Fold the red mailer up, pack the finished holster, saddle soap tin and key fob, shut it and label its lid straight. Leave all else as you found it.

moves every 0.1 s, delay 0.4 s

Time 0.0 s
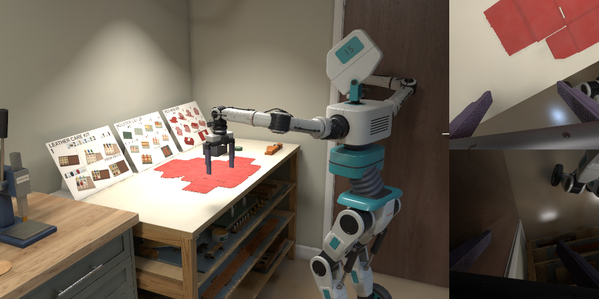C515 R698637887500600500425500434128e757579841 L491655713500600500575500566128e552590669

hold
B500500503
B499500511
B497500521
L500500499 B495500532
R499500500 B494500541
R499500500 L500500499 B493500550
R499500500 L500500499 B493499558
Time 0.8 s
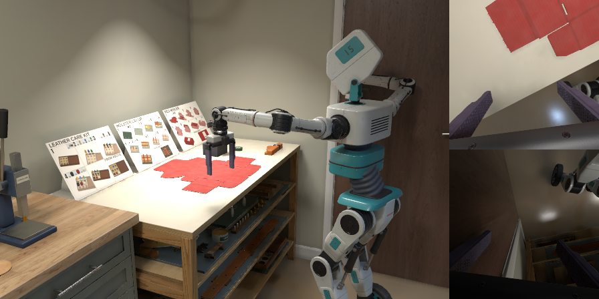C515 R695637887500600500426500432128e755579842 L492655709500600500573500568128e553590667

B492499565
L501500499 B491499570
B490500574
B490500576
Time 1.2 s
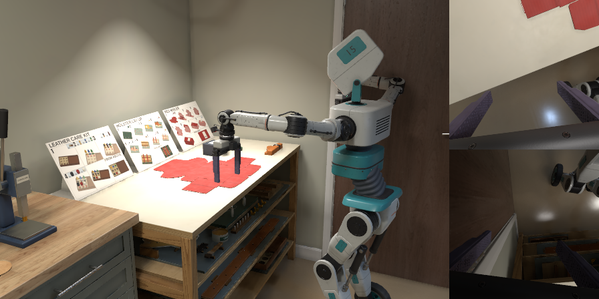C515 R677637888500600500436500423128e744578850 L500654683500600500563500577128e564590652

B490499577
R499500500 L500500500 B490499577
B490499576
B490499573
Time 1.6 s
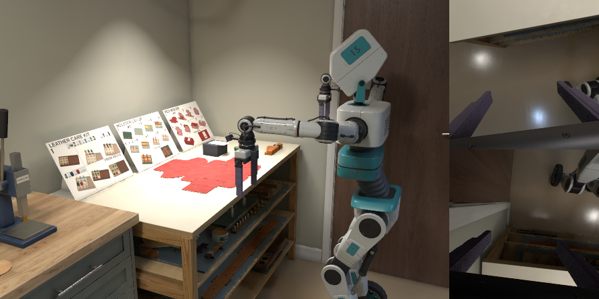C515 R648637884500600500455500411128e722578862 L520654645500600500545500589128e589590629

B491500568
B492500561
B493500554
R501500501 L500500501 B494499546
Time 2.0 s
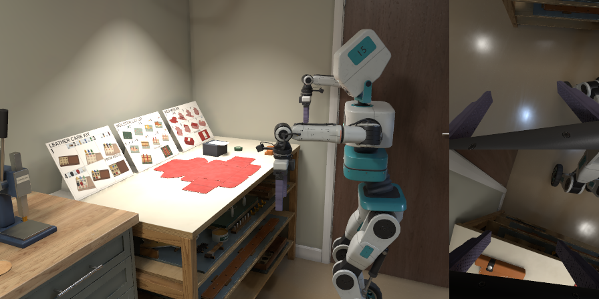C515 R618637872501600500477500403128e696578868 L551655610500600500523500597128e622590611

B495500537
L499500501 B496500527
B498500517
R501500501 L499500501
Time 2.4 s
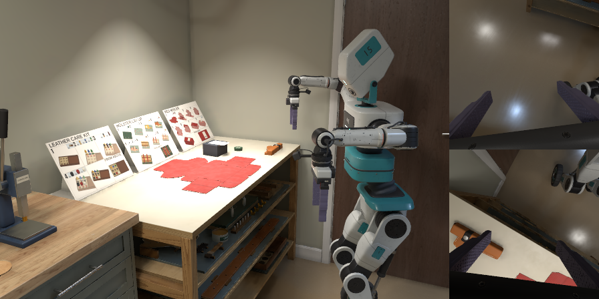C515 R598637858500600500495500400128e674578869 L579655588500600500505500600128e651590602

L499499501
R500501500
hold
hold
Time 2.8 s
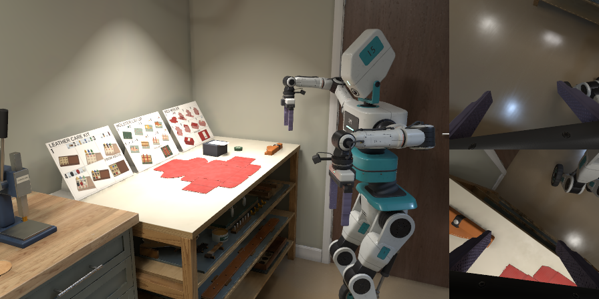C515 R591637852500600500503500400128e664578868 L592655582500600500497500600128e664590600

hold
hold
hold
R499501500
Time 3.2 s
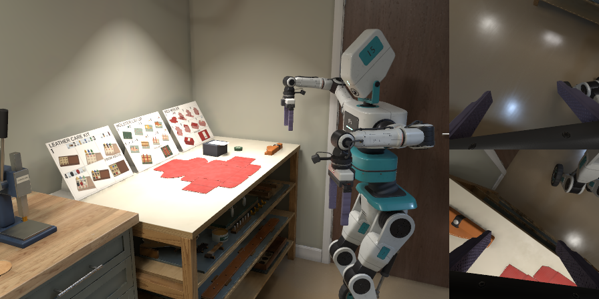C515 R591637853500600500502500400128e664579868 L591654582500600500497500600128e664590600

R497503500499499501500
R495506499498498503500e502504502
R494508499498497503500e503504502
R492509499498497504500e502506502
R490512498497496505500e503508503
R488514496496495506500e503509503
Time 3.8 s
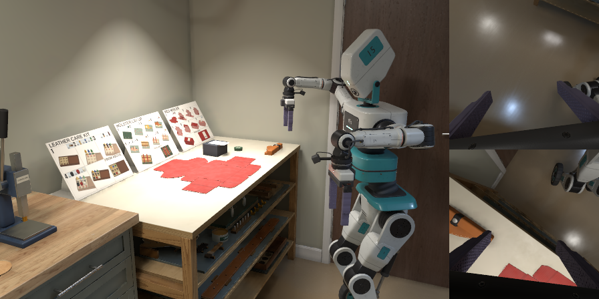C515 R590639852498600498504498400128e664580868 L591654582500600500497500600128e664589600

R486516495496495508500e503512504
R484517494496494509500e503513504
R482518492496492509500e502513504
R480519490496491510500e501514504
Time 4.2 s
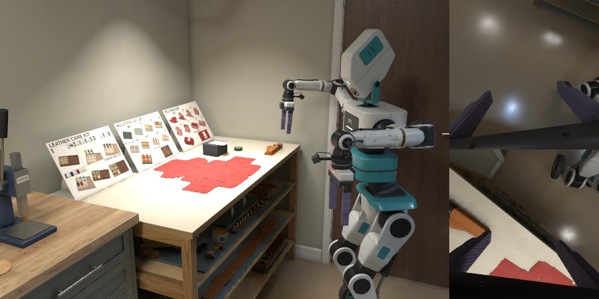C515 R586643852492600494509495401128e665582869 L591655582500600500497500600128e664590600

R478520487495491512500e501516504
R476520484495491513500
R475519480495490514500
R474518477496488515500e498519503
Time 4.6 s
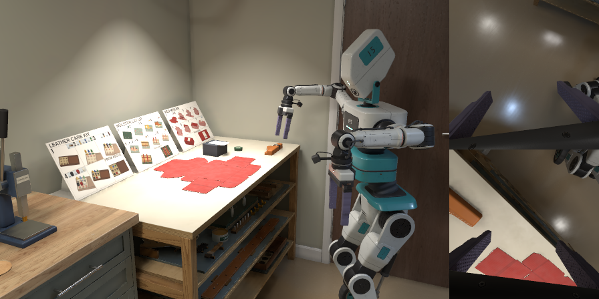C515 R579651849481597487521491403128e666587871 L591654582500600500497500600128e664590600

R473517473496488517500e498521503
R472514468496488518500e495520502
R473511463496487519500e492519502
R474509459497486520500
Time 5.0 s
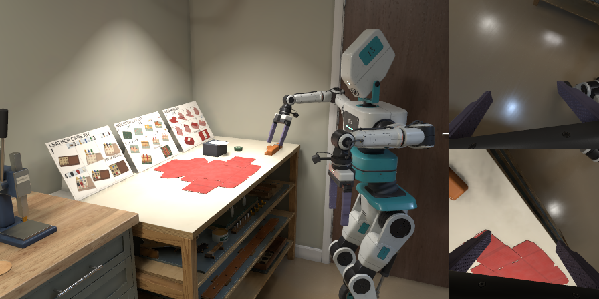C515 R568660841465590475538490408128e666595873 L591655582500600500497500600128e664590600

R474505455497487521500
R477502453497487522500
R478497452497488523500e485518498
R479494454497490523500e482513497
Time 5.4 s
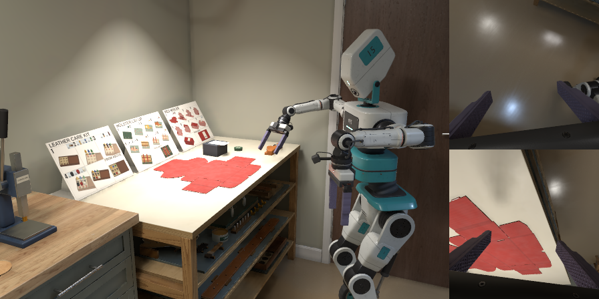C515 R555666823446574460560500420128e662607874 L591655582500600500497500600128e664590600

R480490457497493523500e481511496
R481490463497495522500e481512495
R481487469497496522500e479510493
R480482472498496524500e478508492
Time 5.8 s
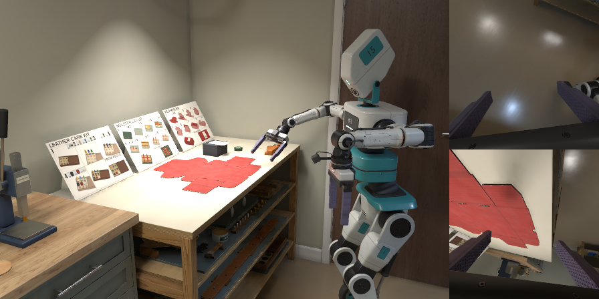C515 R546666805435554447570517430128e657614873 L591654582500600500497500600128e664589600

R483471468501494529500e474506491
R493455453505486538500e469503488
R507448448509483542500e473500489
R522447445511481543500e476500489
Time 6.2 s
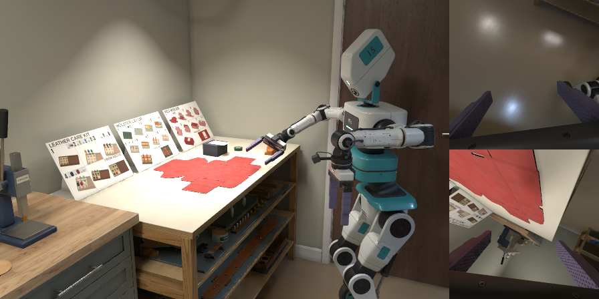C515 R537661789425528441566537435128e648619870 L591655582500600500497500600128e664590600

R535448443513480545500e478500489
R546453443513480546500e479498489
R555461447512479547500
R561471452511479547500
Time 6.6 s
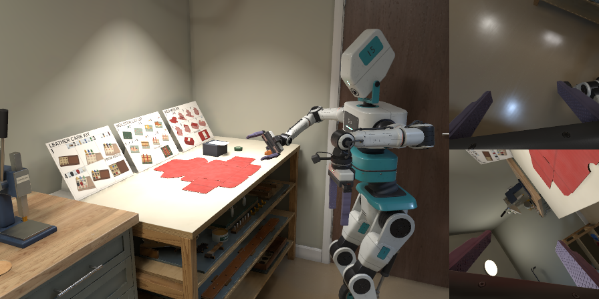C515 R538638766437489423540580456128e634620865 L591655582500600500497500600128e664590600

R565481459509479547500
R567491466508478546500
R566502473508478545500
R562512480507478544500
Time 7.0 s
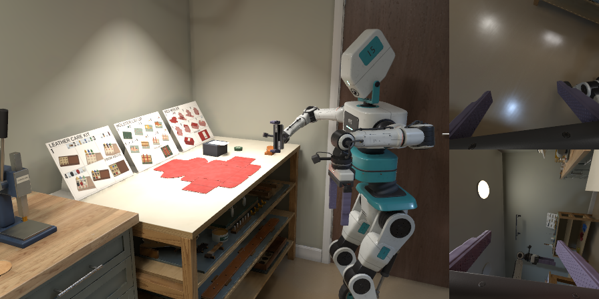C515 R561621743479475406483596478128e625619860 L591655582500600500497500600128e664590600

R557521488506477543500
R549528495506477542500e484493486
R541533501506477540500e485493486
R532537506506477538500e486494486
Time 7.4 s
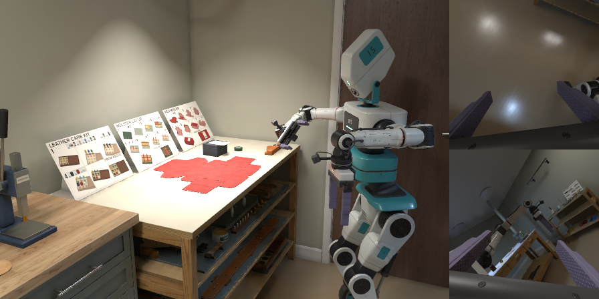C515 R587620731520485403436573475128e619617856 L591654582500600500497500600128e664590600

R523539511507477536500e486492485
R514540514507477534500e487490486
R505539517507478533500e488490486 Le499500500
R496535518508479531500e490490486
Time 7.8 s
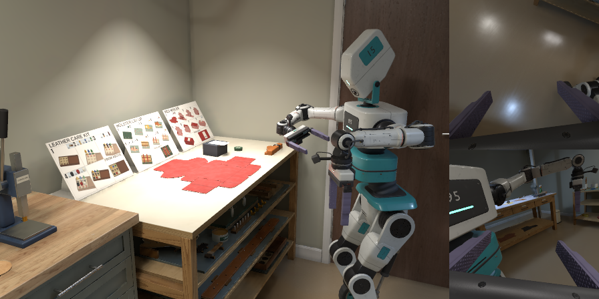C515 R608633729552517417416527453128e612614850 L591655582500600500497500600128e664590600

R490532519508480529500e489490487
R484528518508481527500e491491488
R480523518508482525500e492492489
R477519517508484523500e493491489
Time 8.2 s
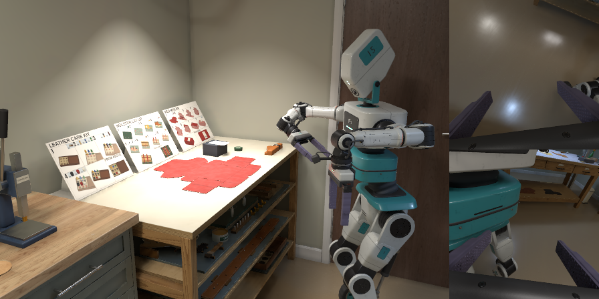C515 R612652737558559443436489424128e606609843 L591655582500600500497500600128e664590600

R475515516508485522500e493492488
R474511514508486520500e494493490
R473507512508488518500e494492489
R474504512508490516500e495492490
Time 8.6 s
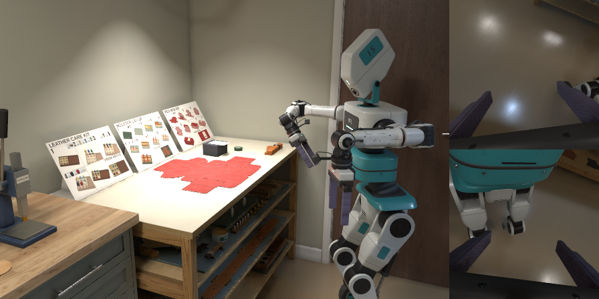C515 R605662744545581463462480410128e603607839 L591654582500600500497500600128e664589600

R476501510507491515500e497494494
R479500508506492513500e497496494
R481499507505493511500
R483498506504495509500
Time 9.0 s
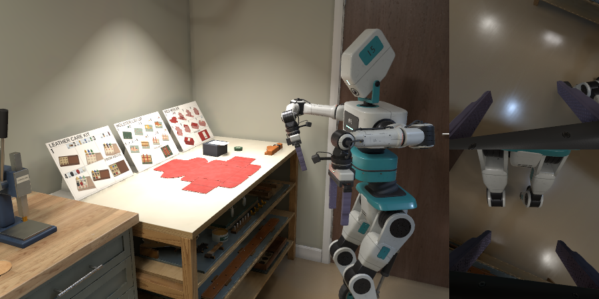C515 R593666750525595481487484402128e600603835 L591655582500600500497500600128e664589600

R487498504504496507500
R490498503503496506500
R493498502502497504500
R496499502501499502500
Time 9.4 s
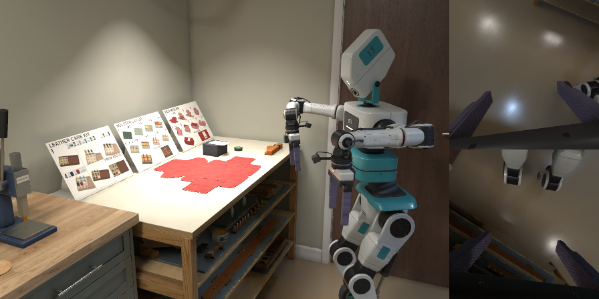C515 R584666754508599492501491400128e599601832 L591654582500600500497500600128e664589600

hold
hold
hold
hold
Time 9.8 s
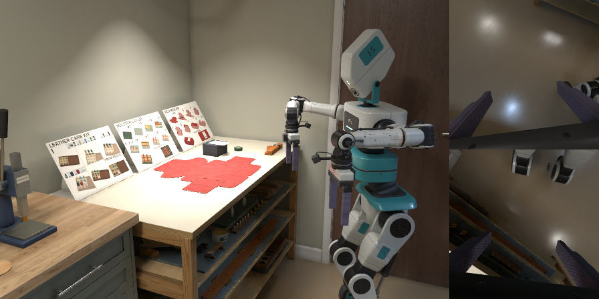C515 R580665755501600496507496400128e599599831 L591654582500600500497500600128e664589600

L499501499499500500500
L498504496497501501500
L496506493495503502500
L494508492493504502500
L492510490491505503500
L489511489490506504500e502503499
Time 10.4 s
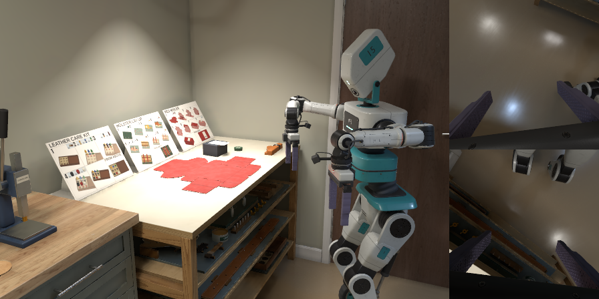C515 R580665755501600496507496400128e599599831 L591655582500600499498501600128e664589600

Re499503499 L486511489489508505500e503501500
L482511489487510506500e503504499
L478511492486513508500e504507498
L474510497485516509500e505505499
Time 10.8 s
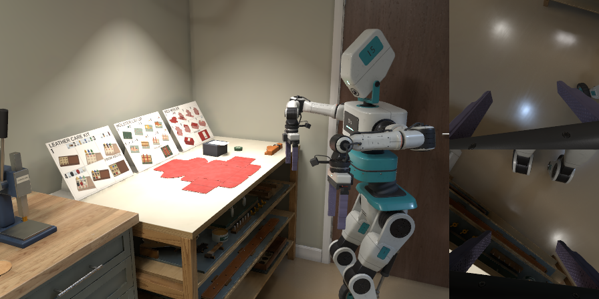C515 R580665755501600496507496400128e599599831 L588659578495599487504513599128e665591600

L470508504485519510500e504506499
L465507512486522511500
L460505522486528512500
L457503534485535512500e504512498
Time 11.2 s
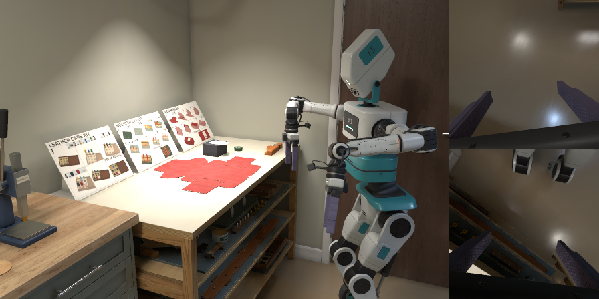C515 R580665755501600496507496400128e599600831 L579664574482594470519534592128e666592600

L456500542483541511500e504515498
L459498544481544510500e504517498
L464496542479542509500e503517498
L468494543478540510500e500516498
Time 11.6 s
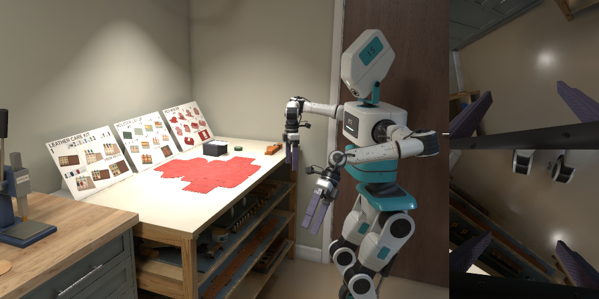C515 R580665755501600496507496400128e599600831 L561667583449578463547561564128e668597599

L472493548476540511500
L474488556473541513500
R500499500 L476481570470542518500
L478467587468545526500e489521501
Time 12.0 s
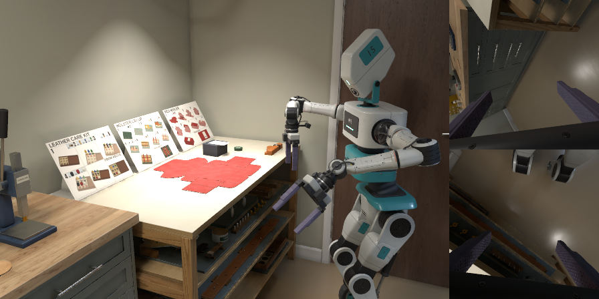C515 R580665755501600496507496400128e599600831 L546665600424562481561578513128e669604598

L487451602469547533500e483514502
L501441609473546537500
L520446608476544536500
L537456602478542534500
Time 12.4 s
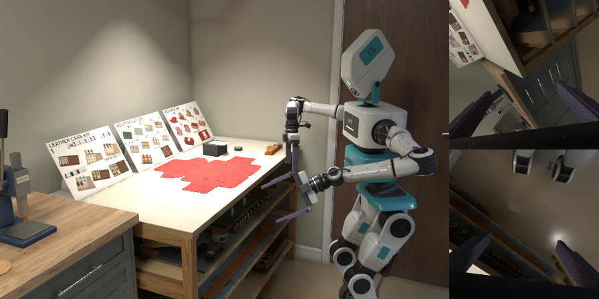C515 R580665755501600496507496400128e599600831 L535659628409540513527580446128e667612598

L550468594477542534500e477506505
L560484583476541533500e475502506
L566499568475540531500e477500506
L567513553474539530500e476498507
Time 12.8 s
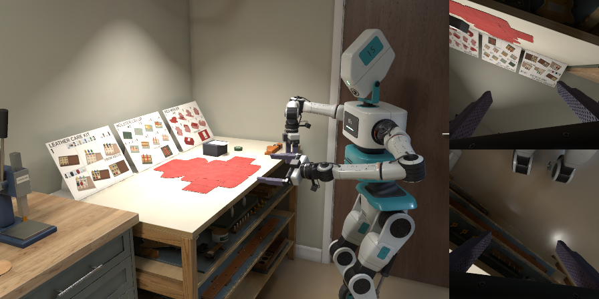C515 R580665755501600496507496400128e599600831 L539635675424508564444542428128e659618600

L563525536473538528500e475496508
L555535520473535526500e477496508
L546540505472533525500e478492508
L536541492472531523500e479489508
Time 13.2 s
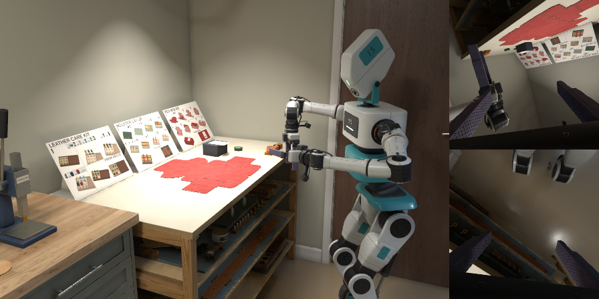C515 R580665755501600496507496400128e599600831 L566631710471513595405482473128e649620602

L524540481472528521500e481489508
L514536473472525519500e482488508
L505530468473522517500e483485508
L498524465475519515500
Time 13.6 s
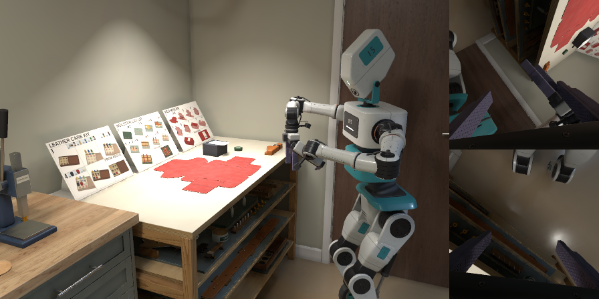C515 R580665755501600496507496400128e599600831 L591649716511554584428447544128e637616606

L493518464476516514500
L489512465478514513500
L487506468480512511500
L487502472482509509500e492487505
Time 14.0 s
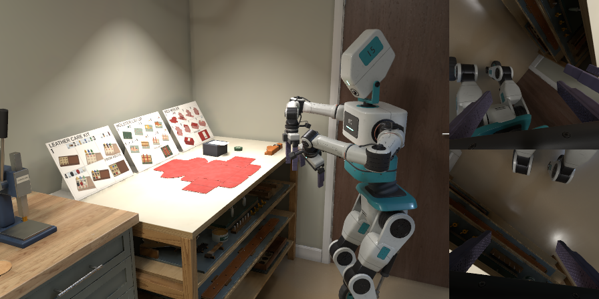C515 R580665755501600496507496400128e599600831 L594661704517582554460456580128e631612609

L489500476485507507500
L491498480488505506500
L492498485491504505500
L494498490494503503500
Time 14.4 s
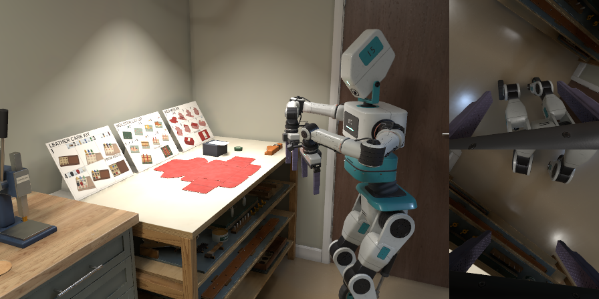C515 R580665755501600496507496400128e599600831 L589666689508597522484479597128e627608612

L498499495497501501500
hold
L500500500
hold
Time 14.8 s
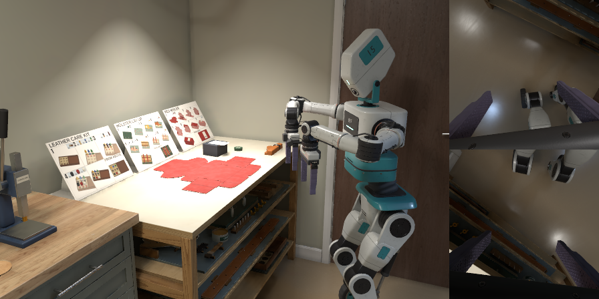C515 R580665755501600496507496400128e598600831 L585665681500600506493494600128e624604613

hold
B502500498
B509500491
B520500479
L498501501 B532499467
B543498456
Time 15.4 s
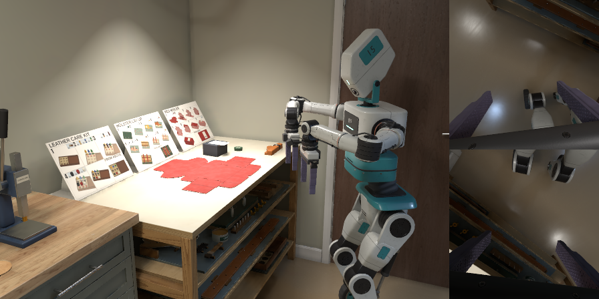C515 R580665755500600496506496400128e598600831 L585665680500600504493496600128e624604614

R499501501 B552497448
L499501501 B558497441
B562497437
R500500501 L500500501 B563496435
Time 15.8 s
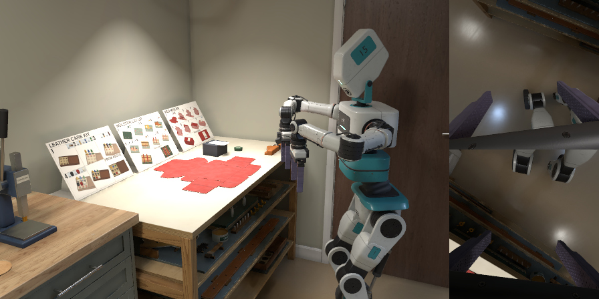C515 R571665763500600496499496400128e596600835 L571665688500600504501496600128e609604617

B563496435
B560496438
B554497443
B547498451
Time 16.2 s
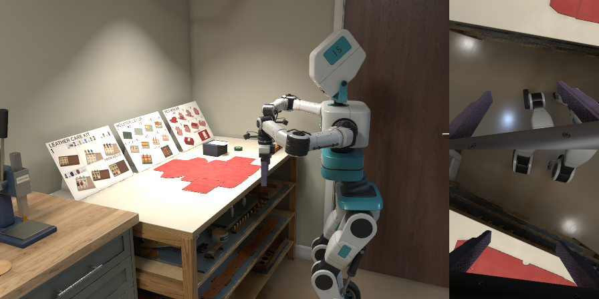C515 R550665788499600496478496403128e589600855 L533665715501600504522496598128e551604640

B538499460
B528499471
R501500499501500500500 B517499483
R500499498 L501499498
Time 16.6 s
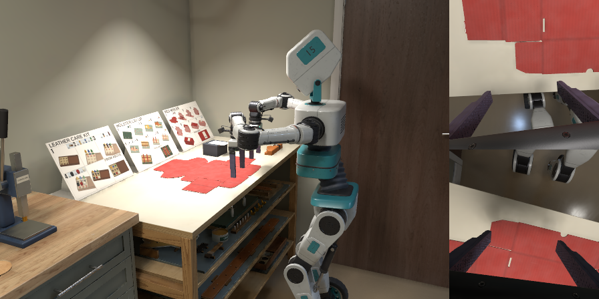C515 R537665810499600496463496407128e587600868 L509665740502600503537496593128e520604660

R500499498
hold
hold
hold
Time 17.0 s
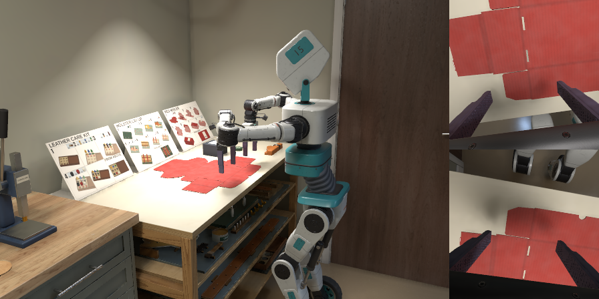C515 R532665821499600496456496410128e586599877 L499665754502600503544496590128e500604677

hold
hold
R503517498 L502517499500501500500
R506534497500501500500 L503534498
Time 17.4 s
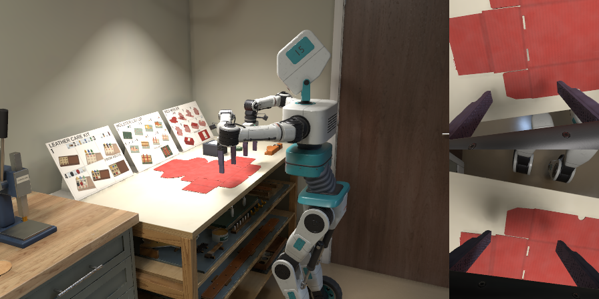C515 R533665820499600497456496410128e586599876 L500665753502600503544496590128e500604676

R506538496 L503538497500501500500
R505534497500501500500 L502534498
R503528497 L502528499
R501521498 L501521500
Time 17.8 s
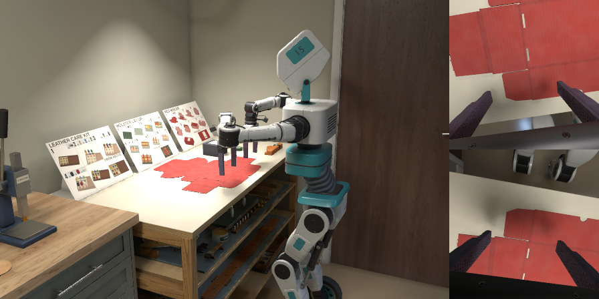C515 R534670820499600497456496410128e586601877 L500670753502600503545496589128e500605676

R500511499 L501511501
hold
hold
R497502494 L504502507501501499500
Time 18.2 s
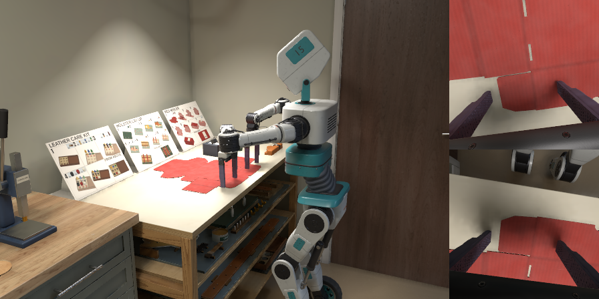C515 R535684818499600497455497411128e586609877 L501684752502600503545496589128e501611675

R494501488 L507501513
R493501485 L507501514
R495500489 L506501511
R496499492 L505499509502500499500
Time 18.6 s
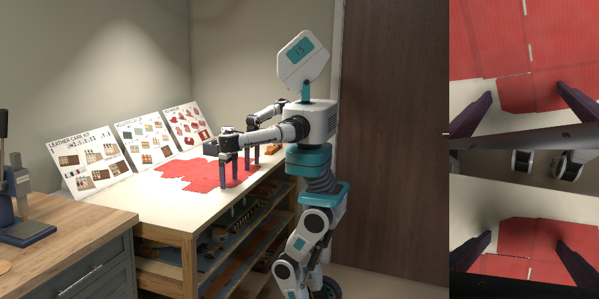C515 R535685818499600498454498411128e585610876 L501685752501600502545498589128e500612676

R496497492 L505497509
R496493492 L505493509
R496489490497500502500 L505488509
R495483488495500503500 L506484511505501498500
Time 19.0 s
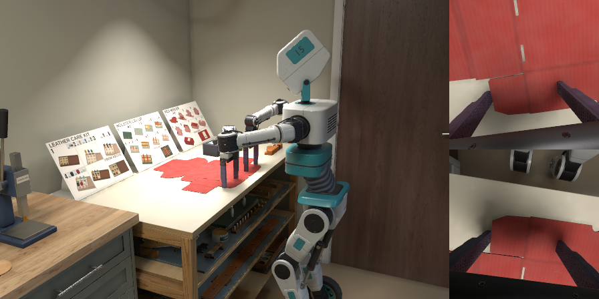C515 R534685815500600499454499411128e582610874 L503685755501600501546499589128e499612679

R494479486493500504488 L507480513507501497488e501491496
R492476484491500505500 L508476516510500495500
R491476481489499506468 L510475518511500494468
R490479479487499507500 L512480523514501493500
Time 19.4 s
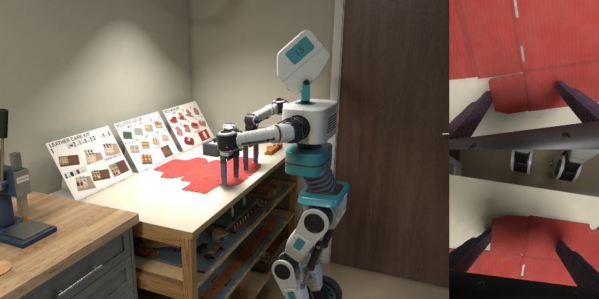C515 R534682815500600499454499411128e581609873 L503682756500600500545499589128e498611680

R489485477485500507460 L515489527515501492479
R487497474484500507476 L513498525515501492500
R488506476486500506481 L511506522514501492488
R490515480488500506500e507516505 L510514520513500493500
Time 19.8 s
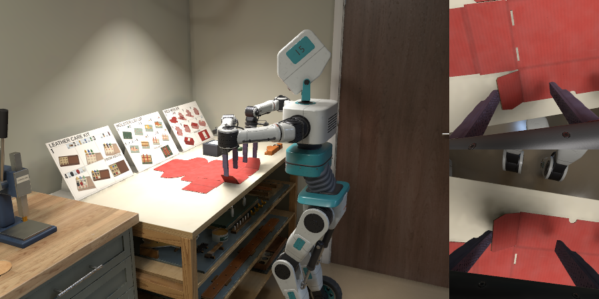C515 R532671811495600492454491412114e583605874 L505670759504600509545490589098e499607679

R491519483489500505495 L509519518511500494495e504513491
R492518485491500504500 L508518515509500496500
R494519488494500504500 L506519511506500497500
R497519492 L504519507
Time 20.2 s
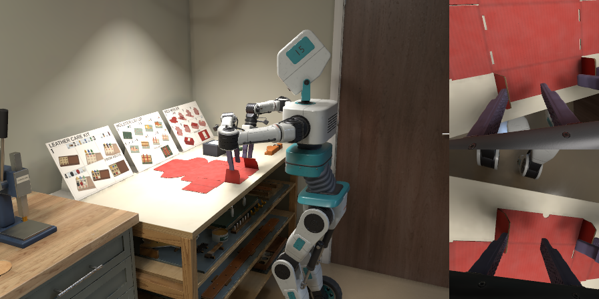C515 R527668802486596475456471415066e585607876 L510668769513596525544471585066e499608677

R498514496 L502514505
R499508498 L501508502
R500502501500500499506 L500502499500500501506
R504492509504500498500 L495492491496500502500
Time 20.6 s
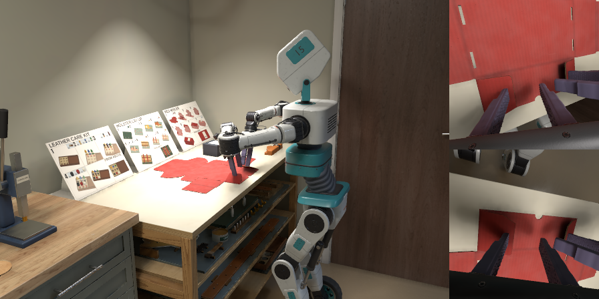C515 R524677796481592464458460419060e586613876 L513677775519592535542460582060e500614676

R509484518509500496528 L490484482492500504528
R512484522512500494500 L488484478489500506500
R510491525513500493540 L486491478486500507540
R495500532513500493500 L472500485486500507525
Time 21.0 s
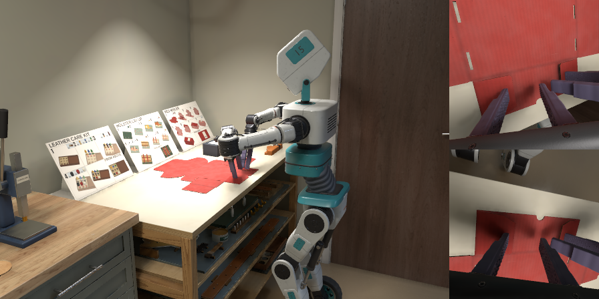C515 R524679796482592465458461418060e586615876 L513679775518592535542461582060e500615676

R480507538512500493506 L457507494488500506511
R469509537508500495500 L451509503492500504500
R463507534504500498504 L451507510496500502504e493498525
R461507533503500500500 L452507514498500502500e494497524
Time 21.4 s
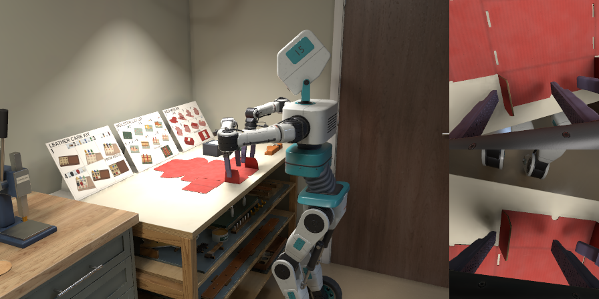C515 R528673806490598482455480413111e584608875 L507673766509598518545480587111e499610678

R460507532502500500504 L451506515499500502504
R460507531502500500500 L451506515499500502500
R460506531502500500504 L451507515499500502504
R461507531502500500500 L453508514499500502500
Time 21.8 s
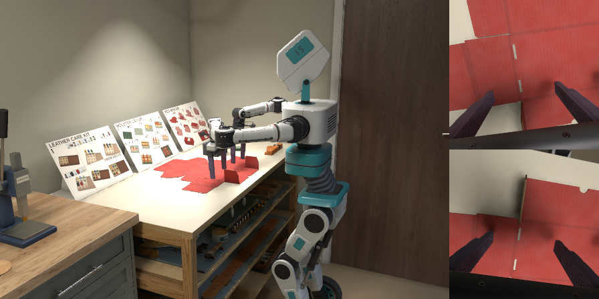C515 R514677822497600492454492412119e578606871 L485677768505600507545491589119e496609688

R462508529502500501500 L456508513499500502500
R472512520502500501500 L467512510499500502500
R484517511502500501500 L480517507
R492513505 L490513504
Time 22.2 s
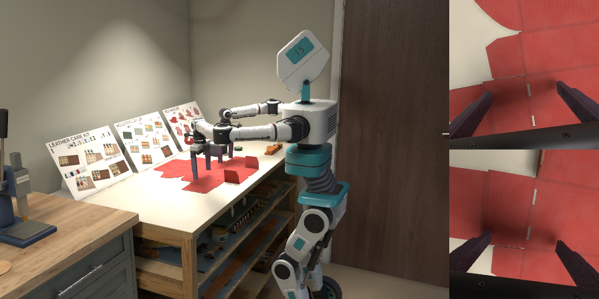C515 R496680836499600494454494411127e570608863 L464679774503600505546494589127e494610701

R496505502
R498502501
hold
L500502501
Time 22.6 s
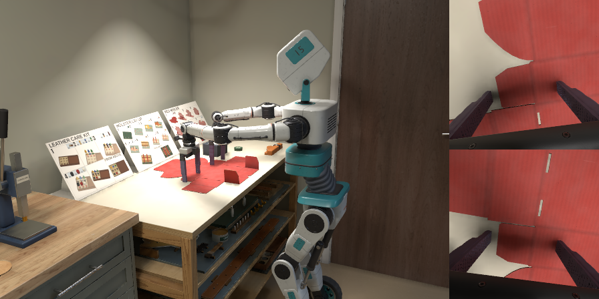C515 R486685844499600496454496411127e562611851 L452685778503600503546496589127e494612714

R496501495 L502502507
R492501489 L505502513
R492501487 L507501516
R494501489 L506501512
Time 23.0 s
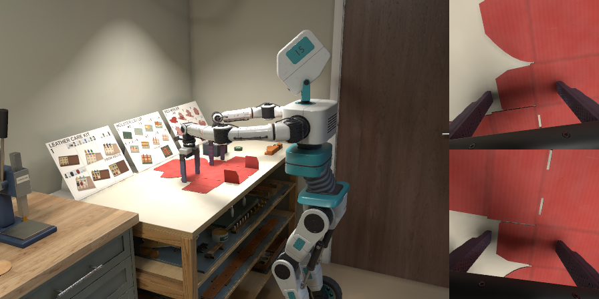C515 R486685844499600497454497411127e562612850 L452685778501600503546497589127e494612715

R496500492 L505499509
R497497491 L505497509
R497493491 L505494509
R496489490 L506489510
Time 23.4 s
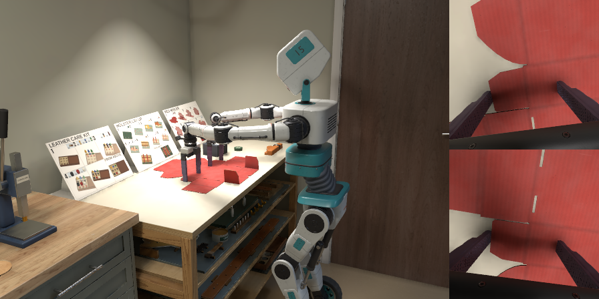C515 R484685841499600498454498411128e560612846 L453685781501600502545498589128e495612718

R495485489496500502500 L507484512504501498500
R494481487494499503488 L508480514506501497488
R493477484492499504500 L509477517508501496500
R492475481490499505468 L510475519510501495468
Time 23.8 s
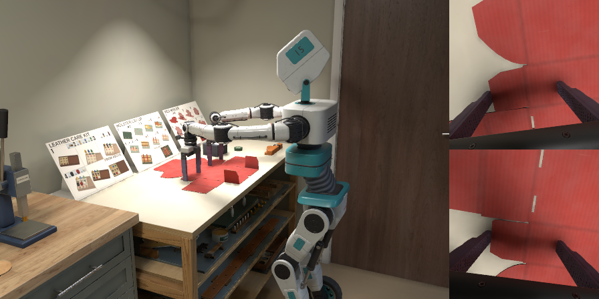C515 R484684841499600499454499411128e559611846 L453684781500600501545499589128e495612718

R490478479488499506500 L511479521512501494500
R487487472486499507472 L514486525514501492464
R488498474486500506500 L513499525514501492500
R489506477486500505488 L512506522513500492488
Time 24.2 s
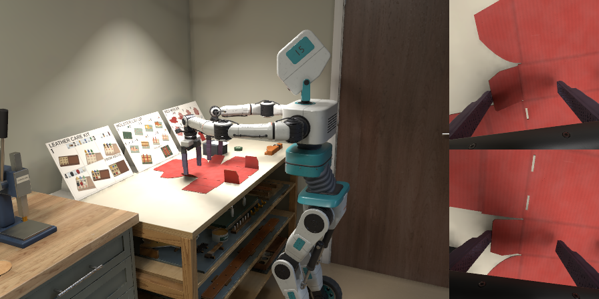C515 R483674839497600494454493412117e560608846 L454674784503600506545493589125e495608718

R490514480488500505500 L510514520511500493500
R491519482490500505494 L509519518510500494494
R492520485492500504500 L508519516509500496500
R494520488494500503500 L506520511506500498500
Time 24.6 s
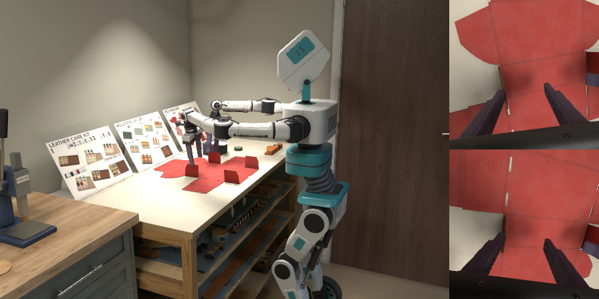C515 R478666830488597478456475414068e561605849 L459666792511597522545475586068e494607716

R496518492 L504519508503500498500
R497515495 L503515506
R498509498 L501508503
R500502500500500500507 L500502500500500501506
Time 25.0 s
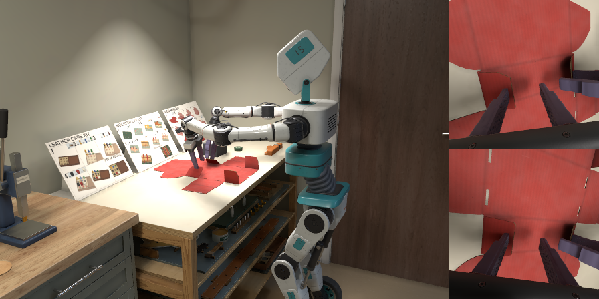C515 R475674823482592466458462418060e561612850 L463674799517592534542461582060e495614715

R504492508503500498500 L496493492497500502500
R509484517508501496529 L491485483492500504528
R511485523512501494500 L488485477488500506500
R514491523513500493540 L490490475487500507528
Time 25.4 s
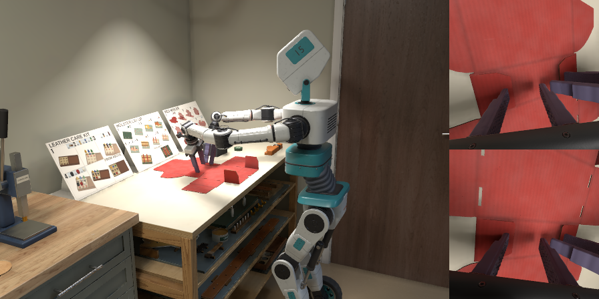C515 R474679821482592464458460418060e561615848 L463679802519591536542460581060e495617717

R525499517513499493534 L500498469487500506500
R538505513512500494523 L512505462488500506512
R546506509508500496500 L520507458491500504500
R548505508504500497507 L521505457495500502507
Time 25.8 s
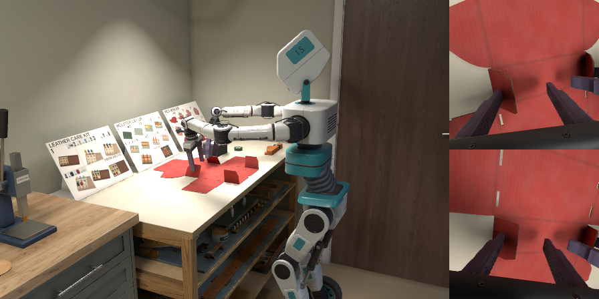C515 R478674828488596477455474414087e561610849 L460674794512596524544474586098e495612716

R547505511502500498500 L518505455497500501500
R546506515502500498500 L514505454498500500500e506497457
R540507524 L504506454498500500500
R533508532501500498500 L493508455
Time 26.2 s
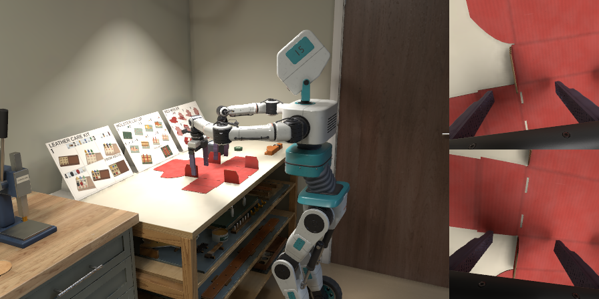C515 R494675834495600492455490411128e568607860 L465675777504600509546491589128e494609705

R529509537e530498521 L487510455498500500500
R527509537501500498500e528498517 L485510457498500500500
R520512527e521504511 L489513468
R511518515 L494517482499500500500
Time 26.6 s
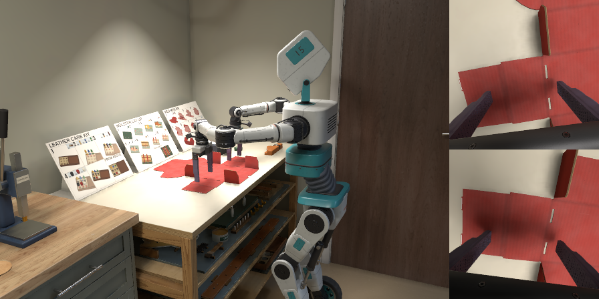C515 R513678843496600495454494411128e583608874 L469678757502600506546494589128e497609686

R504514507 L497513492
hold
L499502499
hold
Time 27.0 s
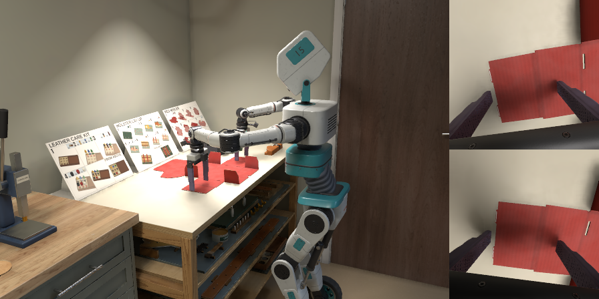C515 R523683856498600496454496411128e595608882 L464683741502600504546495589128e501611674

L499502500
R498502496 L502502505
R494502489 L505502511
R492501485 L507501515
R493501487 L506501513
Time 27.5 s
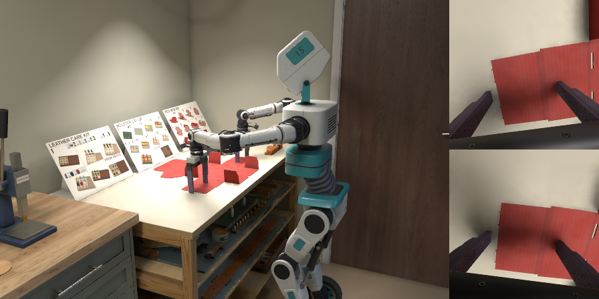C515 R524685857498600497454496411128e596610882 L463685740501600503546496589127e501612674

R496499492 L505500510
R496497492 L505498510
R495493492 L505493509
R495488491 L505488510
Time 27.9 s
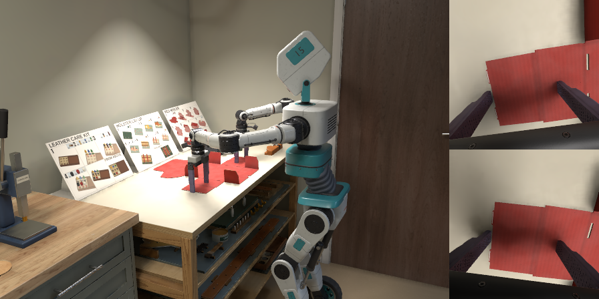C515 R522685854499600498454497411128e593610881 L465685743501600502545497589128e500612675

R495483489 L505484511
R494480487496499502500 L506481513504501498500
R492476483494499503500 L508476517506501497500
R489472479492499504492 L511472522509501496492e499491501
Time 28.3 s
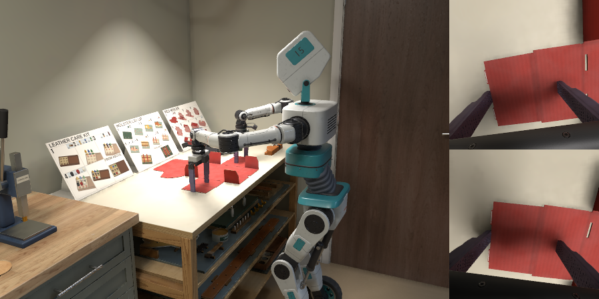C515 R522685854499600499454499411128e592609881 L465684743501600501545499589128e500611676

R487472474490499505500 L513472526511501495500e499492501
R485475471488500506482 L515475530511501494482e500495503
R483482468487500507500 L517483534512501493500e499499503
R482491465486499507492 L518491535514501492493
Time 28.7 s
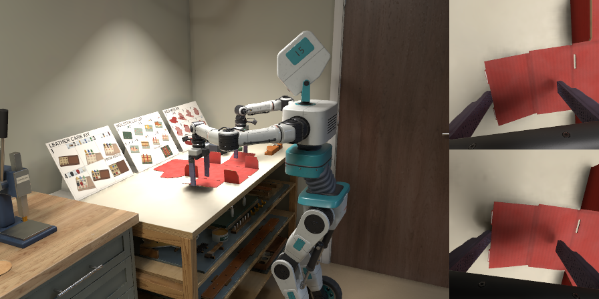C515 R521676852499600497454497411128e592606880 L466676745501600502545497589128e500609677

R482498465486499506500 L517498534514501492500
R483505467487500506496 L516505532513501493496
R484513471489500506500 L515514530511500494500
R486520474491500505500 L513520527509500495500
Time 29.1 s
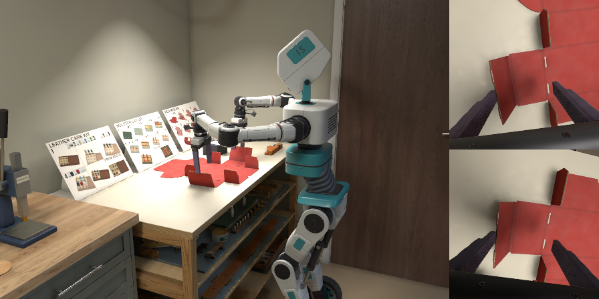C515 R516663842492599486454484412111e591602879 L471663754506599514545485588111e499605678

R488524478493500503500 L511523523507500497500
R492526483496500502500 L509526517505500498500
R495524489 L506524510
R497519494499500501500 L503519506
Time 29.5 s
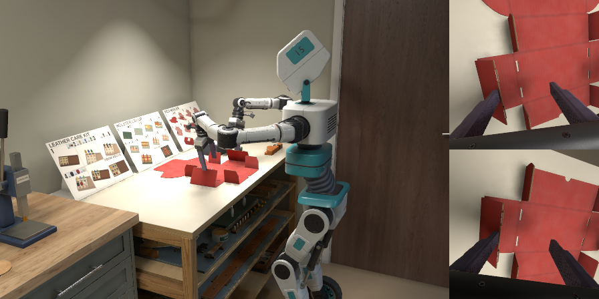C515 R509664829485594471457467416101e588607878 L478664768515594530543467584100e498608680

R498512498 L502511503
R499505500499500500509 L500505501500500500510
R503494507504500498500 L497494494496500502500
R508484515509500495524 L492484485491500504524
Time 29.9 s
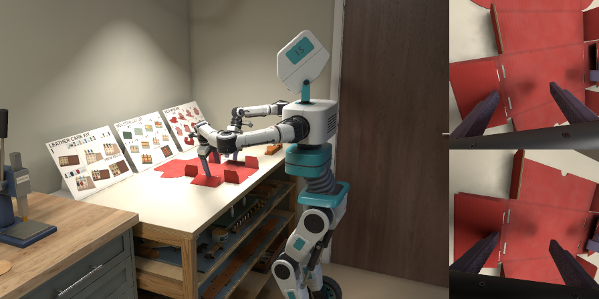C515 R505674821482592465458460418101e586614876 L481674775519591536542460581100e498614682

R511484522512500494500 L488485478488500506500
R513493526514500493527 L487493474487500507527e498485504
R514511528514500493500 L486511473486500507500e499490502
R513527527514500493500 L486527473486500507500
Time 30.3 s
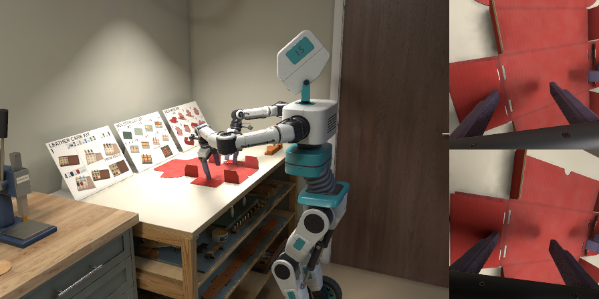C515 R505676822483593466458462418100e585614876 L481676775517593533543462582100e498614683

R510533519511500494500 L489533480489500505500
R505528510506500497500 L494529489494500503500
R502518504502500499500 L498518496497500502500
hold
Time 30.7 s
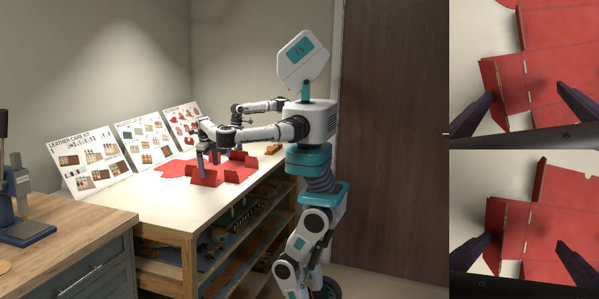C515 R511674833492599486455484412128e584607875 L476674764507599515545483588127e497608684

hold
hold
R501502500500500500500
R499502498 L501501503
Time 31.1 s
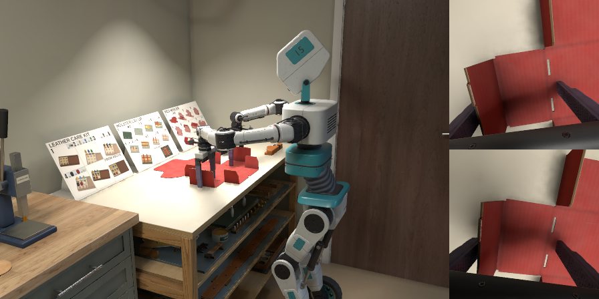C515 R514685838498600496455496411127e582610874 L473685758502600503546496589127e497611686

R495501491 L505501510
R493501485 L508501516
R493501486 L507501515
R495500490 L506500510
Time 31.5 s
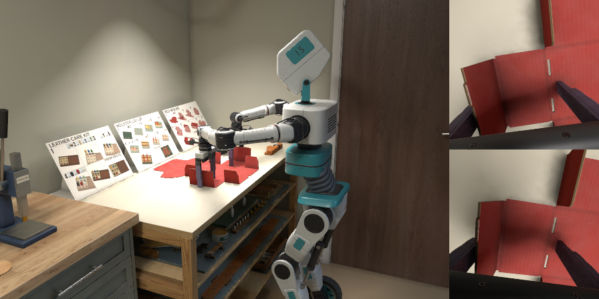C515 R514685838498600497455497411127e582610874 L473685758501600503546497589127e497611686

R495498491 L505498509
R496495491 L505495509
R496489491 L505489509
R495483489497500502500e498490499 L506484510
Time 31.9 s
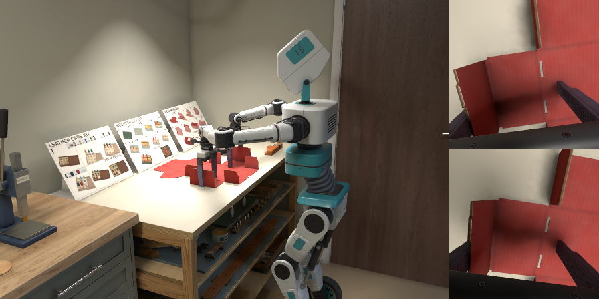C515 R512685835499600498454498411128e579610871 L474685762501600502545498589128e496611689

R494479487496500502500 L507479512504501498500
R493476484495499503500 L508476515505501497500
R491475481494499503500 L509475518506501497500
R490476479493499504500 L511476520507501497500
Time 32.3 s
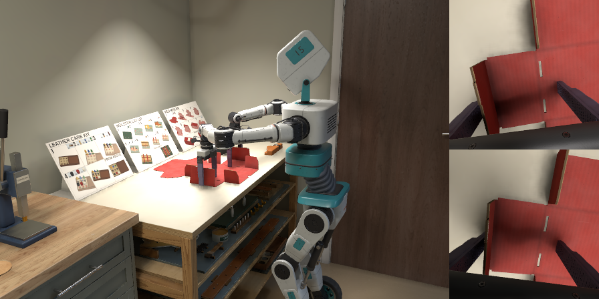C515 R512684835500600499454499411128e578609871 L474683762500600501545499589128e496610690

R490481479492499504500 L511481520508501496500
R493487485494500503500 L507487515507500497500
R496492492 L504492509
R500498501 L500498500
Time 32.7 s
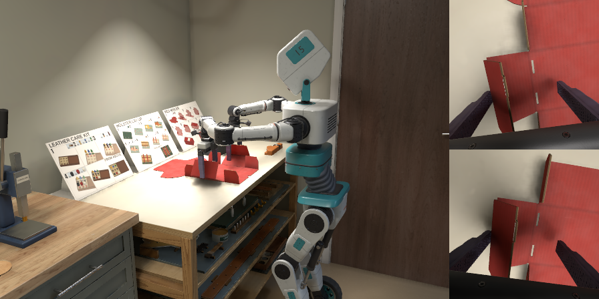C515 R510673832499600497454497411128e577604870 L476673765502600503545497589128e495607691

R507503515 L493503486
R512500524 L487500476
R514488525500500500500 L487488474499500500500
R511475520502500499500 L490476480498500501500
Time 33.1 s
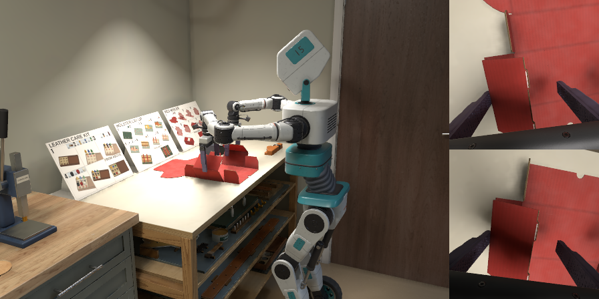C515 R508667826495599490454489412128e577603869 L479667771505599510545489588127e495605691

R505466510503500498500 L495466490496500501500
R499466500502505498496 L502465495496495501491
R495478490497517498500 L513477495498483499500e503487494
R492489483491527498491 L520489492500472496481
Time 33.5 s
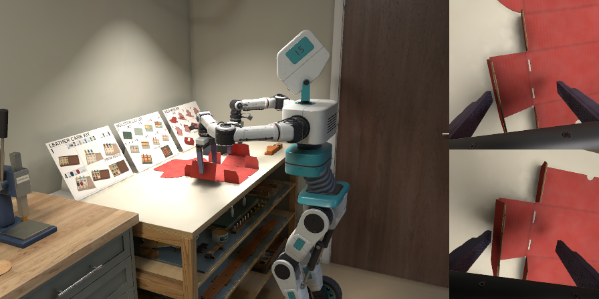C515 R512666834495599490454488412128e583602874 L475666762505599510545488588127e497605685

R491494481489531498500 L522494491501469495500
R490496482490532498486 L522495492500469496475
R490496481490531498500e499498499 L522496493500468496500
R489499479489531498497 L521499495499468497496
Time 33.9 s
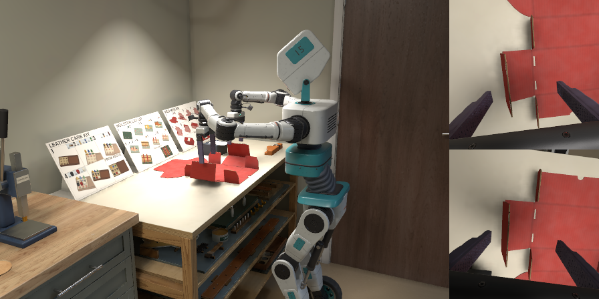C515 R512653835496599491444490418128e582596873 L476652759503600507535492593127e498599684

R488504477488530497500 L520503497498468497500
R487511474487530496500 L519506499497468498500
R484520469485529495500 L518509501497469499500e500497502
R483527466484528494500 L518513503496469499500e498497506
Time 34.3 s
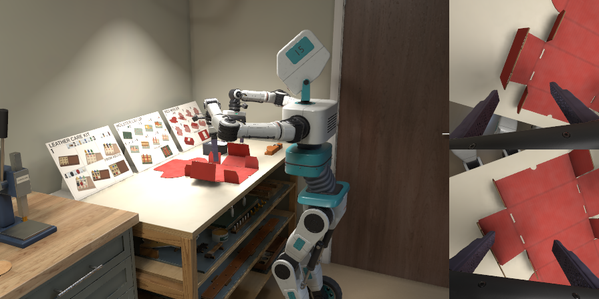C515 R508651827491597478412482455114e581596872 L486650755505599510486491599101e500599677

R482530466485527494500 L518519504495468499500e496498511
R482531467486525495500 L517526503495471499500
R484533469488520496500 L516533501497479500500
R486535473492513497500 L513539499498487500500
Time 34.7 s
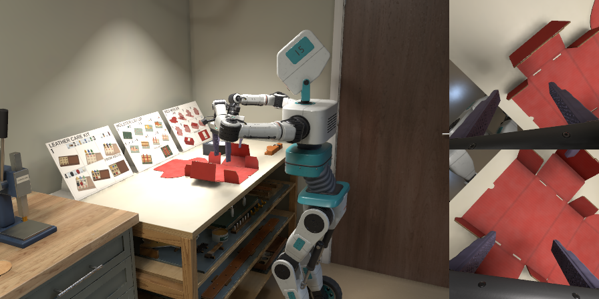C515 R502655815484592465401484503111e580601872 L494653754502600508442495581097e501598675

R487537477496506499500 L510541497
R490532483 L507535497
R496517491 L504518498501500500500
hold
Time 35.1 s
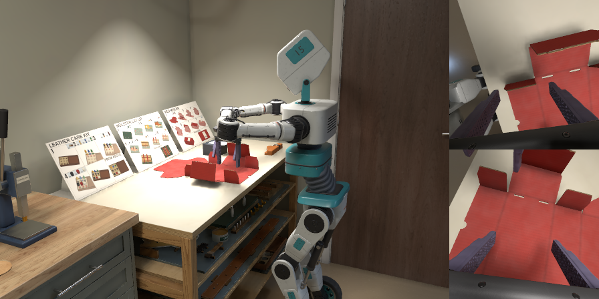C515 R494669800477585453409498541111e576611868 L502664756501600502414499550097e499599679

hold
R500500501 L500500500
R499503500
R499511499500501500500 L500500500
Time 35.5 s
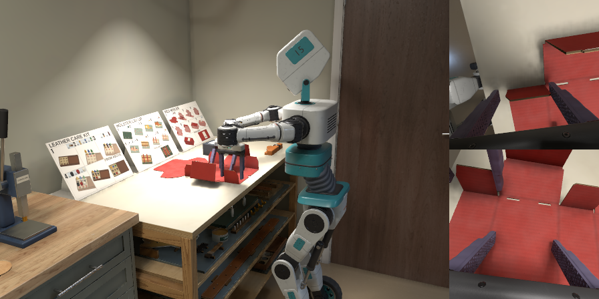C515 R490682792475584451411500545111e572618863 L505678754501600502411500546097e499605679

R499518499 L497501502
R500518500 L490503505
R501522501 L486503506
R501522502502500499500 L489498505
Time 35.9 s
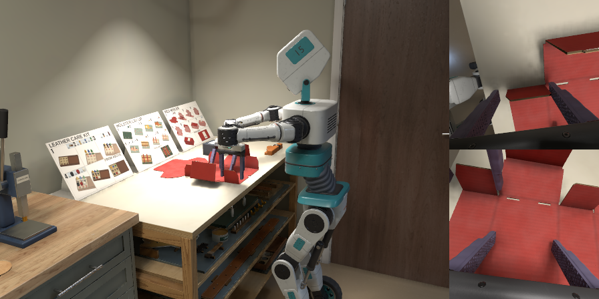C515 R490682793475584451411500545111e572618863 L505678755501600502411500546097e499605678

L492493504
L489489505500499500500
L486486506
L481484509e498490508
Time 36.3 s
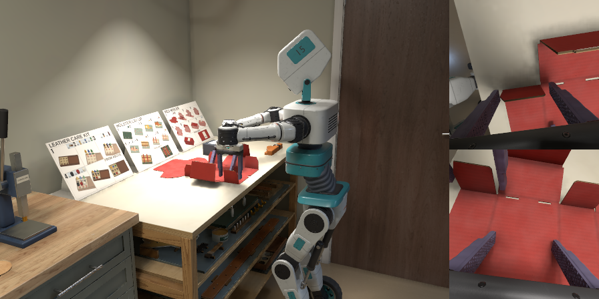C515 R490684792474583450411500546111e572620863 L502678756501600502411500546097e498606680

R502523501 L477485511e498490509
L474488513
L472491514501500502500
L469494515501500503497
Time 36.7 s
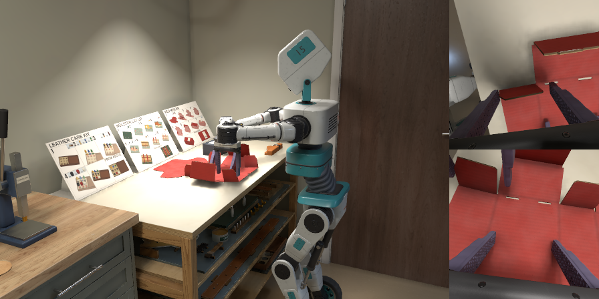C515 R490684792474582450411500546111e572620863 L500673757502600501411502546098e498604682

L470500514
L470506513
L472511512
L475515510
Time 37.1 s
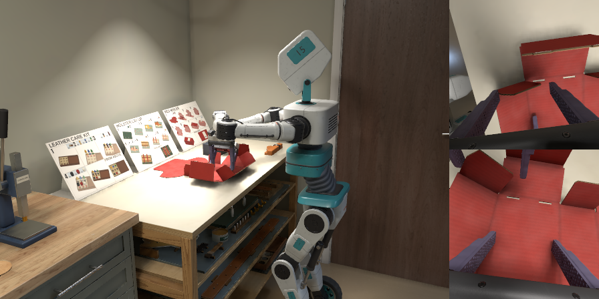C515 R490684793473582450412500547110e572620863 L492667761503600500411503546099e497601687

L481517508
L488517504502500503500
hold
hold
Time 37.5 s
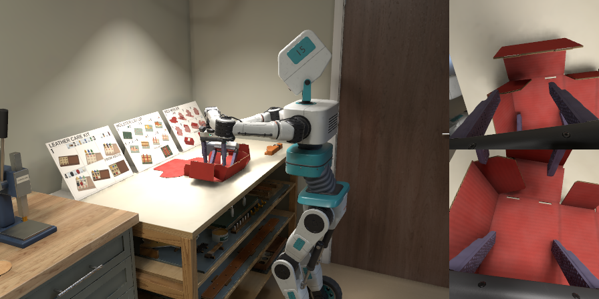C515 R490684793473582450412500547110e572620863 L482664767504600500411503546096e495600694

hold
L496514500501501503500
R503519500503499498497 L495513501501502503500
R503502502503500498500
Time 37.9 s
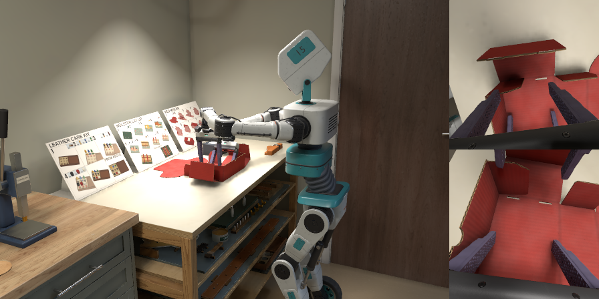C515 R490684793473582450412500547110e572620863 L478664769503600501411503546095e495600697

R503481505503501498500
R505461513e508475512
R510453519e514473517
R512456522e516477517
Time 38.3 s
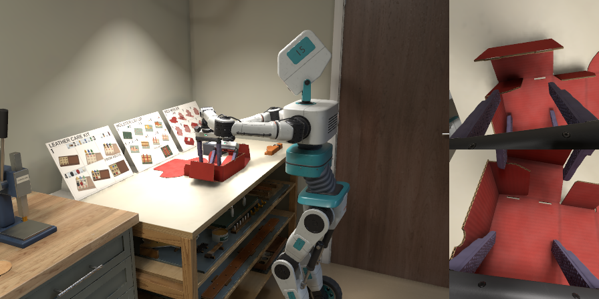C515 R490684793473583450412500547110e572620863 L477665770503600501412502548096e495600697

R512460520500500500509e515481515
R513472510e513485511
R514487501500500499521
R512499494
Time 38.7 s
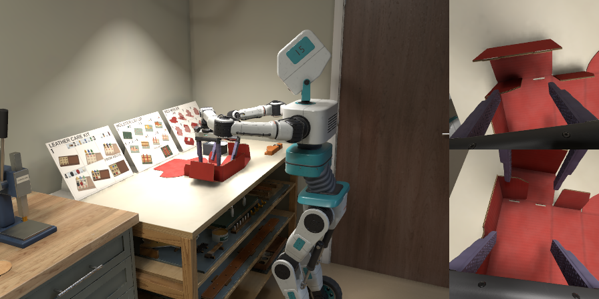C515 R494667799473584453412499548107e575611868 L477665770503600501412502547095e495600697

R508506491
R502518488
R495528485
R490535483
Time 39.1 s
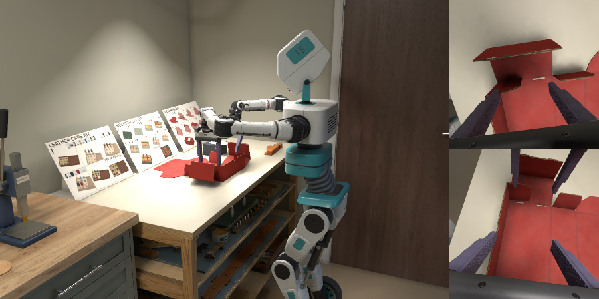C515 R500657803473584453413499549118e581605873 L477665770503600501412502547096e495600697

R488538481
R488539481
R489537482
R492531489
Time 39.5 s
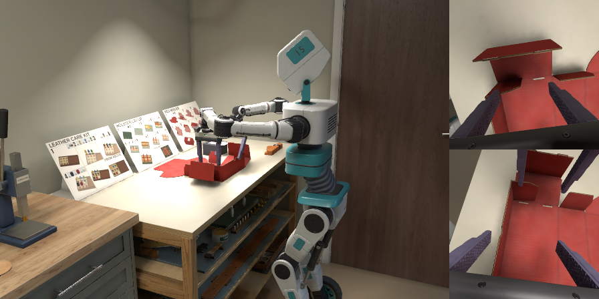C515 R500666797474584453412500548128e580608872 L477665770503600501412502547095e495600697

R496524497
R499518501
R501521502
R501521502
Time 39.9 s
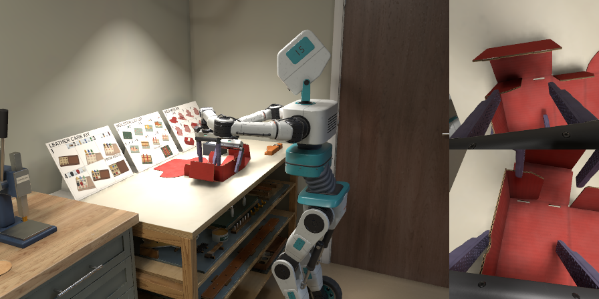C515 R495682789474584453412500548128e573616865 L477665770503600501412502547095e495600697

R501521502501499497500
hold
hold
R501521502501499497489
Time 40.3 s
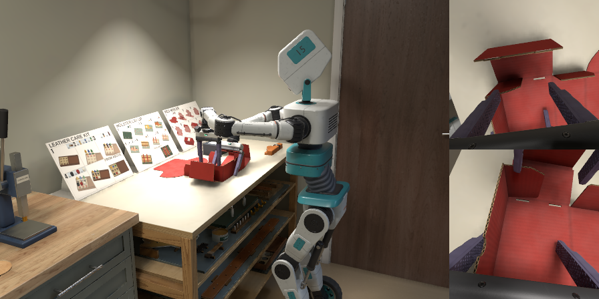C515 R495684789471583452413498549128e573619865 L477664770502600501412502548095e495600697

hold
R500521503
hold
hold
hold
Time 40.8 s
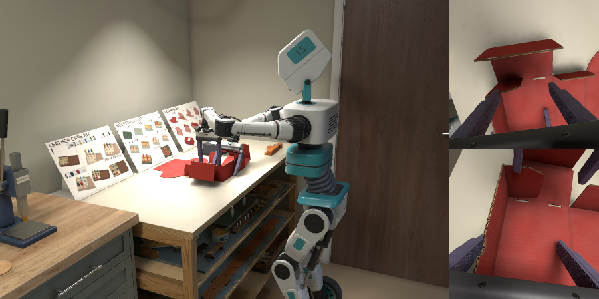C515 R495684789471582451413498549128e574619865 L477664770502600501412502548095e495600697

hold
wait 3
L496510499
R501521502 L490497502
R500521503 L482485507
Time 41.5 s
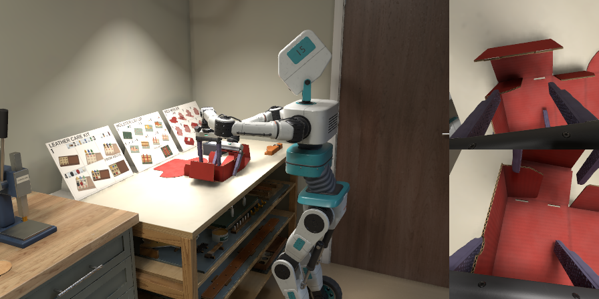C515 R494684789471582451413498548119e574619865 L477664770502600501412502548096e495600697

R499521503 L470485514
R498521504 L461497519
L456505521
L457509521500500500500
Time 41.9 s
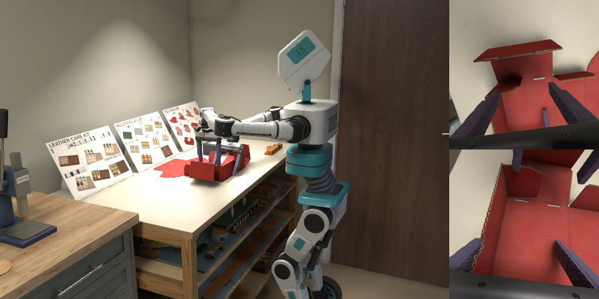C515 R494684789471582451412498548119e574619865 L476664770502600501412502548096e495600698

L465520517498500498500
L474532512497500496500
L484538507498500496500
L492537503498500497500
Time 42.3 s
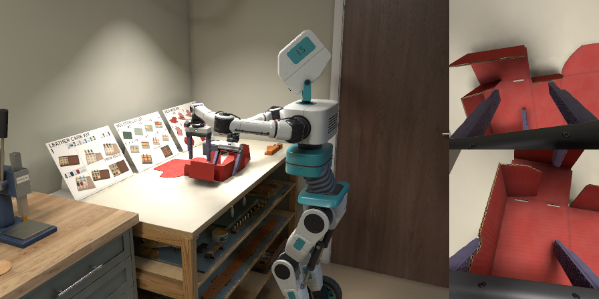C515 R494684789471582451412498548117e574619865 L462660777501600501412501548096e494599710

L500527499
L507514496
L507503495
L506497496
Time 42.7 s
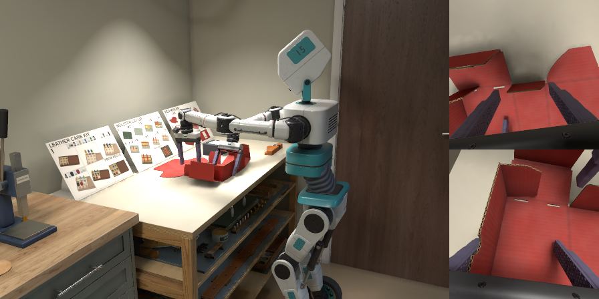C515 R494684789471582451412498548117e574619865 L451670782507600498412507547096e497605729

L508493495
L510491494
L514490492
L518489490
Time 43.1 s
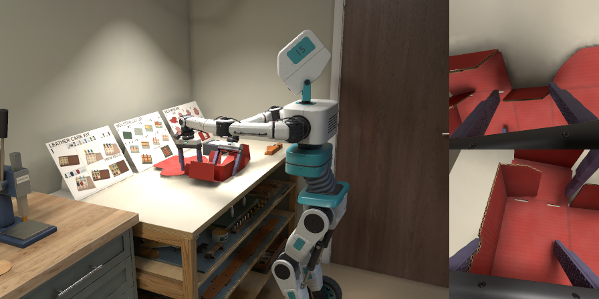C515 R494684789471582451412498548117e574619865 L453676781506600498412507547097e496607726

L521490488
L524493486e498493480
L526497485e499494479
L526502484
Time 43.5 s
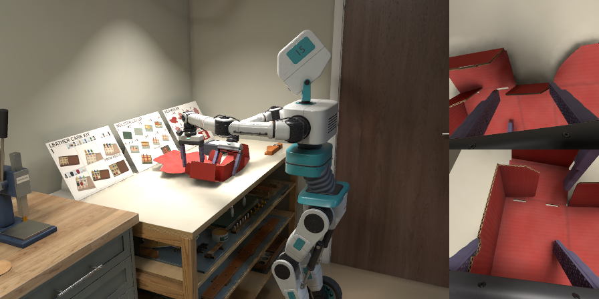C515 R494684789471582451412498548116e574619865 L457670779505600499412505547098e495603717

L525507485
L524512485498500496500
L520515487
L515517489
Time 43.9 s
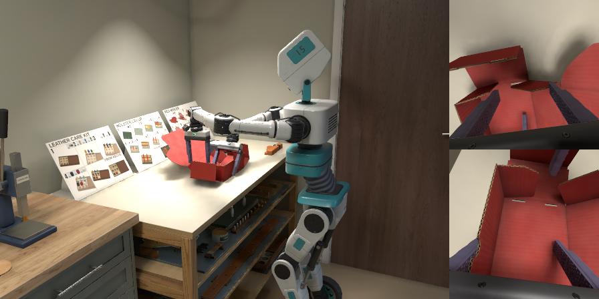C515 R494684789471582451412498548116e573619865 L464664775504600499412504547097e494600708

L509517493
hold
hold
hold
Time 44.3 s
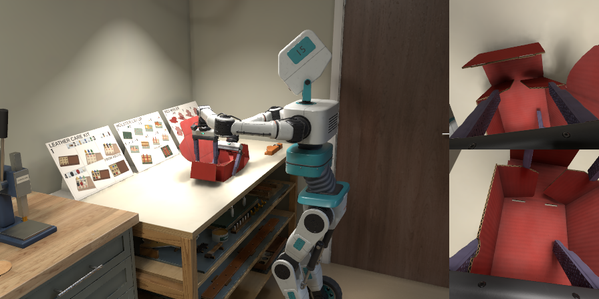C515 R494684789471582451412498548116e573620865 L474663770502600501412501548096e495600698

L500513498497498494487
L501511499496496493485
L504513497497497495500
L506515495498499497500
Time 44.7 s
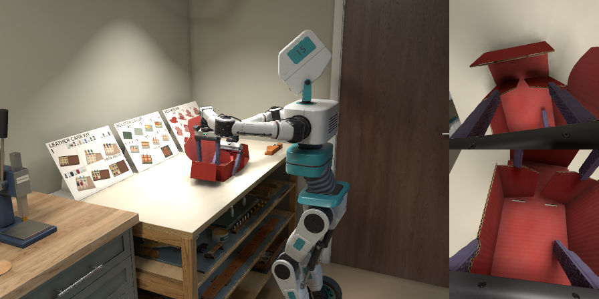C515 R494684789471582451412498548116e573620865 L476663769502600501412502547096e495600697

L504516496500499500500
L500515498500499501500
L499516498499500500500
L499517498500500500500
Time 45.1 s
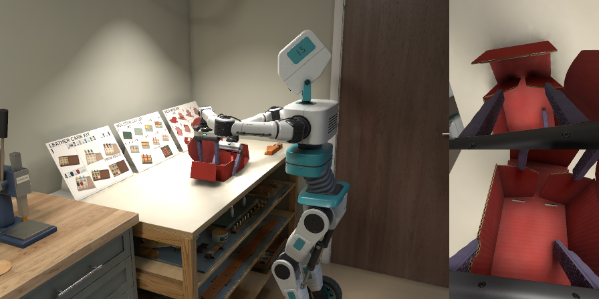C515 R494684789471582451412498548116e573620865 L477664769505600500410504544080e495600697

L500517498500500500500
hold
hold
R504502505502498496508
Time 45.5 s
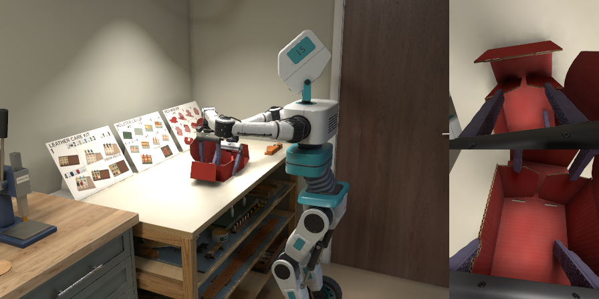C515 R494684789471582451412498548116e573620865 L478664769501600502410500544080e495600695

R508483508502496496512
R510464514
R512455520500499499500e513474516
R512455523
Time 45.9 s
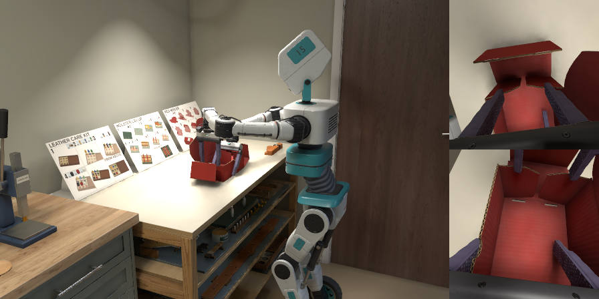C515 R494684789472582451412498547117e573620865 L478664769501600502410500544080e495601695

R511458524501498500500
R512469527507488503500
R515481530513478505500
R515486531515474506500
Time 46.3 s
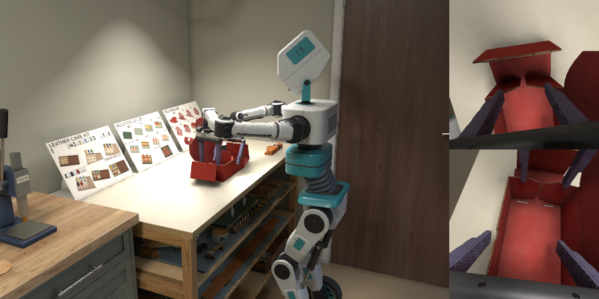C515 R499668797475584452410499545128e577612870 L478664769500600503410499544080e495601694

R515488531515473506500
R512491530514472506500
R509494528513471505500
R506497526512471505500
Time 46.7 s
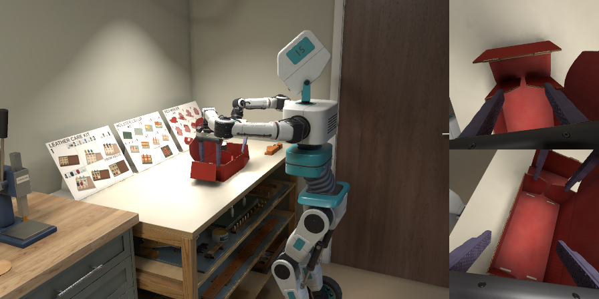C515 R505656809480588458403489523128e583604874 L478664769500600503410499544080e495601694

R503499524511471504500
R501501524510470504500e498494498
R499502523509470504500
R499504523509470504500
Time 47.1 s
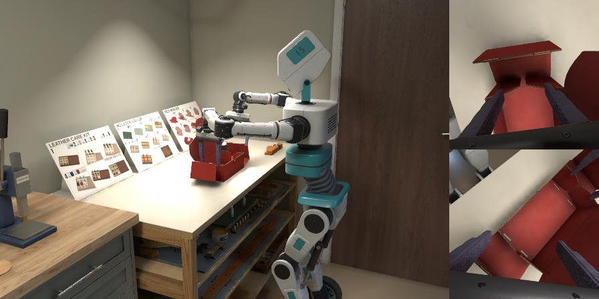C515 R511651822487594470405479477128e585600876 L478664769500600503410499544080e495601694

R499508522509471504500
R496519519507475504500
R493532515504480503500
R492541508501488503500
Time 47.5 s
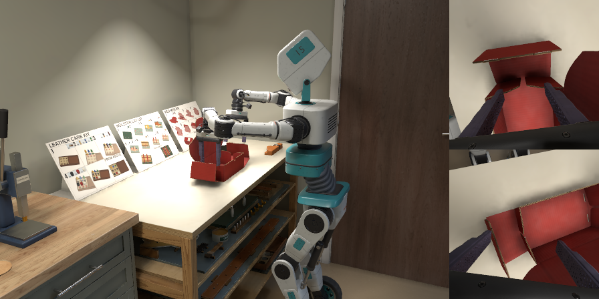C515 R512651832492597479427480435128e585598876 L478664769500600503410499544080e495600694

R492545501498496503500
R494545498496500502500
R495541497496501502500
R497525498497501502500
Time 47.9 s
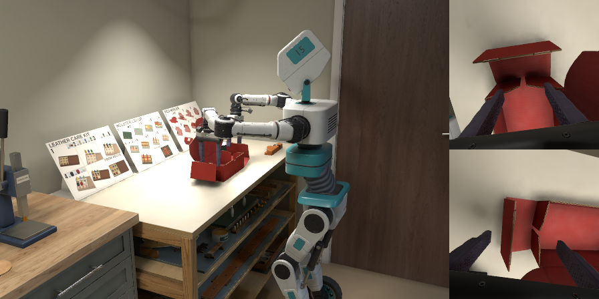C515 R511661840493598484455483412128e585601876 L478664769500600503410499544080e495600694

hold
R499500500500500500500
hold
R498501499
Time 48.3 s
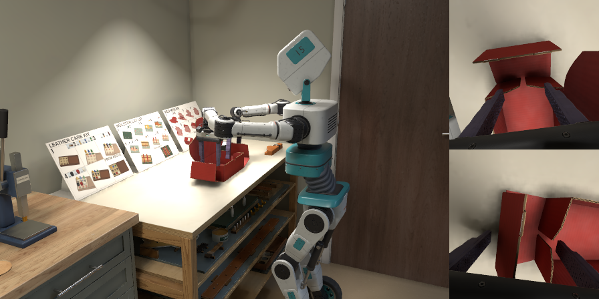C515 R509679839490597479457477413128e586612877 L478664769500600503410499544080e495600694

R495499494497500501500
R492496488494500502500
R491489486491500504500
R491481486489500505500
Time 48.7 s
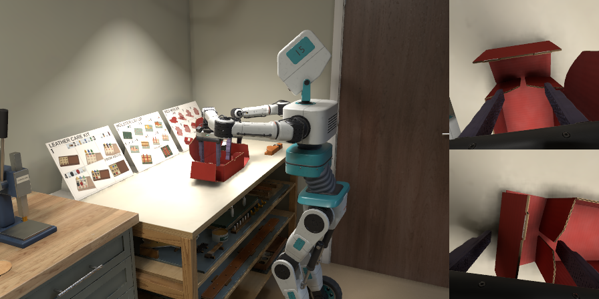C515 R509679839489597479457476413128e587613877 L478664769500600503410499544080e495600694

R491475485486500507500e509499506
R491474484484500508500
R491476484483500508500
R492478486483499508500
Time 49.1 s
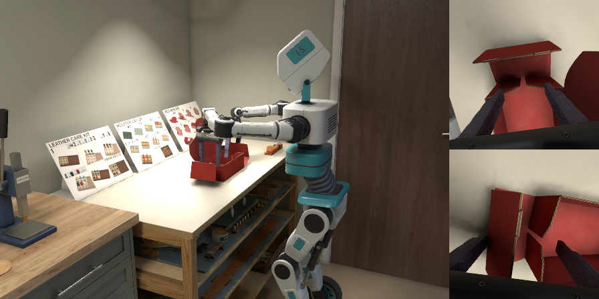C515 R506675834485594469458465416128e587614877 L478664769500600503410499544080e495600694

R493483489485500507500
R494488491488500506500
R496494494493500504500
R497499498497500501500
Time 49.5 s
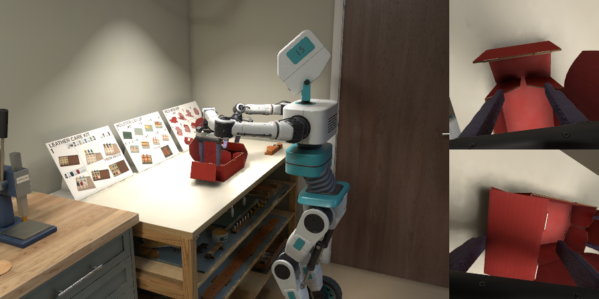C515 R503664827474582448464442427128e592615880 L478664769500600503410499544080e495600694

R498501499
R498501500499500500460
R498501500500500500460
R498502500500500500460
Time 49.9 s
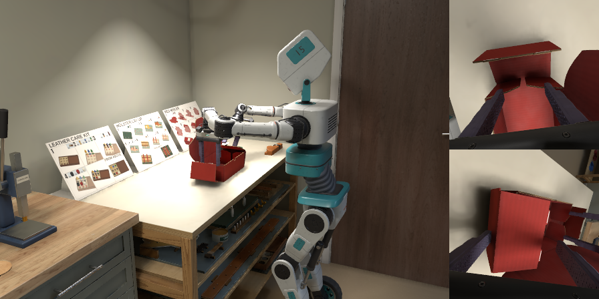C515 R501659824469571437469430436128e595619881 L477664769500600502410499544080e495600694

hold
hold
R499500500500500500461
R499500500
hold
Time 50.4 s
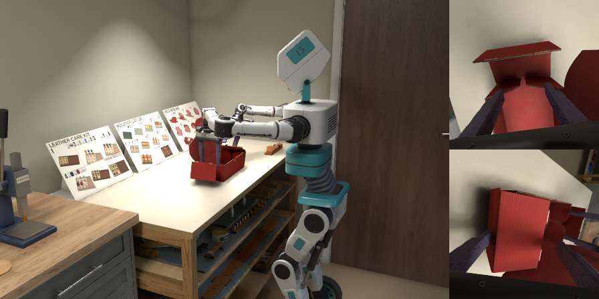C515 R501659824469571437469430436128e595619881 L477664769500600502410499544080e495600694

R498503500501500499496
R498506499506500496500
R498510498512500493495
R498511498516500492500
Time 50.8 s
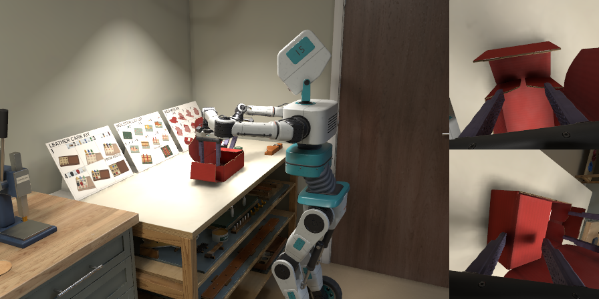C515 R501659824469571437469430436071e595619881 L478664769500600502410499544080e495600694

R497512497517500492496
R498513498517500492500 L501517497
R498514498517500491494
R498515499516500491500
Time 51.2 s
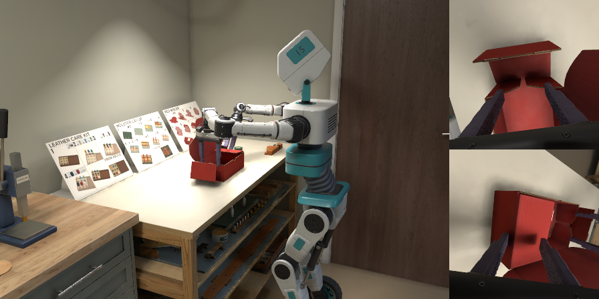C515 R501661825473578444465438430062e592616880 L478664769500600502410499544080e495600694

R498517499516500492487
R499519501515500493500
R499520499513500493490
R501519503511500494482
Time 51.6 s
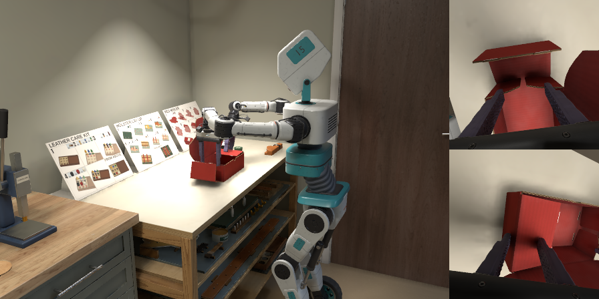C515 R501666825486594471458467415053e579607871 L478664769500600503410499544080e495600694

R502519504508500496490
R502519504505500497490
R502518506502500498483
R501515503
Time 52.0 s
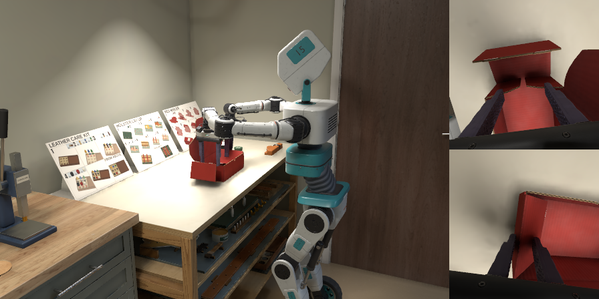C515 R502671826495599491456490411032e572605865 L478664769500600502410499544080e495600694

hold
R499512500500500499500
hold
hold
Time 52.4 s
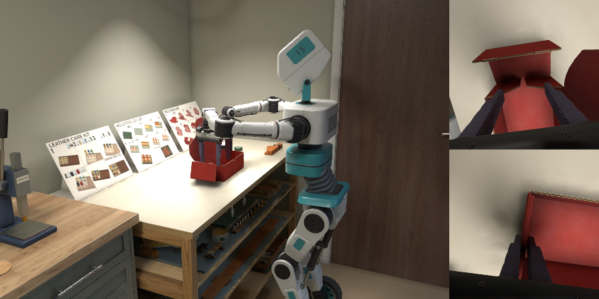C515 R503675829500600500456500410010e570605862 L478664769500600503410499544080e495600694

hold
hold
hold
R499513500 L506500503501500498486
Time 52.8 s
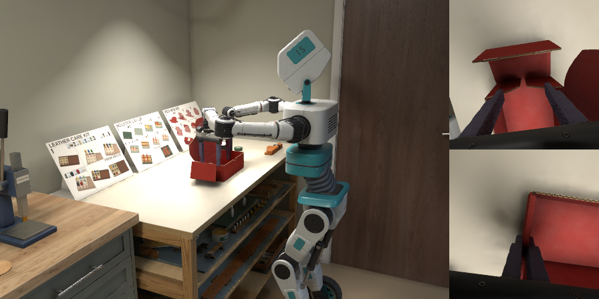C515 R503675829499600500456500410009e570605863 L478664769500600503410499544080e495600694

R499515500 L513485510503500497462
R500515500 L522478519506501497500
R501514500 L531482524509500496460
R501514500 L534490527510500495460e500498501
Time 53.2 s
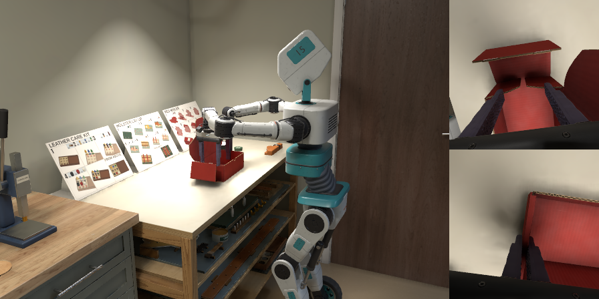C515 R503675829499600500456500410009e570605863 L478664769500600503410499544080e495600694

R501514500 L532494530509500495472
L529496534509500495500
L525499537509500495496
L523501538509500495500
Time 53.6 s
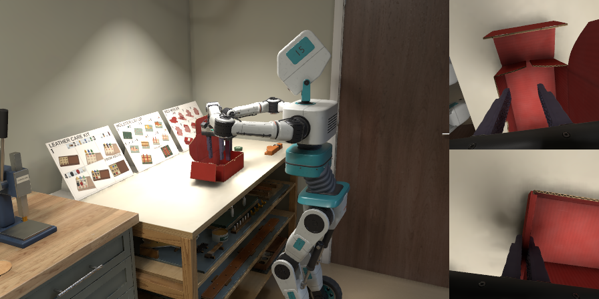C515 R503677829499600501457500410009e570606863 L488657776505599511410500544042e495599694

L523502539509500495497
L522502539509500495500
L521502539509500496495
L521503538508500496500e500506519
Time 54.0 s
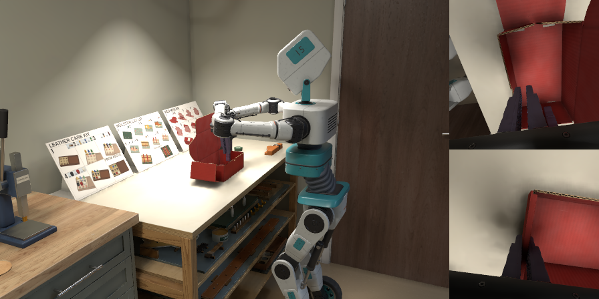C515 R503678829499600501457500410009e570606863 L501655790512596524410500544010e494600699

L520505536507500497500e501505521
L516511530505500498500
L511515523
L505510513
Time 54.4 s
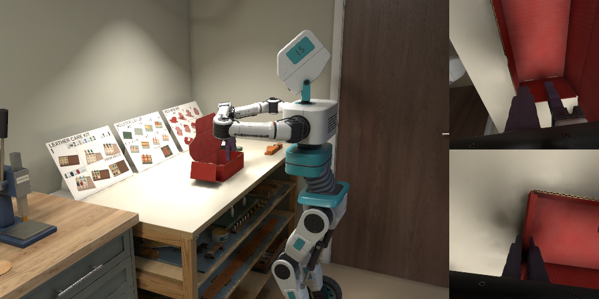C515 R503678829499600501457500410009e570606863 L511655807518591537410500544000e494604708

L501504505
hold
hold
hold
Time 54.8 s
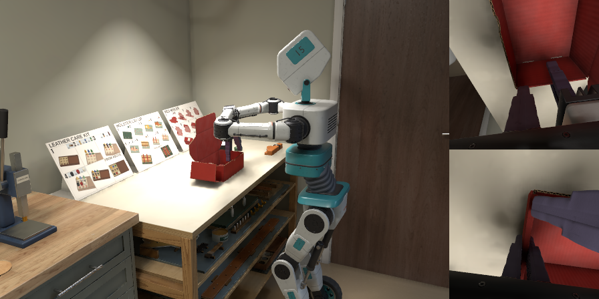C515 R503678829499600501457500410009e570606863 L519659820521588543410500544000e495606718

hold
hold
L498501500
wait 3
L500506500501500499500
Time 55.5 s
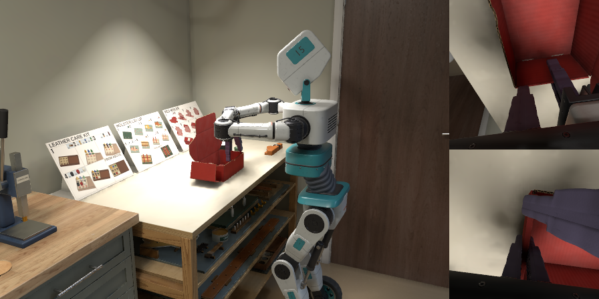C515 R503678829499600501457500410009e570606863 L519660822521588543410500544000e495607718

L500511500
R501511500 L499513500
R501512500 L499514499
L498520498
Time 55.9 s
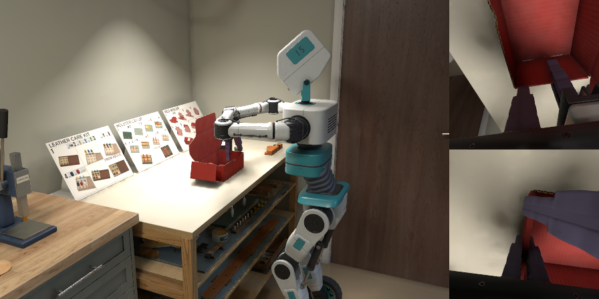C515 R503678829499600501457500410009e570606863 L519660822521588543410500544000e495607718

R501513500 L498524496
R501514500 L497526495
R501514500499501499504 L497527495
L497528494
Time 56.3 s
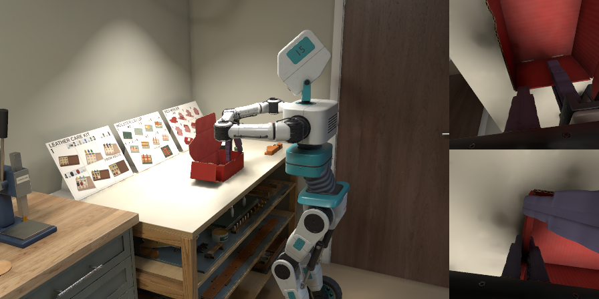C515 R503679829499600501457500410009e570606863 L519662821521586546410499544000e494609716

R501513500499500498500
L497528494
L497528494
hold
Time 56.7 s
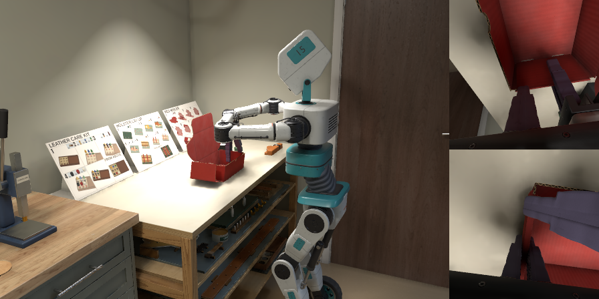C515 R503679829499600501456500410009e570607863 L519662821522585548410498544000e494610715

hold
hold
hold
hold
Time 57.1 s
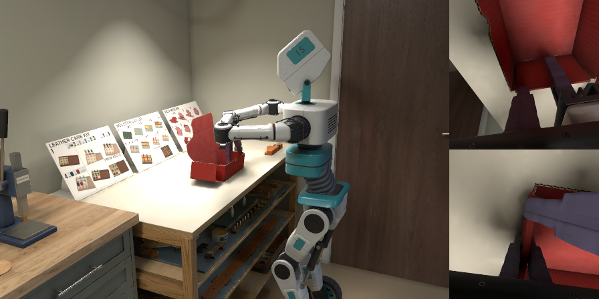C515 R504682829500600500456500410013e570608862 L519662821523584548410499544000e494611714

R497503502
hold
hold
hold
R498502502500500500495 L499515497
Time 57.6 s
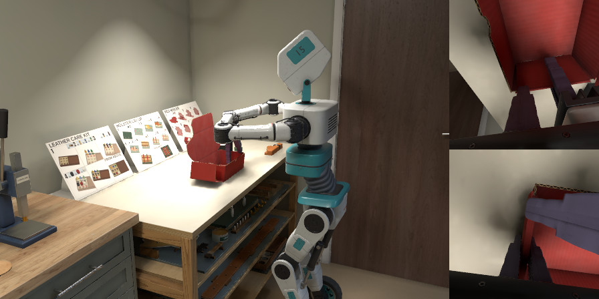C515 R504682829500600500456500410013e570608862 L519663821523585548410499544000e494611714

L500504499
R499501501 L501492502
L500482501497501502523
L491482486497505504500
L480490467496510507540
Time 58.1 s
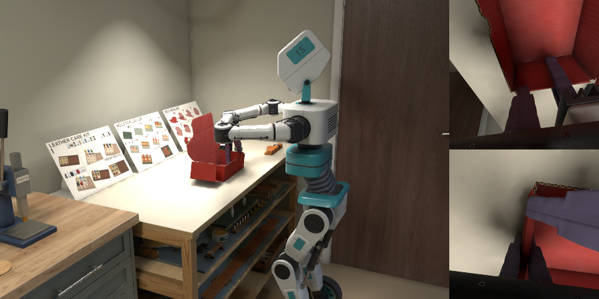C515 R503682829500600500456500410013e570608862 L519663820522585547410499544000e494610714

L475494459496513508540
L475495458496514508540
L476496458495513508540e500492474
L475496458495513508540e502490473
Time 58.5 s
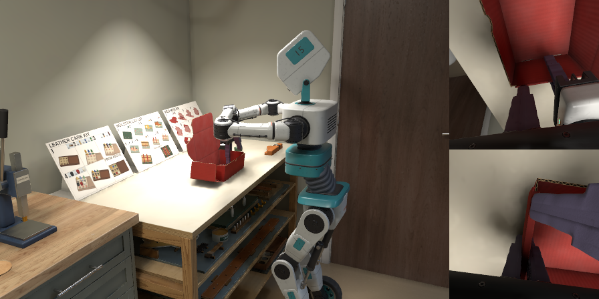C515 R503682829500600500456500410009e570608862 L517657818521588542412499547000e494606716

Re500498501 L475495459496516508537
L474495460496519509532
L475495464497523509500
L476497467498528509513
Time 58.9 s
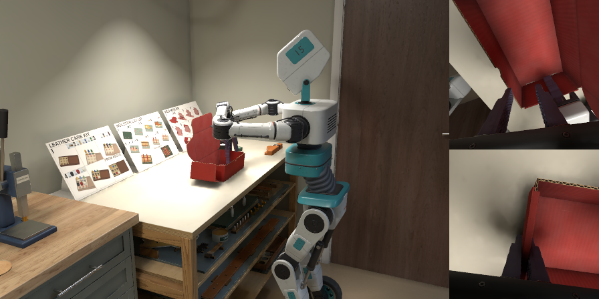C515 R503682829500600500456500410009e570608862 L506654800517593533423492564053e494603704

L477496471498530509500
L478497473498530509508
L477498474499531508500
L475500473499531508500
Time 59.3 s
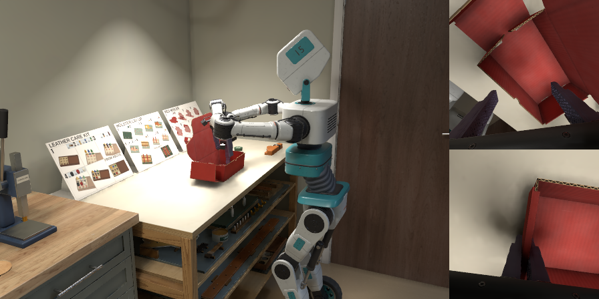C515 R503683829500600500456500410009e570607862 L495652783513596524447486583106e495600693

R500500500 L473503473500531507500
L473508475500530506500
L475521482501524505500
L480534490502517503500
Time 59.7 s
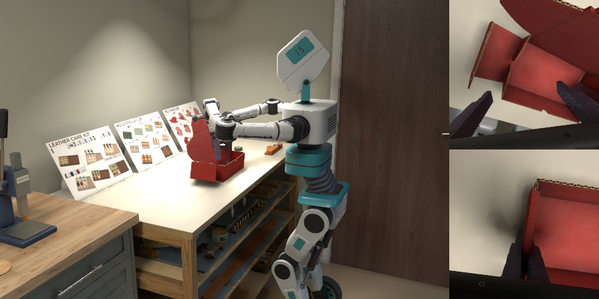C515 R503683829500600500456500410009e570607862 L485651770510598517492483598127e496601687

L488543498503509500500
L495545504504503499500
L499544506505500499500
L501539505505500499500e502514496
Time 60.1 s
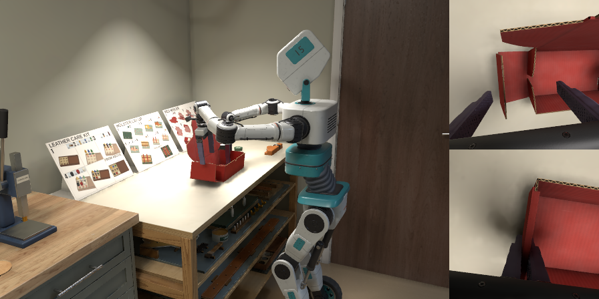C515 R503682829500600500456500410009e570607862 L473655760507599515535484592127e498603682

L501524502
hold
L500500500
hold
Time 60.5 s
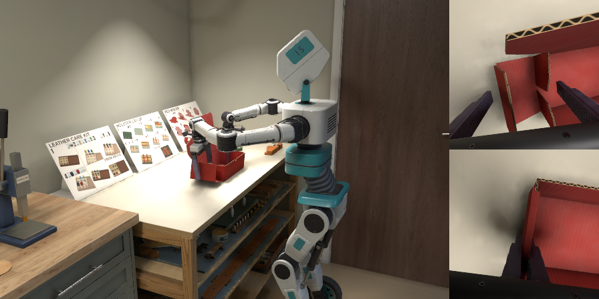C515 R503683829500600500456500410009e570607862 L470674760510598520543478588127e498612681

hold
hold
R501499499
L501499500
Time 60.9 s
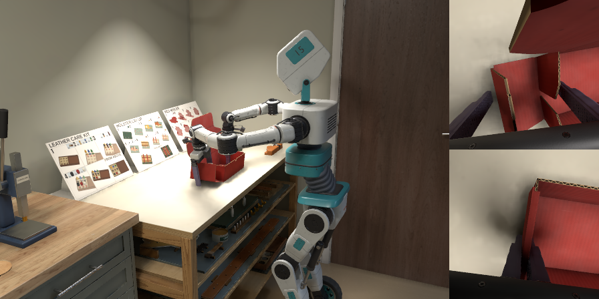C515 R503683829500600500456500410009e570607862 L470680761511597522543476587127e499614680

R501499499
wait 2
L503497506502500498500
L506492512505499497500
L506485514509499496500
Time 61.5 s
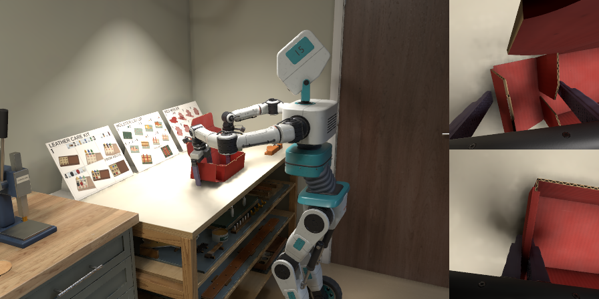C515 R503682829500600500456500410009e570607862 L470680761511597522543476587127e499614680

L506479513512500494500
L507475514514500493500
L508474515516500492500
L508475515517500492500
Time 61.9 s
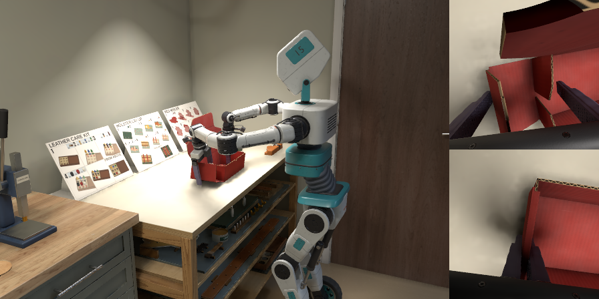C515 R503682829500600500456501410009e570607862 L472678764513596525542472586127e499614680

L506477514516500492500
L505482512515500493500
L504486510513500494500
L503492506507500496500
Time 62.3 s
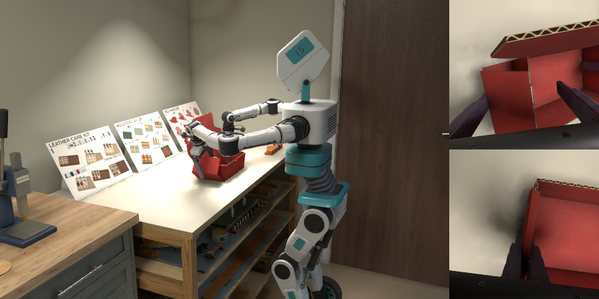C515 R503682829500600500456500410009e570607862 L475668770522587544538451578127e500615676

L501498502
hold
L500500500501500500460
L500500500501500500460
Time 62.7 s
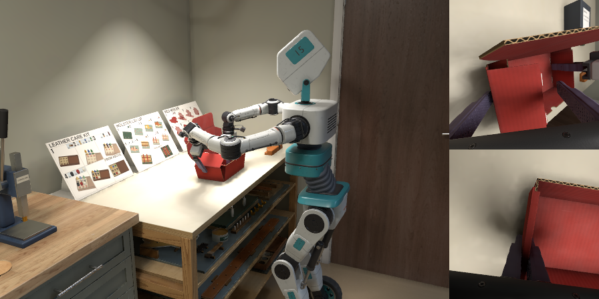C515 R503682829500600500456500410009e570607862 L477660775530572562532431565127e502617673

L500500500500500500460
hold
L500500501500500500460
L500500501501500500469
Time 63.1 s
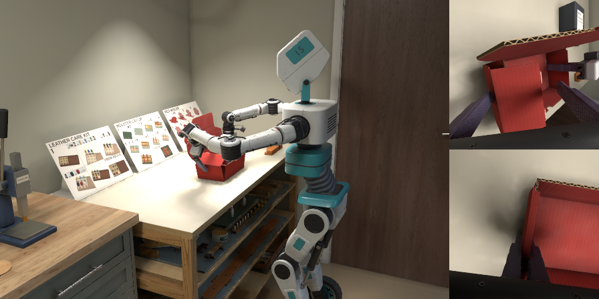C515 R503682829500600500456500410009e570607862 L477659775531571563531429564127e502618673

hold
hold
L501501500499500500496
L502505500493500503500
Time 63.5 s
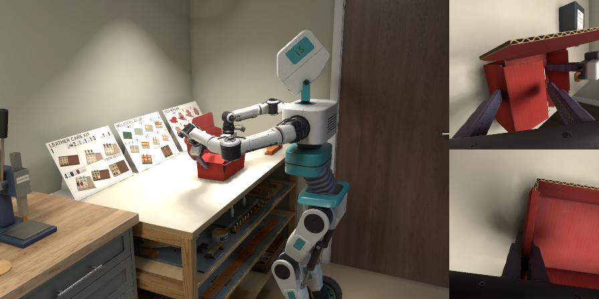C515 R503682829500600499456499410009e570607863 L477659775531571563531430564083e502618673

L502508502487500506495
L501510502484500508500
L501511502483500508496e491485519
L501512501483500508500
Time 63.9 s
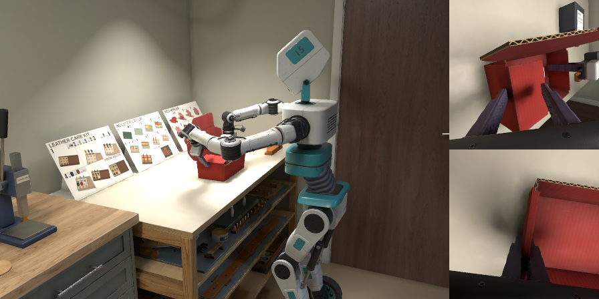C515 R503682829500600500456500410009e570607863 L477659775531571563531430564067e502618673

L501513501483501508494
L500514500483501508500
L500515500484500508487
L499518497484500507500
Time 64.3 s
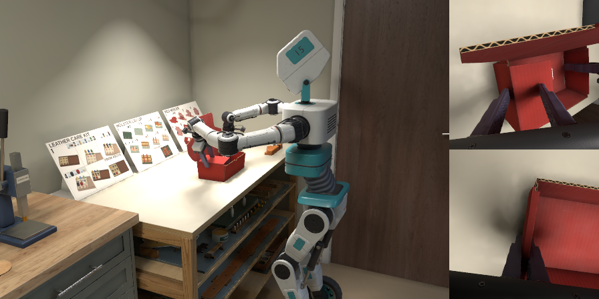C515 R503682829500600500456501410009e570607862 L477663775522586545537450578058e499613680

L500521497485500506490
L498527492487500505490
L496533489489500504490
L495537486490500503490
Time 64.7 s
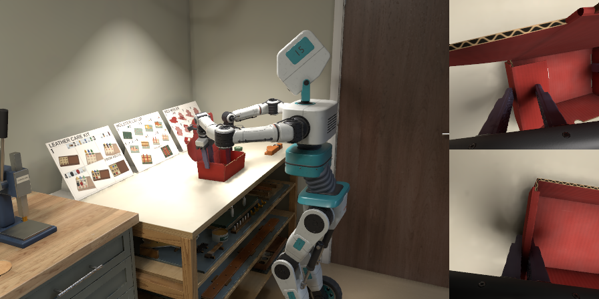C515 R504682829500600500456501410009e570607863 L477668775510597521542477588042e496608690

L494541485490499503469
R497502500 L497501502501500499500
hold
R502502500500500500500
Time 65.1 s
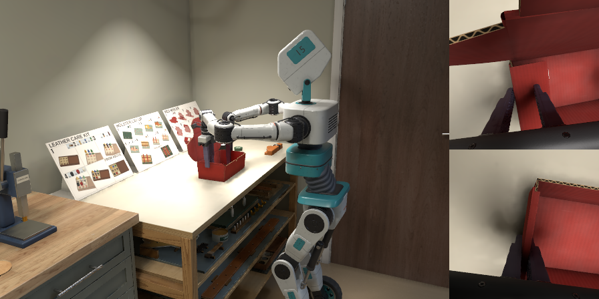C515 R504683829500600500456500410009e570608862 L477667775503600509544491589038e494606697

hold
R500506497503500498496
hold
L504494508
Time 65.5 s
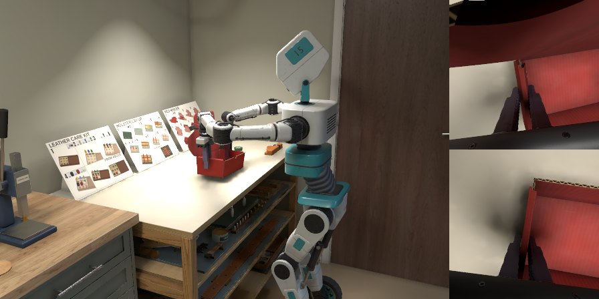C515 R503682830499600498456498410013e571608864 L475669773503600507544493590016e494606696

hold
R501505497
hold
L503496508
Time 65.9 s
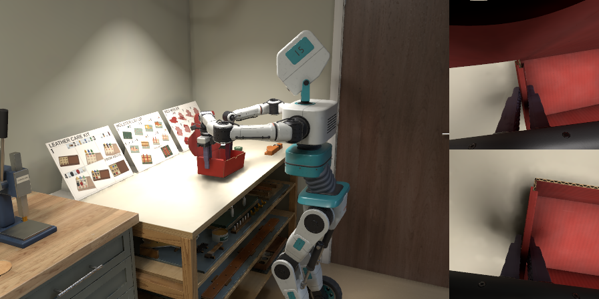C515 R503682830498600497456496410011e572608865 L475670773501600504544496590014e494606698

L503500507505501498500
L503504505503501499500
L503507504
L503508504502501499500
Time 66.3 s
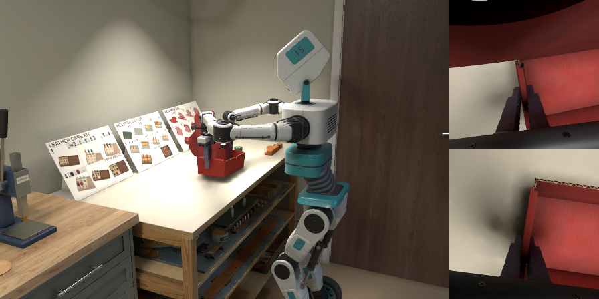C515 R503682830498600497456496410011e572608865 L475670772501600503544497590013e494606698

L502508503501501500500
L502507503501501500492
L503504504502501500504
hold
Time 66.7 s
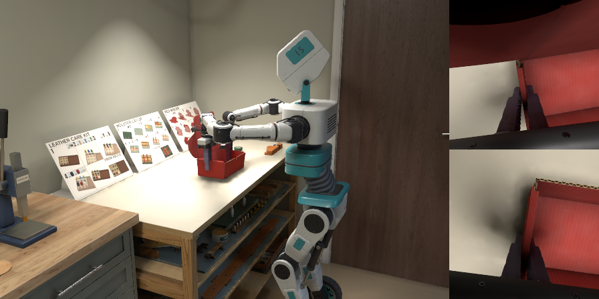C515 R503682830498600498456497410009e572608864 L475673772501600502544498590011e494607698

L503499505502501499504
L502499505503501499500
hold
hold
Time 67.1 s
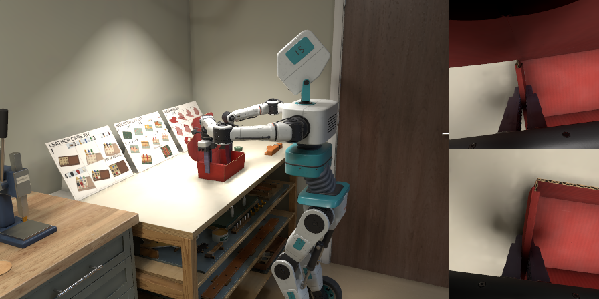C515 R503683830500600500456500410009e570608863 L475676772500600501544499590009e494608698

hold
hold
hold
R499501497500500500517 L502501504
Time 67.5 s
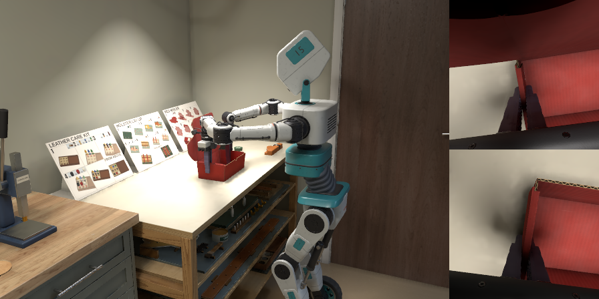C515 R504683830500600500456500410009e570608863 L475676772500600501544499590009e494608699

R499498497 L502503505
R499482496 L502505505
R499463496 L502507504
R500451492 L502508502
R502449489495501503509 L502509500
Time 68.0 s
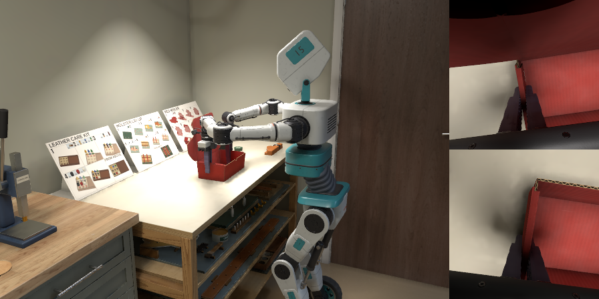C515 R504683830500600500456500410009e570608863 L475676772500600501544499590009e494608699

R503453482490507504500 L501509499495499502490
R506463481489515503491 L501508498494499503497
R504482478489522501500
R501492476490527500485 L501507499498500500497
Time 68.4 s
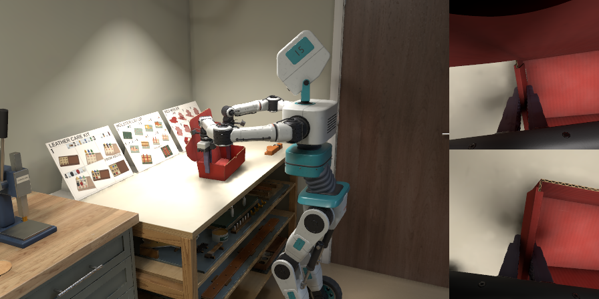C515 R505672831503600505455506411016e570601862 L475676773503600507545493589012e494609696

R500498477491529499500
R500499477491529499497 L501507498499499500500
R500499476492529499500
R500498476492529498494e501497501
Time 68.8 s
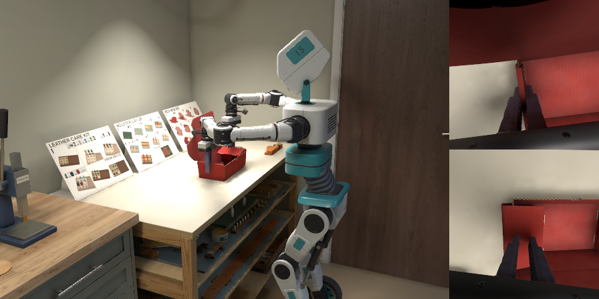C515 R507656822499600493437494422017e572596864 L475676773500600504545496589009e494609698

R500498477492529498500
R499499476492528499500
R493501470491524498500
R486502463490519497500
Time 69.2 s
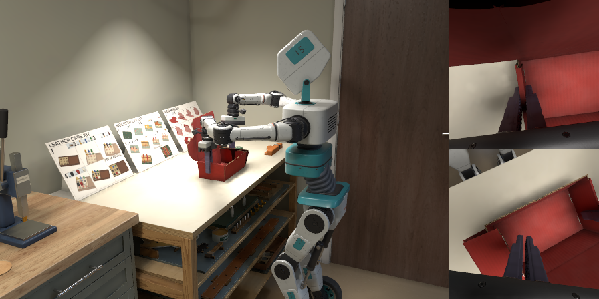C515 R507655812494598482410487458006e573597865 L475676773500600503545497589009e494609698

R483503459490516497500
R482503460491516498500
R482503460491516498500
R483503460490516498500
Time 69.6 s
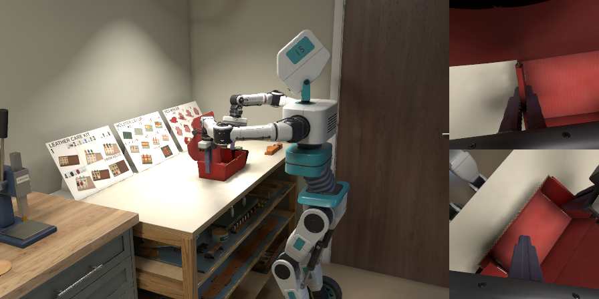C515 R506655800488596474401487500000e573596864 L475676773500600503545497589008e494608698

R484505462491515498500
R484507465492512499500
R486511470495508500500
R489514478498504500500
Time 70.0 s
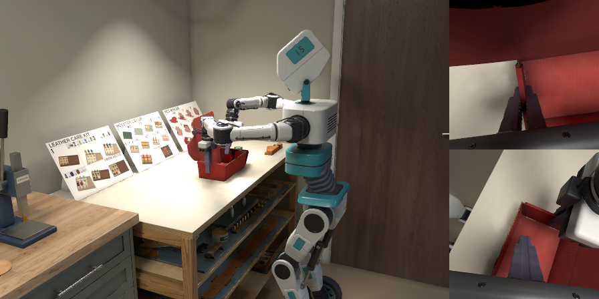C515 R499656782484592464404493526000e566599856 L475676773500600503545497589008e494608698

R493509488499501500500
R498504496
L501507499
hold
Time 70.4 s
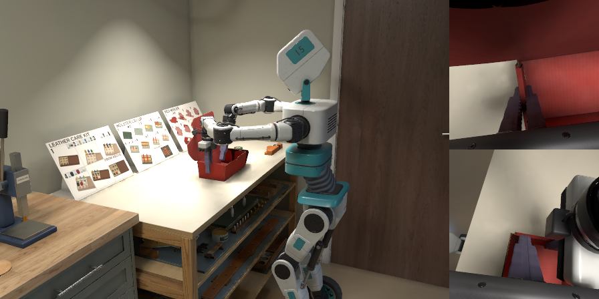C515 R492659767479588457410500543000e560602847 L475676773500600503545497589008e494608698

L501508499
R502505499 L501510499
R502505501500499498500 L501513499
R502504502 L501515499
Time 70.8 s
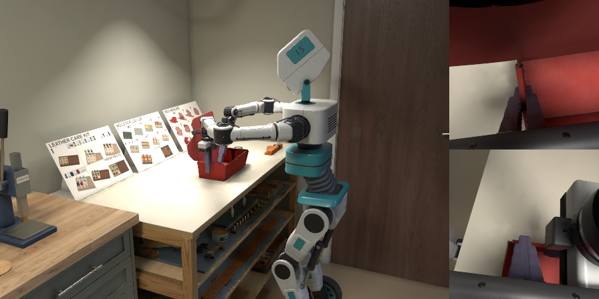C515 R490660764477587457411499545000e559603846 L475676773500600504545496589008e494609698

R502504503500500498500 L501517499
R501503503 L501519499499500499504
R501502503499500499500 L501519498
L501518498
R499500502500500500500
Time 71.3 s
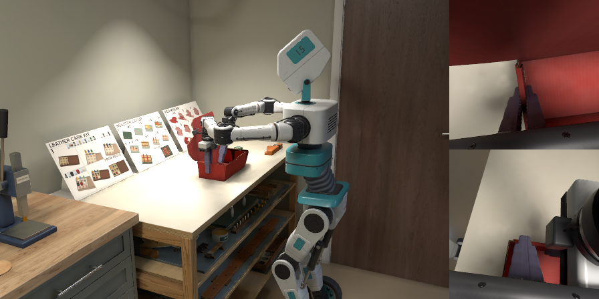C515 R491661765477588457411499545000e559603846 L475677773499600504545497589009e494609698

hold
hold
hold
hold
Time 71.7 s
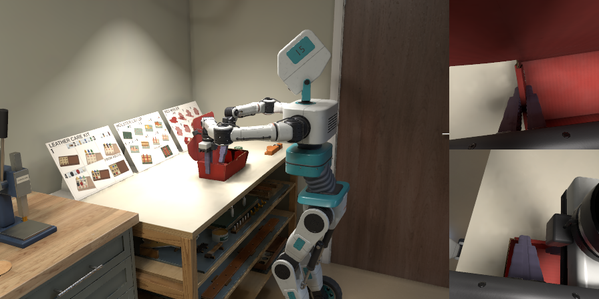C515 R492661766478587457411500546000e560604847 L475677773499600503545498589009e494609699

R498501500
hold
R498504498 L501514498
R497508497 L501515498
R498511499 L501516498
R499513502 L501516498
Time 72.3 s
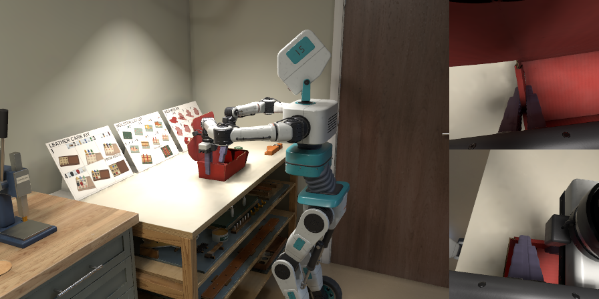C515 R492661766478588457411500546000e560604847 L475678773499600503545498589009e494609699

R500519504 L501517499
R501524505 L501517499
R501527505 L501517499
R501528506 L501517498
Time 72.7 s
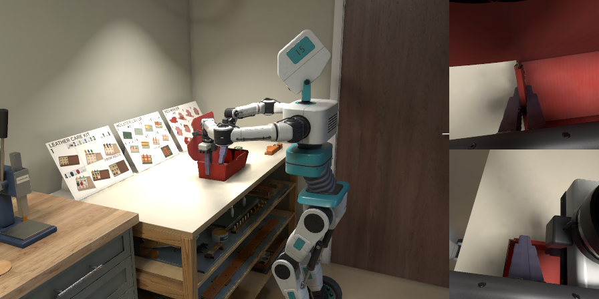C515 R491662765477587457411500546000e560604847 L475679773499600504545497589009e494610698

R501528506
Re498504497
R501528506 L501516498
hold
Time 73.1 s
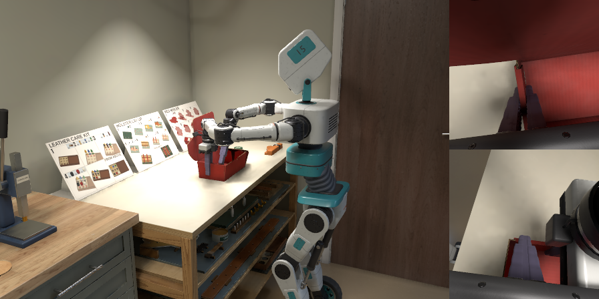C515 R491662765475585454411499546000e561606849 L475679773498600503545498589009e494610699

hold
hold
hold
hold
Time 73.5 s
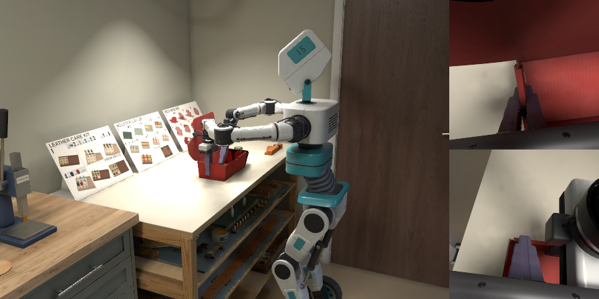C515 R491663765475585453411499546000e561606849 L475679773498600503545498589009e494610699

hold
hold
hold
hold
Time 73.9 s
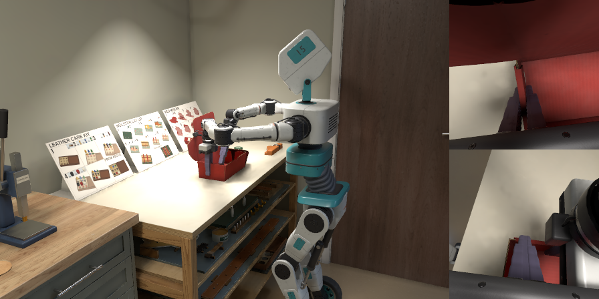C515 R491663765475585453411499546000e561606849 L475680773498600503545498589009e494610699

hold
hold
hold
hold
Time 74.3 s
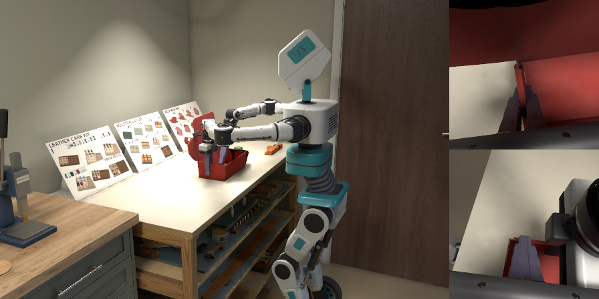C515 R491663765475585453411499546000e561606849 L475680773498600503545498589009e494610699

hold
hold
hold
hold
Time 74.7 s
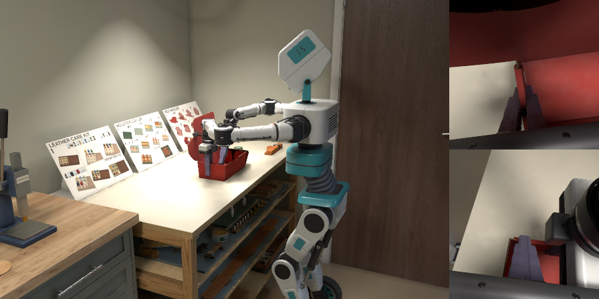C515 R491663765475585453411499546000e561606849 L475680773498600503545498589009e494610699

hold
hold
hold
L500514497499500498510
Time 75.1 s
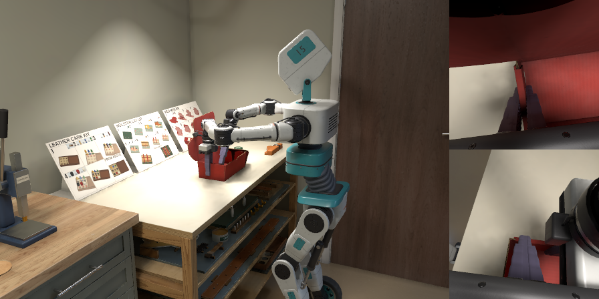C515 R491663765475585454411499546000e561606849 L475680773498600503545498589009e494610699

R501527506 L500514496498501498507
L499514494497501499500
R501528506 L498514493496501499500
R501528506 L496509496498501500500
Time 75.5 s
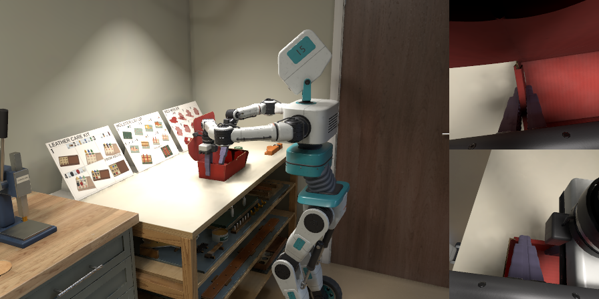C515 R491663765475585454411499546000e561606849 L475680773498600503545498589009e494610699

hold
L496503496499500500500
R501528505
hold
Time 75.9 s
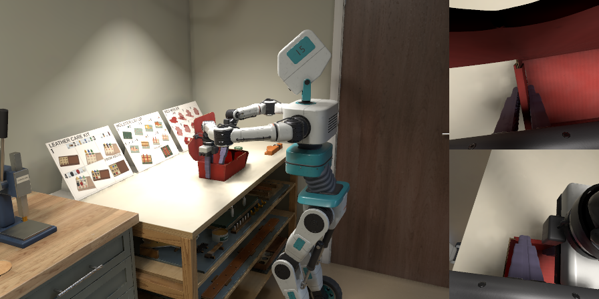C515 R492663766475585453411499546000e561606850 L476683772498600499546501589017e494611700

hold
L497503498500500499500
R501526505 L498502500501500498495
R500515503 L498501502502499498500
R499503501 L498500503503499499492
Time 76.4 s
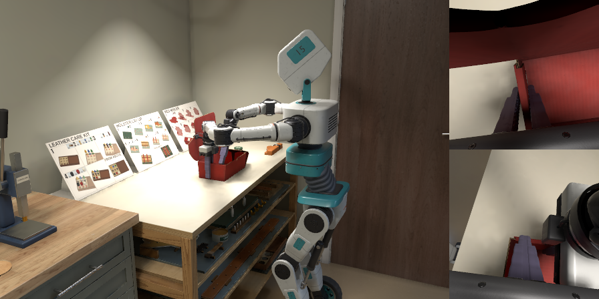C515 R492663766475585453411499546000e561606850 L476683772498600499547502588017e494611700

R498490498 L498500501502500499500
R499479499502498499521
R507480518505492501500
R515487537509486503540
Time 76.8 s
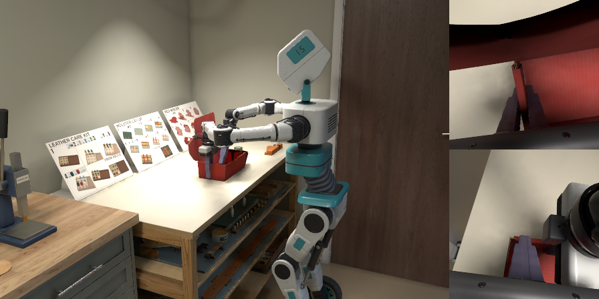C515 R492663766477586455411500546000e561605849 L476683773500600502546499589010e494611699

R519492547510483504540
R519493548510482503540
R519492547510482503540
R519492547510481503540
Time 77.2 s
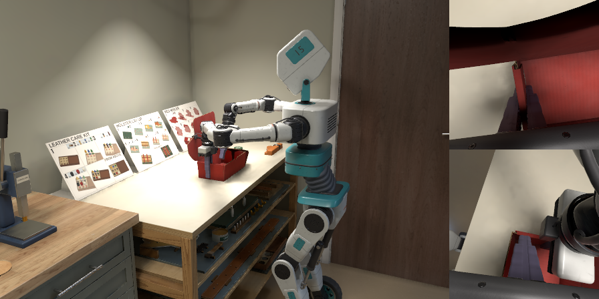C515 R493656771480589459408497538000e561601849 L475683773501600503546497589009e494611699

R518492547509478504530
R516491546508473506531
R514490544507470507500
R512491542507469507518
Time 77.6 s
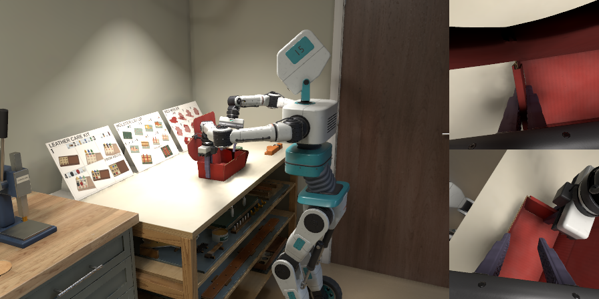C515 R503652795485594469401486507076e571596862 L475683773501600503546497589009e494611699

R511493542506468508500e521501517
R509495541504468510504e524502518
R505501541500470512500
R500509539496471514500
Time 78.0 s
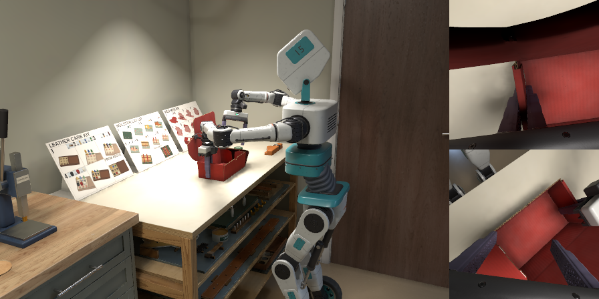C515 R509647814487596474410477463124e580596872 L475683773501600503546497589009e494611699

R494521531491476516500
R490530519487482516500
R489535502487491512500
R489534489489497508500
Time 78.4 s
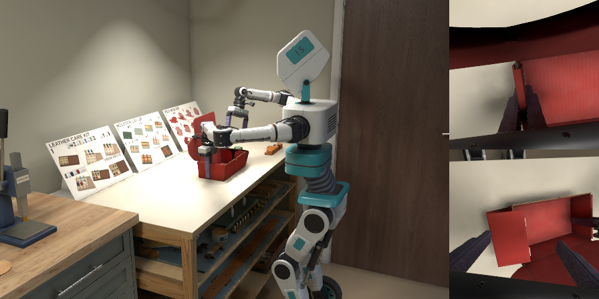C515 R511647830484594469437466430128e589598878 L475683773500600503546497589009e494611699

R493520489494500504500
R497507496
hold
R500501500500500500500
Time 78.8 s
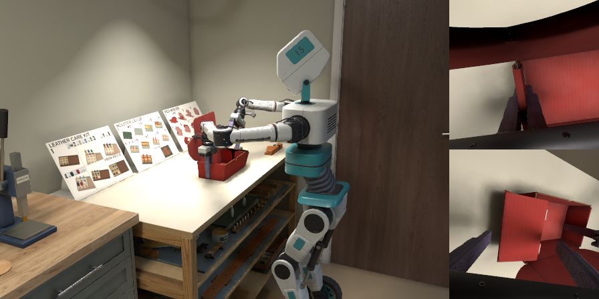C515 R507660836474581448463442427128e598613883 L475683773500600503546497589009e494611699

hold
R500500500
R500499499
R500498494499501500500
R498497489
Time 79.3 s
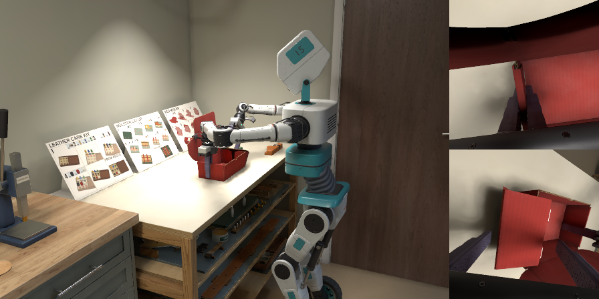C515 R506663834472579445464439430128e599618883 L475683773500600503546498589009e494611699

R496497488498501501500
R495495488497501502500
R495493490494500503500
R495492491492500504500
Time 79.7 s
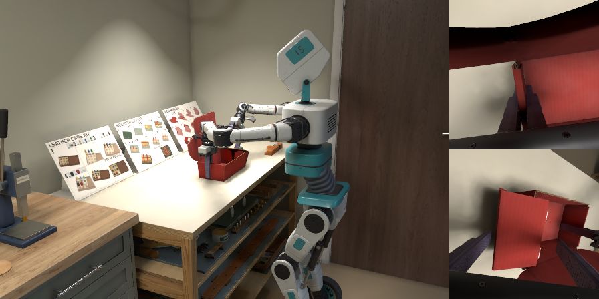C515 R506663832472579445464438430128e599618883 L475683773500600503546498589009e494611699

R497495495494500503500
hold
hold
R500500500500500501494
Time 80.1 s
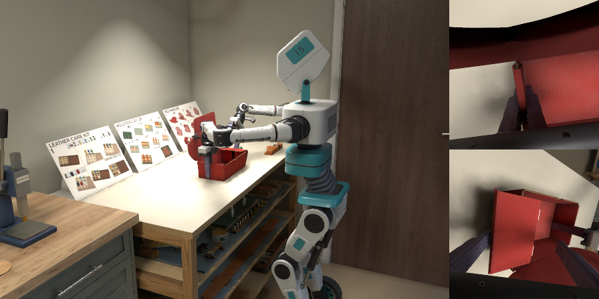C515 R504660827469574440465432435128e598619882 L475683773500600503546498589009e494611699

hold
hold
hold
hold
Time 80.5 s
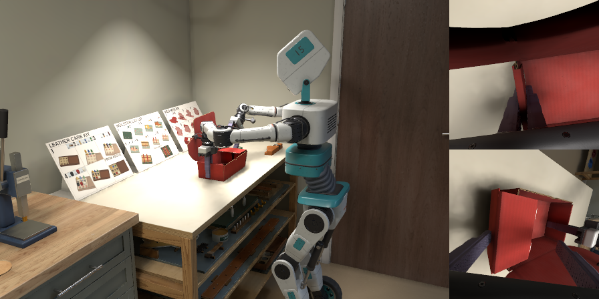C515 R503659826467571438467430437128e599620882 L475683773500600503546497589009e494611699

R499500499500500500494
hold
R500499500500500500494
hold
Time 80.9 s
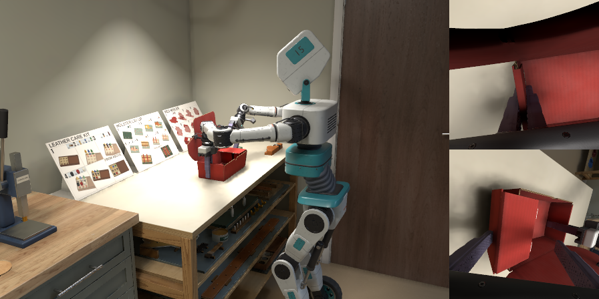C515 R503659826467571438467429437122e599620883 L475683773500600503546497589009e494611699

R500500500499500500494
hold
R500500500500500500494
hold
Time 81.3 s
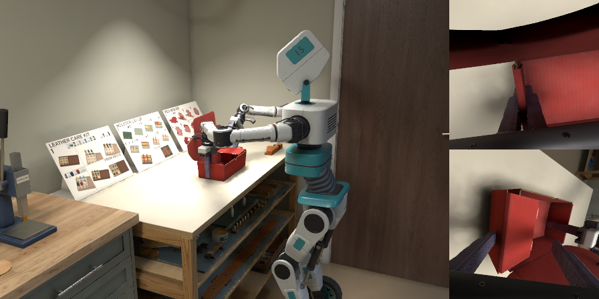C515 R503659826467571438467430437111e599620882 L475683773501600503546497589009e494612699

R500500500500500500494
hold
R500500500500500500494
hold
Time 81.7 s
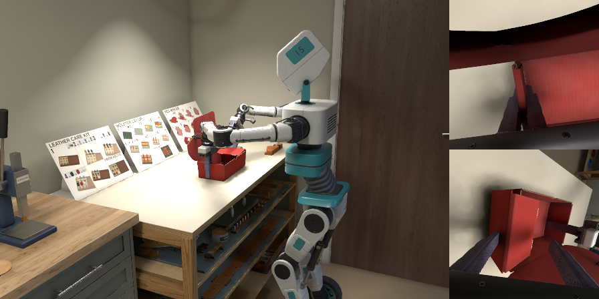C515 R503659826467571437467429437099e599620882 L475683773501600503546497589009e494612698

R500500499500500500494
hold
R500500500500500500494
hold
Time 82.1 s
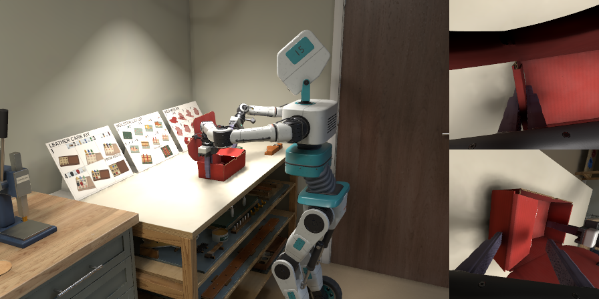C515 R503659826467571438467429437087e599620882 L475683773501600503546497589009e494612698

R500500500500500500495
hold
hold
R499501499501500499496
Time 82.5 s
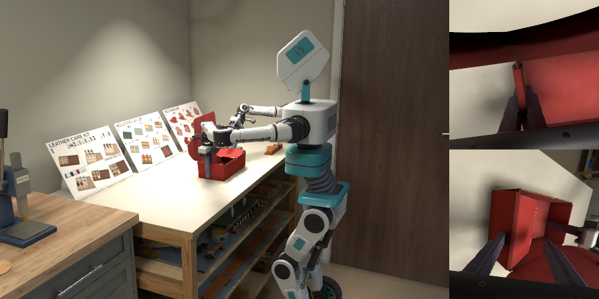C515 R503659826467571438467430437075e599620882 L475683773501600503546497589009e494612699

R499504499506500496500
R500508499512500493496
R500511499516500492500
R499511499517500492496e478479490
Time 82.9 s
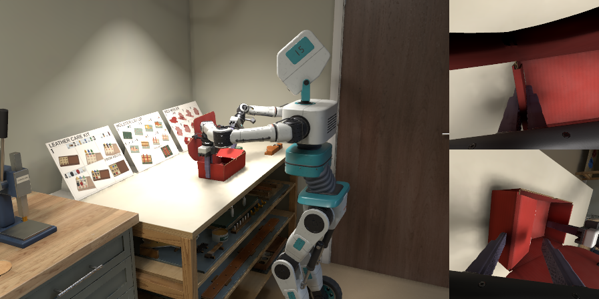C515 R503659826467571438467430437066e599620882 L475683773500600503546497589009e494612699

R499511500517500491500
R500512500517500491494
R501513500517500492500
R501513501516500492494
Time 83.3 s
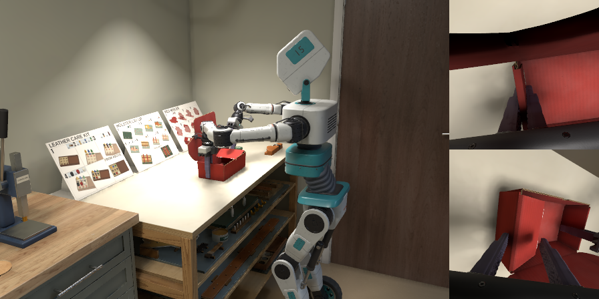C515 R503663826477586455460450424059e590613879 L475683773500600502546498589009e494611699

R501515503515500492500
R502517505514500492494
R504516507512500494500
R505514508509500496494
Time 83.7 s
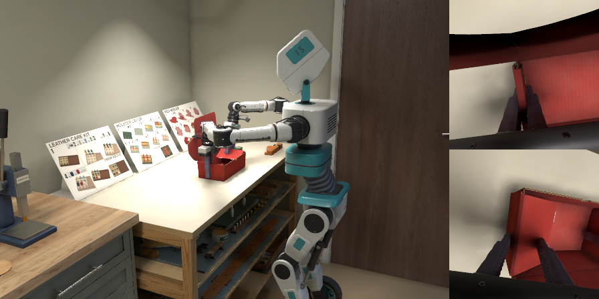C515 R503669826489597479455477414047e579606871 L475683773500600502546498589010e494611699

R504512508506500497500
R503509507503500498494
R502505504
R501502501500500500494
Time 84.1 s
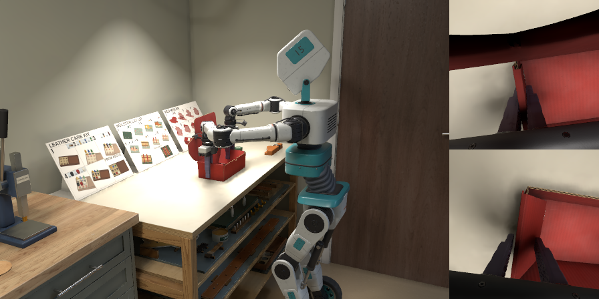C515 R505675828498600496454495412035e573605866 L475683773500600502546498589010e494611699

hold
R500500500500500500494
hold
R500500501500500500494
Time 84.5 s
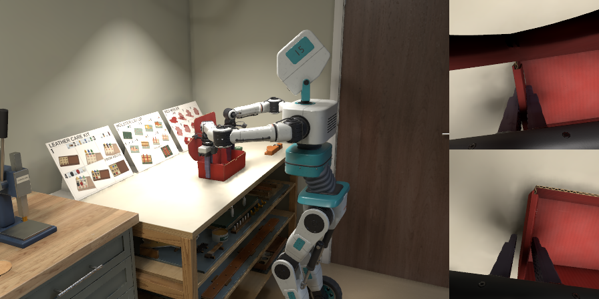C515 R506678831500600500453500411023e572606865 L475683773500600502546498589009e494611699

hold
R501500501501500500496
hold
R500500501500500500497
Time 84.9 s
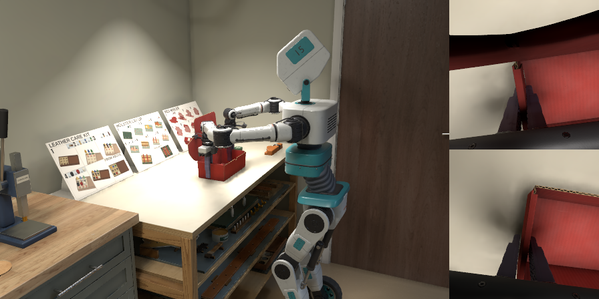C515 R506678830500600499454500411013e572606865 L476683773500600503546498589009e494611699

hold
R500499500499500500497
hold
R499499500499500501500
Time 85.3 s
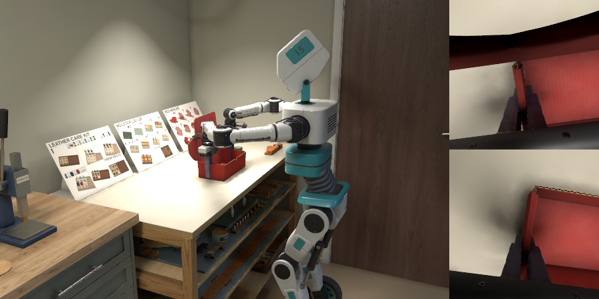C515 R506678831500600500454500411009e572606865 L476683773500600502546498589009e494611699

hold
L500500500501500500517
R500502500
R500504500 L500494500
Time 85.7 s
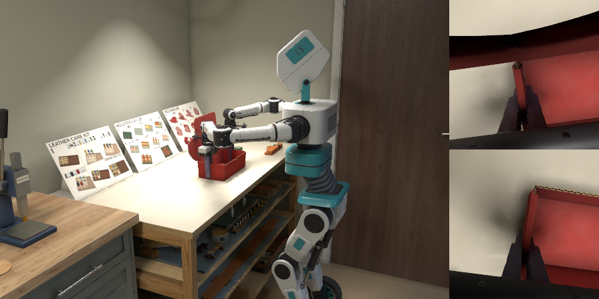C515 R506678831501600501454501411009e572606865 L476683773500600502546498589009e494611699

R500506500 L500477500
R500506500 L500459500501500499500
R500507500 L503454498
R500509500 L507456499501498498496
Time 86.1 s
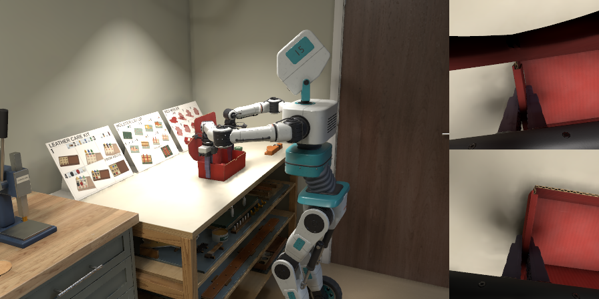C515 R506679831500600501454501411009e572606865 L476683773500600502546498589010e494611699

L513462501501491496500
L516471505502484494491e501486500
L518485511503477493500
L519495514503473493488
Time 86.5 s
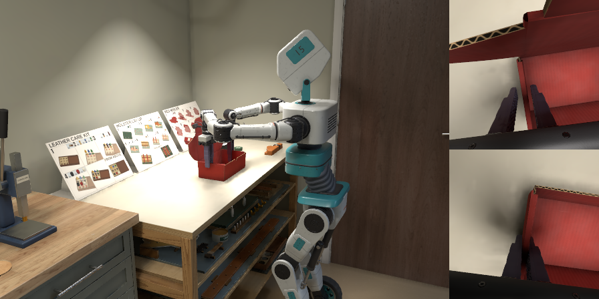C515 R506679831500600500454500411009e572607865 L477665772500600503546497589026e494605698

L520498515503471492500
L519498515503471492497
L519499515503471493500
L519499515503471493494
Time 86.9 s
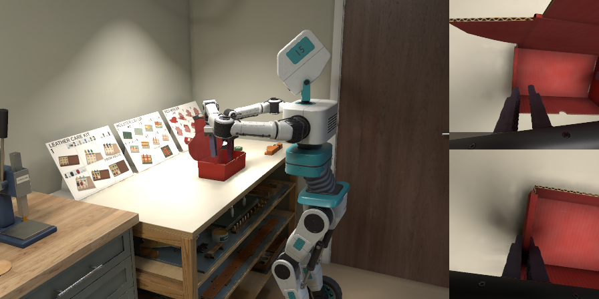C515 R506679831500600500454500411009e572607865 L484655776507599508519490598011e495600698

L519498515504471492500
L519499518504472492500
L521501527503477491500e499499509
L522502535503482490500
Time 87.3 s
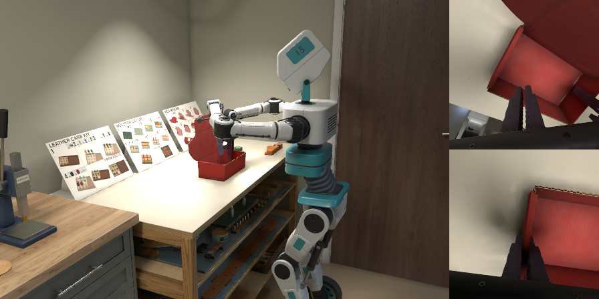C515 R506679831500600500454500411009e572607865 L493654782512598517474486595000e495601697

L521502538503484490500
L522503537504484491500
L522503537504484491500
L521503537504485491500
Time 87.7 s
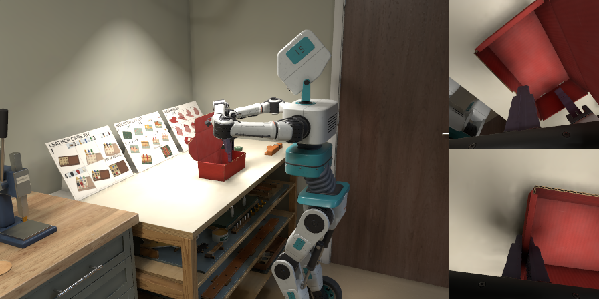C515 R506679831500600500454500411009e572607865 L503654792515595527438488578000e494601698

L520504536504486491500
L518507532503488493500
L515512527502492496500
L510514521501497498500
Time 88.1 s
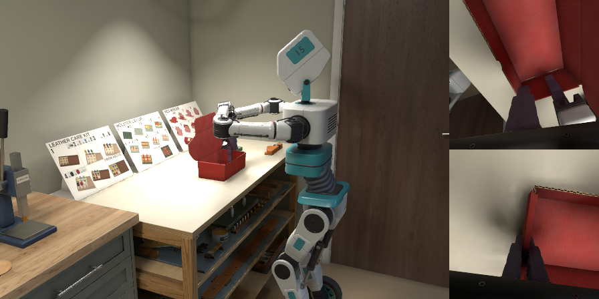C515 R506679831500600500454500411009e572607865 L513655808521591536420495560000e494603708

L504509510
L500503503
hold
hold
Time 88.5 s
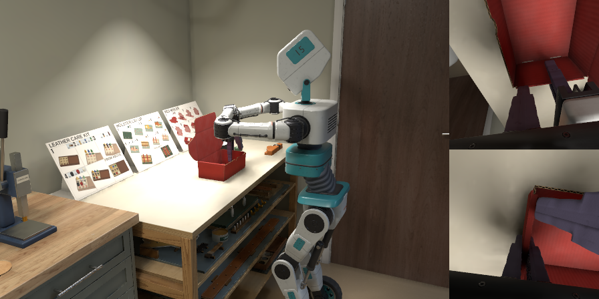C515 R506679831500600500454500411009e572607865 L521658821523588543412500547000e495606717

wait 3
L498501501
hold
hold
L500506501500499500500
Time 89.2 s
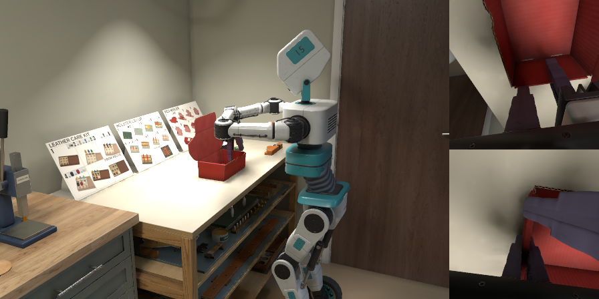C515 R506679831500600500454500411009e572607865 L521660823523587543412500547000e495607720

R500510500 L501512501
L500513500
R500511500 L499514499
L498520497
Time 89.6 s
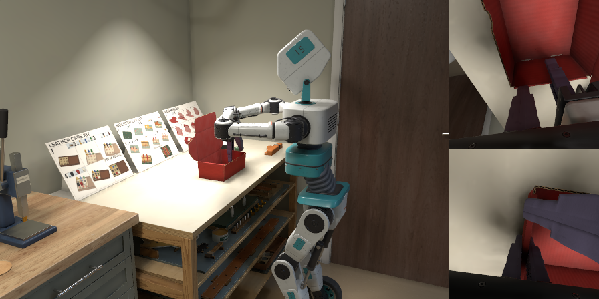C515 R506679831500600500454500411009e572607865 L521660823523587543412500547000e495607720

L497525496e500507499
R500511500500500500504 L497527495e500506499
L497527495
hold
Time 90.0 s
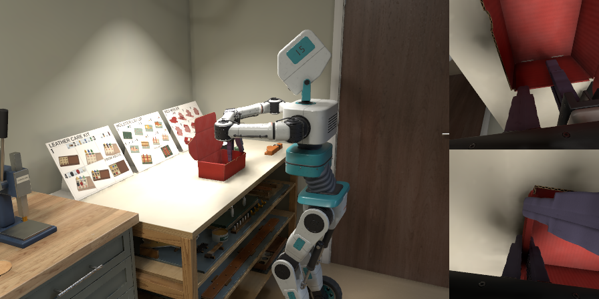C515 R506679831500600500454500411009e572607865 L521662823523586545411499546000e495609719

R500508500500500499510 L497526495
R501507501501500499507 L497526495
R499502503502500499500 L497526495
R500500504502500499500 L497527495
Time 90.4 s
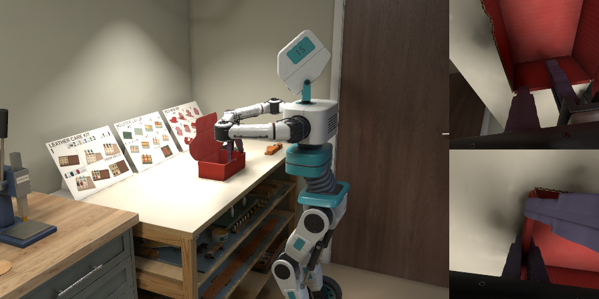C515 R506680831500600500454500411009e572607865 L521663823523585547411499546000e495609717

R500500504502500499500 L497527495
R500501505502500499500
L497527495
R500501504501500499500
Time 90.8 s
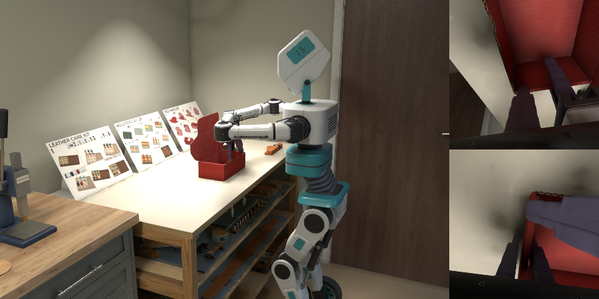C515 R507682831501600502454503411019e572608864 L521663822524585547411499546000e494610716

hold
hold
R499500500498500500511 L497499494
R499499496496500502500 L494475488492499502500
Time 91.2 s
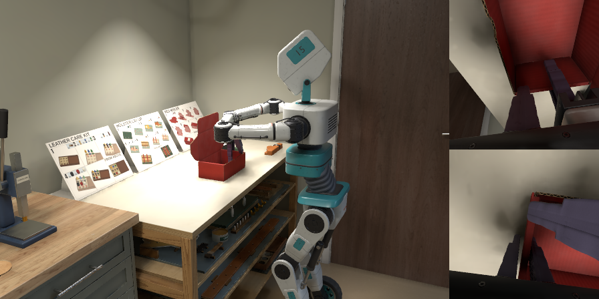C515 R507682831502600504454504411017e571607864 L520663822524585548411499546000e494610716

R500499495497500502500 L484467476490500506500
R501496497 L473482455483501510500
R500489499 L466494446479500511500
R499478500 L463497446478500511500
R500464500 L462499447478500511500e503478496
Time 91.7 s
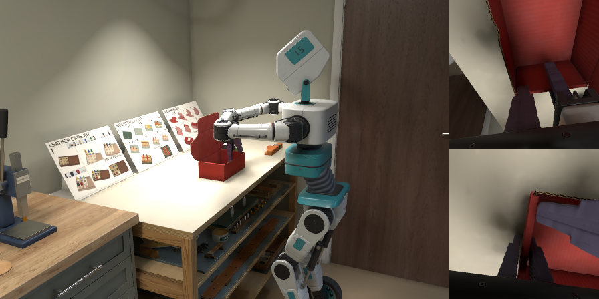C515 R506682831501600501454501411016e572608865 L519659820523587543411501546000e494606716

R502455501499501500505 L461501448478500511500
R509451507499507499500 L460503449477500511500
R518453515500513499507 L462507453479500511500
R528468525500522500500 L472515464485500508500
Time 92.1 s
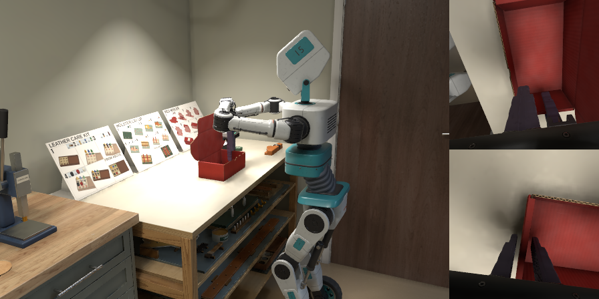C515 R507676830500600500454500411028e573605866 L505654798509598517411500546000e495596712

R536484535500530500507 L482523475491500505500
R540493541500533499500e544495529 L491523487
R542497543500534499506 L497517497
R543502545500533499500 L501514500
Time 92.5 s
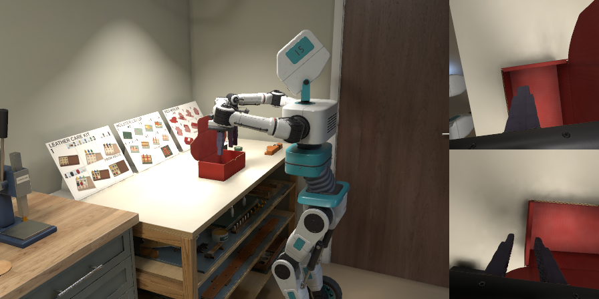C515 R511655834500600500445500416040e577595868 L488655777493599485411500546000e496590711

R543507548500531499505 L501517501499500500500
R541510550500530499500 L501521501
R540510549500529499504 L501523502
R541510548500528499500 L502524502
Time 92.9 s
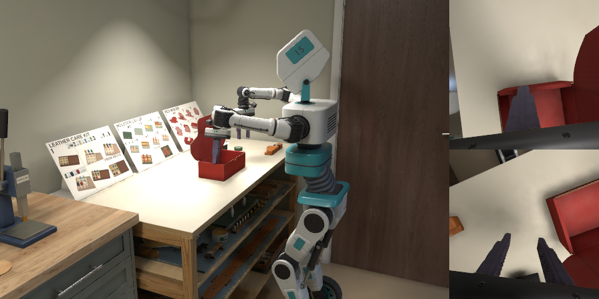C515 R528650851499600500412499452053e596593881 L484663770488597478411500546000e495593710

R542510547500526499500 L502525502
R543512546500523499500
R545514543500520499500
R546515542500518499500
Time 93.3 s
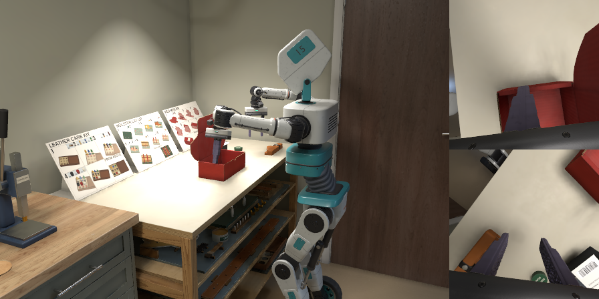C515 R547653872499600500400499497062e619597889 L484663770486596476411499546000e495593712

R542514539500516498500
R525508524500509498500
R506503508500503499500
hold
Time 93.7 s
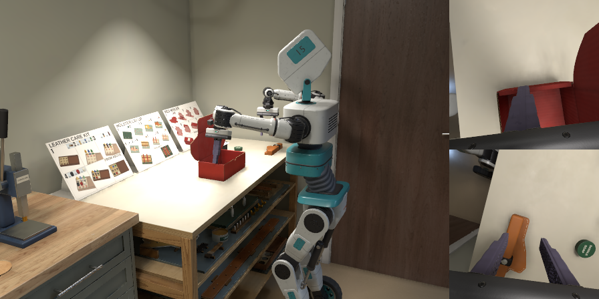C515 R568658891499600500406499533062e642602889 L484663770486596475411499546000e495593712

hold
hold
hold
R496501501
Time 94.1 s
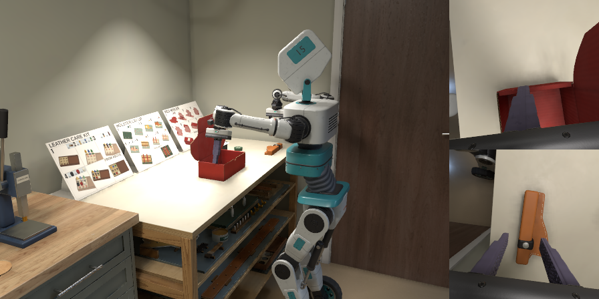C515 R580661902500600500412500547062e652605886 L484663770486596475411499546000e495593712

R495502502
R495502503
hold
R497501501
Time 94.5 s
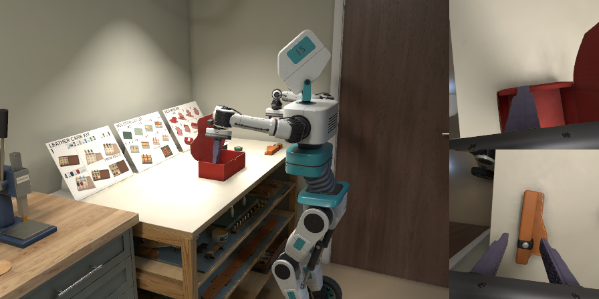C515 R580661902500600500412500547062e652605886 L484663770486596475411499546000e495593712

hold
L502525502502501497510
R497508501 L500511500503501497507
R497519501500499500500 L497489495504501496521
R498524501 L491470484506500495500
R500523500 L485461472510500495522
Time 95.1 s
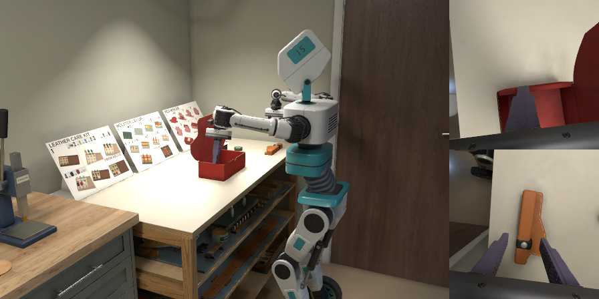C515 R579661902500600500412500547062e651605887 L484663770486596475411499546000e495593712

R500522499500499500500 L481463466510500495500
R500522499 L477465465509500495509e509492457
R500520501e500499500 L475464469507500496500e505494478
R500517501 L474461473506500497500e507491481
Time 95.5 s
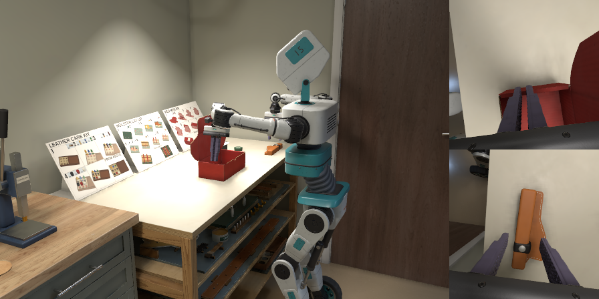C515 R578668903500600500411500546062e652606887 L482657767490597479411501546004e495591706

R499514500 L472461475505500498500e507485489
R501515499500500500460 L471460476504500498500e508480496
R500510500500500500460 L479471483502500498500
R500504501500500500460 L491487494
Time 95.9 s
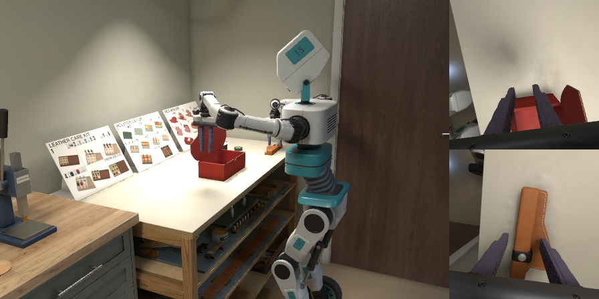C515 R579678903501600500411501545062e652607887 L472641752497600493411500546034e499588687

hold
R500502500500500500460
R500502500500500500490 L500501500
R500502500500500500490
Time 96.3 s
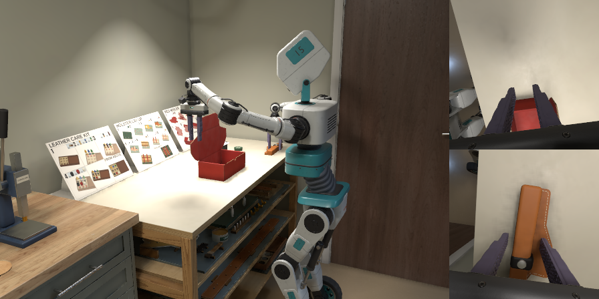C515 R579683903501600500411501545062e651607887 L461624742501600501412501547034e502582684

R500502500500500500490
hold
hold
hold
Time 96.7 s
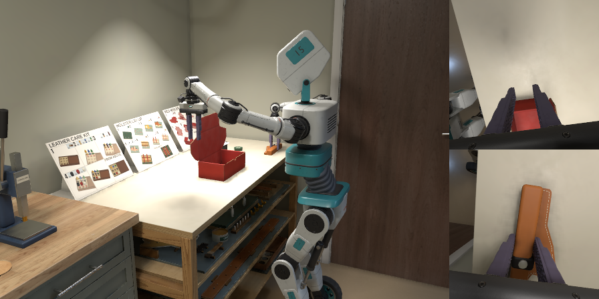C515 R578683903500600500411500545036e651607887 L460624742501600500412501547034e502581685

hold
R493479495
R483458490
R469455482
R460465476
R454473472500501500500
R453477469
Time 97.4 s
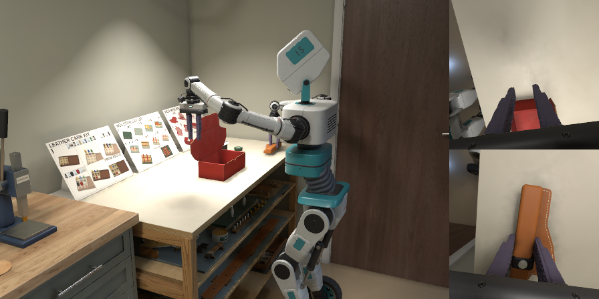C515 R576677901500600500411500546036e651607887 L460624742500600500411501547034e502581685

R455480466e455485499
R457484462
R460488457
R464493453
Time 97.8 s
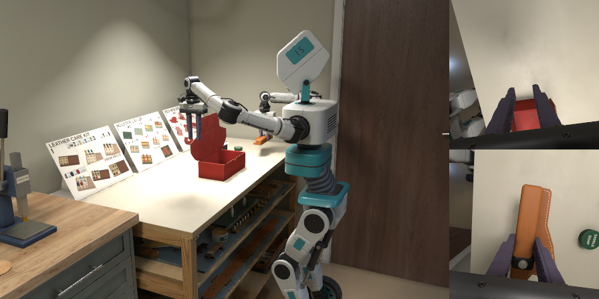C515 R558662890501600500411501546036e635602889 L460624742500600500411501546034e502581685

R468496450
R471499448
R472501447e460493483
R472501447e459492479
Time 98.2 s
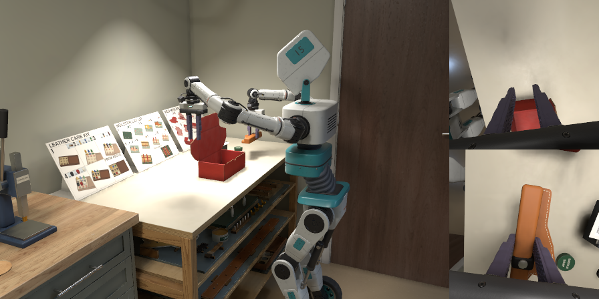C515 R540656873501600500411501546036e615596888 L460624742500600500411501546034e502581685

R472500447
R472500447
R472501447
R472501447
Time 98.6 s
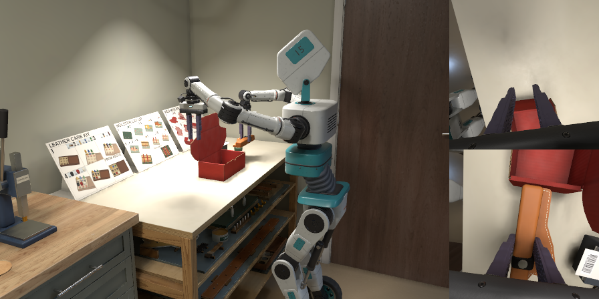C515 R527656850501600500411501546036e597594882 L460624742500600500411501547034e502581685

R472500447
R472500447
R472501447
R474501450
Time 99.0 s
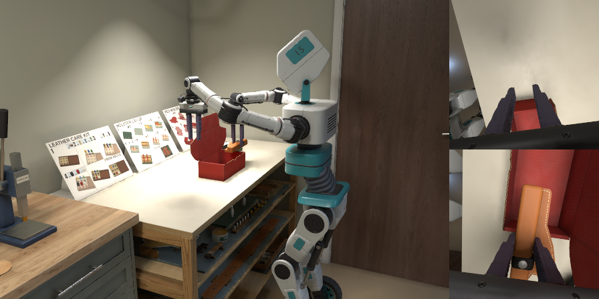C515 R514656826501600500411501546036e579592869 L460624742500600500411501547034e502581685

R484500470
R494499491500500501500
R499499502
hold
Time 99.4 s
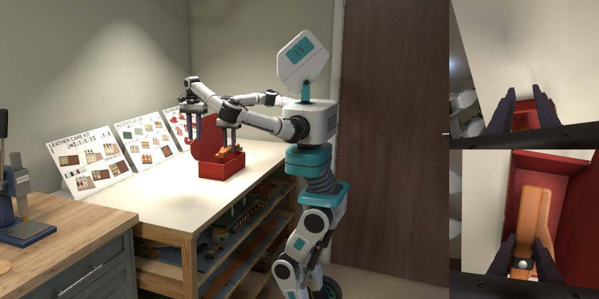C515 R502657802501600500411501546036e563593850 L460624742500600500411501547034e502581685

hold
hold
R501499500
R503499500
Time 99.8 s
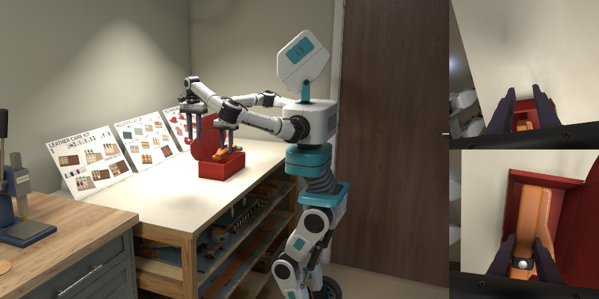C515 R499657797500600500411500546036e559593842 L460624742500600500411501547034e502581685

hold
hold
hold
R500520500
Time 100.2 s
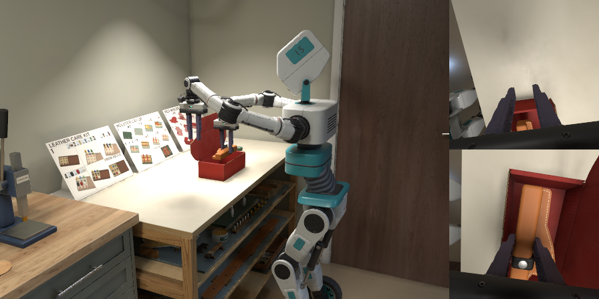C515 R500657797500600500411500546036e559593843 L460624742500600500411501547034e502581685

R500540500
R500548501
R500544500
R500534500
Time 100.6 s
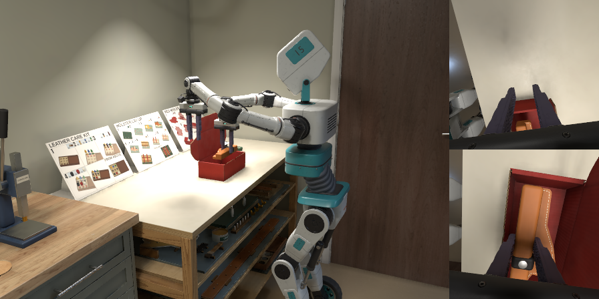C515 R500657797500600500411500546036e559593843 L460624742500600500411501547034e502581685

R500523500500500500511
R500512500
hold
hold
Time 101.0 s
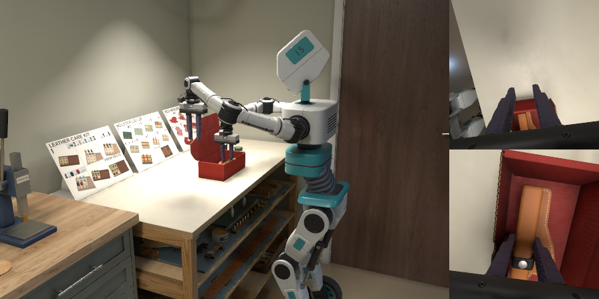C515 R500678797501600500411501546036e558602844 L460624742500600500411501547034e502581685

hold
hold
hold
hold
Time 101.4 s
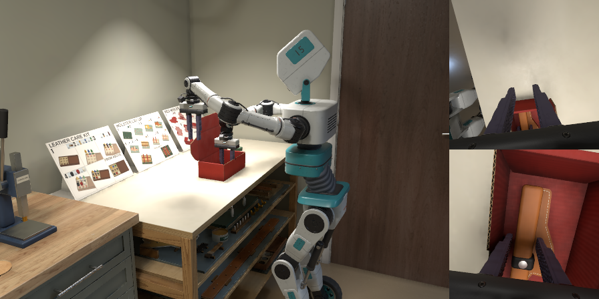C515 R500682797501600500411501546047e558606844 L460624742500600500411500547034e502581685

R500476500
R500452500
R500443500
R502448504500502500507e505468500
R510467523499510503500e517477525
R520487543499518506515e530491549
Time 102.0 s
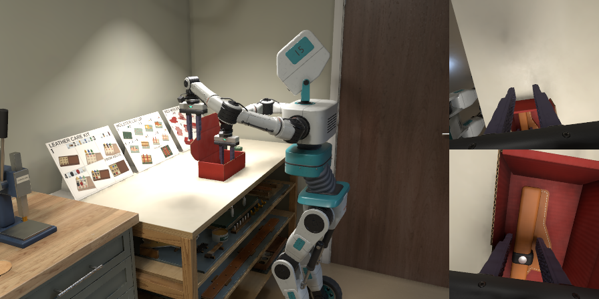C515 R500675797500600500412500547047e558604844 L460624742501600500411501547034e502581685

R524496554498522507500e539496555
R524497554497522507523e544498551
R524497553497522506500
R525497553498522506508
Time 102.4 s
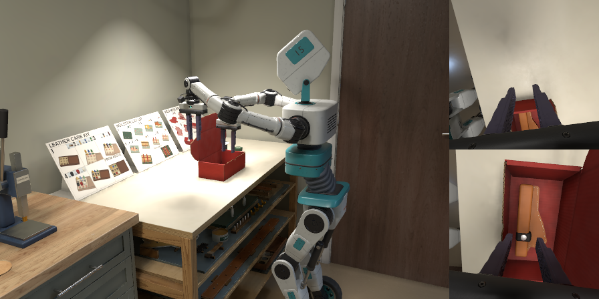C515 R503657804497600499417497556047e562591848 L460624742501600500411501546034e502581685

R525497554498522506500
R525497554498522506506
R523498555498522506500
R520500556498522507504
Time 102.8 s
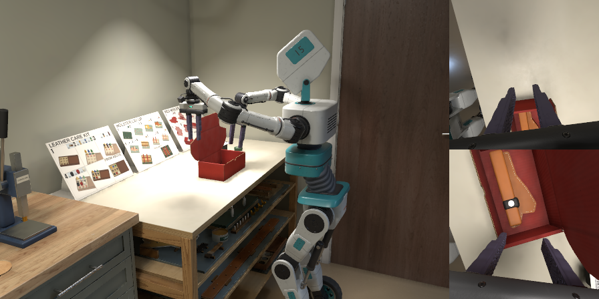C515 R514655828485599499441492580077e582591871 L460624742501600500411501546034e502581685

R515503557498523507500
R510505559498523506500e537508508
R503508560498522506500e530507505
R498511560499522507500e521509503
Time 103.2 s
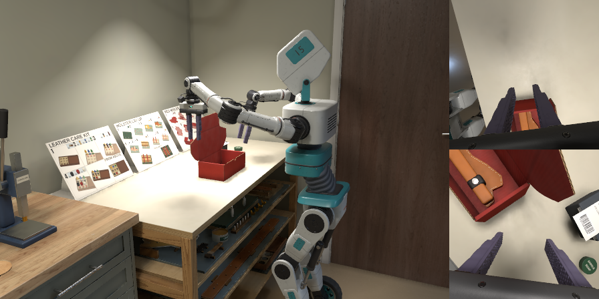C515 R524654852474597502472491596088e605593885 L460624742501600500411501547034e502581685

R496513560499522507500e515509502
R495513560498522507500
R495513559498522507500
R495513555499520507500
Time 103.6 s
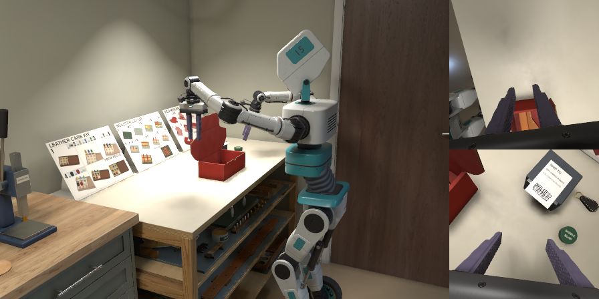C515 R527657879466594509508493599088e623598889 L460624742500600500411500546034e502581685

R497508534500512504500
R499502511
hold
hold
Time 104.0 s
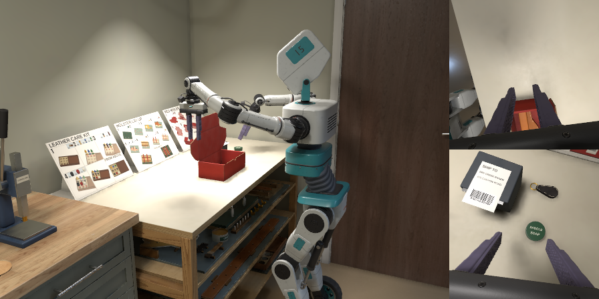C515 R526663905461590518541499591088e627602890 L460624742500600500411500547034e502581685

hold
hold
R494517502
R490534504500500501500
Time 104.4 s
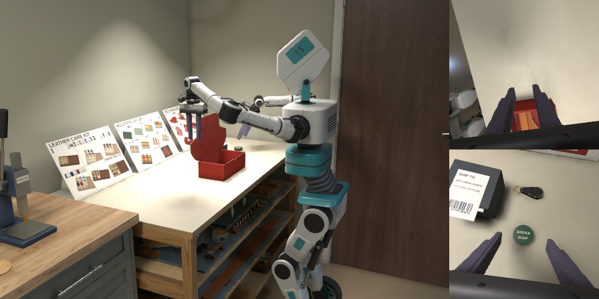C515 R525664911461589521547500588088e627603890 L460624742500600500411500546034e502581685

R490538504
R492532503
R494525503
R495520503
R497511501e494499500
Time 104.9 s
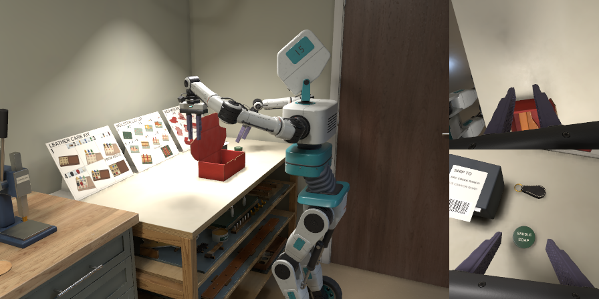C515 R523671911460589521547500588088e624605890 L460624742500600500411500547034e502581685

Re498496500
hold
R501500500500500500460
R500501500500500500460
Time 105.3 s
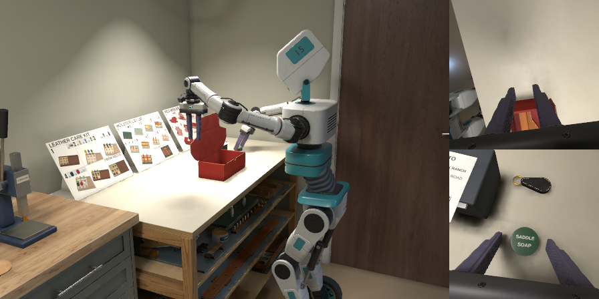C515 R520684913460589521547500588088e620609889 L460624742500600500411500546034e502581685

R500500500500500500460
R500500500
R500500500500500500460
R500500500500500500490
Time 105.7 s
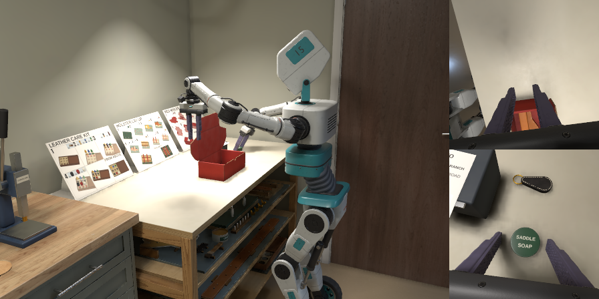C515 R520684913460589521547500588088e620609889 L460624742500600500411501547034e502581685

R500500500500500500490
R500500500500500500490
hold
hold
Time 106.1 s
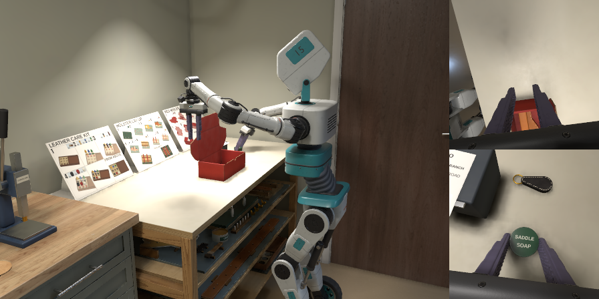C515 R520684913460589521547500588054e620609889 L460624742500600500411501547034e502581685

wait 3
R502477492500499500500
R505455482500497500500
R509452468500494500500
R510462455500491500500
R509471448500491499500
R506475444500491499500
R498480442500493500500
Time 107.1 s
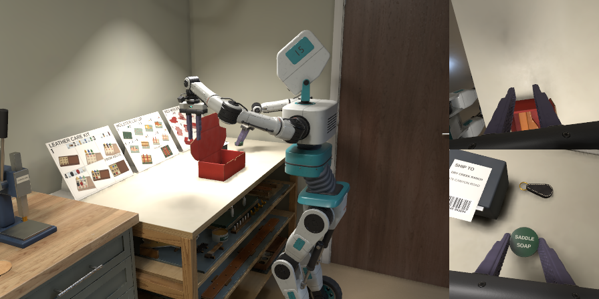C515 R521672907459589520544500590054e623606890 L460624742500600500411501546034e502581685

R490486441499495500500e479489498
R481492442499496499500e466488496
R475497444e455490492
R471499446e451491488
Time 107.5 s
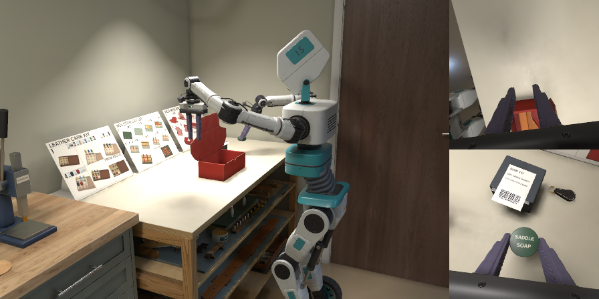C515 R525659884457589515532499595054e628602890 L460624742501600500411501547034e502581685

R470500447
R470500447
R470501447
R470501447
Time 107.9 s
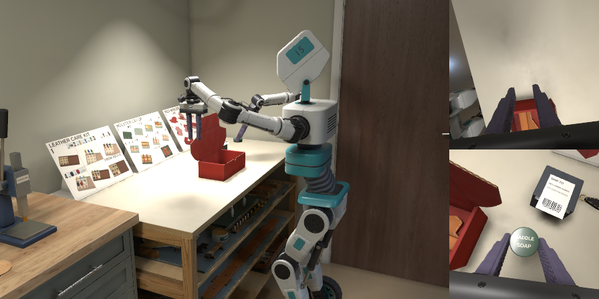C515 R516656859457589513528499596054e613597888 L460624742500600500411501546034e502581685

R470501447
R470500447e458496463
R470500448e461495459
R470500448
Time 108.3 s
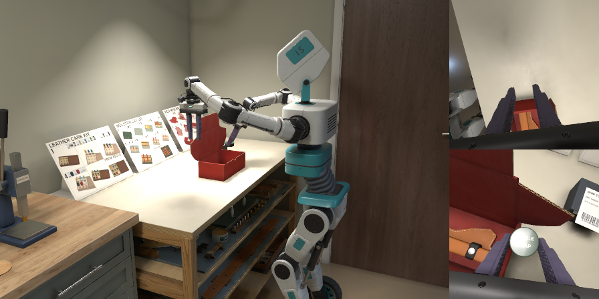C515 R500657833457589513528499596054e585595875 L460624742500600500411501547034e502581685

R470501447
R470501447
R472500451
R483500470
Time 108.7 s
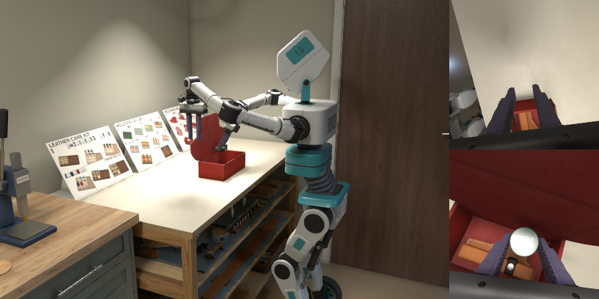C515 R489657812457589513528499596054e571593861 L460624742500600500411500547034e502581685

R494500491
hold
R500499502
hold
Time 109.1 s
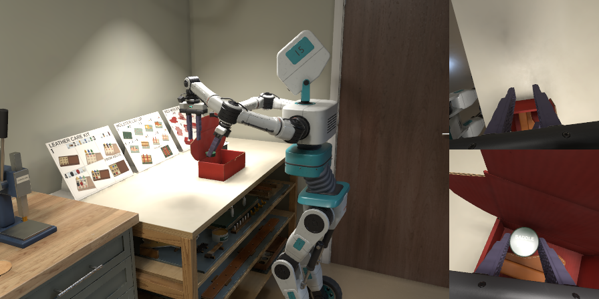C515 R477658790457590513528499596054e557595839 L460624742500600500411500547034e502581685

hold
R501520501
R501541501
R500549500
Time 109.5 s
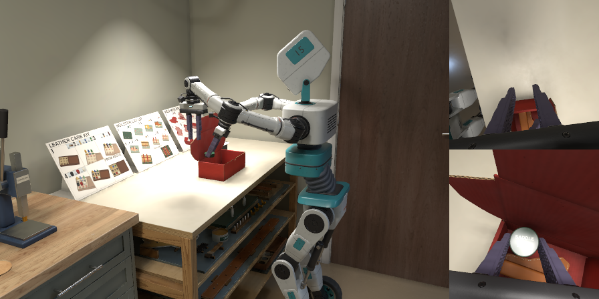C515 R476657790456589513528500596054e556595836 L460624742500600500411501547034e502581685

R500545499
R500536500
R500524500500499501511
R501512500
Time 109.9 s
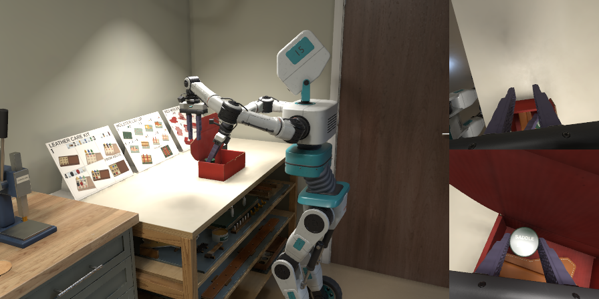C515 R476669790457589513528500596054e556599837 L460624742500600500411501547034e502581685

R501503500500500500500
R500500500
hold
hold
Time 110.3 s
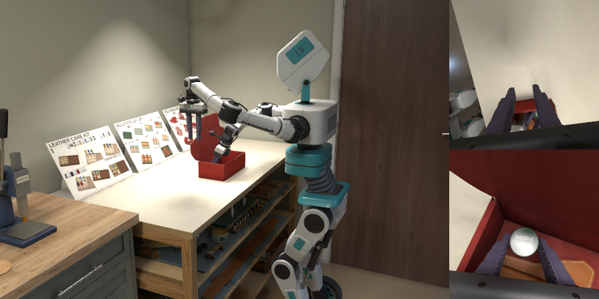C515 R476683790456589513527500596054e555608836 L460624742500600500411501547034e502581685

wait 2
R500476500
R500452500
R500442500
R503447504500500500507
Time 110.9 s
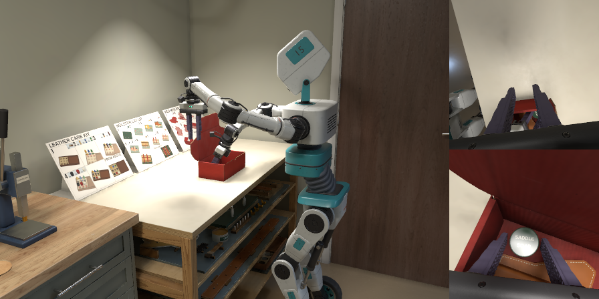C515 R476683790456589513527500596065e555608836 L460624742500600500411501547034e502581685

R516466523501501501500
R531486543501503502514
R538495553501504502500e531489553
R538496554501503502507
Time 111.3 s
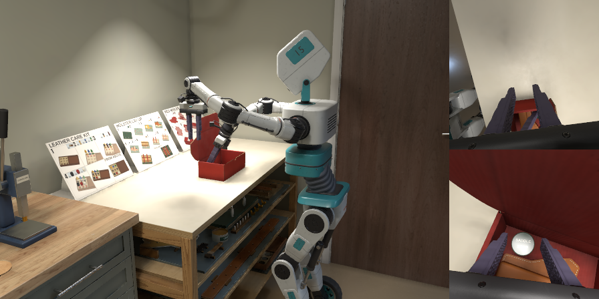C515 R476666790456589512527500596065e556600837 L460624742500600500411501547034e502581685

R538496553501503502500
R539496553502504502507
R539496553502504502500
R539496553501503502507e554500537
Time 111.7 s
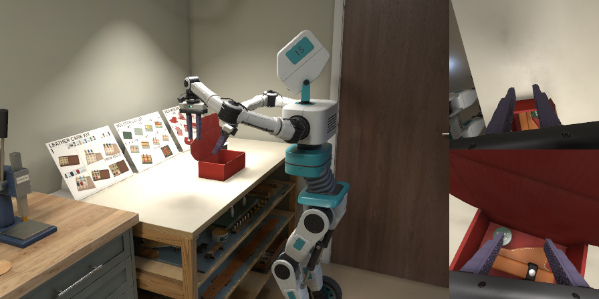C515 R490656808453587515531500595087e570592860 L460624742500600500412501547034e502581685

R539496554501503502500e559501533
R539496554502504502507e561505528
R535497556502504502500e561509521
R527499558502504502500e559510515
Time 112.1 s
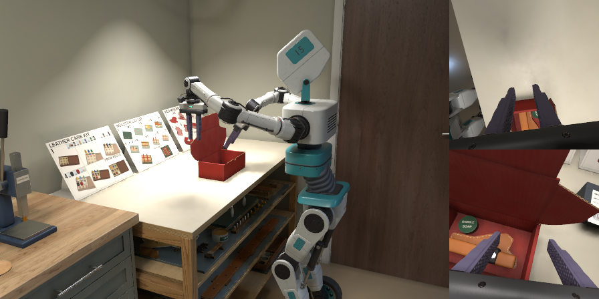C515 R504654828450585519535500594093e585592874 L460624742501600500411501547034e502581685

R513501561501504502500
R497503563501504503500
R483506561502503503500
R474507558502503502503
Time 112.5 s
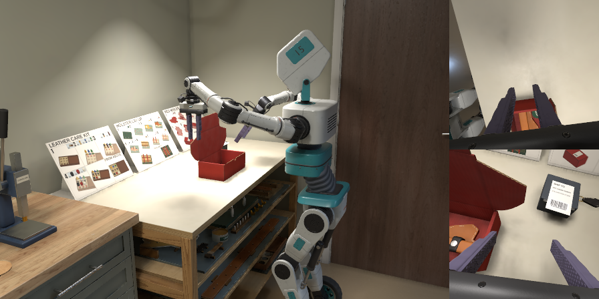C515 R521652852447582523539499592107e612594887 L460624742501600500411501547034e502581685

R470507557502503502500e488503500
R468507556502503503500e483501499
R468507556502503503500
R468508556501503503500
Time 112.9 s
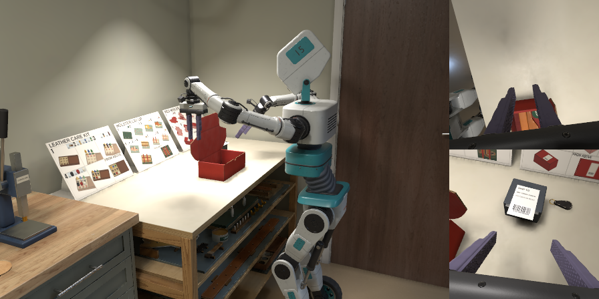C515 R519653883445579528544500590107e626600889 L460624742500600500411500547034e502581685

R468507556501503503500
R471507552502503503500
R482504531
R493501510
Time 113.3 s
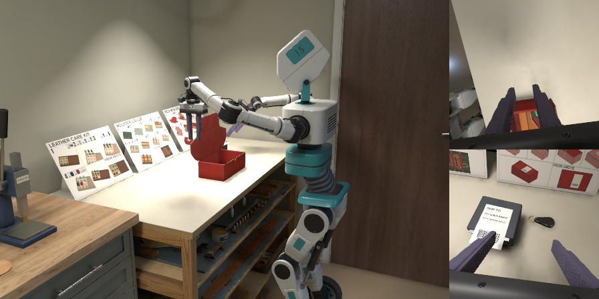C515 R507656905444577531548499588110e620600889 L460624742500600500411500546034e502581685

hold
hold
hold
hold
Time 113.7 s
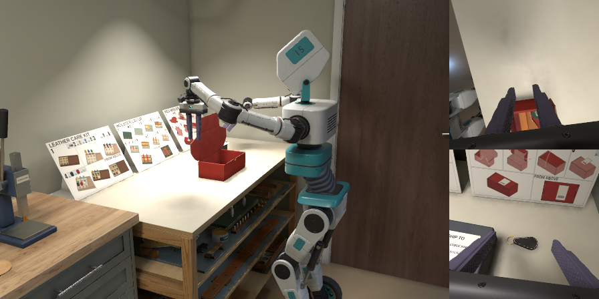C515 R496659925443575534551500586110e608604887 L460624742500600500411500547034e502581685

R493520503
R486540507500501501500
R484548508
R485543508e478517490
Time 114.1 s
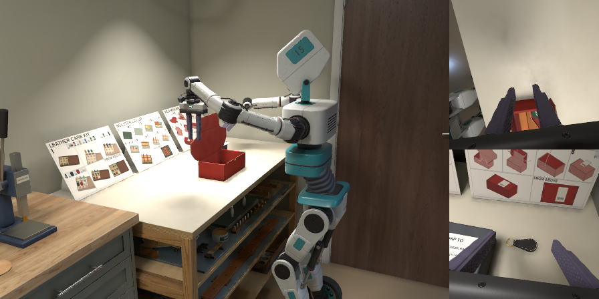C515 R496658926443574534551500586110e608604887 L460624742500600500411501547034e502581685

R488535506e480514490
R491526505e485514491
R495515503
hold
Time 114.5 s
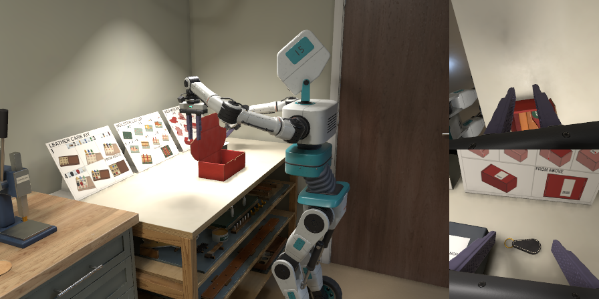C515 R491672928443574534552500586110e602610885 L460624742500600500411501547034e502581685

hold
R500500500500500500494
hold
hold
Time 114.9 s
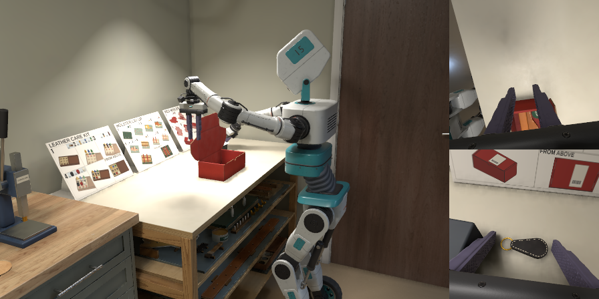C515 R487684930442574535552500586110e595615881 L460624742500600500411500547034e502581685

hold
R500500500500500500494
hold
R500500500500500500494
hold
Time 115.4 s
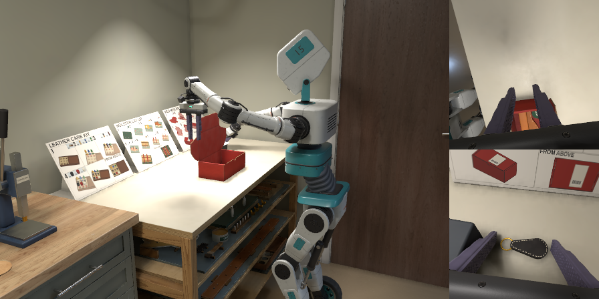C515 R487684930442574535552500586104e594616881 L460624742500600500411501546034e502581685

R500500500500500500494
hold
hold
hold
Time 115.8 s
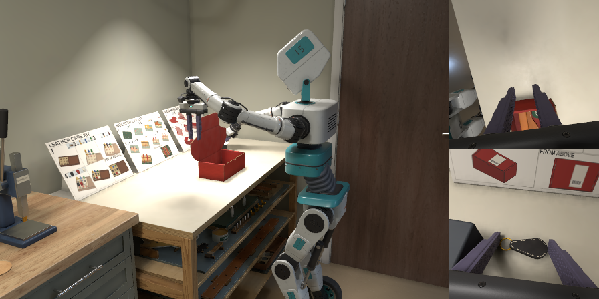C515 R487684930442574535552500586094e595616881 L460624742500600500411501546034e502581685

R508474498
R518449494
R527445482
R532457469499499499500
R534472459499498499500
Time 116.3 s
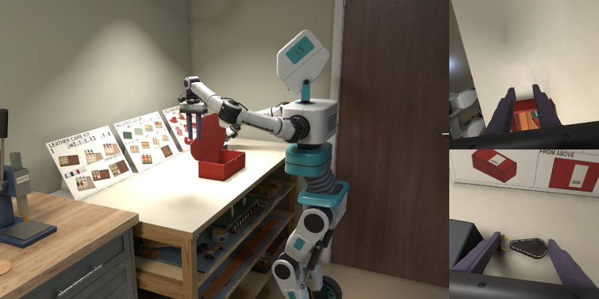C515 R488683930442574535552500586093e595616881 L460624742500600500411501546034e502581685

R536483451
R537488447500498500500
R537489447
R537489447499498499500e529495500
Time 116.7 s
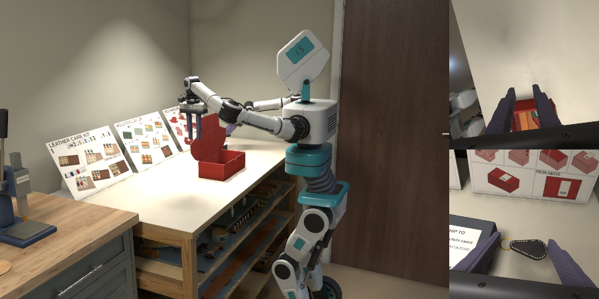C515 R500661920442574535551500586093e611604888 L460624742501600500411501547034e502581685

R534490445499498499500e521495499
R523492442499498499500e504495499
R509495439e483494500
R490498439500499499500e457490498
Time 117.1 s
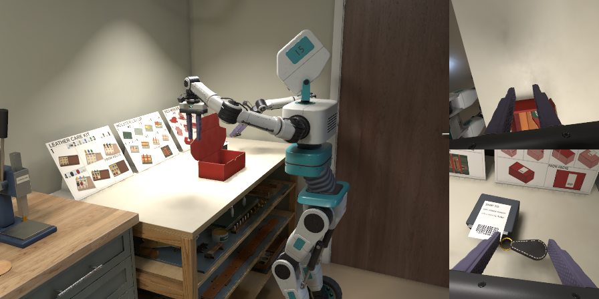C515 R516656898441573533549500587093e628603890 L460624742501600500411501546034e502581685

R476501440e440489494
R470502441e432492487
R469502442e433492480
R469501443
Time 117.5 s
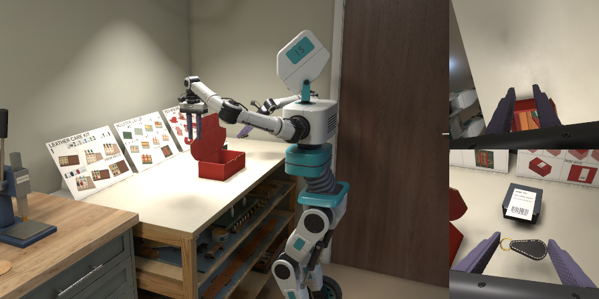C515 R523652872440574532547500588093e630600890 L460624742500600500411501547034e502581685

R469501444
R469501443
R469502443e448497457
R469502443
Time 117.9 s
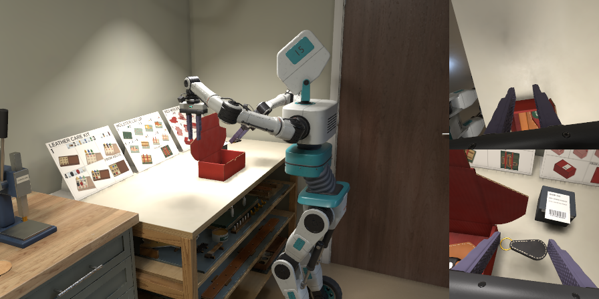C515 R510653846441574532547500588093e601596884 L460624742500600500411501546034e502581685

R471501447
R482501467
R494500489
hold
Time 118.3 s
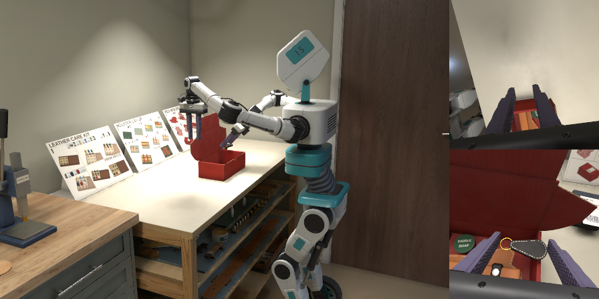C515 R496654821441574532547499588093e576595867 L460624742500600500411500547034e502581685

hold
hold
hold
R500520501
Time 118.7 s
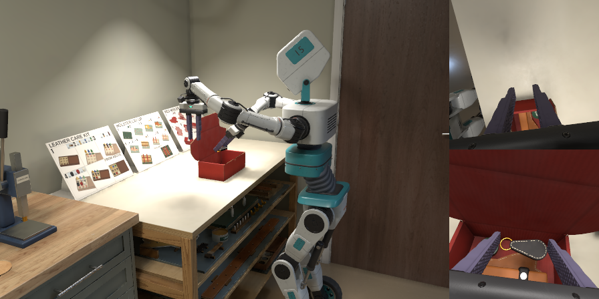C515 R490654809441574532547500588093e565596854 L460624742500600500411501547034e502581685

R500540501
R500548500
R500545500
R500536500e497516498
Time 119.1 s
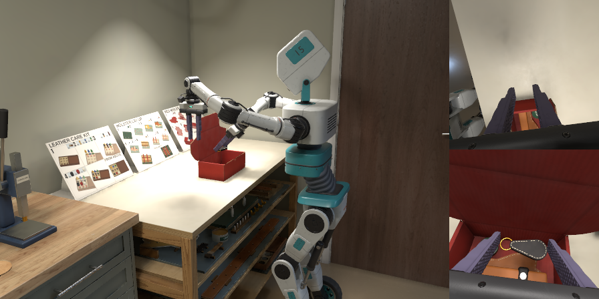C515 R490655810440574531547500588093e565596854 L460624742500600500411500547034e502581685

R501525500499500500510e499510498
R501512500e500505500
Re500501500
hold
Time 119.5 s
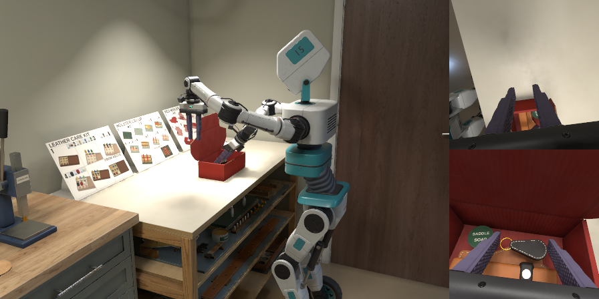C515 R490675810441574532547500588093e563606854 L460624742500600500411501546034e502581685

hold
hold
hold
hold
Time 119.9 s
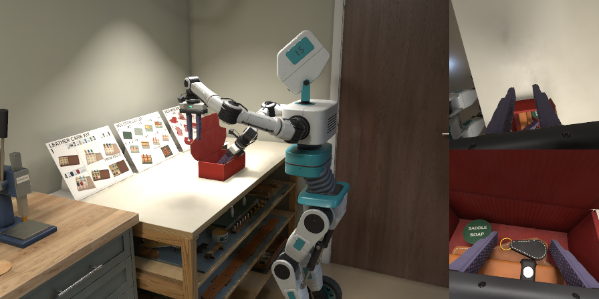C515 R490680810441574531547501588103e563609853 L460624742500600500411501546034e502581685

R499476500
R500452500
R501443500
R502446502501498498494
R509457512502488493500
R519468523504477488500
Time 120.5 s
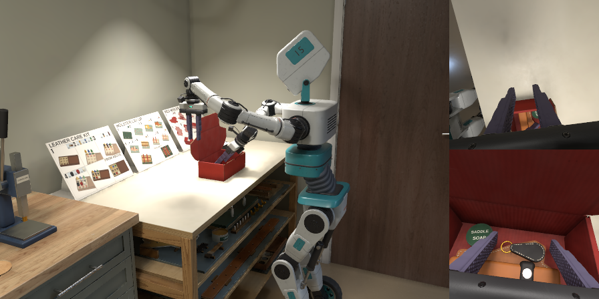C515 R490672810440574531547501588103e563607853 L460624742501600500411501547034e502581685

R523473530504473486500
R523474530504473485494
R523474528504472485500
R522474528504472485494 L499500502
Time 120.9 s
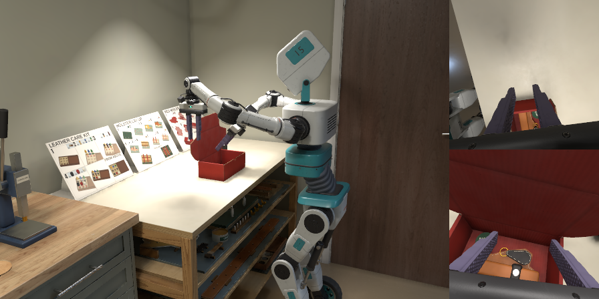C515 R493651813442578525535495594098e568595858 L460624742501600500411501546034e502581685

R518475529504472485500 L497500513
R513477528504472485494 L495500525
R505479528505472485500 L494500531
R499480527505472485494 L493500531
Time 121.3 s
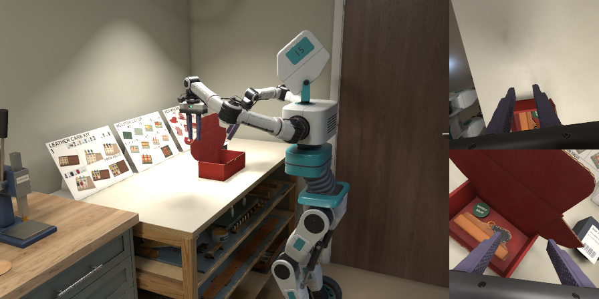C515 R505638828455589506485486598085e588588875 L460624742500600500411501546034e501581685

R493481525505472485500 L493500530
R488483524505473486494 L494500529500500500500
R484491519505477489500 L495500525
R481498514504481491494 L496500520
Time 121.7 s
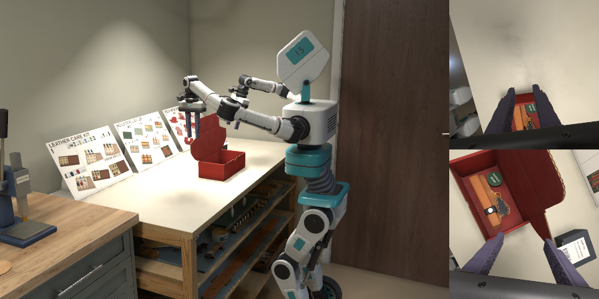C515 R508629839473596498448488584073e590586875 L458624753501600500411501547034e500580694

R480501512504483492500 L496499517
R486502508504489494494 L497500512
R494502503503496498500 L499500505500500500500
R499500502502499500494
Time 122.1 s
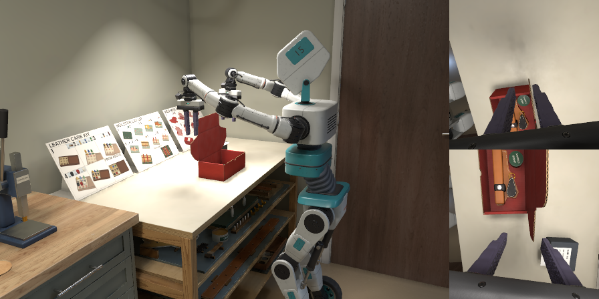C515 R501623848496600496417498555061e574581860 L456624766501600499411501546034e499579710

hold
R499500500500500501494
R499501500
R500501500500501500494
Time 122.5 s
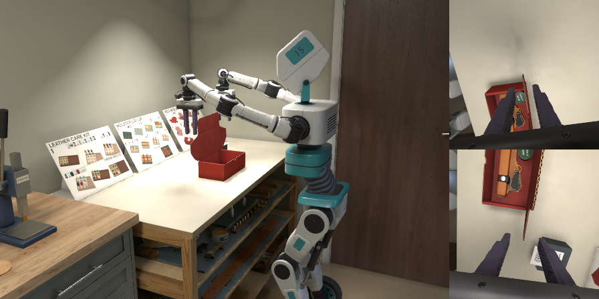C515 R498623850502600499411502546049e568581851 L455624769501600499411501546034e500579714

hold
R500500500500500500497
hold
hold
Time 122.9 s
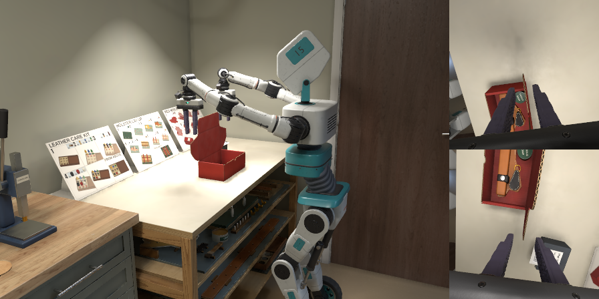C515 R498623850501600499411501546037e568581852 L455623769501600499411501546034e500579714

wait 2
R500518500500500499496 L500518500500501499495
R501535500500501499500 L501535500
R500537500500501499494 L500537500500501499494
R500529500 L500529500500501499494
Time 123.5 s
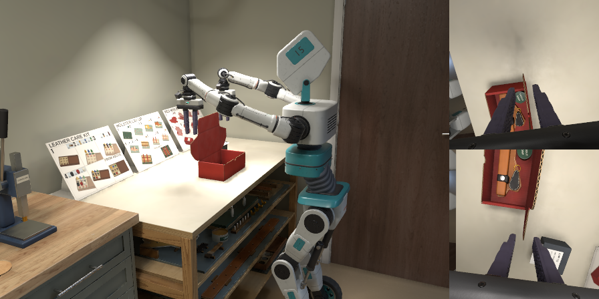C515 R498623850501600499411501546034e568581852 L455623769501600499411501546034e500579714

R501516500500500500494 L501516500500500500500
L500505500500500500494
R500500500500500500494 L500500500500500500500
L500499500500500500494
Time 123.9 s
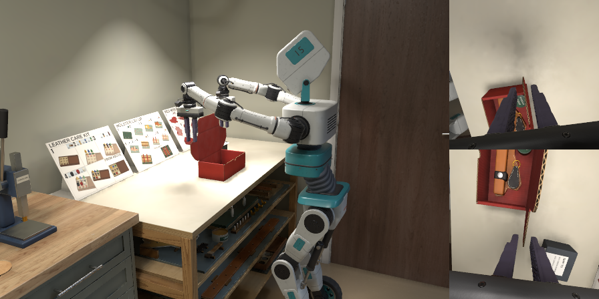C515 R498635850502600499412502547024e569586856 L455635769502600499412502548028e498584711

R500500500500500500496
L500500500500500500497
R500500500499500500497
L500500500500500500497
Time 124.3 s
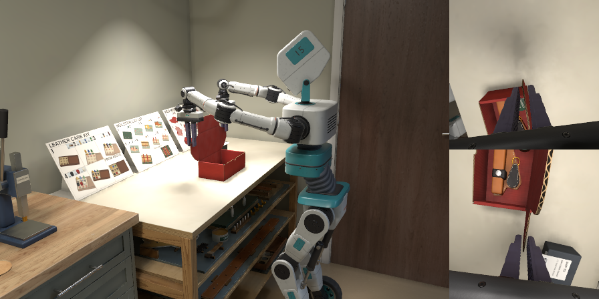C515 R498639850502600499412502547012e569589858 L455639769503600499412503548017e497586710

R500500499500500500500
R500500499500501500500 L501500500500499500500
R503500498500505500500 L503499499500494500500
R505500496500512500504 L506499498500488500500e501495493
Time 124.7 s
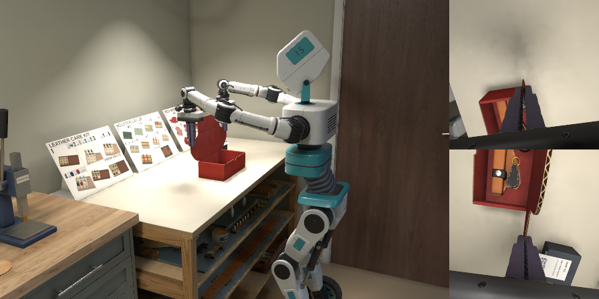C515 R498639851502600499412503547002e569589858 L455639769502600499412503548007e497586710

R509500493500521500500 L511499497499479500500
R511500489500529500500 L516499497499471500500
R512499486500535499500 L519499498499465500500
R510499483500538499500e505494504 L520499501499462500500
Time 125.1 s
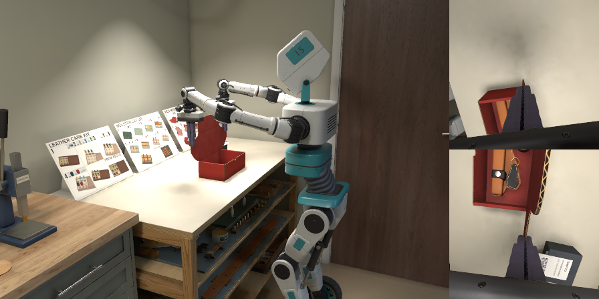C515 R498639850502600499414503550002e570589858 L456639769502600499410503544002e497586709

R507500481501538499500 L520499504499461500500
R505500481501537500500 L520499507499462500500
R502500480500537500500 L518499510499462500500
R499500480500537500500 L516499512499463500500
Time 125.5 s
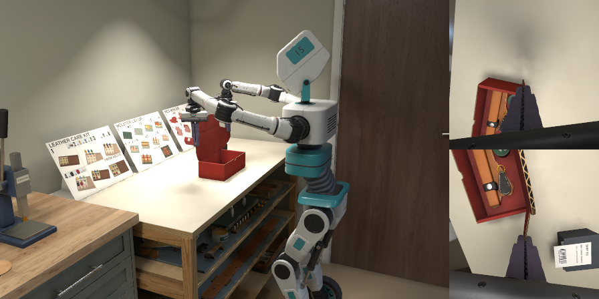C515 R503639846502600499441502581002e573588862 L462639767502600499400502504002e497584704

R496500481500535500500 L514499513499465499500
R494500483500532500500 L511499514500467499500e502493510
R492500486501529500500 L508499514500470500500e502493511
R492501488501525501500 L506500513500474501500e502494509
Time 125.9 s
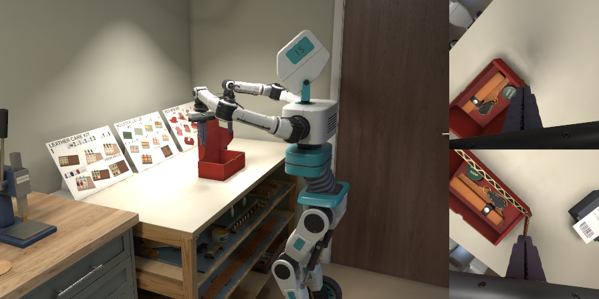C515 R506639838502600499495501600002e574586862 L470639770502600499415501448002e498582702

R499504491503515506500 L506503506503484505500
R506507494505505510500 L509506498505495509500
R510511495507500514500 L511510494507500513500
R512514494508500516500 L512513493508500516500
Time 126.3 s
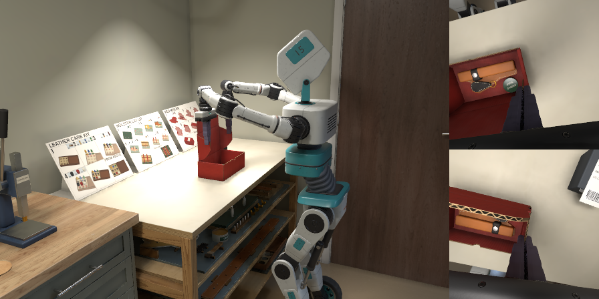C515 R504639831503600499543500590002e571584858 L475639775502600499451500413002e499580706

R512517494509500517500 L512516493509500517500
R512519495509500517500 L511518493509500517500
R511521495509500517500 L511520494509500517500
R510523496509500516500 L510522495508500516500
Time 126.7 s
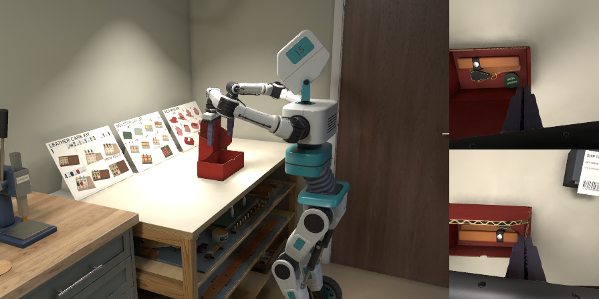C515 R505641827489599506555501583002e576583863 L478641776488599506464501407002e500578698

R509523496507500513500e499503500 L509522496507500513500
R507522497504500508500 L507521497505500508500
R505520498 L505519498502500503500
R503518498 L504516499e498502505
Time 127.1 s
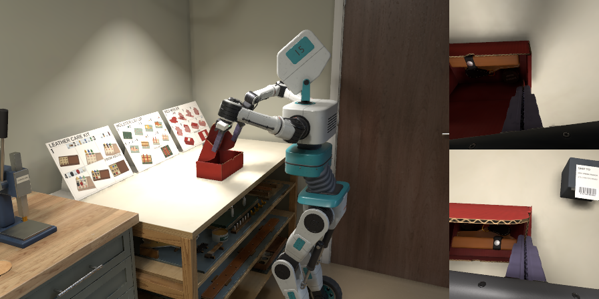C515 R510649825461590521554504584002e583582870 L483649773461590520463504407002e502580685

R502512499499501498500 L502511499e499500503
L501505500
hold
hold
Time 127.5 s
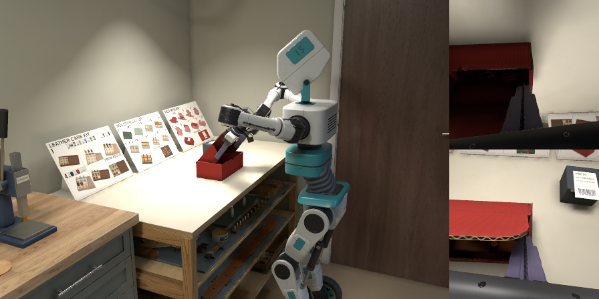C515 R513657823446580527553506585003e582584870 L487657772446579528462507408003e501585683

R501503502500500498513 L500502499498500498513
R502502503500500498515 L500501497498500498515
R507495502 L503494494
R513486499 L509485491
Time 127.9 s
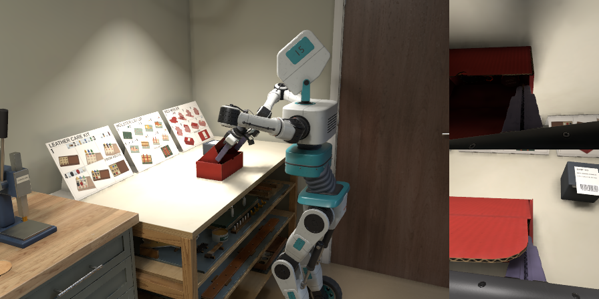C515 R514659823446580527553507584002e582586870 L487659772447580528462507408002e501585684

R518474493 L517473489
R522467488500501499525 L518469485499500499500
R519462482e503473489 L496475474495503495500
R513459476501500500516e499470483 L469485465490506490506
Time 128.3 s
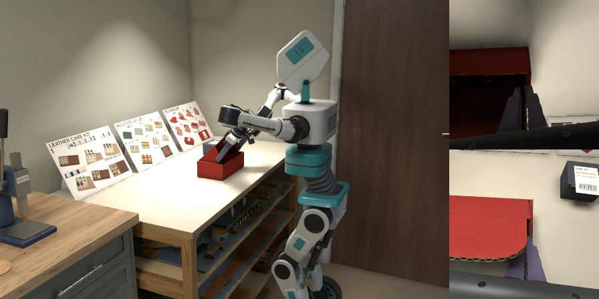C515 R516658823447580527553506585002e583585870 L488658770448581527461507408017e501585682

R504458474503499501500 L453491468489506486500
R497457476504498502506 L448493480490505485506
R492457479504496502500 L448497499491503485500e488492526
R487459481505496503503 L449501515492501487509
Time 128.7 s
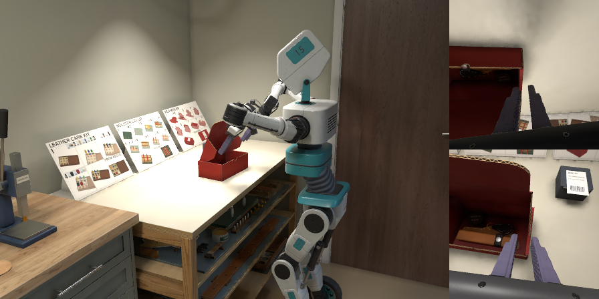C515 R524642816448581527553506584035e585577868 L490646761453585525459504409023e506582673

R479462483505496503500 L450505528494500491500
R471465485504497502500 L455509537496500494506
R463471490 L471513547497500497500
R459479494500499501500 L489514554
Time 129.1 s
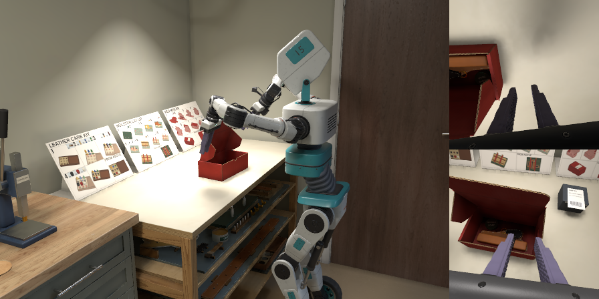C515 R523623806444577529549503587044e583565859 L467644755476596514454501411038e507583671

R465492498 L510514556499500501500
R474503500 L525514555
R486505500 L531513555e505500541
R495502500 L531513554e508500542
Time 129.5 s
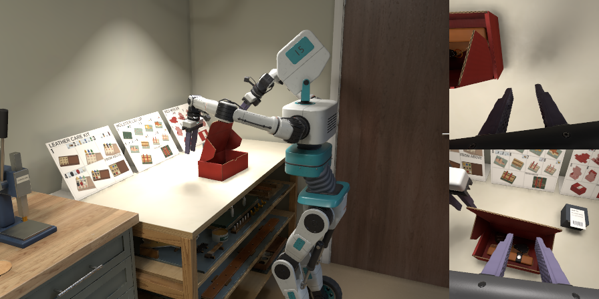C515 R509609800442575531547499588044e580560849 L452648773486599508454501411044e498583698

L528516548501500501500
L522522540
L511527525
L501529510
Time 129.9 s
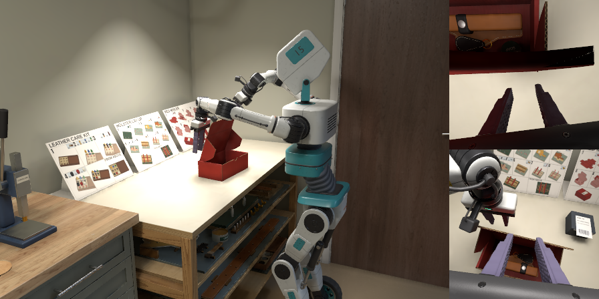C515 R499609800441575531546500589044e575562845 L462654797485599507454500411044e498585719

L498519502
L499507500
hold
hold
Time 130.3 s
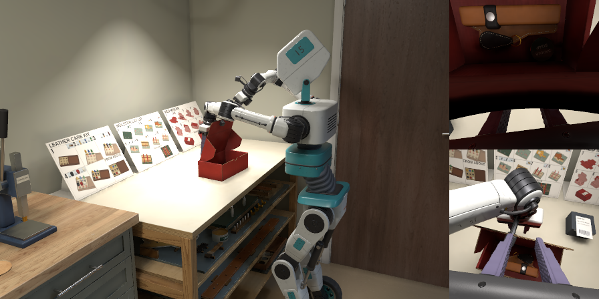C515 R499609800441575531546500589044e575562845 L469664811485599508454500411044e501589734

R499501502501506501500 L504498502500507500500
R498502503501512501500 L507495504500512500500
R498503501500509500500 L508495503500509500500
R498505501 L507497502
R498506502 L506498502
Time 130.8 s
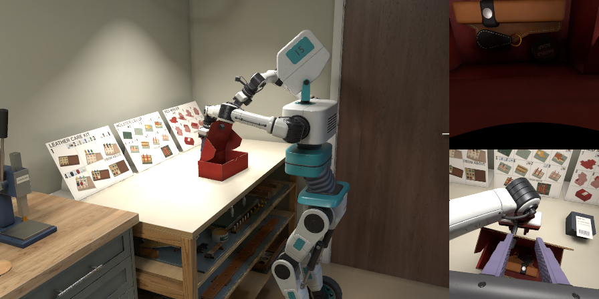C515 R499609800441575531546500589044e575562845 L469668811485598508454500411044e501591734

R499506501 L506499502
R503506498 L505500500
R508509495 L504500498
R513513491e501497497 L503501498
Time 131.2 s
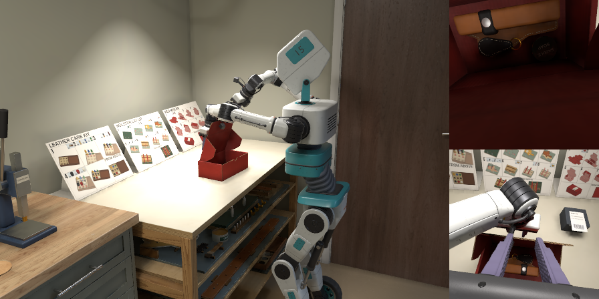C515 R499611801445574538556500583044e573562841 L472666813486598510443500418044e501591734

R517517489 L503503498
R518520488 L503505498
R517521488 L502506499
R515520490 L501507500
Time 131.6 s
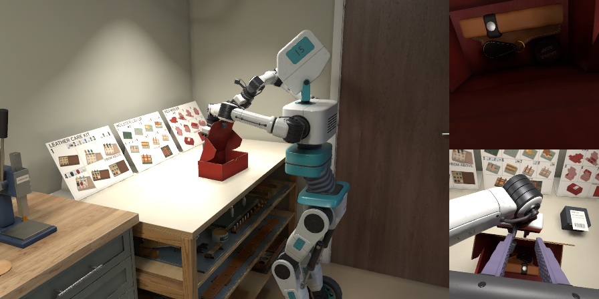C515 R500613800444574538556500583044e573562841 L474666813486598510444500417044e501590733

R515517490 L499505500
R514517491
R511517492
R508515494
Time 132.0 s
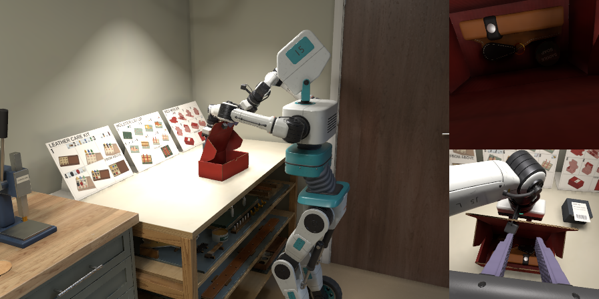C515 R508620795444574538556500583044e572562839 L475667812487599509444500417044e500590733

R506514496
R505513497
R504512497
R503512498
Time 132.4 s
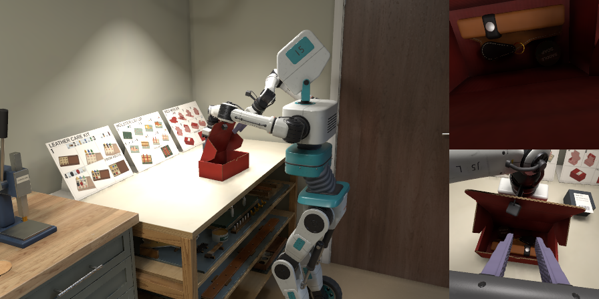C515 R513627791444574538556500583044e570563837 L475668812487599509444500417044e500591733

R502513498
R502514499
R501515499
R500518500
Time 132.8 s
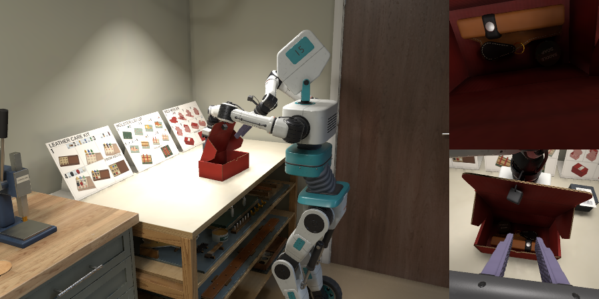C515 R516633789444574538556500583044e568565835 L475668812487599509444500417044e500591733

R500519500
R500512500
hold
hold
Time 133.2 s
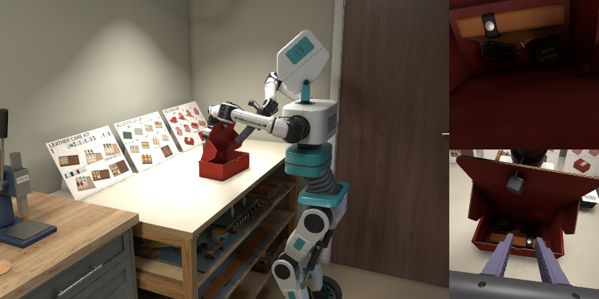C515 R516639789444574538556500583044e566567834 L475668812487599509444500417044e500591733

hold
R498477504
R496454508
R496446510
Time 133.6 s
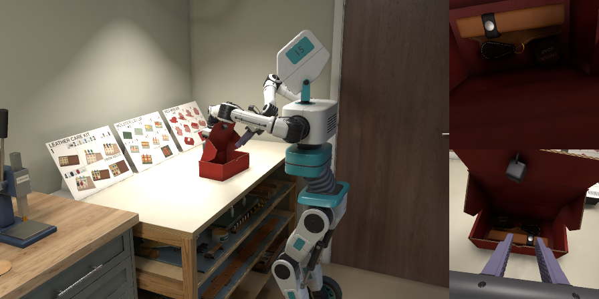C515 R516645789445574538556500583044e565570834 L475668812486599509444500417044e500591733

R494447511500500499500
R487451513499500497500
R480457515497501496500
R477472516497501497500
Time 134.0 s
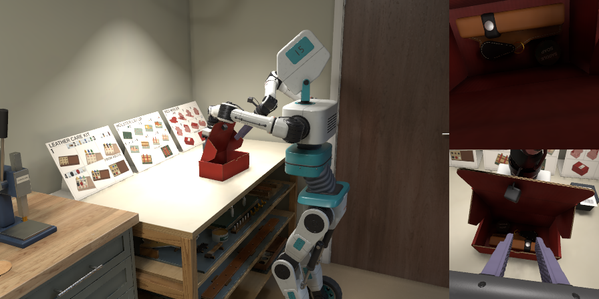C515 R515632791444574538556500583044e568566836 L475668812486599509444500417044e500591733

R479487515499500498500
R487497509
hold
R500500500
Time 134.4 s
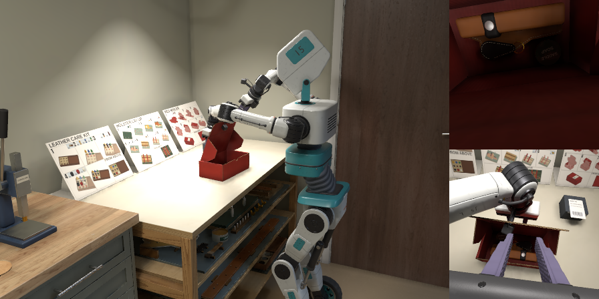C515 R509611797448578535557500582044e575560841 L475668812486599510444500417044e500591733

hold
R500500501
R498504501
R496507502
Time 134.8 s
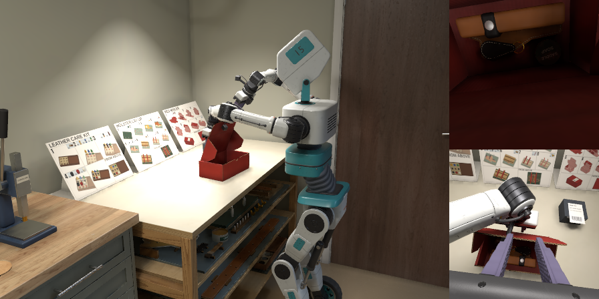C515 R504610800450579535556500583044e575561842 L475668812486599510444500417044e500591733

R496508501
R498507501
R500506500
R501507500
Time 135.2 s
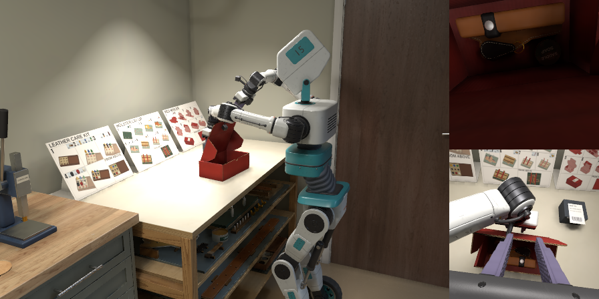C515 R504611801449579535556500583044e574561843 L475668812486599510444500417044e500591733

hold
hold
hold
R500508500
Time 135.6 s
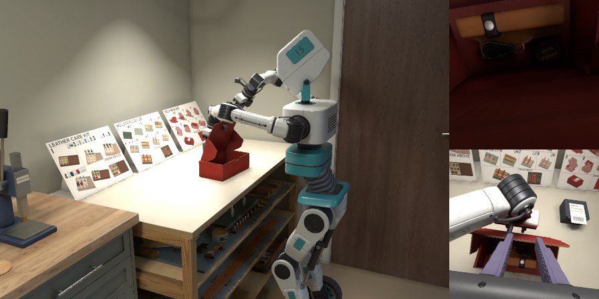C515 R503613801449578535556500583044e574563843 L475668812486599510444500417044e500591733

R503510499
R505513497
R506516497
R506518496499500499500e499502501
R506519496
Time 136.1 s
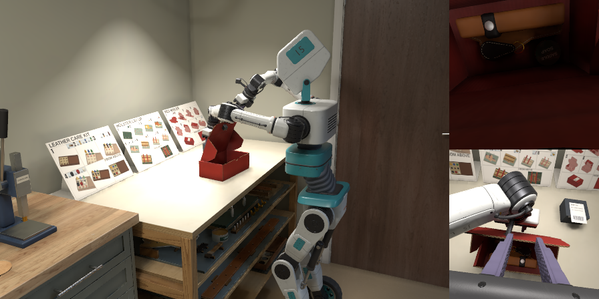C515 R504613800449578535556500583044e574563843 L475668812486599510444500417044e500591733

R505520496500500500500
R505520496
R504521495501500501500
R503521495
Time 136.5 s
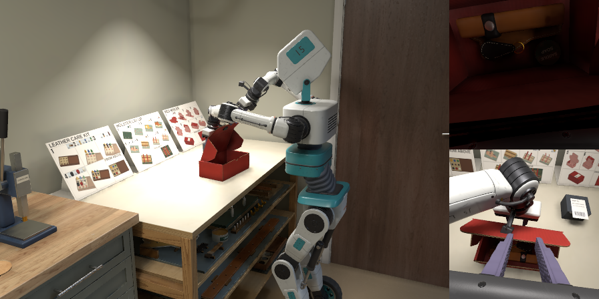C515 R508617798448578535556500583044e574562843 L475668812486599510444500417044e500591733

R502521494501500501500
R501520494501499502500
R499520494501499502500
R498521496
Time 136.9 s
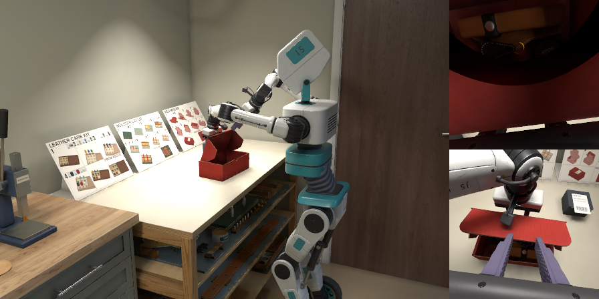C515 R511624795447576537557500582044e572563841 L475668812487599509443500418044e500591733

R496521496
R495519498
R496512498
hold
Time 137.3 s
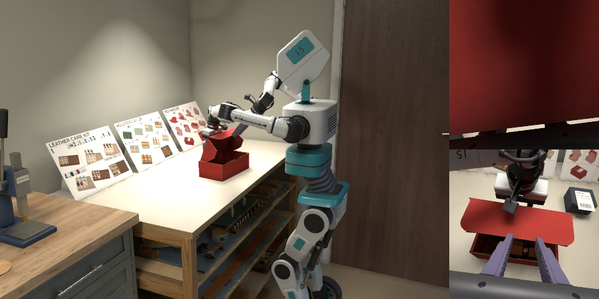C515 R512632793445574538556500583044e569565838 L475668812486599510443500418044e500591733

hold
hold
R497501501500501501500 L503491497
R495502502 L506481494500501501500
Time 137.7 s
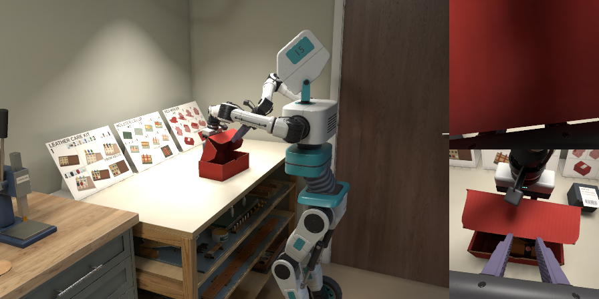C515 R511638792445574538556500583044e567569837 L475668812486599510443500417044e500591733

R494501503500501500500 L510475492
R494501504 L513475491
R497505503 L515475490
R502511499 L515477489
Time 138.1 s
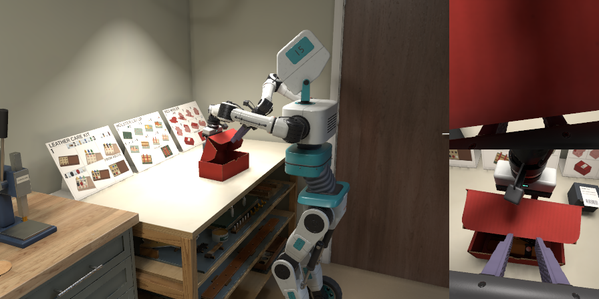C515 R510639792445574538557500582044e566569836 L476666811486599509443500418044e500590732

R505516497 L515484490
R507520496 L514492491
R507524496 L510500493
R506523496 L507504495
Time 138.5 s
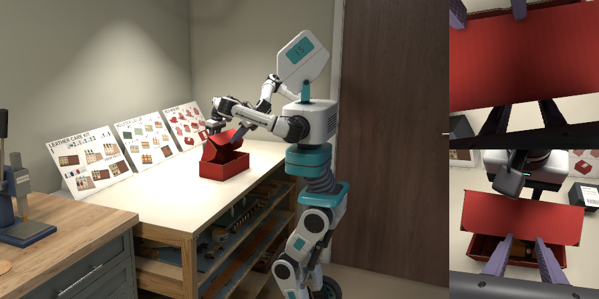C515 R509641793445574538557500582044e566570837 L481654807485598510443500418044e501583727

R503514497
R501504499 L501501499
hold
hold
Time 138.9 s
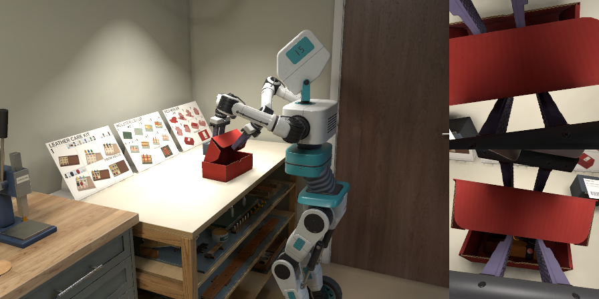C515 R512649791445574539557500582044e563573835 L486652804485598510443500418044e501580722

L500501500
L498491501
L494473503
L492460503
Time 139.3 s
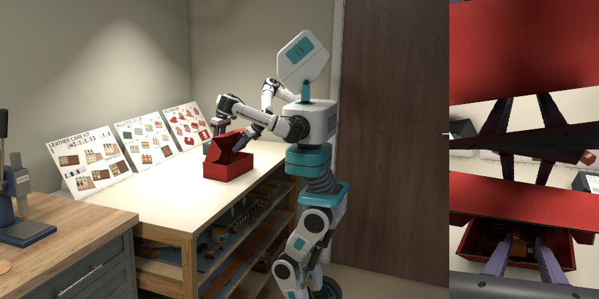C515 R512652791445574539557500582044e562575834 L487652803485598510443500418044e501580722

L495457501e509482502
L497457498e510481501
L498457497
L499467498
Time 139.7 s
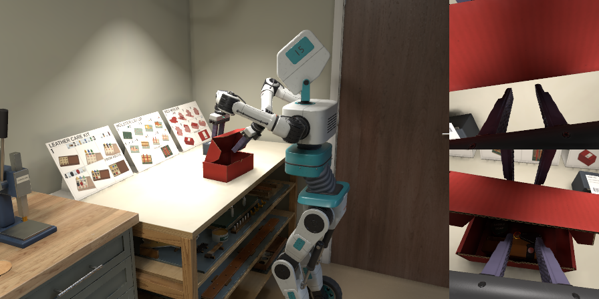C515 R512652791445574539557500582044e562575834 L485644804486598510443500418044e501578722

L499485499500500500500
hold
hold
hold
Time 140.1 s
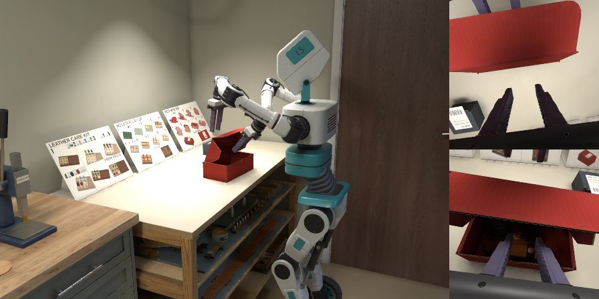C515 R512651791445574539557500582044e562575834 L484626803486598510443500418044e505570723

hold
L500500500 B499500500
B490500500
B476500500
B465500499
B465500499
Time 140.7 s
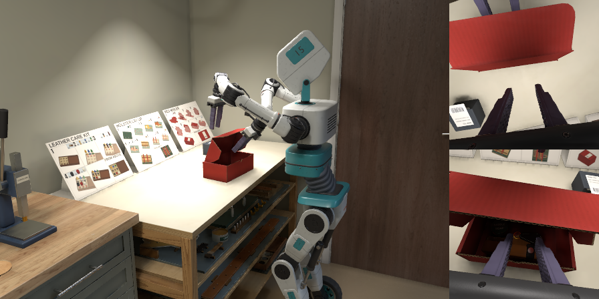C515 R512651791445574539557500582044e562575834 L484624803486598510443500418044e506569723

B476500500
hold
hold
hold
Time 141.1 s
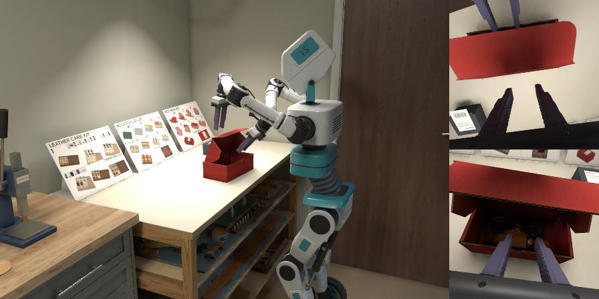C515 R520652786445574539557500582044e570575829 L492624799486599510443500418044e514569719

hold
hold
hold
hold
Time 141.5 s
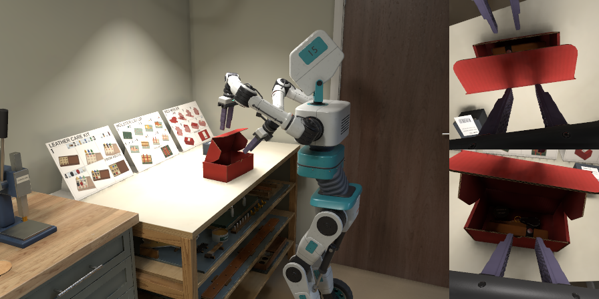C515 R525652783445574539557500582044e576575826 L497624796485598510443500418044e520569716

R504490495 L501508499
R508480490 L502515499
R509476488 L502515498
R509478489 L502511499
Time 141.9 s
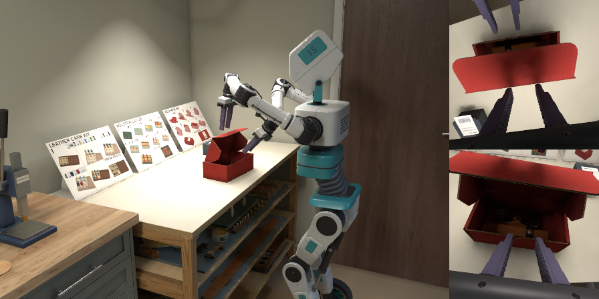C515 R525652784445574539557500582044e575575827 L497624796486598510443500418044e519569716

R506486493 L503509498
L506510496
L510511493
L513513491
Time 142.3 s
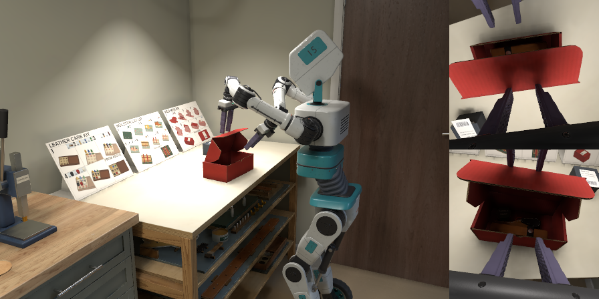C515 R529643779445574539557500582044e577570824 L498629796485598510443500418044e518571715

L509513493
hold
hold
L499504501
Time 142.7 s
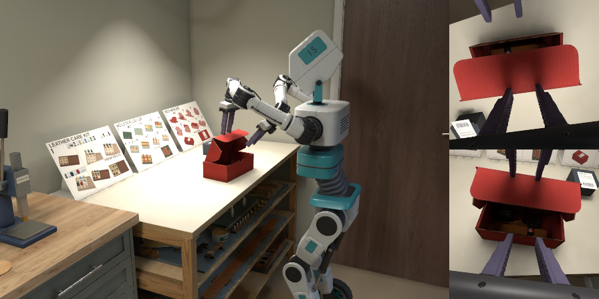C515 R530641778445574539557500582044e577570824 L499630795484598511443500418044e517571713

hold
hold
hold
R498500501
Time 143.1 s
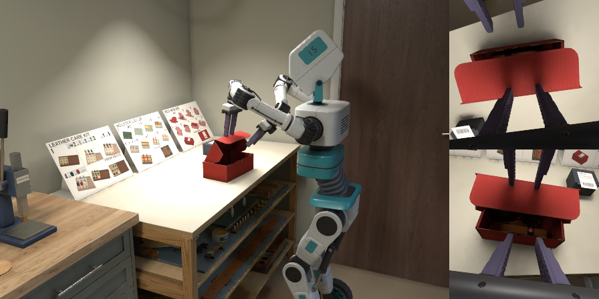C515 R530641778445574539557500582044e577570823 L502632793485598510443500418044e517571711

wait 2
R499501500
hold
L502507499
L507512495
L511516492
L511517492
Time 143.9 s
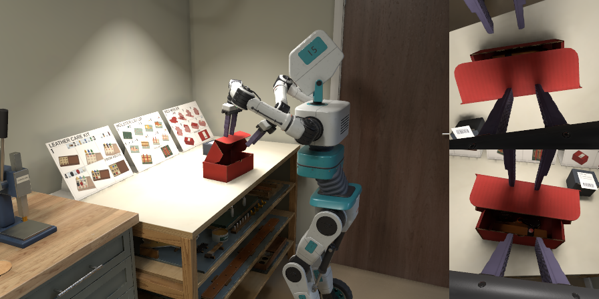C515 R529641778445574539557500582044e577570824 L502632793485598510443500418044e517571711

L504516497
L493513504
R499502501 L484515511
R498504502 L477523515
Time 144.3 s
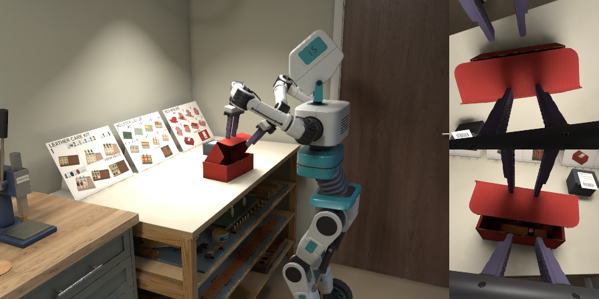C515 R529641778445574539557500582044e577570823 L506635790485598510443500418044e516572708

R495507503 L474530518
R492507505 L473533518
R493505505 L478526515
R497503503 L488513507
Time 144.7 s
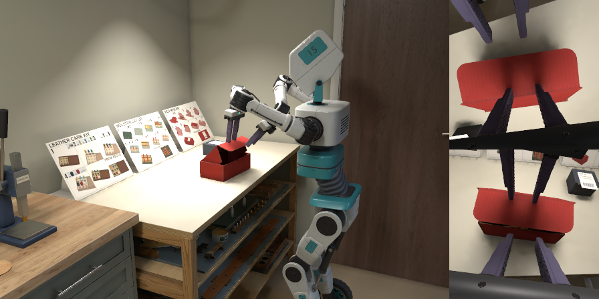C515 R529641778445574539557500582044e577570824 L504640791486598510443500418044e515574710

L496504502
R500500500
hold
L498497501500501500500
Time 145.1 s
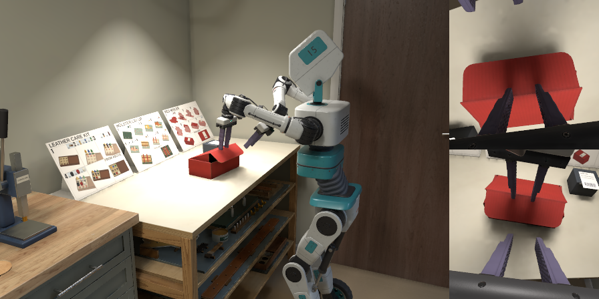C515 R527644780445574539557500582044e577571824 L494652798486599510443500418044e514582718

L497490502
L495483503500501500500
L493479505
L490475507
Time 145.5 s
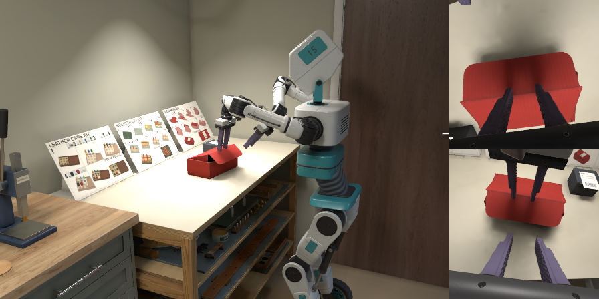C515 R527644780445574539557500582044e577571825 L493653799486598510443500418044e514582718

L488474509
L487474511
L486475511
L489482508
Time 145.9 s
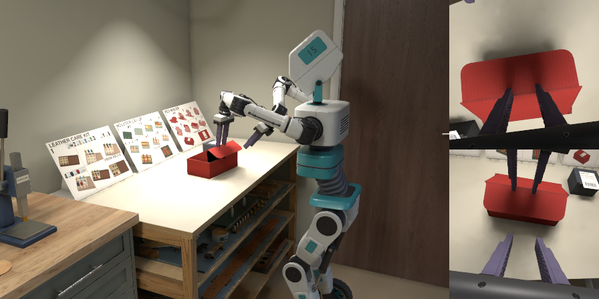C515 R527644780445574539557500582044e577571825 L491646800486599510442500419044e515580720

L495492504
hold
hold
hold
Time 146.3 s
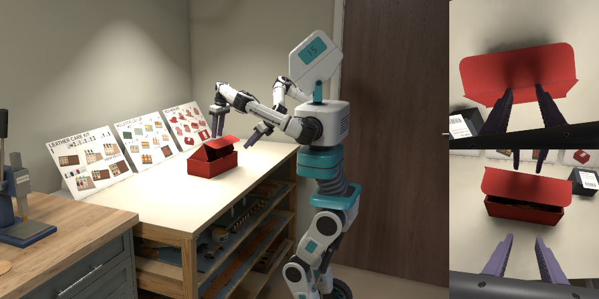C515 R527644780445574539557500582044e577571825 L485634804486599510441500419044e518578727

B505500500
B516500500
B529500500
B535500500
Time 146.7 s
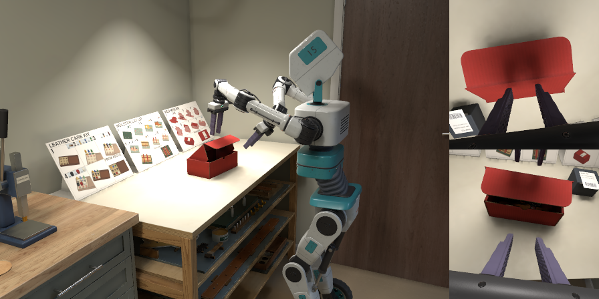C515 R527644780445574539557500582044e577571825 L484632805486599510442500419044e519578729

B530500501
B515500501
hold
hold
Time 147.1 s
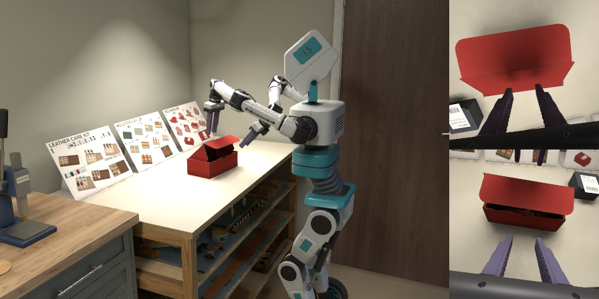C515 R519644784445574539557500582044e571571828 L477632810486598510442500419044e514578732

hold
hold
hold
hold
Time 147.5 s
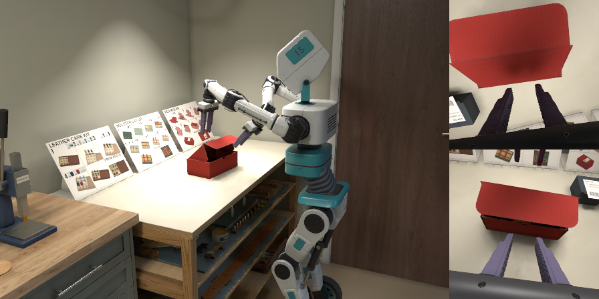C515 R514644787445574539557500582044e563571832 L471632812486599510442500419044e506578736

R497498503501500501500 L491516509501500501500
R494497506502500502500 L481534517
R492497508502501503500 L478541520501500502500
R492497508502501503500 L480540519
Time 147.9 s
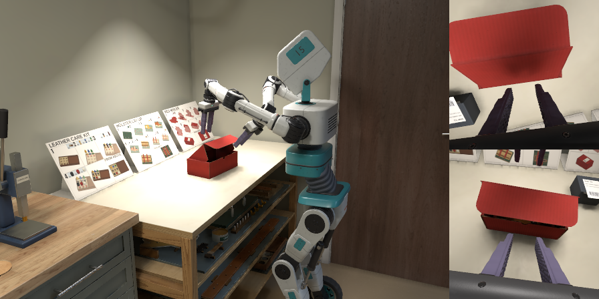C515 R514644787445574539557500582044e564571832 L471632812486598510442500419044e507578736

R493496507502500503500 L486541514501500502500
R493496507501500503500 L491543509
R493497507502500503500 L494540504
R492498507502501502500 L497533502
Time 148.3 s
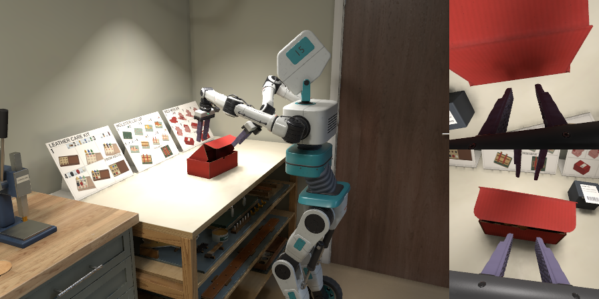C515 R511643790443571541558500581044e564571832 L464646819484598511442500419044e507585743

R491506507 L500520500
R490514508500500501500 L501508499
R491517507
R492516505
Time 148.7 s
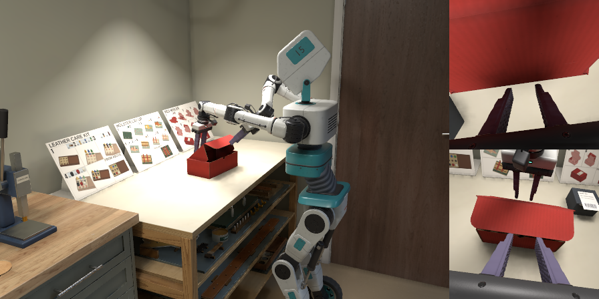C515 R508641793440568543558500581044e565570833 L460664822484598512442500419044e508596749

R492516506 L501500500
R491516506
R490515507
R490514507
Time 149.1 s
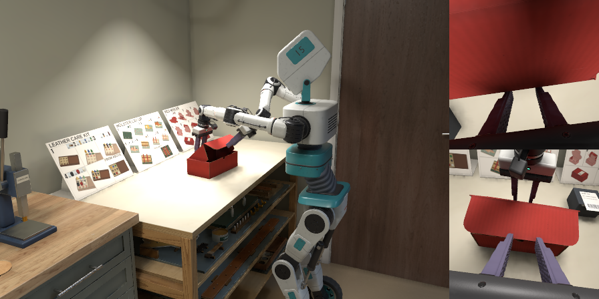C515 R504648796440567543559500581044e563574834 L461668822483598512442500419044e507598748

R489511508
R489509508
R488506509
R487505509
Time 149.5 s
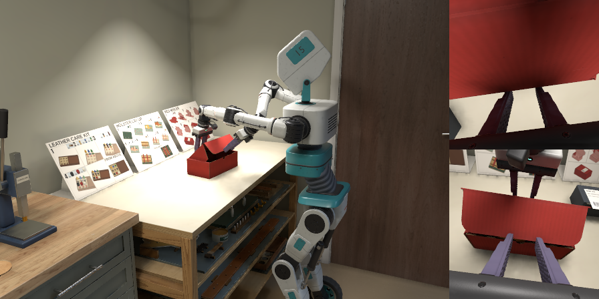C515 R500654799440567543559500581044e562577835 L461668822483598512442500419044e507598748

R487504510499500498500
R488502509498500497500
R493501506
hold
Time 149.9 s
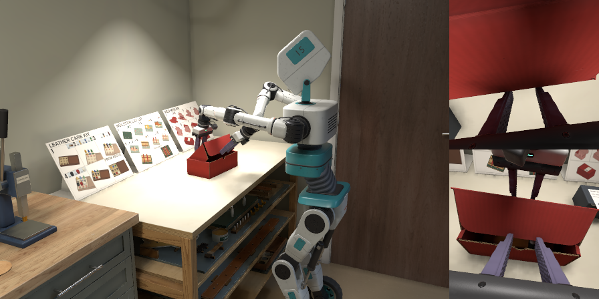C515 R495657802440567543558500581044e561580836 L461668822483598512442500419044e507598748

hold
hold
R502496498 L501494499
R505492496e502492497 L502487498
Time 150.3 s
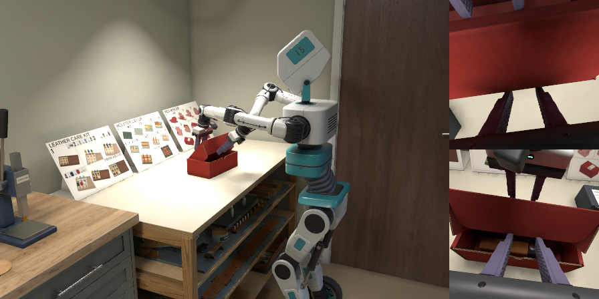C515 R491658805442569542558500581044e561582839 L461668822483598512442500419044e507598748

R506492496500500499500 L506477495
R505494496499500498500 L511471492
R502496498498500498500 L517469488
R501498499 L519472487
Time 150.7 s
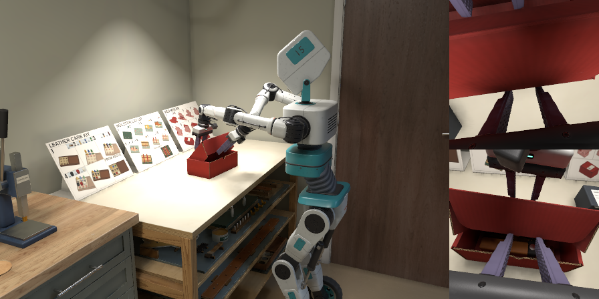C515 R492657804442569542559500581044e562581839 L461666822483598512442500419044e507598747

R500500500499500499500 L515485489499500499500
R500502500 L510497492499500498500
R500504501500500499500 L507504495498500497500
R500505500500500498500 L506507496498500497500
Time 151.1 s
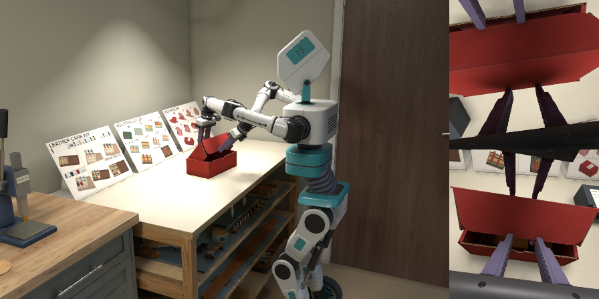C515 R494654803443571541558500581044e563579838 L467654818483598512442500419044e505590741

R500506500499500498500 L505508497
R500507500498500499500 L504508497
R500505501499500499500
hold
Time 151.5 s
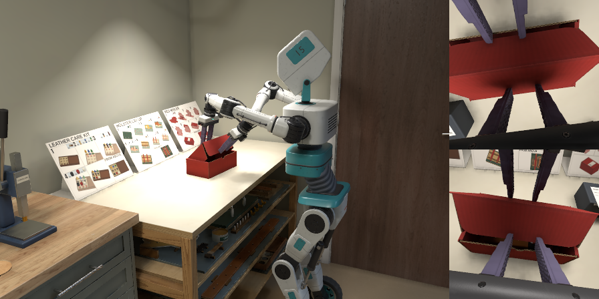C515 R494656803444573540558500581044e562579839 L470651815484598511442500419044e504586736

hold
R498504501499500499500 L501505499
R498508501498500497500 L502507498
R499509501497500496500 L503509498
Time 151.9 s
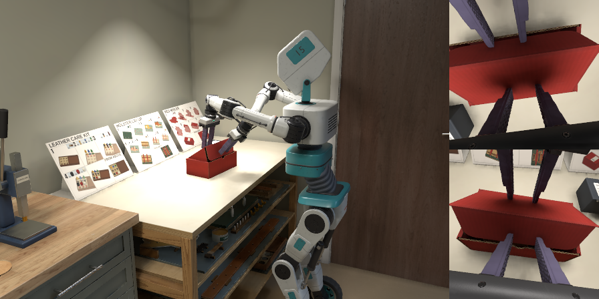C515 R494657803446574539558500581044e562580839 L472653814485598511442500419044e503587735

R500508500497500497500 L503510498
R501505500499500498500 L502509499
R502503499 L501509499
R507498495 L501510499
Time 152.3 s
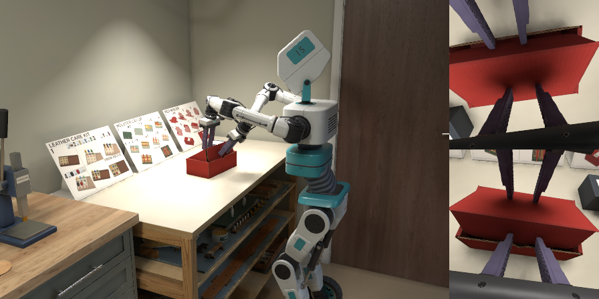C515 R494660803448577537558500581044e562582840 L473655814485598510442500419044e503587734

R512493491 L501511499
R514488489 L501512499
R514487490 L500512500
R509492494 L500512500
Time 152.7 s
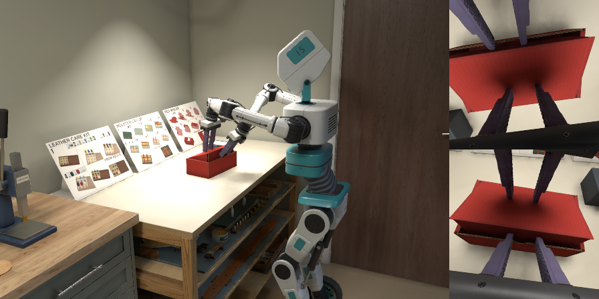C515 R496661802450579536558500581044e562583841 L474658813486598510442500419044e502588733

R503498498 L499511501
L499510501
L499508501
hold
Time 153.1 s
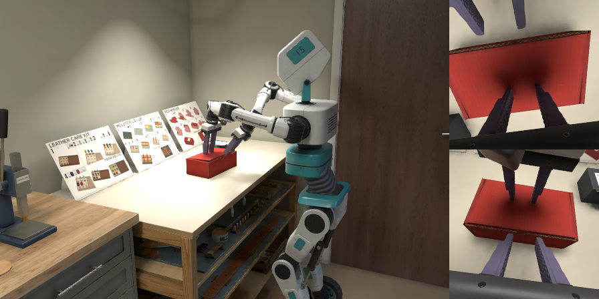C515 R502656797450579536558500581044e563579839 L474662812486598510442500419044e501590733

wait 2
R500492524510493497497 L493488491
R501483548521487494496e516480514 L488470482501503500494
R502482555524484492500e520478517 L487467479506513501500e493485461
R503485553524483491497e520482519 L490481478511523502500e490496449
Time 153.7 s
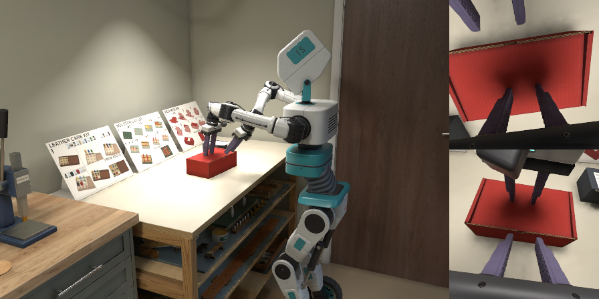C515 R502656797450579536558500581044e563579839 L474663812486598510442500419044e501591733

R502491552522482491500e521486521 L491492481513527502500
R501495552521481490500 L494496486513528501494
R502498552520481488500 L496497489512528501500
R502501550520481488496 L496498490512527502494
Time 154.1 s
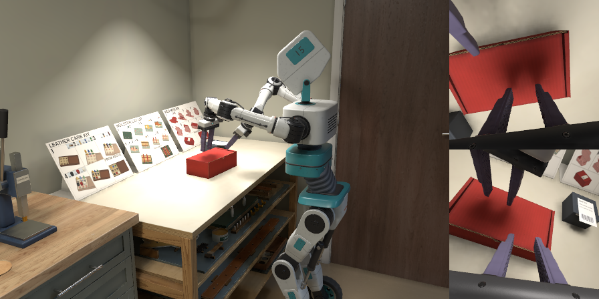C515 R502651814449572546543475587040e568573845 L471654806486598515435502424044e499586724

R502504549519480488500 L496498490513527502500
R503506549519480488500 L497498489513528502494
R505511548519479490500e530517536 L497497489513528502500
R506515547519478491496e536532545 L496498489513528502494
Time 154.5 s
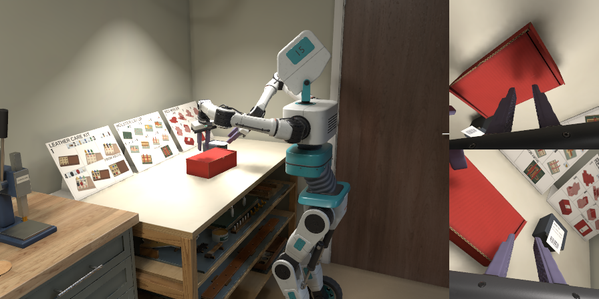C515 R503648837445564553511443581038e579568855 L468651799495592538409511459032e496592703

R509520547519478492500e542539543 L496498490512529502500
R510521542518480494500e544538536 L497498489512529502495
R507513525511487496500e529524520 L498498489513528502500
R502504508 L497498490512526502497
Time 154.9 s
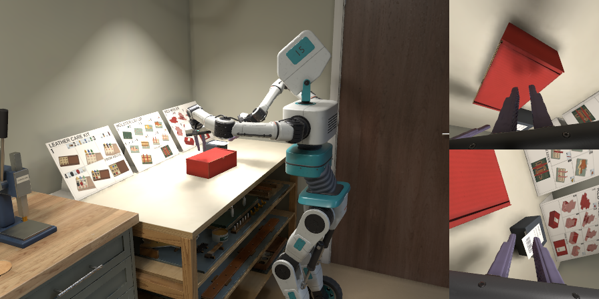C515 R505652861437558552473421555030e595574873 L466650793514582556401512508014e496603692

L498499493508516502500
hold
L500500500500501501500
hold
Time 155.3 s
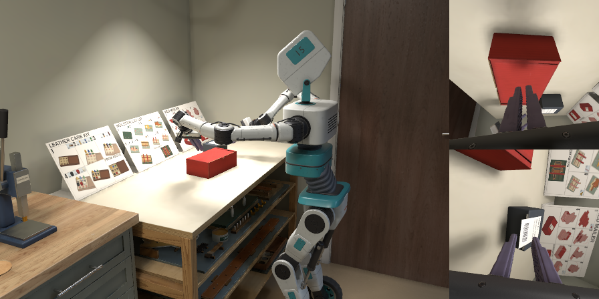C515 R508658876430553547456415529030e608585883 L464649789537571559413503550001e495609700

hold
L500500500
hold
R501500500
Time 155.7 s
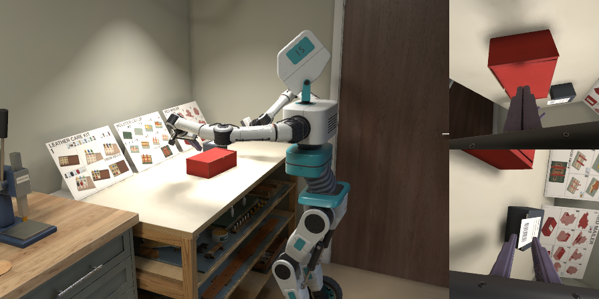C515 R508658875430553547456415530030e608585883 L464649788542569559419499558001e494609701

R502500499
hold
hold
hold
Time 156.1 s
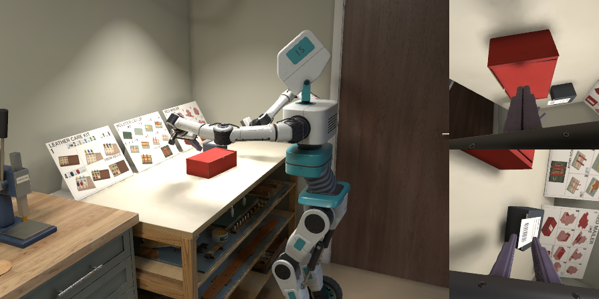C515 R508658875430553547456415530030e607585883 L464649788542569559419499558001e494609701

R486510511500499500500e499518505
R474519521500498500496e496533507
R476521521e495531505
R482514514500499501470e495522502
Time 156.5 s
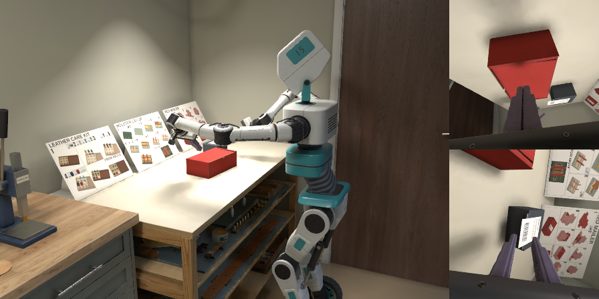C515 R509658875430553547456415530030e608585883 L464649788542569559419499558001e494609701

R489503508e498511501
R495496503
R497496502500500500500
hold
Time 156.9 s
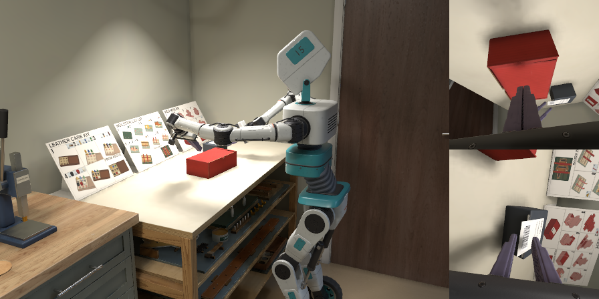C515 R500665883429553546455415529030e606595885 L464649788542569559419500558001e494609701

hold
hold
hold
R499493501
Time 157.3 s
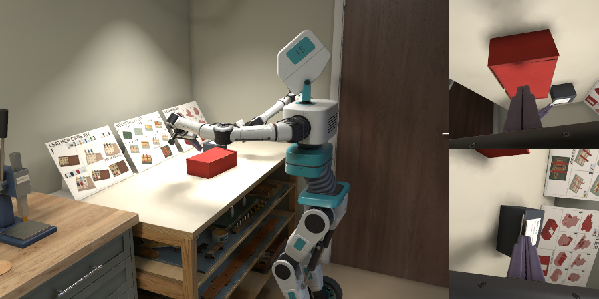C515 R498664884428552546456415529000e606597885 L464649788542569559419499558001e494609701

R498482501
R497472502
R497472499
R494472484
R491474467500501500500e481481489
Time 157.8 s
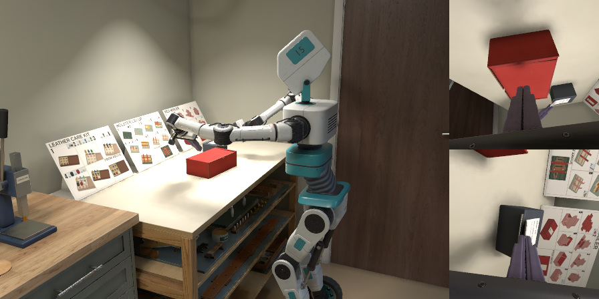C515 R497662884429553546456415529000e606596885 L464649788542569559419500558001e494609701

R490479452e469482483
R489484443e462485478
R489487441500501500500e459487473
R489486441500502500500
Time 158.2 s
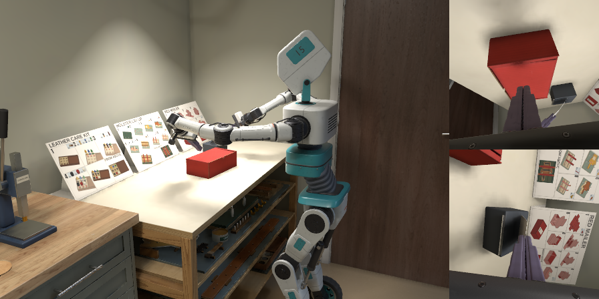C515 R495649880429553546456415529000e607590884 L464649788542569559419500558001e494609701

R488486441
R488486440
R489487440500501500500
R489486441e467491454
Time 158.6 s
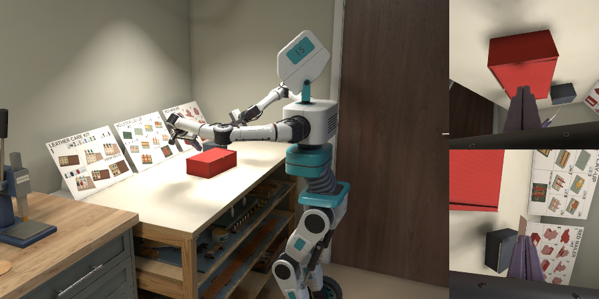C515 R490642855429553547456415530000e591583875 L464649788542569559419500558001e494609701

R488486441e471491451
R490487445500500500500
R494493466500500500500
R498497489
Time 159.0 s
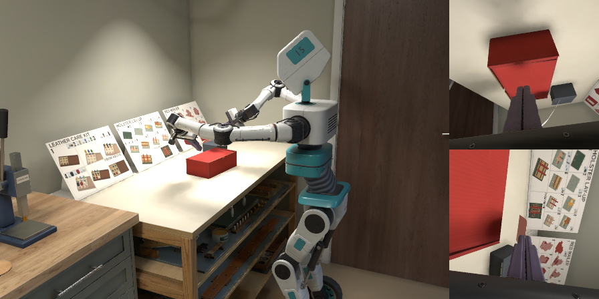C515 R485636828431553549457415531000e574580858 L464649788542569559419500558001e494609701

hold
R500500501
hold
hold
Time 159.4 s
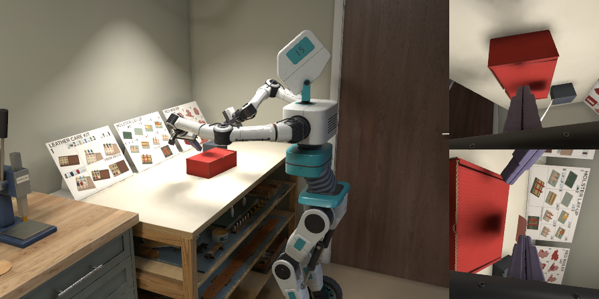C515 R482632809431553549457415531000e564577840 L464649788542569559419499558001e494609701

hold
R499501501
hold
hold
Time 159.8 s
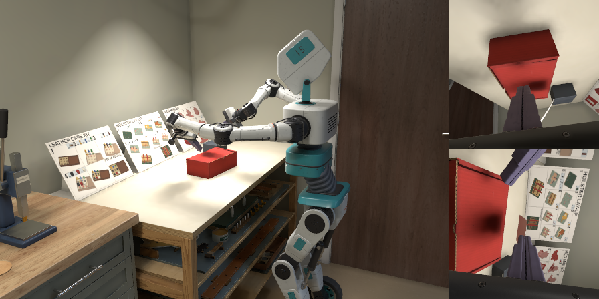C515 R482631810431553549457415531000e564577840 L464649788542569559419499558001e494609701

hold
R501513500 L502501511496500503500
R502526500 L504503521493500506500
R502531500 L506504526493500507500
R501529499 L506504525493500507500
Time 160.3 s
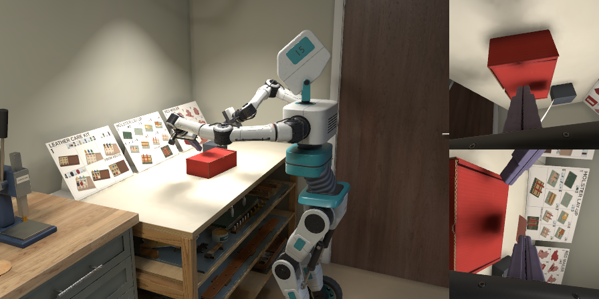C515 R482632810431553549457415531000e564577840 L464649788542569559419500558001e494609701

R502522497499500499500 L506503524493500506500
R504515497 L505504525493499506500
R506512496498500497500 L506505524493499506500
R508513494497500495500 L507507521494500506500
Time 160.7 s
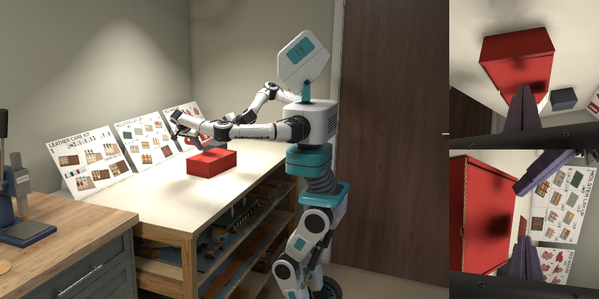C515 R482641810431553549457415531000e562581840 L466650795537576553419498558001e494606707

R508515494496500495500 L506508519496500504500
R507517495496500495500 L506510517497500503500
R505516497496500495500 L506512514
R503515498496500495500 L507513511
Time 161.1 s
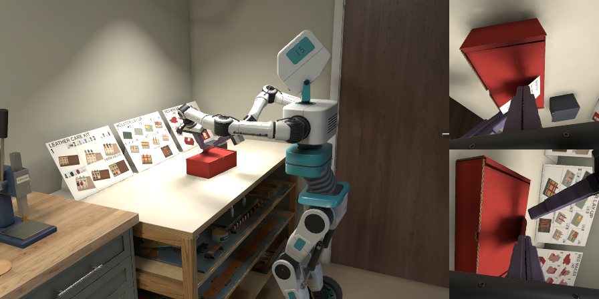C515 R484649808432555548455417532000e560585839 L468652806529585544419497558001e495603718

R502512499497500496500 L506514508
R501509499 L505513507
R500505499500500499500 L503513504
R500501499500500499514 L501511501
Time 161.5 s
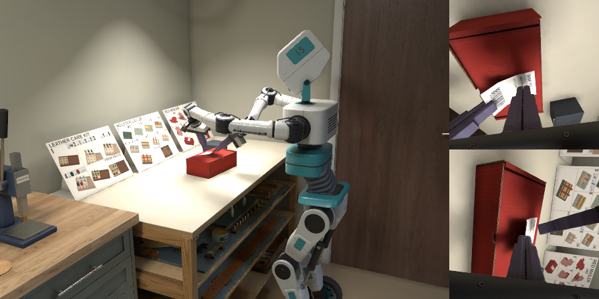C515 R487656806437563545449422537000e560588840 L471656813525588540419496558001e497603725

R500499500 L500508499
R500498500
R501498499
R501496499
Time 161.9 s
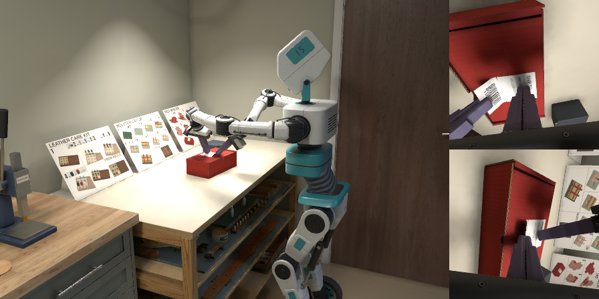C515 R487660806439567543446425539000e560590841 L473662817525588540419496558001e497606726

R502494498
R503495498
R506493496
R510488493
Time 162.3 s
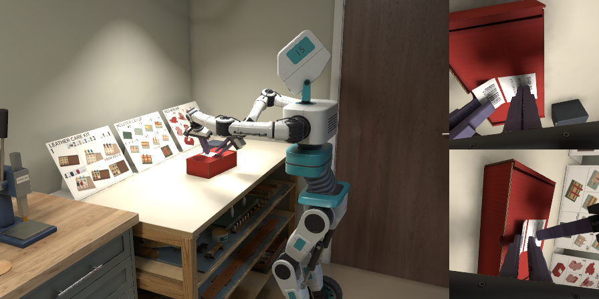C515 R487659806439567543445426539014e560590841 L473662817525588541419496558001e497606726

R514483490
R515482489
R510489493
R503496498
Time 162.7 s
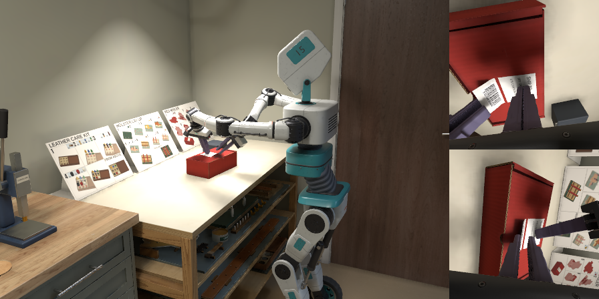C515 R489657805439567543446426539014e560589841 L473662817525588541419496558001e497606726

hold
hold
R504487511498499499505 L501501498
R509475523495499497518 L503496496
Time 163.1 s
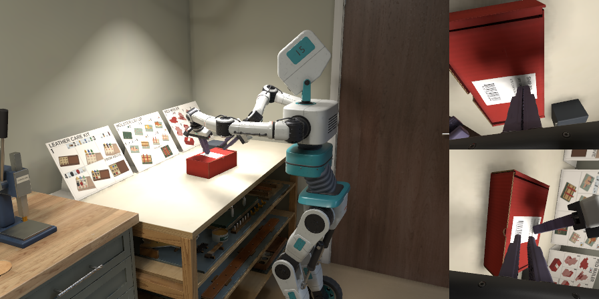C515 R495650800439567543446426539014e561584840 L473662817525588541419495558001e497606726

R513479534491498494500 L512495491
R515490539488496492518 L520498487
R514495541487496492500 L514507489e497498479
R514497542487496492513 L506512495e499500491
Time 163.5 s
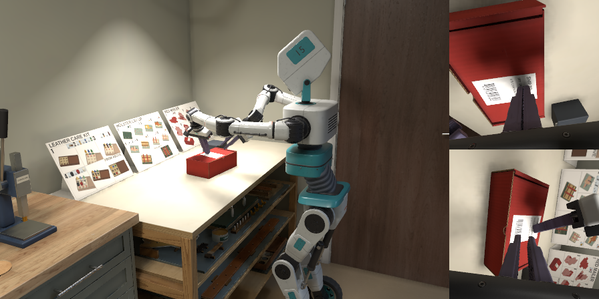C515 R496647802440568542445426539014e562583842 L473662816525588541419496558001e497606726

R514498542486496491500 Le500502498
R514498542486496491513 L502506499
R513498542487497492500 L503501498
R512498538488497492500 L506496496
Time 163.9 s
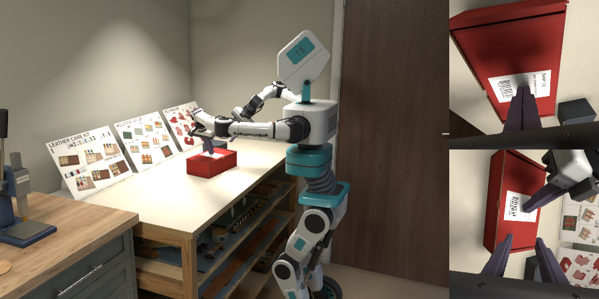C515 R502641818445579527436440548045e578583864 L479662812524588540419496558001e495605717

R508499523493498495500 L516495489499500500500
R503500507 L524499483
L518507486
L507511494
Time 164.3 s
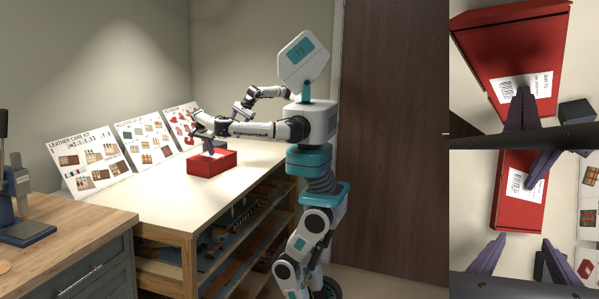C515 R508640837455589506426459554071e597589880 L480662812524588541419495558001e495604716

R499501501500500500500 L501508499
hold
hold
R500500501
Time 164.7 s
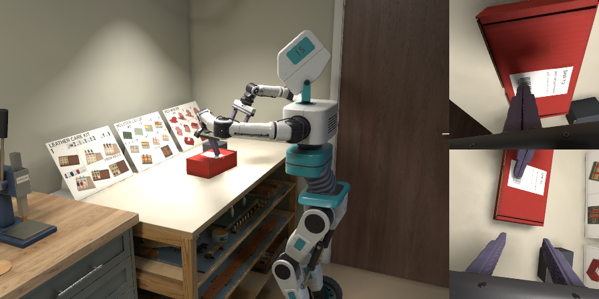C515 R510639843459591499424466555071e601591882 L487662806524588540419495558001e494604708

hold
hold
L494490491499500501507
L486476482499500503521
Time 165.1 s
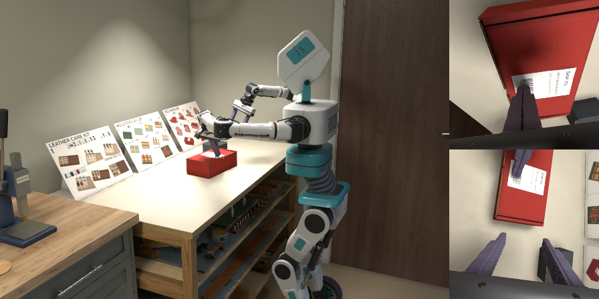C515 R510640843459591499424466555071e601591882 L488663806524588541419495558001e494604707

L478470475500499506500
L474476470499499509537
L471480467499499510500
L471482467499499510516
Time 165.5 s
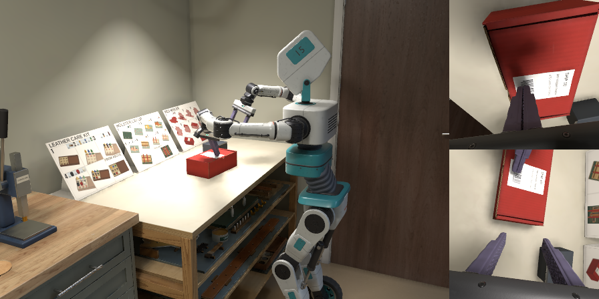C515 R510640843459591499424466555071e601591882 L485658802522589540419494558001e495602704

L471482467499499511500
L472482467499499511516
L472482467499499510500
L473484469499499509500e507492481
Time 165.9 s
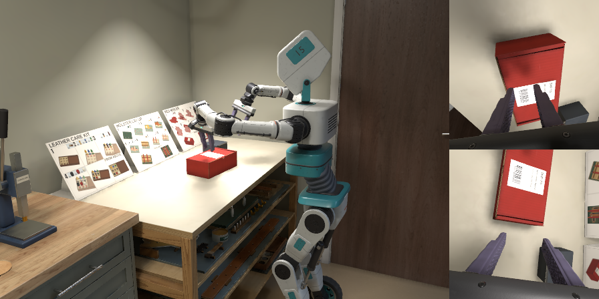C515 R510640843459591499424466555071e601591882 L474649790510591540419484556048e496598695

L483490481499499506500
hold
hold
hold
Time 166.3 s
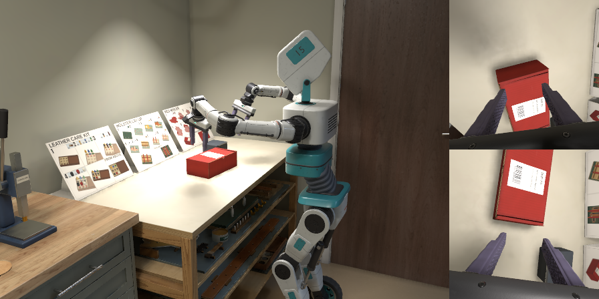C515 R510640843459591499424466555071e601591882 L462641775494592539422472555070e498595684

hold
hold
hold
hold
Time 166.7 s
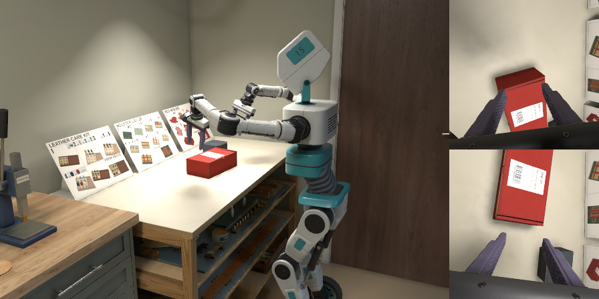C515 R510640843459591499424466555071e601591882 L459640772491592538422469555070e500593681

hold
hold
hold
hold
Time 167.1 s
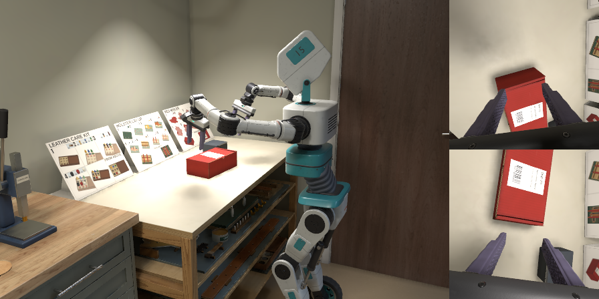C515 R510640843459591499424466555071e601591882 L459640772491592538422469555070e500593681

hold
hold
hold
hold
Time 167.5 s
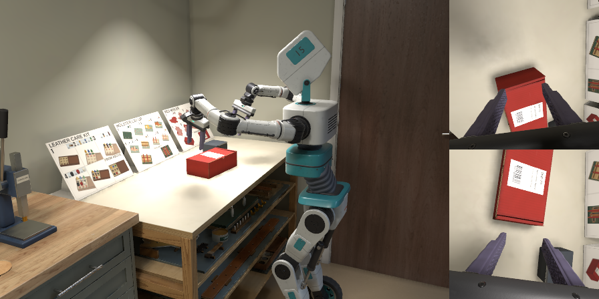C515 R510640843459591499424466555071e601591882 L459640772491592538422469555070e500593681

done
